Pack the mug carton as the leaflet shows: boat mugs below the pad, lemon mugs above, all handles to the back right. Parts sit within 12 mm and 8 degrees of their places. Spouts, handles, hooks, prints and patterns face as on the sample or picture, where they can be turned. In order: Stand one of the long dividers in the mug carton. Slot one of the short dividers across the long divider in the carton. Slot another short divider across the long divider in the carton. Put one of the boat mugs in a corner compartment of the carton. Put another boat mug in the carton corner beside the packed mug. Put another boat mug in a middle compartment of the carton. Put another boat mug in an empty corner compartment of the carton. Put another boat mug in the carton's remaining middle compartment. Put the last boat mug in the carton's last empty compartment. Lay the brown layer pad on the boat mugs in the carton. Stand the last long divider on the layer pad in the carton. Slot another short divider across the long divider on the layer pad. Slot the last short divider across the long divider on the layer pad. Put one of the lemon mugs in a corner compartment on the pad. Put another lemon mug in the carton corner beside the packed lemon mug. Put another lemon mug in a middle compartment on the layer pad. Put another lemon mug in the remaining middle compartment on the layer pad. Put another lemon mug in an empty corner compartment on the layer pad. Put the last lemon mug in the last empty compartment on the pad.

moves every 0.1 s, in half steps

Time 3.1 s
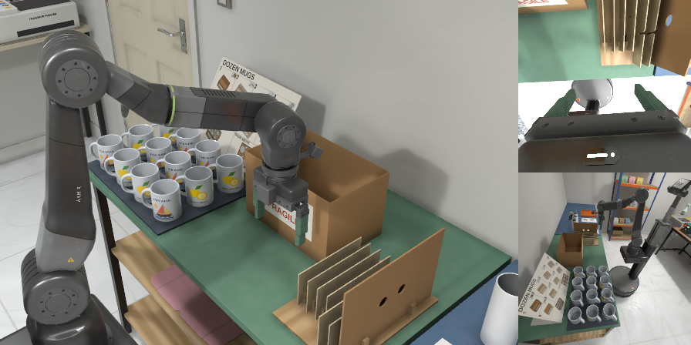C533 R511677472500600500567500426110e428582454

R498498501
R502486499
R506470500
R532458501
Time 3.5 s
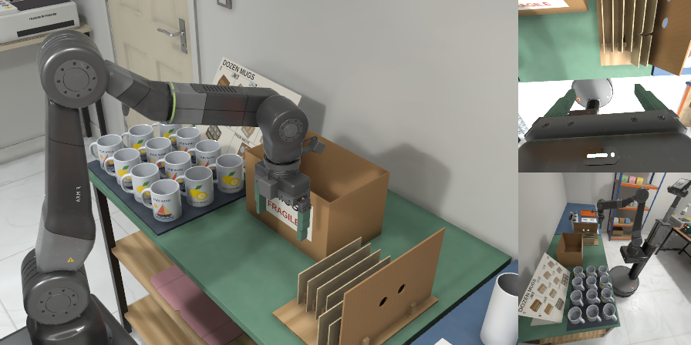C533 R512673472500600500567500426110e427582453

R568456504500502500460
R599472505500502500460
R618494506500502500460
R626512506500502500460
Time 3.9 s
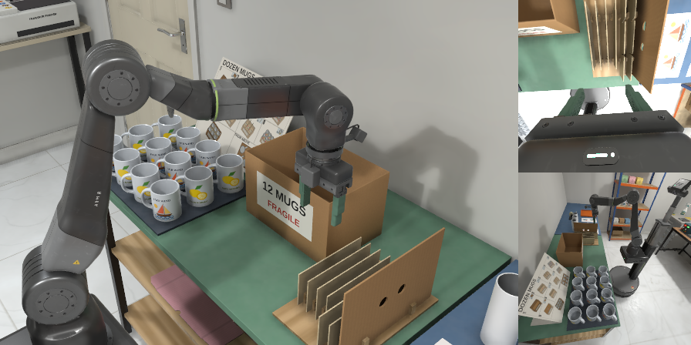C533 R535668473500600500566500425065e443587458

R626524504500502500460
R616540504499502498460
R601558504499502498500
R570580503
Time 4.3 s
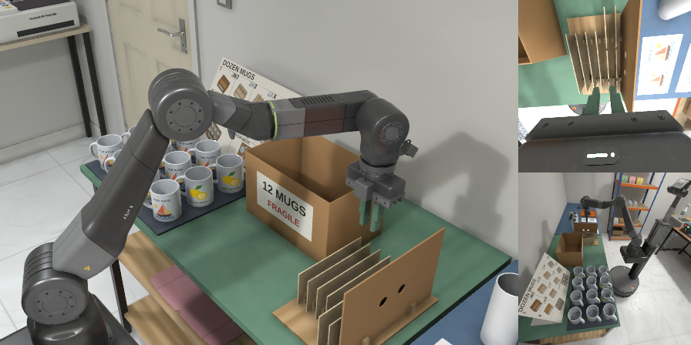C533 R559679474499600500565500424018e467602463

R534602501
R507606502
R498596501
R496572501
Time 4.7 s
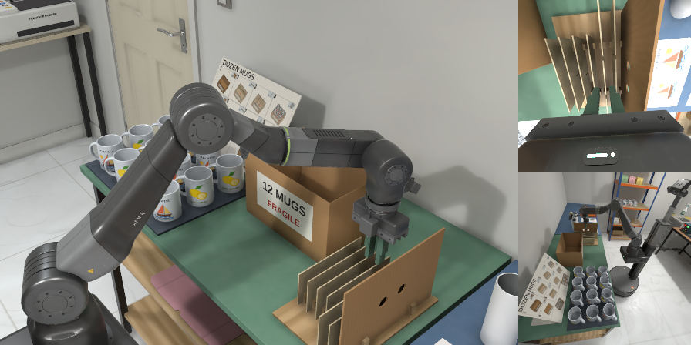C533 R562701474500600500565500424018e475610465

R498546501
R496524501
R496508499500502500500
R496500499
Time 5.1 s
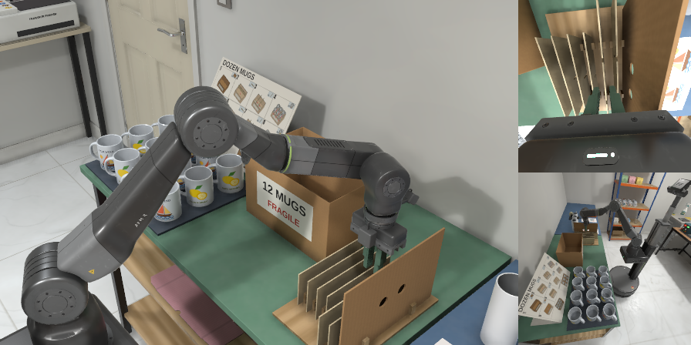C533 R562706474500600500564500423018e477611465

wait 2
R498498501
hold
R496510501
R493528504
R492546502
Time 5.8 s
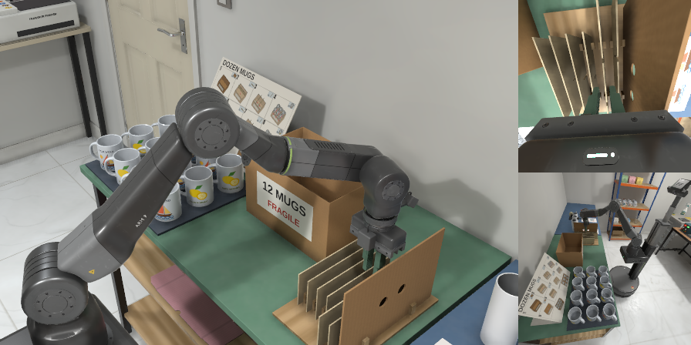C533 R562709474500600500564500423018e478612466

R498556499
R501554496
R499544498501500498482
R498526499
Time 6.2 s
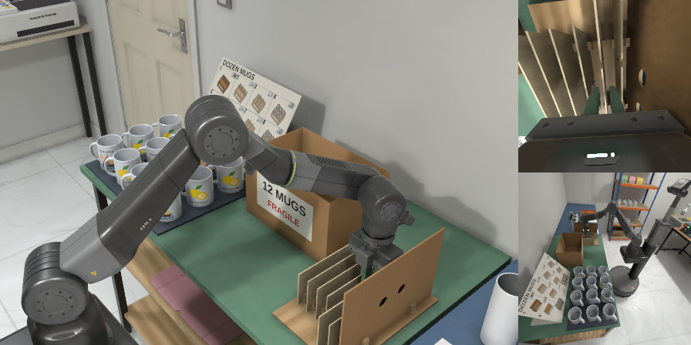C533 R562721474500600500564500423018e481616466

hold
R498500501
hold
R498488501
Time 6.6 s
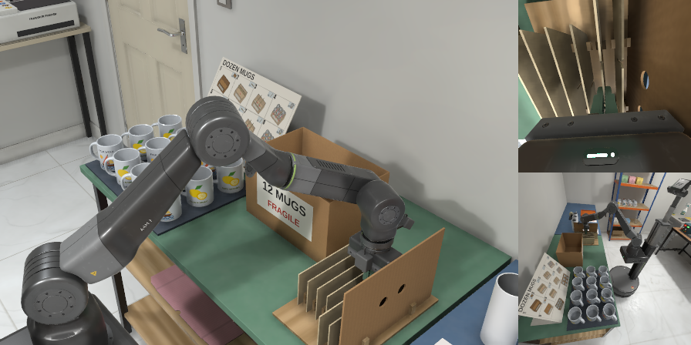C533 R562722474500600500564500423002e481617467

R498472501
R496458501
R496450499
R498438501
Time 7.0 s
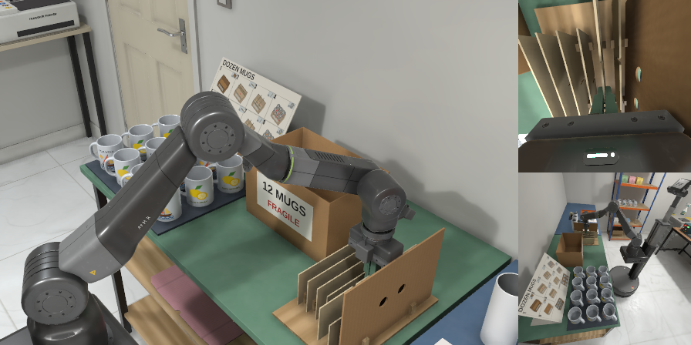C533 R562714474501600500564500423002e479614466

R498420501
R495400505498494501500
R491384513498486501500
R484380523501470502500
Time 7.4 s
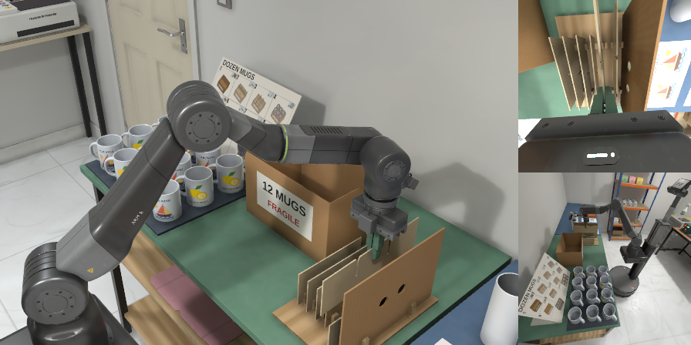C533 R561694475500600500568499427002e473608465

R479384535501448502500
R475396544500436500500
R471412552500432500500
R468426557500430500500
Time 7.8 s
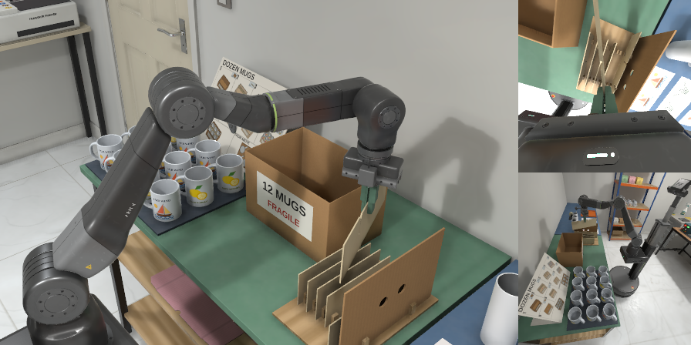C533 R556671484500600500593500463002e466602467

R467438559500430500500
R466446562502430499500
R464452564502430499500
R462462571500432500500
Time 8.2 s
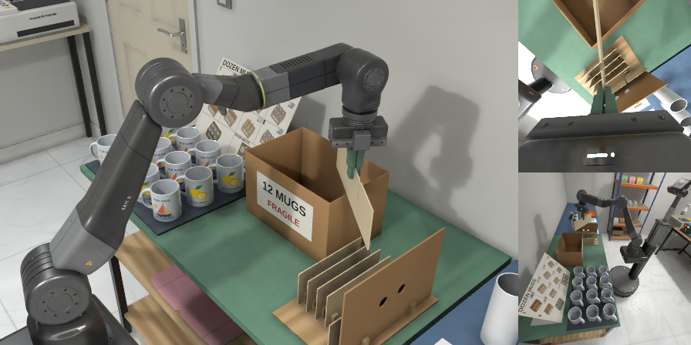C533 R550659498500600500599500516002e460600472

R458472579500434500500
R462498571500442500500
R470532554500452500500
R481550535501464502500
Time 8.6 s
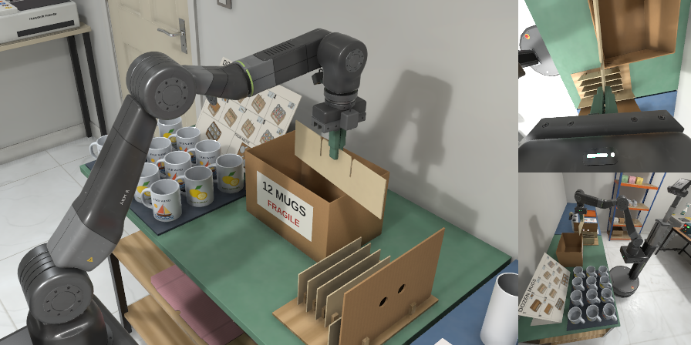C533 R542659513500600500583500556002e456600477

R490548515500474500500
R495532504502484499500
hold
hold
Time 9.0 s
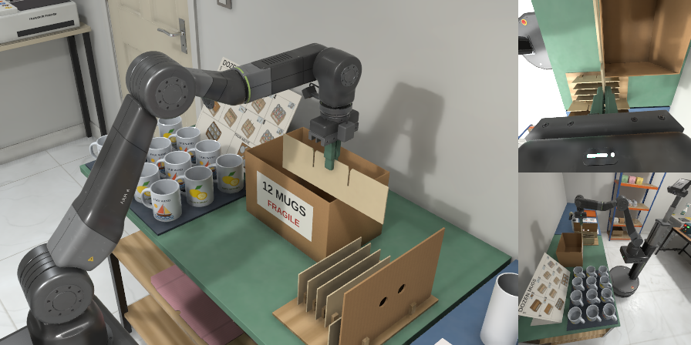C533 R541667515500600500574500567002e456600478

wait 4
R497498497
hold
hold
hold
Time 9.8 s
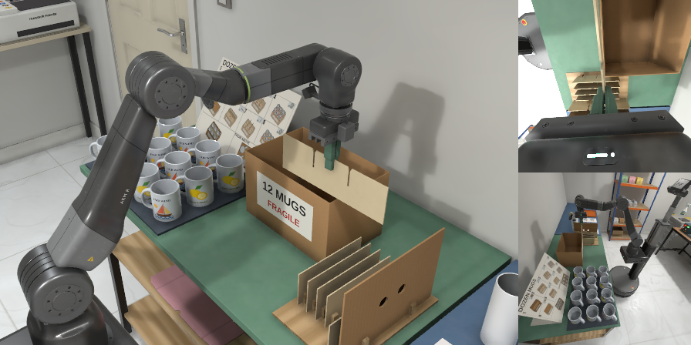C533 R541667515500600500575500567002e456600478

B501501500
B509505499
R496498501 B521512497
B534520495
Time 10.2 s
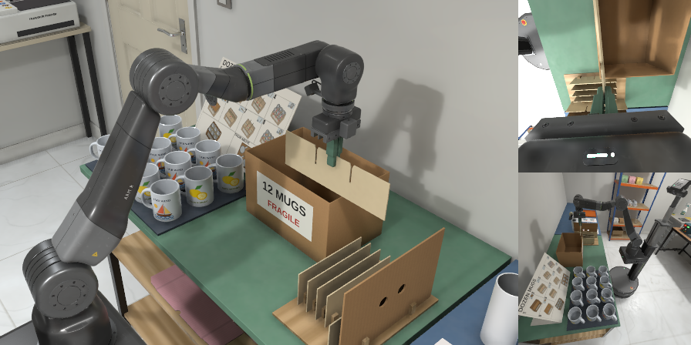C533 R543666520500600501575499566002e458600482

B543525494
B546527494
B544526495
B536522495
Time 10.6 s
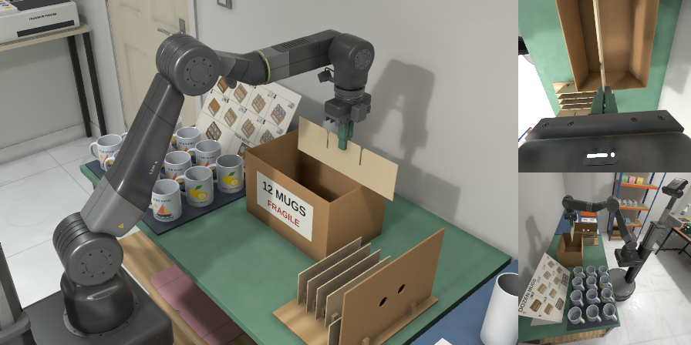C533 R552667540500600500576500565002e465600502

B525514496
B511506498
hold
hold
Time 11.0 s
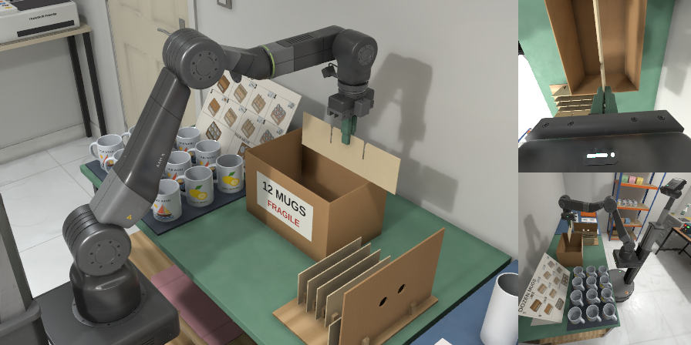C533 R553666543500600500576500564002e468599509

hold
hold
R501500502
hold
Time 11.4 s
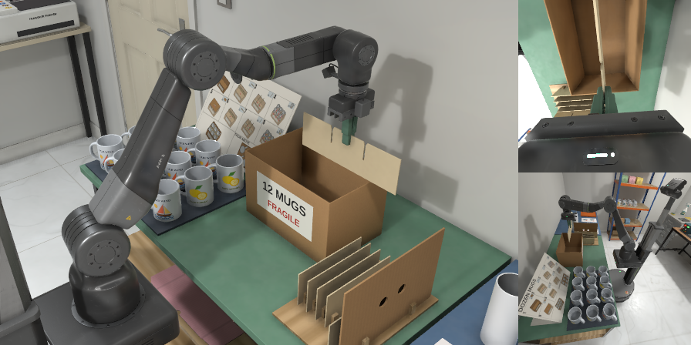C533 R554666543500600500576500565002e468600509

hold
hold
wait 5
R485498513
R471500529499500498500
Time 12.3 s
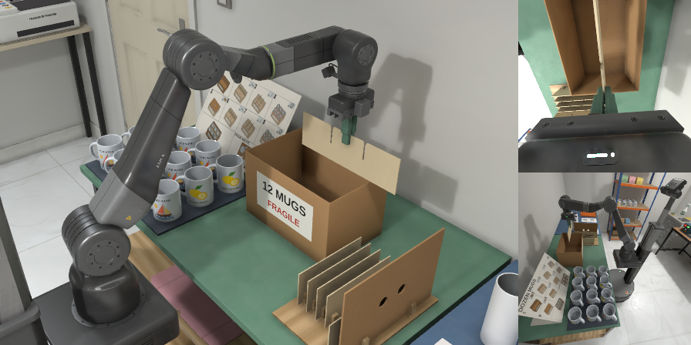C533 R553666544500600500576500564002e467599509

R453500547497500497500
R442500558497500497500
R439500563497500497500
R444502558498500499500
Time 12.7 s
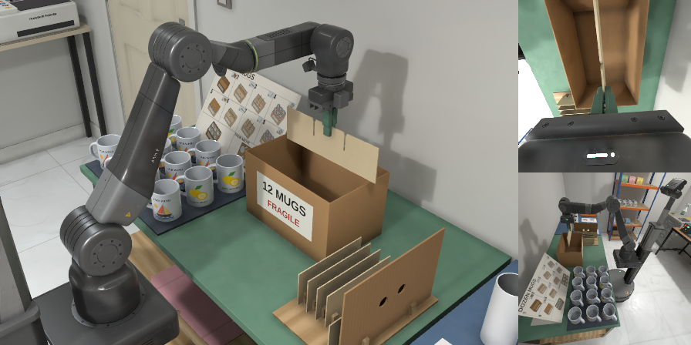C533 R542667556503600498577499564002e460597513

R458514541
R477522521500500500500
R488524510
R493520504
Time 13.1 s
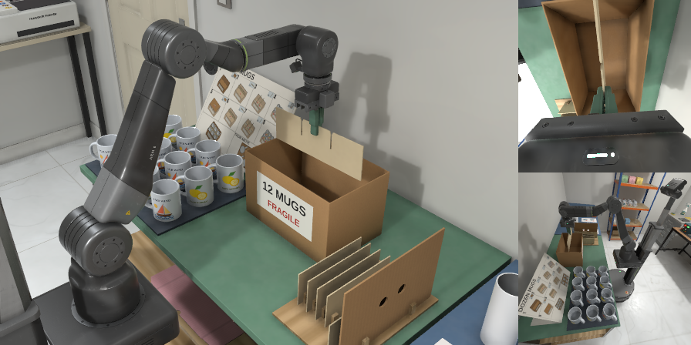C533 R536671563503600497577500564002e457596515

R498520499502500501500
R501520498505500503500
R501526496505500505500
R501534496
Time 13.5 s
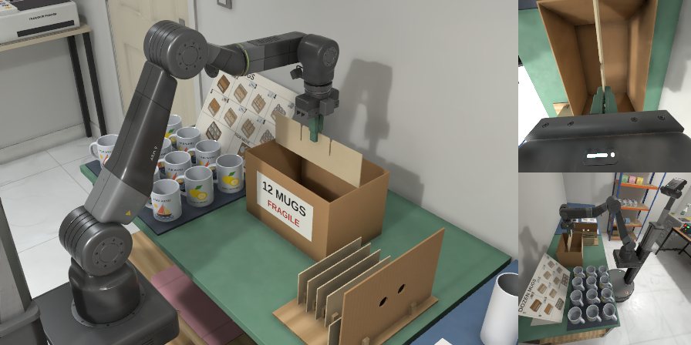C533 R536676563500600500577500564002e459597515

R499544498
R498552499
R498558499
R499560498
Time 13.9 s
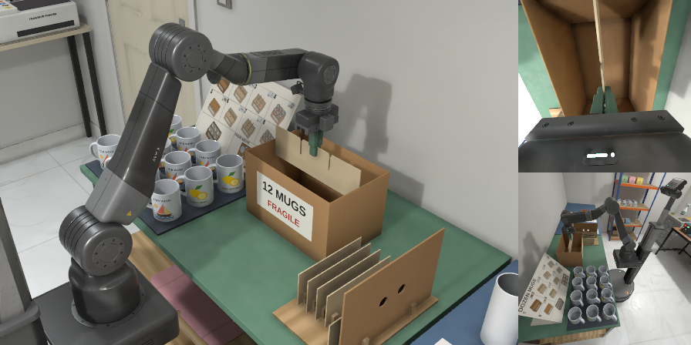C533 R536688562500600500577500564002e461599517

R498562499
R498560499
R498560499
R498562499
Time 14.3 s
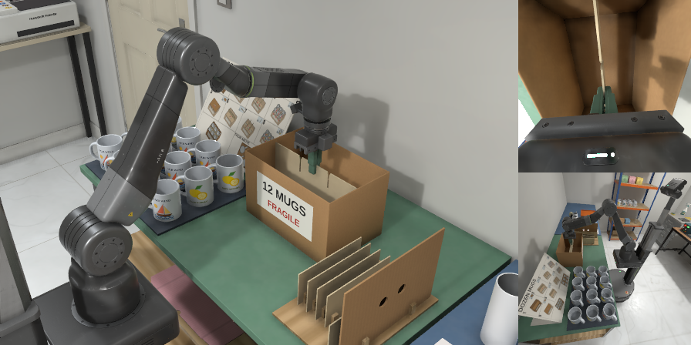C533 R536701562500600500577500564002e464602520

R499562498
R498562499
R498558501
R498556501
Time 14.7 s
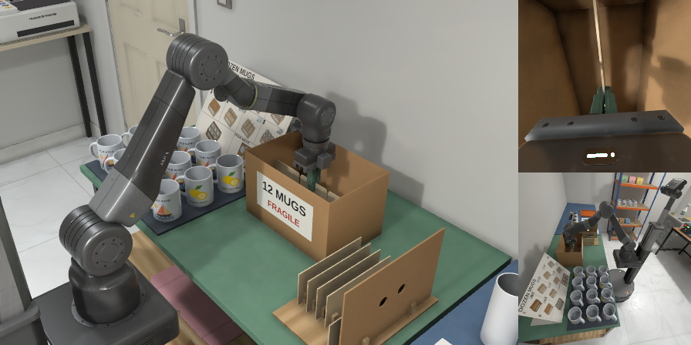C533 R536715562500600500577500564002e468607524

R499544498
R499530498
R498514499
R498506499500500500510
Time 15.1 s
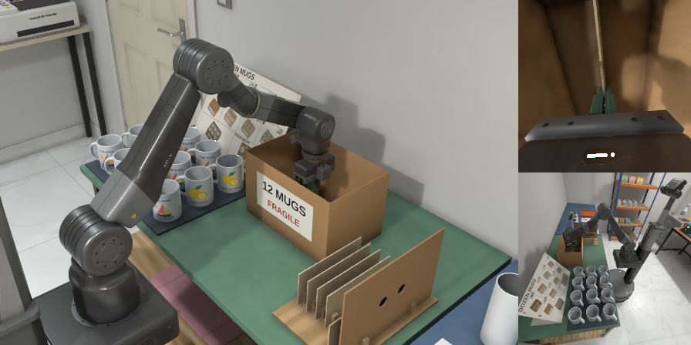C533 R536723562500600500577500564002e470610526

R498500499500500500506
hold
hold
hold
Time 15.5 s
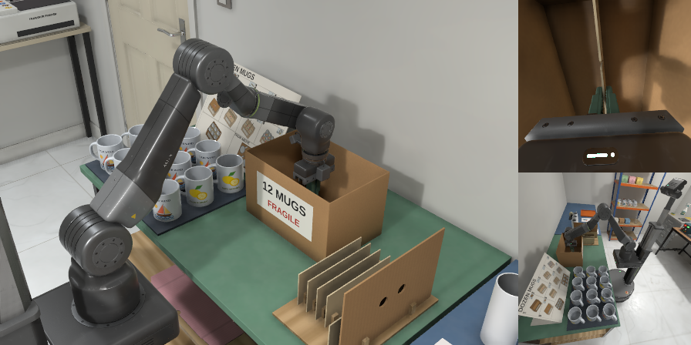C533 R536723562500600500577500564006e470610526

hold
hold
hold
hold
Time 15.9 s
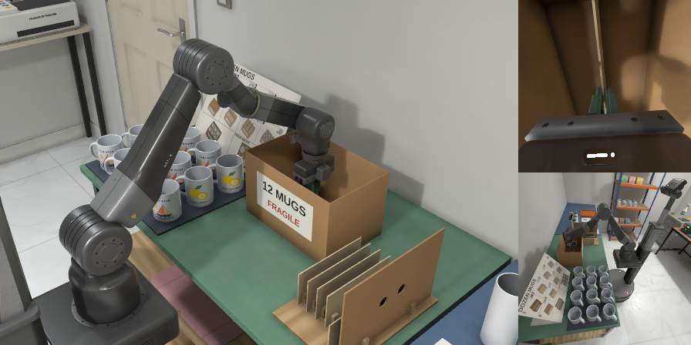C533 R536723562500600500577500564006e470610526

hold
hold
hold
hold
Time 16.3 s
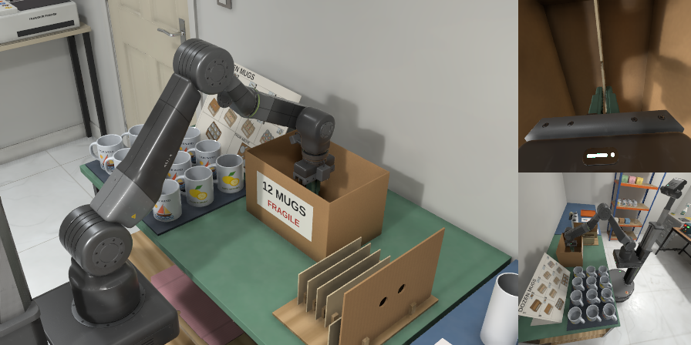C533 R536723562500600500577500564006e470610526

hold
hold
hold
hold
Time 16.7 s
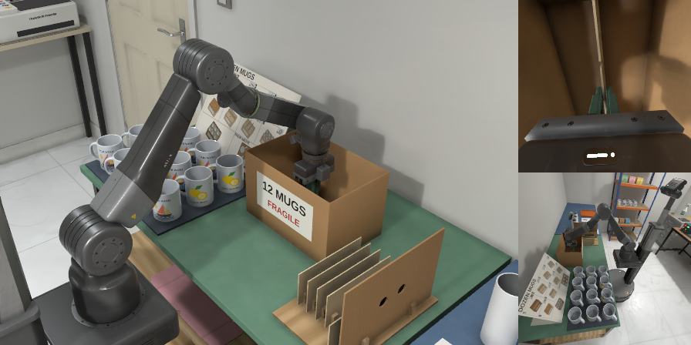C533 R536723562500600500577500564006e470610526

hold
hold
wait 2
R499498498500500500509
hold
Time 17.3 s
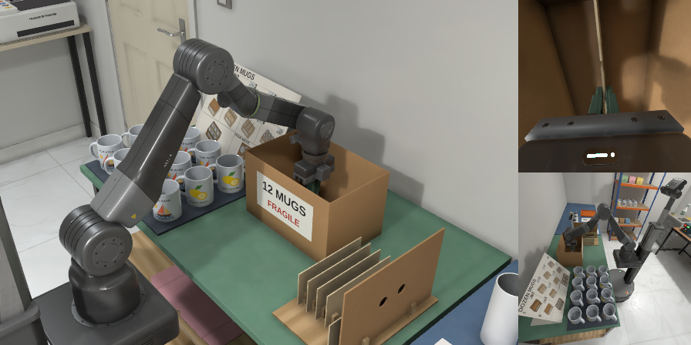C533 R536723562500600500577500564006e470610526

hold
hold
hold
hold
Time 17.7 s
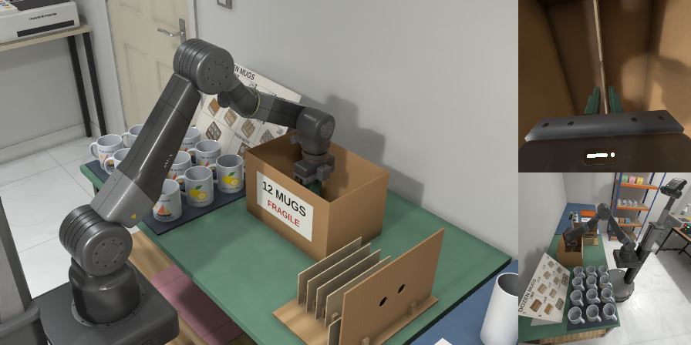C533 R536723562500600500577500564015e470610526

hold
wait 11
R498498501500500500493
hold
hold
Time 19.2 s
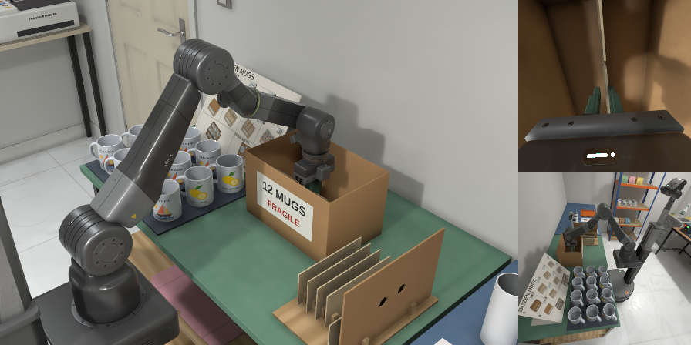C533 R536723563500600500577500564013e470610526

R499500498
hold
hold
hold
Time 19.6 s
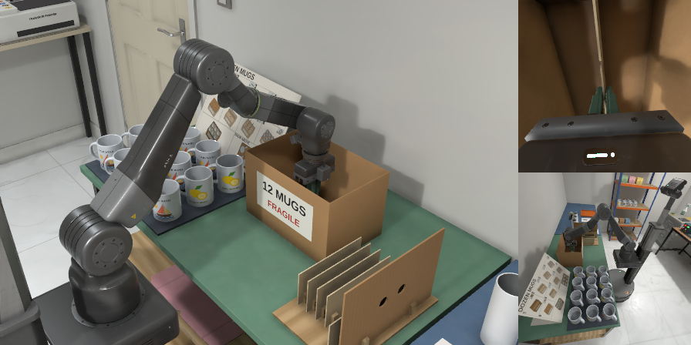C533 R536723562500600500577500564005e471610526

R498498499
hold
hold
hold
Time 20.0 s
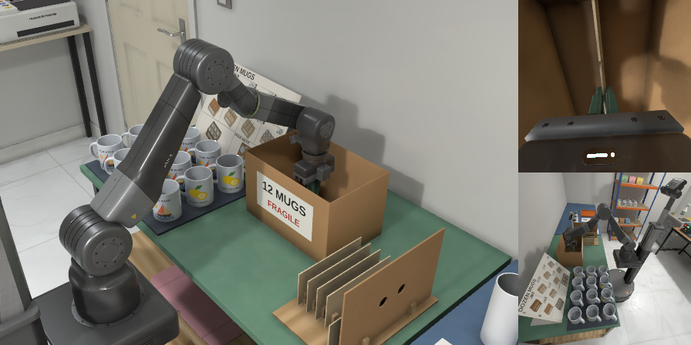C533 R536723562500600500577500564005e471610526

hold
hold
hold
hold
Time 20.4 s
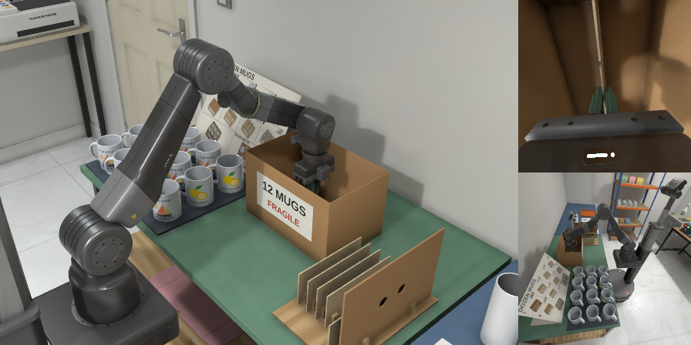C533 R536723562500600500577500564005e471610526

hold
hold
hold
hold
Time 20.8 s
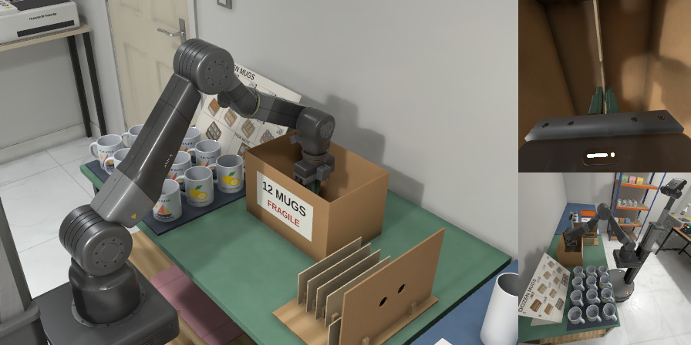C533 R536723562500600500577500564005e471610526

hold
hold
hold
R499498498500500500510
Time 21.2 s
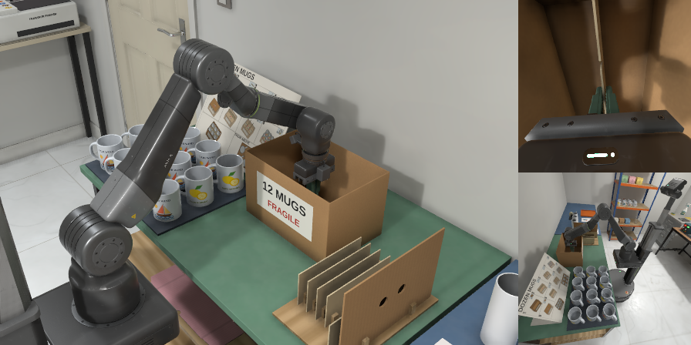C533 R536723562500600500577500564005e471610526

hold
hold
hold
hold
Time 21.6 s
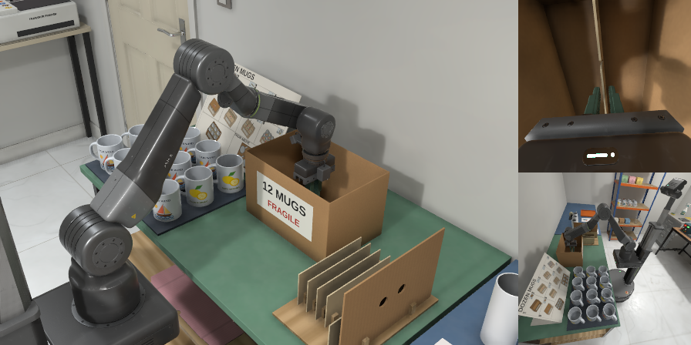C533 R536723562500600500577500564015e471610526

hold
hold
hold
hold
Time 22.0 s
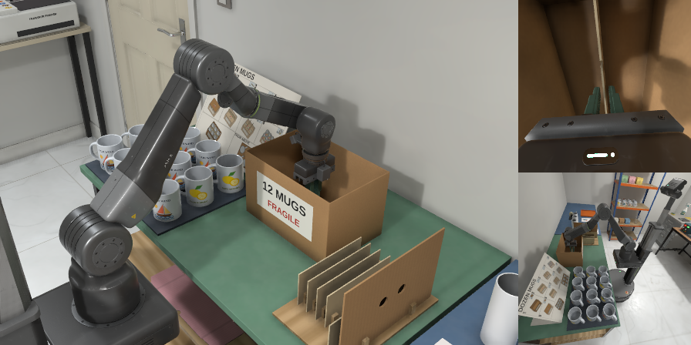C533 R536723562500600500577500564015e471610526

hold
hold
hold
hold
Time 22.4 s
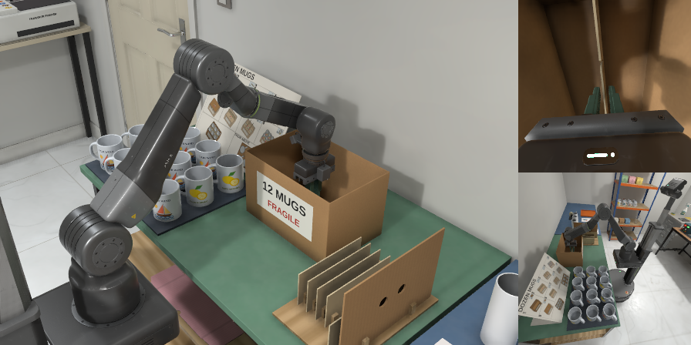C533 R536723562500600500577500564015e471610526

hold
hold
hold
hold
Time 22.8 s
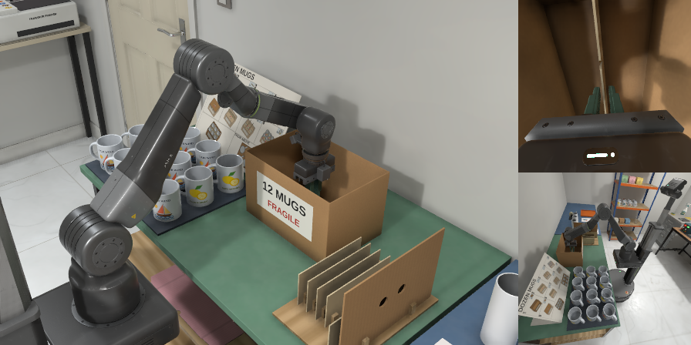C533 R536723562500600500577500564015e471610526

hold
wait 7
R498498501500500500492
hold
R500500500
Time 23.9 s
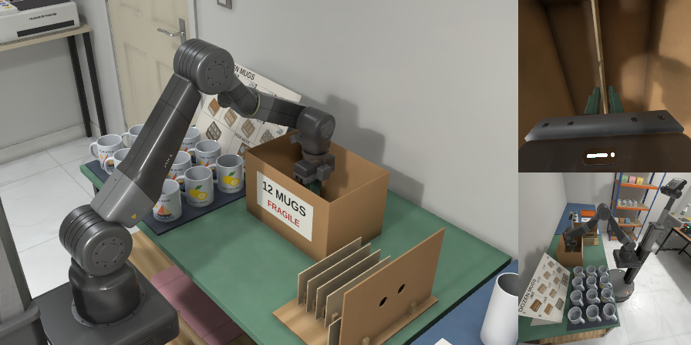C533 R536723563500600500577500564015e471610526

hold
hold
hold
hold
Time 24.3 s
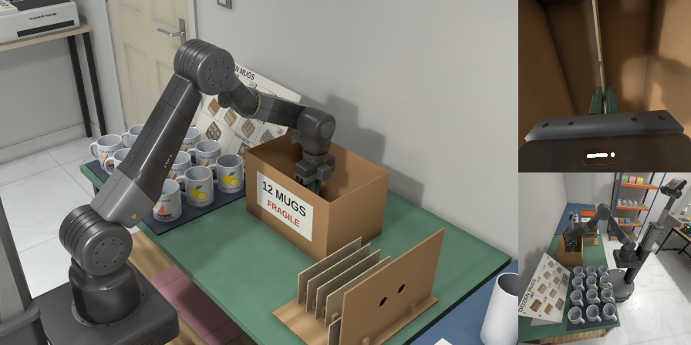C533 R536723563500600500577500564005e471610526

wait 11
R498498499502500499510
hold
hold
hold
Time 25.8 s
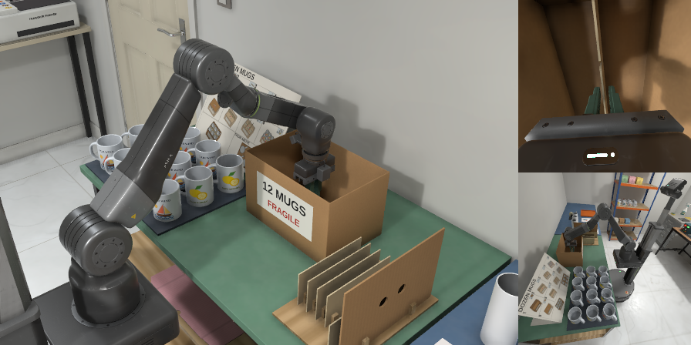C533 R536723563500600501577499564015e471610526

hold
hold
hold
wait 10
R500498500500500500493
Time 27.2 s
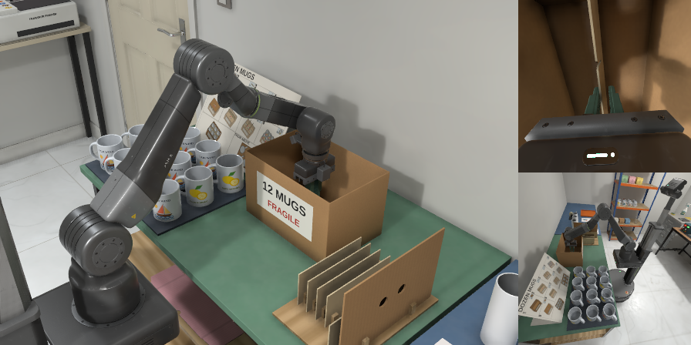C533 R536723563500600501577500564015e471610526

hold
hold
hold
hold
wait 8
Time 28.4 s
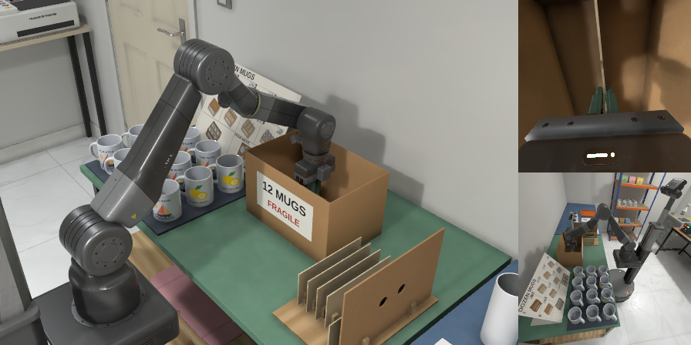C533 R537723563500600501577500564005e471610526

R498498499499500498509
hold
hold
hold
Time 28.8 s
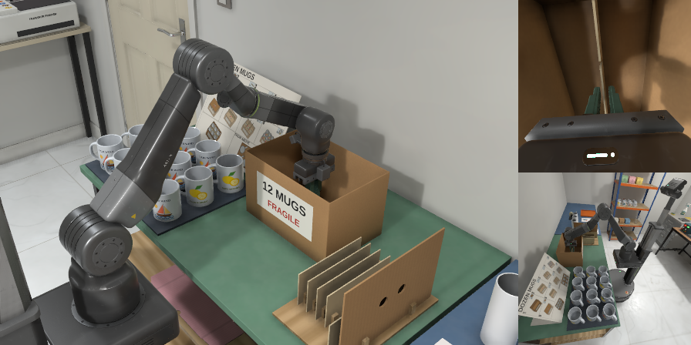C533 R536723563501600501577499564014e470610526

hold
hold
hold
hold
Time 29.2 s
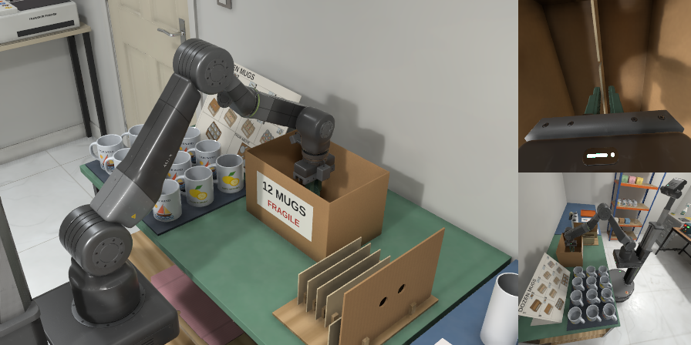C533 R536723563501600501577499564014e470610526

hold
hold
hold
hold
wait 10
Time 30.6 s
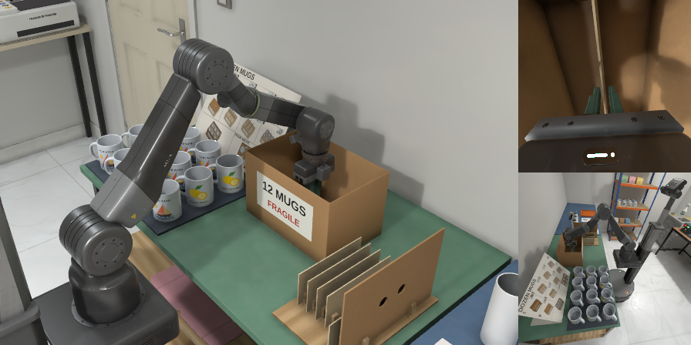C533 R536723563501600501577499564014e470610526

R499482498
R499464498500502500500
R498446499500504500500
R499434496500508500500
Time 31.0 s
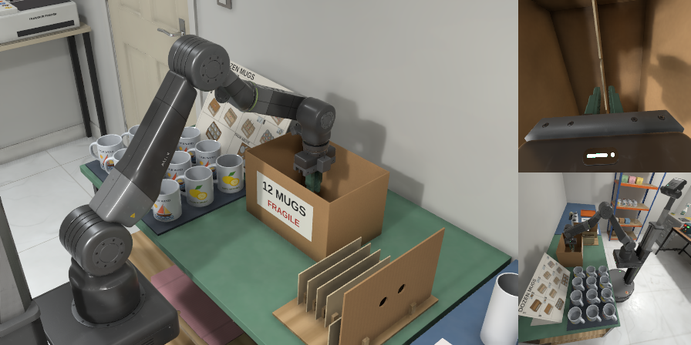C533 R536714563500600500578499563014e468607524

R499414482500520500500
R497402461500532500500
R496406435500540500500
R496422412501548502504
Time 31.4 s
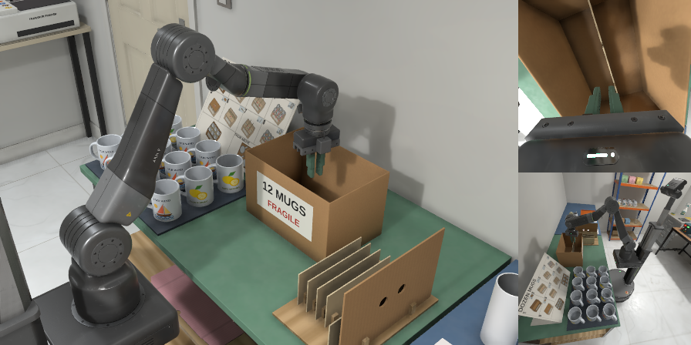C533 R536695552501600501591499541014e462598515

R496440397501554502500
R495454389498560501500
R494468383498564501500
R493478381498566501500
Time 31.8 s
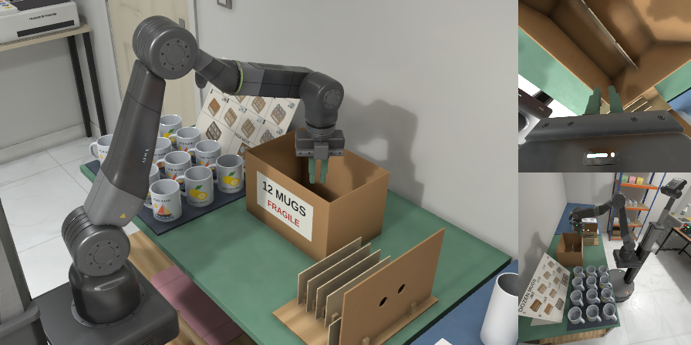C533 R535686528500600501600500496014e456590501

R495488381498566501500
R495500381500564500500
R494522383500560500500
R494540391498556501500
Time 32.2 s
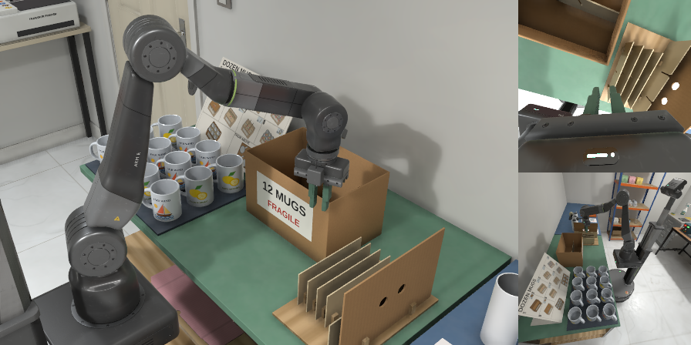C533 R534688502500600501587501450018e453587490

R496568412498550501500
R496588435498544501500
R497590461498534501500
R497576482499526498500
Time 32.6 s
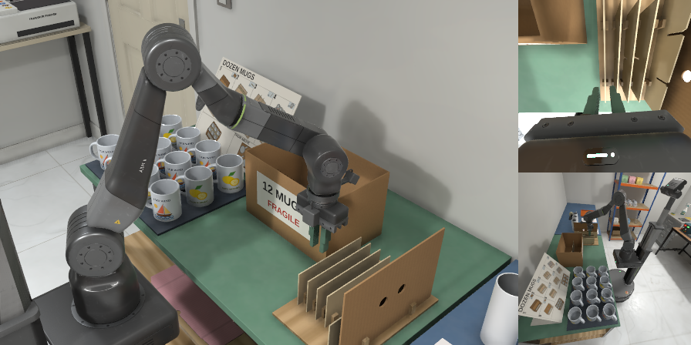C533 R534706490499600500568501426018e460590487

R496552495499514498500
R498532499500506500500
R498516501
hold
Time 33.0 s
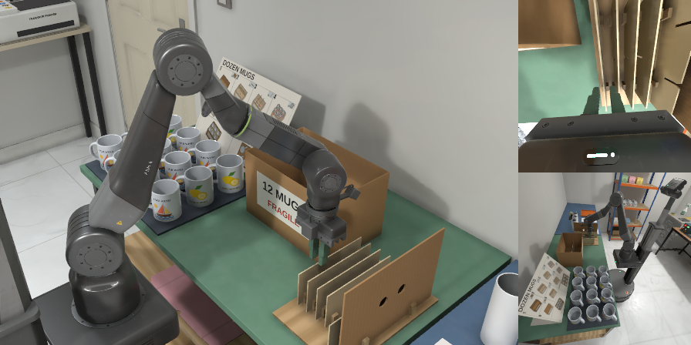C533 R534713489500600501564501423018e465592488

R496498501
hold
hold
hold
R499516502
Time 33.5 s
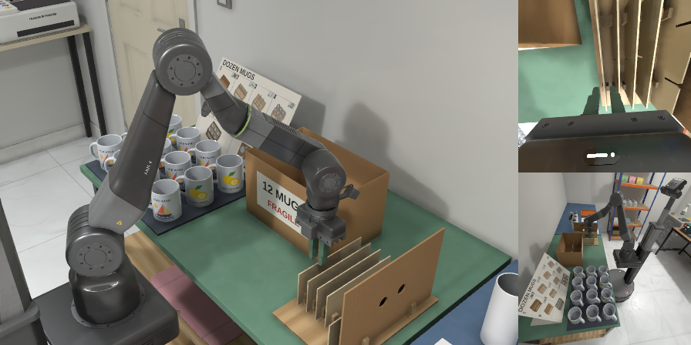C533 R534713489500600501564501423018e465592488

R499534502
R499542502
R496536501499500498481
R496520501
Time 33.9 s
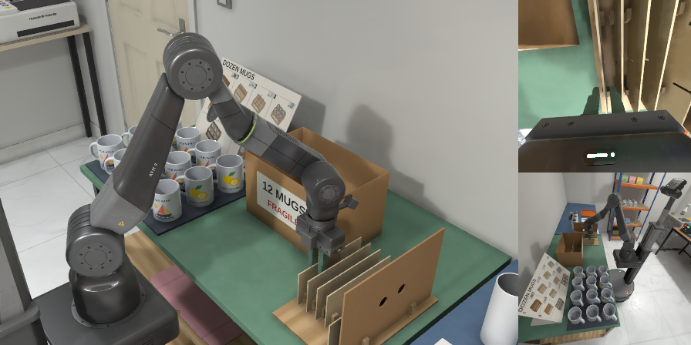C533 R534721490500600500564500423018e470595490

hold
hold
R498496501
R498482501
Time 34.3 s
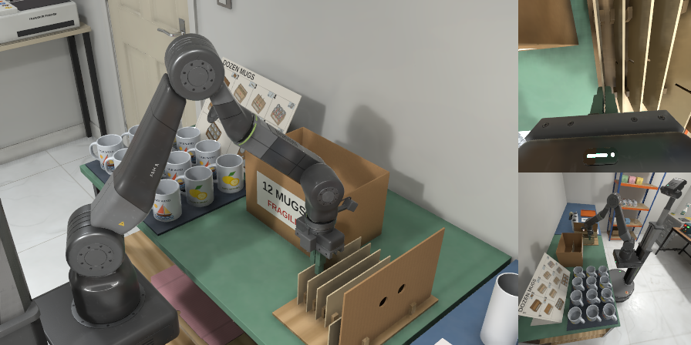C533 R534722490500600500564500423002e470596490

R498464499
R498452499
R498446501
R499430502
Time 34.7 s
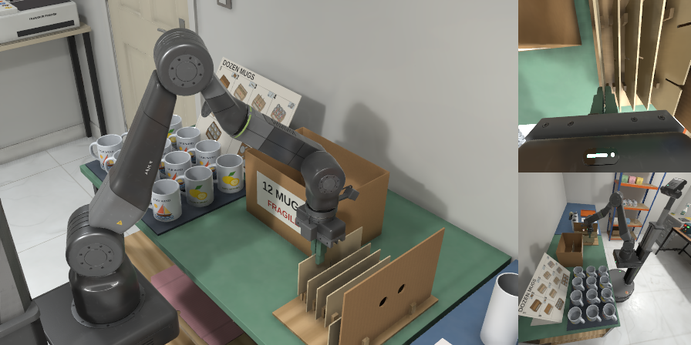C533 R534713490500600500564500423002e465592488

R497410505
R497390511
R499378519
R501376531
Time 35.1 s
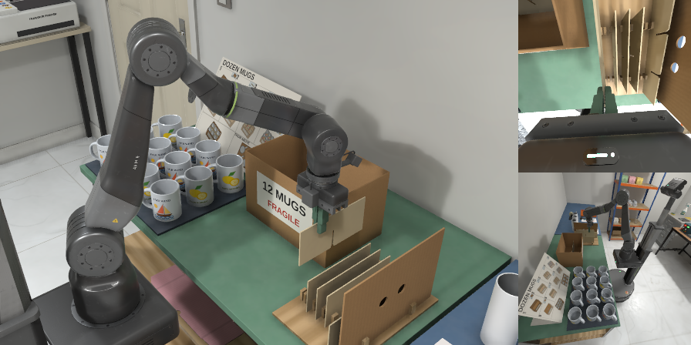C533 R534690492501600500564500423002e453586486

R500380544
R500390560
R500398575
R503414593
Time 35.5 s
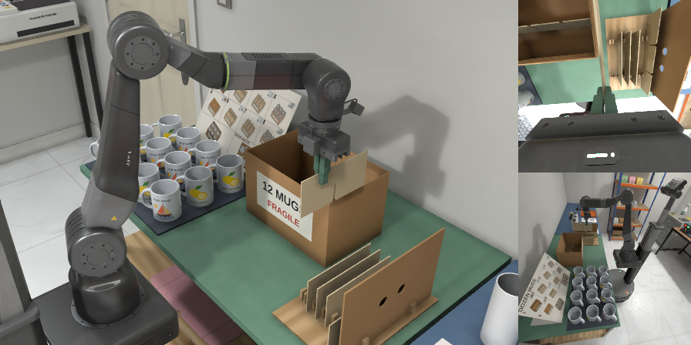C533 R534665505500600500564500423002e446584488

R505428605
R503446613
R502462618
R503488612
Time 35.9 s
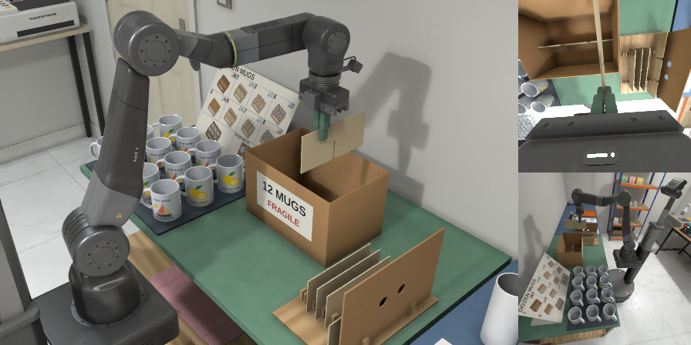C533 R536653529500600500564500423002e449587496

R504516595
R502546564
R500562535
R498554513
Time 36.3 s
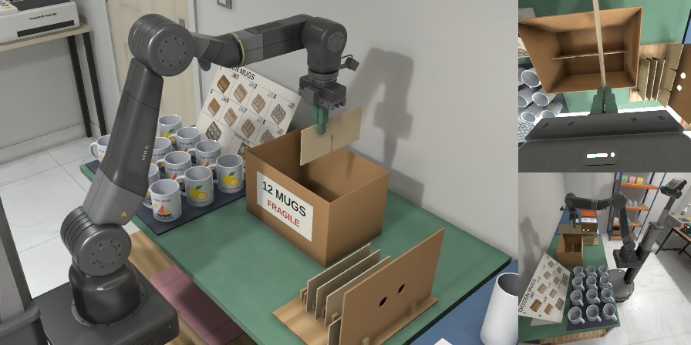C533 R536661544500600500564500423002e454590504

R499536502
R498518499500500500500
hold
hold
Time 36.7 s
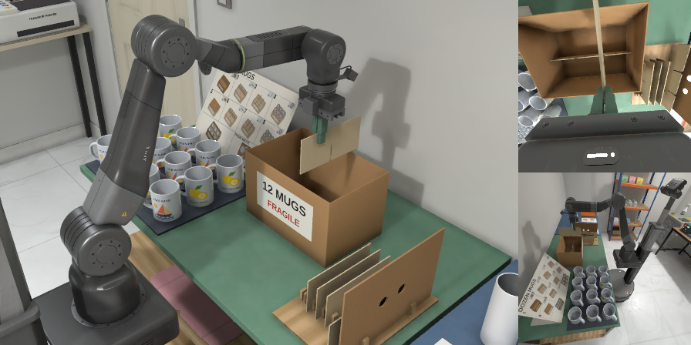C533 R536666545500600500564500423002e454591505

hold
R499508498495500505500
R500518500491500511500
R503524503
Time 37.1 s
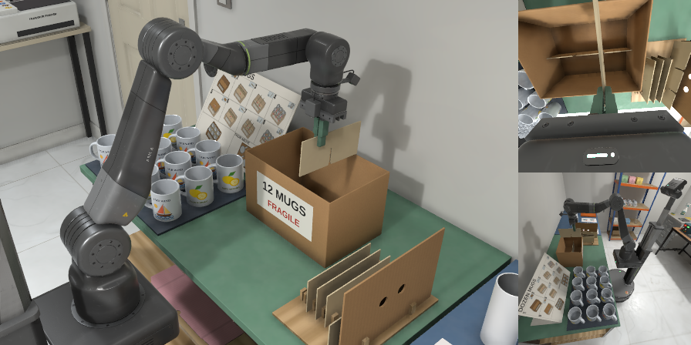C533 R537669545495600496564500423002e457593507

R501522502
R498518499501500498500
R497516497505500495500
R495516497506500492500
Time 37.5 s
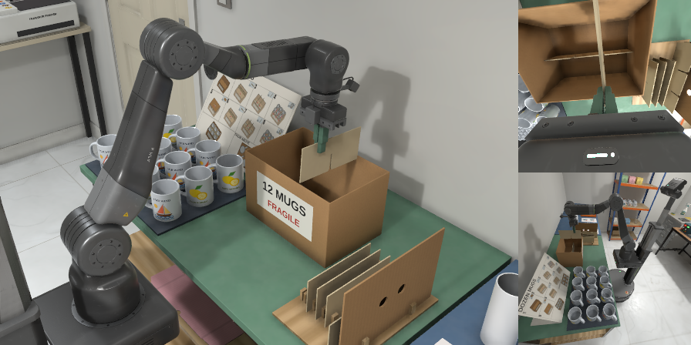C533 R537674545497600498564500423002e458593508

R493520496506500492500
R495530497
R498540499
R499556498
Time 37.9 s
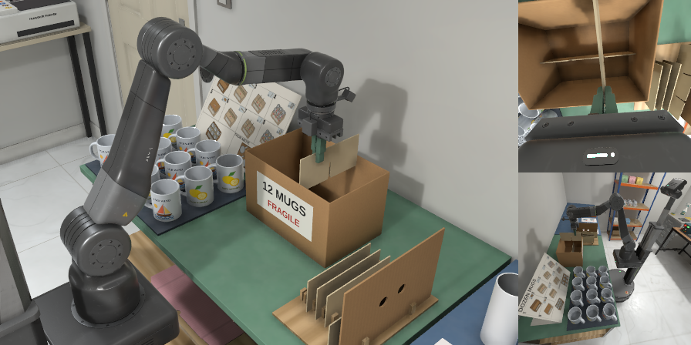C533 R536682545500600500564500423002e457593507

R498570499
R498574499
R498568499
R498552499
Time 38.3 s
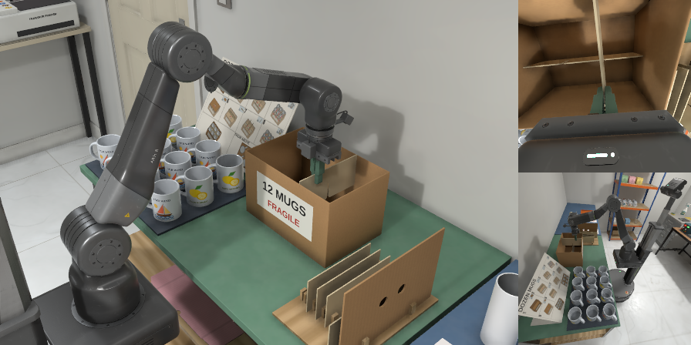C533 R536697545500600500564500423002e461596510

R498540499
R498544499
R498552501
R498550501
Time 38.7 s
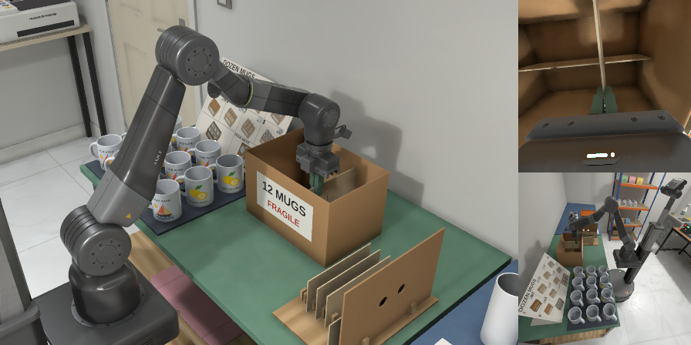C533 R536707545500600500564500423002e464599512

R498546499
R498548499
R498550499
R498548499
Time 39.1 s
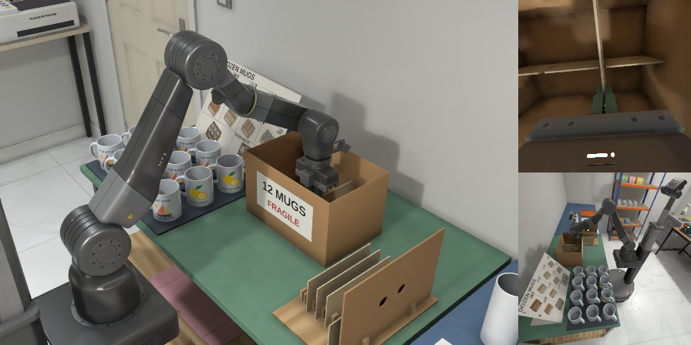C533 R536717545500600500564500423002e468602515

R497544497
R498536499
R498526499
R498514499
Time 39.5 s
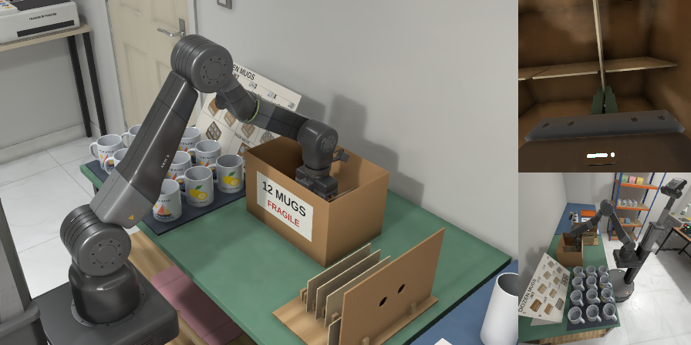C533 R536723545500600500564500423002e471605517

hold
hold
R498506499
R498500499501500502510
R498498499500500500508
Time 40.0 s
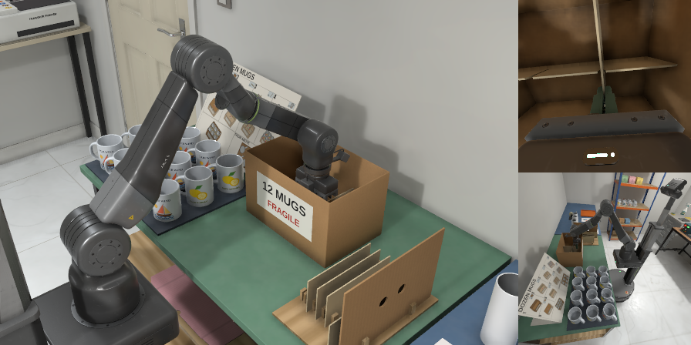C533 R536723545500600500564500423002e471605517

hold
hold
R498496499
R499480498
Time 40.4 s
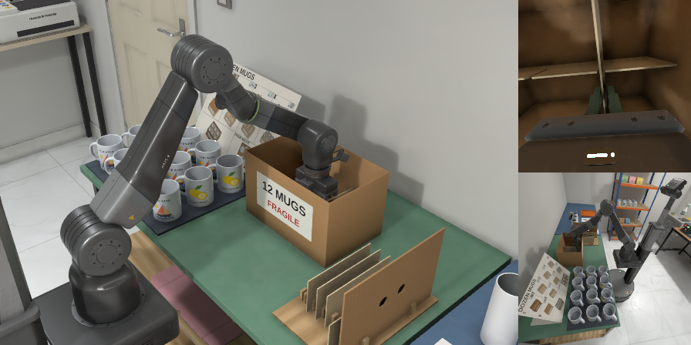C533 R536723545500600500564500423012e471605517

R499460498
R498440499
R498424499
R500402492
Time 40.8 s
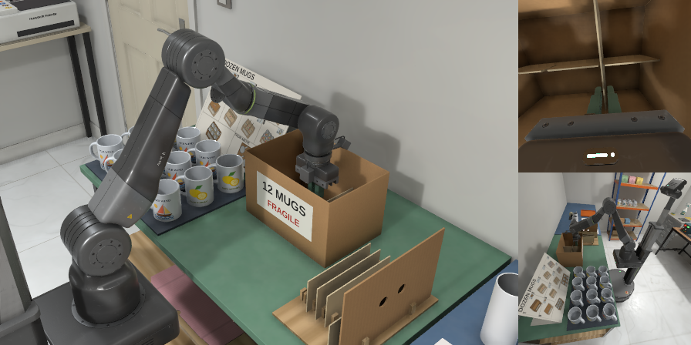C533 R536711545500600500564500423010e466600513

R501386481501500502508
R500390463
R500408442
R501446416
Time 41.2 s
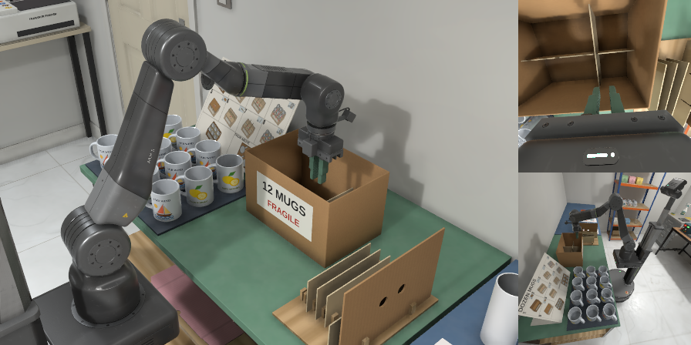C533 R537688537500600501564501423018e458592504

R503480395
R504504382
R504512376
R502524375
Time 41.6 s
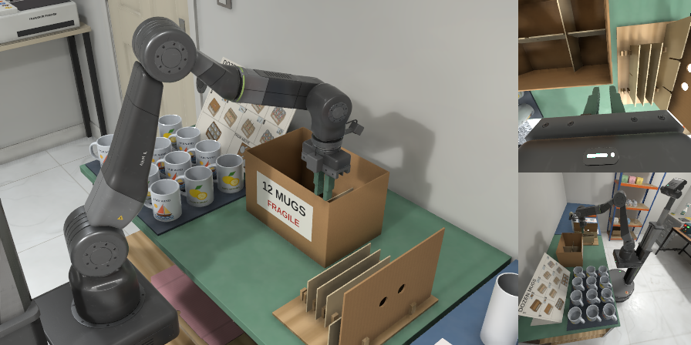C533 R538687512499600501564501423018e456589494

R501534379
R502554389
R502572406
R501580437
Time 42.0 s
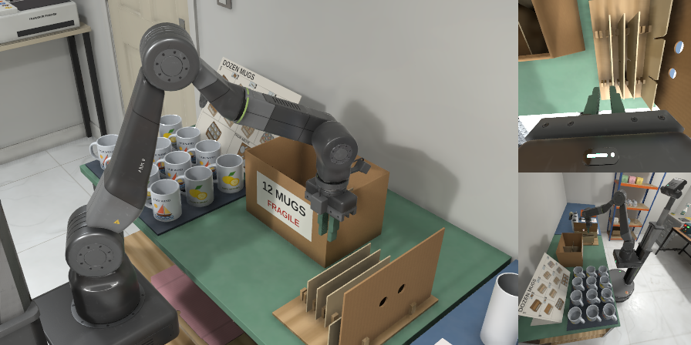C533 R538699488499600501564501423018e461590486

R499578467
R497558488
R498534499
R498516501
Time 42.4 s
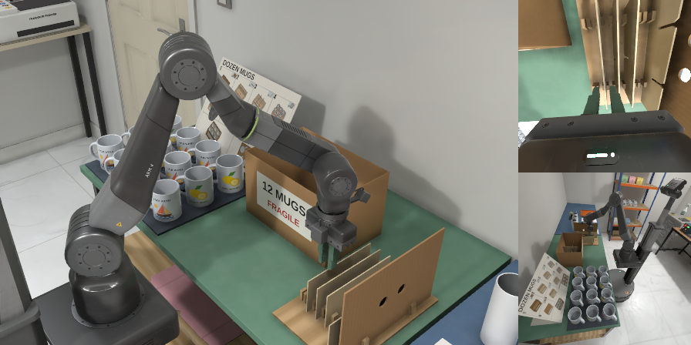C533 R539712484499600500564501423018e468594486

R498506501
hold
hold
hold
hold
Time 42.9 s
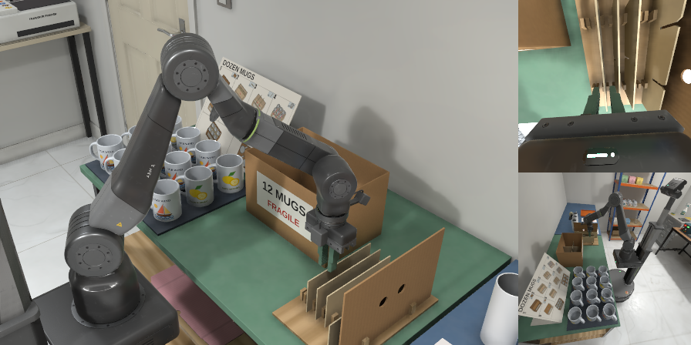C533 R539713484500600500564500423018e469594486

R496516501
R496534501
R498540501
R498534501499500498482
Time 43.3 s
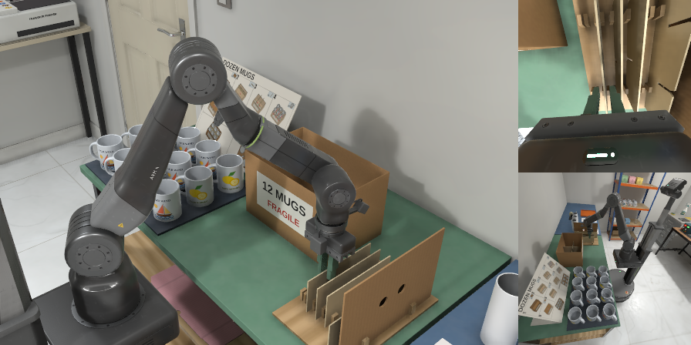C533 R539720484500600500564500423018e472596487

R498520501
hold
hold
hold
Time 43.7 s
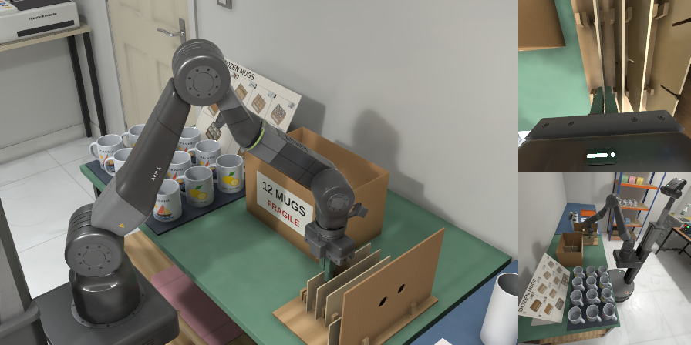C533 R539722484500600500564500423002e473597487

hold
R496496499
R496484499
R498468501
R498456501
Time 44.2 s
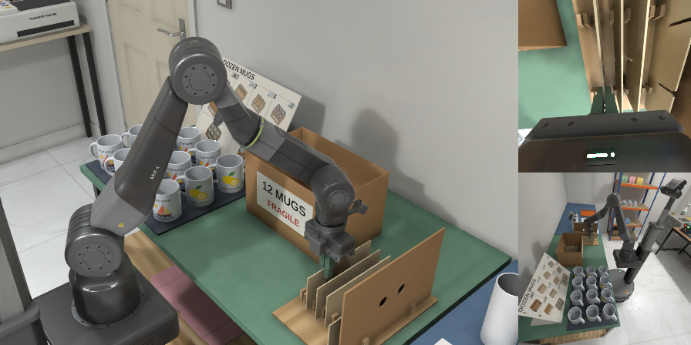C533 R539719484500600500564500423002e471596487

R498450501
R496436501
R497422503
R495402512
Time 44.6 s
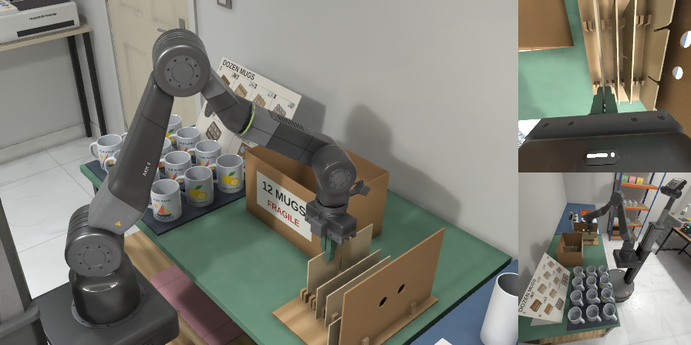C533 R539705484500600500564500423002e464591485

R492390523
R488386537
R485392550
R483402565
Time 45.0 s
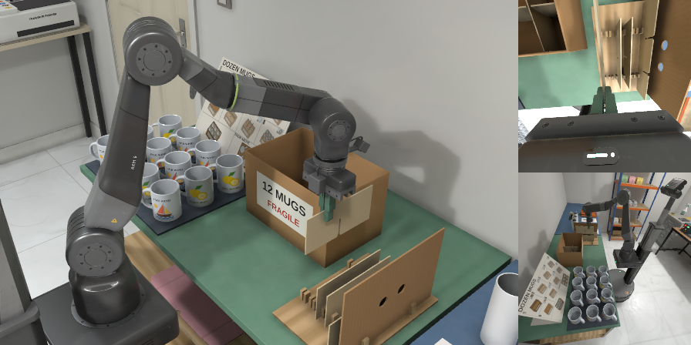C533 R537681492501600500564500423002e452586486

R479412579
R476426592
R475438601
R472452608
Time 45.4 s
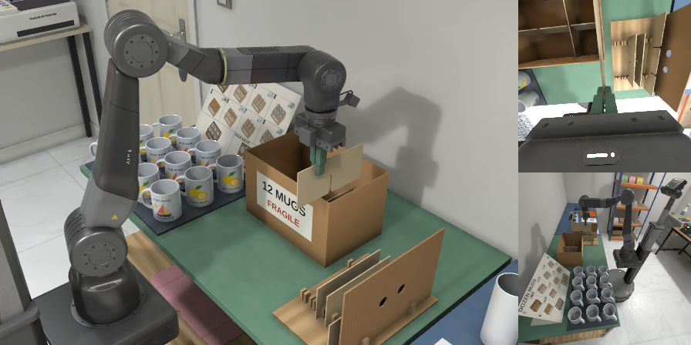C533 R532665511500600500564499423002e445584489

R471462610
R470470613
R470474615
R470478615
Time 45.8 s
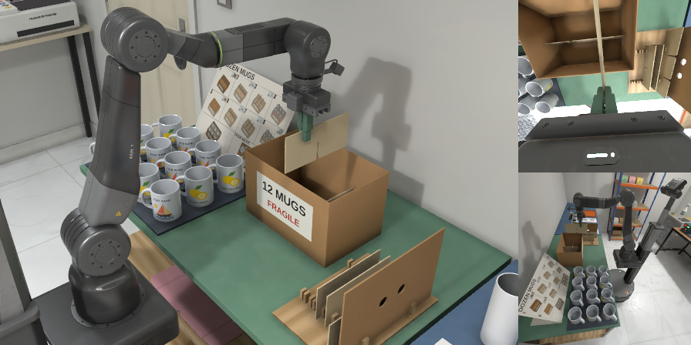C533 R526657536500600500564499423002e443585497

R472482614
R472494608
R474512597
R480534568
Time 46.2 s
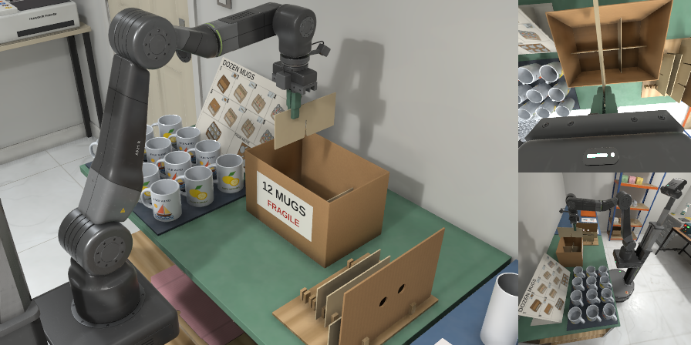C533 R520657560500600500564500423002e445588507

R488548539
R496544514
R499530502
R499514498
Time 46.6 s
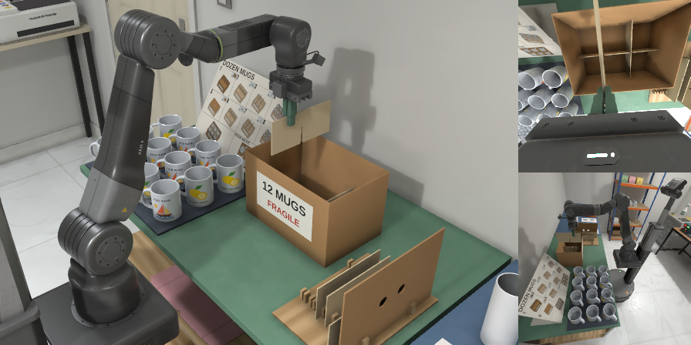C533 R519666565500600500564500423002e446590511

R498506499
hold
hold
hold
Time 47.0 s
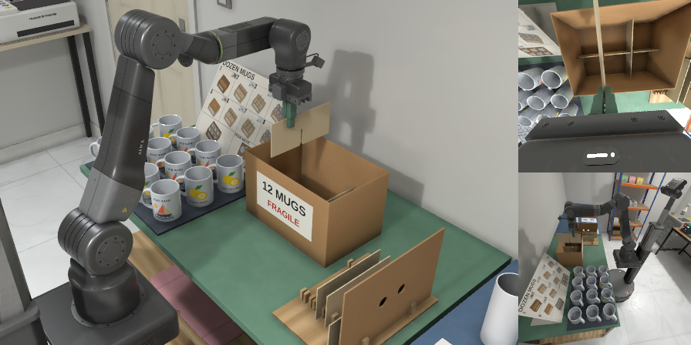C533 R519667565500600500564500423002e446590511

R504508499495500505500
R508518498491500511500
R506524500492500509500
R502520501
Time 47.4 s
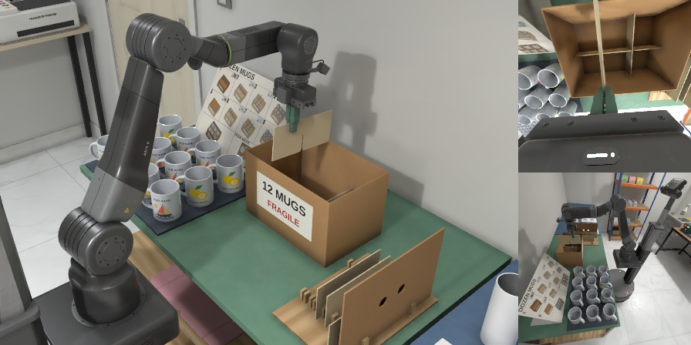C533 R520671566495600495564500423002e450593514

R498518499503500497500
R497518497505500495500
R496518495506500492500
R495520495506500492500
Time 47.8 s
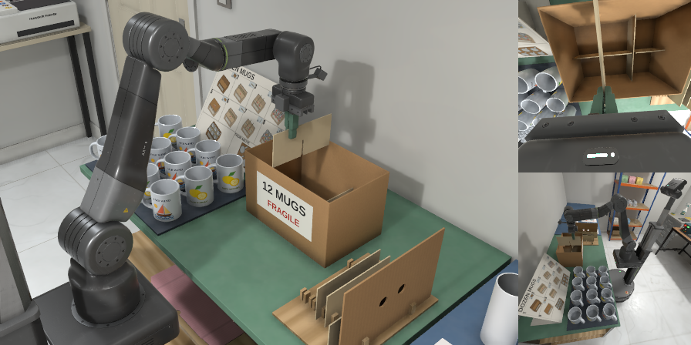C533 R520675565499600499564500423002e449592513

R495528495
R497538497
R500556500
R499572498
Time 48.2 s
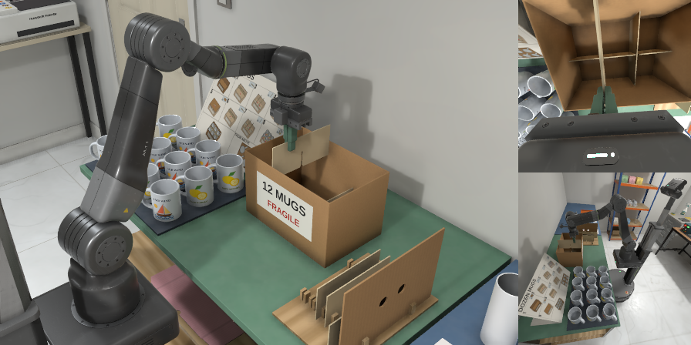C533 R520686565500600499564500423002e450592514

R498574499502500499500
R498568499
R498552499
R499540498
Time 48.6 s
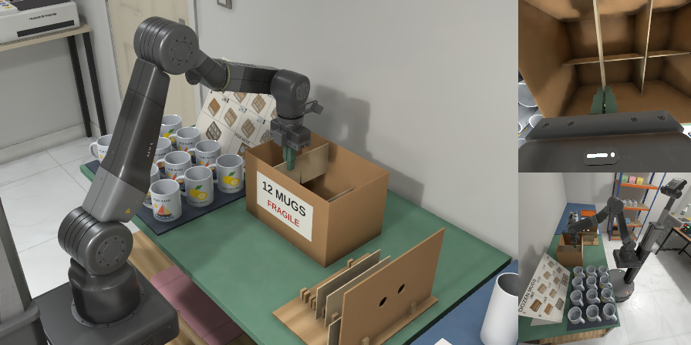C533 R520699565500600500564500423002e453596518

R499542498
R498552499
R498552499
R499546498
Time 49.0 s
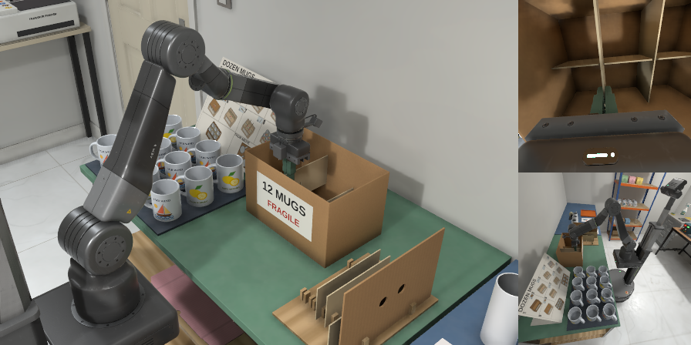C533 R520710565500600500564500423002e456598521

R499548498
R498552499
R497550497
R497544497
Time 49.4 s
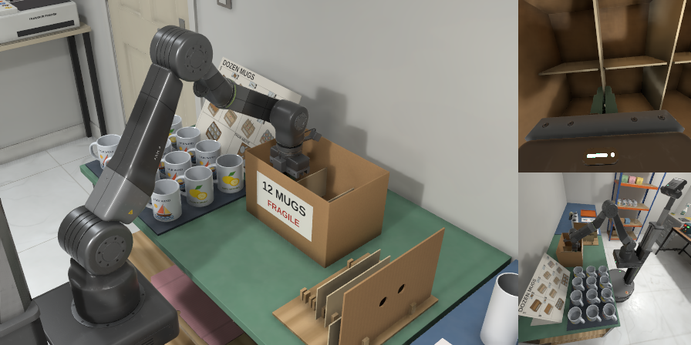C533 R520720565501600501564500423002e460602525

R498534499
R498524499
R499514498
hold
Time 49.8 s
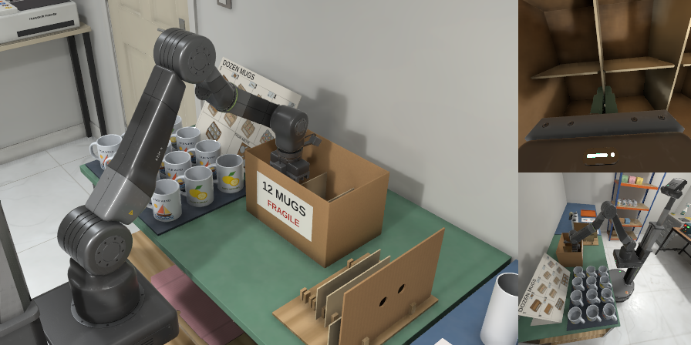C533 R520723565500600500564500423002e461604526

R497512497
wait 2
R497506497
R497500497498500501510
R497500497498500501508
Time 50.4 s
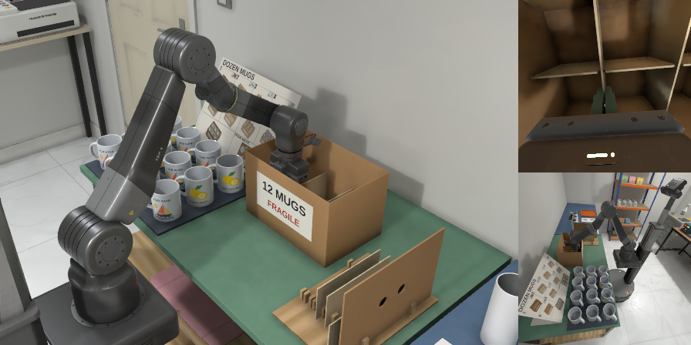C533 R520723565500600500564500423002e461604526

hold
hold
hold
R500496500
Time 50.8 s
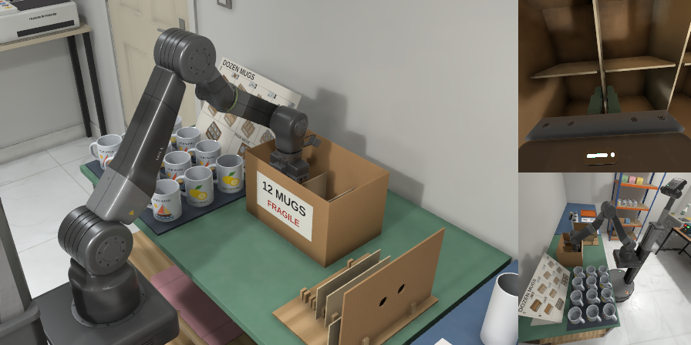C533 R520723565500600500564500423010e461604526

R500494500
R499480498
R499462498502502499500
R498442499502504499500
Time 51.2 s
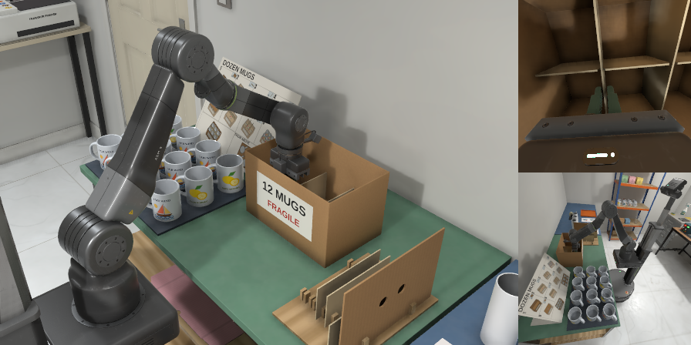C533 R520719565500600500564500423010e460602525

R496426501500508500500
R491406505500520500500
R482390511500532500500
R463392525500538500500
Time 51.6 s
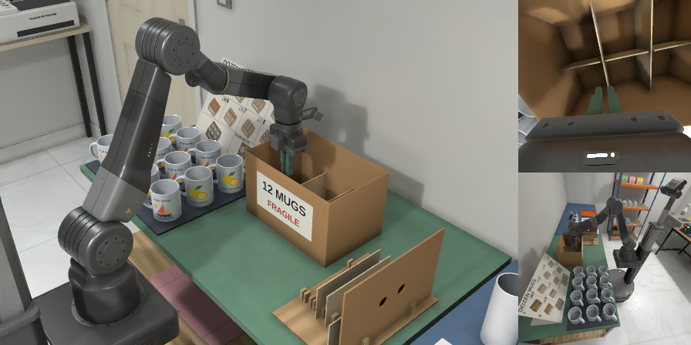C533 R518699567500600500552500414010e452595518

R446408543500542500512
R423442559498546501500
R410472569500550500500
R403494575500556500500
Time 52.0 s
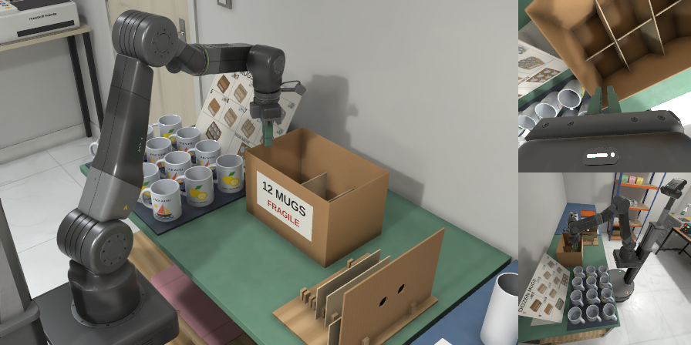C533 R502686579501600500520500402018e442591518

R400504574501560502500
R401510576501562502500
R402512574502562499500
R402514574502560499500
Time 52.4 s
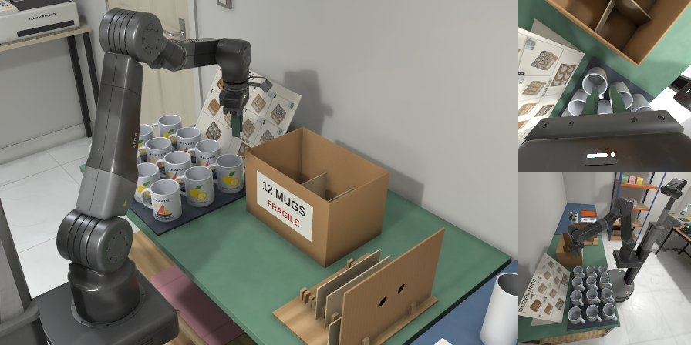C533 R481688596500600500474500403022e434593525

R402520574502556499500
R404532573500552500500
R410542569501548502500
R421558560502542501500
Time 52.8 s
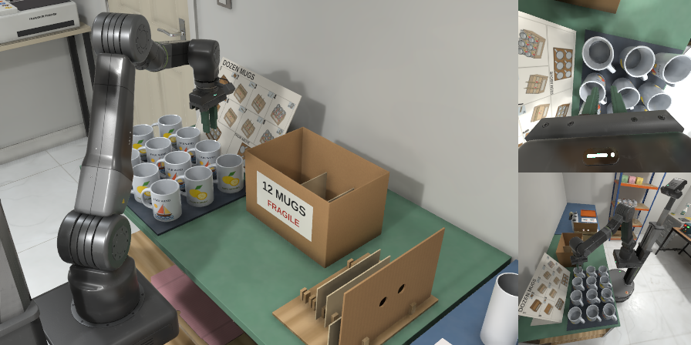C533 R460695612500600499439500421022e427598535

R436570547502536499500
R460570528502528499500
R482560511502518501500
R496542499501508502500
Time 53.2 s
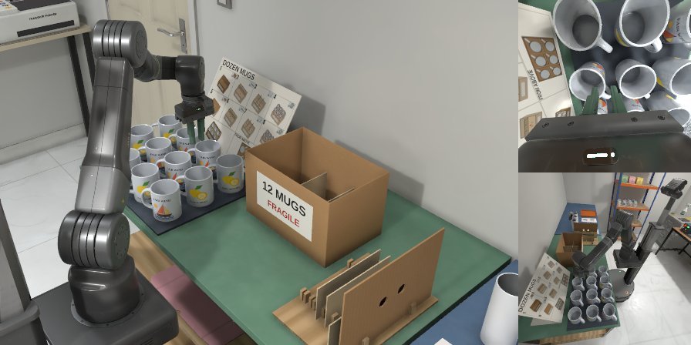C533 R451709620500600500424500436022e423604544

R499526498
R499514498
R499504496502500499500
hold
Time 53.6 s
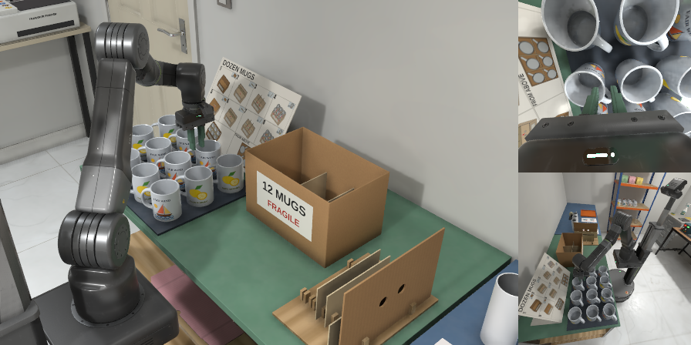C533 R451714620500600500423500436022e424606546

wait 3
R501498498
hold
R501498496
R501498496
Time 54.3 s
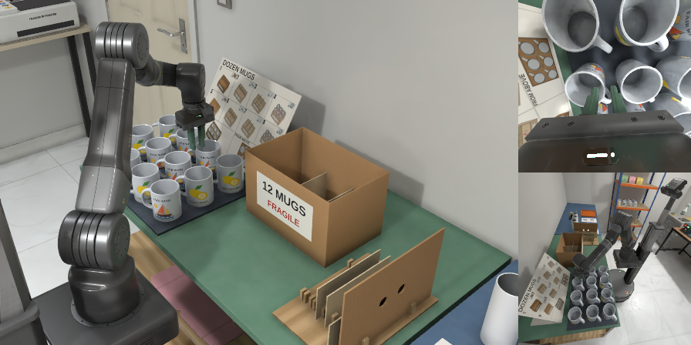C533 R451713620500600500423500436022e424605546

hold
hold
R500508500
R501520502
R501528502
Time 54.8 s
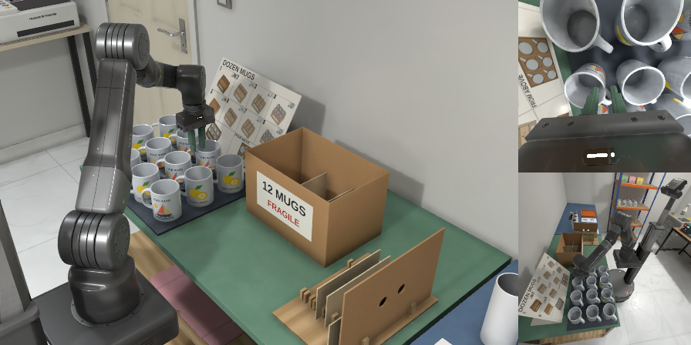C533 R451716620500600500423500436022e424606547

R499530498
R499528496
R499522498500502500478
hold
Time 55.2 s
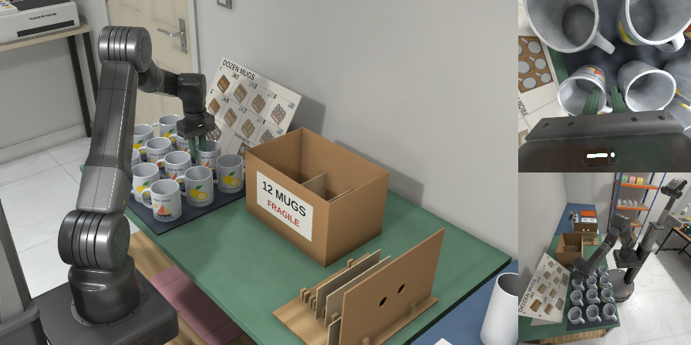C533 R451722620500600500423500437022e424609550

R499502498500500500500
hold
hold
hold
R501496496
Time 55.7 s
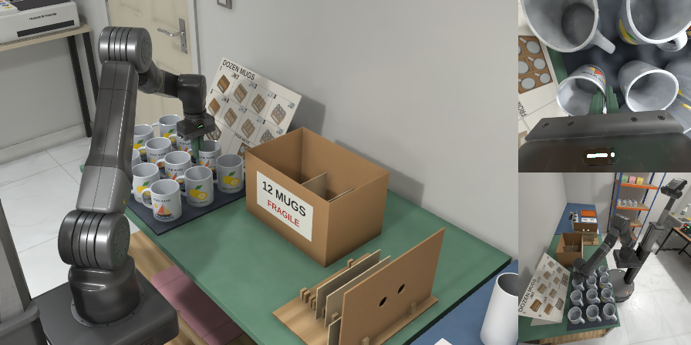C533 R451722620500600500423500437005e424609550

R501480496
R499458498500498500500
R500432500502486499500
R501410498502474499500
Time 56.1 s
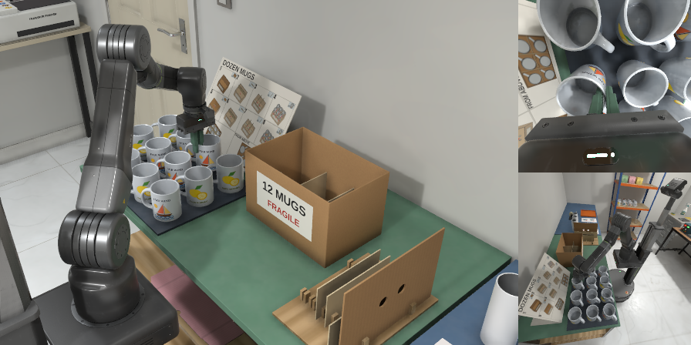C533 R451715620500600500425500433006e424606547

R506388492500462500500
R509374489500454500500
R516372485502448499500
R525376478502446499500
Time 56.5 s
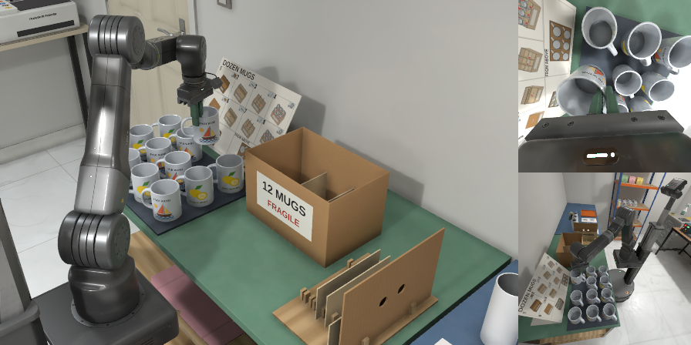C533 R453689618500600500451500413005e423598537

R540388466500442500500
R555404453500438500500
R572430440502436499500
R584452430502432499500
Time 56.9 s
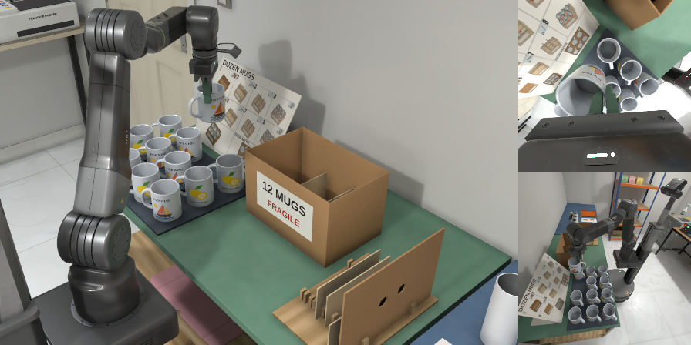C533 R465669609500600500495500400005e427592526

R587462425500430500500
R584464428500428500500
R582464431502428499500
R580464431502428499500
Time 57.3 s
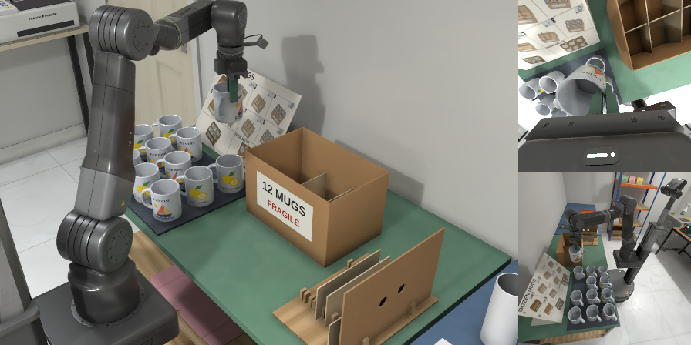C533 R483662594499600500547500412005e432589518

R578464432499428498500
R579464434499428498500
R581466433500428500500
R582464431502428501500
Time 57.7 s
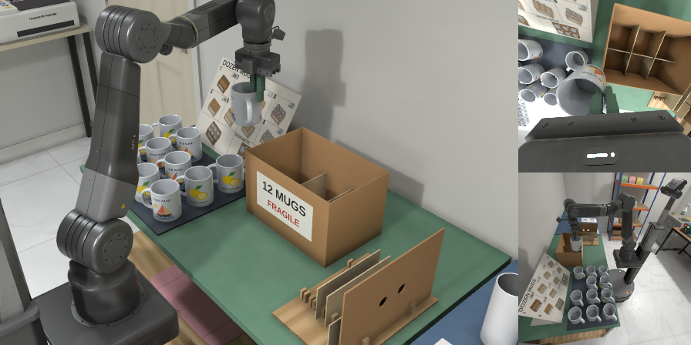C533 R501655579500600500586500449005e438588512

R586464428502428499500
R589464425500430500500
R590470422500432500500
R594478421500434500500
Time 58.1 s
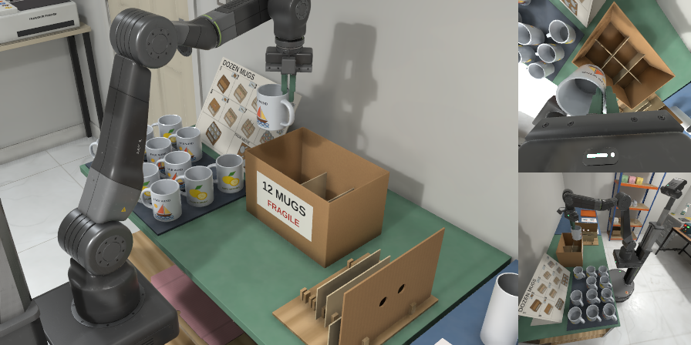C533 R520648563500600500600500500005e446589509

R595490419500438500500
R594508421500442500500
R584538428500446500500
R568562441500452500500
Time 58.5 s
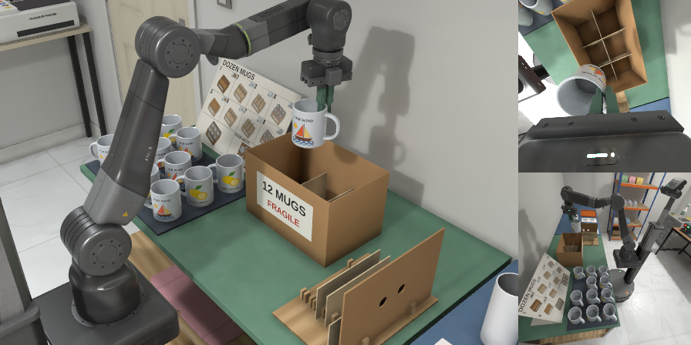C533 R541650546500600500590500543005e457593506

R543576463500460500500
R520578482500468500500
R503558495500480500500
R498536499
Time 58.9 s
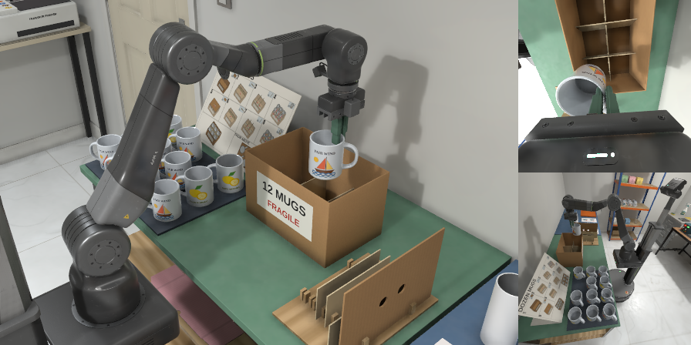C533 R548666541500600501577499563005e462595506

R496516499498498501500
hold
hold
R498496501
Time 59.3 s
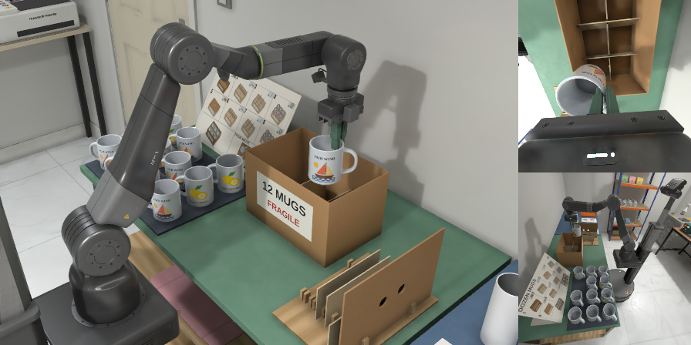C533 R548669541500600500577500564005e463595506

hold
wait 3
R496496499
R494496500
hold
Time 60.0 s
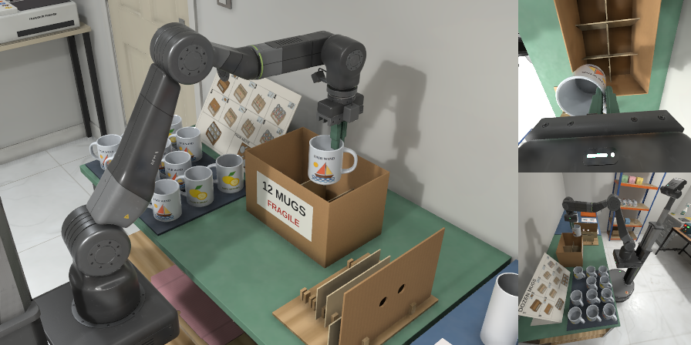C533 R547669541500600500577500564005e462595506

hold
hold
R498516501500498500500
R498536499500496500500
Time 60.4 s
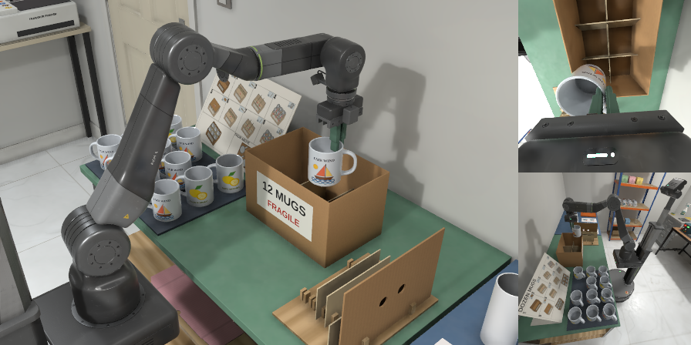C533 R547671541500600500576500565005e462595506

R498562499501496502500
R498580499
R497588497
R496582495
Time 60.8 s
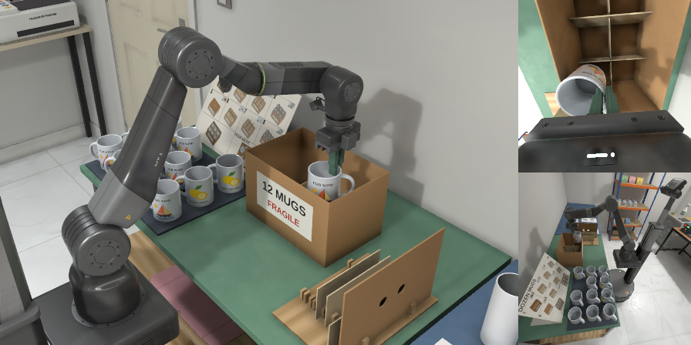C533 R547689541500600501575500566005e466598508

R496564493
R497548490
R498532494
R497528497
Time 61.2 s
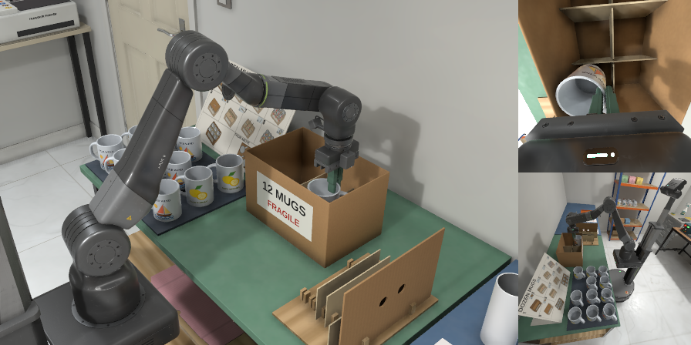C533 R547700540500600501575500566005e469600510

R498536499
R498548499
R498554499
R498556501
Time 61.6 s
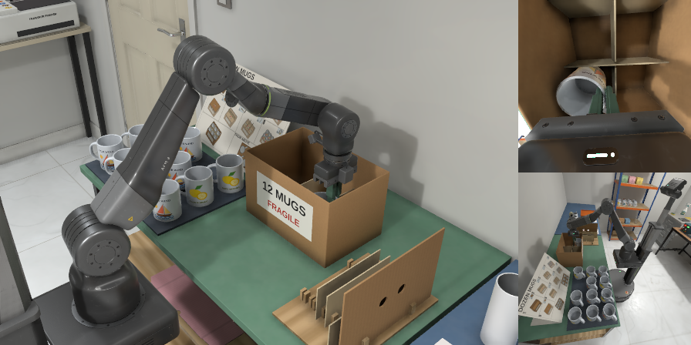C533 R547711540500600501575500566005e472604512

R498556501
R496554499
R496540499
R498524499
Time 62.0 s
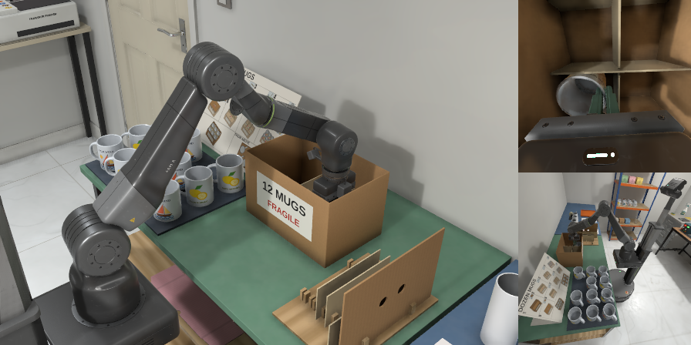C533 R547722540500600501575500566005e476608515

R498510499
R498506499500500500510
R498500499500500500507
hold
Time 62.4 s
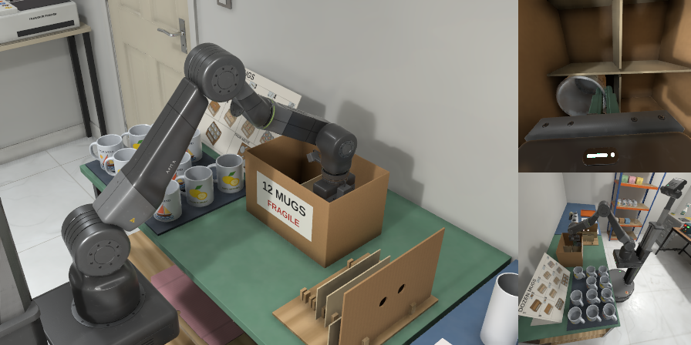C533 R547723540500600501575500566005e477609515

hold
hold
hold
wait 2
R498480501
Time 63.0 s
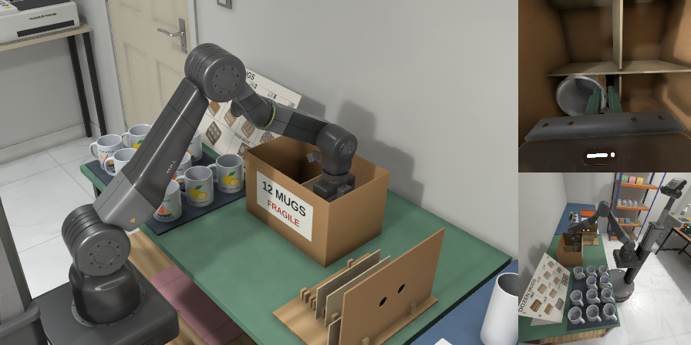C533 R547724540500600501575500566012e477609515

R498460501
R498440499499504498500
R496426499499514498500
R486404502500532500500
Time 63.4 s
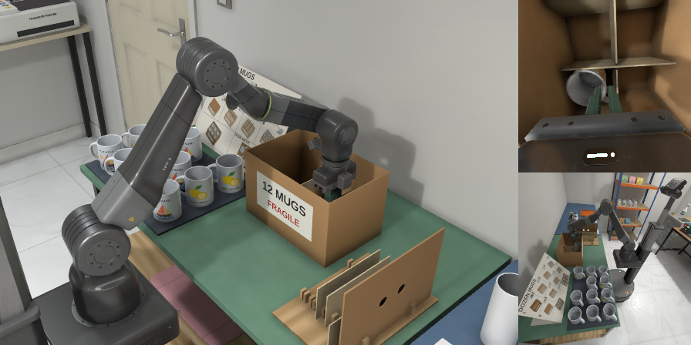C533 R547712540501600500578499562012e473604512

R473388506501550502500
R448392513500562500500
R424410519498568501500
R407438522498570501500
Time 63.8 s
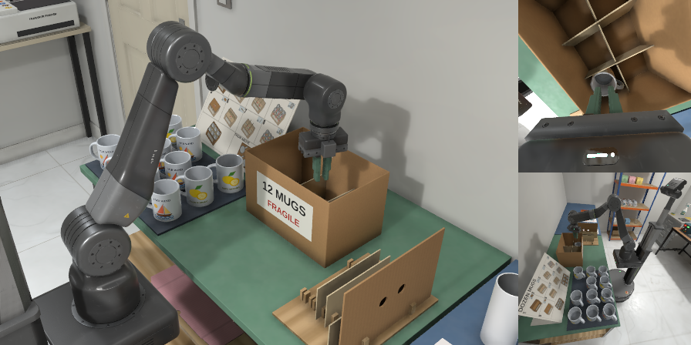C533 R536690543500600500597499523012e459594507

R401466524500572500518
R401486524500572500500
R407498522501572502500
R410502521501572502500
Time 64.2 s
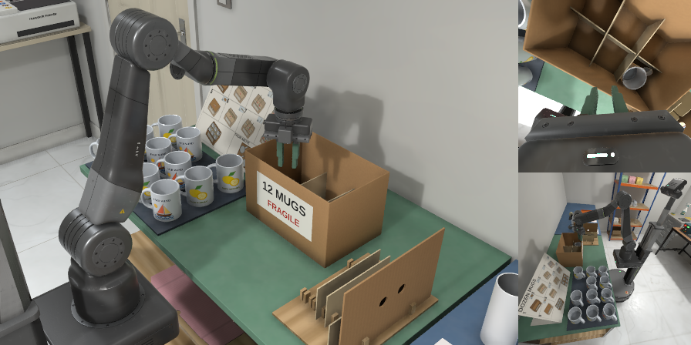C533 R516685548501600500595499470031e444587504

R412504519501570502500
R416504518500570500500
R418504519500572500500
R418502519500572500500
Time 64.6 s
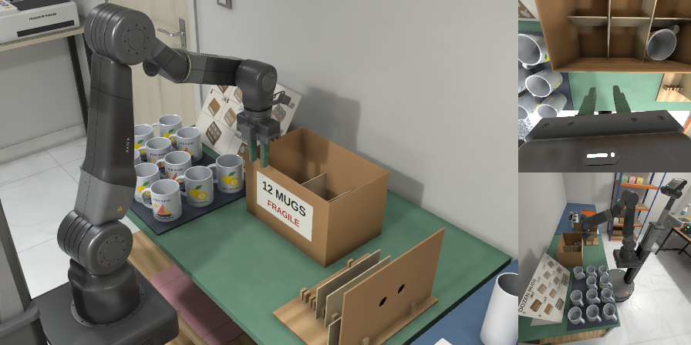C533 R497687553500600500566500425030e434584501

R418502519500572500500
R418504519501572502500
R416506520501572502500
R414508520502572499500
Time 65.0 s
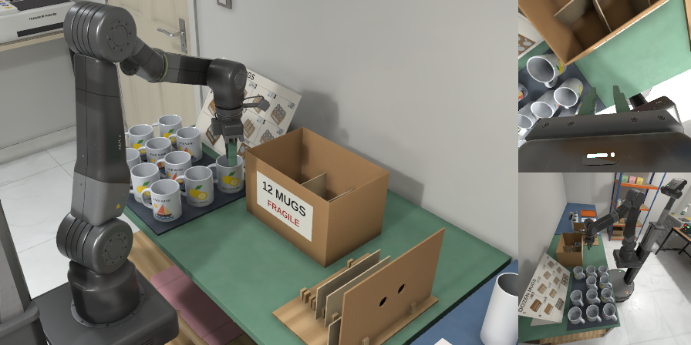C533 R479688557500600500518500402030e426582498

R412512521502572499500
R406514521501572502500
R402518522501572502500
R397528525500570500500
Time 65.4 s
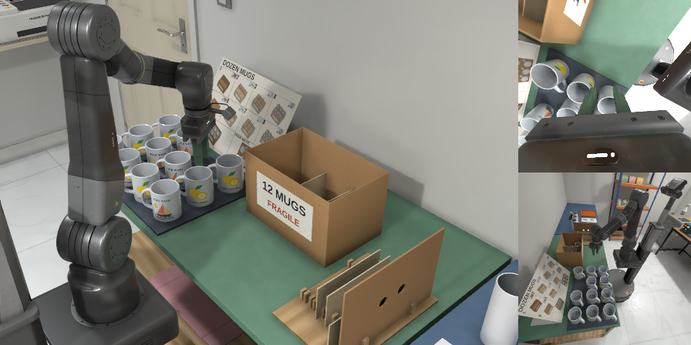C533 R459691562500600500465500406030e420581496

R393538526500570500500
R399554525501566502500
R412566521502560501500
R442568515502548499500
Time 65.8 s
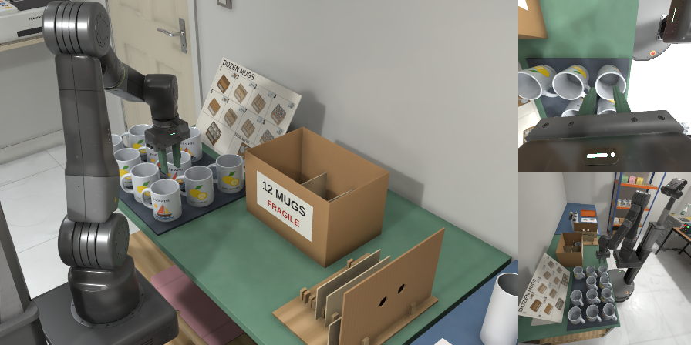C533 R437702568500600500425500434030e416582502

R473560506500534500500
R492546500501518502500
R500530500
R502514499
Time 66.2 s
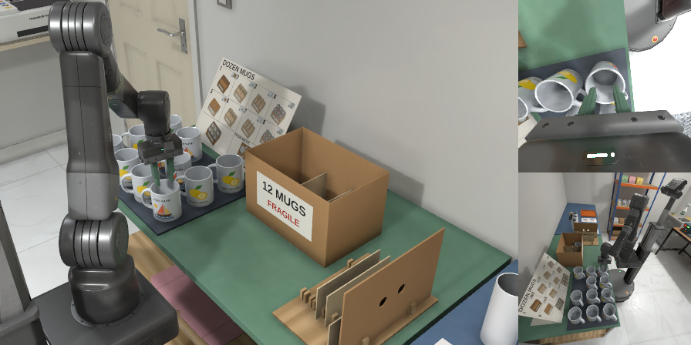C533 R433713569500600500415500447030e415584511

hold
hold
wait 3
R503500497
hold
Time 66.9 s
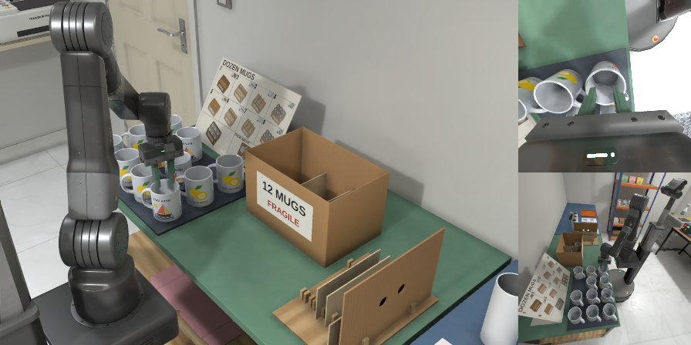C533 R434713569500600500416500446030e415585511

hold
hold
R499510498
R498520499
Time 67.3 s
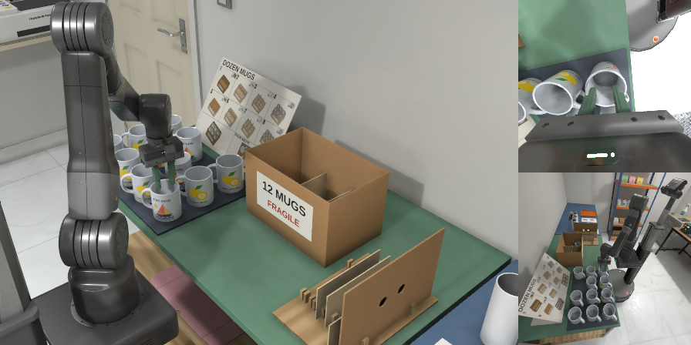C533 R434715569500600500416500446030e415585512

R498528499
R499532498
R501530498
R501522498500500500523
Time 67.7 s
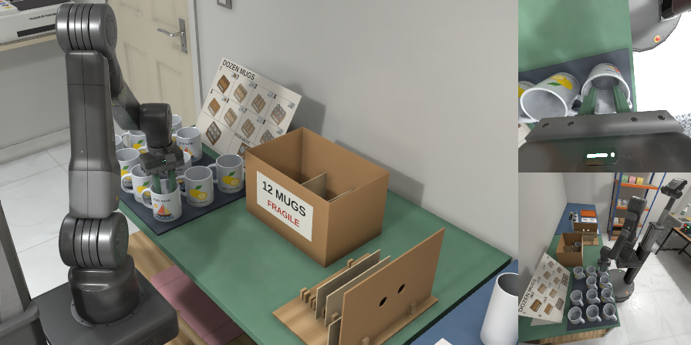C533 R433722569500600500416500446030e415587518

R501512498
hold
hold
R499498498
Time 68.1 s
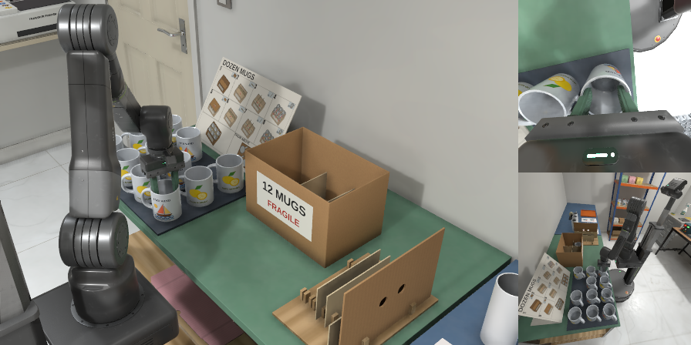C533 R433723569500600500416500446051e415588519

hold
R499496498
R499480498
R501460498501498502500
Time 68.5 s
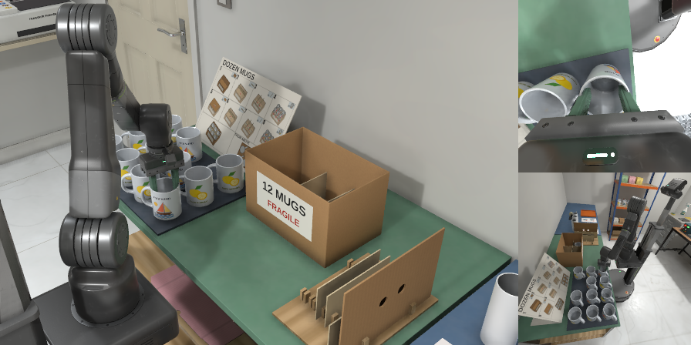C533 R433720569500600500416500446051e415587518

R503436497501486502500
R508418498500472500500
R520400496502458499500
R536388494502450499500
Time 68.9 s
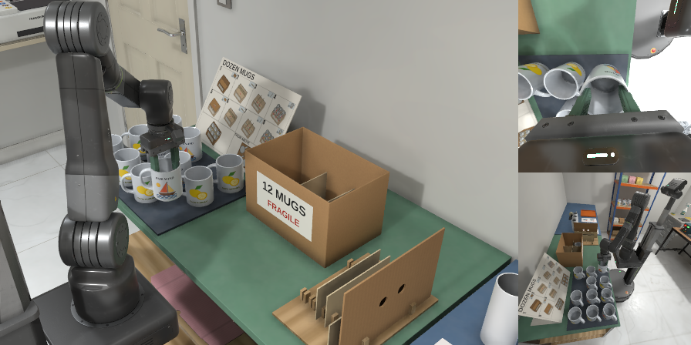C533 R436701568500600500431500427051e415582504

R554388491500442500500
R568396489500438500500
R580410488500434500500
R588420487500432500500
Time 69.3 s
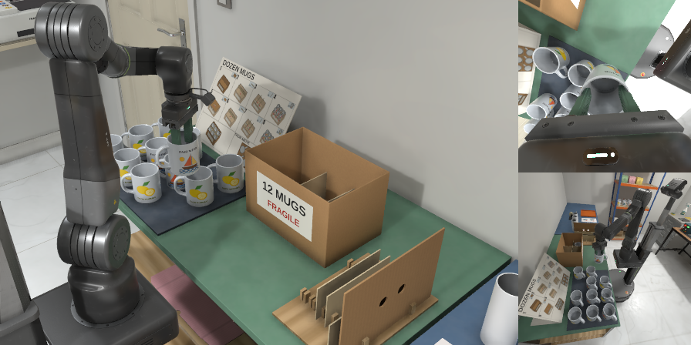C533 R452680566500600500472500404051e417580491

R590434487500430500500
R590444487500430500500
R590452487500430500500
R590460487500430500500
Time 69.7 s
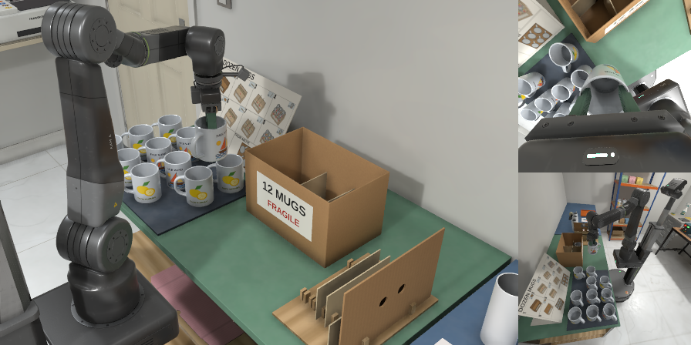C533 R471668563499600500525501403051e420580491

R590466487499430498500
R590468487499430498500
R588470487500430500500
R588474487500430500500
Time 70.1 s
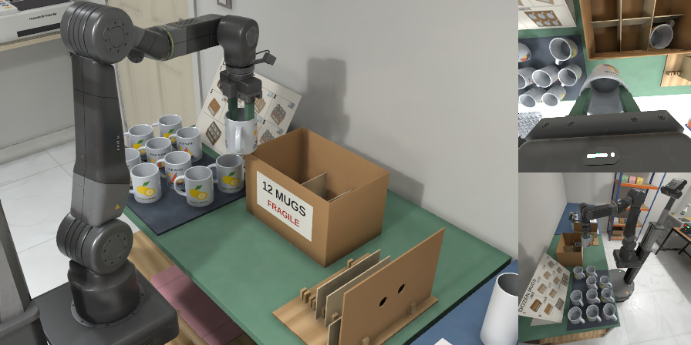C533 R491662560500600500570501429051e427581496

R589476485500430500500
R593478484500430500500
R596478485500430500500
R599478484501430498500
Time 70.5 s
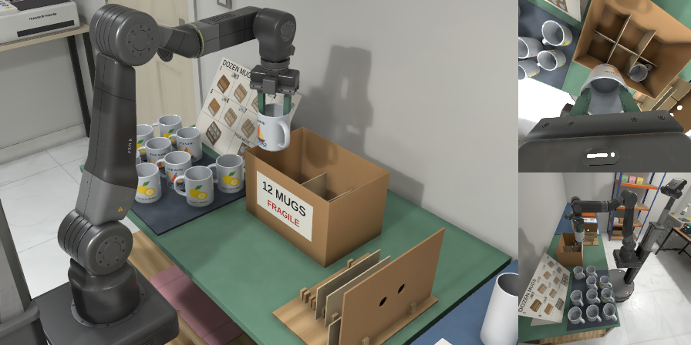C533 R512658557499600500597501474051e437584502

R606480484501430498500
R611482481500430500500
R615488482500432500500
R619496481499436498500
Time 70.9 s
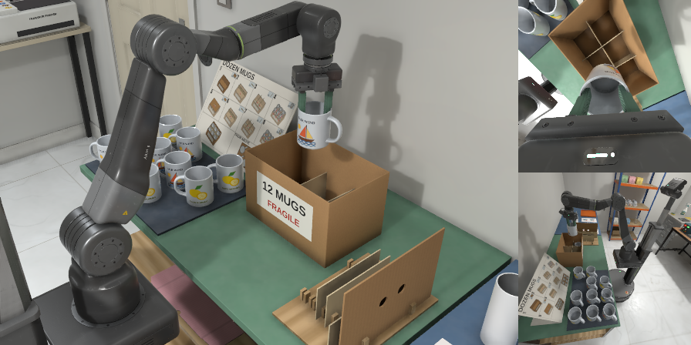C533 R537655554499600500597501525051e454592508

R617510481499442498500
R608524484502446499500
R578542488502456499500
R545554491499466498500
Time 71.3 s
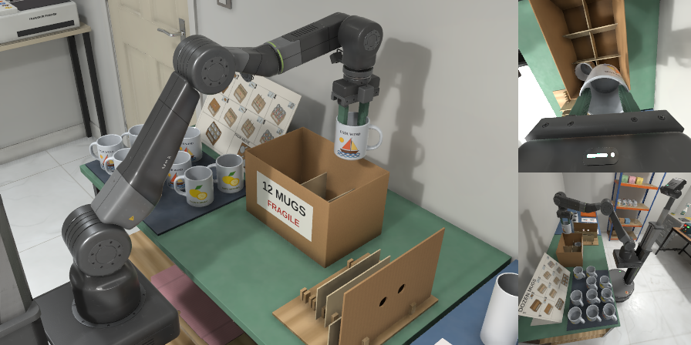C533 R558663551499600500581501559051e472604514

R518544497499480498500
R502528499500492500500
R496514499
hold
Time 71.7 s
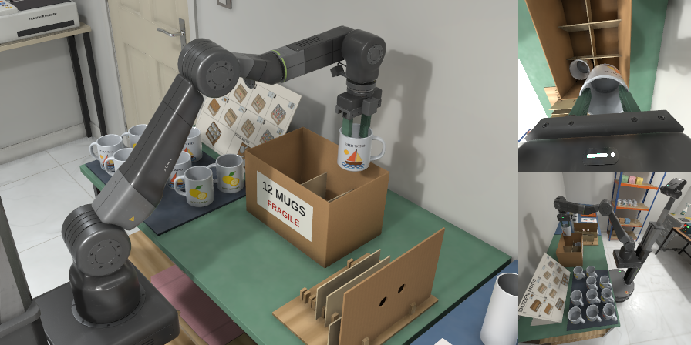C533 R559669550499600500577501564051e474606514

hold
R498496501
hold
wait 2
R496514501
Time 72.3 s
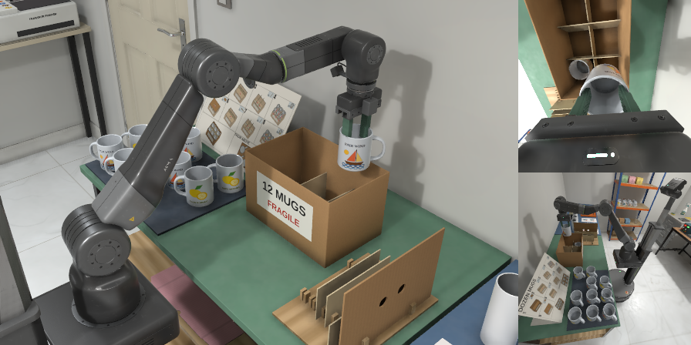C533 R559669550499600500577500564051e474606514

R497536503
R497562503
R498580501
R498586499
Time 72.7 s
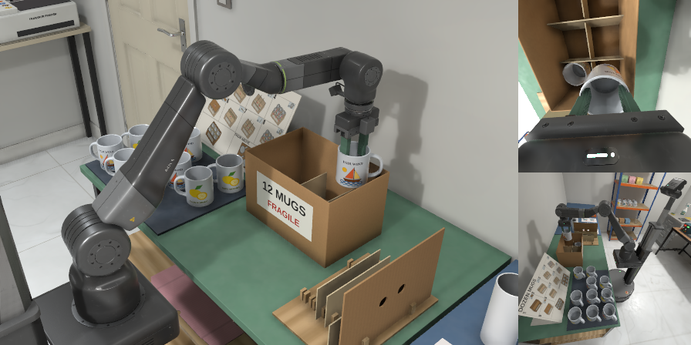C533 R559685551499600500577500564051e475608515

R499582498
R504564499
R506548498
R501534498
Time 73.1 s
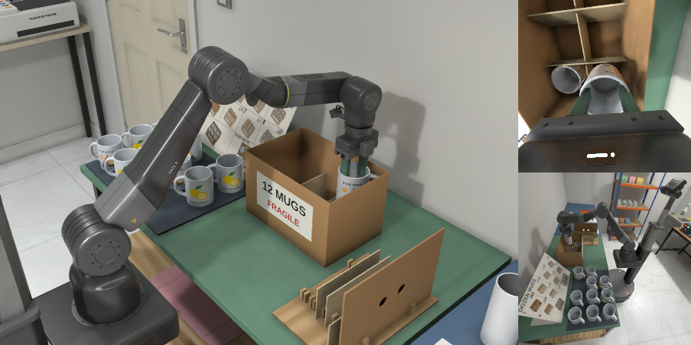C533 R561699551499600500577500564051e479611517

R498528499
R498536499
R498548501
R498554501
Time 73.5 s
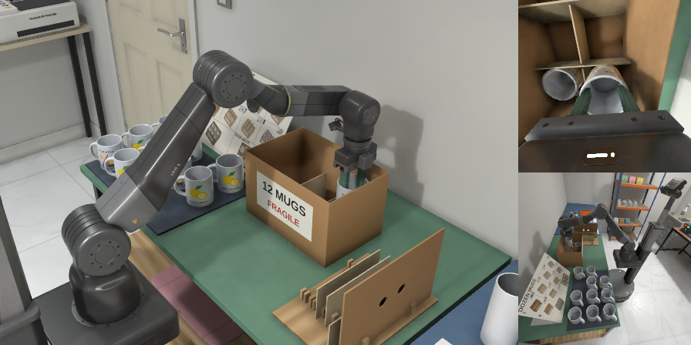C533 R561708551499600500577501564051e481614519

R498554499
R498556499
R498554499
R498540501
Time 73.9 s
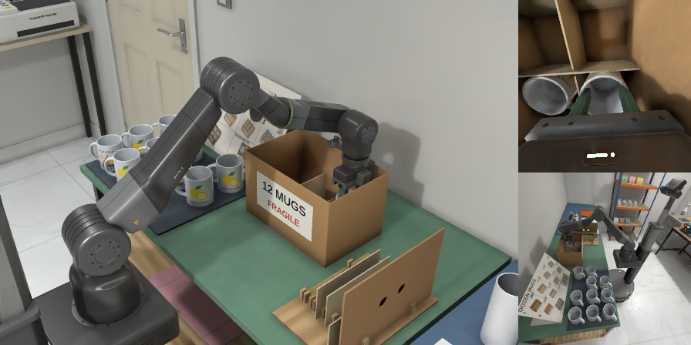C533 R561721551499600500577501564051e484618521

R498524501
R498510499
R498504499
hold
R498498499500500500490
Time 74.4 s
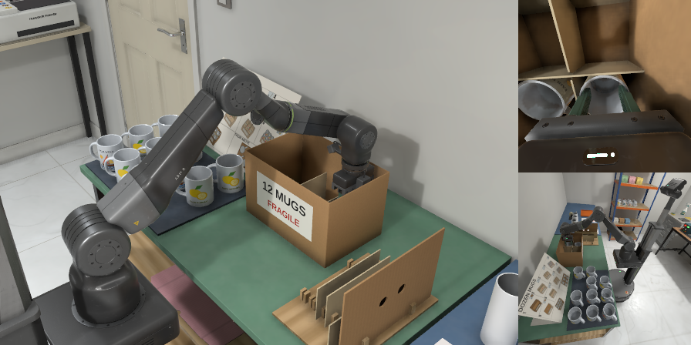C533 R561724551499600500577500564051e485620521

R498498499500500500490
R498498501500500500490
hold
R498498499500500500495
hold
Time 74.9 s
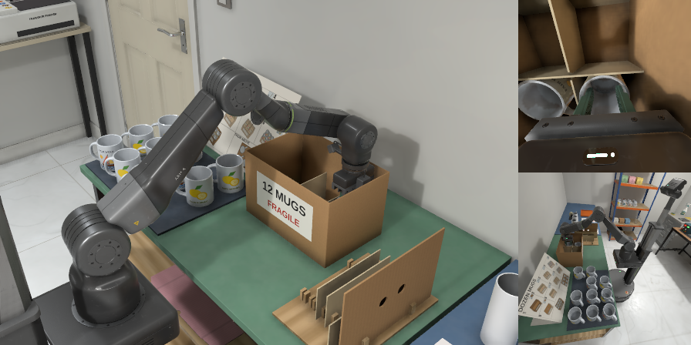C533 R561724551499600500577500564041e485620521

hold
hold
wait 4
R496498501
hold
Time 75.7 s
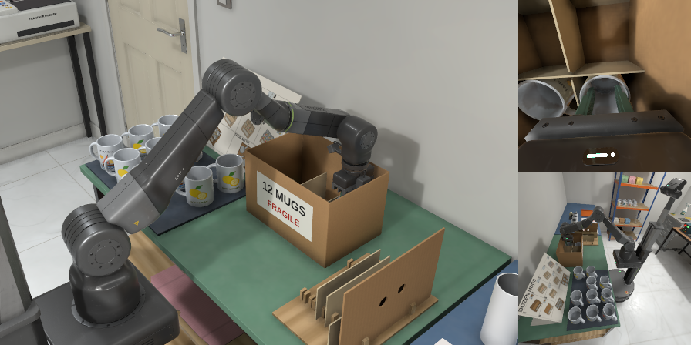C533 R560724551499600500577501564036e485620521

hold
hold
R498480499
R498460499
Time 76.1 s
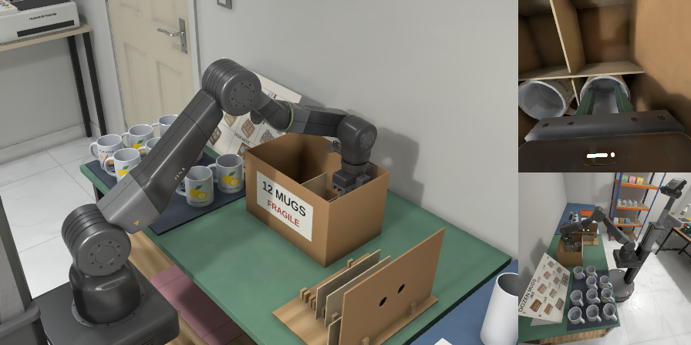C533 R560722551499600500577501564036e485619521

R498442499
R496430501
R485416506500508500500
R469408515500518500500
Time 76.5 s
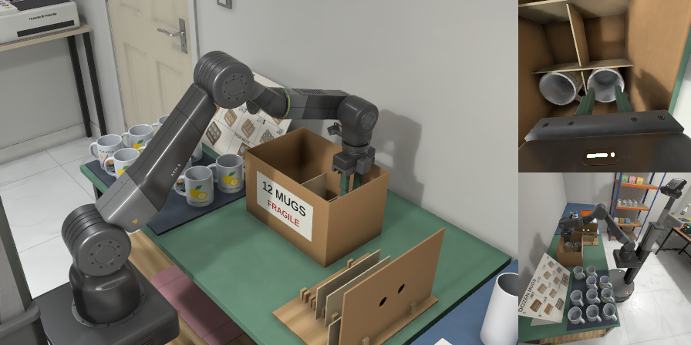C533 R559708552499600500579500562036e480613519

R442416529498528501500
R416432543498532501500
R400448551500536500500
R394460553500538500486
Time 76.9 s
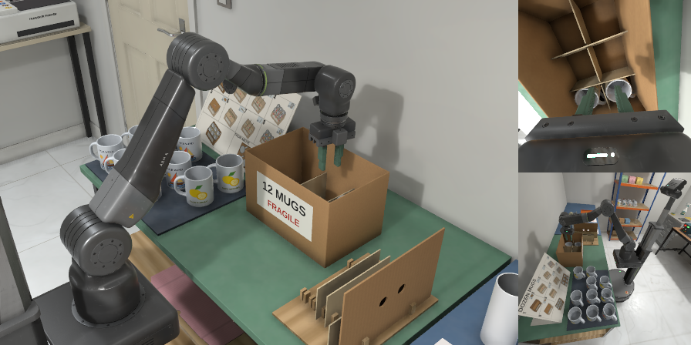C533 R543692560500600500591500542036e466603518

R393470555500542500500
R391476556500544500500
R391480556500548500500
R391482556500552500500
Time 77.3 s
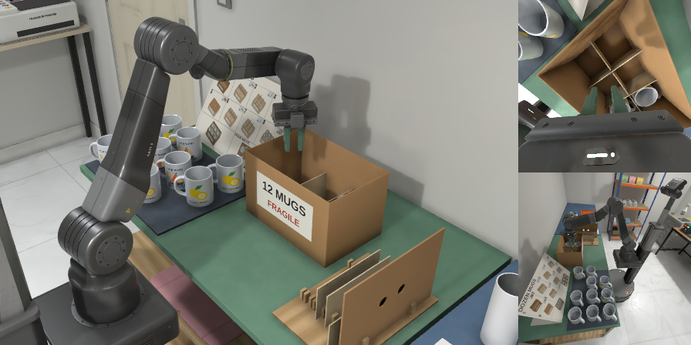C533 R520687573500600500600500510022e451595519

R391486556500554500500
R391488554501556502500
R391490554501558502500
R389492556500558500500
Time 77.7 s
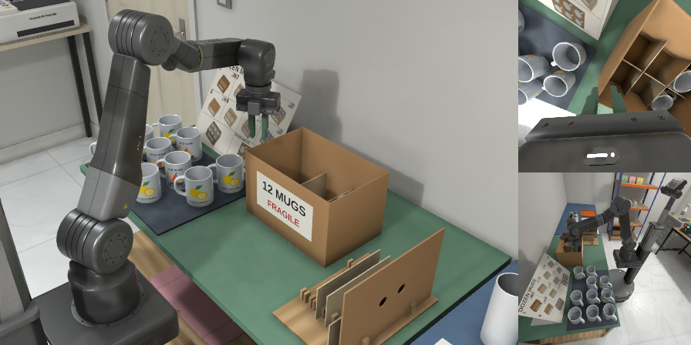C533 R496684585500600500595500468022e439592520

R389496556500558500500
R391500556500556500500
R391504556502554499500
R391508556502552499500
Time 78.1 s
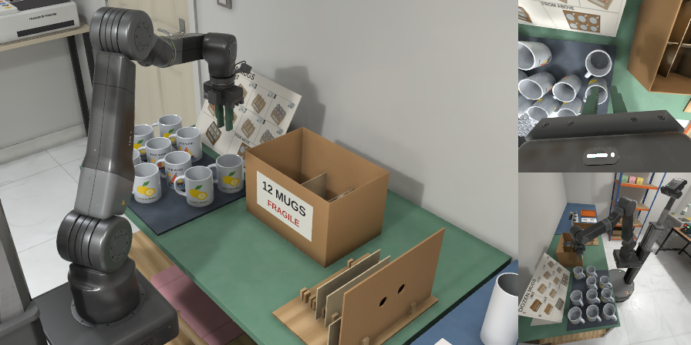C533 R472685598501600500573499432022e429591523

R393514553501548502500
R394522553501544502500
R398536552502542499500
R404550548502538499500
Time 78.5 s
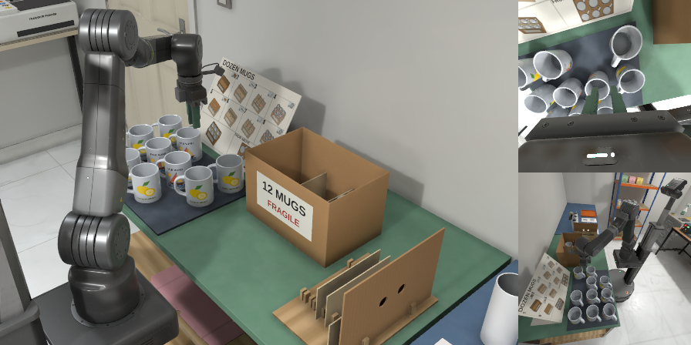C533 R449690611501600500546499411022e421594530

R420570539501534502500
R440582530501532502500
R465576516502524501500
R485560504502516499500
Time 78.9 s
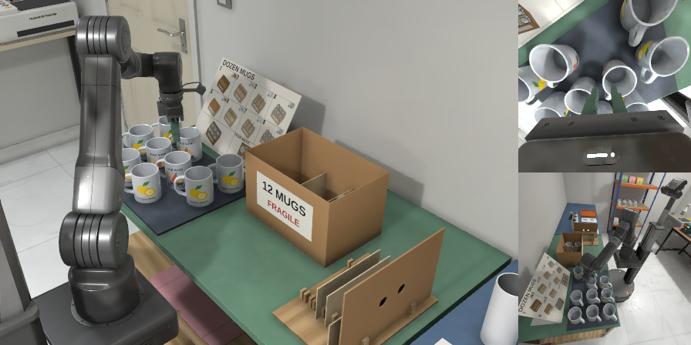C533 R435706618500600500525500403022e416600540

R498540499
R499528498
R499512498501500502500
hold
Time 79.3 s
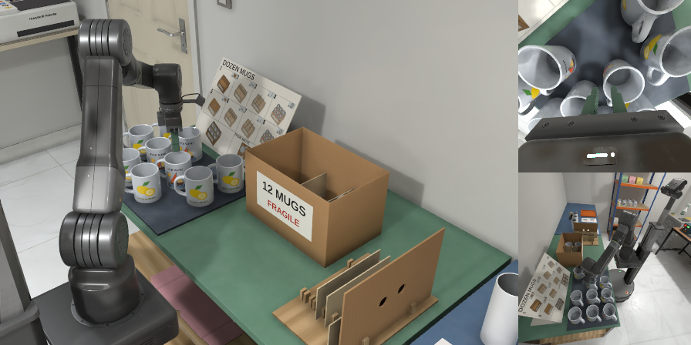C533 R434713618500600500521500402022e416603544

R501498498
hold
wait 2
R501498496
hold
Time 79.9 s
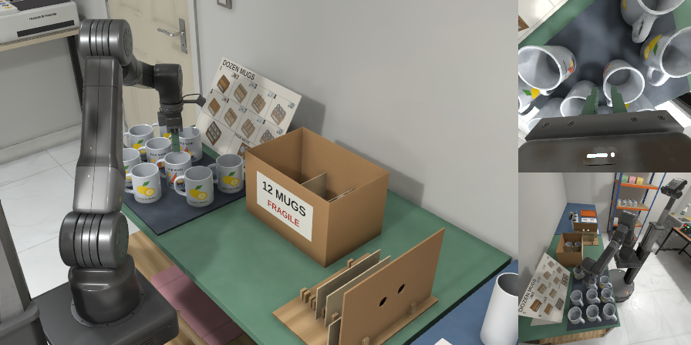C533 R435713618500600500521500402022e416603544

hold
hold
R501508496
R501520496
R499528496
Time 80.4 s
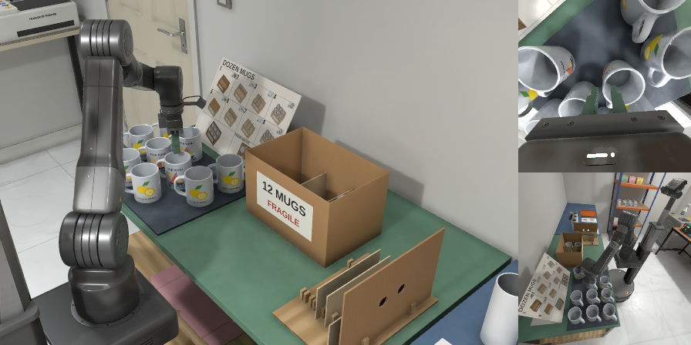C533 R435716618500600500521500402022e416603544

R499530498
R499528498
R501522498500500500478
R499510498
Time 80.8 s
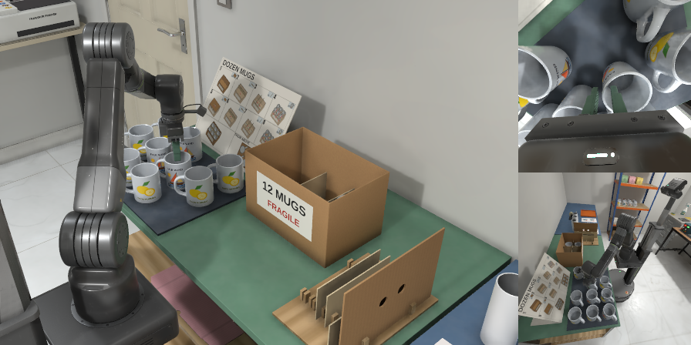C533 R435722618500600500522500402022e416606547

R499502496
R499498496
hold
hold
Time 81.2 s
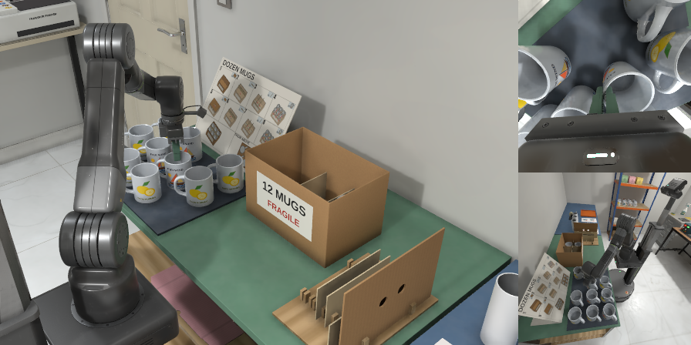C533 R435723618500600500521500402004e416606547

R501494498
R501480498
R499458498500498500500
R501434496500486500500
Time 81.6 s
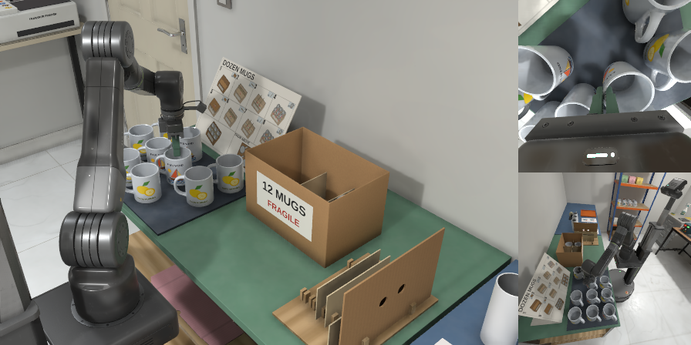C533 R435717618500600500523500403005e416604546

R503414495500472500500
R510392493500460500500
R520380488500450500500
R532378481500444500500
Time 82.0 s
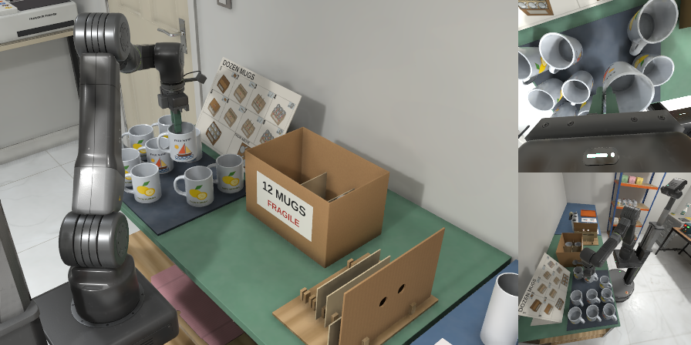C533 R438694616500600500554500416005e417597536

R543384475500440500500
R558396469500434500500
R571412463499432498500
R581430456499430498500
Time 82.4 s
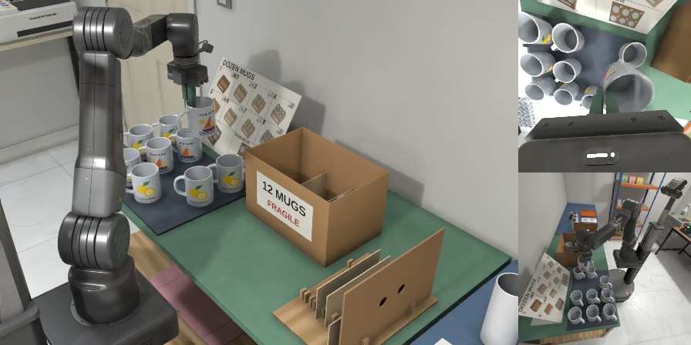C533 R451673609500600501587500451005e421591525

R584446453500430500500
R586462453500430500500
R585472455499430498500
R583474456499428498500
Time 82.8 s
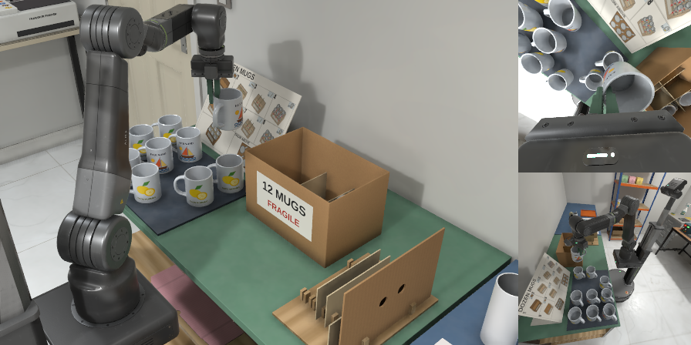C533 R470666600500600501600500503005e427589519

R582474454499428498500
R582476454499430498500
R583476456499430498500
R583474456499430498500
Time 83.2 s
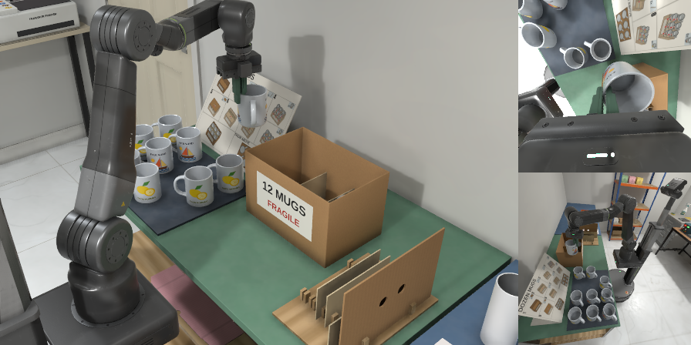C533 R488661590500600500585500553005e433589517

R585474455500430500500
R588476452500430500500
R594478450501428498500
R597478447501428498500
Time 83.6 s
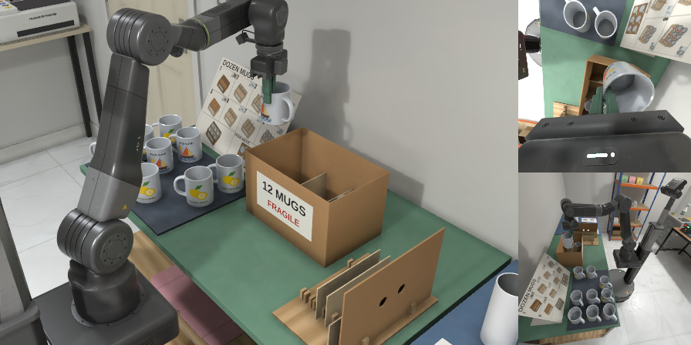C533 R509656580500600500545500589005e441590516

R603480446499430498500
R607486445502434499500
R609494444502436499500
R606508443501442498500
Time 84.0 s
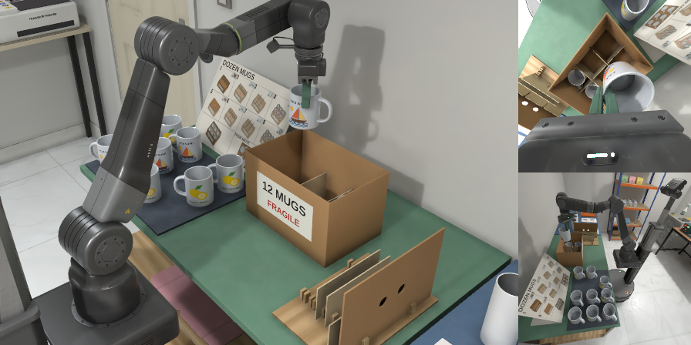C533 R532655568499600500498500600005e454595516

R599524447499446498500
R572542461500456500500
R543554477502466499500
R516546489501480498500
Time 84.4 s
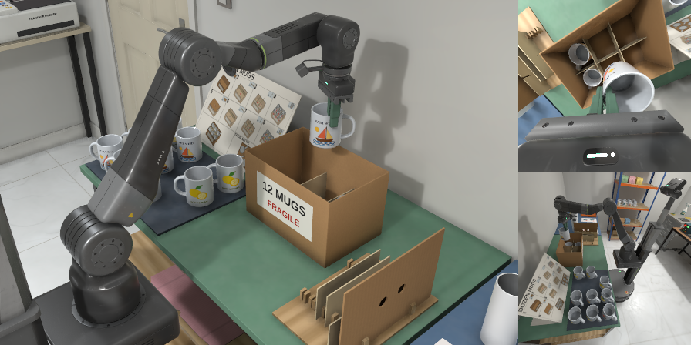C533 R547665561500600500468500595004e465601516

R503530495499490498500
R498514501
hold
R498498499502500501500
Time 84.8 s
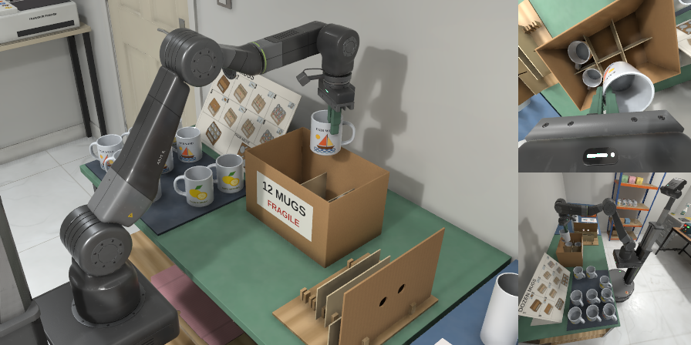C533 R547669561500600499466501594004e465601517

hold
R498496499
hold
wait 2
R496496501
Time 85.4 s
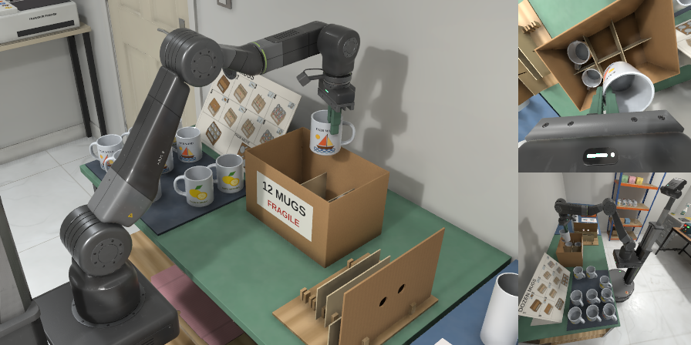C533 R547669561500600500466500594004e465601517

hold
R496496499
hold
hold
hold
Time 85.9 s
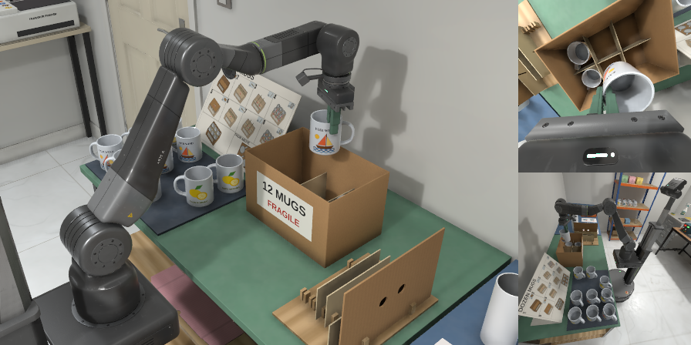C533 R546668561500600500466500594004e465601517

R498514501502502499500
R496536501502504499500
R496562501
R498580501
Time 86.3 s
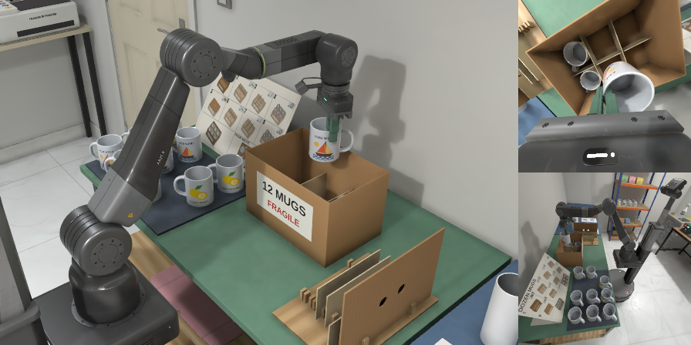C533 R546677561500600500467500595004e466602517

R498588501
R498582501
R501566502
R502548501
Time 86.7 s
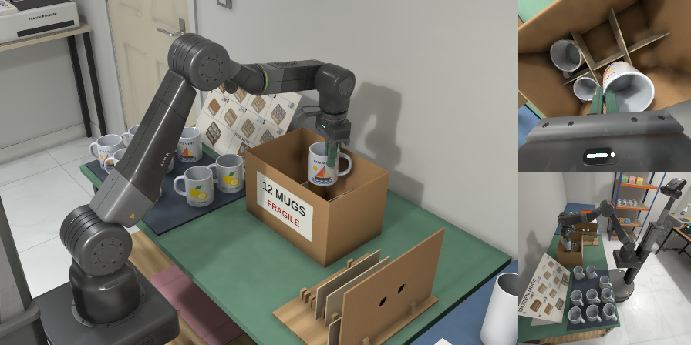C533 R547695562500600500467500595004e469605520

R500536500
R499528498
R498536499
R498546501
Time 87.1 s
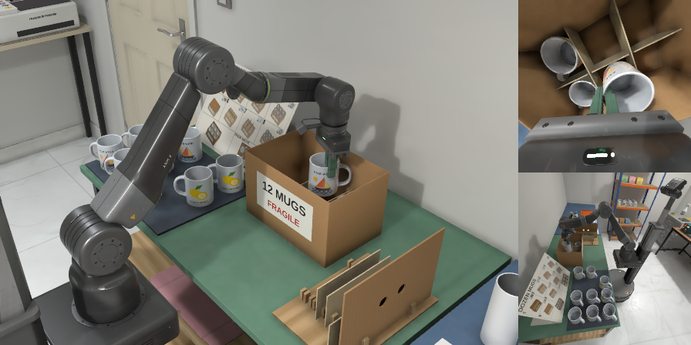C533 R547703562500600500467500595004e471608522

R498554501
R498556499
R498558499
R499552498
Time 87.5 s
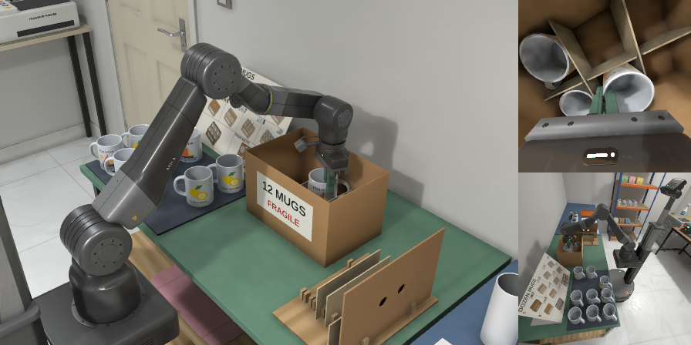C533 R547716562500600500467500595004e475612525

R498540499
R498524501
R498512499
R499506498500500500510
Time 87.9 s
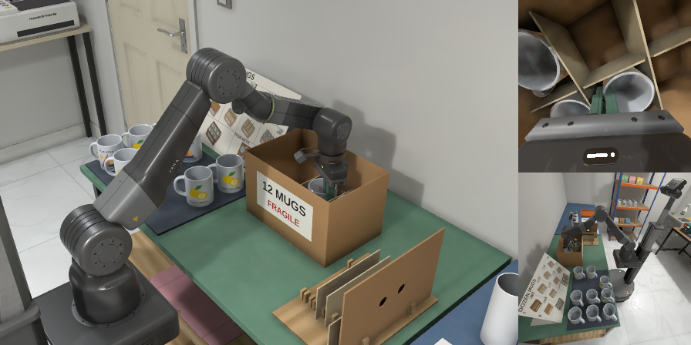C533 R547723562500600500467500594005e477615526

R499502498500502500508
hold
R498500499
hold
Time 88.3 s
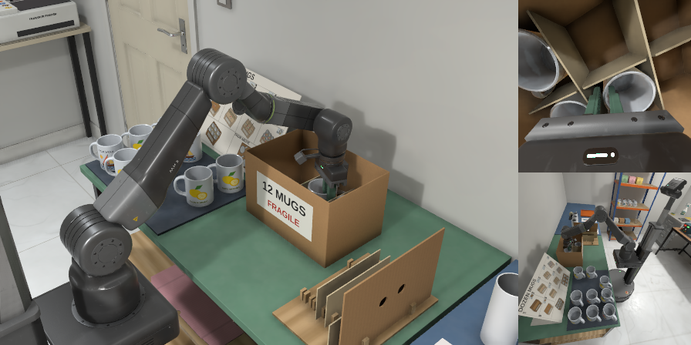C533 R547724562500600500468500595013e477616526

hold
hold
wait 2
R500480500
R500460500
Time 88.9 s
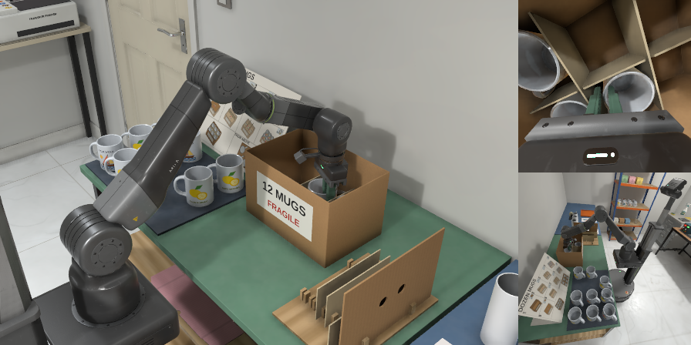C533 R547723562500600500468500595013e477615526

R498440499501504498500
R494428500499514498500
R476410509500536500500
R456400521500556500500
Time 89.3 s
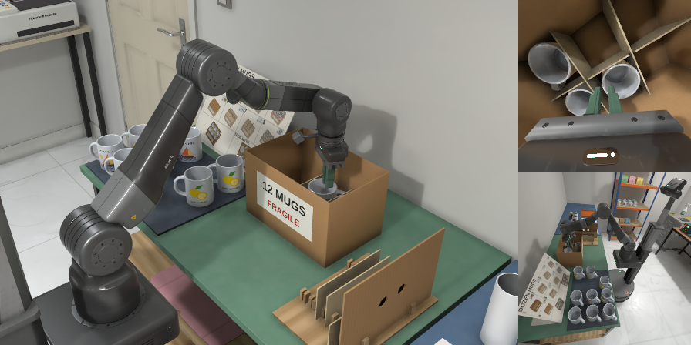C533 R545707563501600501481500598013e471608523

R432410530500566500500
R413432537500568500500
R408452541500570500500
R408466541498572501500
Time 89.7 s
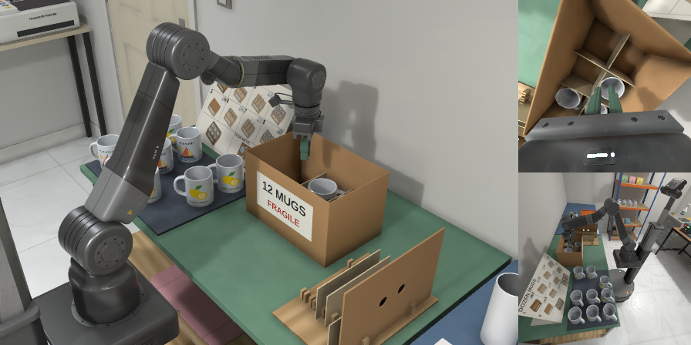C533 R528691571501600500531499595013e457599521

R413476539498572501500
R417482536500570500509
R421488535502570499500
R422490533500572500500
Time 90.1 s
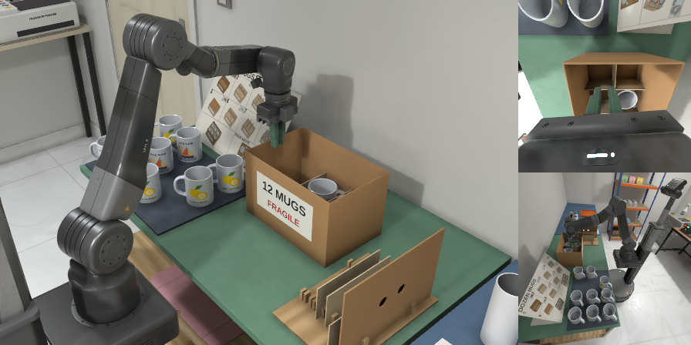C533 R510688579502600500575499566016e446594521

R426492532500572500500
R428494531499570498500
R430498530499570498500
R432498530502572499500
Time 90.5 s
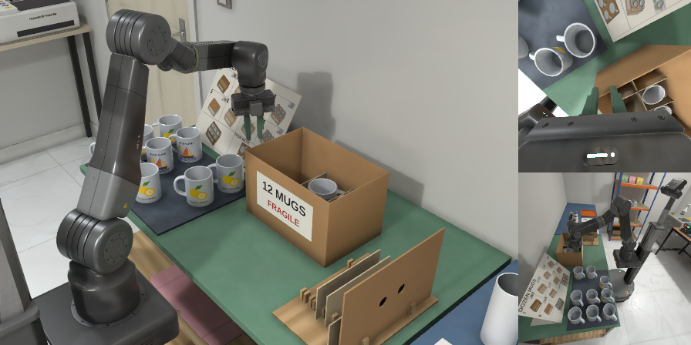C533 R494687587502600498598498518022e439592522

R433498529502572499500
R433500527502570499500
R433502527501570498500
R433502527501572498500
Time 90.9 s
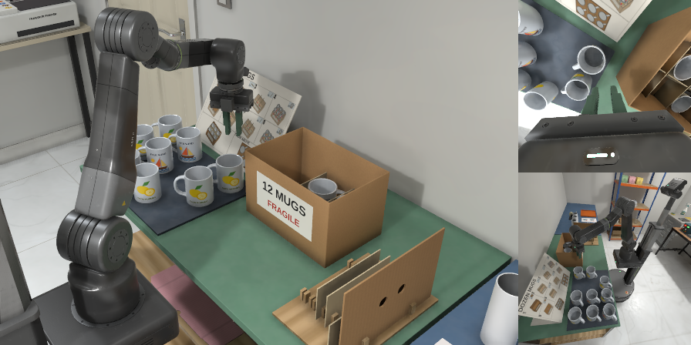C533 R479687593502600498594497465022e432591523

R433502529502572499500
R433502529502570499500
R432504530501570498500
R429504529501572498500
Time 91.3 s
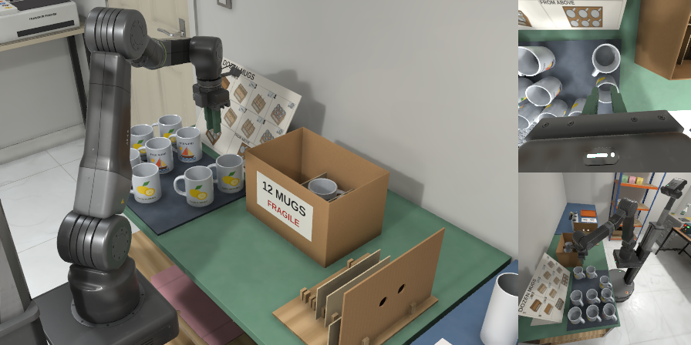C533 R465688600503600498563496422022e426592525

R430506530502572499500
R428506531502570499500
R424508532501570498500
R420510533501570498500
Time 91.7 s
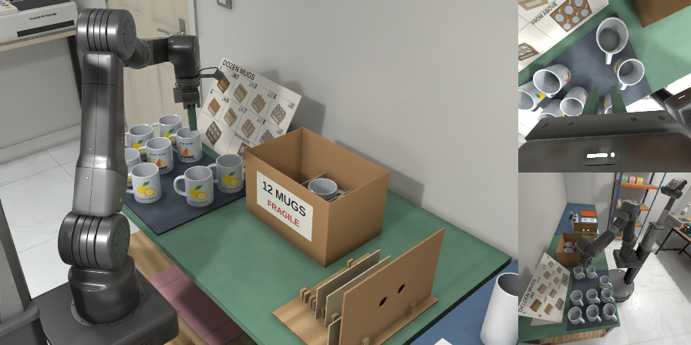C533 R448690608503600497514496401022e420593529

R417516536501572498500
R413518537501572498500
R407524539503570497500
R404532542503570497500
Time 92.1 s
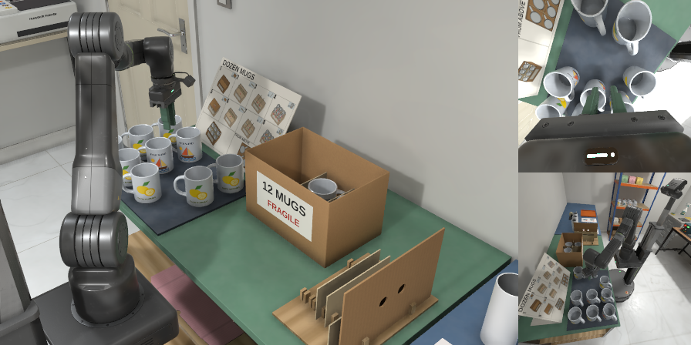C533 R429694617503600496462498408022e412597536

R408548541501568498500
R417560536501564498500
R444562524504552499500
R472556510504536499500
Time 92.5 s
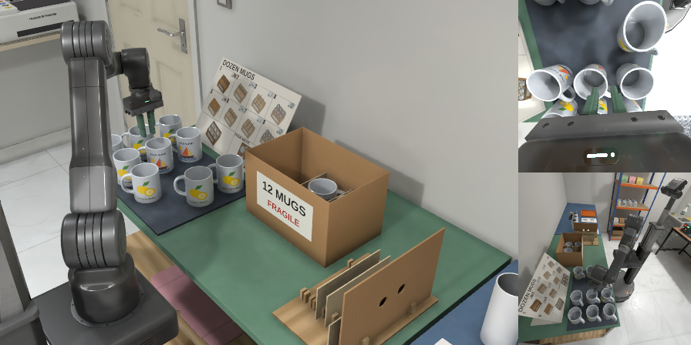C533 R412706625503600496425500434022e404605545

R492540500502518499500
R498526499
R501512498
hold
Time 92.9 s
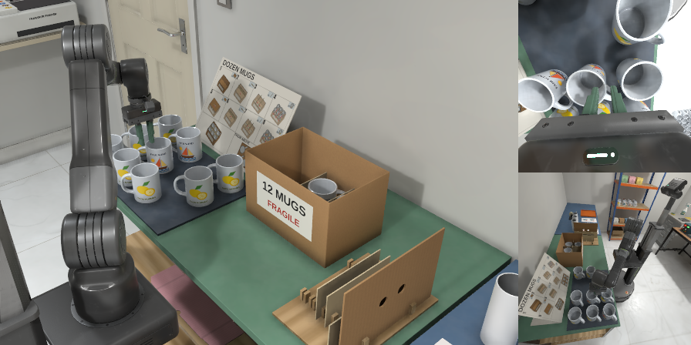C533 R411713625503600496420500441022e403607548

hold
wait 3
R501498498
R503498497
hold
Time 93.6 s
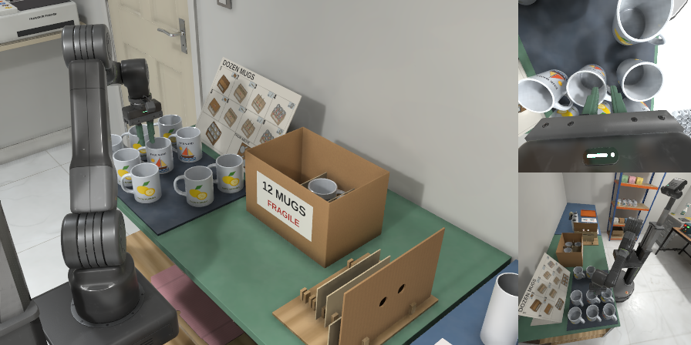C533 R411713625503600496420500440022e404607548

hold
hold
R499510498
R499520496
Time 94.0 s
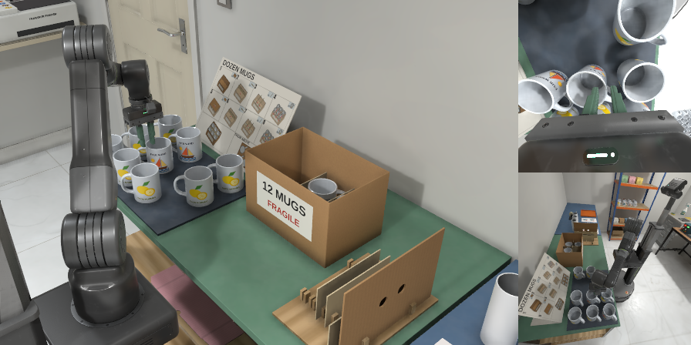C533 R411715625503600496420500440022e404608548

R499530496
R499532498
R499528498
R501522496500500500478
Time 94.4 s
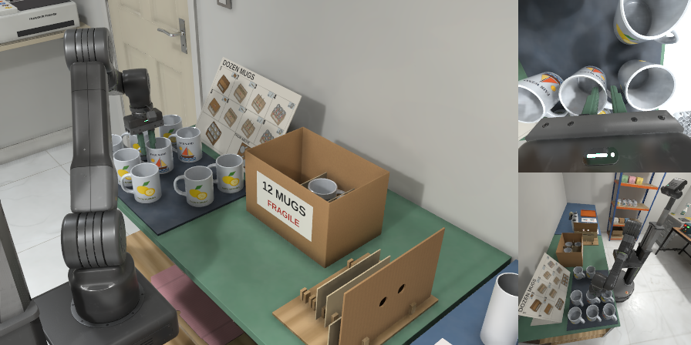C533 R411721625503600496420500440022e403610551

hold
R499502498
hold
hold
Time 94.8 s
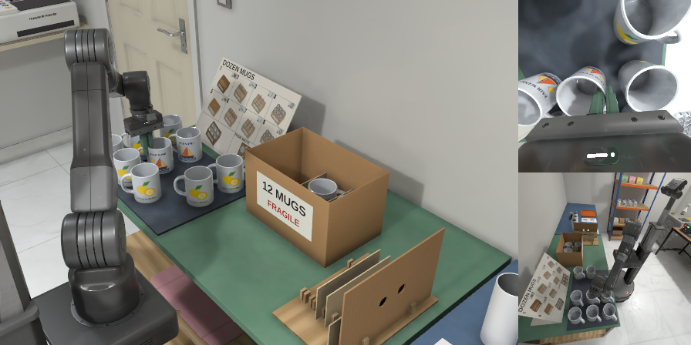C533 R411723625503600496420500440005e403611552

hold
R501494498
R501480498
R501460498
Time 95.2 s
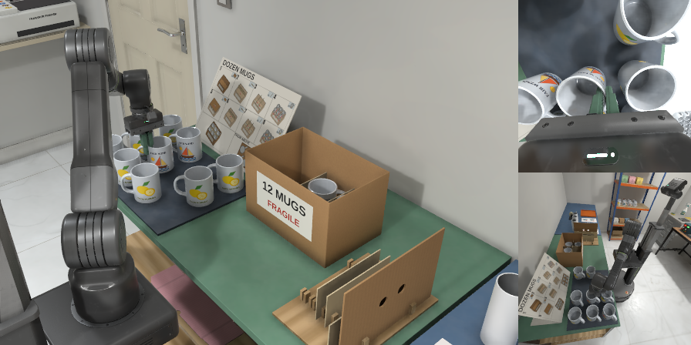C533 R411720625503600495420500440005e403610551

R501434498
R507414494
R518396491
R533386484500496500500
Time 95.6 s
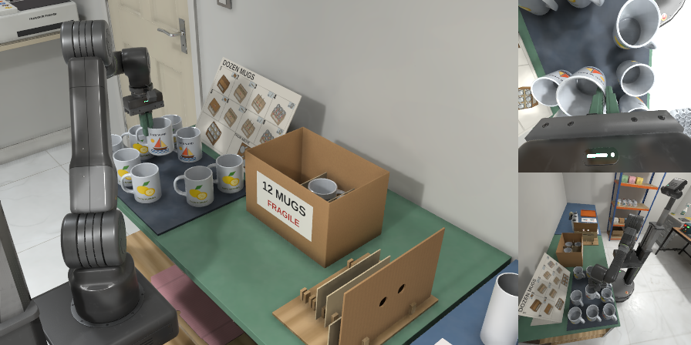C533 R414701624503600496420500440005e405604544

R551388475501474502500
R567400466501448502500
R580416461501436502500
R588432458501432502500
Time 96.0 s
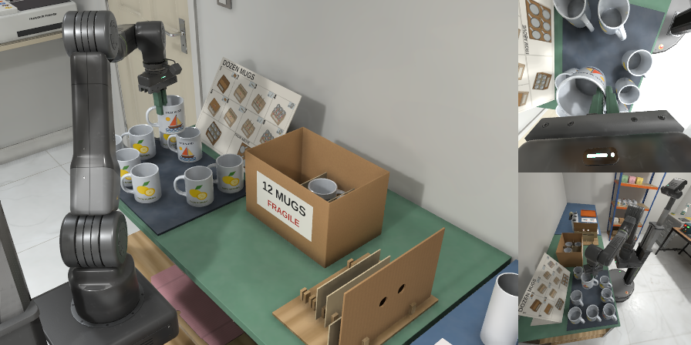C533 R429681617502600497448499414005e412595533

R590448460501430504500
R587458461501430504500
R581464462501430502500
R575466464502430501500
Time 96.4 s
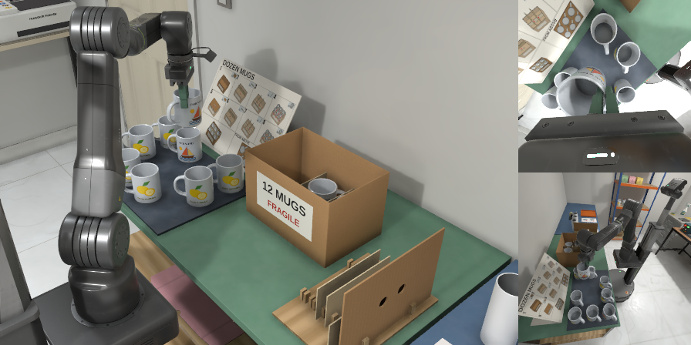C533 R448673609501600498499498400005e419591525

R571468465502430501500
R569468466502430501500
R567470466502430499500
R565470467502430499500
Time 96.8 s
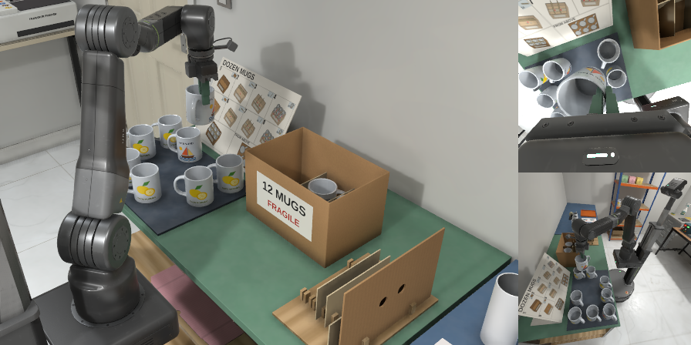C533 R463667602501600500550500413005e424589520

R565470467502430501500
R568472468502430501500
R570472468502430501500
R571474465504430501500
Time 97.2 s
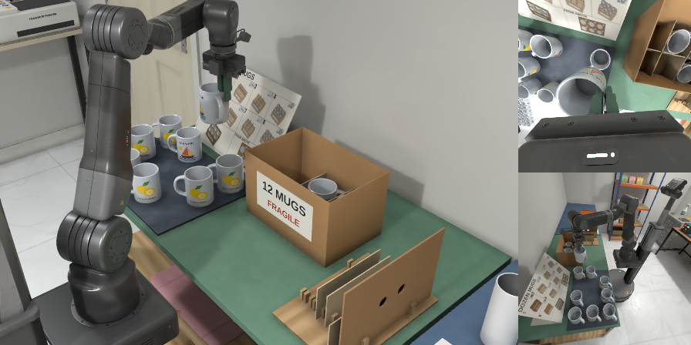C533 R478661595499600501587501450005e429588517

R574474462504430501500
R578474461504430499500
R586478459504430499500
R591484455502430499500
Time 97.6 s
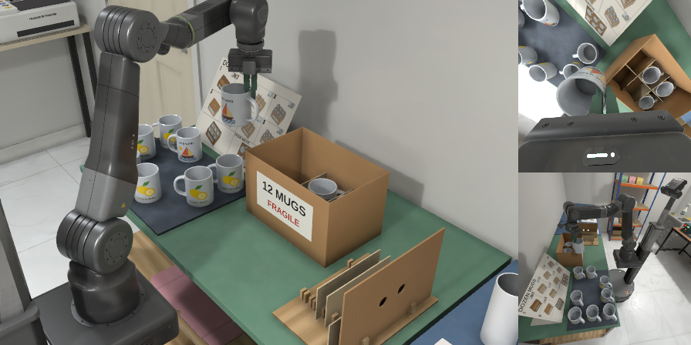C533 R496657587498600503600502501005e436588515

R597496454504434499500
R595512454504438499500
R571534465504448499500
R542548480502460499500
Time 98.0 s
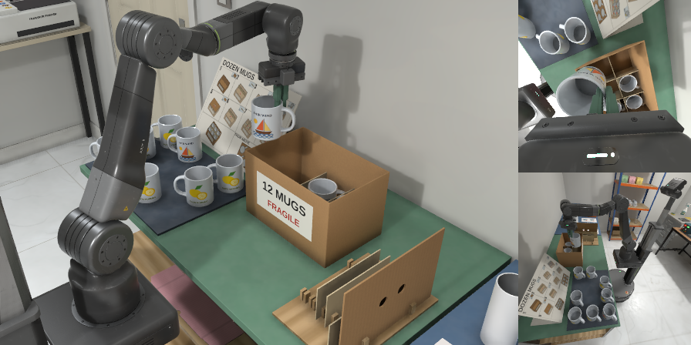C533 R514662579497600505591500543005e445591515

R516544489499476498500
R501530496500490500500
R498512499500496500500
R498504499
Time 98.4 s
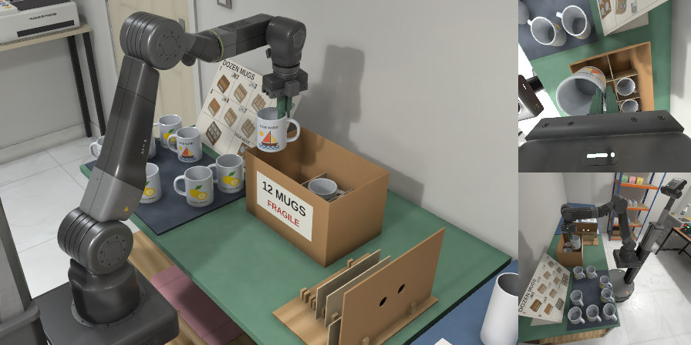C533 R516668578498600505587499550005e447592516

hold
hold
hold
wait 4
R497512503501498502500
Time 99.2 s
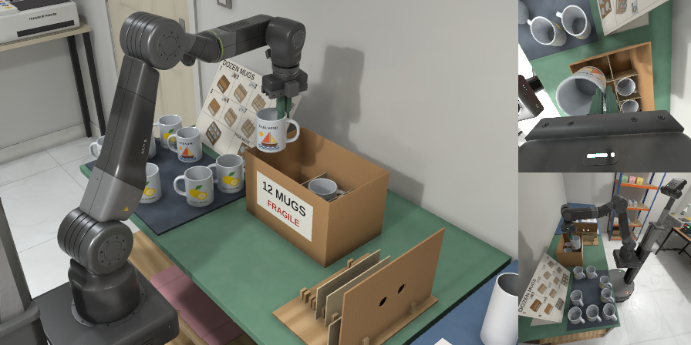C533 R515669578498600505587499550005e447592516

R498532509501496502500
R500560506
R498580501
R497588497
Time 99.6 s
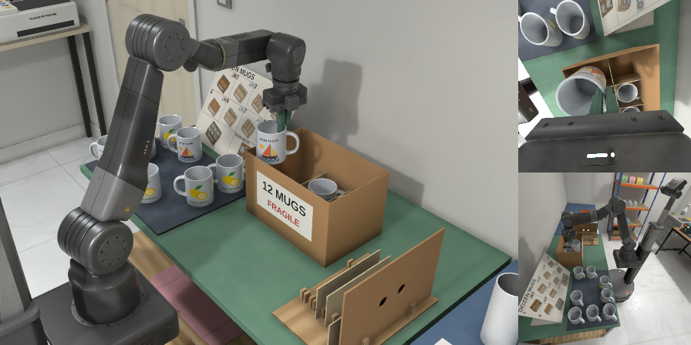C533 R515681580497600505586500551005e449595519

R495584497
R491568498
R489548499
R493534498
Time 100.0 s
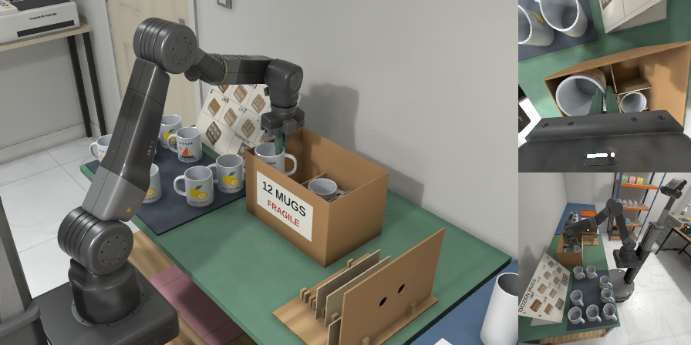C533 R514697580497600505586500551005e452598523

R497528497
R499536498
R499548498
R498556499
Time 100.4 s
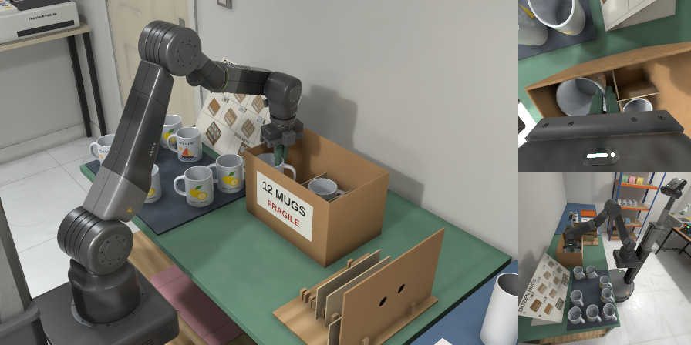C533 R514706580497600505586500551005e454600526

R498556499
R499556498
R499552496
R499540496
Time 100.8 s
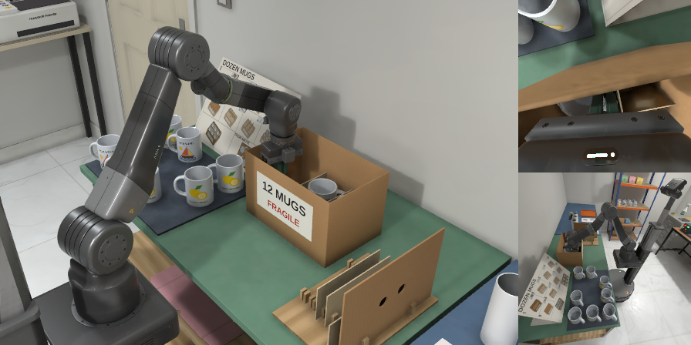C533 R514719580497600505586500551005e458605530

R498526499
R498512499
R498506499500498500510
R499500498500498500508
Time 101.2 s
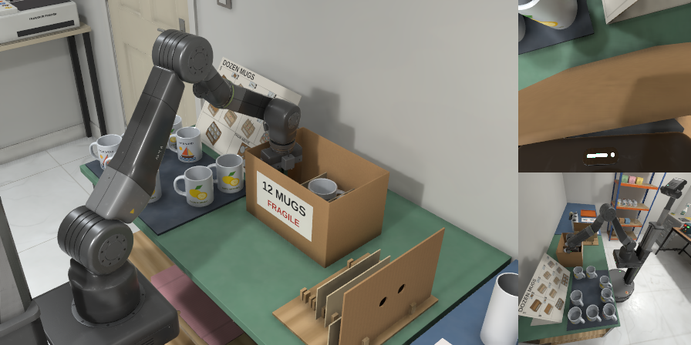C533 R514724580497600505586499552005e459607532

hold
hold
hold
hold
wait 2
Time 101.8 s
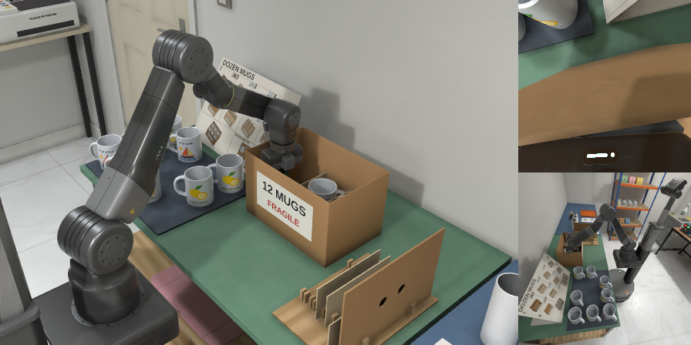C533 R514724580497600505585500552013e459607532

R499480498
R499460498
R499438498500504500500
R498422499500510500500
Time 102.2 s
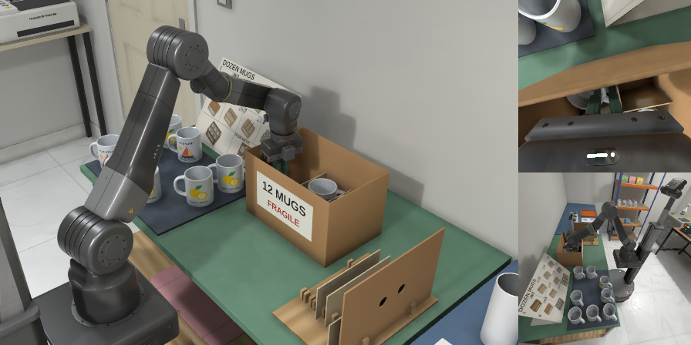C533 R514714580497600505586500550013e457604529

R496400499498526501500
R494382500498542501500
R491372505499552502500
R486372508497558503500
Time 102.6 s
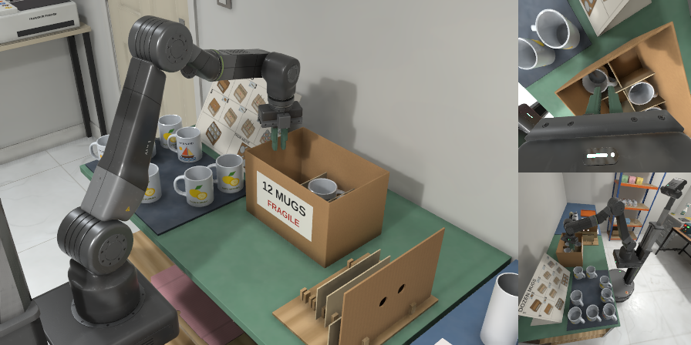C533 R512688581498600505598501520013e450596522

R478378517497562503500
R468384526497566503509
R450404537497568503500
R435430548498570501500
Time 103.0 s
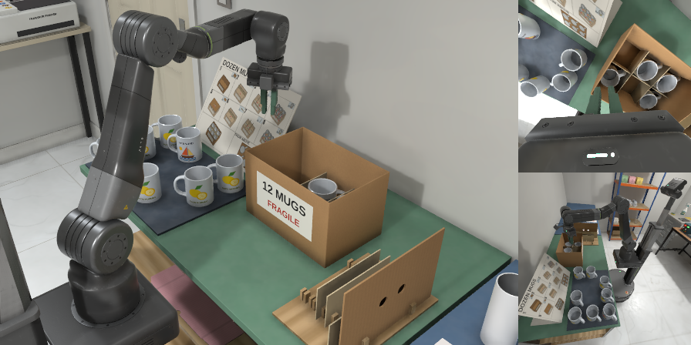C533 R504666588498600504595503470013e443592519

R424468555498572501500
R421500558499572502500
R423522559497572503500
R425530557499572502500
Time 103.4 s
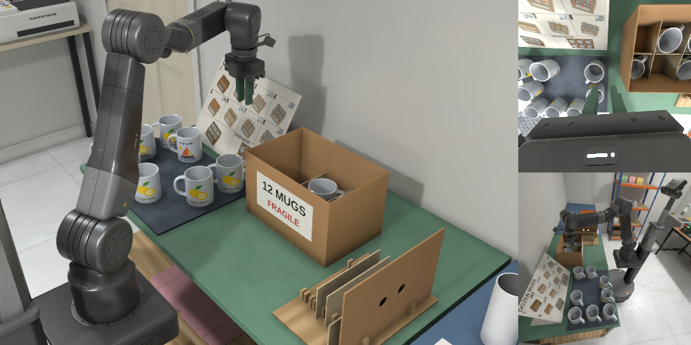C533 R487666601499600502566503425022e437593523

R424532555498572501500
R424530553498572501500
R425530557500572500500
R425532557500572500500
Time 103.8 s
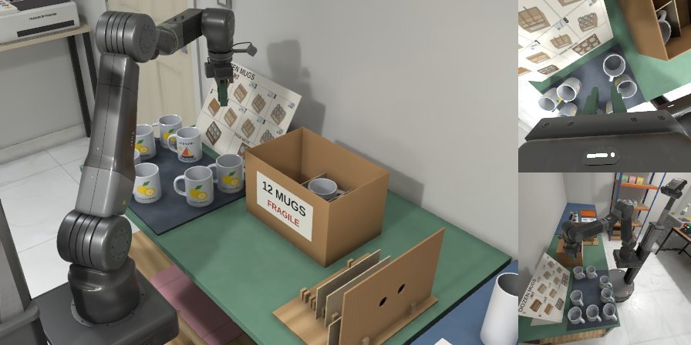C533 R471673614500600502518502402022e431595530

R423536557499574502500
R421540560501574502500
R418544563500572500500
R414550562500570500500
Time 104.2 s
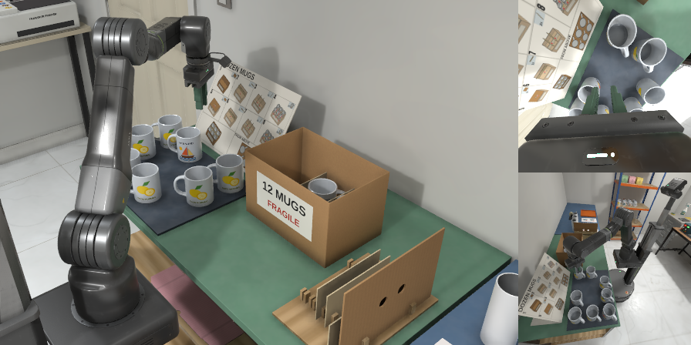C533 R453683628500600501464501407022e425601541

R414560564500566500500
R418568561500564500500
R426578554500558500500
R438584545500552500500
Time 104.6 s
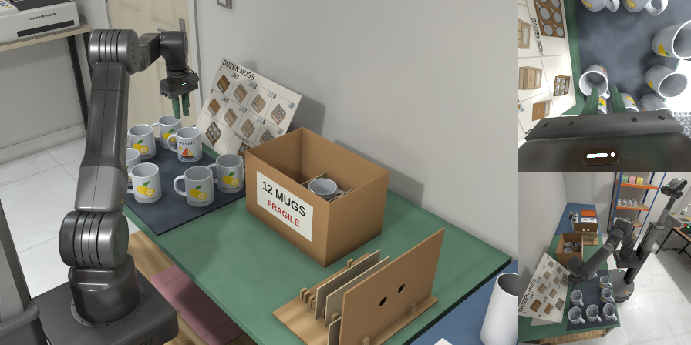C533 R436699641500600500426500432022e417611553

R460578528502540499500
R482564511502528499500
R494544500501516502500
R499528498
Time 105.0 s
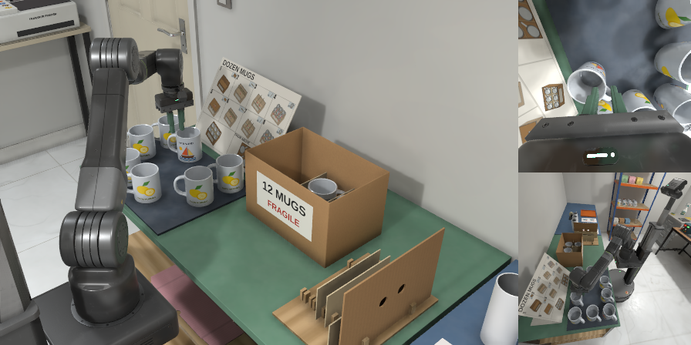C533 R432712644500600500415499447022e415619559

R501512498502500499500
hold
hold
hold
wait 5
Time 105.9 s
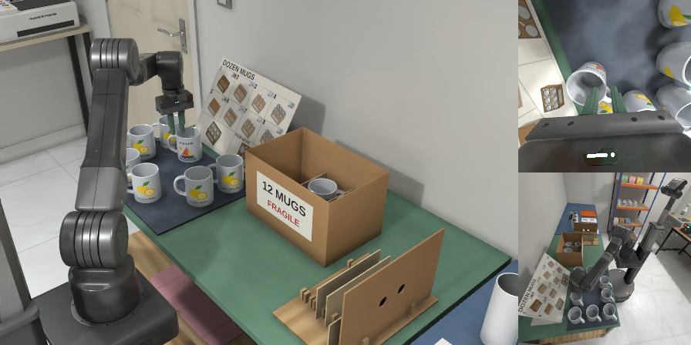C533 R432713644500600500415500447022e415619560

R501508496
R501520496
R499528496
R499530496
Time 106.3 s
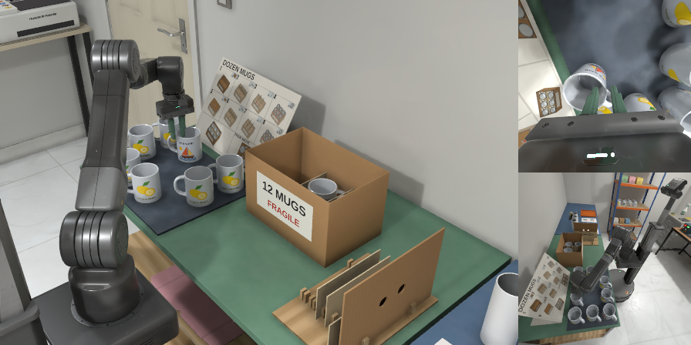C533 R432718644500600500415500447022e415620561

R499528498
R499522498500500500478
hold
hold
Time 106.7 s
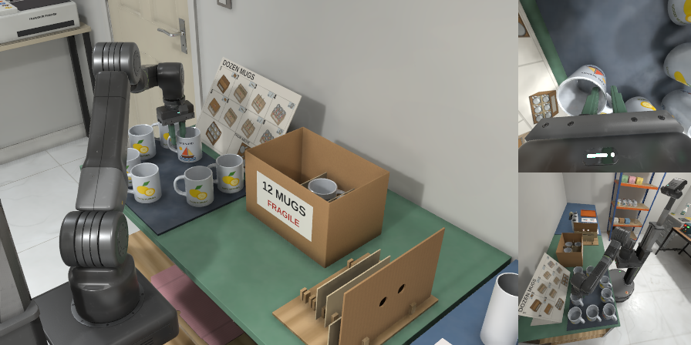C533 R432722644500600500415500447022e415622562

R501498498
hold
hold
R501496498
R499482498
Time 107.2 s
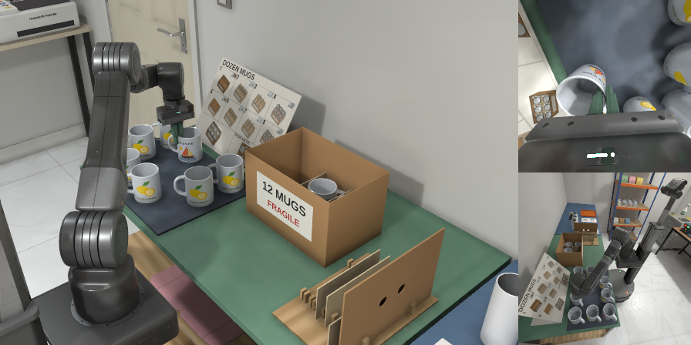C533 R432722644500600500415500447006e415622562

R501462496500498500500
R506438492502486499500
R516418485502470499500
R536408467502456499500
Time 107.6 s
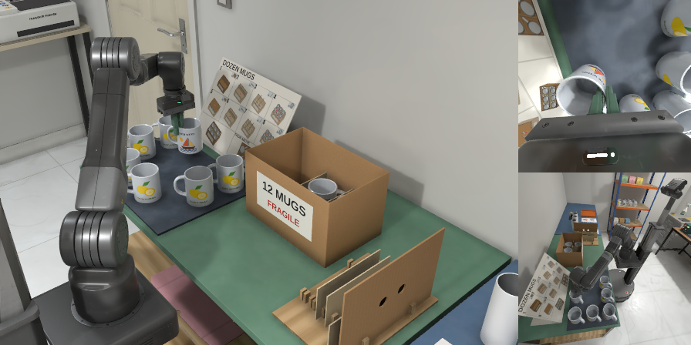C533 R434711642500600500422500437005e416617558

R557408451500448500500
R570416439500442500500
R573424436500436500500
R573432436499432498500
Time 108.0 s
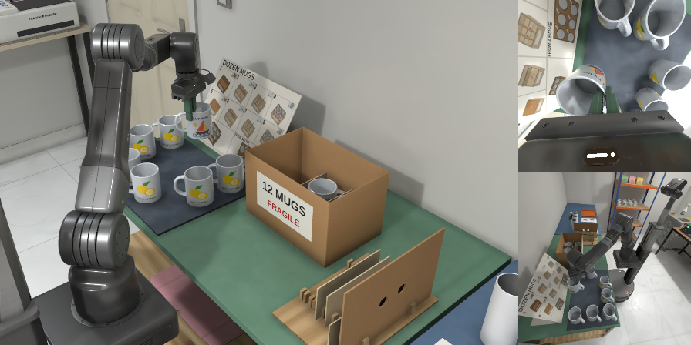C533 R448693630499600500456500410005e422605546

R574440437499432498500
R570448440502432499500
R568454441502430499500
R565456442500430500500
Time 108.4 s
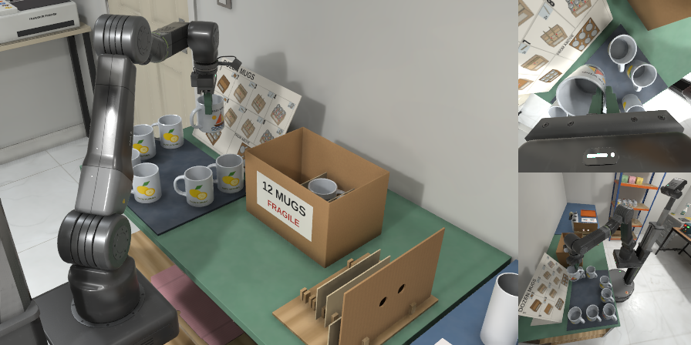C533 R463682617500600501507501400005e428598535

R563458445500432500500
R562460447500432500500
R560462448502430499500
R559464446502430499500
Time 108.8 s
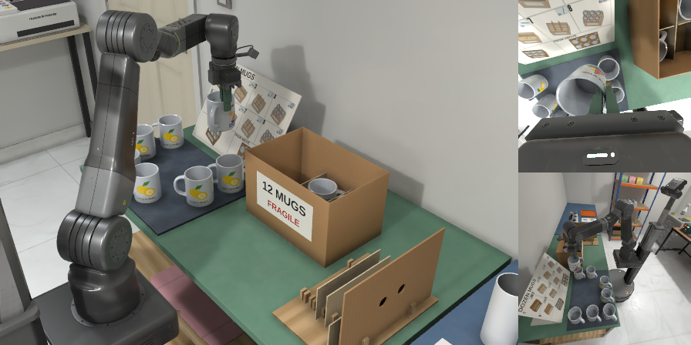C533 R477674606500600500556500417005e432594528

R561464445500432500500
R563466445500432500500
R565466444500430500500
R567464442502430499500
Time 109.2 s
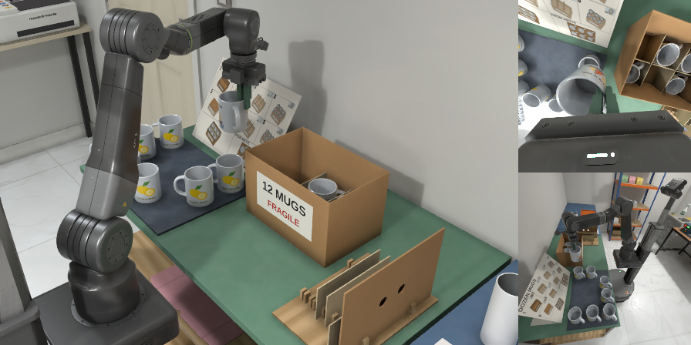C533 R491667594500600500590500456005e436591521

R570466439502432499500
R573466436500432500500
R578466432500432500500
R586470428500432500500
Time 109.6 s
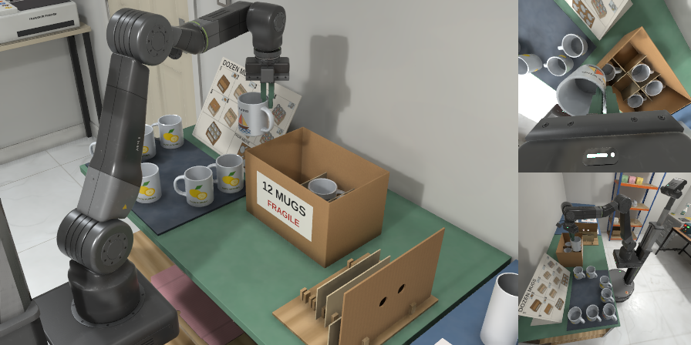C533 R507660581500600500600500506005e442590516

R588476423500434500500
R586492423500440500500
R582506429500446500500
R560530448500456500500
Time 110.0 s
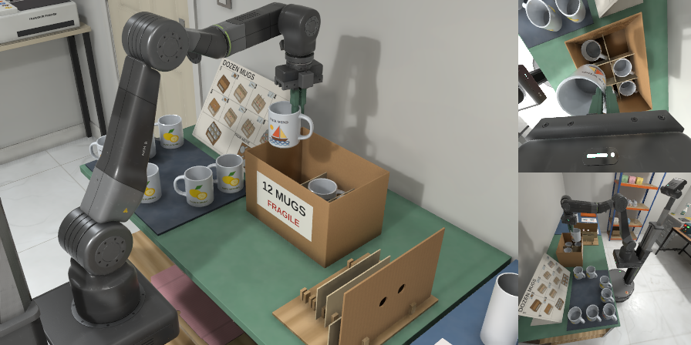C533 R526659564500600500587500550005e450592512

R535546469500466500500
R513542486500480500500
R502528493500492500500
R498514499
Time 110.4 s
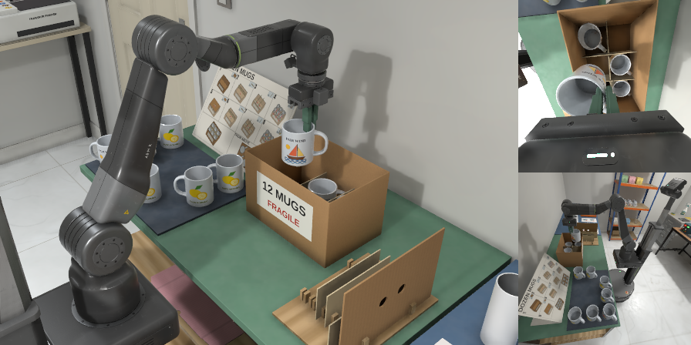C533 R532668560500600501577499564005e454593511

hold
hold
R498498499
hold
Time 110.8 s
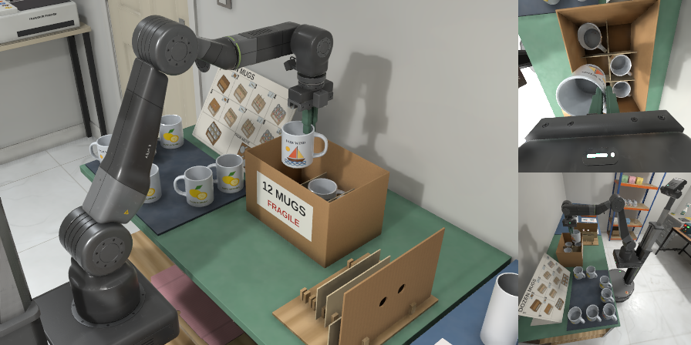C533 R531669560500600501577499564005e454593512

R498498499498500501500
hold
R498500499
R496514499501496502500
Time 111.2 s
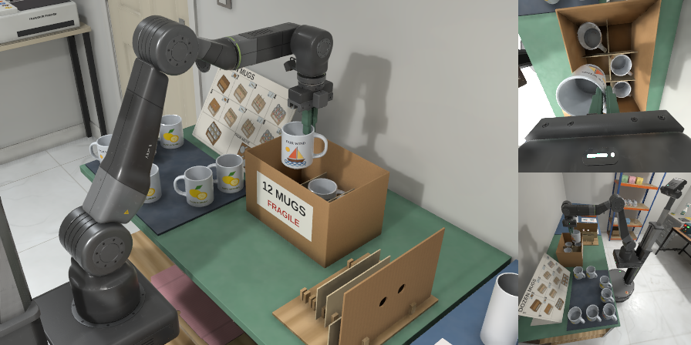C533 R531669560500600500577500564005e454593512

R496534501501494502500
R496560501
R498578501
R498586499
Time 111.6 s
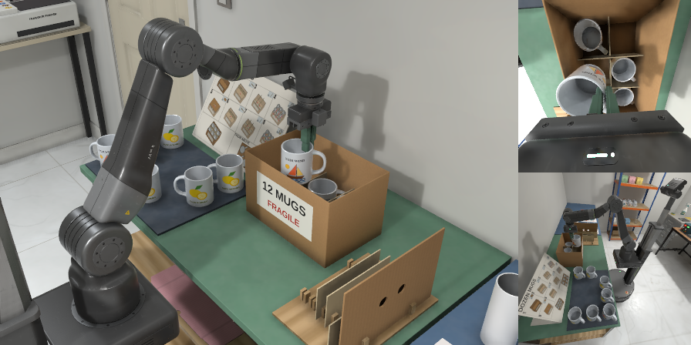C533 R531684561500600501575500566005e456595514

R495582497
R493564496
R492546494
R495534495
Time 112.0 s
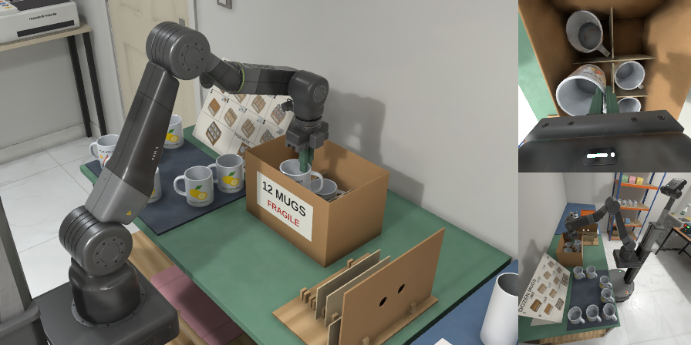C533 R530698560500600501575500566005e459598517

R497528497
R499536498
R499548498
R498556499
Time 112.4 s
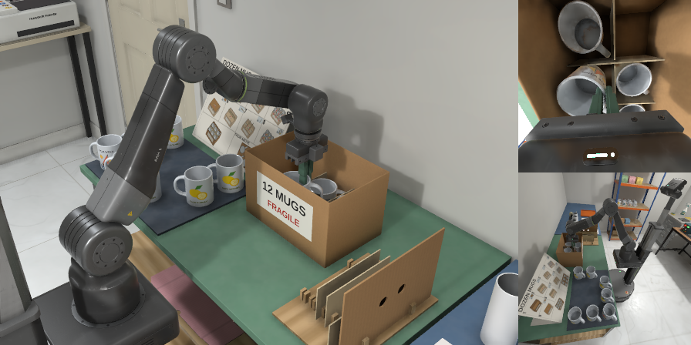C533 R530708560500600500575500566005e462600519

R498556499
R498556499
R498552499
R498540499
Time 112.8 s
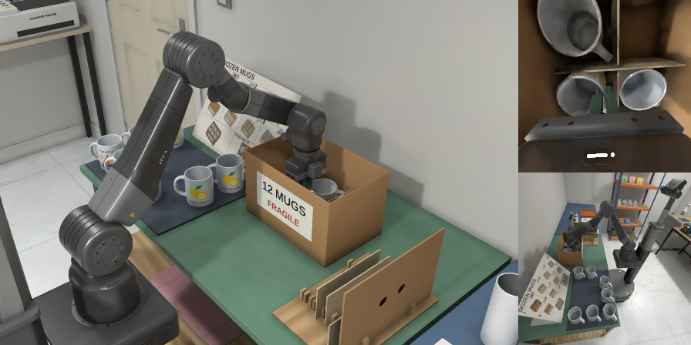C533 R530720560500600500575500566005e466605523

R498524499
R498512499
R498506499500498500510
R499500498500498500507
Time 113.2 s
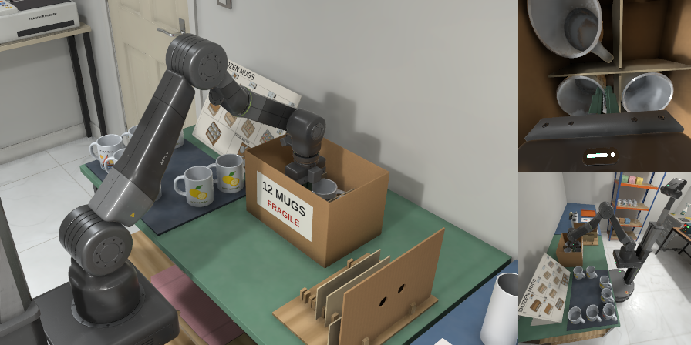C533 R530723560500600501575500566005e467607524

hold
hold
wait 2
R498498499
hold
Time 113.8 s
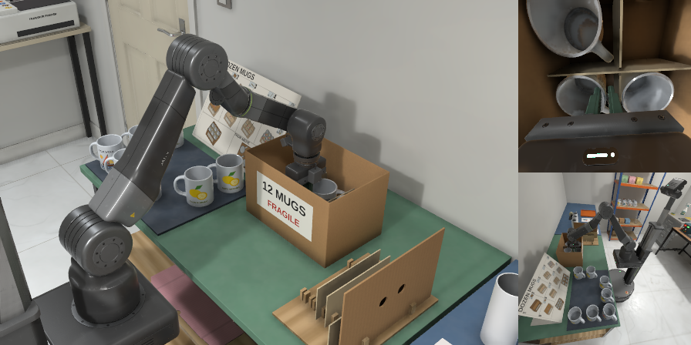C533 R530723560500600500575500566013e467607524

hold
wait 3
R496500501
hold
hold
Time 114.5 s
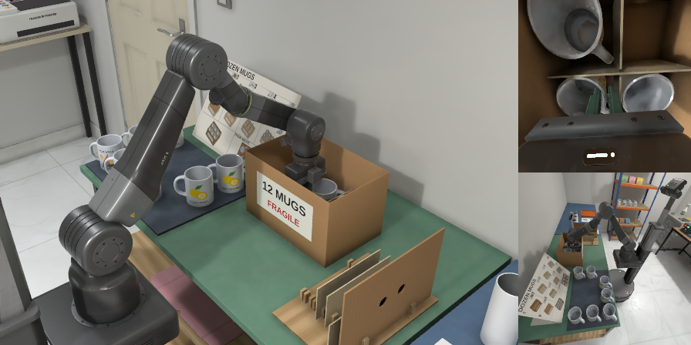C533 R530724561500600500575500566013e467607525

R499498498
hold
R499488498
R499472498
R498452499500502500500
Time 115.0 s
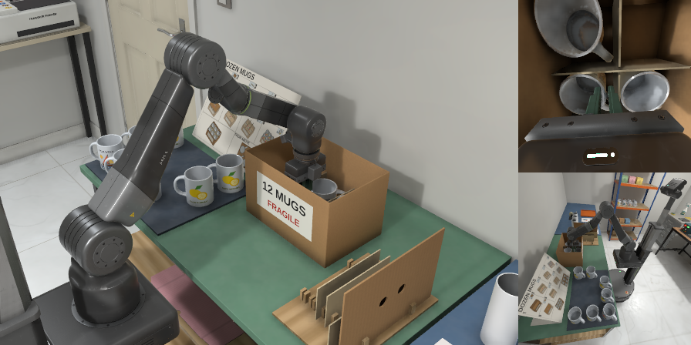C533 R530720560500600500575500566013e466606524

R498436499500504500500
R490418503500510500500
R480398510500518500500
R458394522500524500500
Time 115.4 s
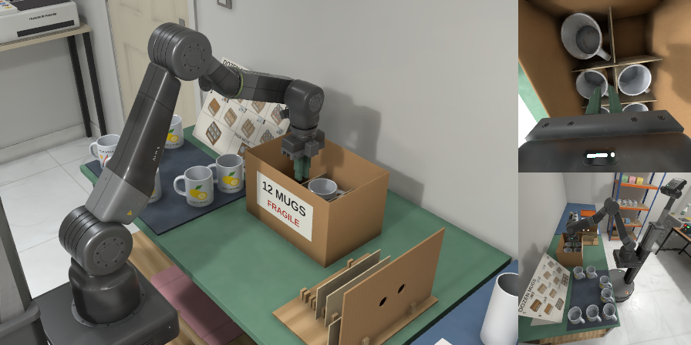C533 R527701562500600501581500558013e460599519

R435406535500528500500
R415428545498530501500
R400450551498532501500
R393468555500534500500
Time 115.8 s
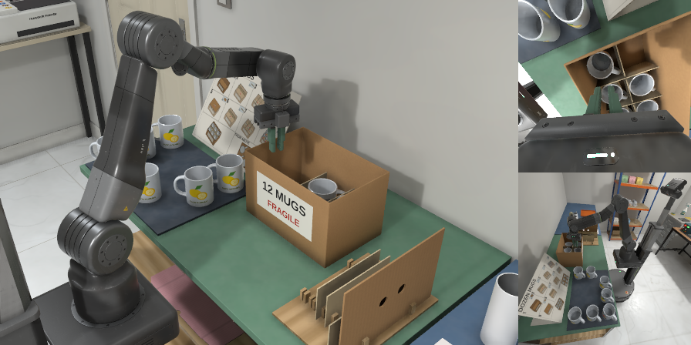C533 R508687573500600500593500538013e446592516

R392482558500536500500
R392492558500538500509
R392500558501540502500
R389504556502542501500
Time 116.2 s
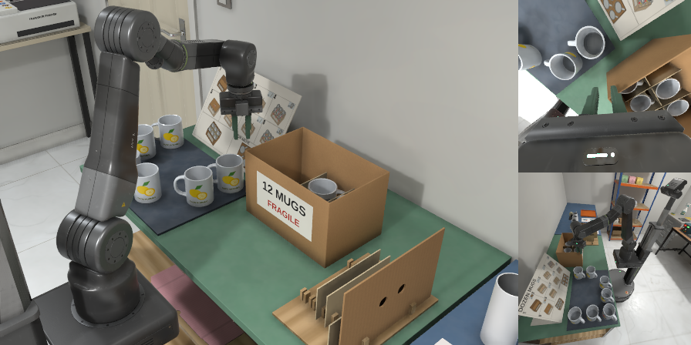C533 R484686586500600500600500509022e435589517

R389504556502544499500
R389502556500546500500
R392502558501548502500
R392504558501550502500
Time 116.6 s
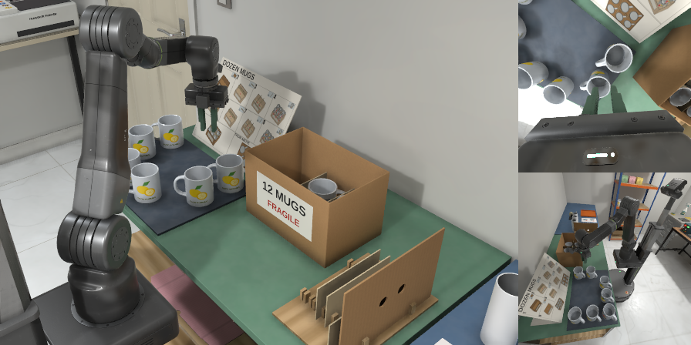C533 R460686599500600500597500474022e426590521

R391504556501550502500
R391504556500548500500
R391504556502546499500
R392506558502546501500
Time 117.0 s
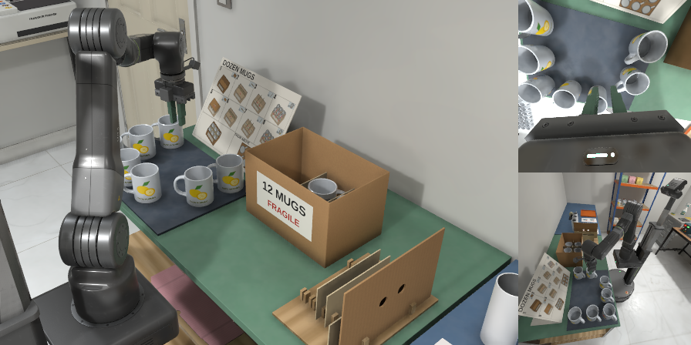C533 R436688612501600500581499442022e417592528

R394508557501546502500
R393510555500544500500
R391512556502540499500
R392516558502538501500
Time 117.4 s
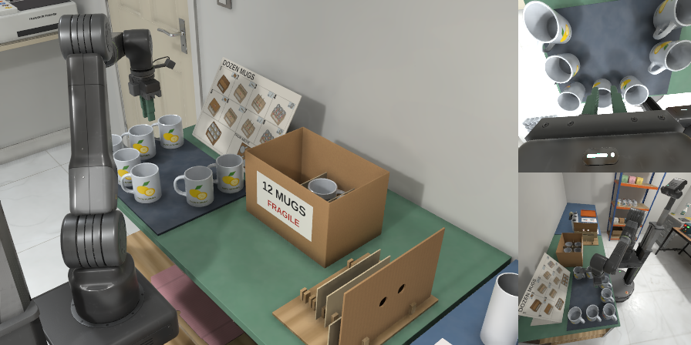C533 R412690625501600500559500419022e407598537

R394520557501536502500
R395524555501534502500
R397530554502530501500
R402540551502528499500
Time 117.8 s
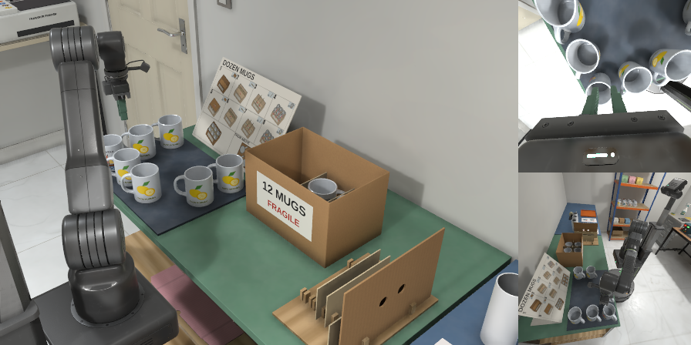C533 R389697638500600500538500407022e396608548

R409552547500528500500
R429558537501524502500
R460556520502516501500
R485546506502510501500
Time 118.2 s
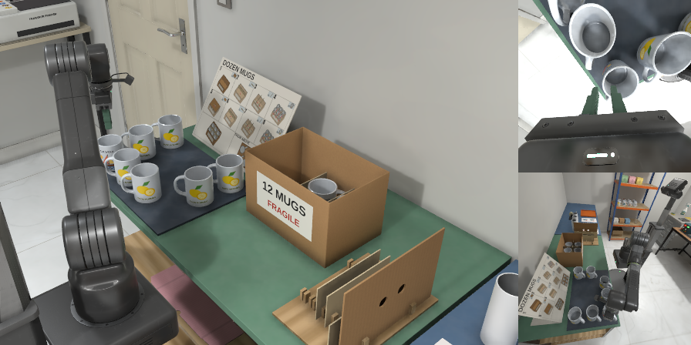C533 R376709645500600500523500403022e388620557

R498534501
R499520498
hold
hold
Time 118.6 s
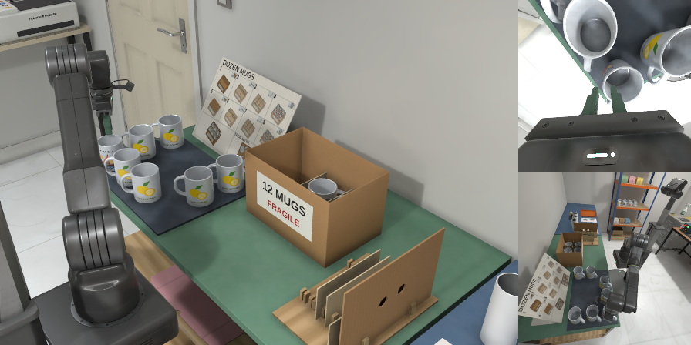C533 R376713645500600500522500402022e387622558

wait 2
R502498499
R503498497
R503498497
hold
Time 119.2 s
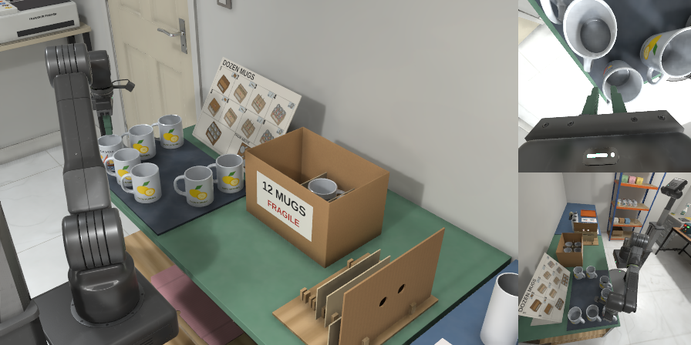C533 R377713645500600500522500402022e387622558

hold
hold
R499510498
R498520499
R498530499
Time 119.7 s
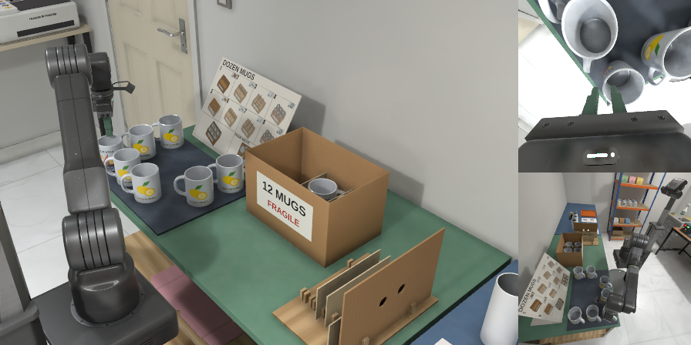C533 R376715645500600500522500402022e387623559

R499532498
R501530498
R501522498500500500478
R501512498
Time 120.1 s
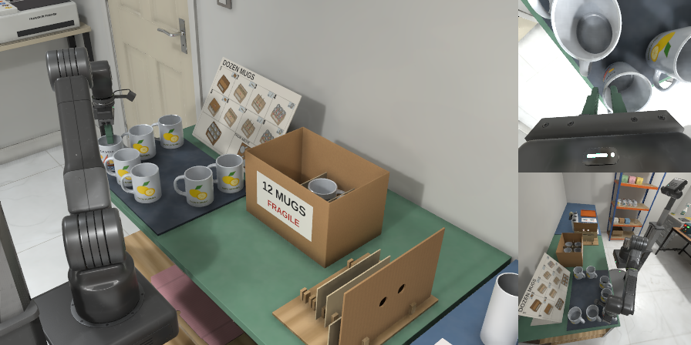C533 R376722645500600500522500402022e386626560

hold
hold
hold
R499498498
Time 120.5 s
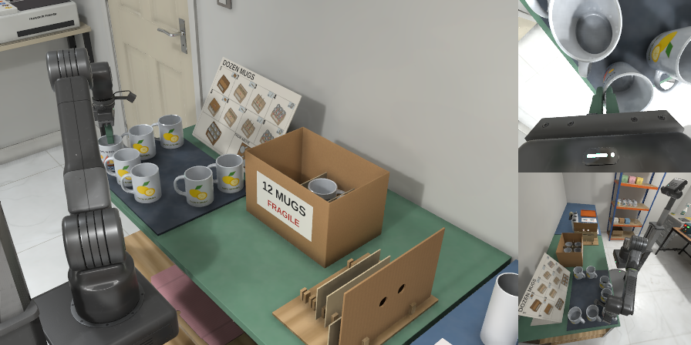C533 R376722645500600500522500402005e386626560

R499494498
R499480498
R501458498
R503432497
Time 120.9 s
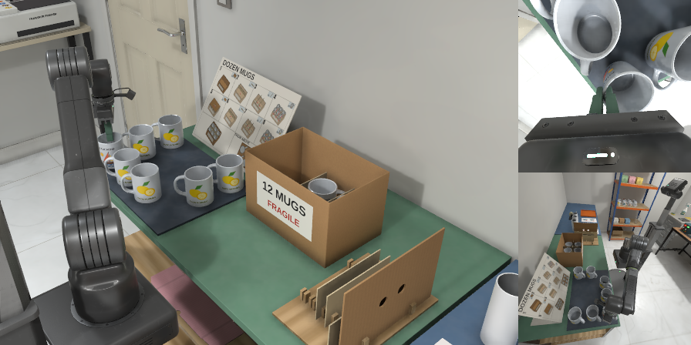C533 R376719645500600500522500402005e387624559

R507410496
R516392491
R531382485
R553388474500490500500
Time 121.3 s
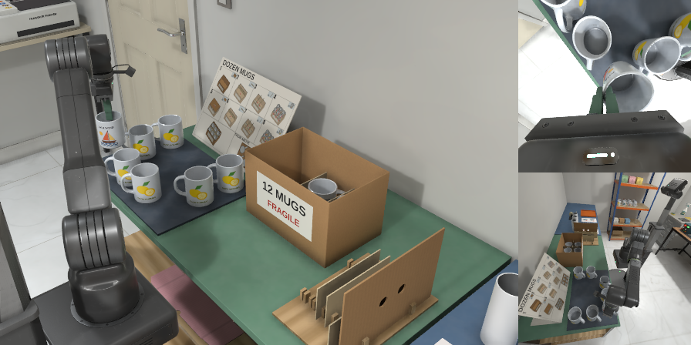C533 R380697643500600500522501402005e390616553

R574402467500476500500
R594428459498462499500
R605450453498452499500
R611464452500444500500
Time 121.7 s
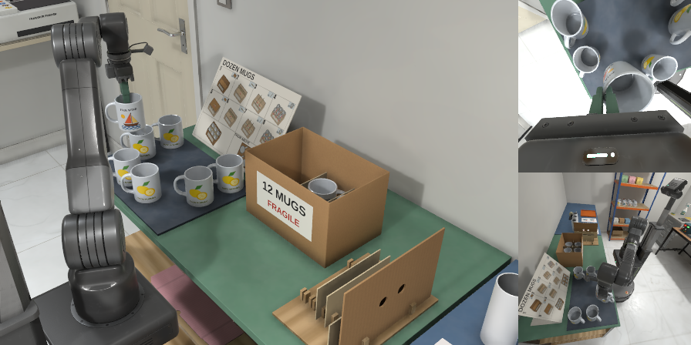C533 R399681635500600500547500411005e400604544

R615466451500440500500
R614466449498436501500
R611466452498432499500
R607468453499430498500
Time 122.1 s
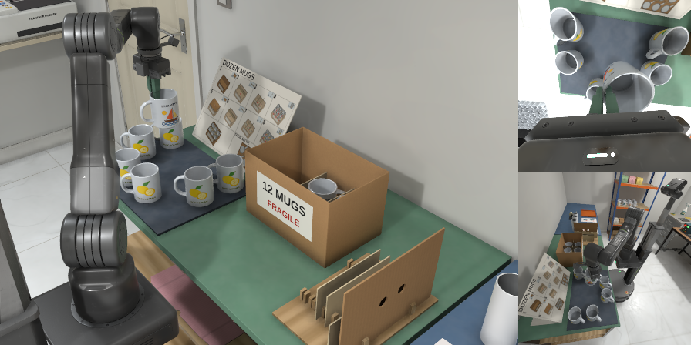C533 R424674625499600500582501443005e411596535

R601470454499428498500
R596470456500428500500
R592472459498428501500
R592472459499428498500
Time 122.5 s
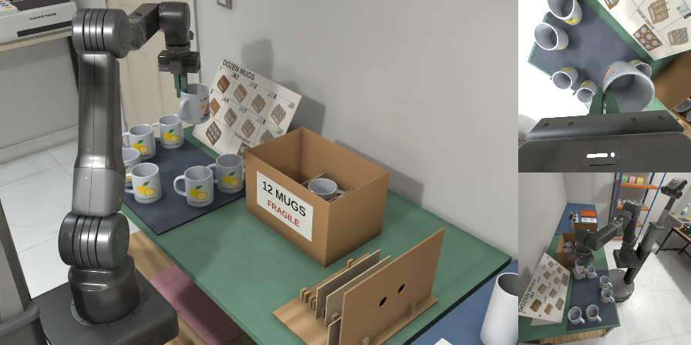C533 R445669616499600500600501494005e420593528

R591474462499428498500
R588472460499430498500
R588472460499430498500
R588472460501428498500
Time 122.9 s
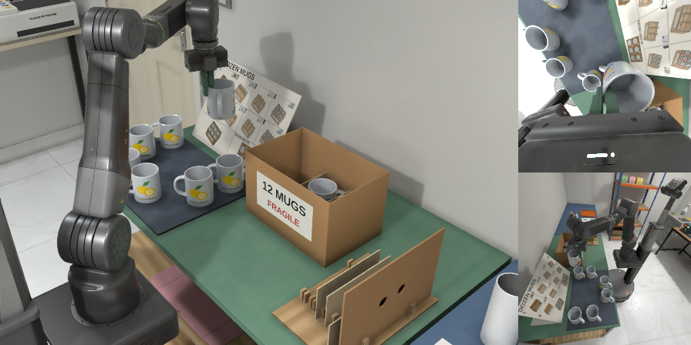C533 R465663608499600500589501546005e427591525

R590474460500428500500
R594474457500428500500
R599474455499428498500
R605474453501428498500
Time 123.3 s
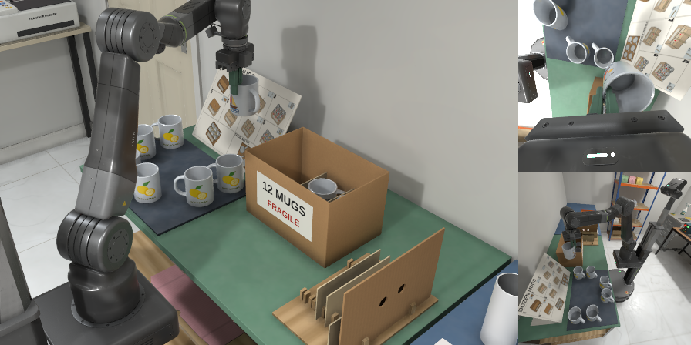C533 R486658599499600500552501585005e435592523

R611478452502430499500
R615484451502432499500
R614490449502436499500
R612504449501442498500
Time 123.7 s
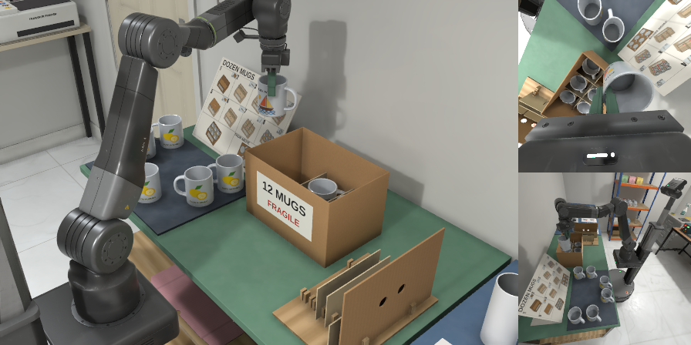C533 R511655589499600500504500600005e446595523

R607520453501446498500
R579540465500454500500
R550552478500466500500
R520544490502480499500
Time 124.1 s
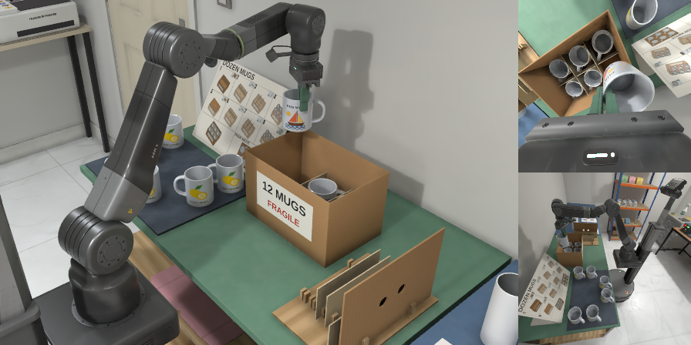C533 R529664581499600499470500595005e457600524

R503530497502492499500
R498514499
R498504499500498500500
hold
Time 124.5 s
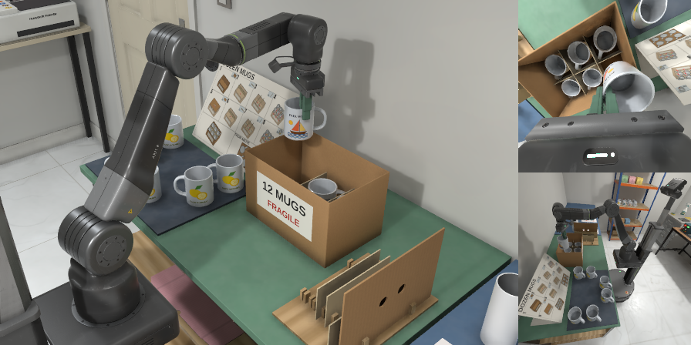C533 R530669581500600500466500594005e457601524

R498498499502500499500
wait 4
R498496499
hold
hold
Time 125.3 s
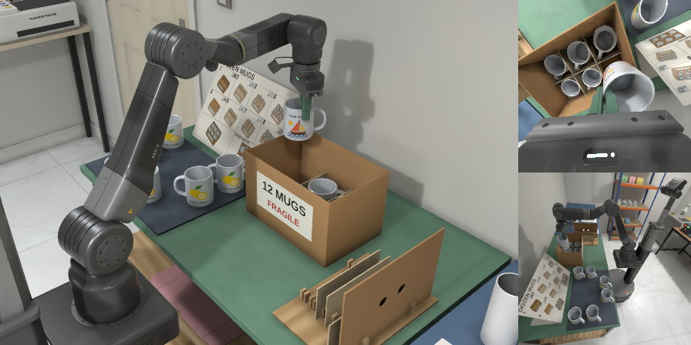C533 R530669581500600500466500594005e457600524

R498496499
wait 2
R498514499502506499500
R496536499502510499500
R496562499
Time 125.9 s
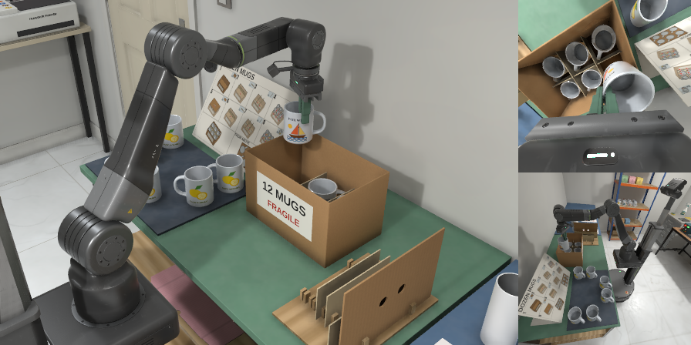C533 R529673581500600501470500595005e457600524

R498580501500504500500
R498588501
R499582502
R499564504
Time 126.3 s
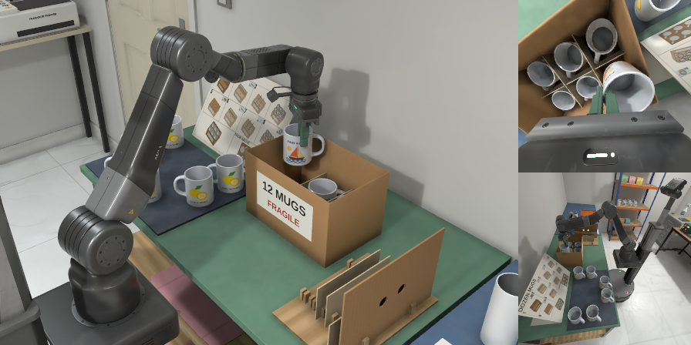C533 R529692582500600500472500596005e460604527

R500546506
R499532502
R498528499
R498536499
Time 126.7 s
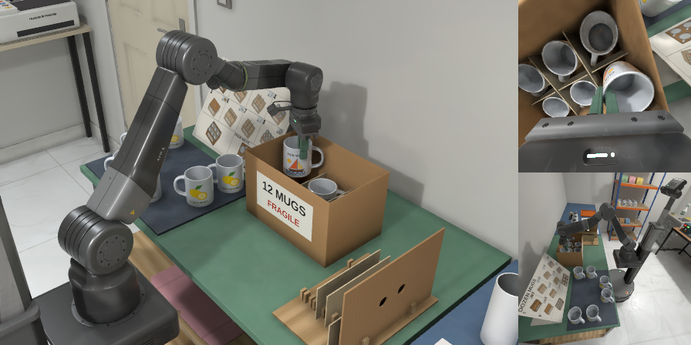C533 R529701583500600500471500596005e461607530

R498548499
R500554500
R499556498
R498556499
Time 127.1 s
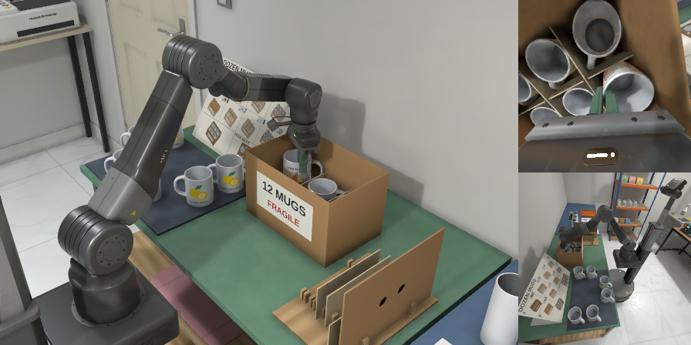C533 R529713583500600500471500596005e464610533

R498552499
R498540499
R499526498
R499510498
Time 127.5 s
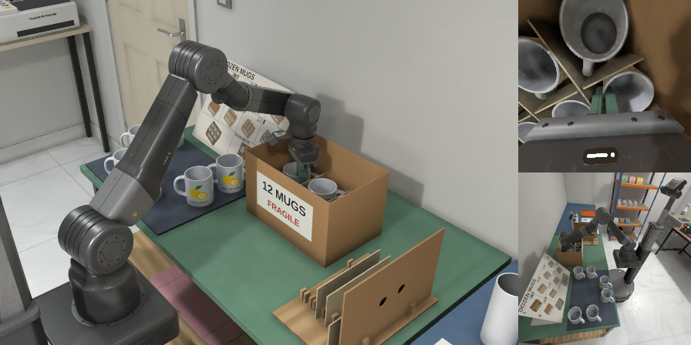C533 R529723583500600500471500596005e466614536

R499506498502500499510
R499500498502500499508
hold
R498500501500500500500
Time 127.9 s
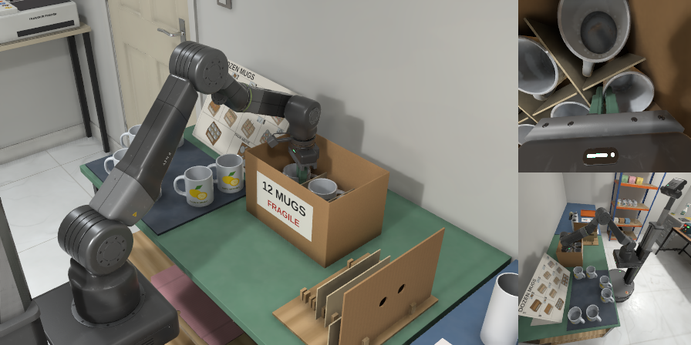C533 R529724583500600501471499596005e467614536

hold
R499498498
hold
hold
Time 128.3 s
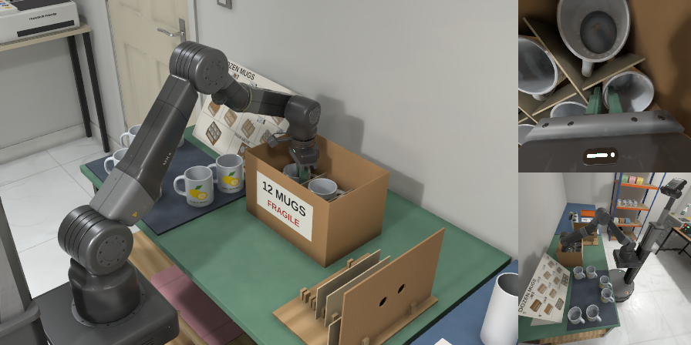C533 R530724583500600501471499596013e467615536

hold
R498482499
R498462499
R499442498500504500500
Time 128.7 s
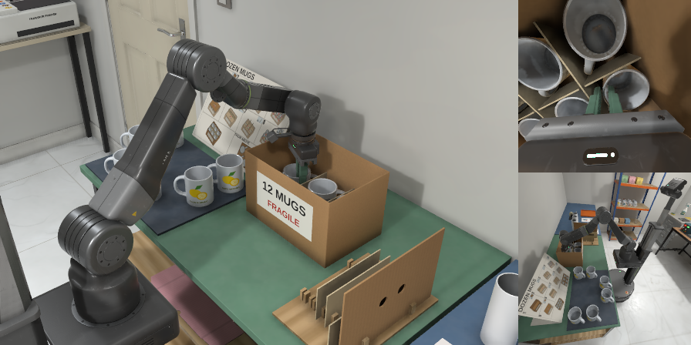C533 R529718583500600501472499596013e466613535

R502428493502510499500
R510416470503526497500
R519410443505540496500
R527418420505550496500
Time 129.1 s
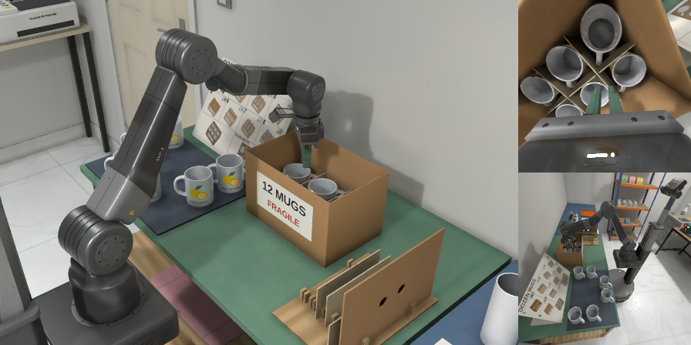C533 R532700574503600503494497600013e462604526

R533432405507556496500
R535446396509562495500
R536454394511564495507
R536462398512566497500
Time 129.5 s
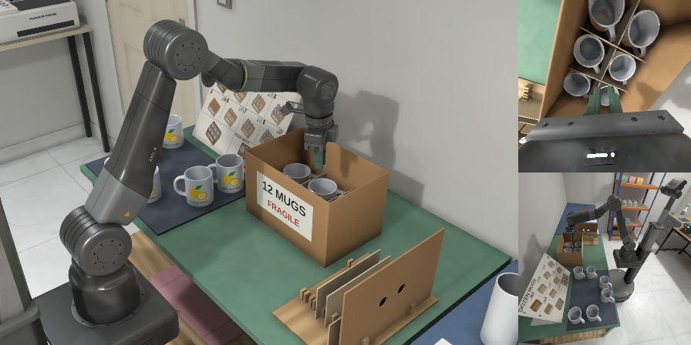C533 R540689552509599509540489591013e459595511

R534468401512568499500
R533472405512568499500
R531474410514566498500
R529478413516566499500
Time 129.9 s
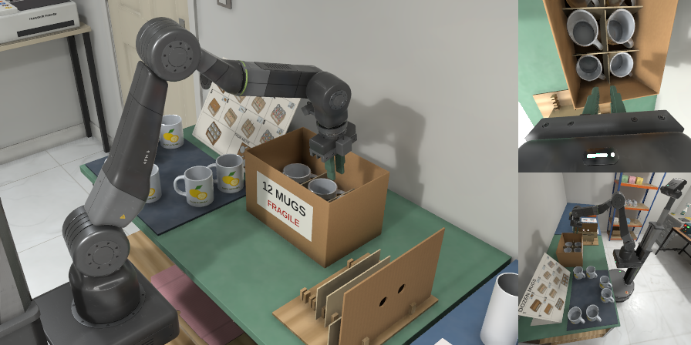C533 R548683532515598513579480558020e457591500

R531480412517566501500
R531480410518566503500
R531480410520566503500
R532480408520566503500
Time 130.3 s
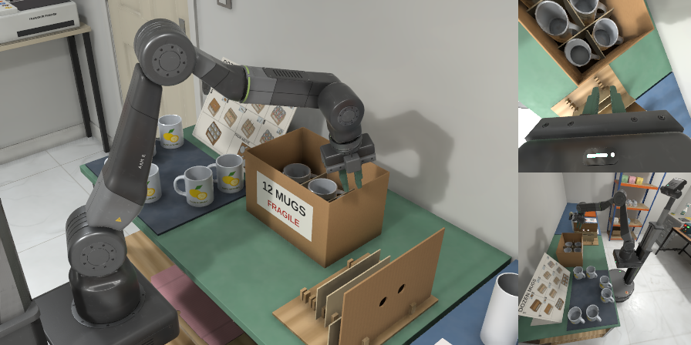C533 R555679512521596519597477509020e457589491

R533480403520566505500
R534482399523564506500
R536484392523564506500
R537488388523560506500
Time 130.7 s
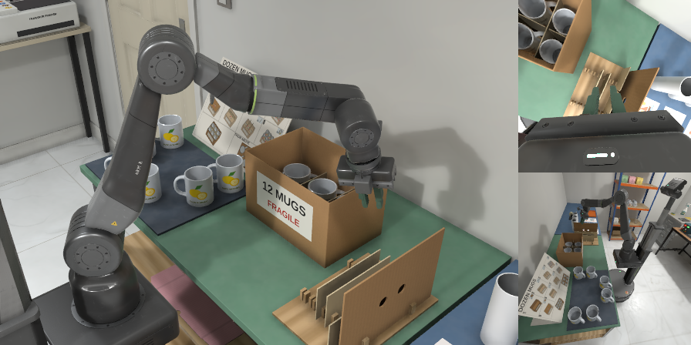C533 R563676489527593523590485459020e460589482

R537492388521556507500
R537502390521550507500
R534512399518544505500
R523526427514532504500
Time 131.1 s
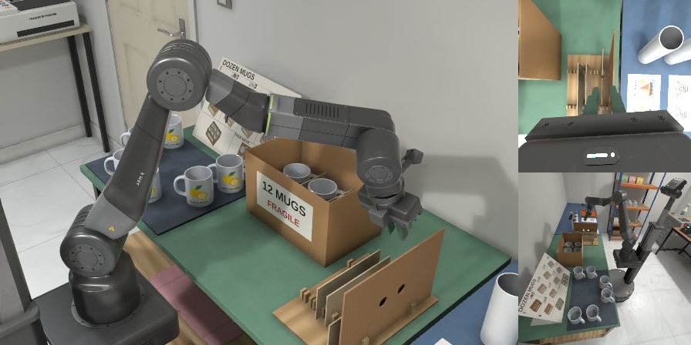C533 R571678466531591527570497428020e466592472

R511534459509522504500
R504532484504512501500
R499522498
R496512501
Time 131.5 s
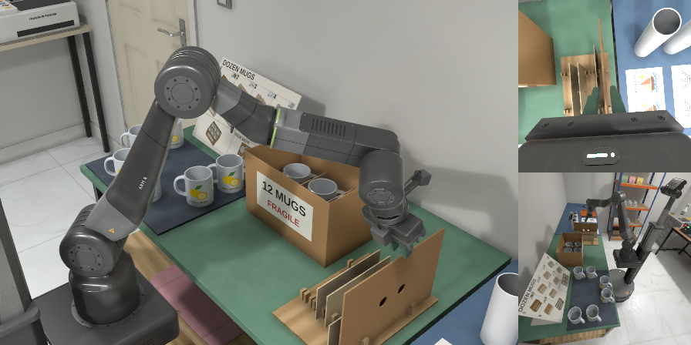C533 R572684463532590528564500423020e470595470

R498506501
hold
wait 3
R496498501
R495498504
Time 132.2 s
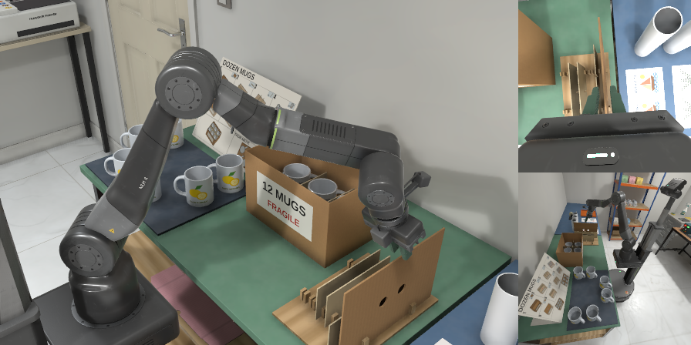C533 R572685463532590528564500423020e471595470

hold
hold
hold
R499508502
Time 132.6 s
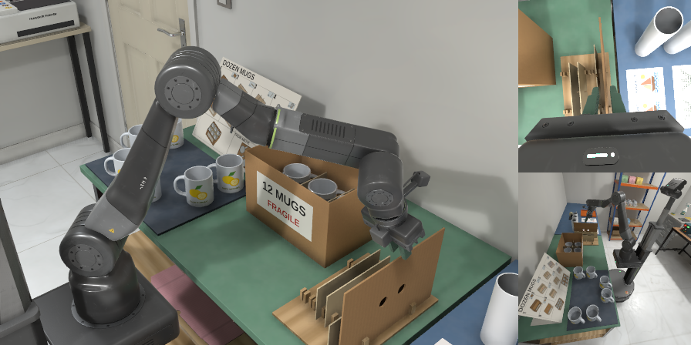C533 R572685463533590527564500423020e470595470

R497520503
R497530503
R498532501
R498530501
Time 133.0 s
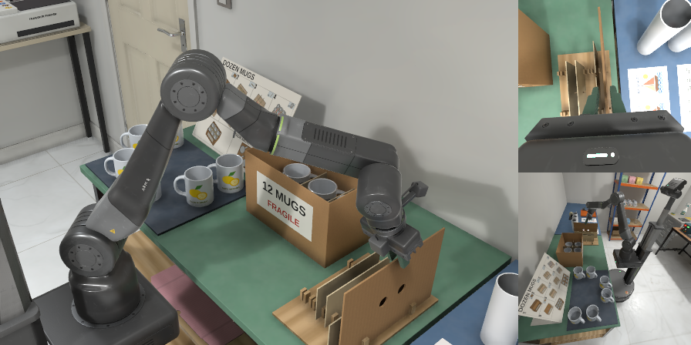C533 R572692464532591528564500423020e473596470

R498522501500502500480
R496510501
R496502501
hold
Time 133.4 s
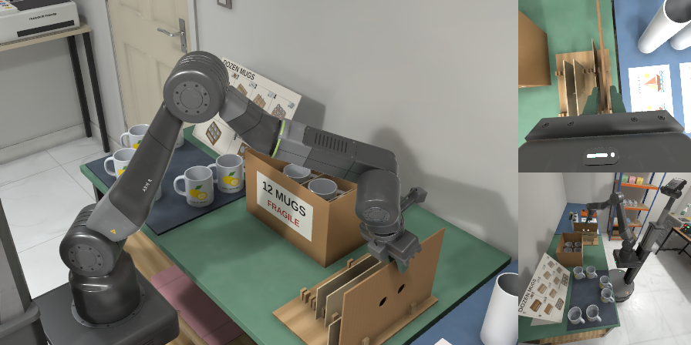C533 R572694464533591527564500423010e474597470

hold
hold
R496496501
R496482501
R496468501
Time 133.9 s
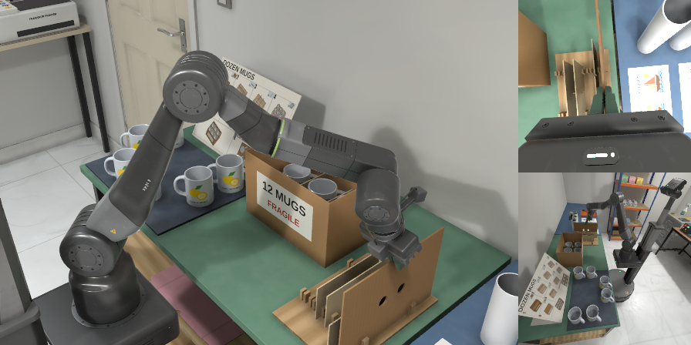C533 R572693464533591527564500423003e473596470

R496456501
R498448501
R498436501
R498424501
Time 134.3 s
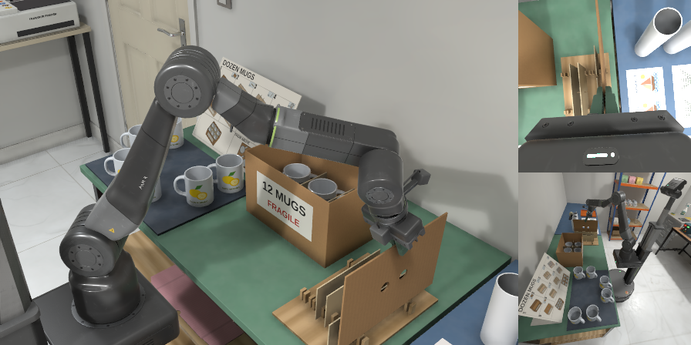C533 R572682464532591527564500423003e469594470

R496402501502500501500
R495388505507500504500
R493392525520500513500
R491406550536502523500
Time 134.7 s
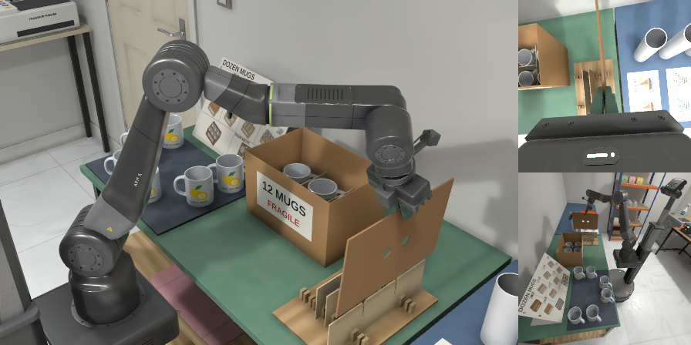C533 R572660466528590534563509423003e466592470

R490432582546502531500
R487458608552502535500
R483480617555502540500
R484494613558500542500
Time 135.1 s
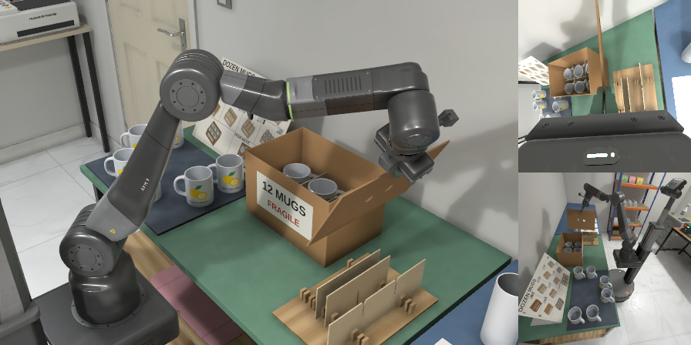C533 R569649487507576564554551433003e473597470

R487504608558500544500
R486510604557498546500
R486520604557496546500
R485532602555496547500
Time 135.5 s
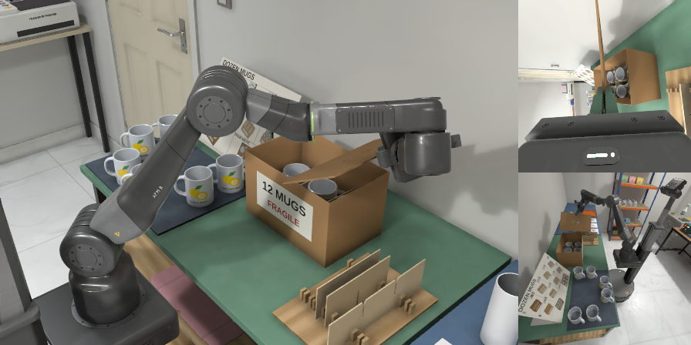C533 R567652509486542589531588463003e484605470

R487552593550496544500
R490570582546494539500
R493588564536496531500
R494600543523498521500
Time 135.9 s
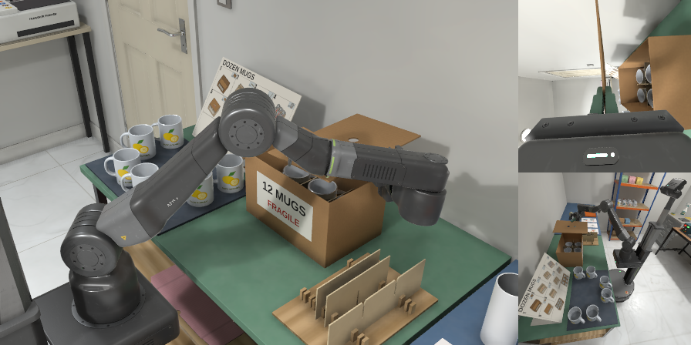C533 R566666527475506597504600495003e497618473

R494588524511498509500
R496570509
R497548503
R496530501
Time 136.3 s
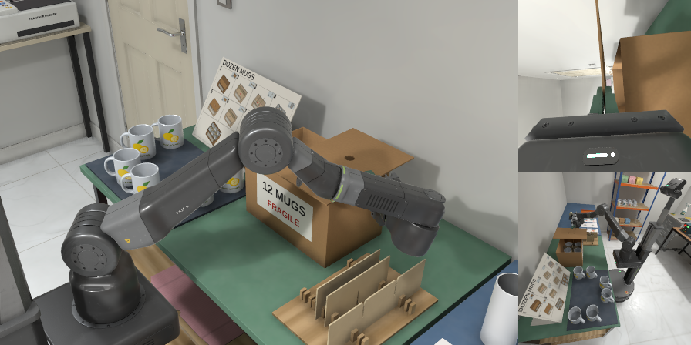C533 R565682530474500597500600501003e503627475

R496512501
hold
hold
R496512499
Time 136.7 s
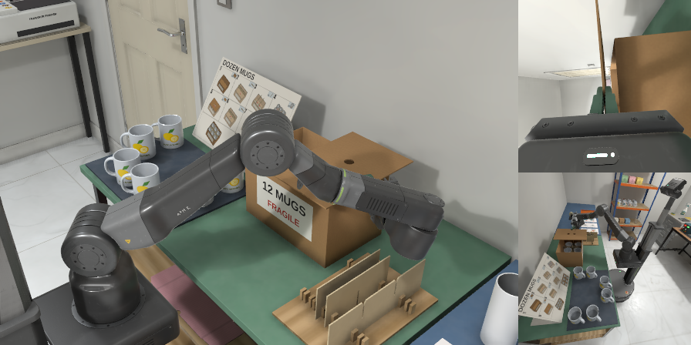C533 R565684530474500597500600500003e504627475

R496524499
R498526499
R498520499
R496512501
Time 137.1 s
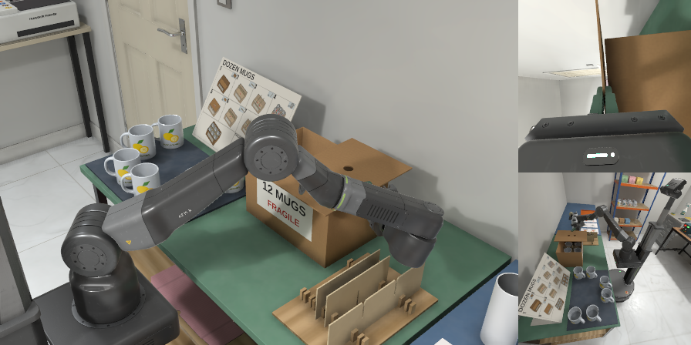C533 R565689530474500597500600500003e506630475

R496504501500500500517
hold
hold
hold
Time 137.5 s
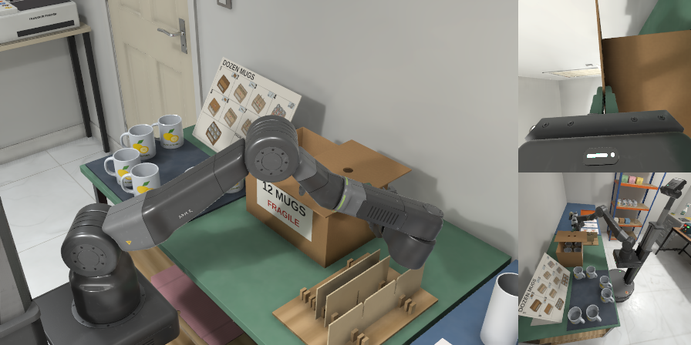C533 R565690530474500597500600500009e506631475

hold
hold
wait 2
R501500483
R507498465
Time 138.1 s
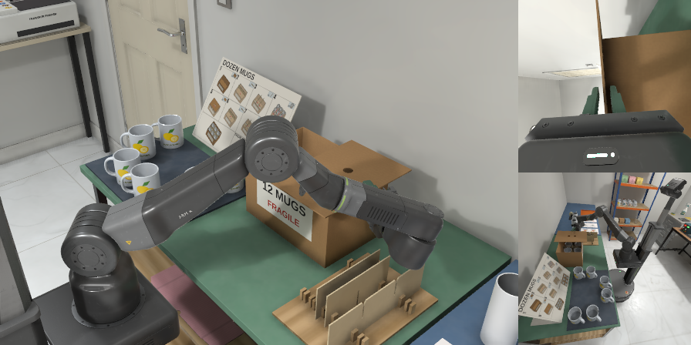C533 R565690529474500597500600500020e506631474

R511496451
R510486449
R507462460496500501500
R502436479488502503500
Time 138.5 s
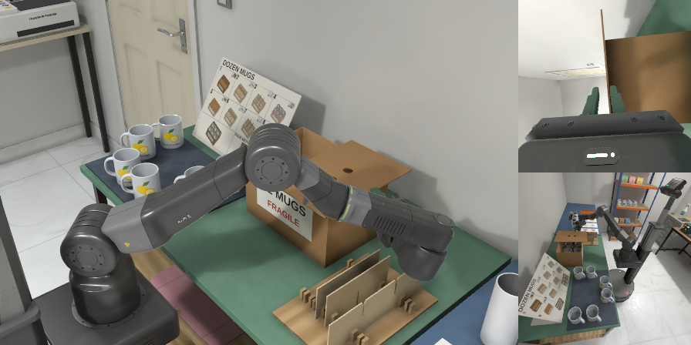C533 R568687519474501597499600499020e506631469

R494420500468502511500
R487418514447504519529
R483432528440508521500
R477450536438512522500
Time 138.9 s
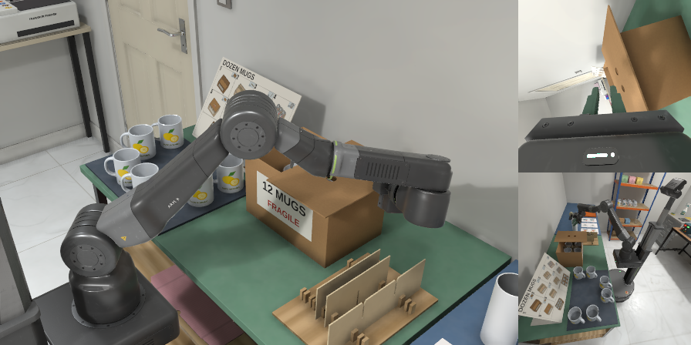C533 R566671521476529592487593467028e494615474

R474466541440516521500
R472476541438520518500
R472486541440522515500
R470492542439526513500
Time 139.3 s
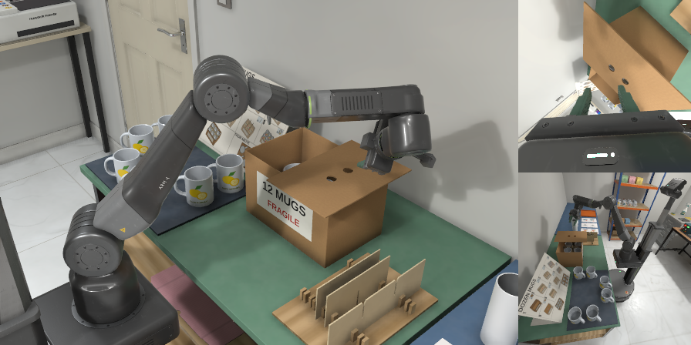C533 R561665530481565573467566433049e481603485

R470500542441530511500
R471506544442532508500
R471516544443534506500
R470528542442534502500
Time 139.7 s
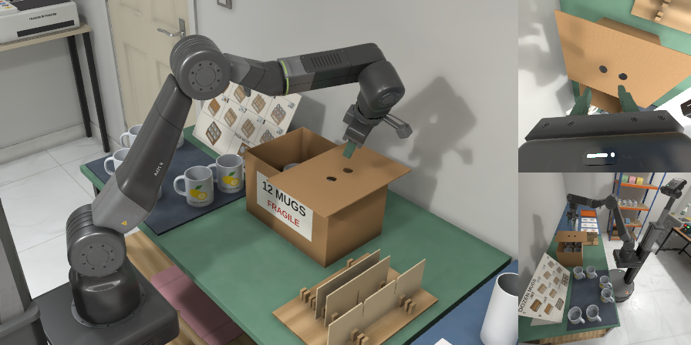C533 R555667539489590543446530422049e471598496

R474548532445536497500
R480564524448536494500
R489566512457530494500
R494558502469522494500
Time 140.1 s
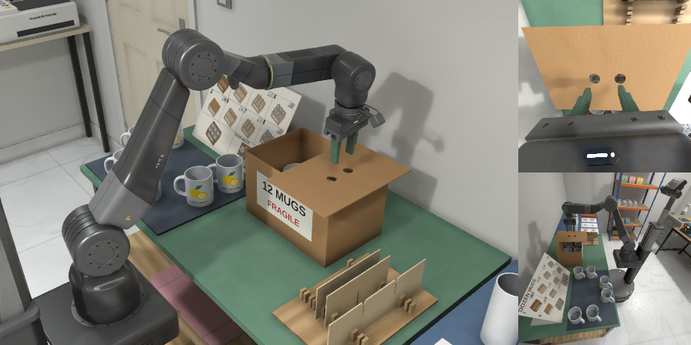C533 R551680545498600508427504432049e468599508

R497542497484512496500
R497524497495506497500
R497512497
R498506499500500500500
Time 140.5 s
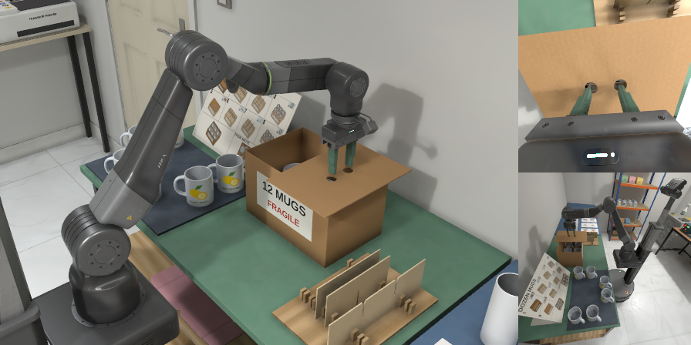C533 R551686545500600500423500436049e469601511

hold
hold
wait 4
R499498498
hold
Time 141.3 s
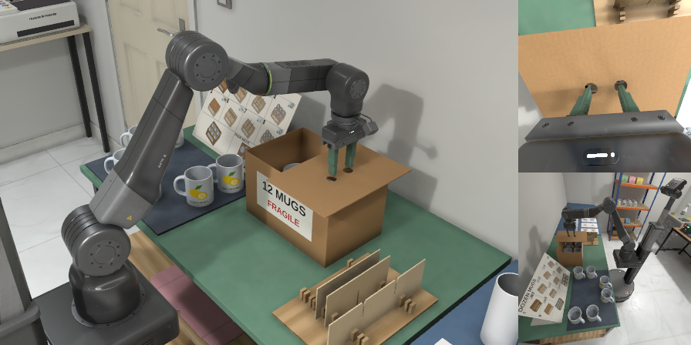C533 R551687544500600500423500436049e469601511

hold
hold
R497506497500498500500
R496512495
R496514495
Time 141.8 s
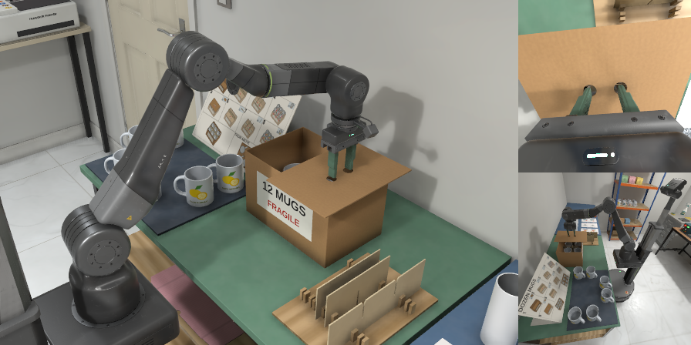C533 R551688544500600500424500435049e469601511

R497512497
R498512499
R498510499500500500460
R498504499500500500460
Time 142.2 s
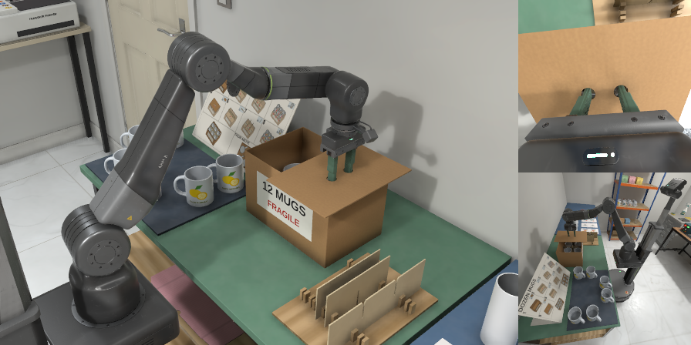C533 R551691544500600500424500435049e470602511

R498500501500500500460
hold
hold
R499498498499500498467
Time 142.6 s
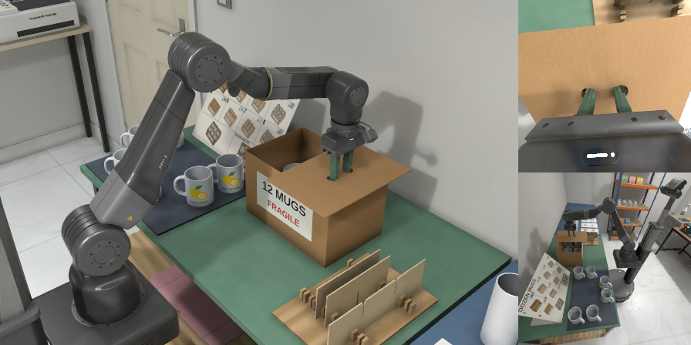C533 R551691544500600500424500435033e470602511

R498494499
R498484499500498500500
R496472501500494500500
R490468509500478500500
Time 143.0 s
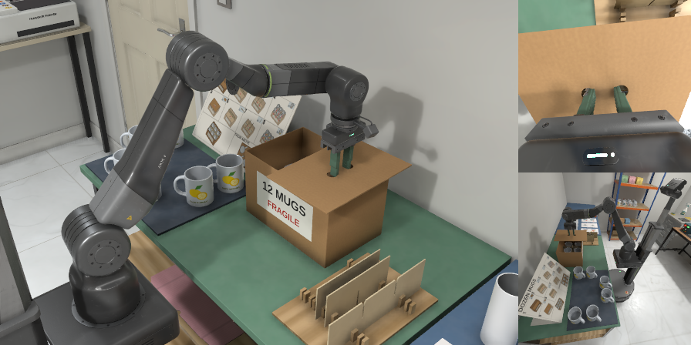C533 R551687544500600500426500432033e469601511

R484472517500458500500
R479482523500444500500
R476492526500436500500
R475496528500432500500
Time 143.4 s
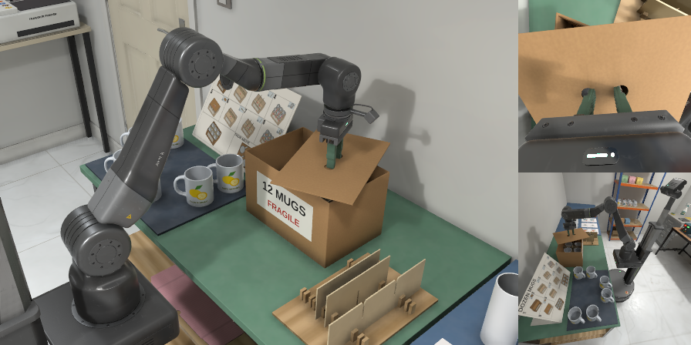C533 R546684549500600500462500407033e466600512

R475498528502430499500
R477498527502430499500
R477498527501432502500
R475500528500432500500
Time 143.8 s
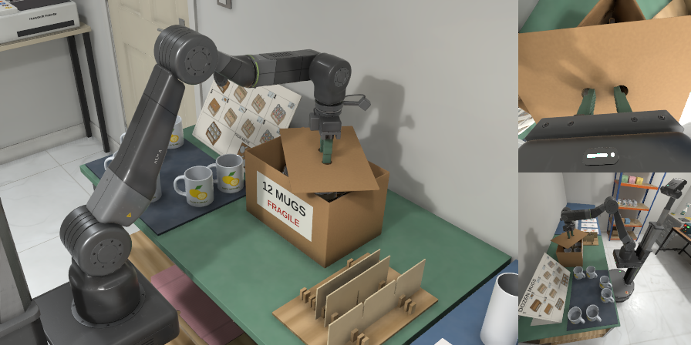C533 R542684556500600500514500401033e463599514

R475500528500432500500
R476498526500436500500
R481500522500442500500
R484500517500456500500
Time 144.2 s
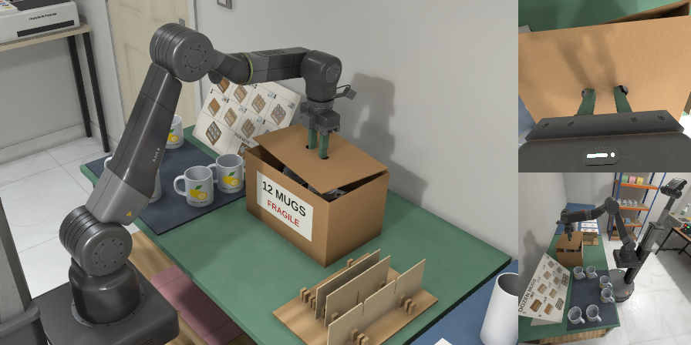C533 R537685561500600500557500418033e461598516

R488498510500472500500
R495498504500486500500
hold
R498498499
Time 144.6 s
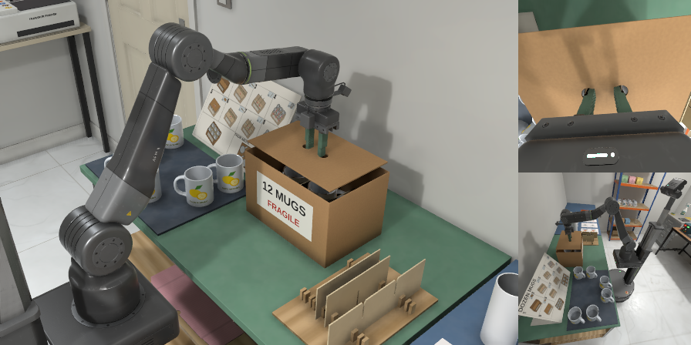C533 R536685562500600500564500423033e460599517

hold
R498498499
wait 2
R504504499500500492500
R506510498500500485500
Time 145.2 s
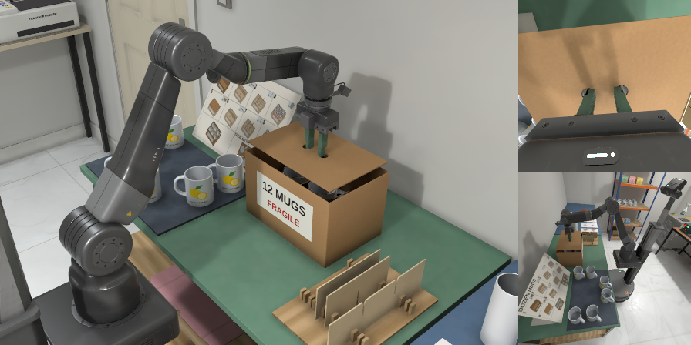C533 R537685562502600500564498423033e460598517

R501516498501500487500
R498520499500500494500
R496520499
R491520498
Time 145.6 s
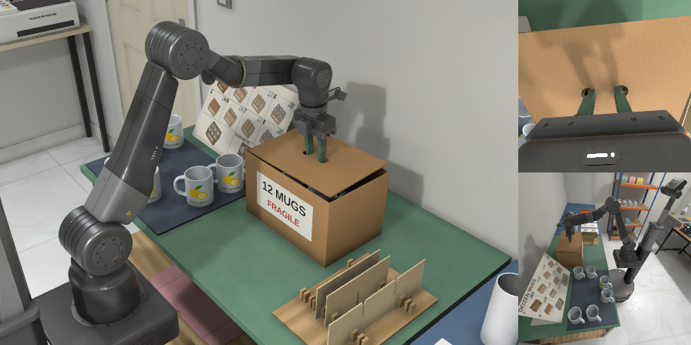C533 R537690562508600500564495423033e459598517

R493520498501500502500
R496522499499500504500
R499524498500500508500
R499526498500500508500
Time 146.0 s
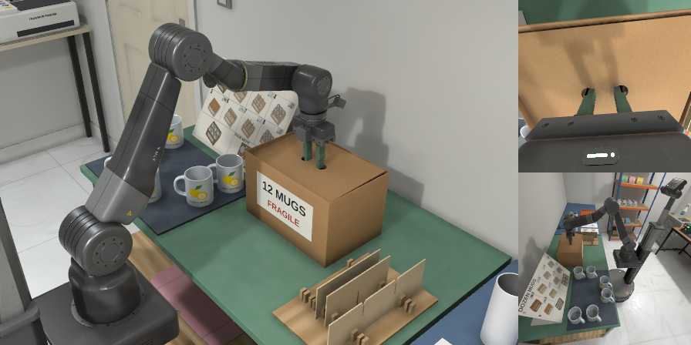C533 R536695562504600500564497423033e461599518

R499530498500500508500
R500534500500500506500
R500544500
R500550500
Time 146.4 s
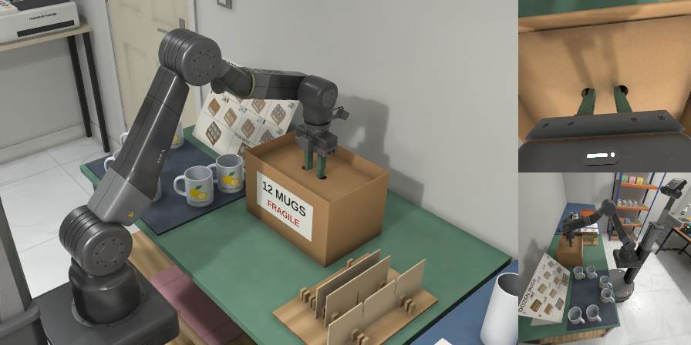C533 R537703562500600499564500423033e465603521

R499556498
R499556498
R498544499
R498528499
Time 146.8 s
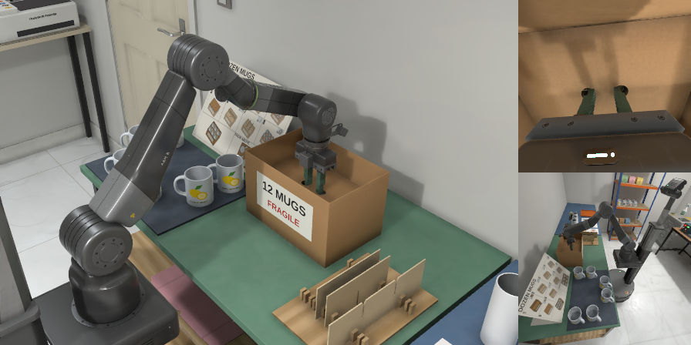C533 R537715562500600499564500423033e468607524

R498514499
R498506499500500500512
hold
hold
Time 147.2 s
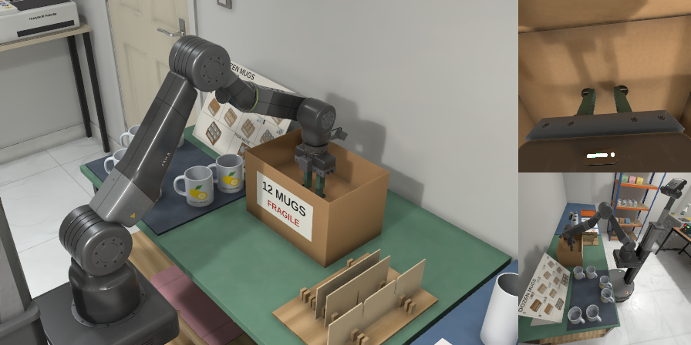C533 R536717562500600499564500423036e469608524

hold
R500500500
hold
hold
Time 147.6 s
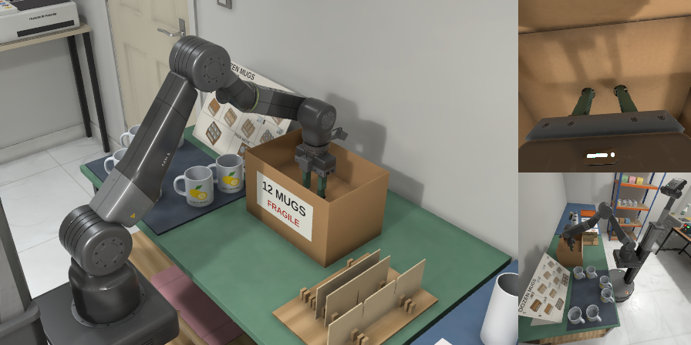C533 R537717562500600499564500423045e469608524

hold
R498482499
R498462499
R499442498
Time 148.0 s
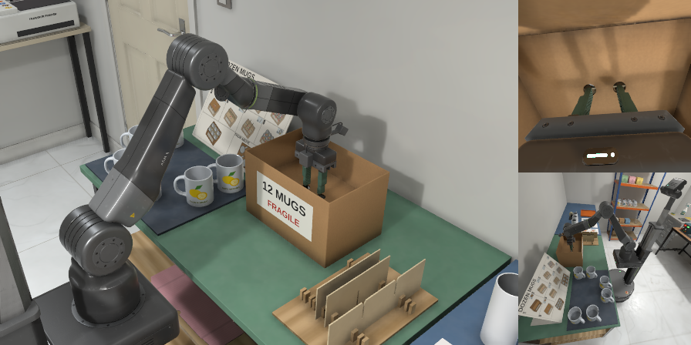C533 R536711562500600499564500423045e468606523

R502430491
R507412473
R515404450
R524416423
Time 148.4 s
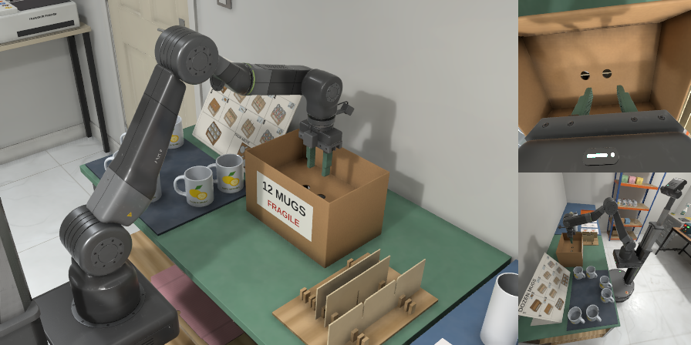C533 R539693555500600500564500423045e463600516

R528436402500500500473
R533460391
R536476386
R537490383
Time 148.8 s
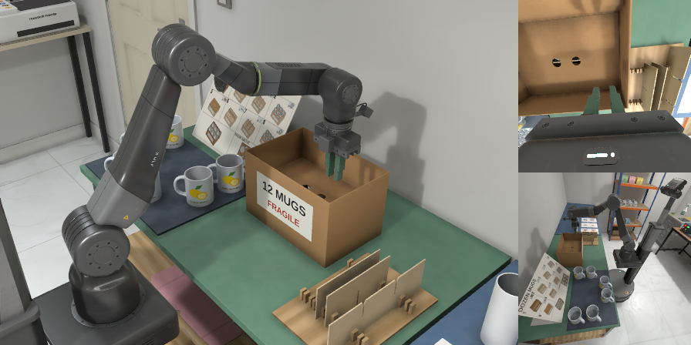C533 R547685531500600500564500423018e464595505

R535500382
R535508382500500500500
R536512384
R534518384
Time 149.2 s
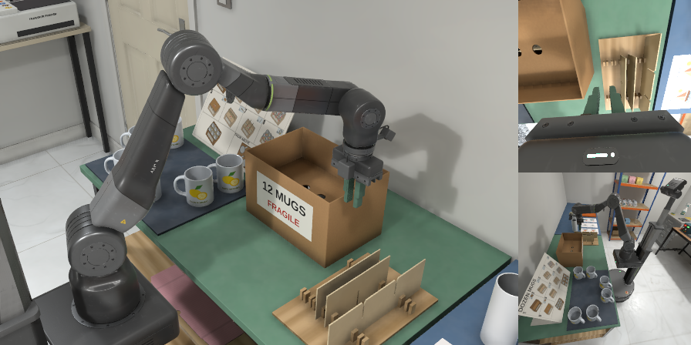C533 R555687505500600500564500423018e468595495

R534522386
R534528386
R533538391
R529552398
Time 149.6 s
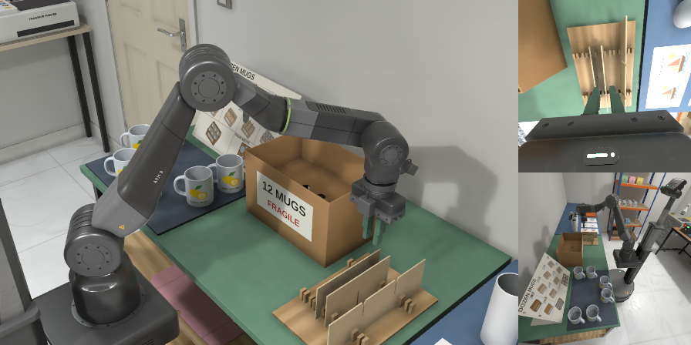C533 R563695481500600500564500423018e476599486

R526566409500500500500
R517572437
R509568466
R501550487
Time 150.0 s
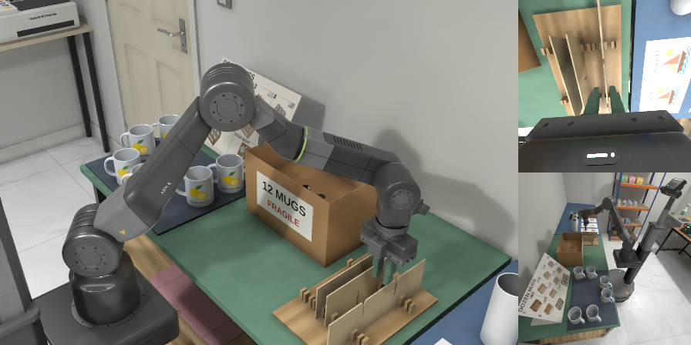C533 R567710469499600500564501423018e486606480

R497532497
R496514501
R498504501
R498500501
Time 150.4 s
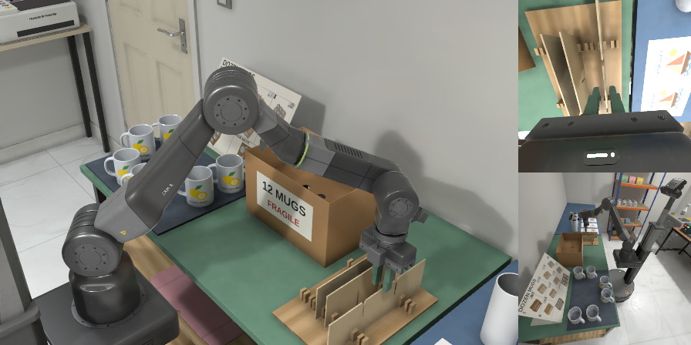C533 R567713468500600500564500423018e487608480

hold
hold
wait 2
R496514499
R496532499
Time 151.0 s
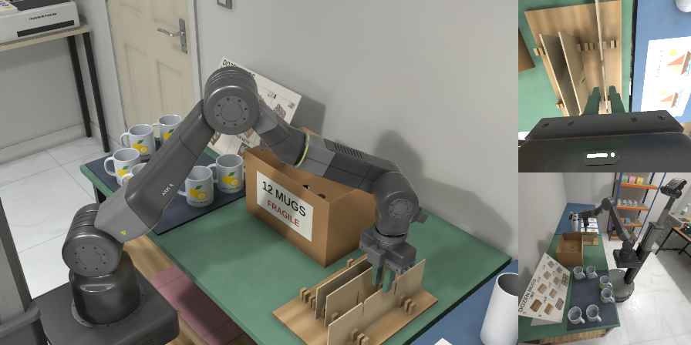C533 R566715468500600500564500423018e488608480

R498538499
R498532499500500500482
R498518499
R498504501
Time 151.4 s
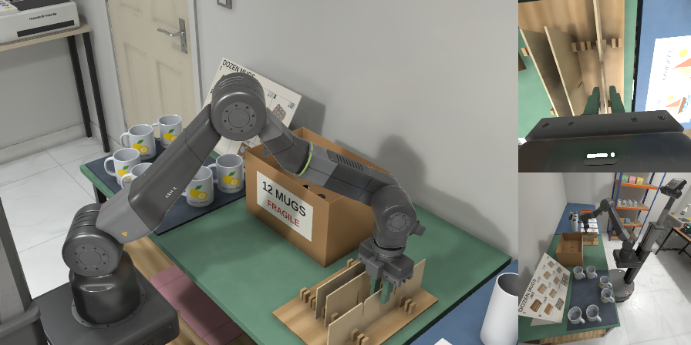C533 R566722468499600500564501423018e491611480

hold
hold
hold
R496496501
R496482501
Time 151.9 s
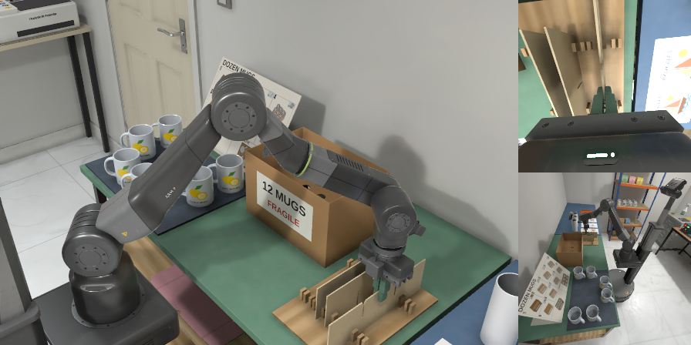C533 R566722468499600500564500423002e491611480

R498468501
R498456501
R496450499
R497438503500508500500
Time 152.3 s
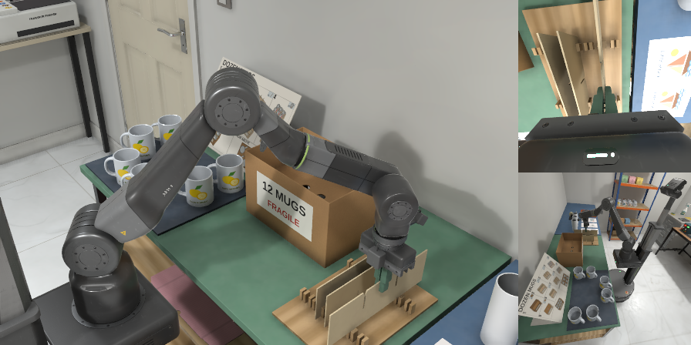C533 R566713468500600500564500423002e487608480

R496424509500516500500
R491408526500526500500
R485398544499532498500
R481402564500538500500
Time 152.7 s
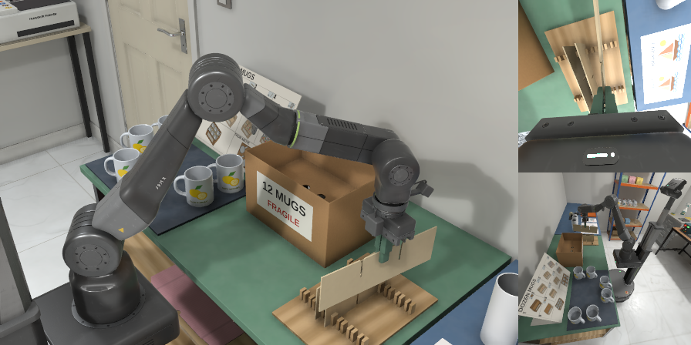C533 R565695474500600500549500413002e479601482

R477412579500544500500
R474426591500548500500
R470434598500552500500
R470440600500554500500
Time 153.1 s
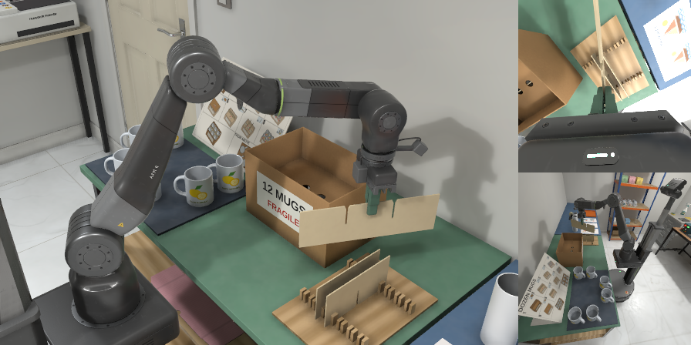C533 R560678493500600500515500401002e470595489

R471442602500556500500
R469442602500558500500
R469442602502560499500
R469444602502556499500
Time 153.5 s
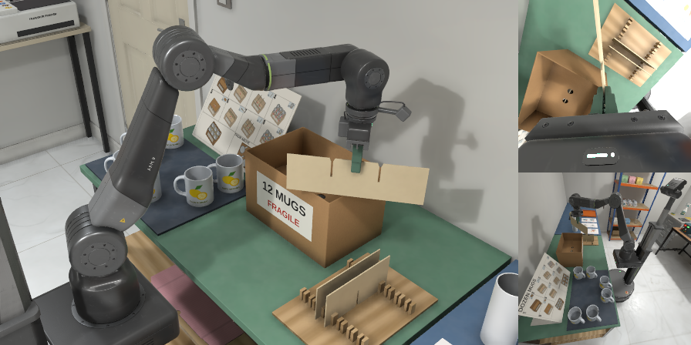C533 R554665515500600500472500404002e464593496

R469448604501552502500
R468456607500550500500
R469466609500546500500
R469484602502538499500
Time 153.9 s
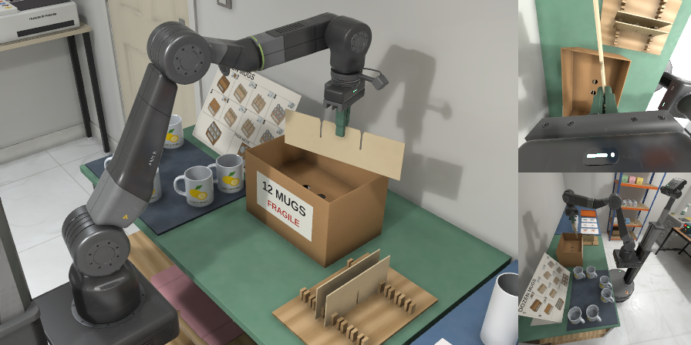C533 R548656539500600499439499421002e462594505

R474506591502530499500
R482532561500524500500
R489548534500520500500
R493544512502512499500
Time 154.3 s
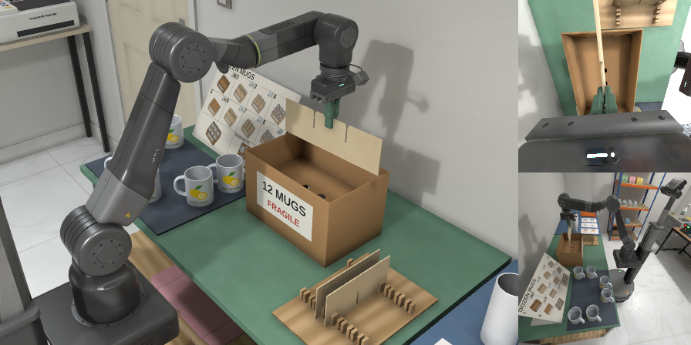C533 R544662553500600499425499434002e461597512

R496530501
R498514499
R499506498
hold
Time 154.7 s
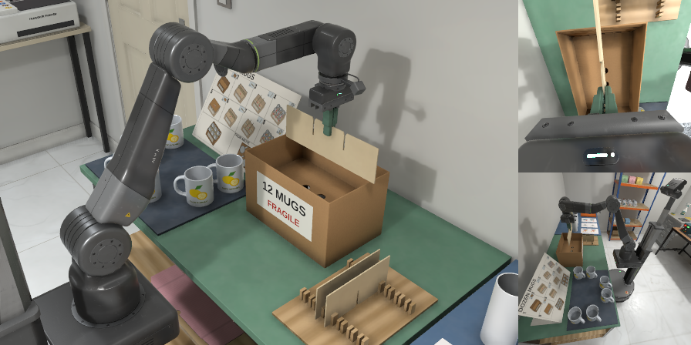C533 R543666554500600500424500436002e461597512

hold
hold
R487500512498500499500
R475502528497500497500
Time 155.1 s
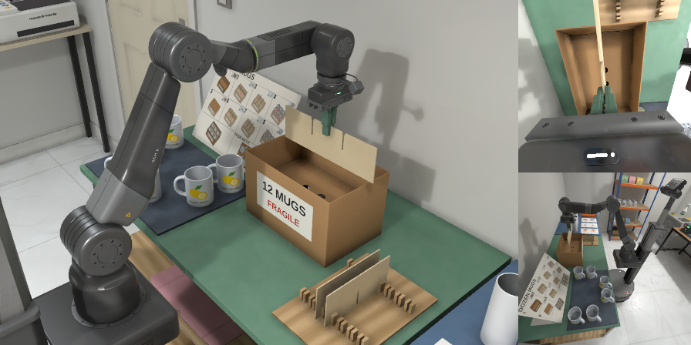C533 R542667556501600499424500436002e461597512

R465506539495500497500
R465512537495500497500
R477522523
R490526509
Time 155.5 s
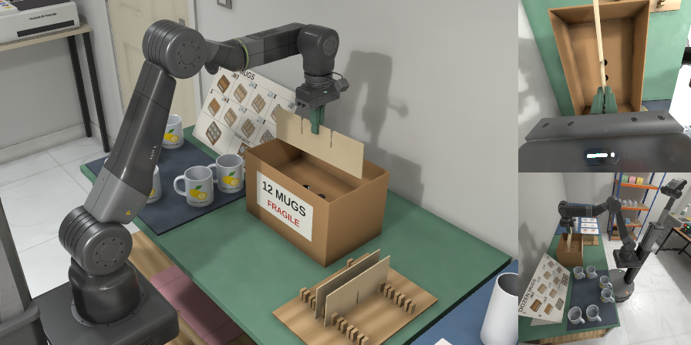C533 R536670562502600496424499436002e458597515

R496524501
R496518501502500501500
R498520499505500503500
R501524496507500504500
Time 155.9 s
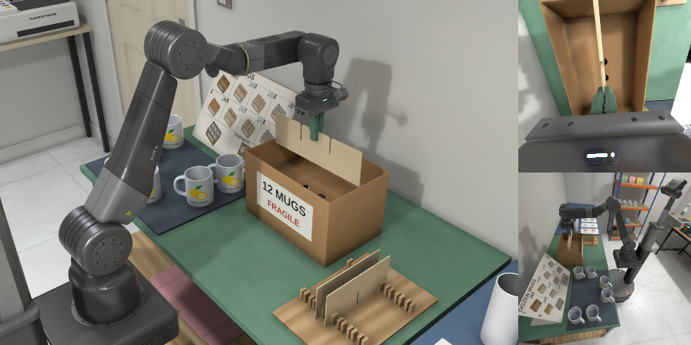C533 R536675563501600499424500436002e458597516

R502532493
R501540496
R498550499
R498556499
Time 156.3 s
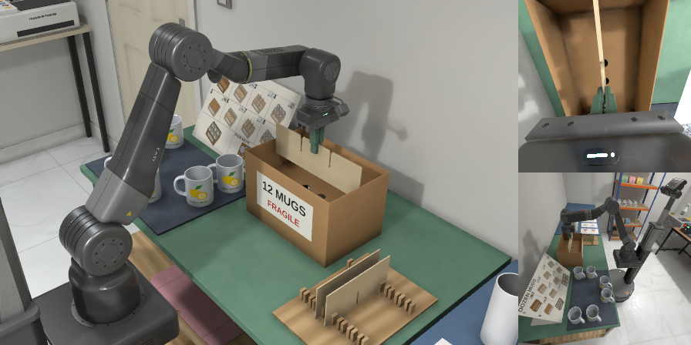C533 R537685562500600500424500436002e460598516

R498558499
R498556499
R498542501
R498528499
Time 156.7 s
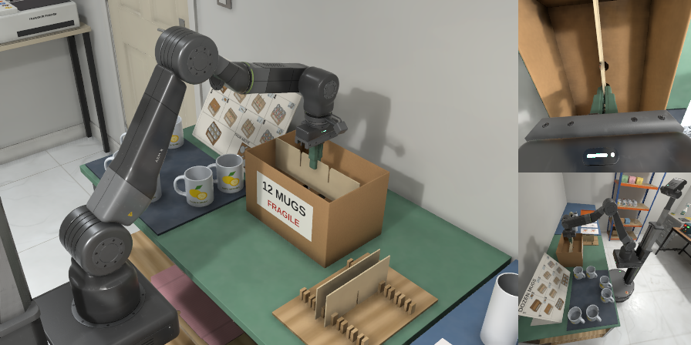C533 R537696562500600500424500436002e463601519

R499514498
R499506498500500500510
R498500499500500500506
hold
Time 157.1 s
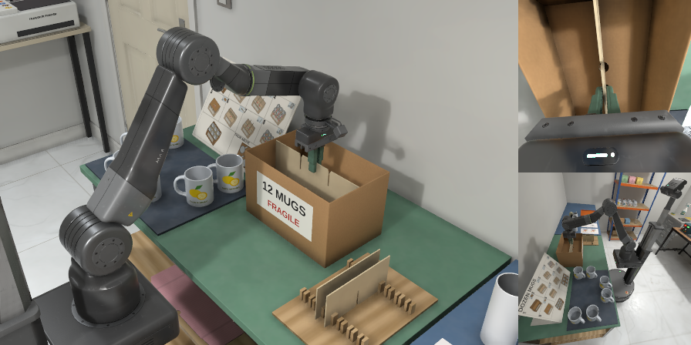C533 R537698562500600500424500436012e464601519

hold
hold
hold
hold
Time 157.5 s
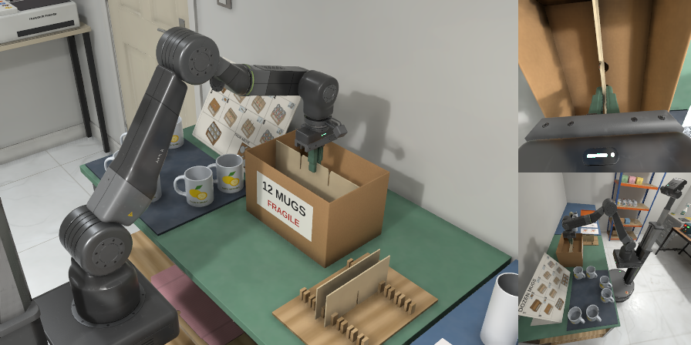C533 R537698562500600500424500436006e463601519

hold
hold
hold
hold
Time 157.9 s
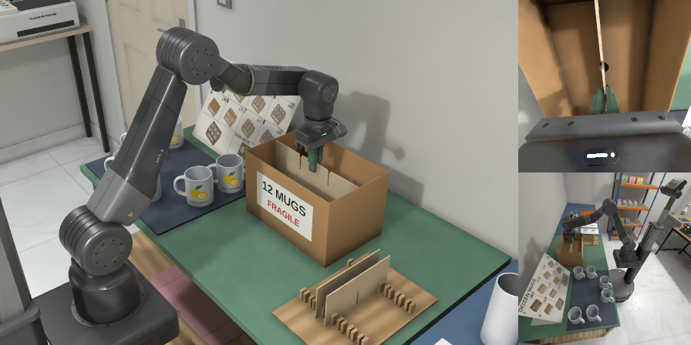C533 R537698562500600500424500436006e463601519

hold
hold
hold
hold
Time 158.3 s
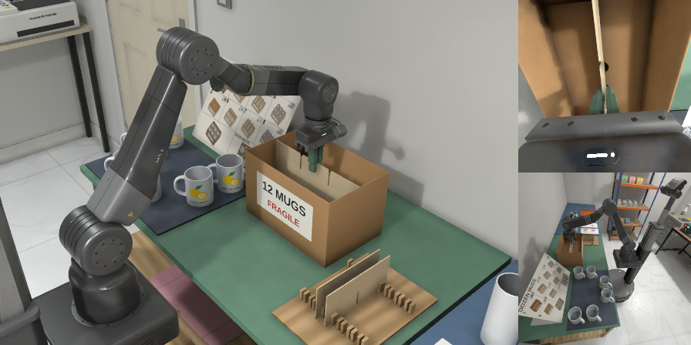C533 R537698562500600500424500436006e463601519

hold
hold
hold
hold
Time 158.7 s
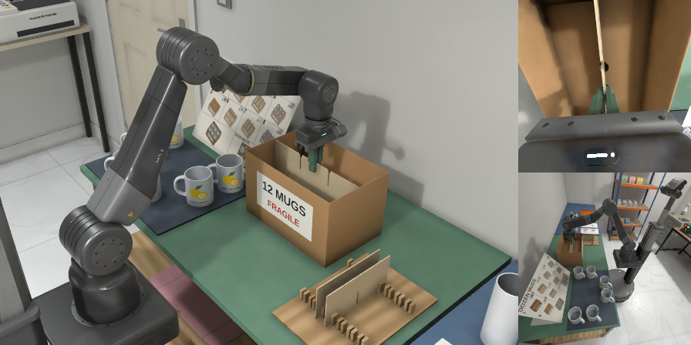C533 R537698562500600500424500436006e463601519

hold
hold
hold
hold
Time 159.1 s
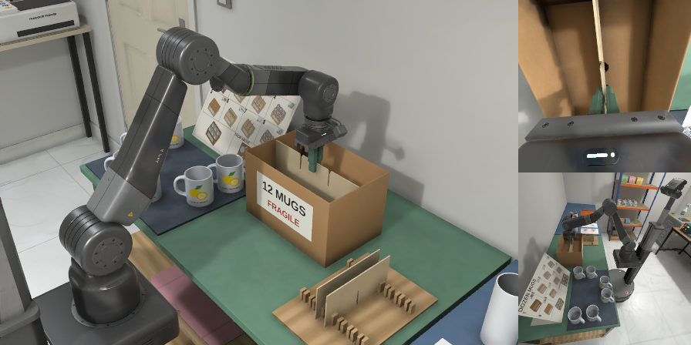C533 R537698562500600500424500436006e463601519

hold
hold
hold
hold
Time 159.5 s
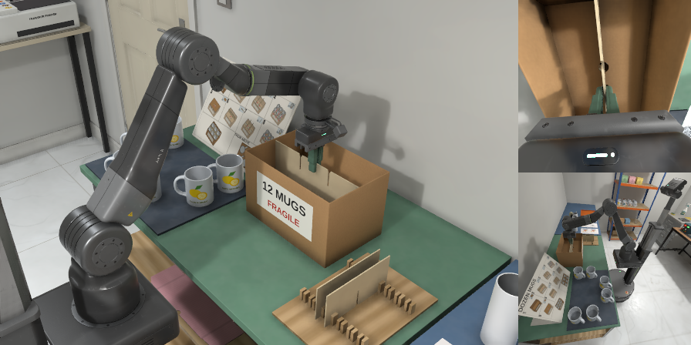C533 R537698562500600500424500436006e463601519

hold
hold
R499498498500500500509
hold
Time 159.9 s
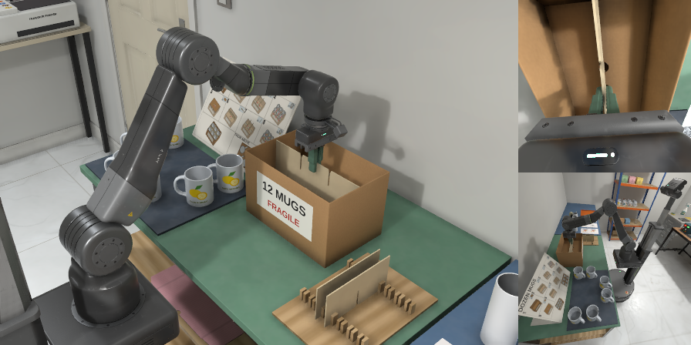C533 R537698562500600500424500436007e463601519

hold
hold
hold
hold
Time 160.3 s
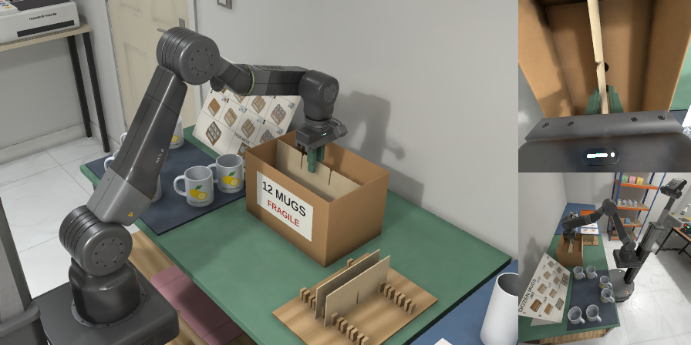C533 R537698562500600500424500436015e464601519

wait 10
R498498501500500500493
hold
hold
hold
hold
hold
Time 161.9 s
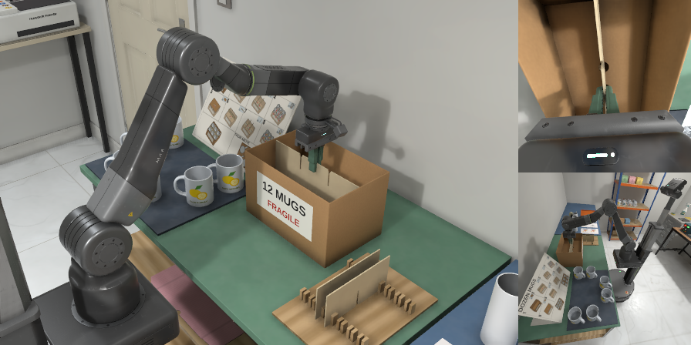C533 R537698562500600500424500436005e464601519

hold
hold
hold
hold
hold
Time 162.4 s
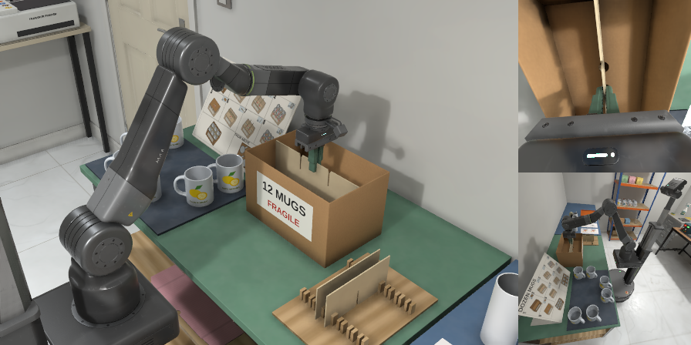C533 R537698562500600500424500436005e464601519

hold
hold
hold
hold
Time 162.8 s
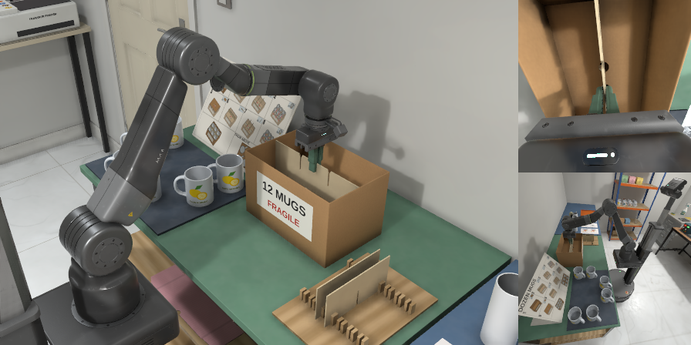C533 R537698562500600500424500436005e464601519

hold
hold
R499500498500500500510
hold
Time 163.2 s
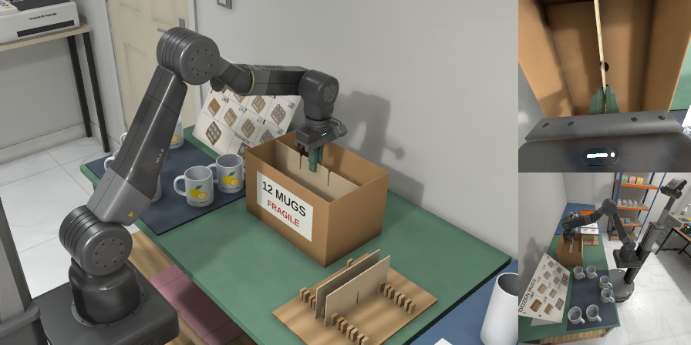C533 R537698562500600500424500436005e464602519

hold
R498498499
hold
hold
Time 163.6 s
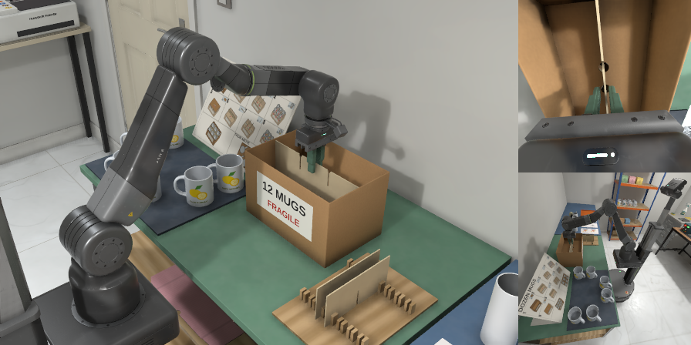C533 R537698562499600500424500436015e464602519

hold
hold
hold
hold
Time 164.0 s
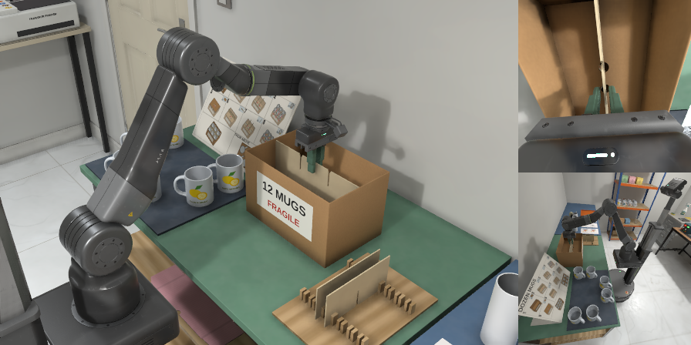C533 R537698562499600500424500436015e464602519

hold
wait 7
R498482499
R498462499
R499446496499498498500
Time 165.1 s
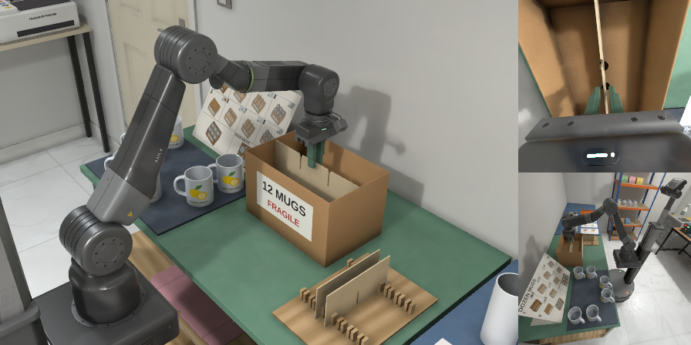C533 R536693562500600500424500435015e463600518

R500440492500494500500
R501442466500484500500
R505452436500474500500
R507470407500464500500
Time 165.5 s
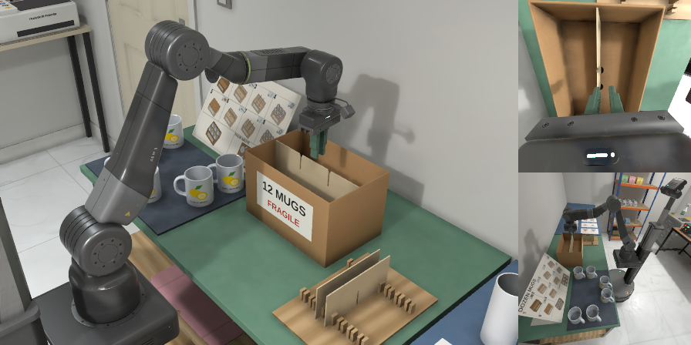C533 R537681552500600500434500425015e459596513

R508488388500454500503
R507500379500446500500
R507508379500442500500
R508516381500436500500
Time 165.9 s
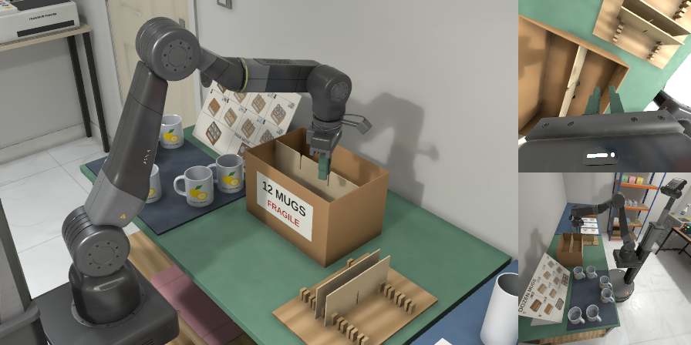C533 R539682527500600501470501405017e457591501

R508520383500432500500
R509522385500432500500
R507528386498432501500
R507536386498436499500
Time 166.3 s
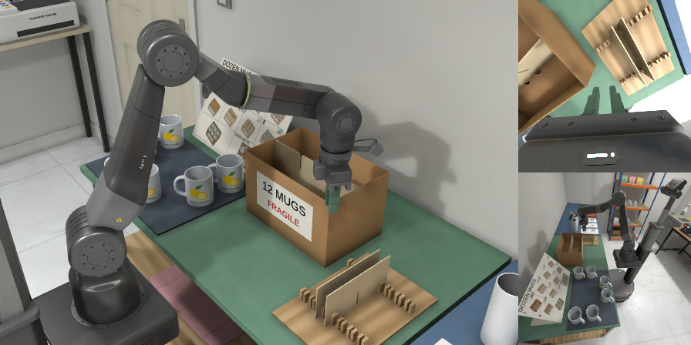C533 R542688501500600500520501402018e458590491

R506546390499440498500
R505560401500446500500
R504574413498452501500
R502576441498462499500
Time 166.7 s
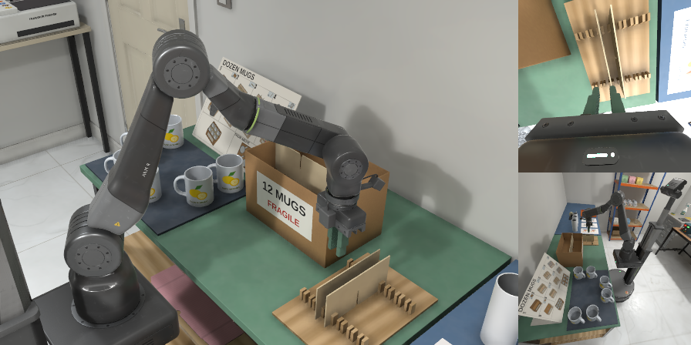C533 R543703481500600500556500417018e465592485

R499570469499472498500
R499550490500484500500
R498530499
R498514501
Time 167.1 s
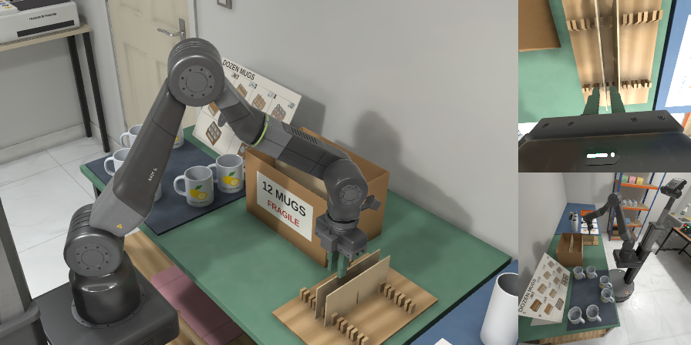C533 R543713478499600500564501423018e472596484

R498504501499500498500
hold
hold
hold
hold
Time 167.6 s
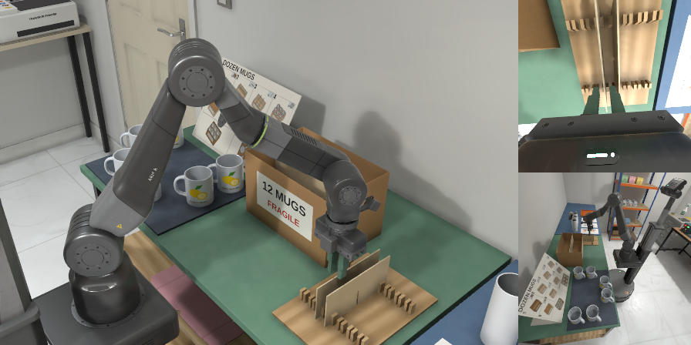C533 R544713478500600500564500423018e472596484

R496516501
R496534501
R496540501
R498534501500500500482
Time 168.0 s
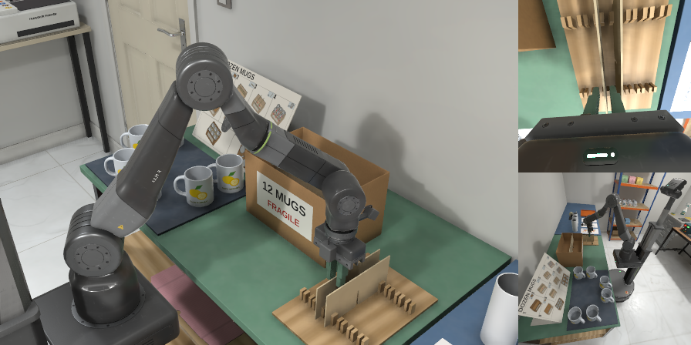C533 R543720478500600500564500423018e475598484

R498520499
hold
hold
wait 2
R498496501
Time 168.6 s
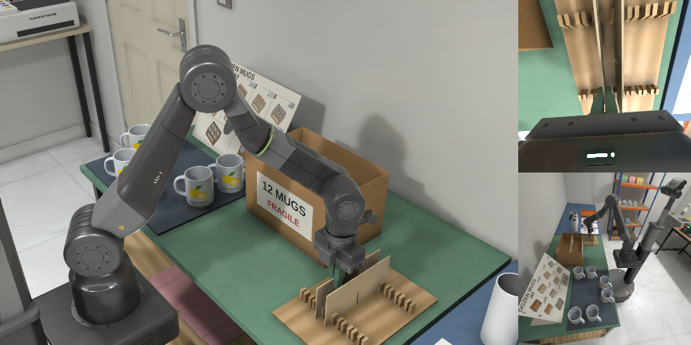C533 R543722478500600500564500423002e477599485

R498482501
R496466501
R496454501
R496448501
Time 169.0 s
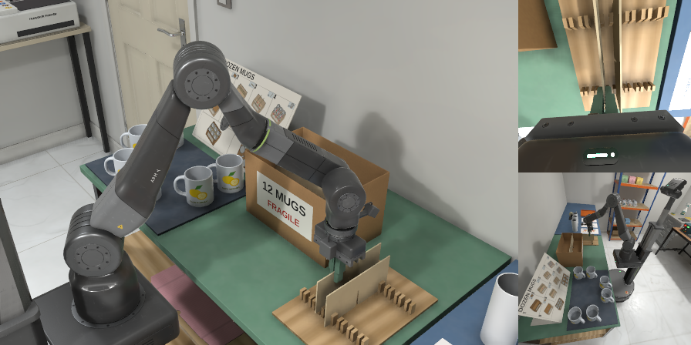C533 R543716478500600500564500423002e473597484

R497434503
R498416507
R496398522
R492388538
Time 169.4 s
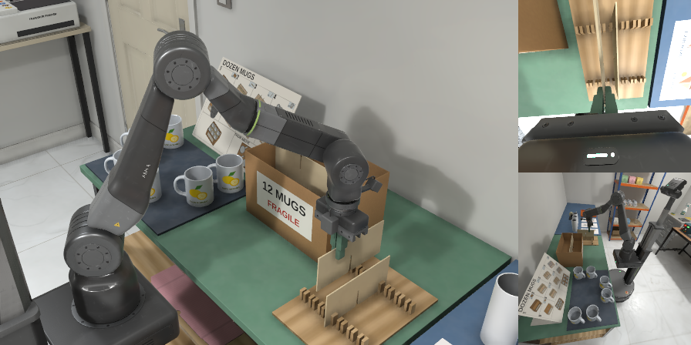C533 R543699480500600500564500423002e464591484

R491390557
R491400569
R489412584
R488422595
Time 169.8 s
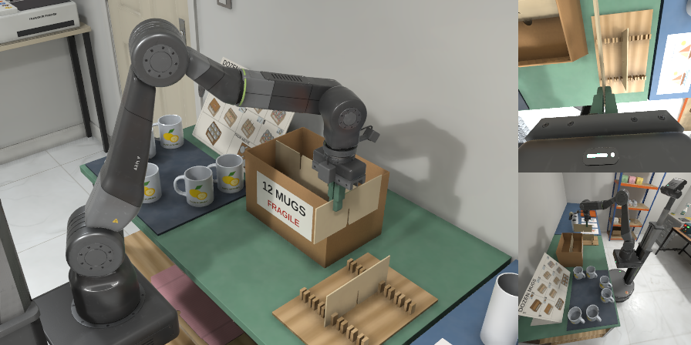C533 R542677495500600500564500423002e454587487

R488432605
R488442610
R486450612
R485456615
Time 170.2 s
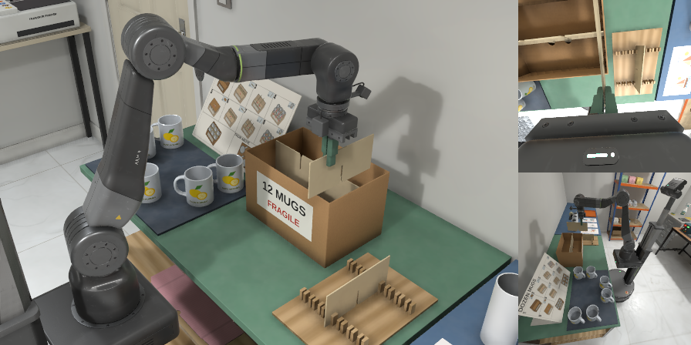C533 R539663519500600500564500423002e452587494

R485468615
R487482608
R490508582
R492528552
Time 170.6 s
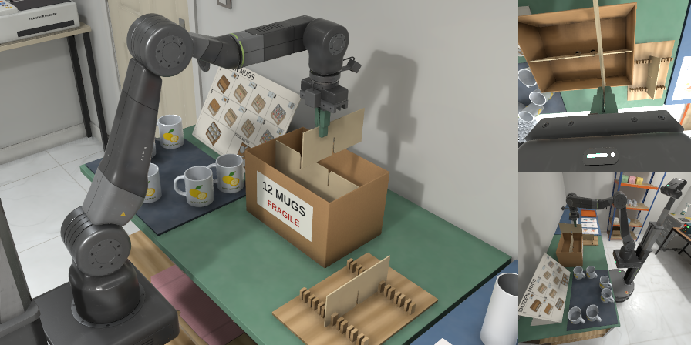C533 R537660542500600500564500423002e453590503

R494534524
R497528505
R499516498
R499506498
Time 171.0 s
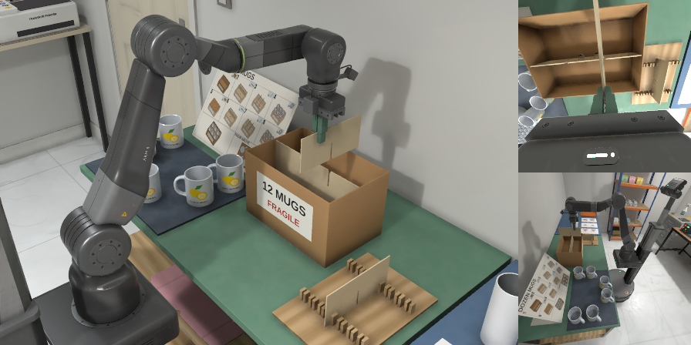C533 R537666545500600500564500423002e454591505

hold
hold
hold
R499510498495500505500
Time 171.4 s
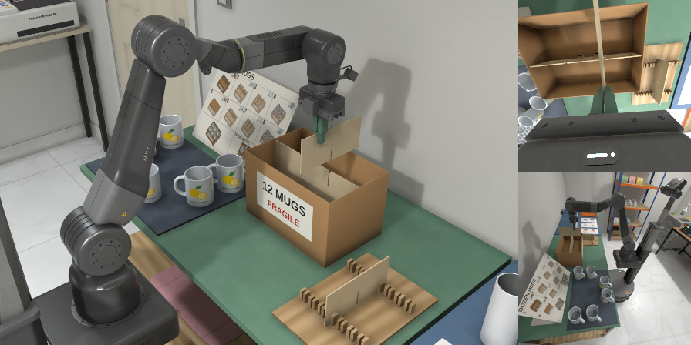C533 R537667545500600500564500423002e454591505

R502520499491500511500
R503524503492500509500
R501520502
R498518499501500498500
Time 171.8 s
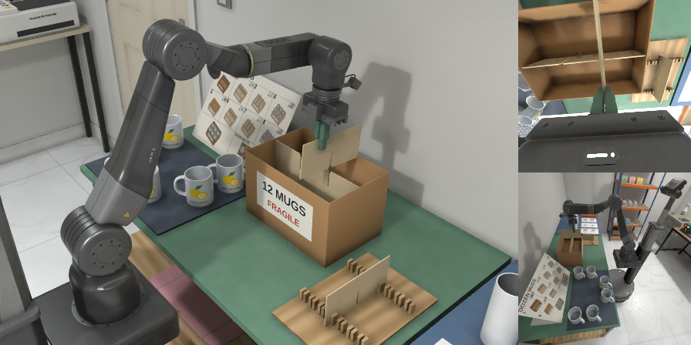C533 R537672545495600496564500423002e459594508

R497518497504500493500
R495520495506500492500
R493522496506500492500
R495532497
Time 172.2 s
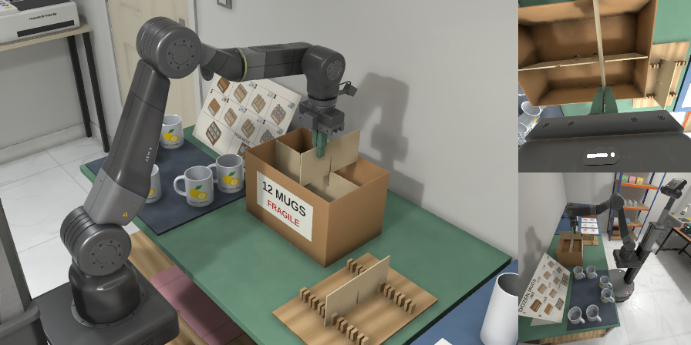C533 R537677545500600499564499423002e457592507

R498540499
R499544498
R498546499
R498550499
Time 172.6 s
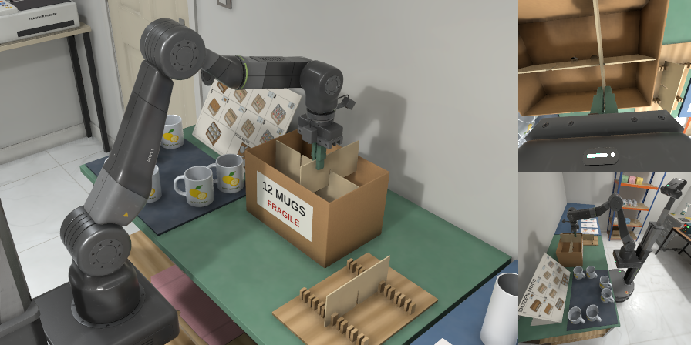C533 R537686545501600500564499423002e458594508

R498554499
R497552497
R497546497
R498538499
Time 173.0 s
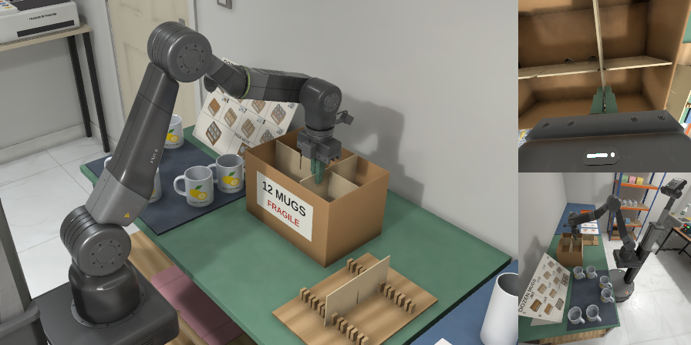C533 R537697545500600500564500423002e461596510

R498528499500500500500
R498514499
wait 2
R498504499
R498500499500500500510
R498500499500500500507
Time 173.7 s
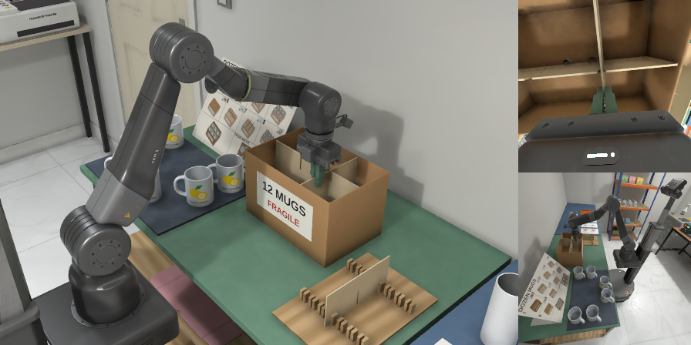C533 R537698545501600500564499423002e462597510

hold
R499498498
R499494498
R498480499
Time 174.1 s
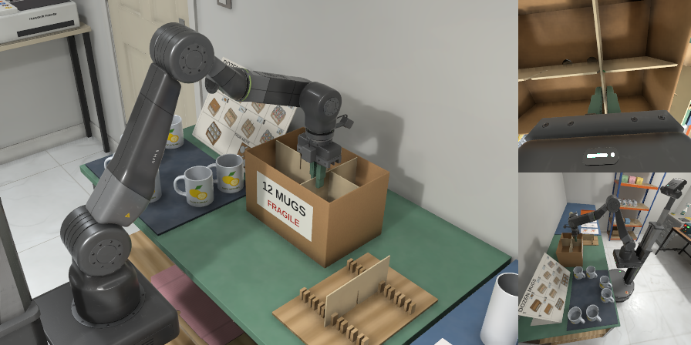C533 R537698545501600500564500423008e462596510

R498462499
R498444499
R500436492
R503440466
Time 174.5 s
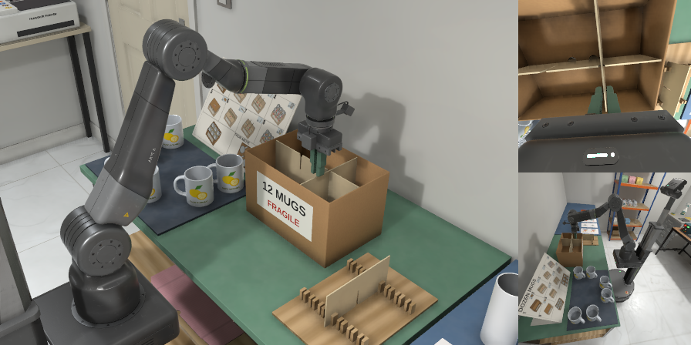C533 R537688544501600500564499423008e459594508

R509450435
R514472404
R517492385501500502510
R517506379
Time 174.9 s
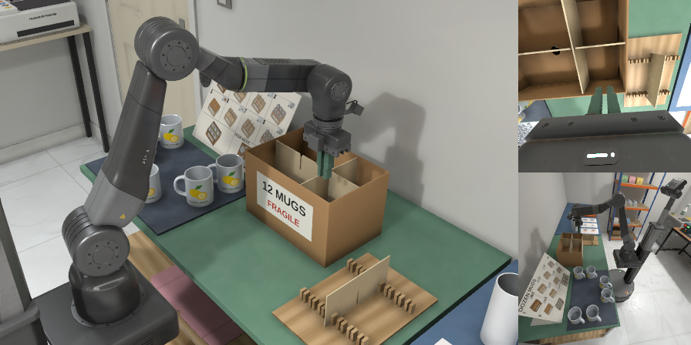C533 R540681525500600500564500423008e457590499

R517514379
R518522381
R518530381
R517538383
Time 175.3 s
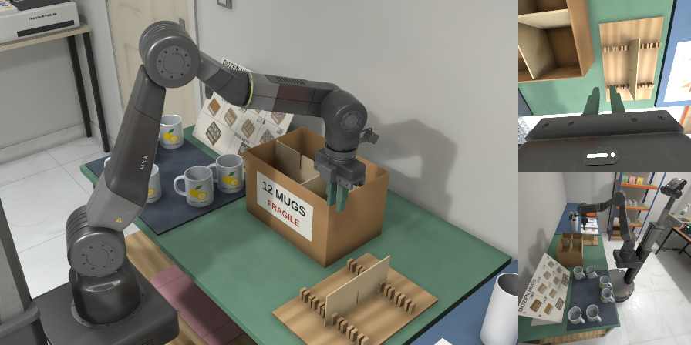C533 R544686499500600501564501423018e460590489

R514548388
R513562401
R511576416
R506580442
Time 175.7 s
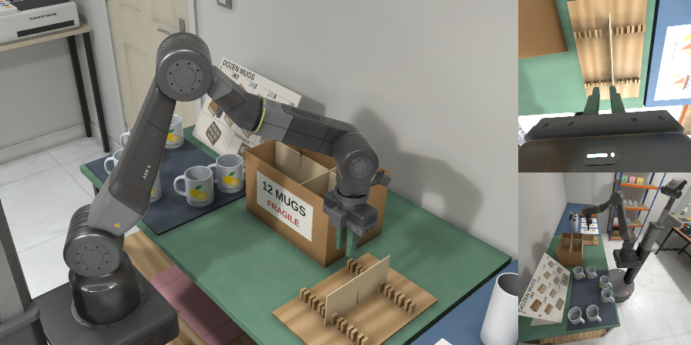C533 R548700477500600501564501423018e468594482

R501574468
R499554488
R498532499
R498514501
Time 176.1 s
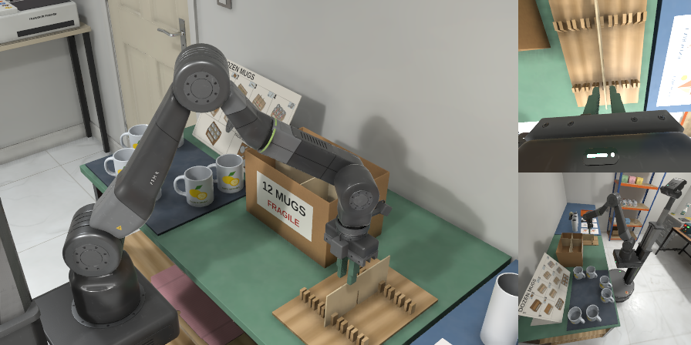C533 R548712472500600500564500423018e475598481

R498504501
R498500501
hold
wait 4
R497498503
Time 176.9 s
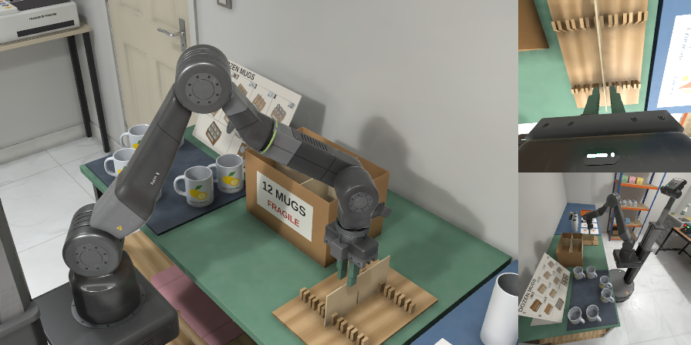C533 R548713472500600500564500423018e475598481

hold
hold
hold
R498516501
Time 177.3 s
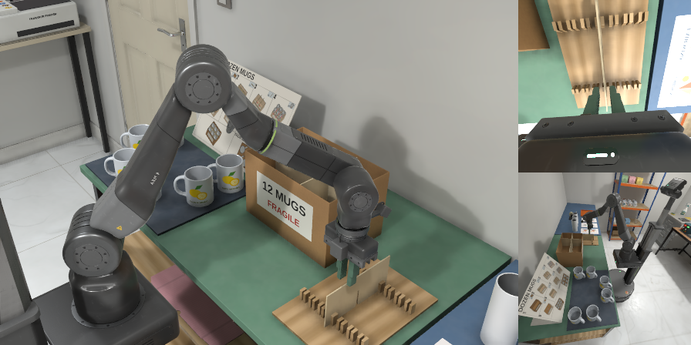C533 R548713473500600500564500423018e475598481

R496532501
R496540501
R498536501500500500482
R496520501
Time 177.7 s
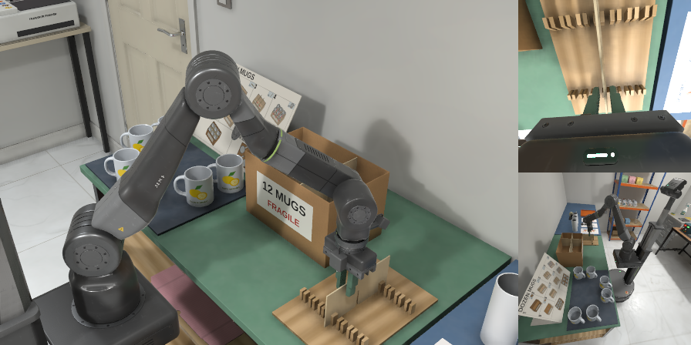C533 R548722473499600500564500423018e479601482

R496506501
hold
hold
hold
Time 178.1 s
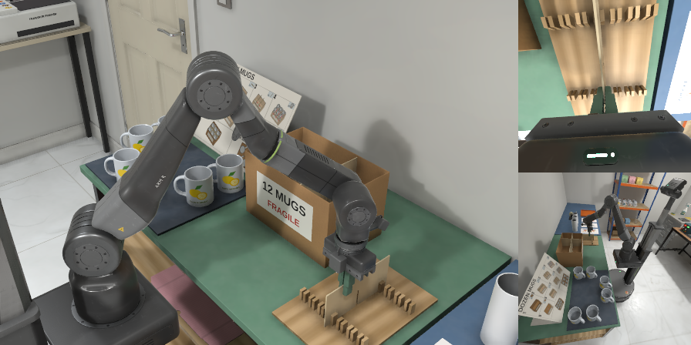C533 R548722473500600500564500423002e480601482

R498494501
R498482501
R498466501
R496454499
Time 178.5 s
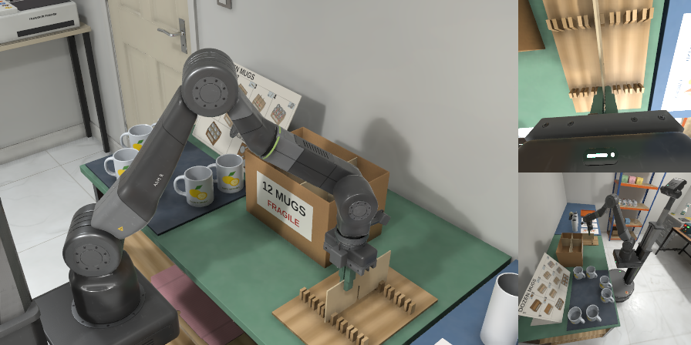C533 R548717473500600500564500423002e478600482

R496446501
R497430505
R495414512
R487400529
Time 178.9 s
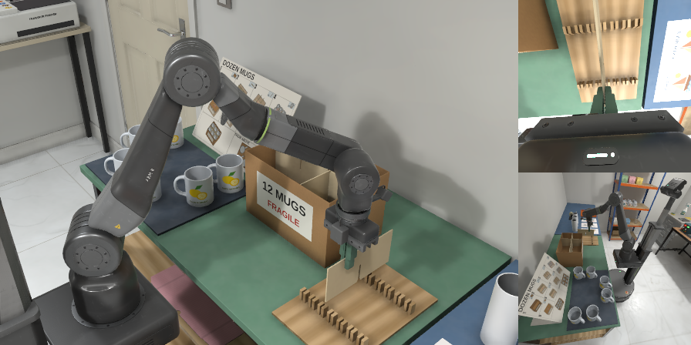C533 R547701475500600500564500423002e470595482

R482392547
R477394565
R472404579
R469418590
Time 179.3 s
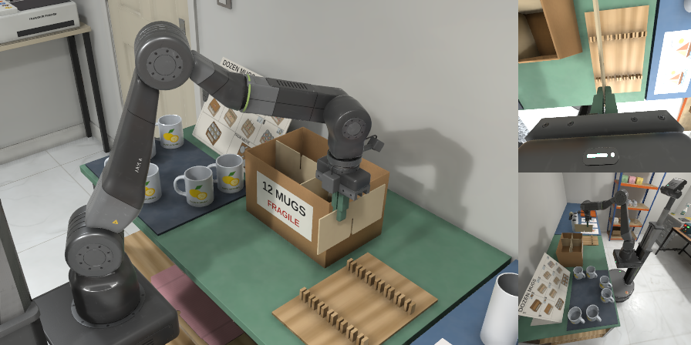C533 R543679490500600500564500423002e458588485

R468426599
R465434604
R464440608
R465446610
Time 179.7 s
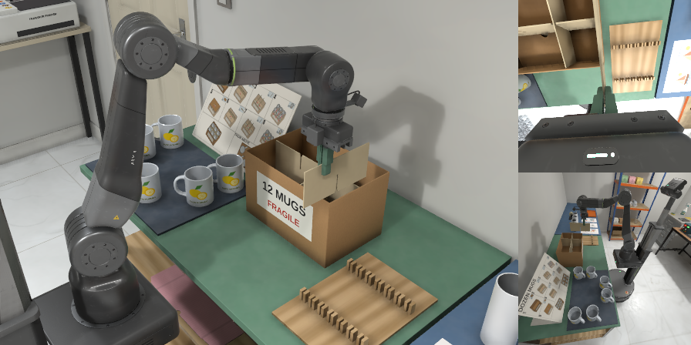C533 R536665513500600500564500423002e449585490

R465452610
R463456612
R462460615
R462468615
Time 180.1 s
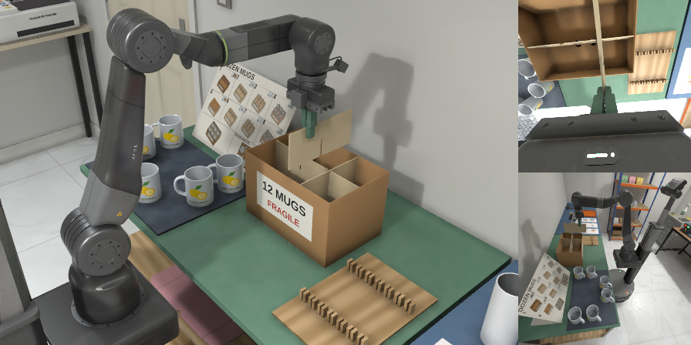C533 R528656538500600500564500423002e445586497

R462476615
R463494612
R465514604
R473538574
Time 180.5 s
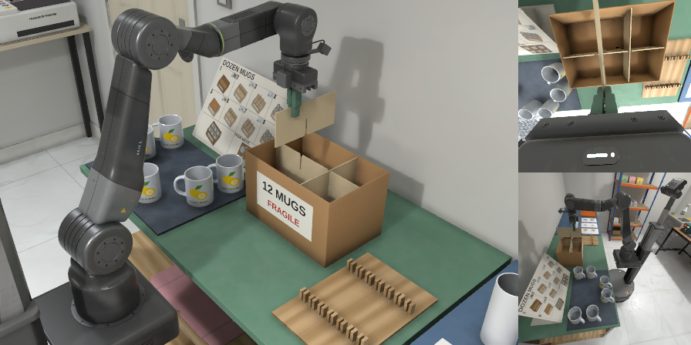C533 R521657561500600500564500423002e446588507

R485552542
R494548516
R497534503
R498518499
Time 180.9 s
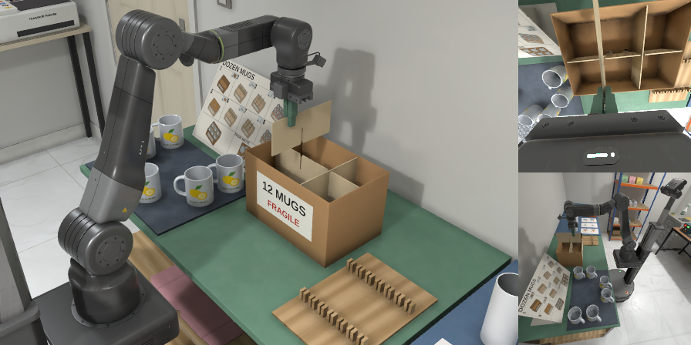C533 R519666565499600500564500423002e447590511

hold
R499500498
R499500498499500498500
hold
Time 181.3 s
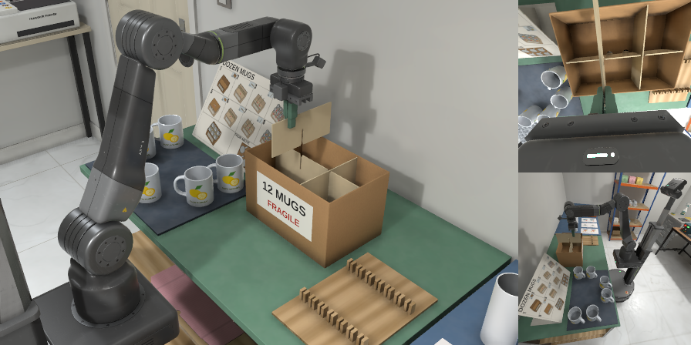C533 R519667565500600500564500423002e447590511

hold
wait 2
R499498496
R501498496
hold
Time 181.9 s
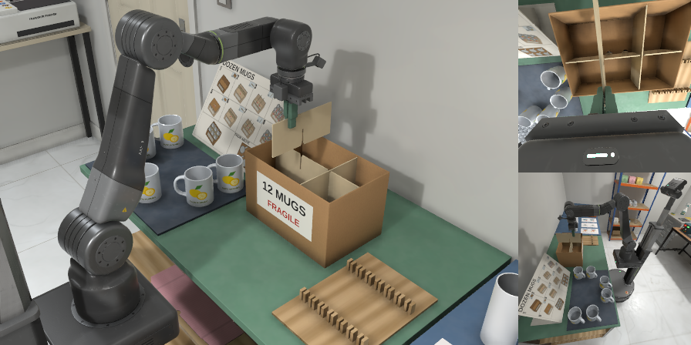C533 R520666565500600500564500423002e446590511

hold
hold
R500510500495500505500
R502520501491500511500
R505524503493500510500
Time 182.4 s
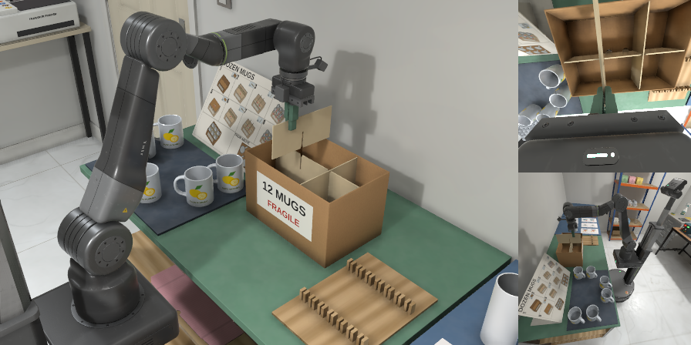C533 R520669565496600496564500423002e449592513

R502522501
R499518498503500497500
R497518497507500494500
R495520495506500492500
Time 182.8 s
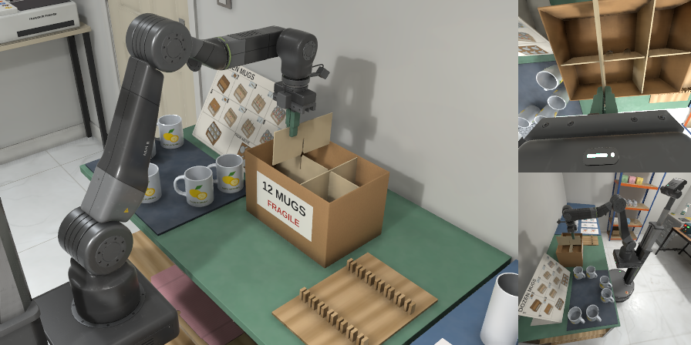C533 R520674566496600497564501423002e450592514

R494522493506500492500
R495530495
R497540497
R498546501
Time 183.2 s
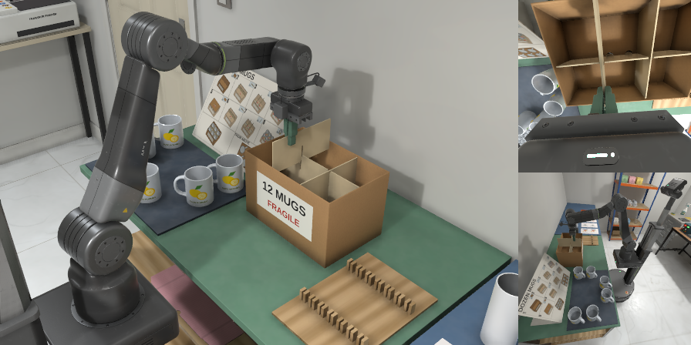C533 R520680565500600500564500423002e449592513

R498548499
R498550499
R499552498
R499550498
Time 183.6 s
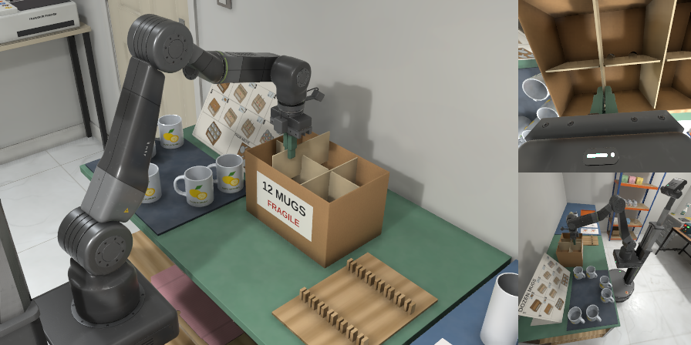C533 R520691565500600500564500423002e451594516

R498548499
R498538499
R498528499
R499514498
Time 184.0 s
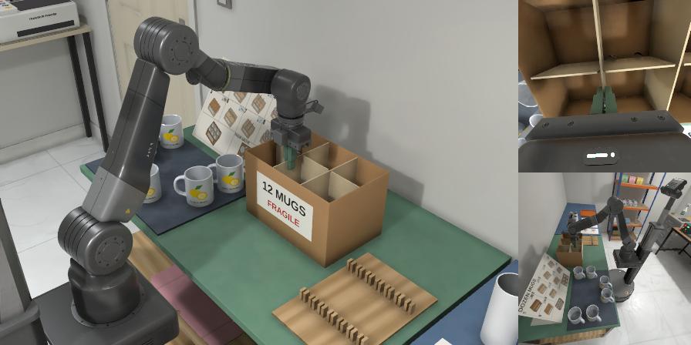C533 R520698565500600500564500423002e453596518

hold
hold
R498506499
R498500499500500500510
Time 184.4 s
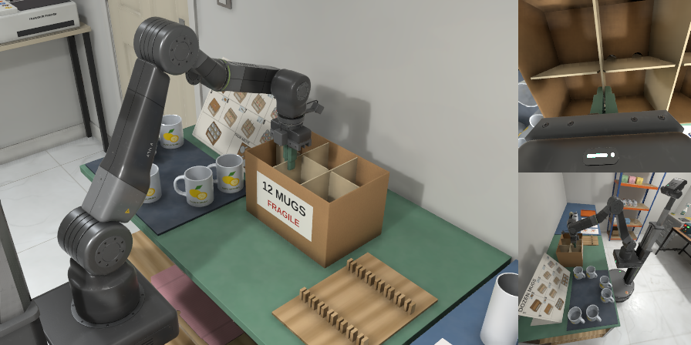C533 R520698565500600500564500423002e454596518

R498500499500500500508
hold
hold
R499498498
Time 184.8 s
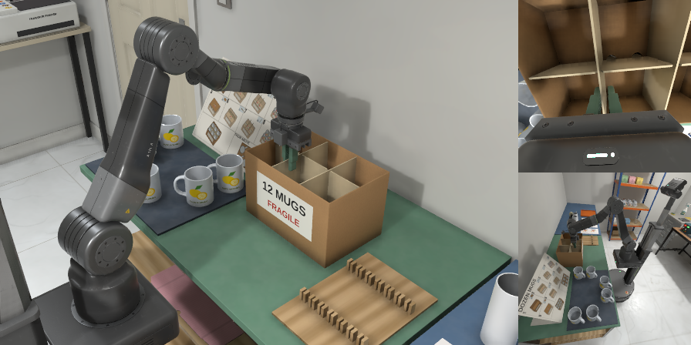C533 R520698565500600500564500423010e453596518

R499484498
R498466499
R498448499500502500500
R494440502500506500500
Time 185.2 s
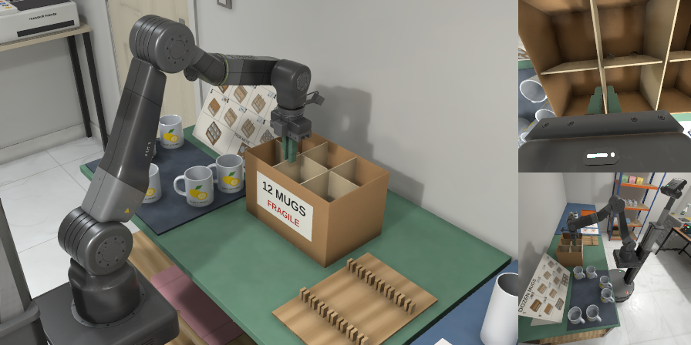C533 R520690565500600500563500422010e452594516

R479440512500516500500
R457448525501526502512
R431468543501538504500
R412488556501548504500
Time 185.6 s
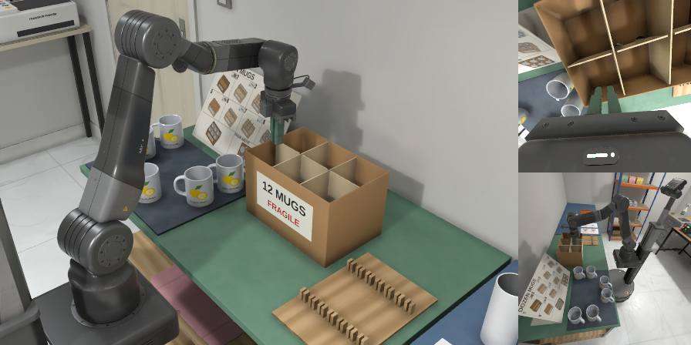C533 R509681572498600501543502410010e445591514

R405506560501558504500
R406516558502564506500
R410524557502566506500
R413532554500564506500
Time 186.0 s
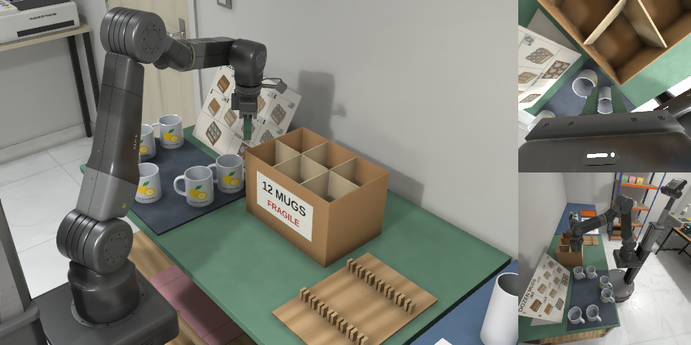C533 R489685586495600503497503400022e438590518

R417546551500564506500
R422560549500562506500
R436574539500554506500
R454582528500544506500
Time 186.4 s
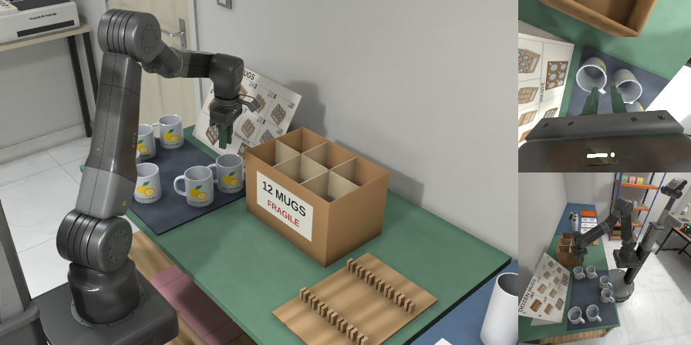C533 R473700596492600504456501410022e434593525

R475572513501530504500
R491556505501520502500
R498538499
R499524498
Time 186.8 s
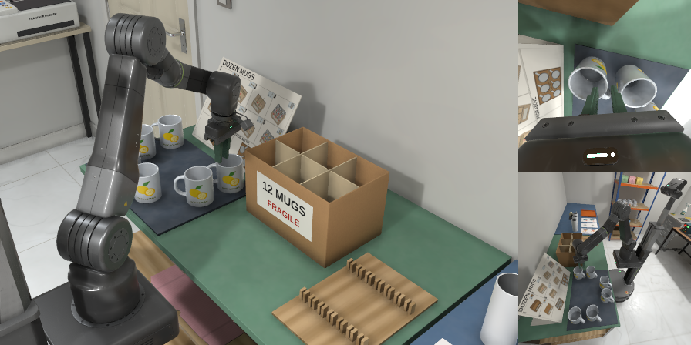C533 R471711597492599505445500417022e435597532

R499510496
hold
hold
hold
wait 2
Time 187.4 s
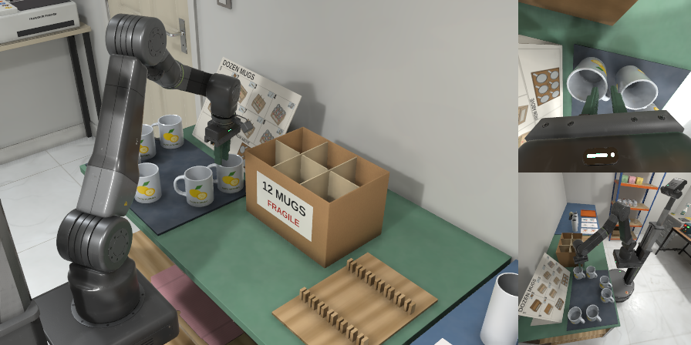C533 R471712597492599505445500416022e435597532

R500508494
R500520492
R498528494
R499532496
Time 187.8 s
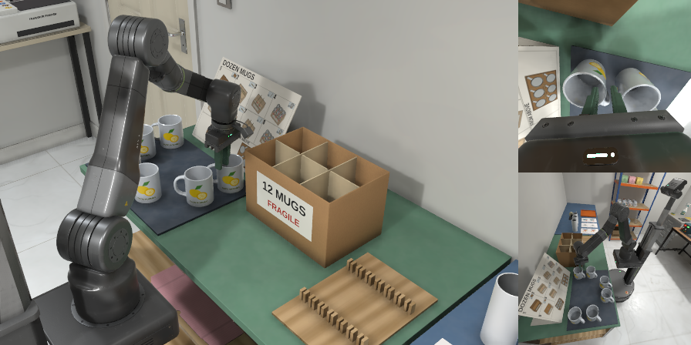C533 R471717597492599506445500416022e436599534

R499530496
R499522496500502500478
R499510498
hold
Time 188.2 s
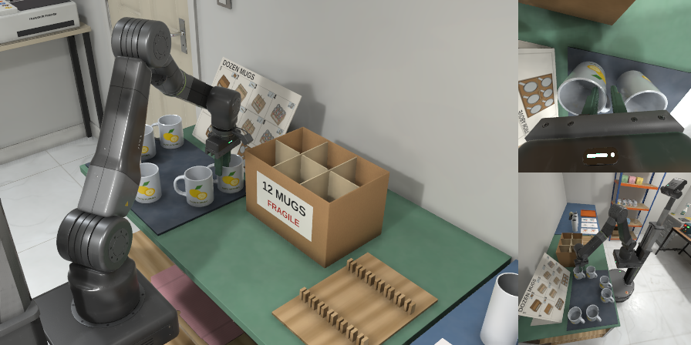C533 R471721596492600505444500417014e437601536

hold
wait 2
R499496498
R499480498
R499460498
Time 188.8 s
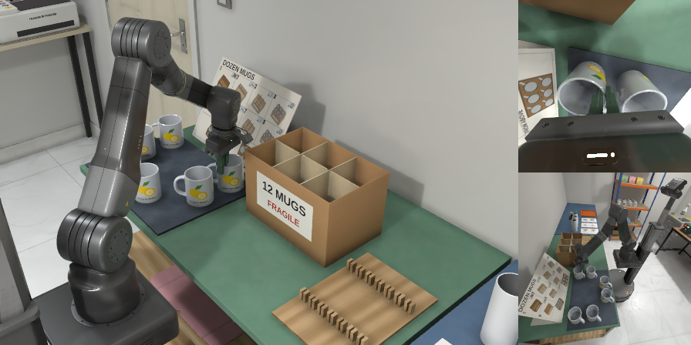C533 R471720597491600505444499417006e437600536

R501436496
R503414495
R509394495502498499500
R516382491502494499500
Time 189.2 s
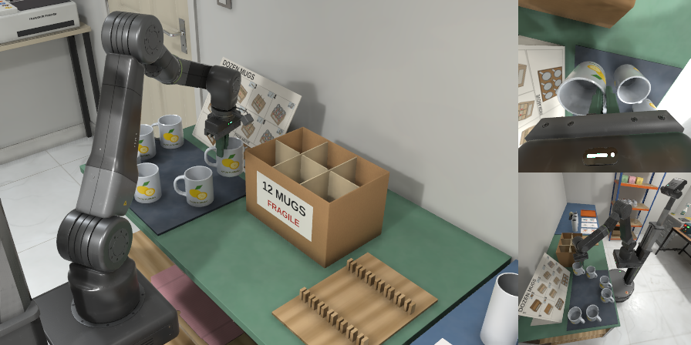C533 R472703596491599505445500417006e434594528

R527378486503472497500
R539382483503448495500
R554394478502436493500
R565408473504432493500
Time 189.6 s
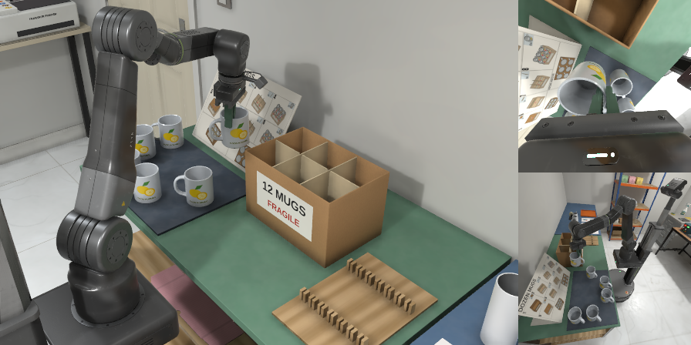C533 R480678593493600504475502403006e433590519

R574428467502432493500
R579446465502432493500
R578462467500430494500
R576470468500430494500
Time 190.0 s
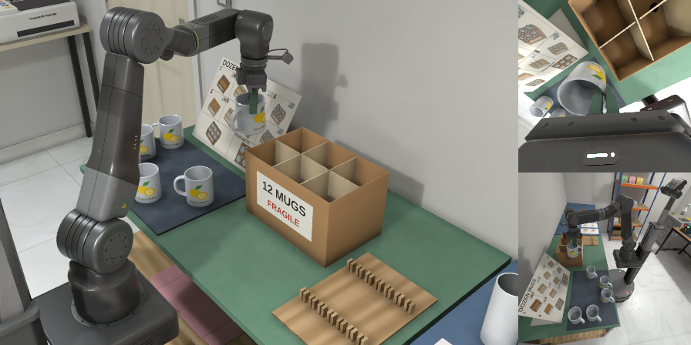C533 R497666586496600502527503404006e439590517

R574476467501430496500
R572476467501430496500
R568476470499432496500
R567476473499432496500
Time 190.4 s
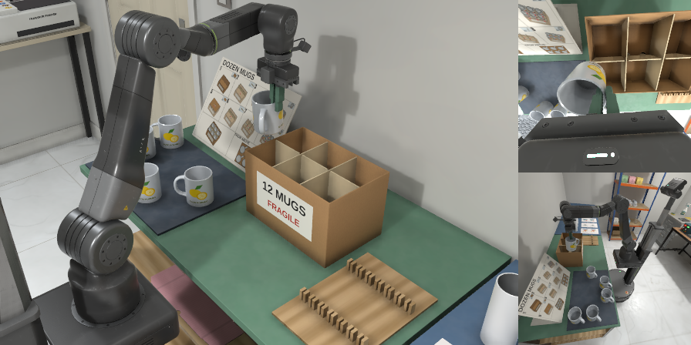C533 R513661579499600500572501430006e446592517

R569478472499430496500
R568478468499430496500
R568478468497430497500
R570478470495430497500
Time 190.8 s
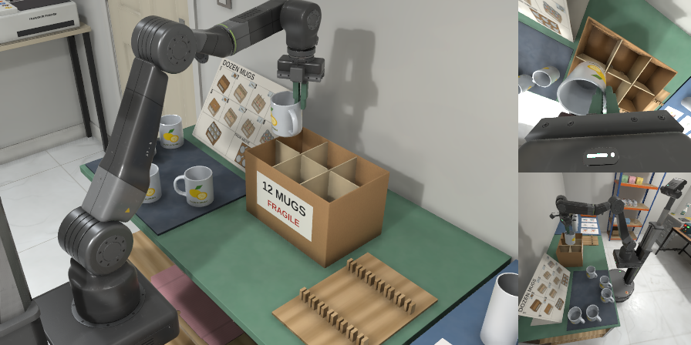C533 R528657573502600498597498476006e453596518

R576482468496430499500
R582484466496432499500
R587486463496432499500
R591492462496430499500
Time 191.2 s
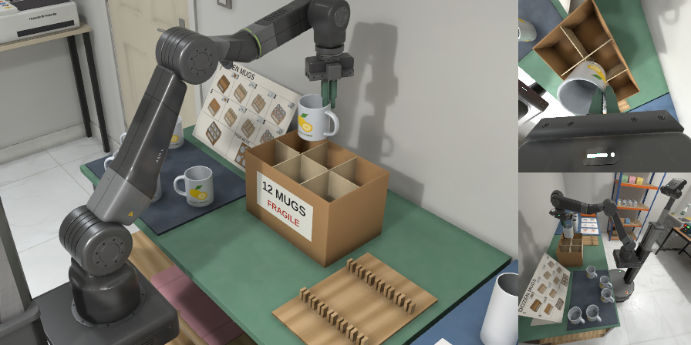C533 R546654566505600495596497528006e465603520

R594506459494432500500
R592524459494438500500
R568544470494448500500
R541554482496458499500
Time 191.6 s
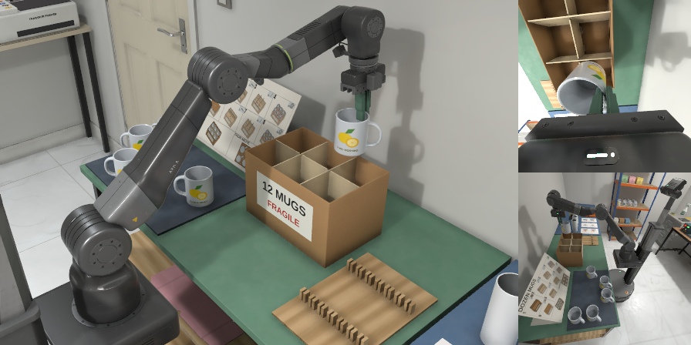C533 R566659558507600494573499568006e478614522

R512544492498474501500
R499530496498490501500
R496514499
R496504501
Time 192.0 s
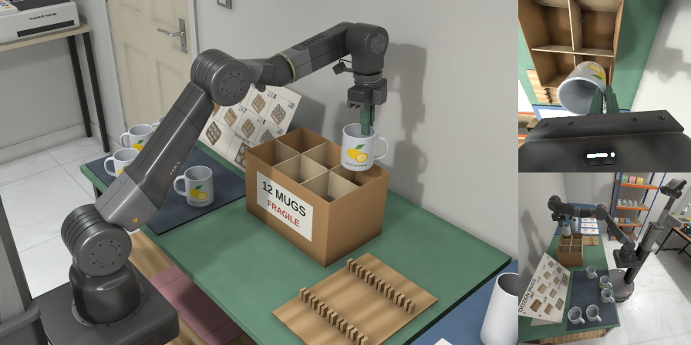C533 R568667557508599493565500576006e479614522

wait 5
R496496499
hold
hold
hold
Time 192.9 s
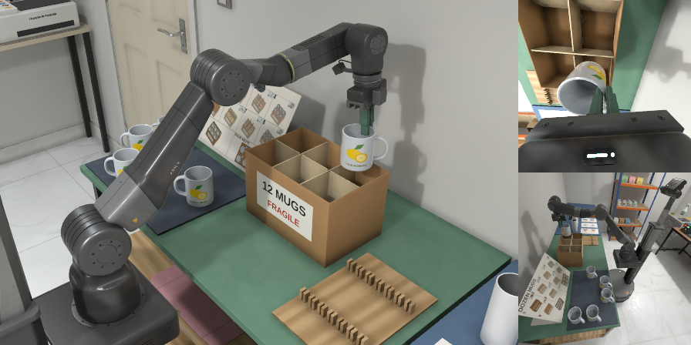C533 R568667557508599493565500576006e479614522

R496508499501498502500
R494520502
R494524502
R494524502
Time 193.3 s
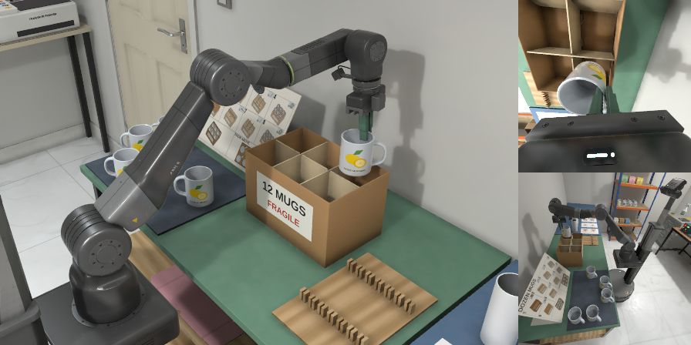C533 R567672558507600494564500577006e479614522

R496524499498500501500
R498528499
R498540499
R498548499
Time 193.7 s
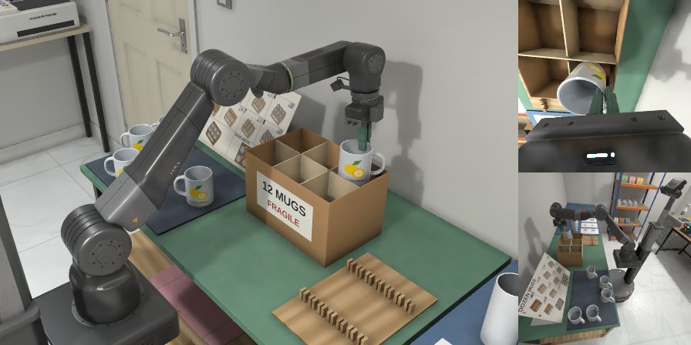C533 R567681558507600493564500577006e479615522

R498552499
R498552499
R496550499
R496546499
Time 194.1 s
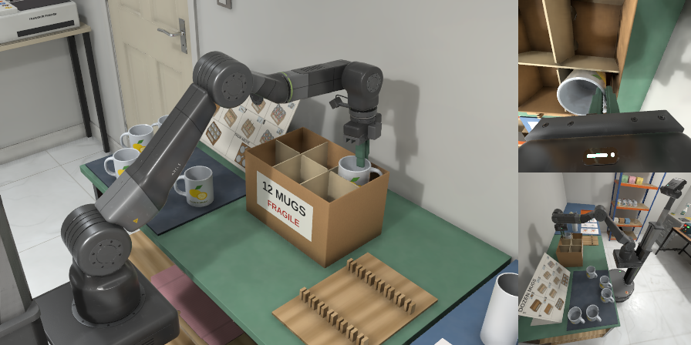C533 R567693558507600493564500577006e480616523

R498534499
R498522499
R498510499
R498504499500500500510
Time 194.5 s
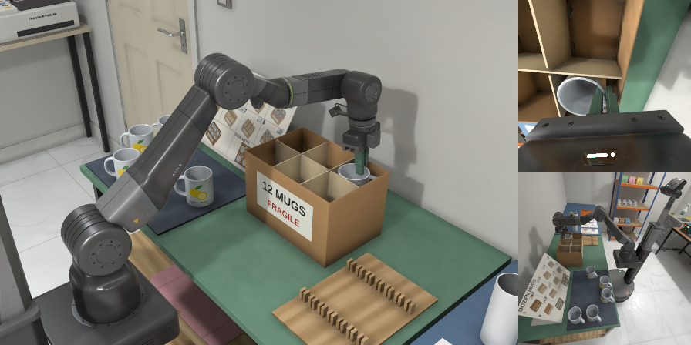C533 R567697558507600494564500577006e481617523

R498500499500500500507
hold
hold
hold
hold
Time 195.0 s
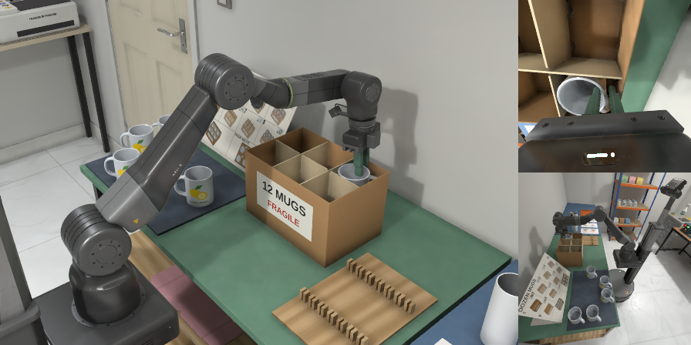C533 R567698558507600493564500577016e481617523

hold
hold
hold
hold
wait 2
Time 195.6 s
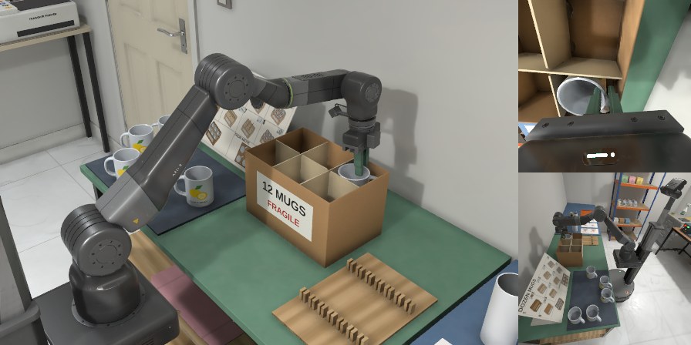C533 R567698558507600493564500577013e481617523

R498480499
R498460499
R496440499502506499500
R490428501502514499500
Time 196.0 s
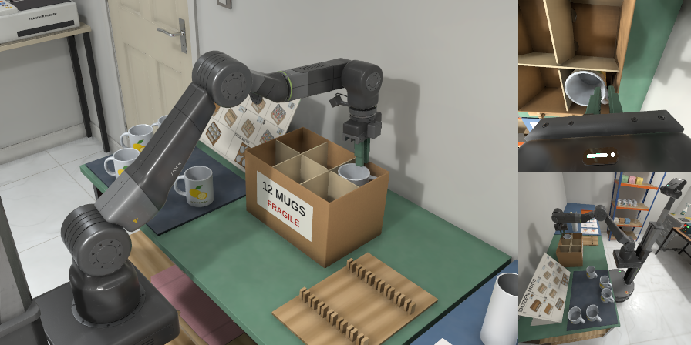C533 R567688558507600494567500575013e480616522

R464422506502530499500
R433426513504546499500
R403444517505560496500
R385464520505568496500
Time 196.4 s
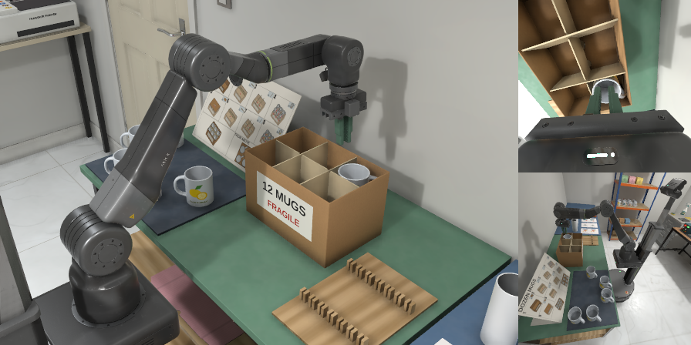C533 R551675561507600495589496545013e469605520

R385482520506570498500
R391494521506572498509
R399500518504572499500
R405502517504572499500
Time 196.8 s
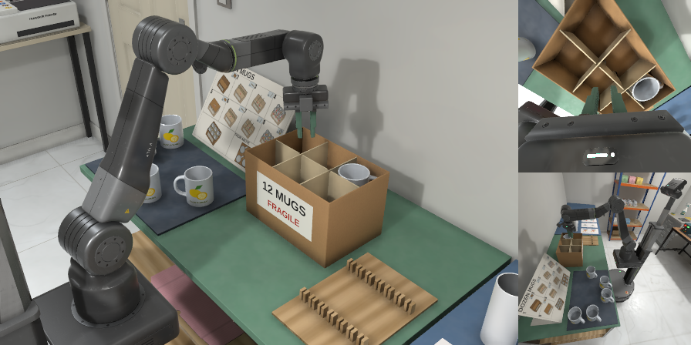C533 R528674565506600495600494493022e453594516

R411504515506572498500
R413506514506572498500
R415508514504572501500
R417510515504572501500
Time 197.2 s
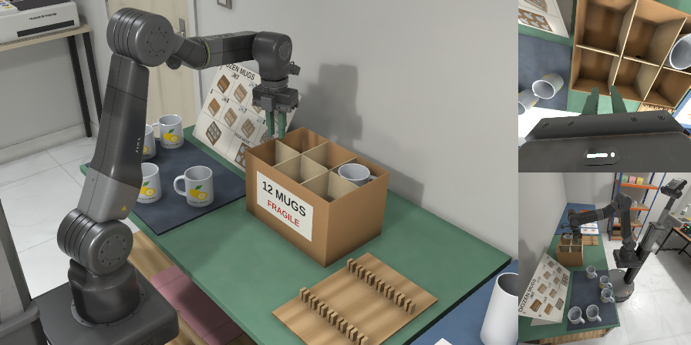C533 R509676569504600496581494442022e442589512

R419510515504572499500
R418510513504572499500
R418512513504572501500
R418514513504572501500
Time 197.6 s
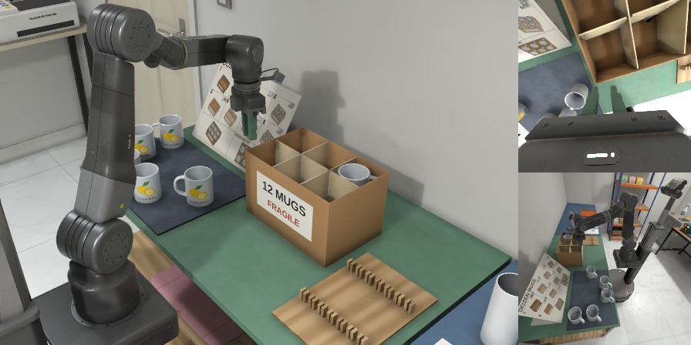C533 R491679572503600497540496408022e434586510

R416518513504572499500
R413522514504574499500
R411526515504574501500
R407532516504572501500
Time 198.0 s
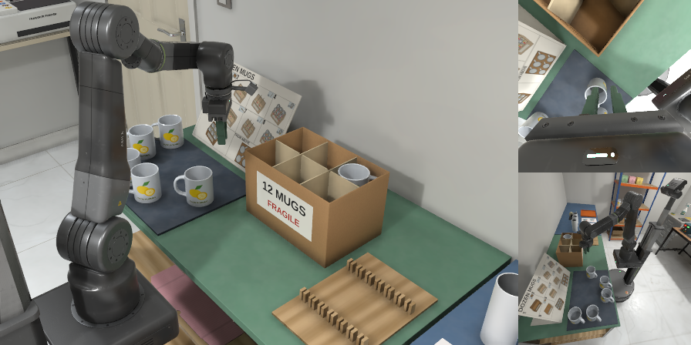C533 R472684576502600499486499401022e427584507

R403544517502572501500
R401556518502572501500
R411572515502568501500
R427584513502562501500
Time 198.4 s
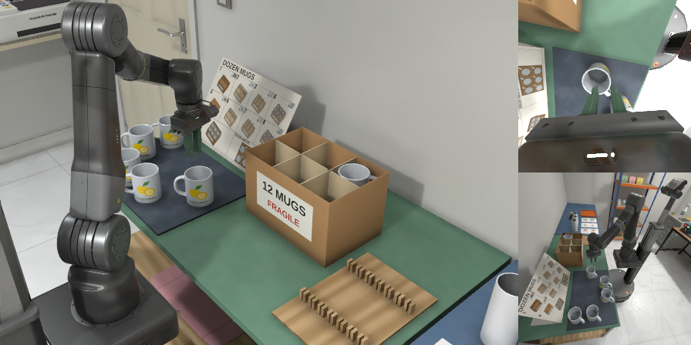C533 R452698580501600499439500421022e421585511

R456580506502550501500
R480566502502536501500
R494546500502518501500
R499530498
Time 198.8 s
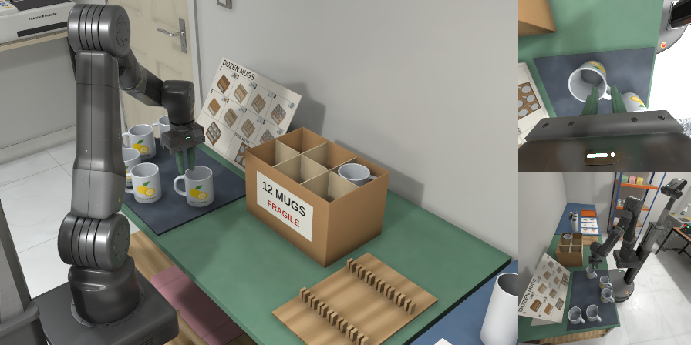C533 R447711581500600500423500436022e421588519

hold
hold
R499498498
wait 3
R503500497
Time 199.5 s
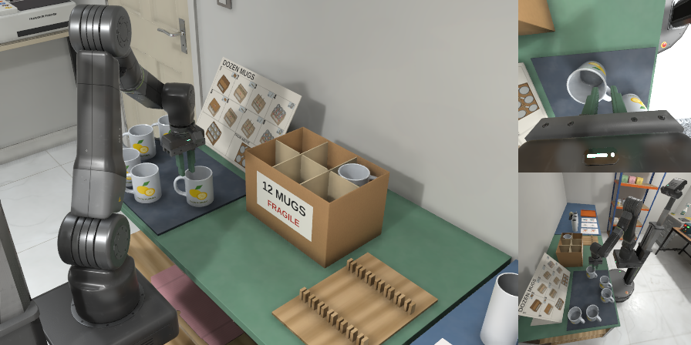C533 R447712581500600500423500436022e421589520

hold
hold
hold
R501508496
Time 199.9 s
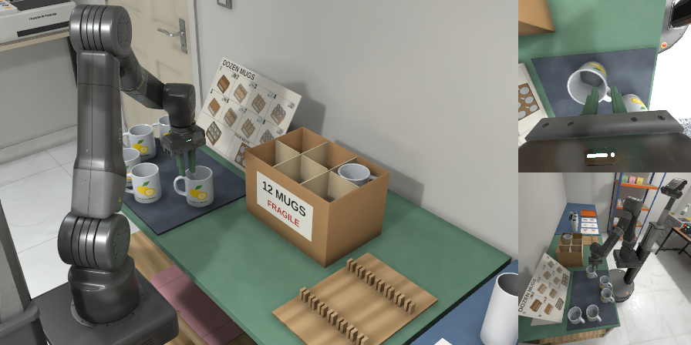C533 R448713581500600500423500436022e421589521

R500520494
R500528494
R501532498
R501530498
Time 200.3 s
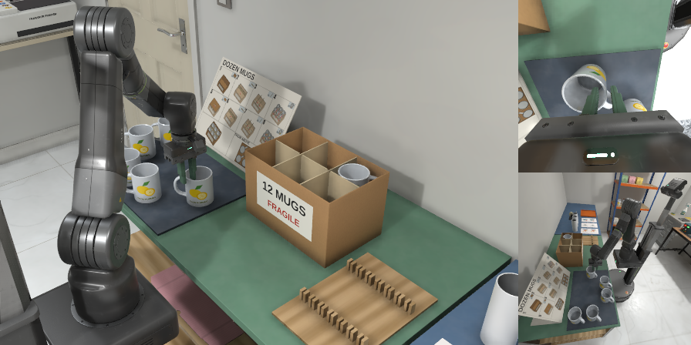C533 R448719580500600500423500436022e422591524

R499522498500502500478
R499510498
R499502498500500500500
hold
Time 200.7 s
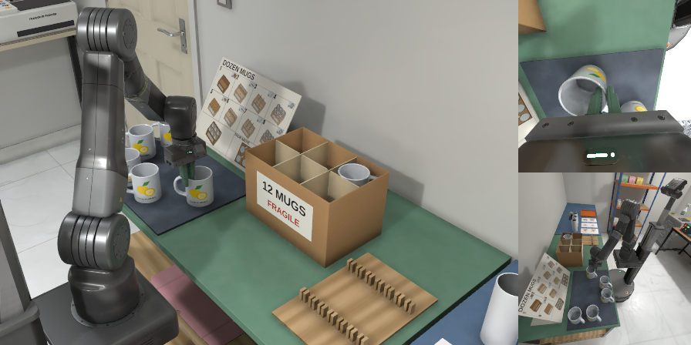C533 R448721580500600500423500437006e422592527

hold
hold
R501496498
R501480498
R501460498500498500500
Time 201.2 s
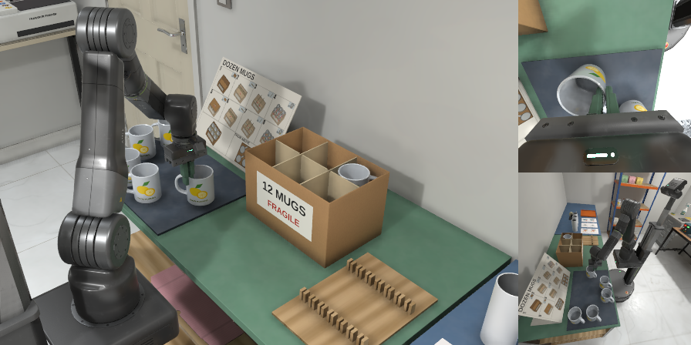C533 R448719580500600500423500437005e422591526

R501436498502484499500
R505414496502468499500
R518392491502454499500
R531382485500444500500
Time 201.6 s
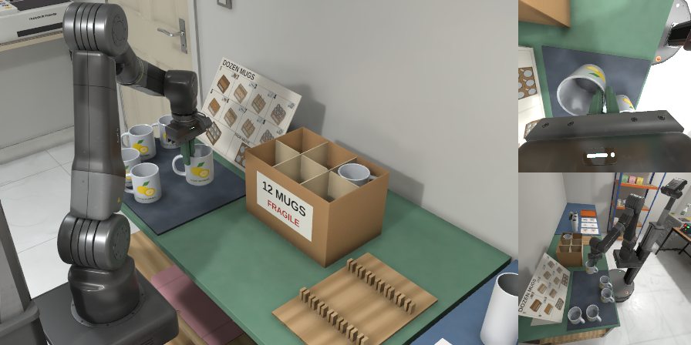C533 R451700579500600500443500418005e421586514

R544384479500436500500
R557394475500432500500
R567408473502430499500
R570422470502430499500
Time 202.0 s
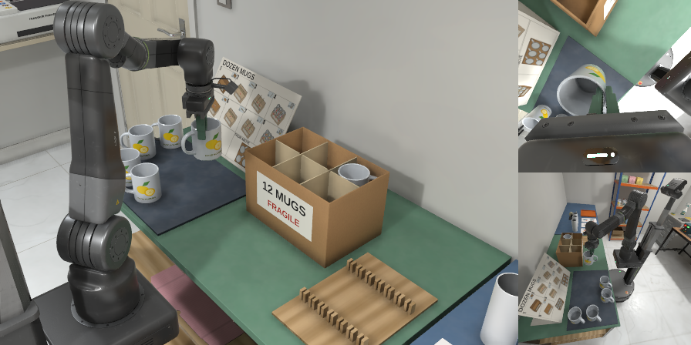C533 R463678574499600500491500400005e422582501

R572434469500430500500
R574444468499430498500
R574452468501428498500
R574458468502428499500
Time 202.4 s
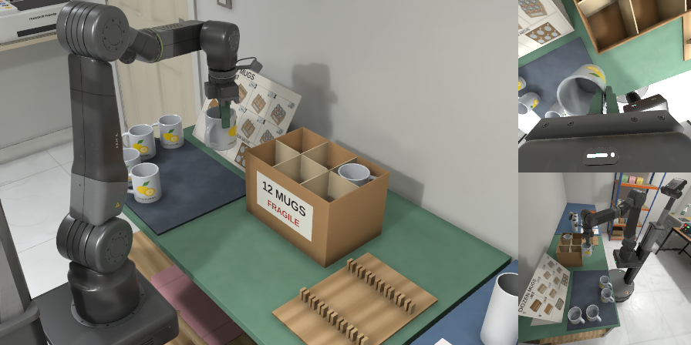C533 R479667567500600500543500410005e424581497

R576462468500430500500
R576466468500430500500
R576470468502428499500
R578472467502428499500
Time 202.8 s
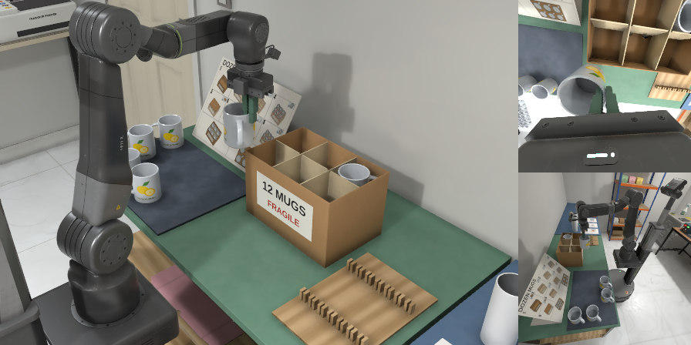C533 R496660560500600500583500444005e430582498

R581474464500430500500
R583476464500430500500
R589478462502428499500
R594478459502428499500
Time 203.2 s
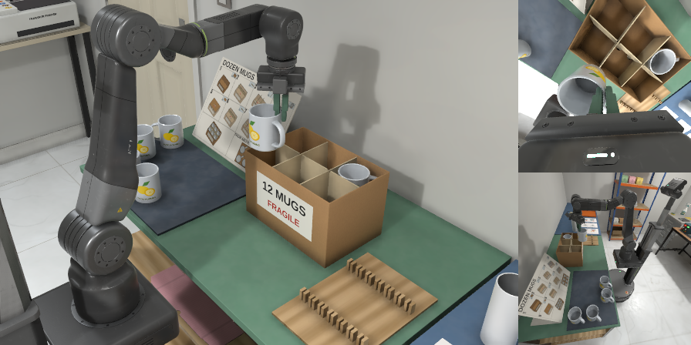C533 R516655552500600500600500495005e438584500

R602482456500430500500
R606490455500432500500
R608506455500436500500
R599522455500440500500
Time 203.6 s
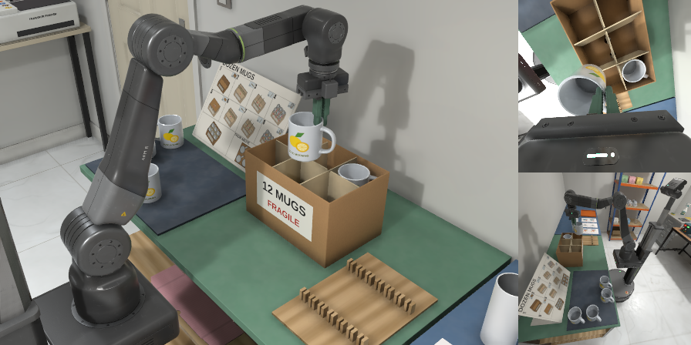C533 R539655543500600500590500543005e453590504

R572544467500450500500
R543556482500462500500
R515548494500478500500
R501530498500492500500
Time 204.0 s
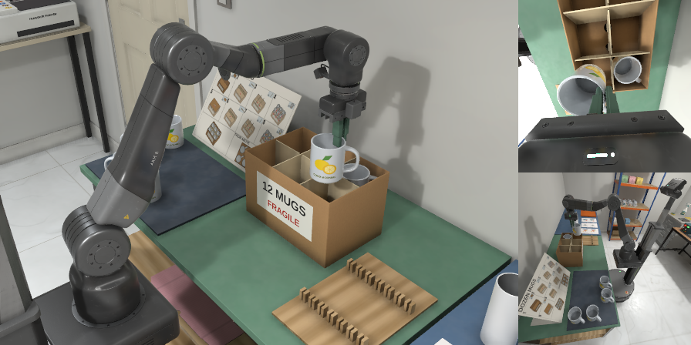C533 R548666539500600500577500564005e462595505

R496514499500498500500
R496504499
hold
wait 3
R496496501
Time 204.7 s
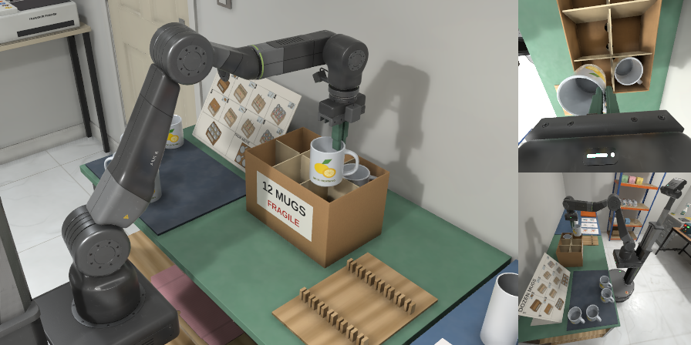C533 R548668539500600500577500564005e463595505

R494496502
hold
hold
hold
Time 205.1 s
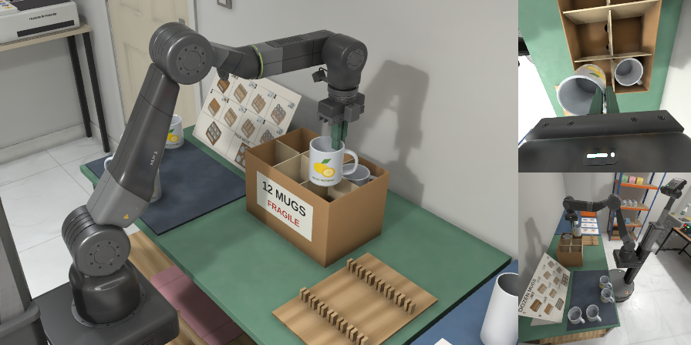C533 R548667539500600500577500564005e462595505

R495508504498494501500
R493520506498490501500
R495526505500492500500
R496524501
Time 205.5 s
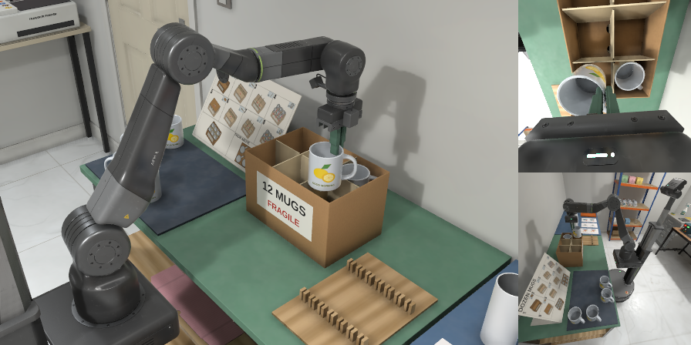C533 R547672540500600500574500568005e463595506

R498524499
R498528499
R498538499
R496548499
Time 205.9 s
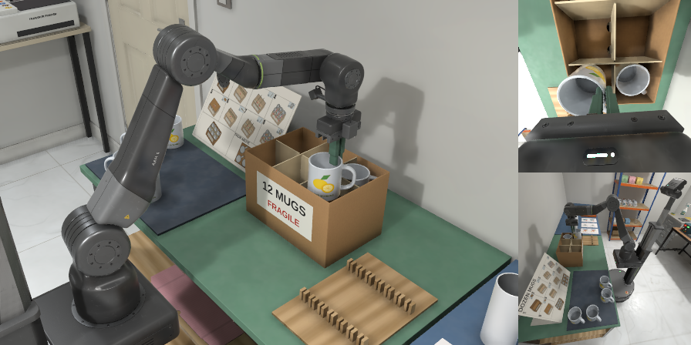C533 R547681540500600500574500568005e464596507

R498552499
R498554499
R498552499
R498546499
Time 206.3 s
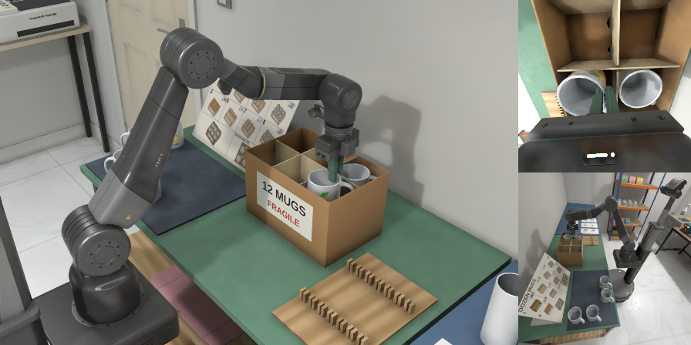C533 R547693540500600500574500568005e467599509

R498536499
R498522499
R496510499
R496504499500500500510
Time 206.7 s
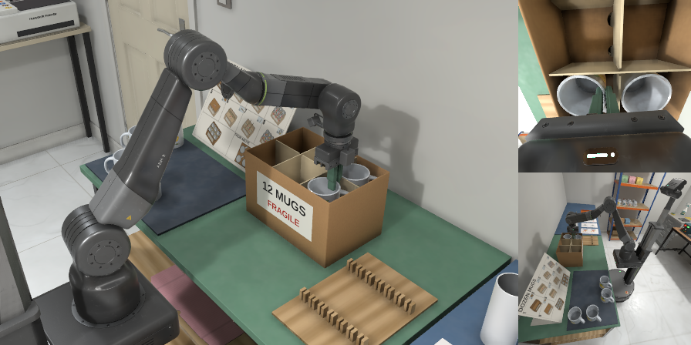C533 R547698540500600500574500568005e468600510

R498502501500500500507
hold
hold
hold
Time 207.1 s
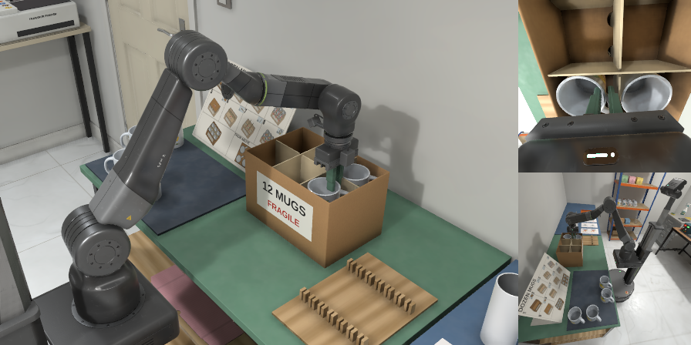C533 R547698540500600500574500568012e469600510

R498498499
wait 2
R498480499
R498460499
R494440500500506500500
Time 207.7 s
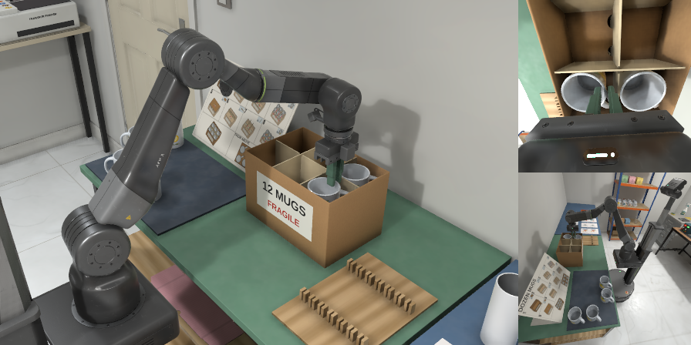C533 R547692540500600500574500567012e467599509

R488430503500514500500
R462430511500526500500
R429436522500538500500
R401452530500548500500
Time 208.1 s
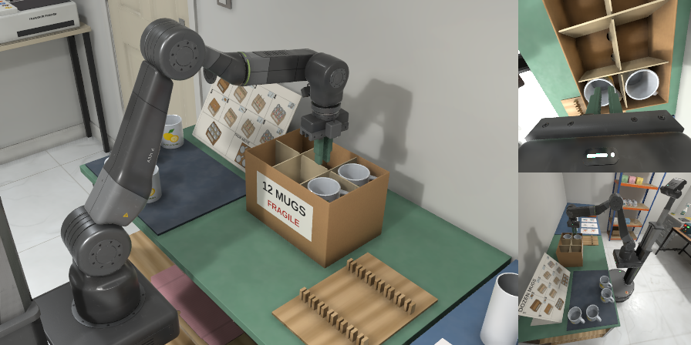C533 R536678544500600500587500549012e458593506

R385470535500554500500
R377486537498560501500
R377494537498566501509
R381500536500570500500
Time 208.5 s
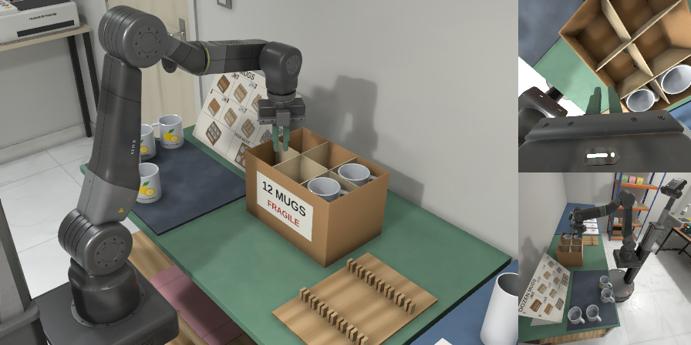C533 R510676552501600499600500504012e441586503

R387504534502570501500
R393508533501572502500
R399510531500572500500
R401512530500572500500
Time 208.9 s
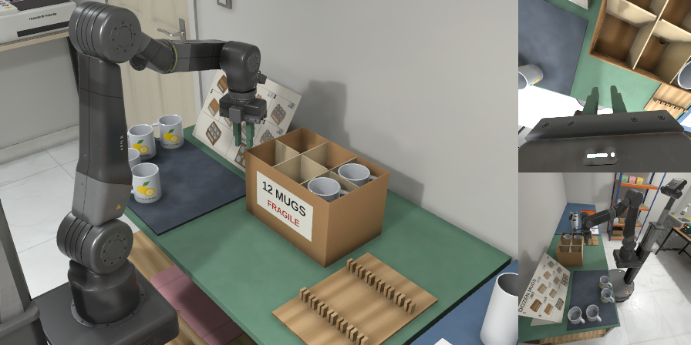C533 R487678559501600500588499452021e429582499

R402512528501572502500
R404512527501572502500
R406514529500572500500
R404516529502572499500
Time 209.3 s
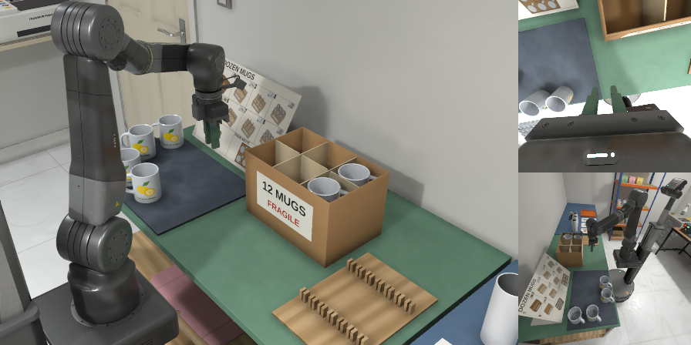C533 R466681566501600500551499414021e422581497

R402518530502572501500
R401520530501572502500
R397522531500572500500
R391528533500572500500
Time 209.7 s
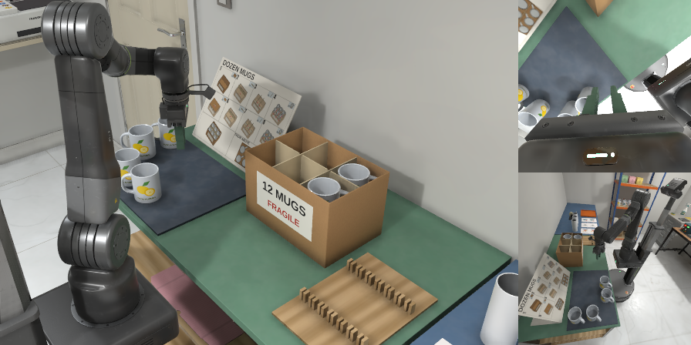C533 R444686573501600500499500400021e417581497

R387534534501570502500
R388540536502566501500
R389548534502562499500
R399560531501556502500
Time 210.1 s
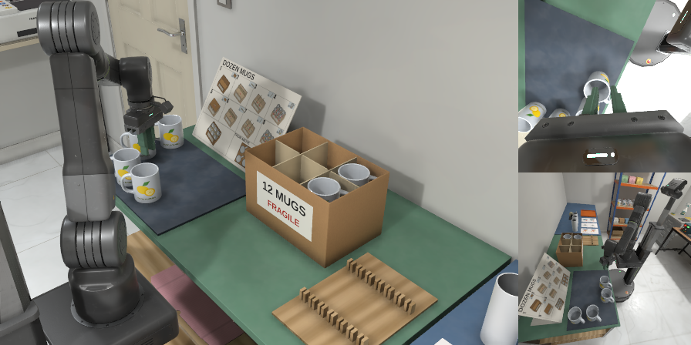C533 R419695581501600500453500412021e411582505

R415570528501550502500
R443568518501540502500
R471560508502528501500
R492546502502514501500
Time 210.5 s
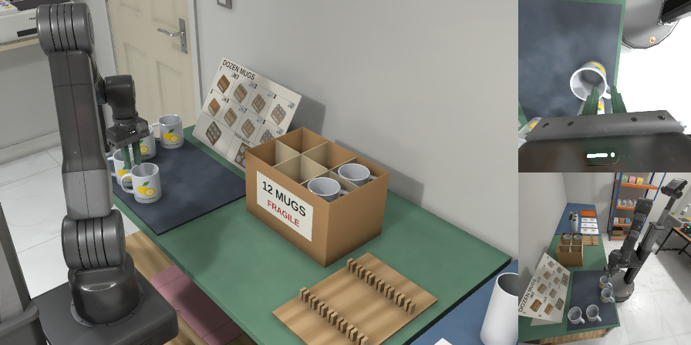C533 R409709584500600500431500427021e405587516

R500530500
R502514499
R501502498500500500500
hold
hold
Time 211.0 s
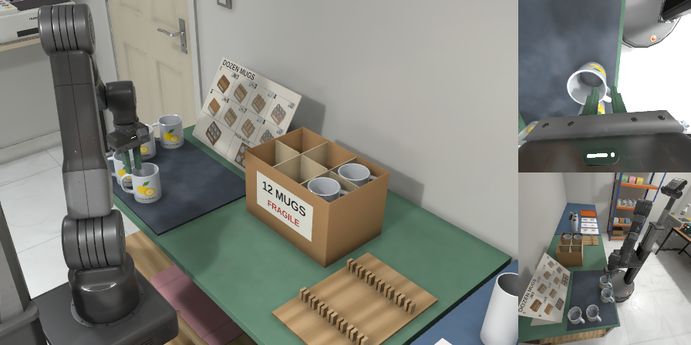C533 R409712584500600500431500428021e405588519

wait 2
R502500499
R504500499
R503500497
hold
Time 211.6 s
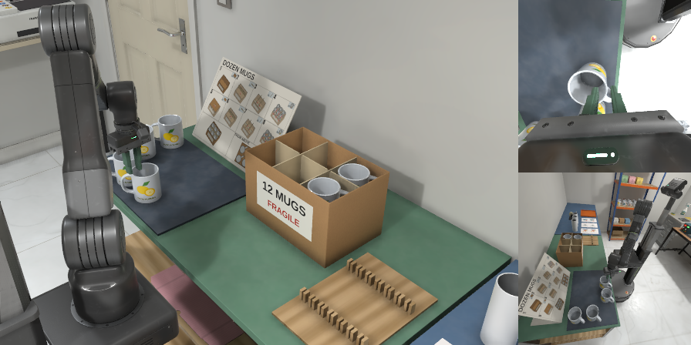C533 R409712584500600500431500428021e405588519

hold
hold
R499508498
R497520497
R497530497
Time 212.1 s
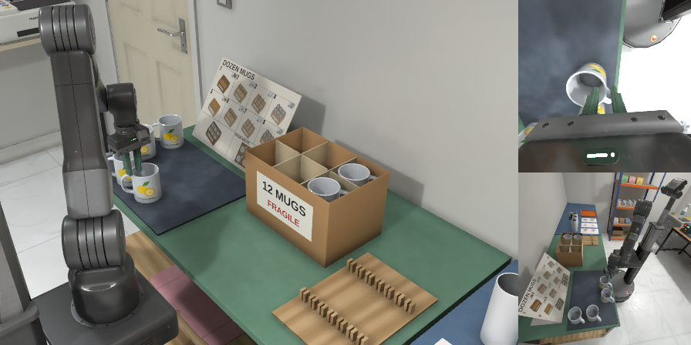C533 R409715584500600500431500428021e404589520

R499532498
R501528498
R501522498500500500478
R501512498
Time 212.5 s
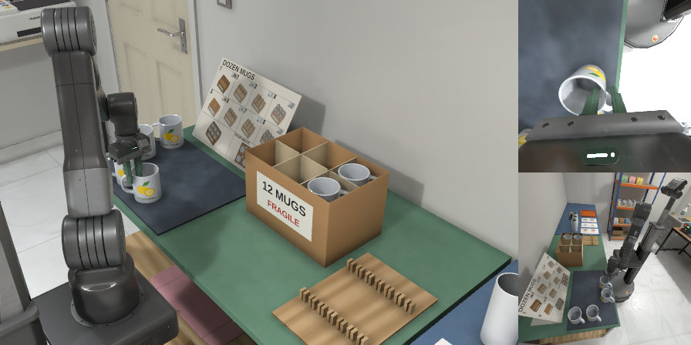C533 R408721584500600500431500428021e404591525

hold
hold
hold
hold
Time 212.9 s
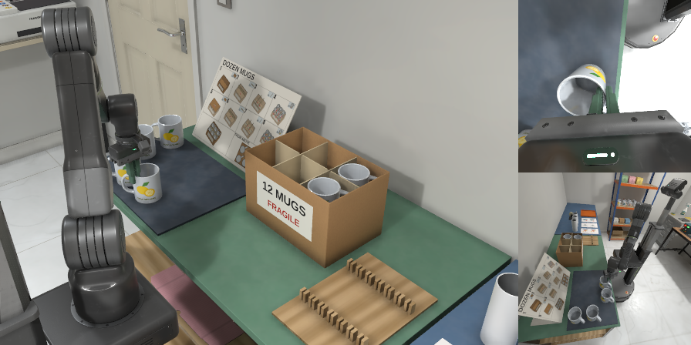C533 R409721584500600500431500428006e403591525

R500496500
R500482500
R502462499500498500500
R510440497502488499500
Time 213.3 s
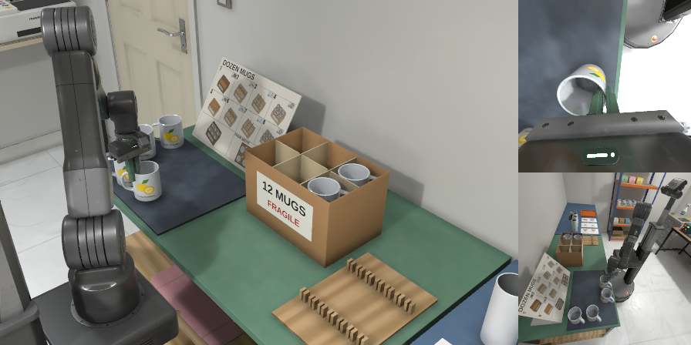C533 R409718584500600499431499427006e404590523

R524424497502476499500
R551416496502464499500
R574414496500456500500
R590420495500450500500
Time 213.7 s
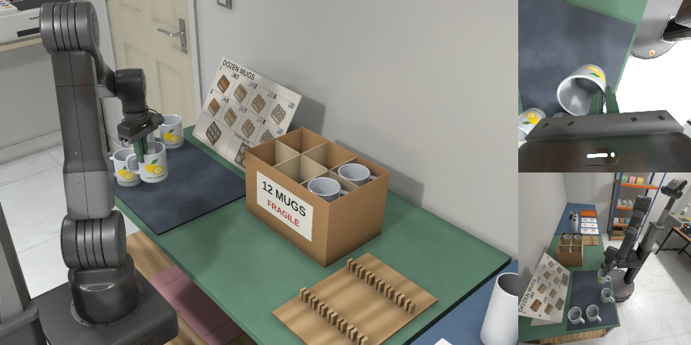C533 R418701583500600500452500412006e410585511

R600428494500446500500
R607436495500442500500
R607440495502438499500
R607446495502434499500
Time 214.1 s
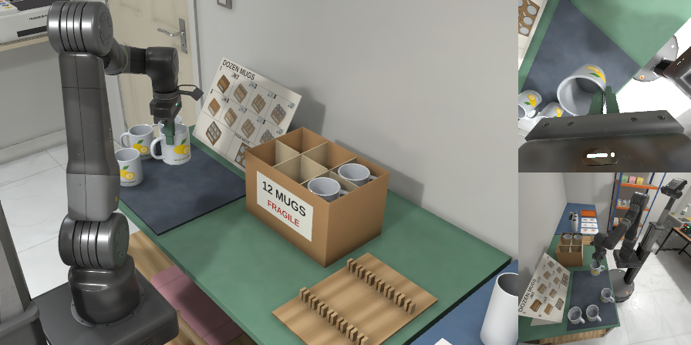C533 R441687582499600500493500400005e417583506

R604450493501432498500
R602454494501432498500
R598456495500432500500
R594460494500432500500
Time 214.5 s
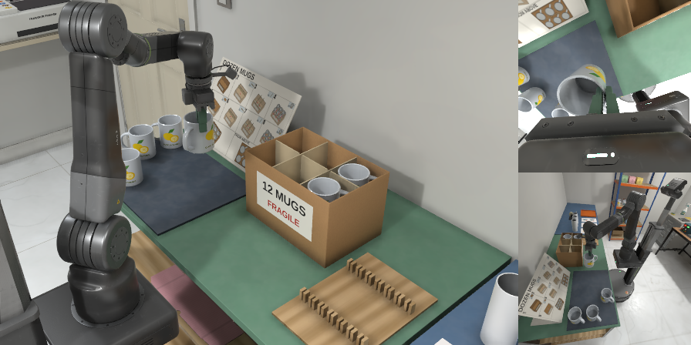C533 R463677581499600500543500410005e423583506

R594462494502432499500
R594464494502430499500
R594464494502430499500
R594464494500432500500
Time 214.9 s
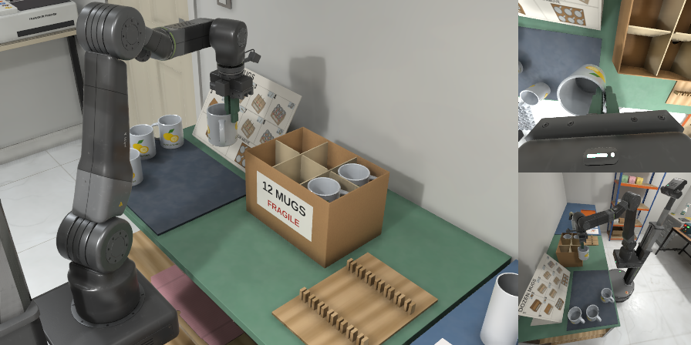C533 R484669580500600500583500444005e430585509

R596464493500432500500
R602466494502432499500
R606466493502432499500
R610466494502434499500
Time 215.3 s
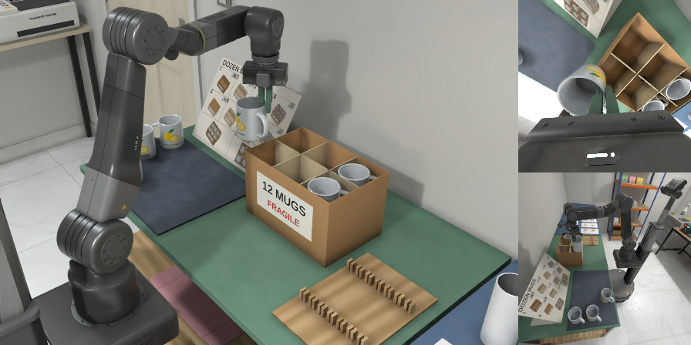C533 R506662579500600500600500491005e441590515

R615468494502436499500
R619474493500440500500
R618482491500444500500
R614496492502448499500
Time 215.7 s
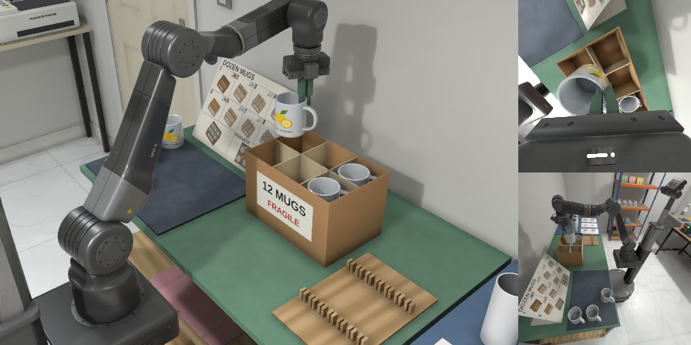C533 R532657578499600500593501536005e458601523

R604508493502454499500
R577530495500462500500
R547544497500472500500
R518540499499484498500
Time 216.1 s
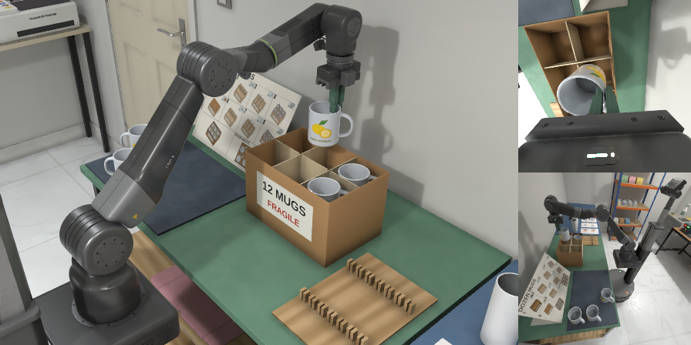C533 R551663577499600500579500562005e472613528

R501526498
R495512497500498500500
R496502499
hold
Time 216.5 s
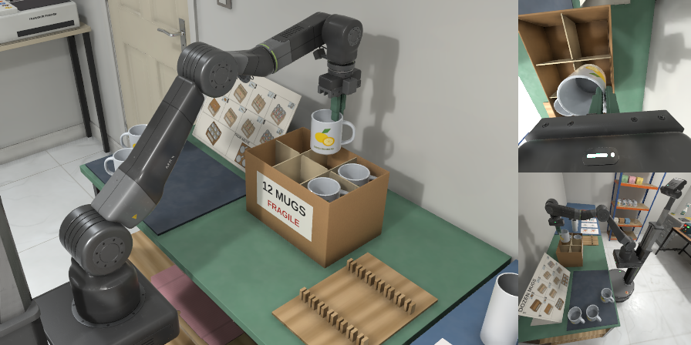C533 R551668577500600500577500564005e472613528

hold
R498498499
hold
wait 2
R495494497
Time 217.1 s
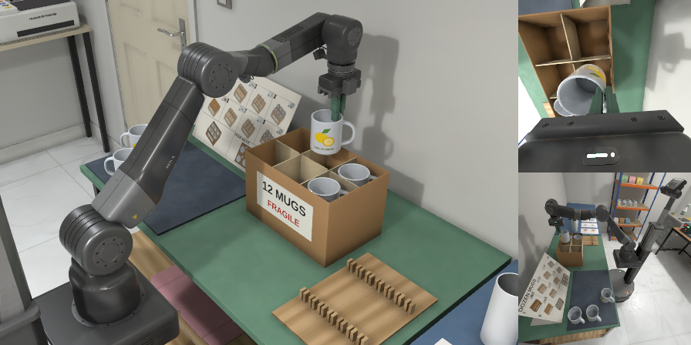C533 R551668577500600500577500564005e472613528

hold
hold
hold
R496510499499496502500
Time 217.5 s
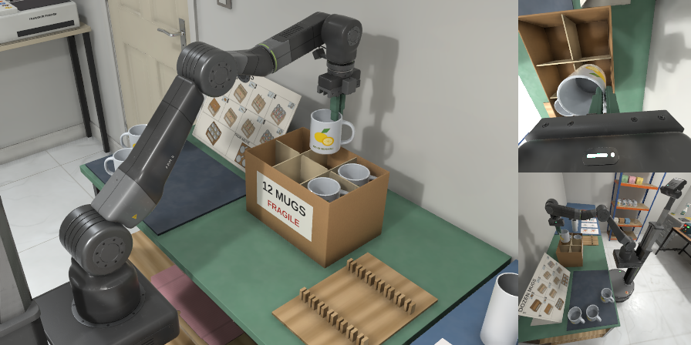C533 R551668577500600500577500564005e472612528

R496520499501492502500
R496524499500492500500
R497522497
R498526499
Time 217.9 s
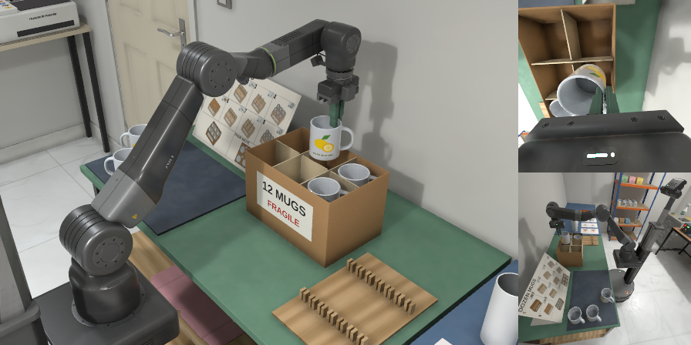C533 R550673577500600500574500568005e472612528

R498530499
R498538499
R498546499
R498552499
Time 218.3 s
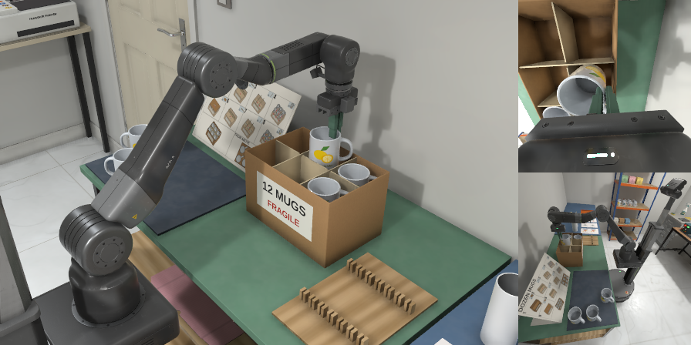C533 R550682577500600500574500568005e472613528

R498552499
R497550497
R497546497
R498536499
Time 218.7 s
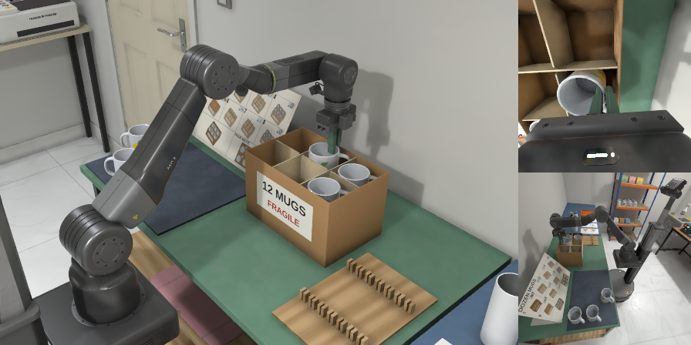C533 R550694577500600500574500568005e473615529

R498522499
R498510499
R498504499500500500510
R498502499500500500507
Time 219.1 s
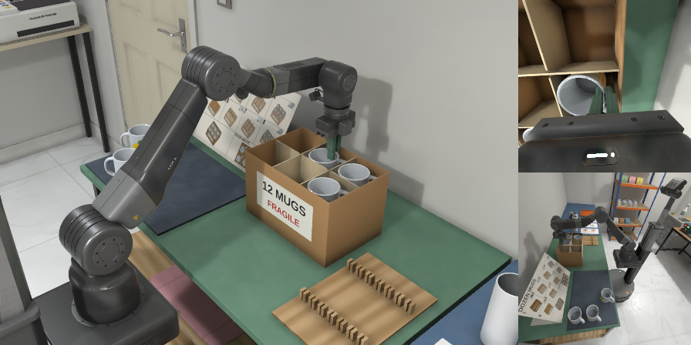C533 R550697577500600500574500568005e474615530

hold
hold
hold
hold
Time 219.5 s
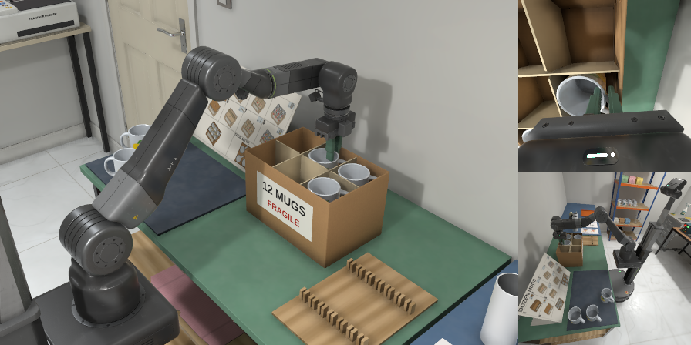C533 R550698577500600500574500568012e474616530

hold
hold
R499480498
R499462498
R498446499500502500500
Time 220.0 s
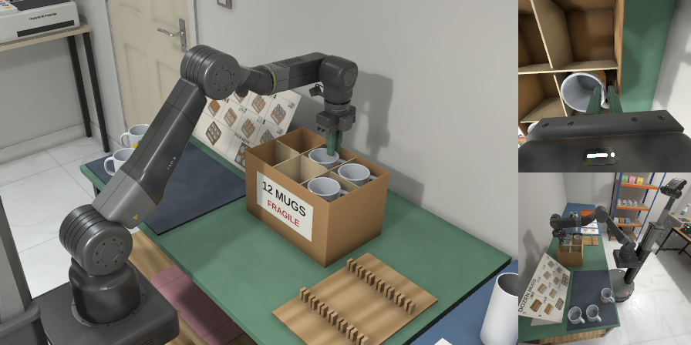C533 R550693577500600500574500567012e473615529

R490440501500506500500
R462442505500516500500
R430454510500528500500
R402468515500538500500
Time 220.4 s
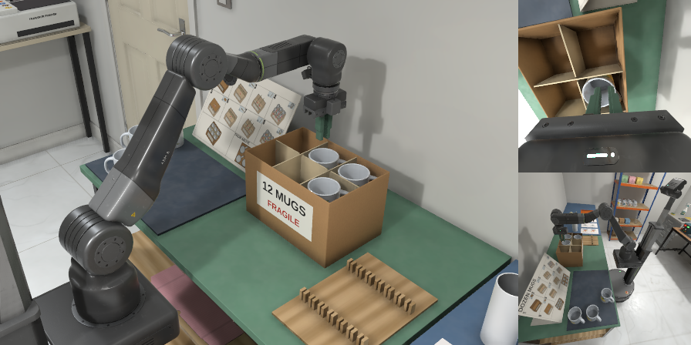C533 R540682579500600500583500555012e467608527

R385480520500546500500
R377488520500550500500
R377494520500554500509
R377498520499560502500
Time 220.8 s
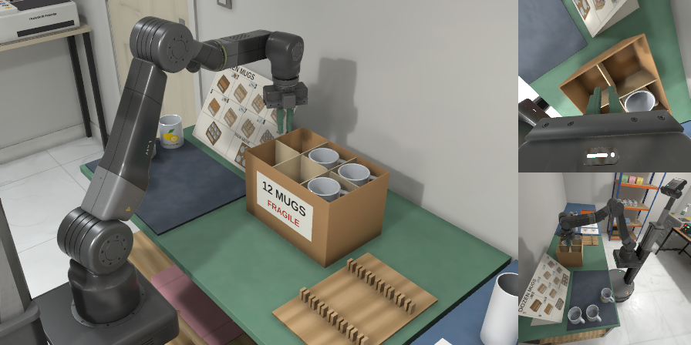C533 R513680584500600500598500519013e450597523

R377502520499564502500
R381504519500566500500
R382504517500568500500
R386504516500570500500
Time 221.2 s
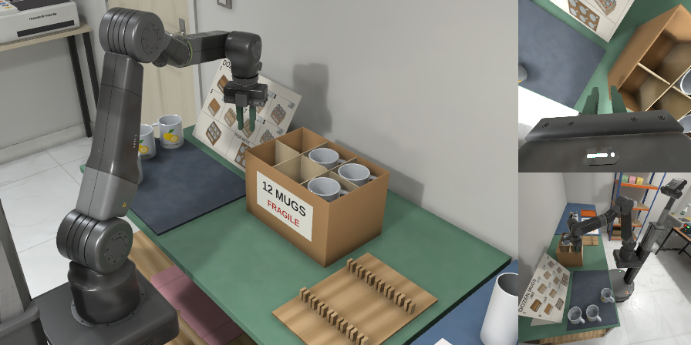C533 R487681589500600500595500469021e437591520

R388506517500570500500
R392506516501570502500
R395506517501570502500
R397508517500570500500
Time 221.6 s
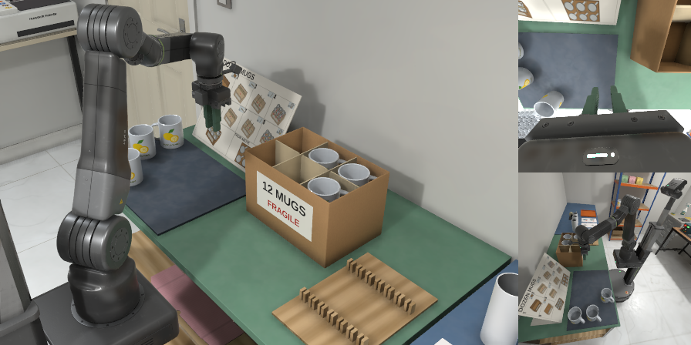C533 R464683593500600500567500425021e426588517

R394510516500570500500
R392510516502572499500
R388512517501572502500
R385516518501570502500
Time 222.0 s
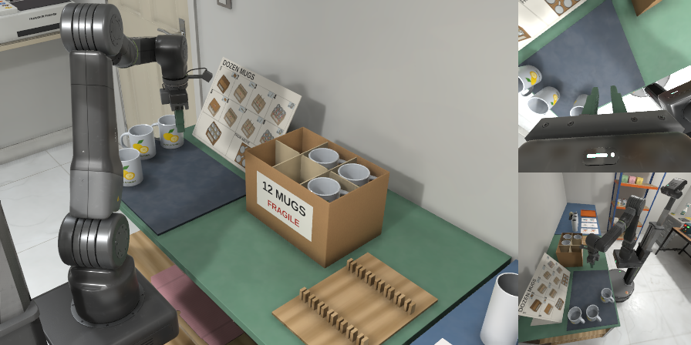C533 R440686597500600500519500402021e418587517

R383520519500568500500
R383524519500564500500
R383528519502562501500
R385532518502558501500
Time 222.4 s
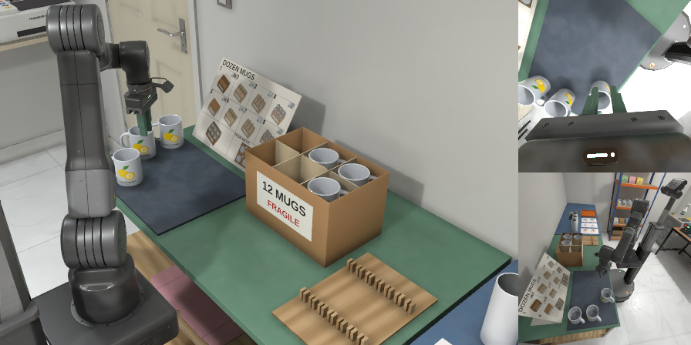C533 R414692602500600500472500404021e409588520

R388540515500554500500
R397552517500548500500
R411562515501542502500
R442562508501534502500
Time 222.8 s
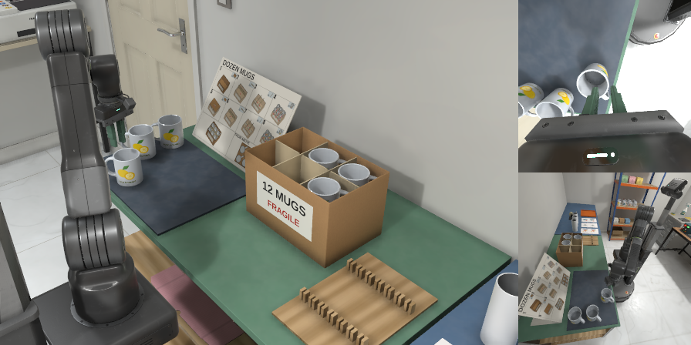C533 R392704606500600500441500419021e399593528

R472554504502524501500
R492540500502512501500
R499528498
hold
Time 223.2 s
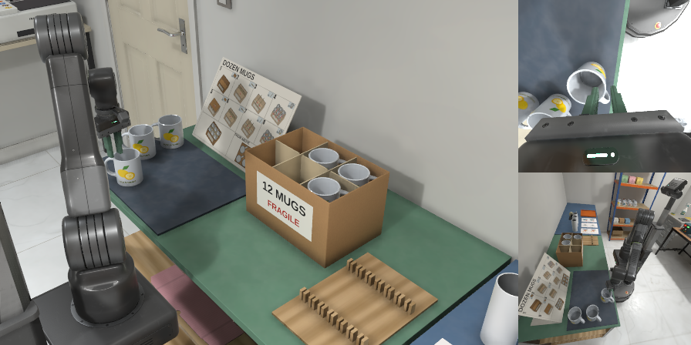C533 R390712606500600500435500424021e396596532

R502502499500500500500
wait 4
R501500498
R503500497
hold
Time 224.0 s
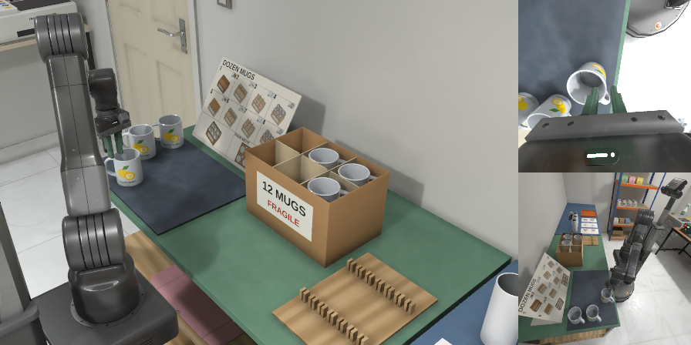C533 R391712606500600500435500424021e396597533

hold
hold
R499508498
R499520498
R499530498
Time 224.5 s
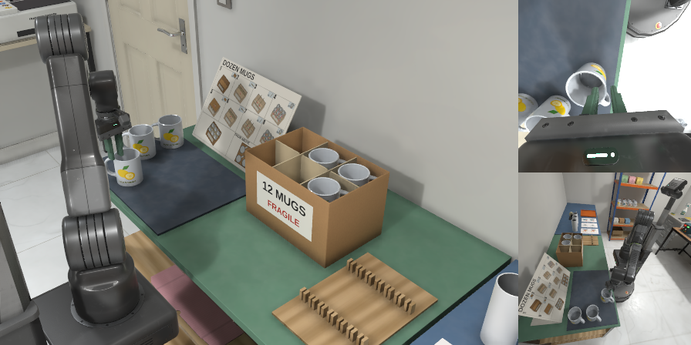C533 R391714606500600500435500424021e396598534

R499532498
R501530498
R501522498500500500478
R501512498
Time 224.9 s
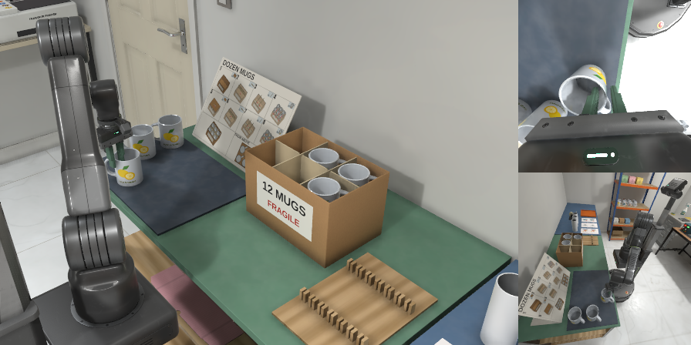C533 R391721606500600500435500424021e395600537

hold
hold
hold
hold
hold
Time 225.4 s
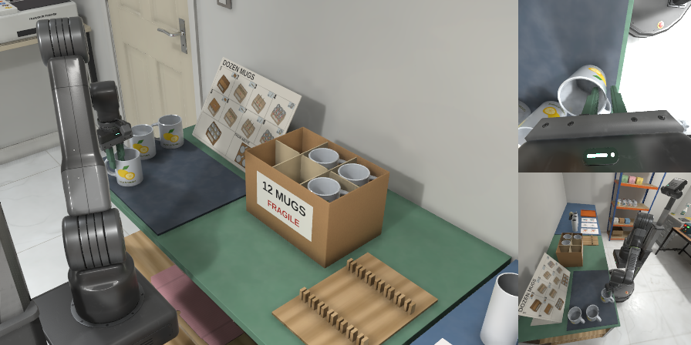C533 R391721606500600500435500424016e394600538

hold
hold
hold
R501496498
R501480498
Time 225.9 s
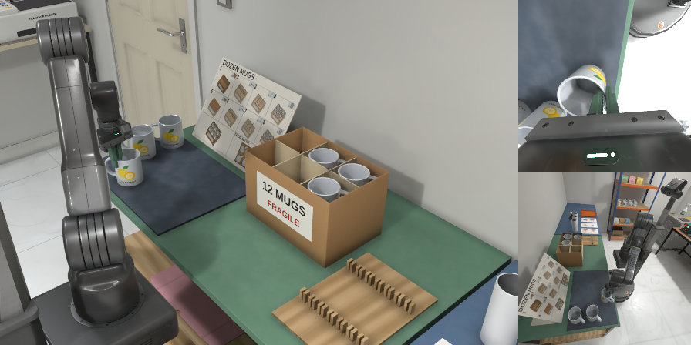C533 R391721606500600500435500424005e394600538

R502462499500498500500
R512440497502488499500
R524422491502474499500
R551414481501462502500
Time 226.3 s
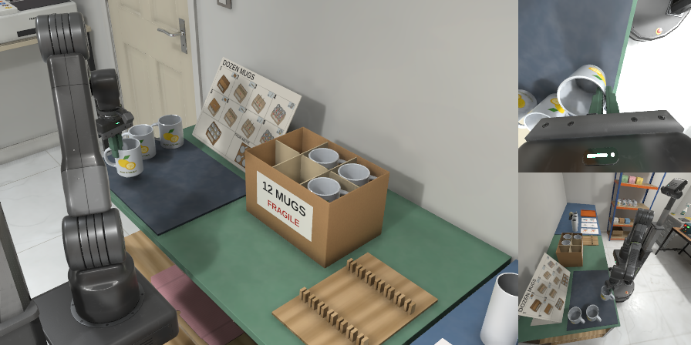C533 R393710605500600500443500418005e397595531

R576416474500454500500
R593424469502446499500
R599432468502442499500
R602440465500438500500
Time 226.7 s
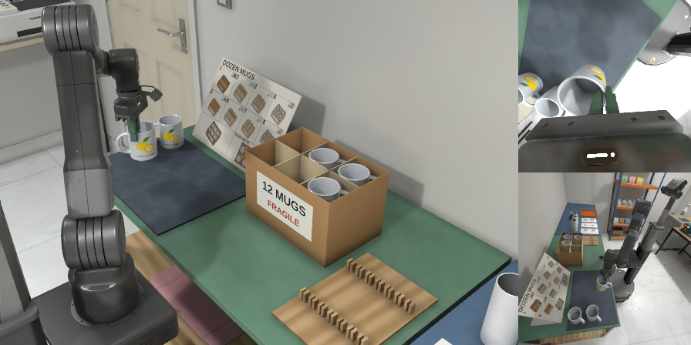C533 R412694599499600500479500402005e407588519

R602446465499434498500
R601454467499432498500
R599458468502432499500
R595460469502430499500
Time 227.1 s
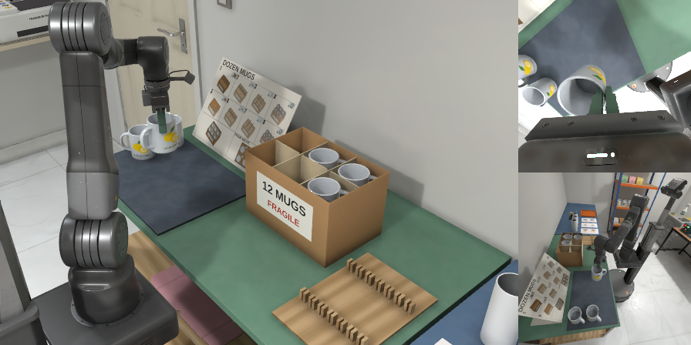C533 R434684592499600500529500404005e415584511

R591462468500430500500
R589466470500430500500
R587468471502432499500
R587470469502432499500
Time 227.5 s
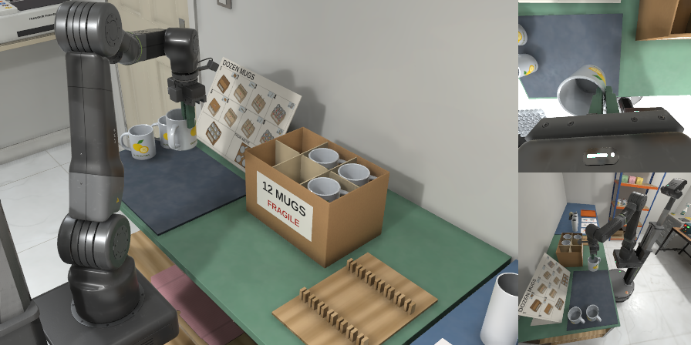C533 R453677585499600500573500432005e420583506

R587470469500430500500
R589470470500430500500
R591470470502432499500
R595470467502432499500
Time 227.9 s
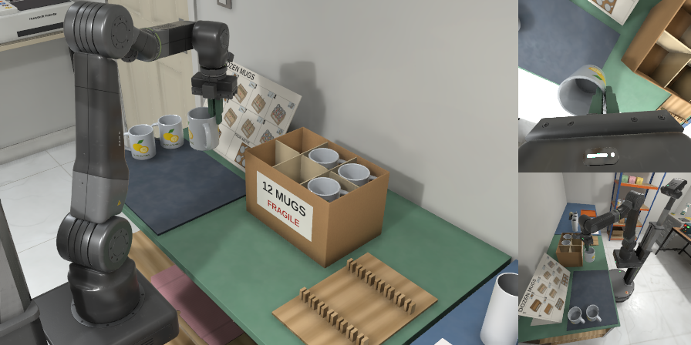C533 R473671579500600500597500477005e426583505

R598470466500430500500
R602470465500430500500
R608470463500432500500
R612472462500436500500
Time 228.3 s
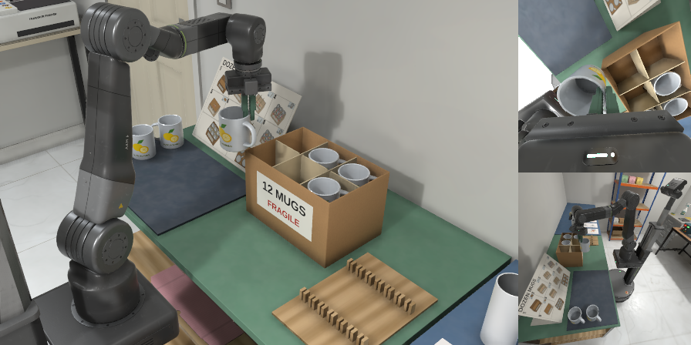C533 R496664572500600500596500529005e434585506

R614476461500440500500
R612482462500446500500
R608490463500450500500
R587508469502458499500
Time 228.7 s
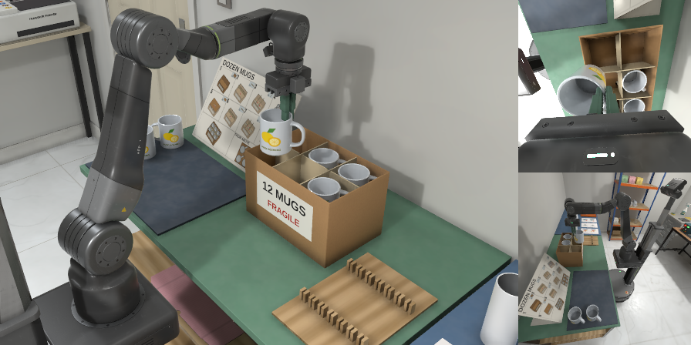C533 R521661563500600500576500565005e446589510

R560524479500470500500
R528528490500482500500
R507524496500492500500
R498512499
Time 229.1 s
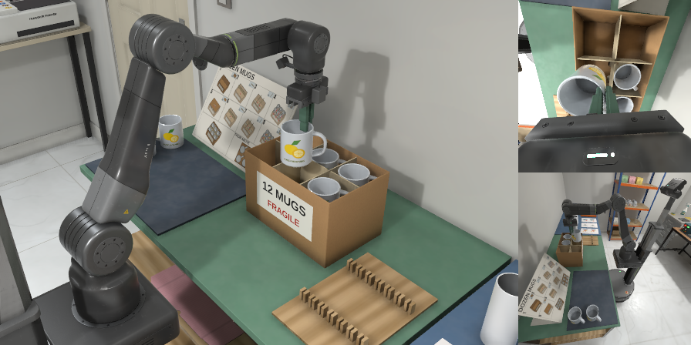C533 R529667561500600501565500576005e452592511

hold
R498498499
R498498499
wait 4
R496496499
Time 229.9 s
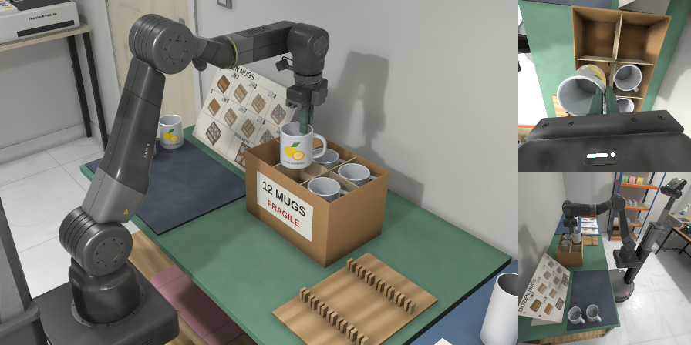C533 R529668561500600500565500576005e452592511

hold
hold
hold
R497508503498496501500
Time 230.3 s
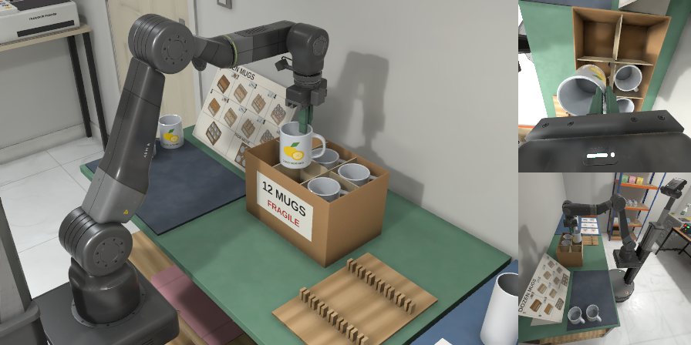C533 R529668561500600500564500577005e452592511

R495518505499494502500
R497524505501496502500
R498524501
R497526497
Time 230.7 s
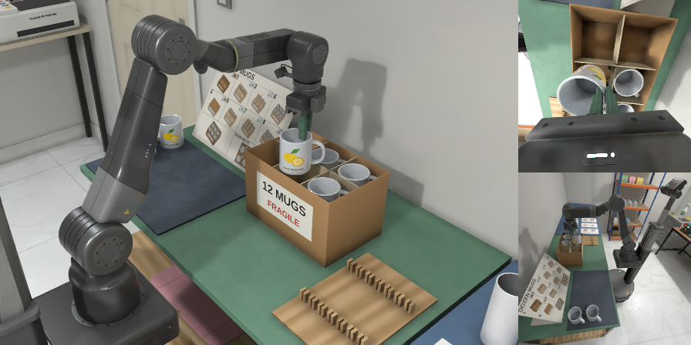C533 R529674562499600501562500578005e453593513

R498530499
R498540499
R498548499
R498550499
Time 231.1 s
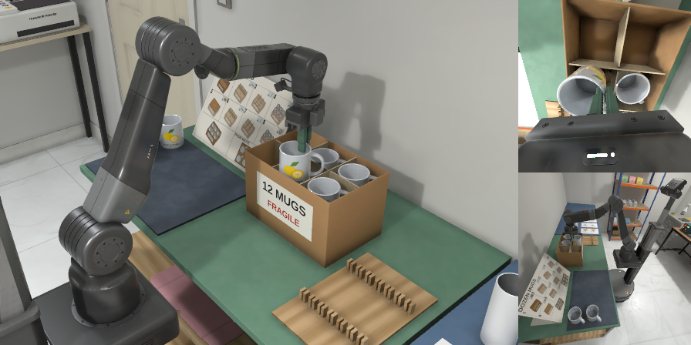C533 R529684562499600501562500578005e455595514

R498552499
R498552499
R498548499
R497534497
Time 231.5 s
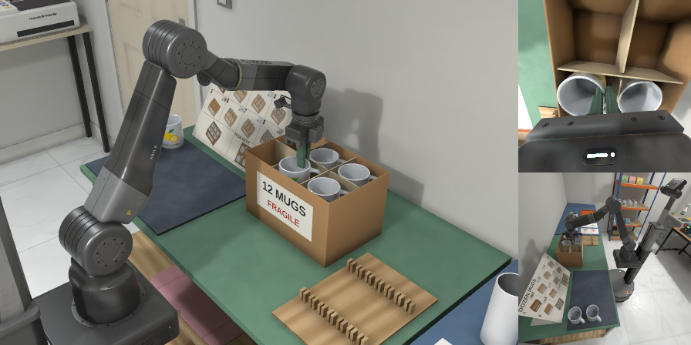C533 R528695562499600500562500578005e457597517

R498522499
R499510498
R498504499500500500510
R499502498500500500508
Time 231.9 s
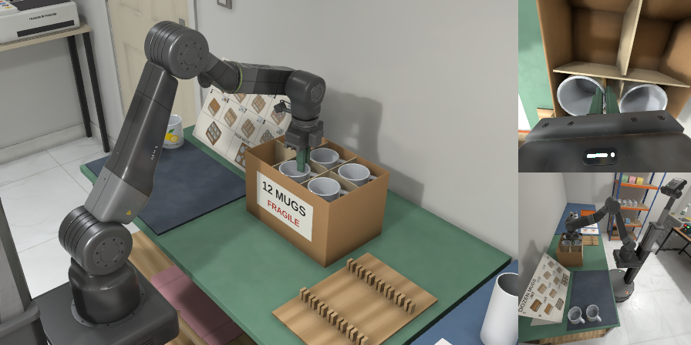C533 R528698562500600501562500578005e458598518

hold
hold
hold
hold
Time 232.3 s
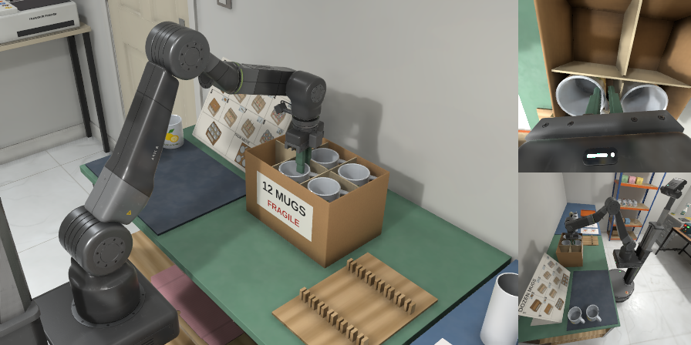C533 R529698562499600500562500578013e459598518

hold
hold
R498480499
R498460499
R496446499500504500500
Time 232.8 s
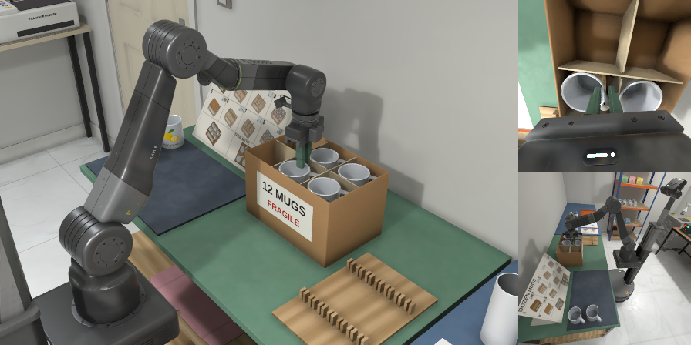C533 R528693562499600500563500578013e457597517

R490440507500510500500
R468444528500520500500
R441456550500530500500
R422472568500542500500
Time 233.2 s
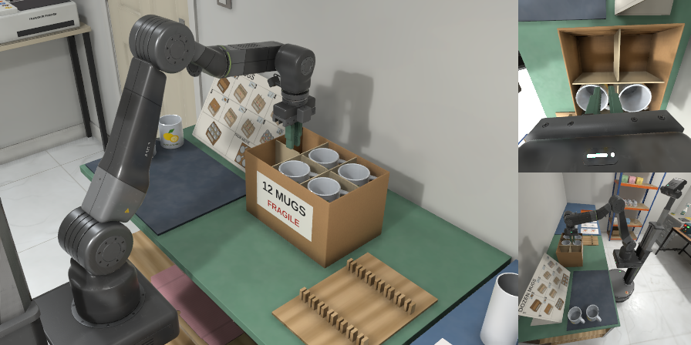C533 R520682570499600501576500565013e451594516

R410482578500550500500
R407490583501554502500
R407496583501558502509
R407500583499564502500
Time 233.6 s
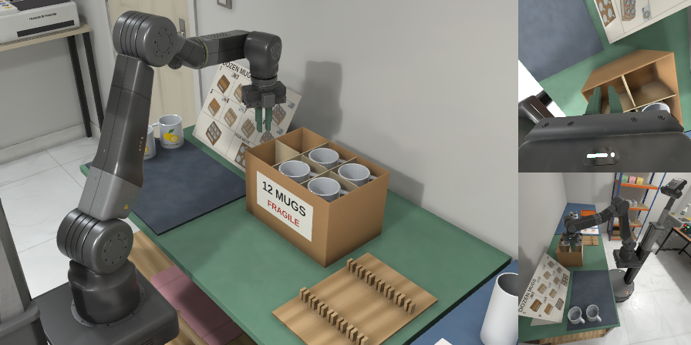C533 R500680588499600501596501528013e443593521

R407502581499568502500
R410504578501570502500
R415506574501570502500
R418506571501570502500
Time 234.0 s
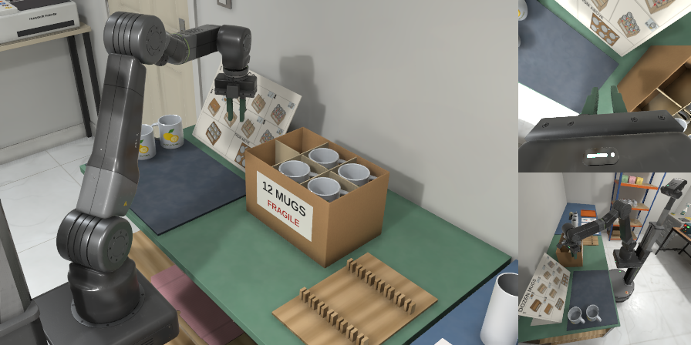C533 R480682606498600501597502477022e436595529

R420508569499570502500
R421508566499570502500
R422508568501570502500
R422508570501572502500
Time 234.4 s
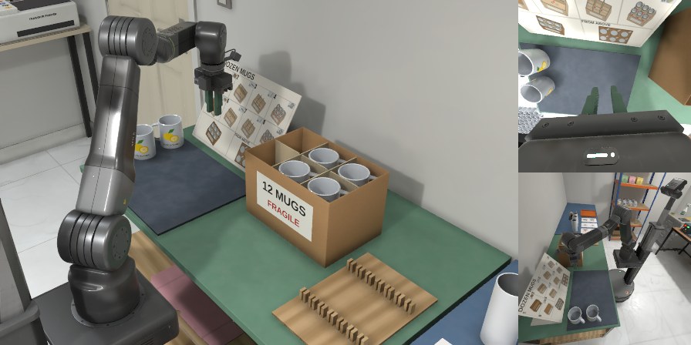C533 R463684621497600501572503431022e429600538

R420512571499572502500
R416516572499570502500
R413516575501570502500
R412520577499568502500
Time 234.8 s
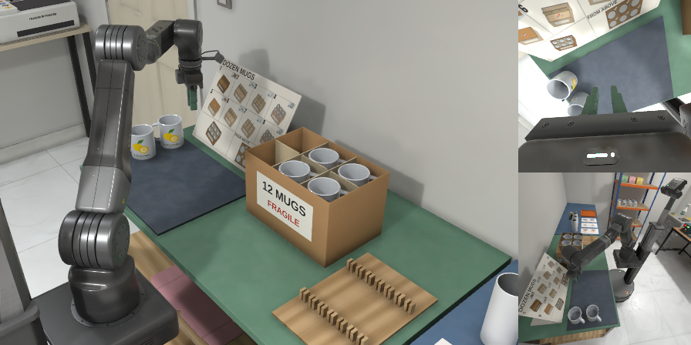C533 R445687638496600501527502404022e422608549

R412526577499564502500
R412534577499560502500
R413540575501556502500
R422552568501552502500
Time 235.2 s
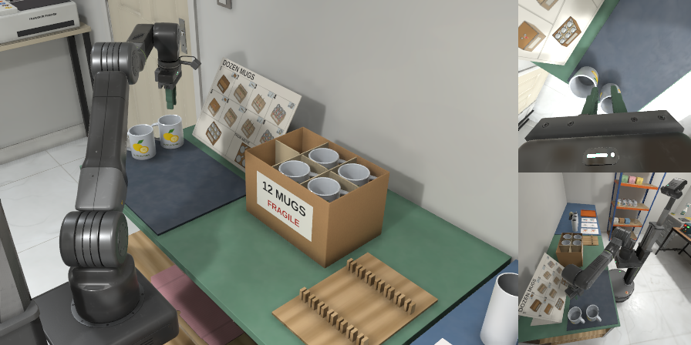C533 R425696655496600502483501401022e414622562

R433562558501546502500
R457564537500534500500
R478556517500524500500
R493538504501514502500
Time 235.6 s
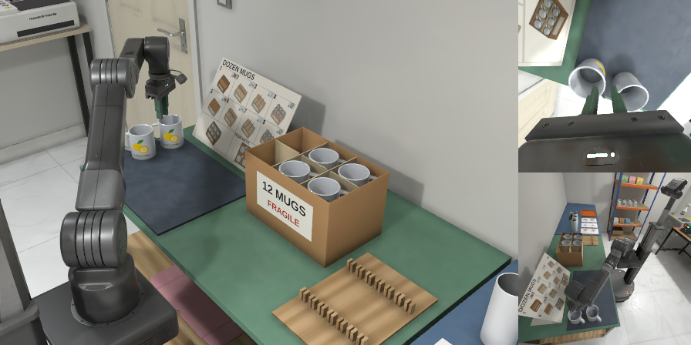C533 R417709663495600502460500408022e408636570

R498526499
R501512496
hold
hold
R499498498
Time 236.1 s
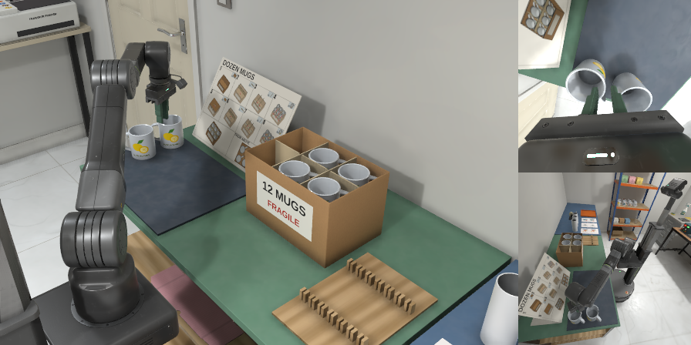C533 R417712663495600502460500409022e409636571

R499500498
R501510498
R503520497
R503528497
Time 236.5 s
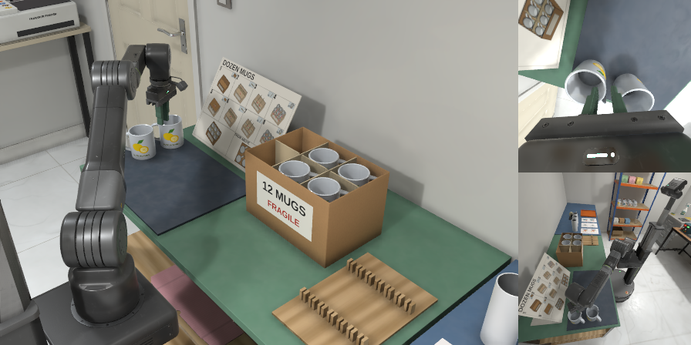C533 R417714663495600502460500408022e409637571

R501532496
R499530496
R499522498500498500478
R499510498
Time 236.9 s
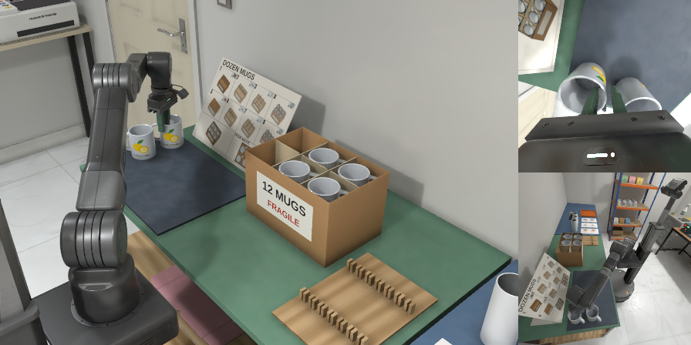C533 R418721663495600502460500408022e409640572

hold
hold
hold
hold
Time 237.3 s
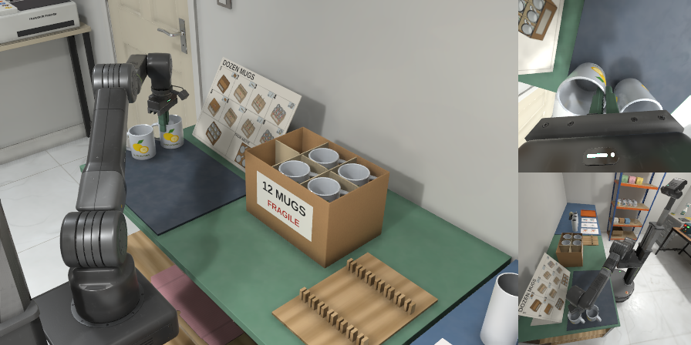C533 R418721663495600502460500408004e409640573

R499496498
R499480498
R501460498
R510434493
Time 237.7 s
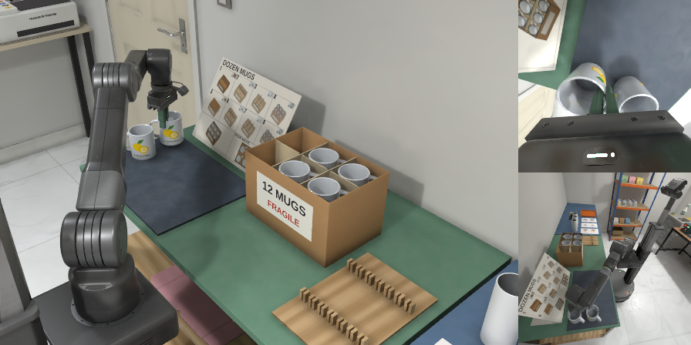C533 R418717663495600501460499408004e409639572

R522416483
R544406473
R566406460502496499500
R582414454501476498500
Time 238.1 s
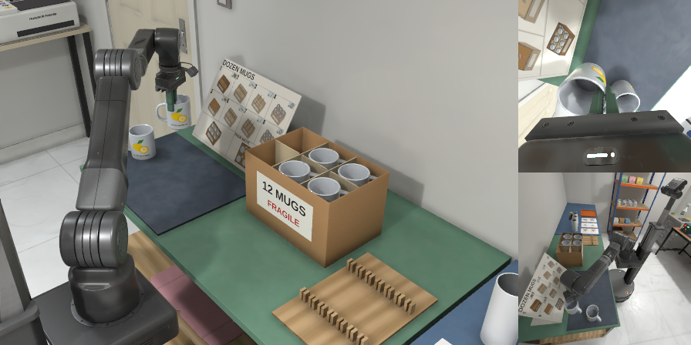C533 R429697657495600502464500407004e414628566

R589422448503452497500
R593430447503438497500
R593434447503432497500
R589444448501430496500
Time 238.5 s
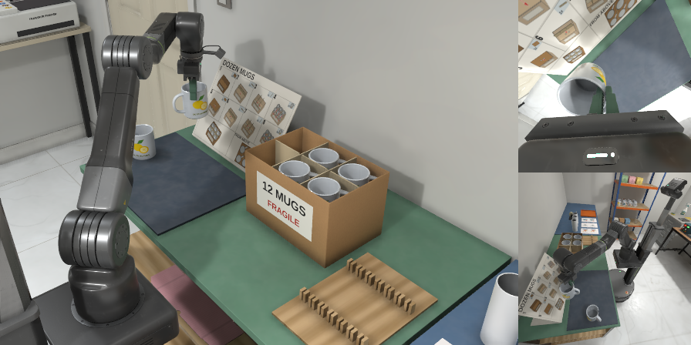C533 R449683645496600501510502401004e423617557

R584450451501430496500
R579454455501430498500
R575458456501430498500
R571462457501430498500
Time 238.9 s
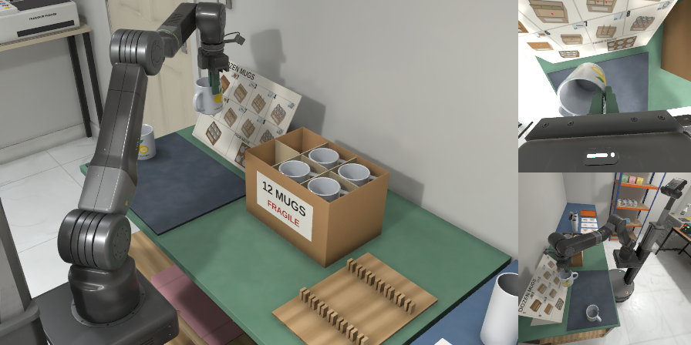C533 R466674636498600500559501420004e430611551

R570464459501430498500
R568466460501428498500
R568466460499428498500
R566468460499430498500
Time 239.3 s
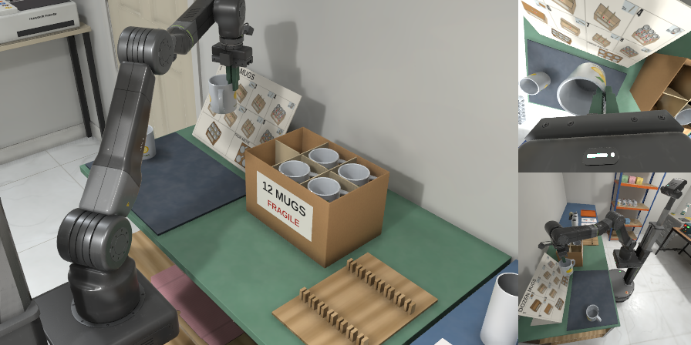C533 R482668628500600499592500462004e436609547

R566468460499430498500
R570468459499430498500
R571468457500430500500
R575470456498430501500
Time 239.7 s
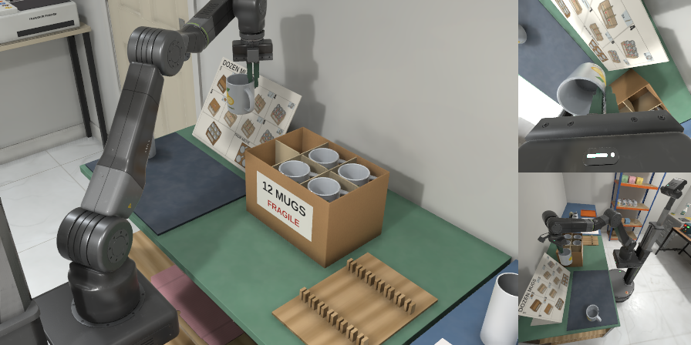C533 R497662619501600499599499514004e443608543

R580470452498428499500
R588474450498428499500
R592478445498430499500
R598490441498434501500
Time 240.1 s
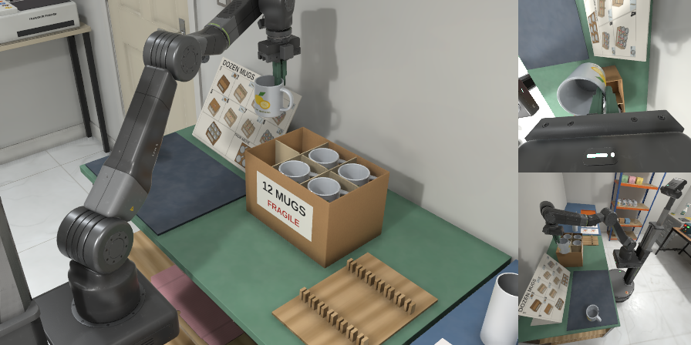C533 R517657608504600498578498562004e452610541

R596504443498438501500
R575528456498448499500
R544544473498460499500
R517542487498478501500
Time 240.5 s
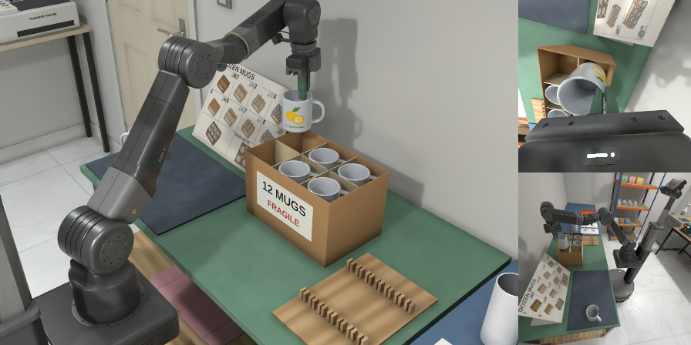C533 R531664600505600498552499585004e460612538

R502530493498492501500
R497514497
R498502499
R498498499
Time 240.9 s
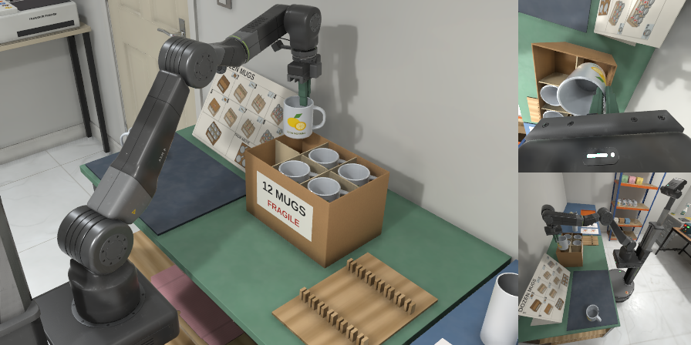C533 R531668600505600498551499586004e461612538

R497498497498498501500
hold
hold
R499508496
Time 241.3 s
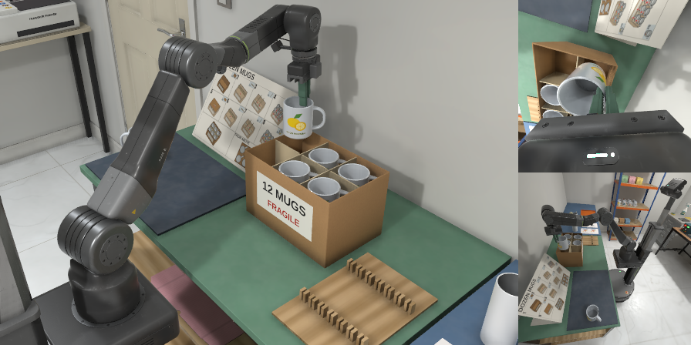C533 R531668600505600497550500587004e461612538

R499520496
R499524496
R499522496
R499526496500500500500
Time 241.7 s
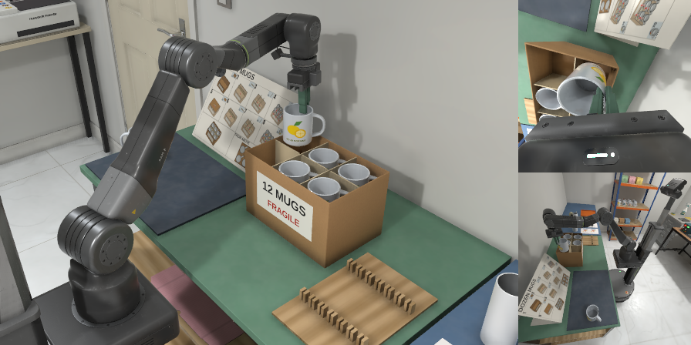C533 R531674600505600497550500587004e461612538

R499530496
R499538496
R499546496
R498552499
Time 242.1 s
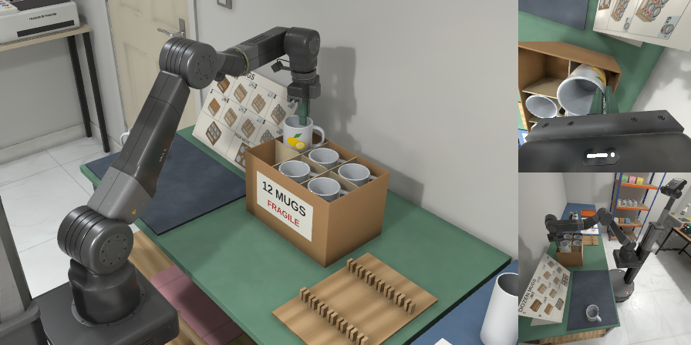C533 R531684600505600498550500587004e461613538

R498552499
R498550499
R499546496
R499534496
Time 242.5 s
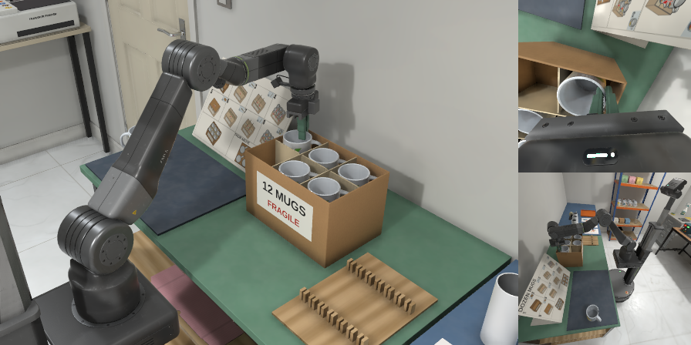C533 R531695600505600498550500587004e462615540

R499522496
R499510498
R499504498500500500510
R498502499500500500509
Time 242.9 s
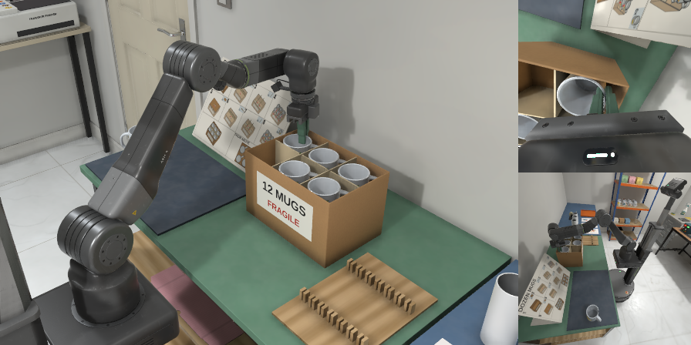C533 R531698600505600498550500587004e462615540

hold
hold
hold
hold
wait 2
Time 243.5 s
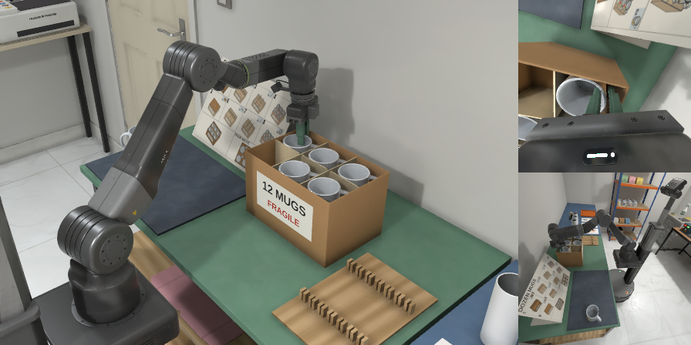C533 R531698600505600498550500587013e462616540

hold
hold
R501498496
hold
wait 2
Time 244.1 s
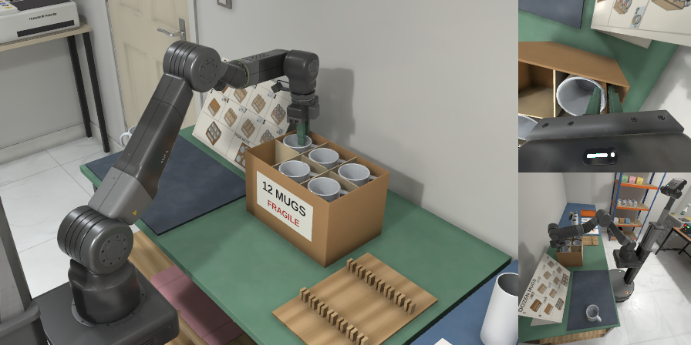C533 R531698600505600498550500587013e462616540

R499480498
R499460498
R498442499502504499500
R492432500502510499500
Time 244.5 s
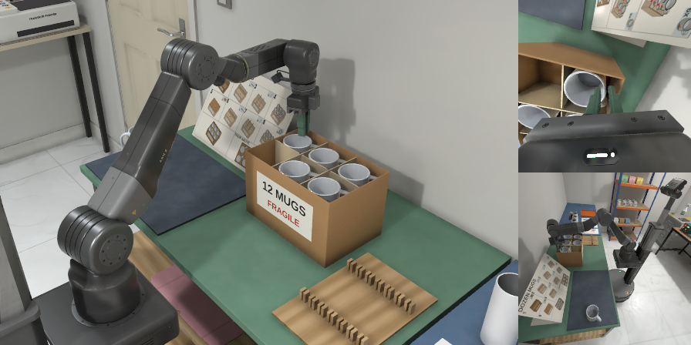C533 R531689600505600498552499586013e462614539

R467426509502524499500
R439428519502538499500
R410446528502550499500
R393464533502556499500
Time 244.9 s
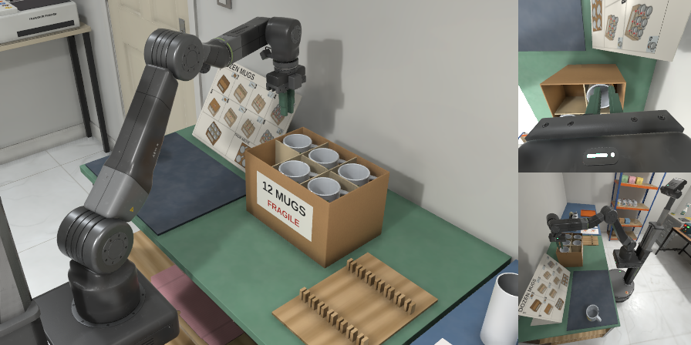C533 R516676605505600498575498566013e453608537

R384478537502562501500
R384488537502566501509
R387496534502568499500
R393498533504570499500
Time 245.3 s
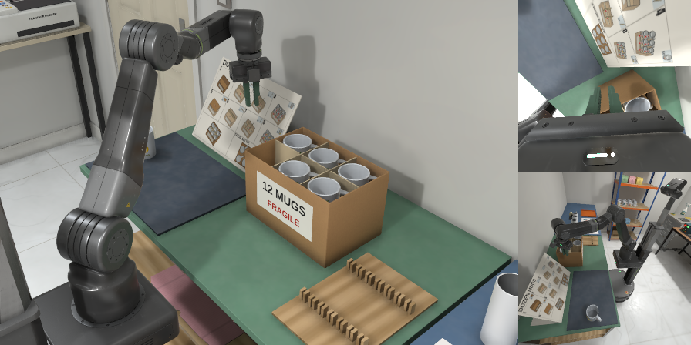C533 R491674613504600498598496522013e441602537

R399502531504570501500
R404504529504570501500
R408506528502572501500
R410506528502572501500
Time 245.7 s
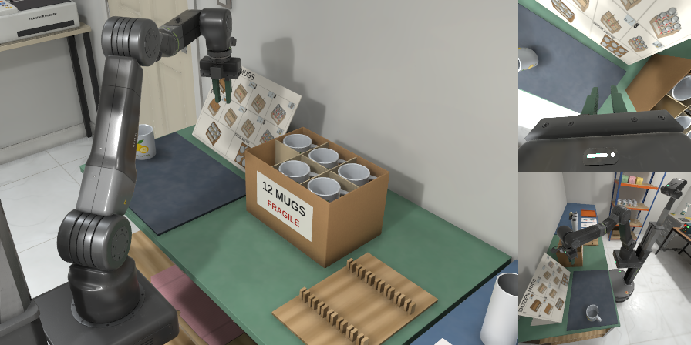C533 R470675620503600499595497469022e431600538

R412508527502570501500
R412510525502570501500
R412510525502570501500
R412510527502570499500
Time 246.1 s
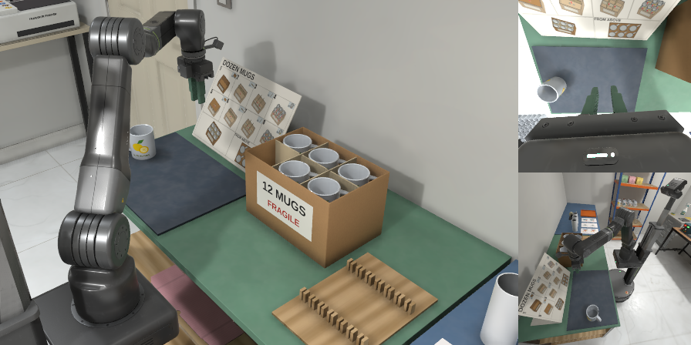C533 R451677627502600499566498425022e423601540

R412512527502570499500
R410516528502572501500
R406518529504572501500
R402522530502570501500
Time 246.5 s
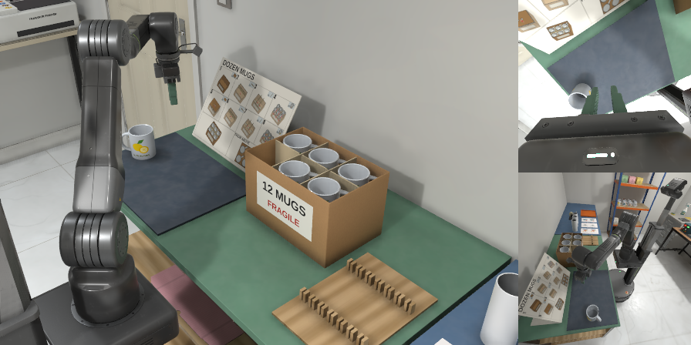C533 R431682634501600499519499402022e415603544

R397528531502570501500
R395534532502570499500
R395544532502566499500
R399554531502562501500
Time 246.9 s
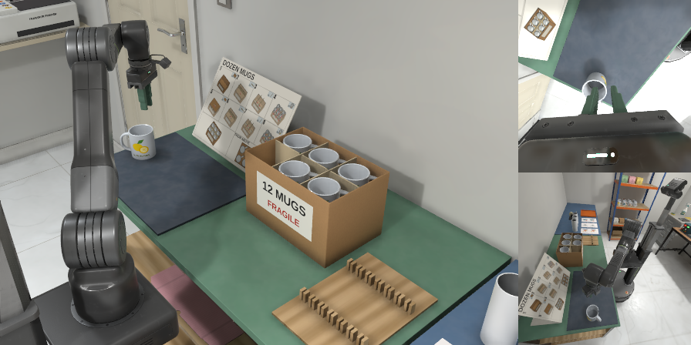C533 R408691641501600500469500405022e404609551

R410568528502558501500
R427580521501552502500
R454574513501540502500
R481560505502528501500
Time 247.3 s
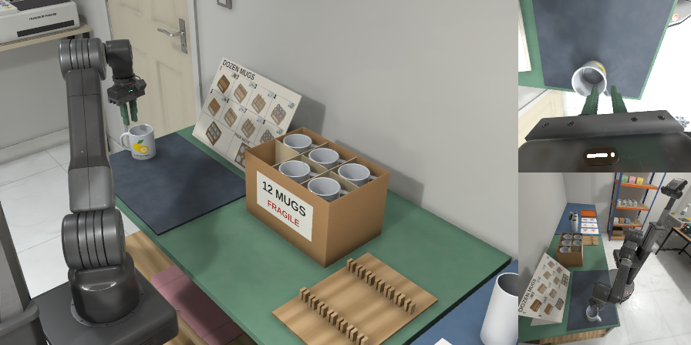C533 R394707646500600499438500421022e396619558

R496542499502514501500
R499526498
R499512498500500500500
hold
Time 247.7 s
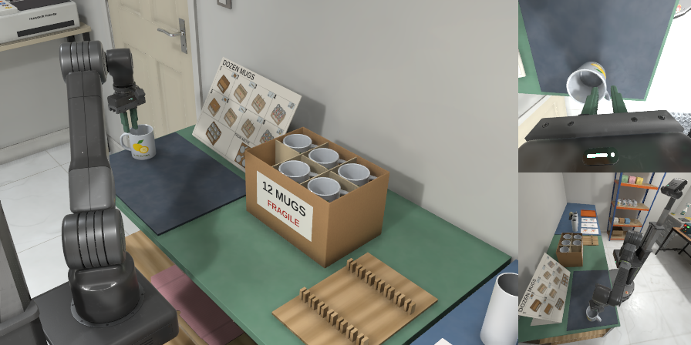C533 R394712646500600500435500424022e396621559

R501498496
hold
R501500498
R499508498
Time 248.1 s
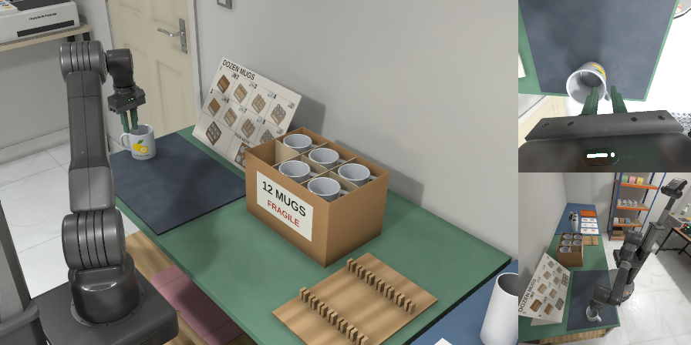C533 R394713646500600500435500424022e396621559

R499518496
R499528496
R501532498
R501530498
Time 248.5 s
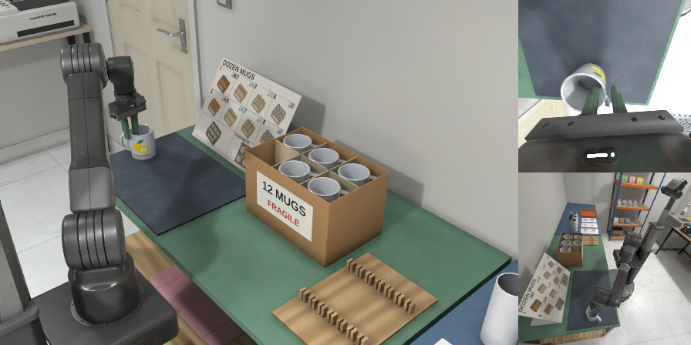C533 R394719646500600500435500424022e395623561

R501522498500500500478
R499510498
hold
hold
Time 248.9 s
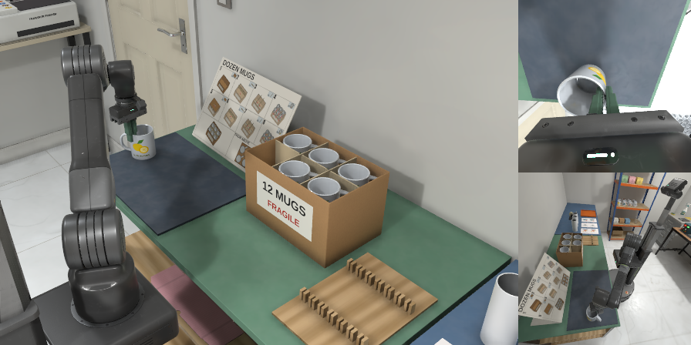C533 R394721646500600500435500424005e395624562

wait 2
R501496498
R501482498
R501462498
R509438493502488499500
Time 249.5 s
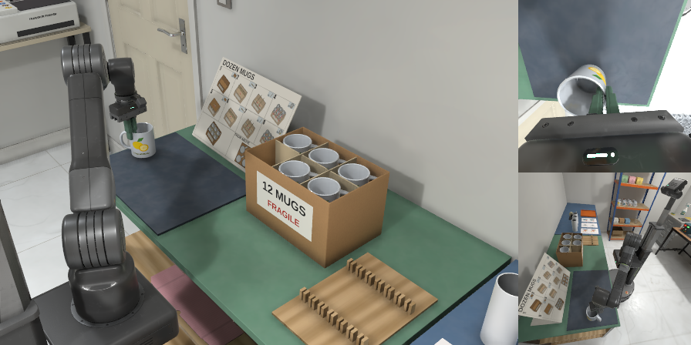C533 R394718646500600499435499424005e395623561

R519422486502474499500
R542412473502460499500
R562410464500450500500
R579416455500446500500
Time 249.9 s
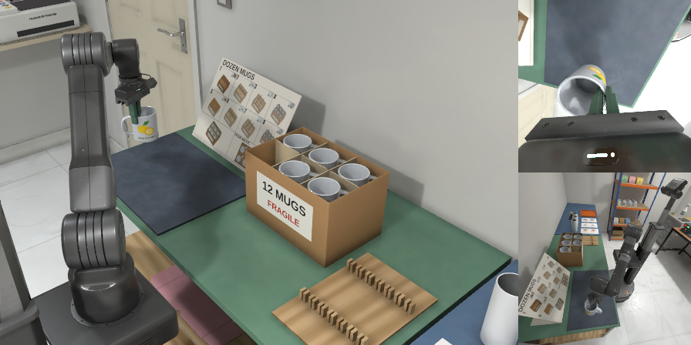C533 R403701641500600500459500409006e401612553

R586424451500442500500
R590432450502436499500
R588440450502432499500
R586446451499432498500
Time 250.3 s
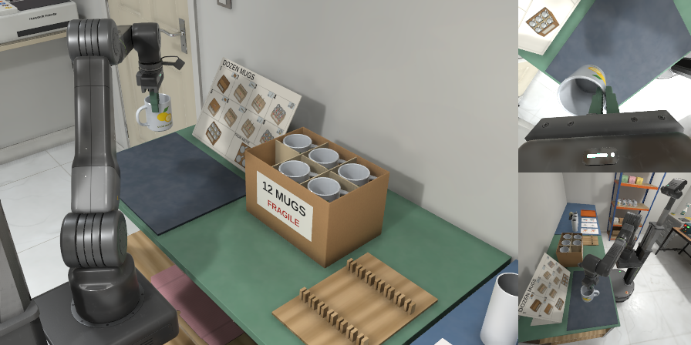C533 R422686631499600500505501400005e410602542

R582450454499432498500
R579456455500432500500
R577458455500432500500
R575460456502432499500
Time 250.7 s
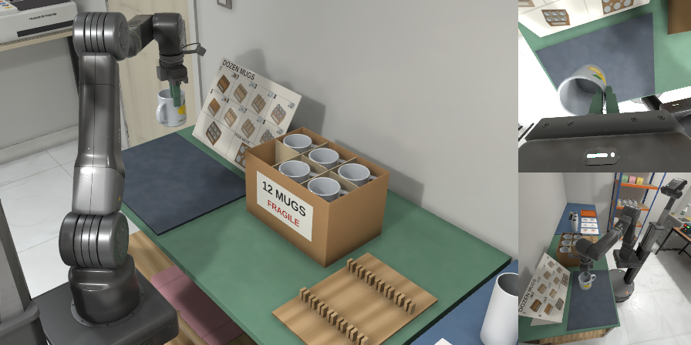C533 R439677621500600500554500416005e417596534

R575462458502432499500
R575462456500432500500
R575464456500432500500
R575464456500432500500
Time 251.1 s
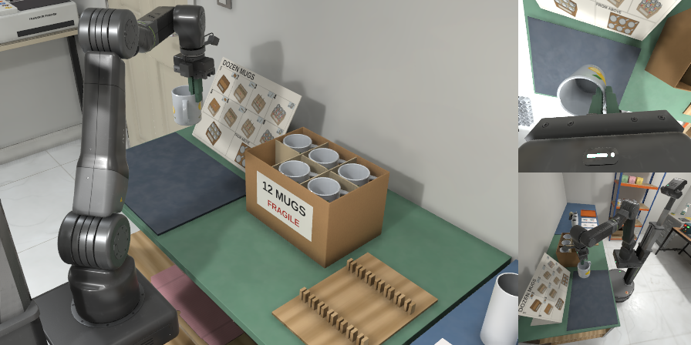C533 R456670612500600500588500453005e423592527

R579464455500430500500
R582464454501430502500
R586466451501432502500
R589466448502432499500
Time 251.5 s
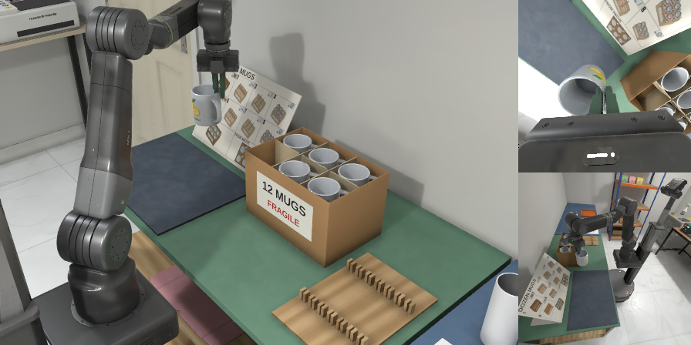C533 R474663602500600500600500504006e430590522

R594466444502432499500
R600470442500436500500
R604478441500440500500
R602494442500444500500
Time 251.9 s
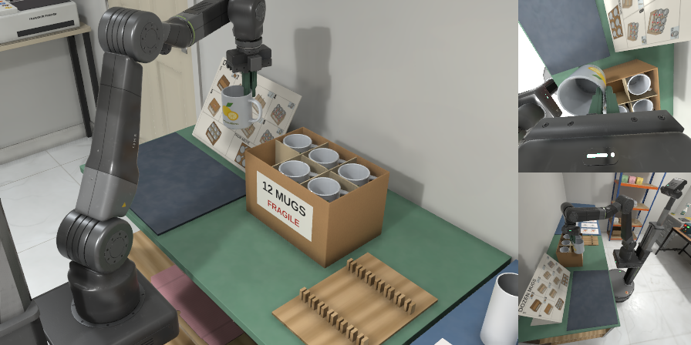C533 R496657590500600500587500550006e437590518

R593508447500450500500
R568530460500458500500
R540546474500468500500
R515542487500482500500
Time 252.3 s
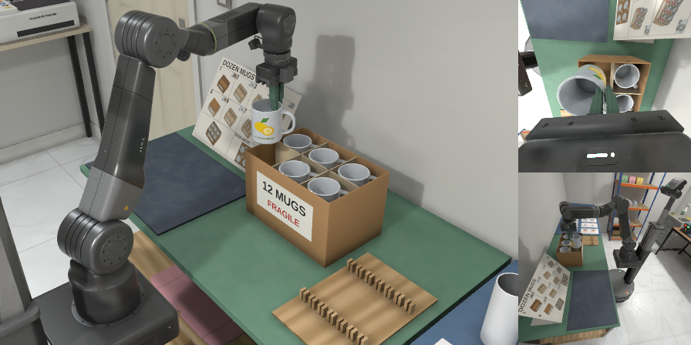C533 R512664581500600501566499575006e445592518

R503526495
R498512499498498501500
R498504499
hold
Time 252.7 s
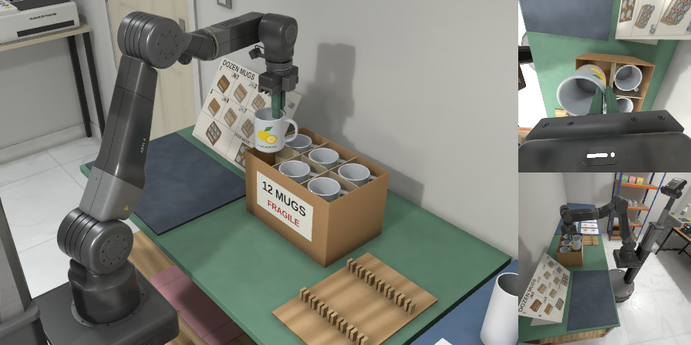C533 R512668581500600500564500577006e446593518

hold
hold
R498508501
R497520503
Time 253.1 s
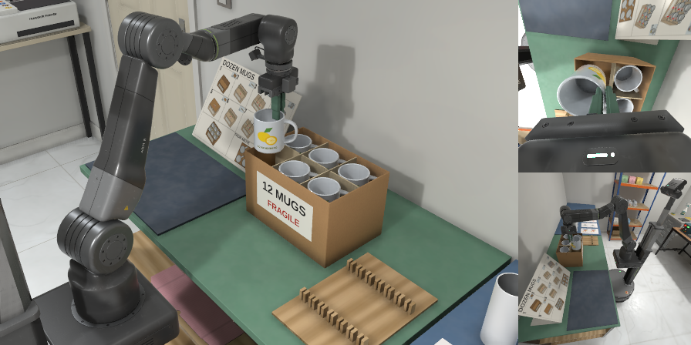C533 R512670581500600500564500577006e446593519

R497524503
R496522501
R498524499501502502500
R499530498
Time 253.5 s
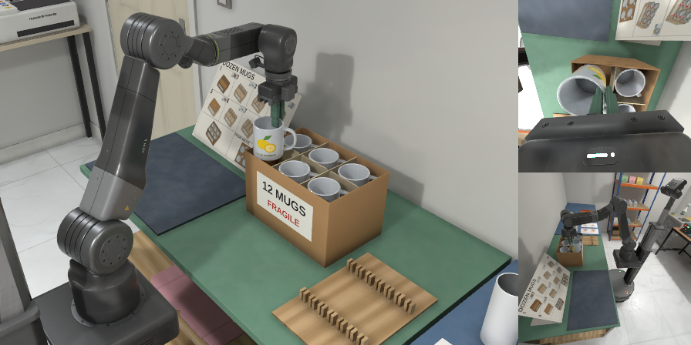C533 R512676582499600501565500576006e446594520

R499540496
R499548496
R497552497
R499552498
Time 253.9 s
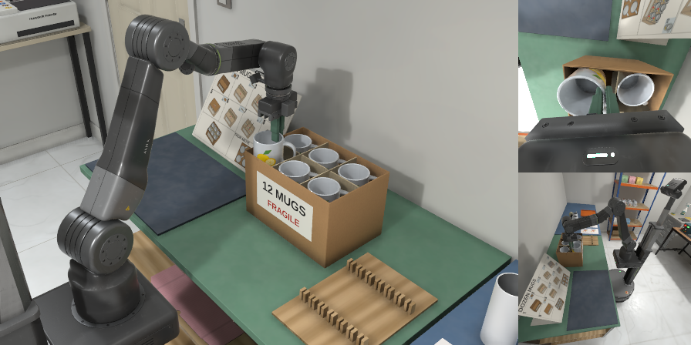C533 R512687582499600501565500576006e448596522

R499550498
R499546496
R497534497
R498520499
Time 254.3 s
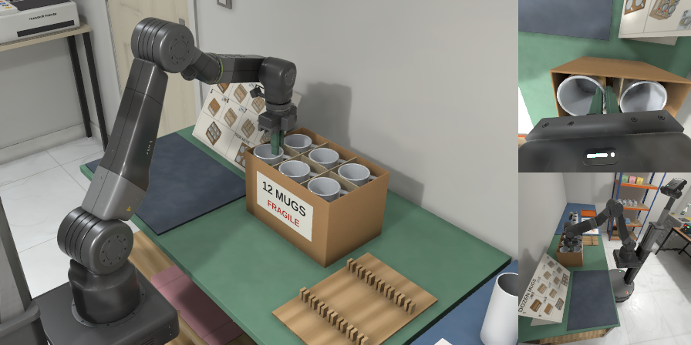C533 R512697582499600501565500576006e450598525

R499508498
R499506498499500498510
R499502498500500500507
hold
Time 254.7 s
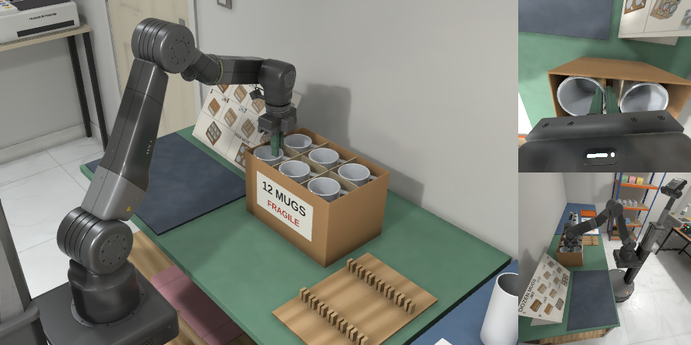C533 R512698582499600501565500576006e450598526

hold
hold
hold
hold
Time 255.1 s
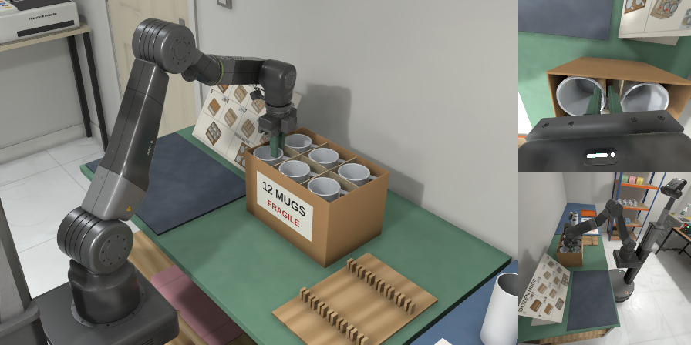C533 R512698582499600501565500576013e451599526

hold
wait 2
R497480497
R499460496
R499442498
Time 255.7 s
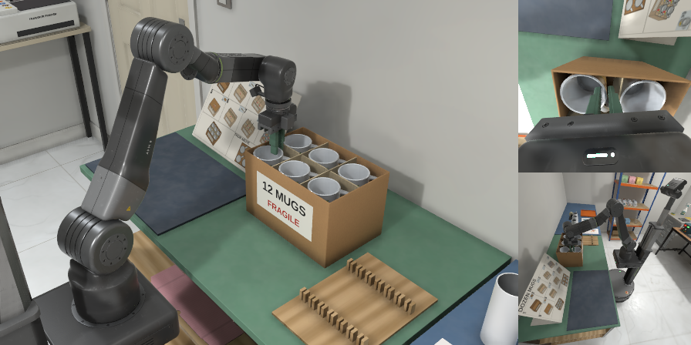C533 R512694582499600501565500576013e450597524

R499428498500500500540
R494408493500500500540
R485392484499500498540
R469398465499500498540
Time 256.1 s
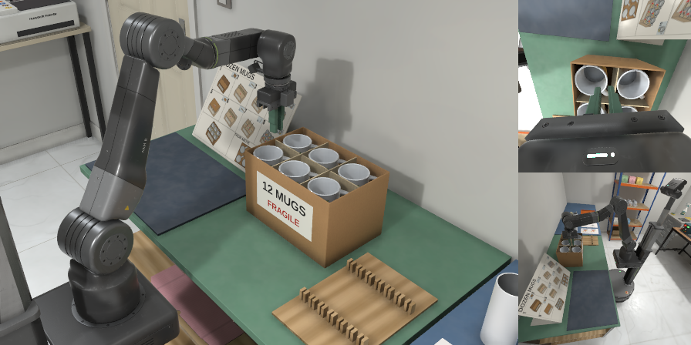C533 R510675581500600501565500576013e445593519

R455418451500500500540
R458448454500500500540
R469472465498500501528
R484490482
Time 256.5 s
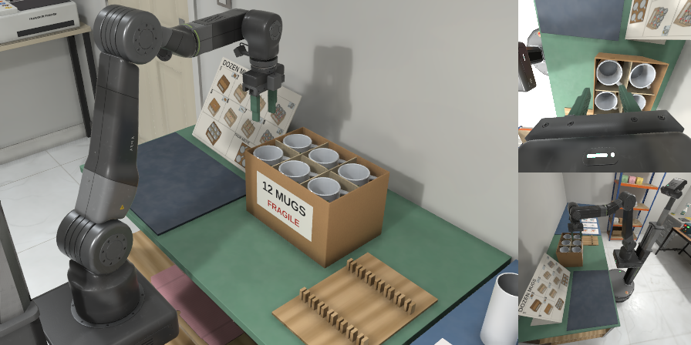C533 R502663572500600500565500576056e437586508

R494496493
hold
hold
hold
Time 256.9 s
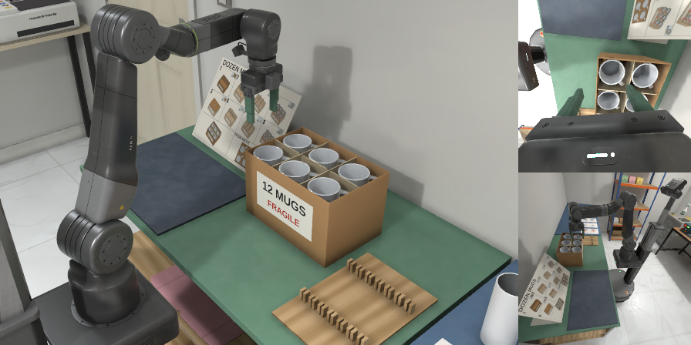C533 R502662571500600500565500576080e436586508

hold
hold
hold
hold
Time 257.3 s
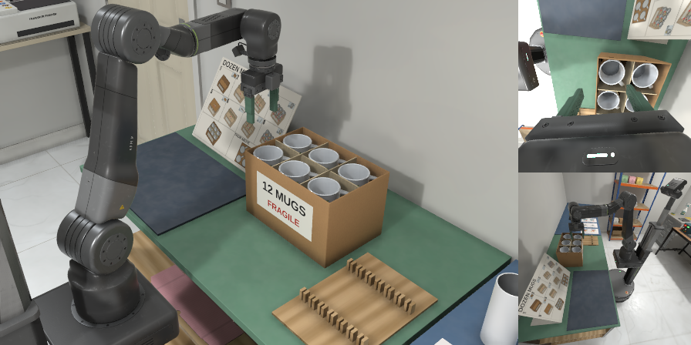C533 R502662571500600500565500576080e437586508

hold
hold
hold
hold
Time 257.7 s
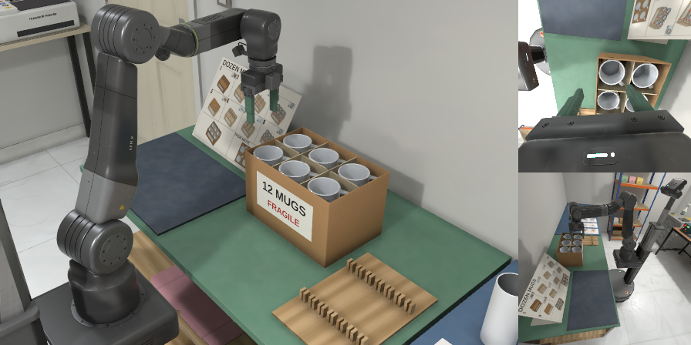C533 R502662571500600500565500576080e437586508

done
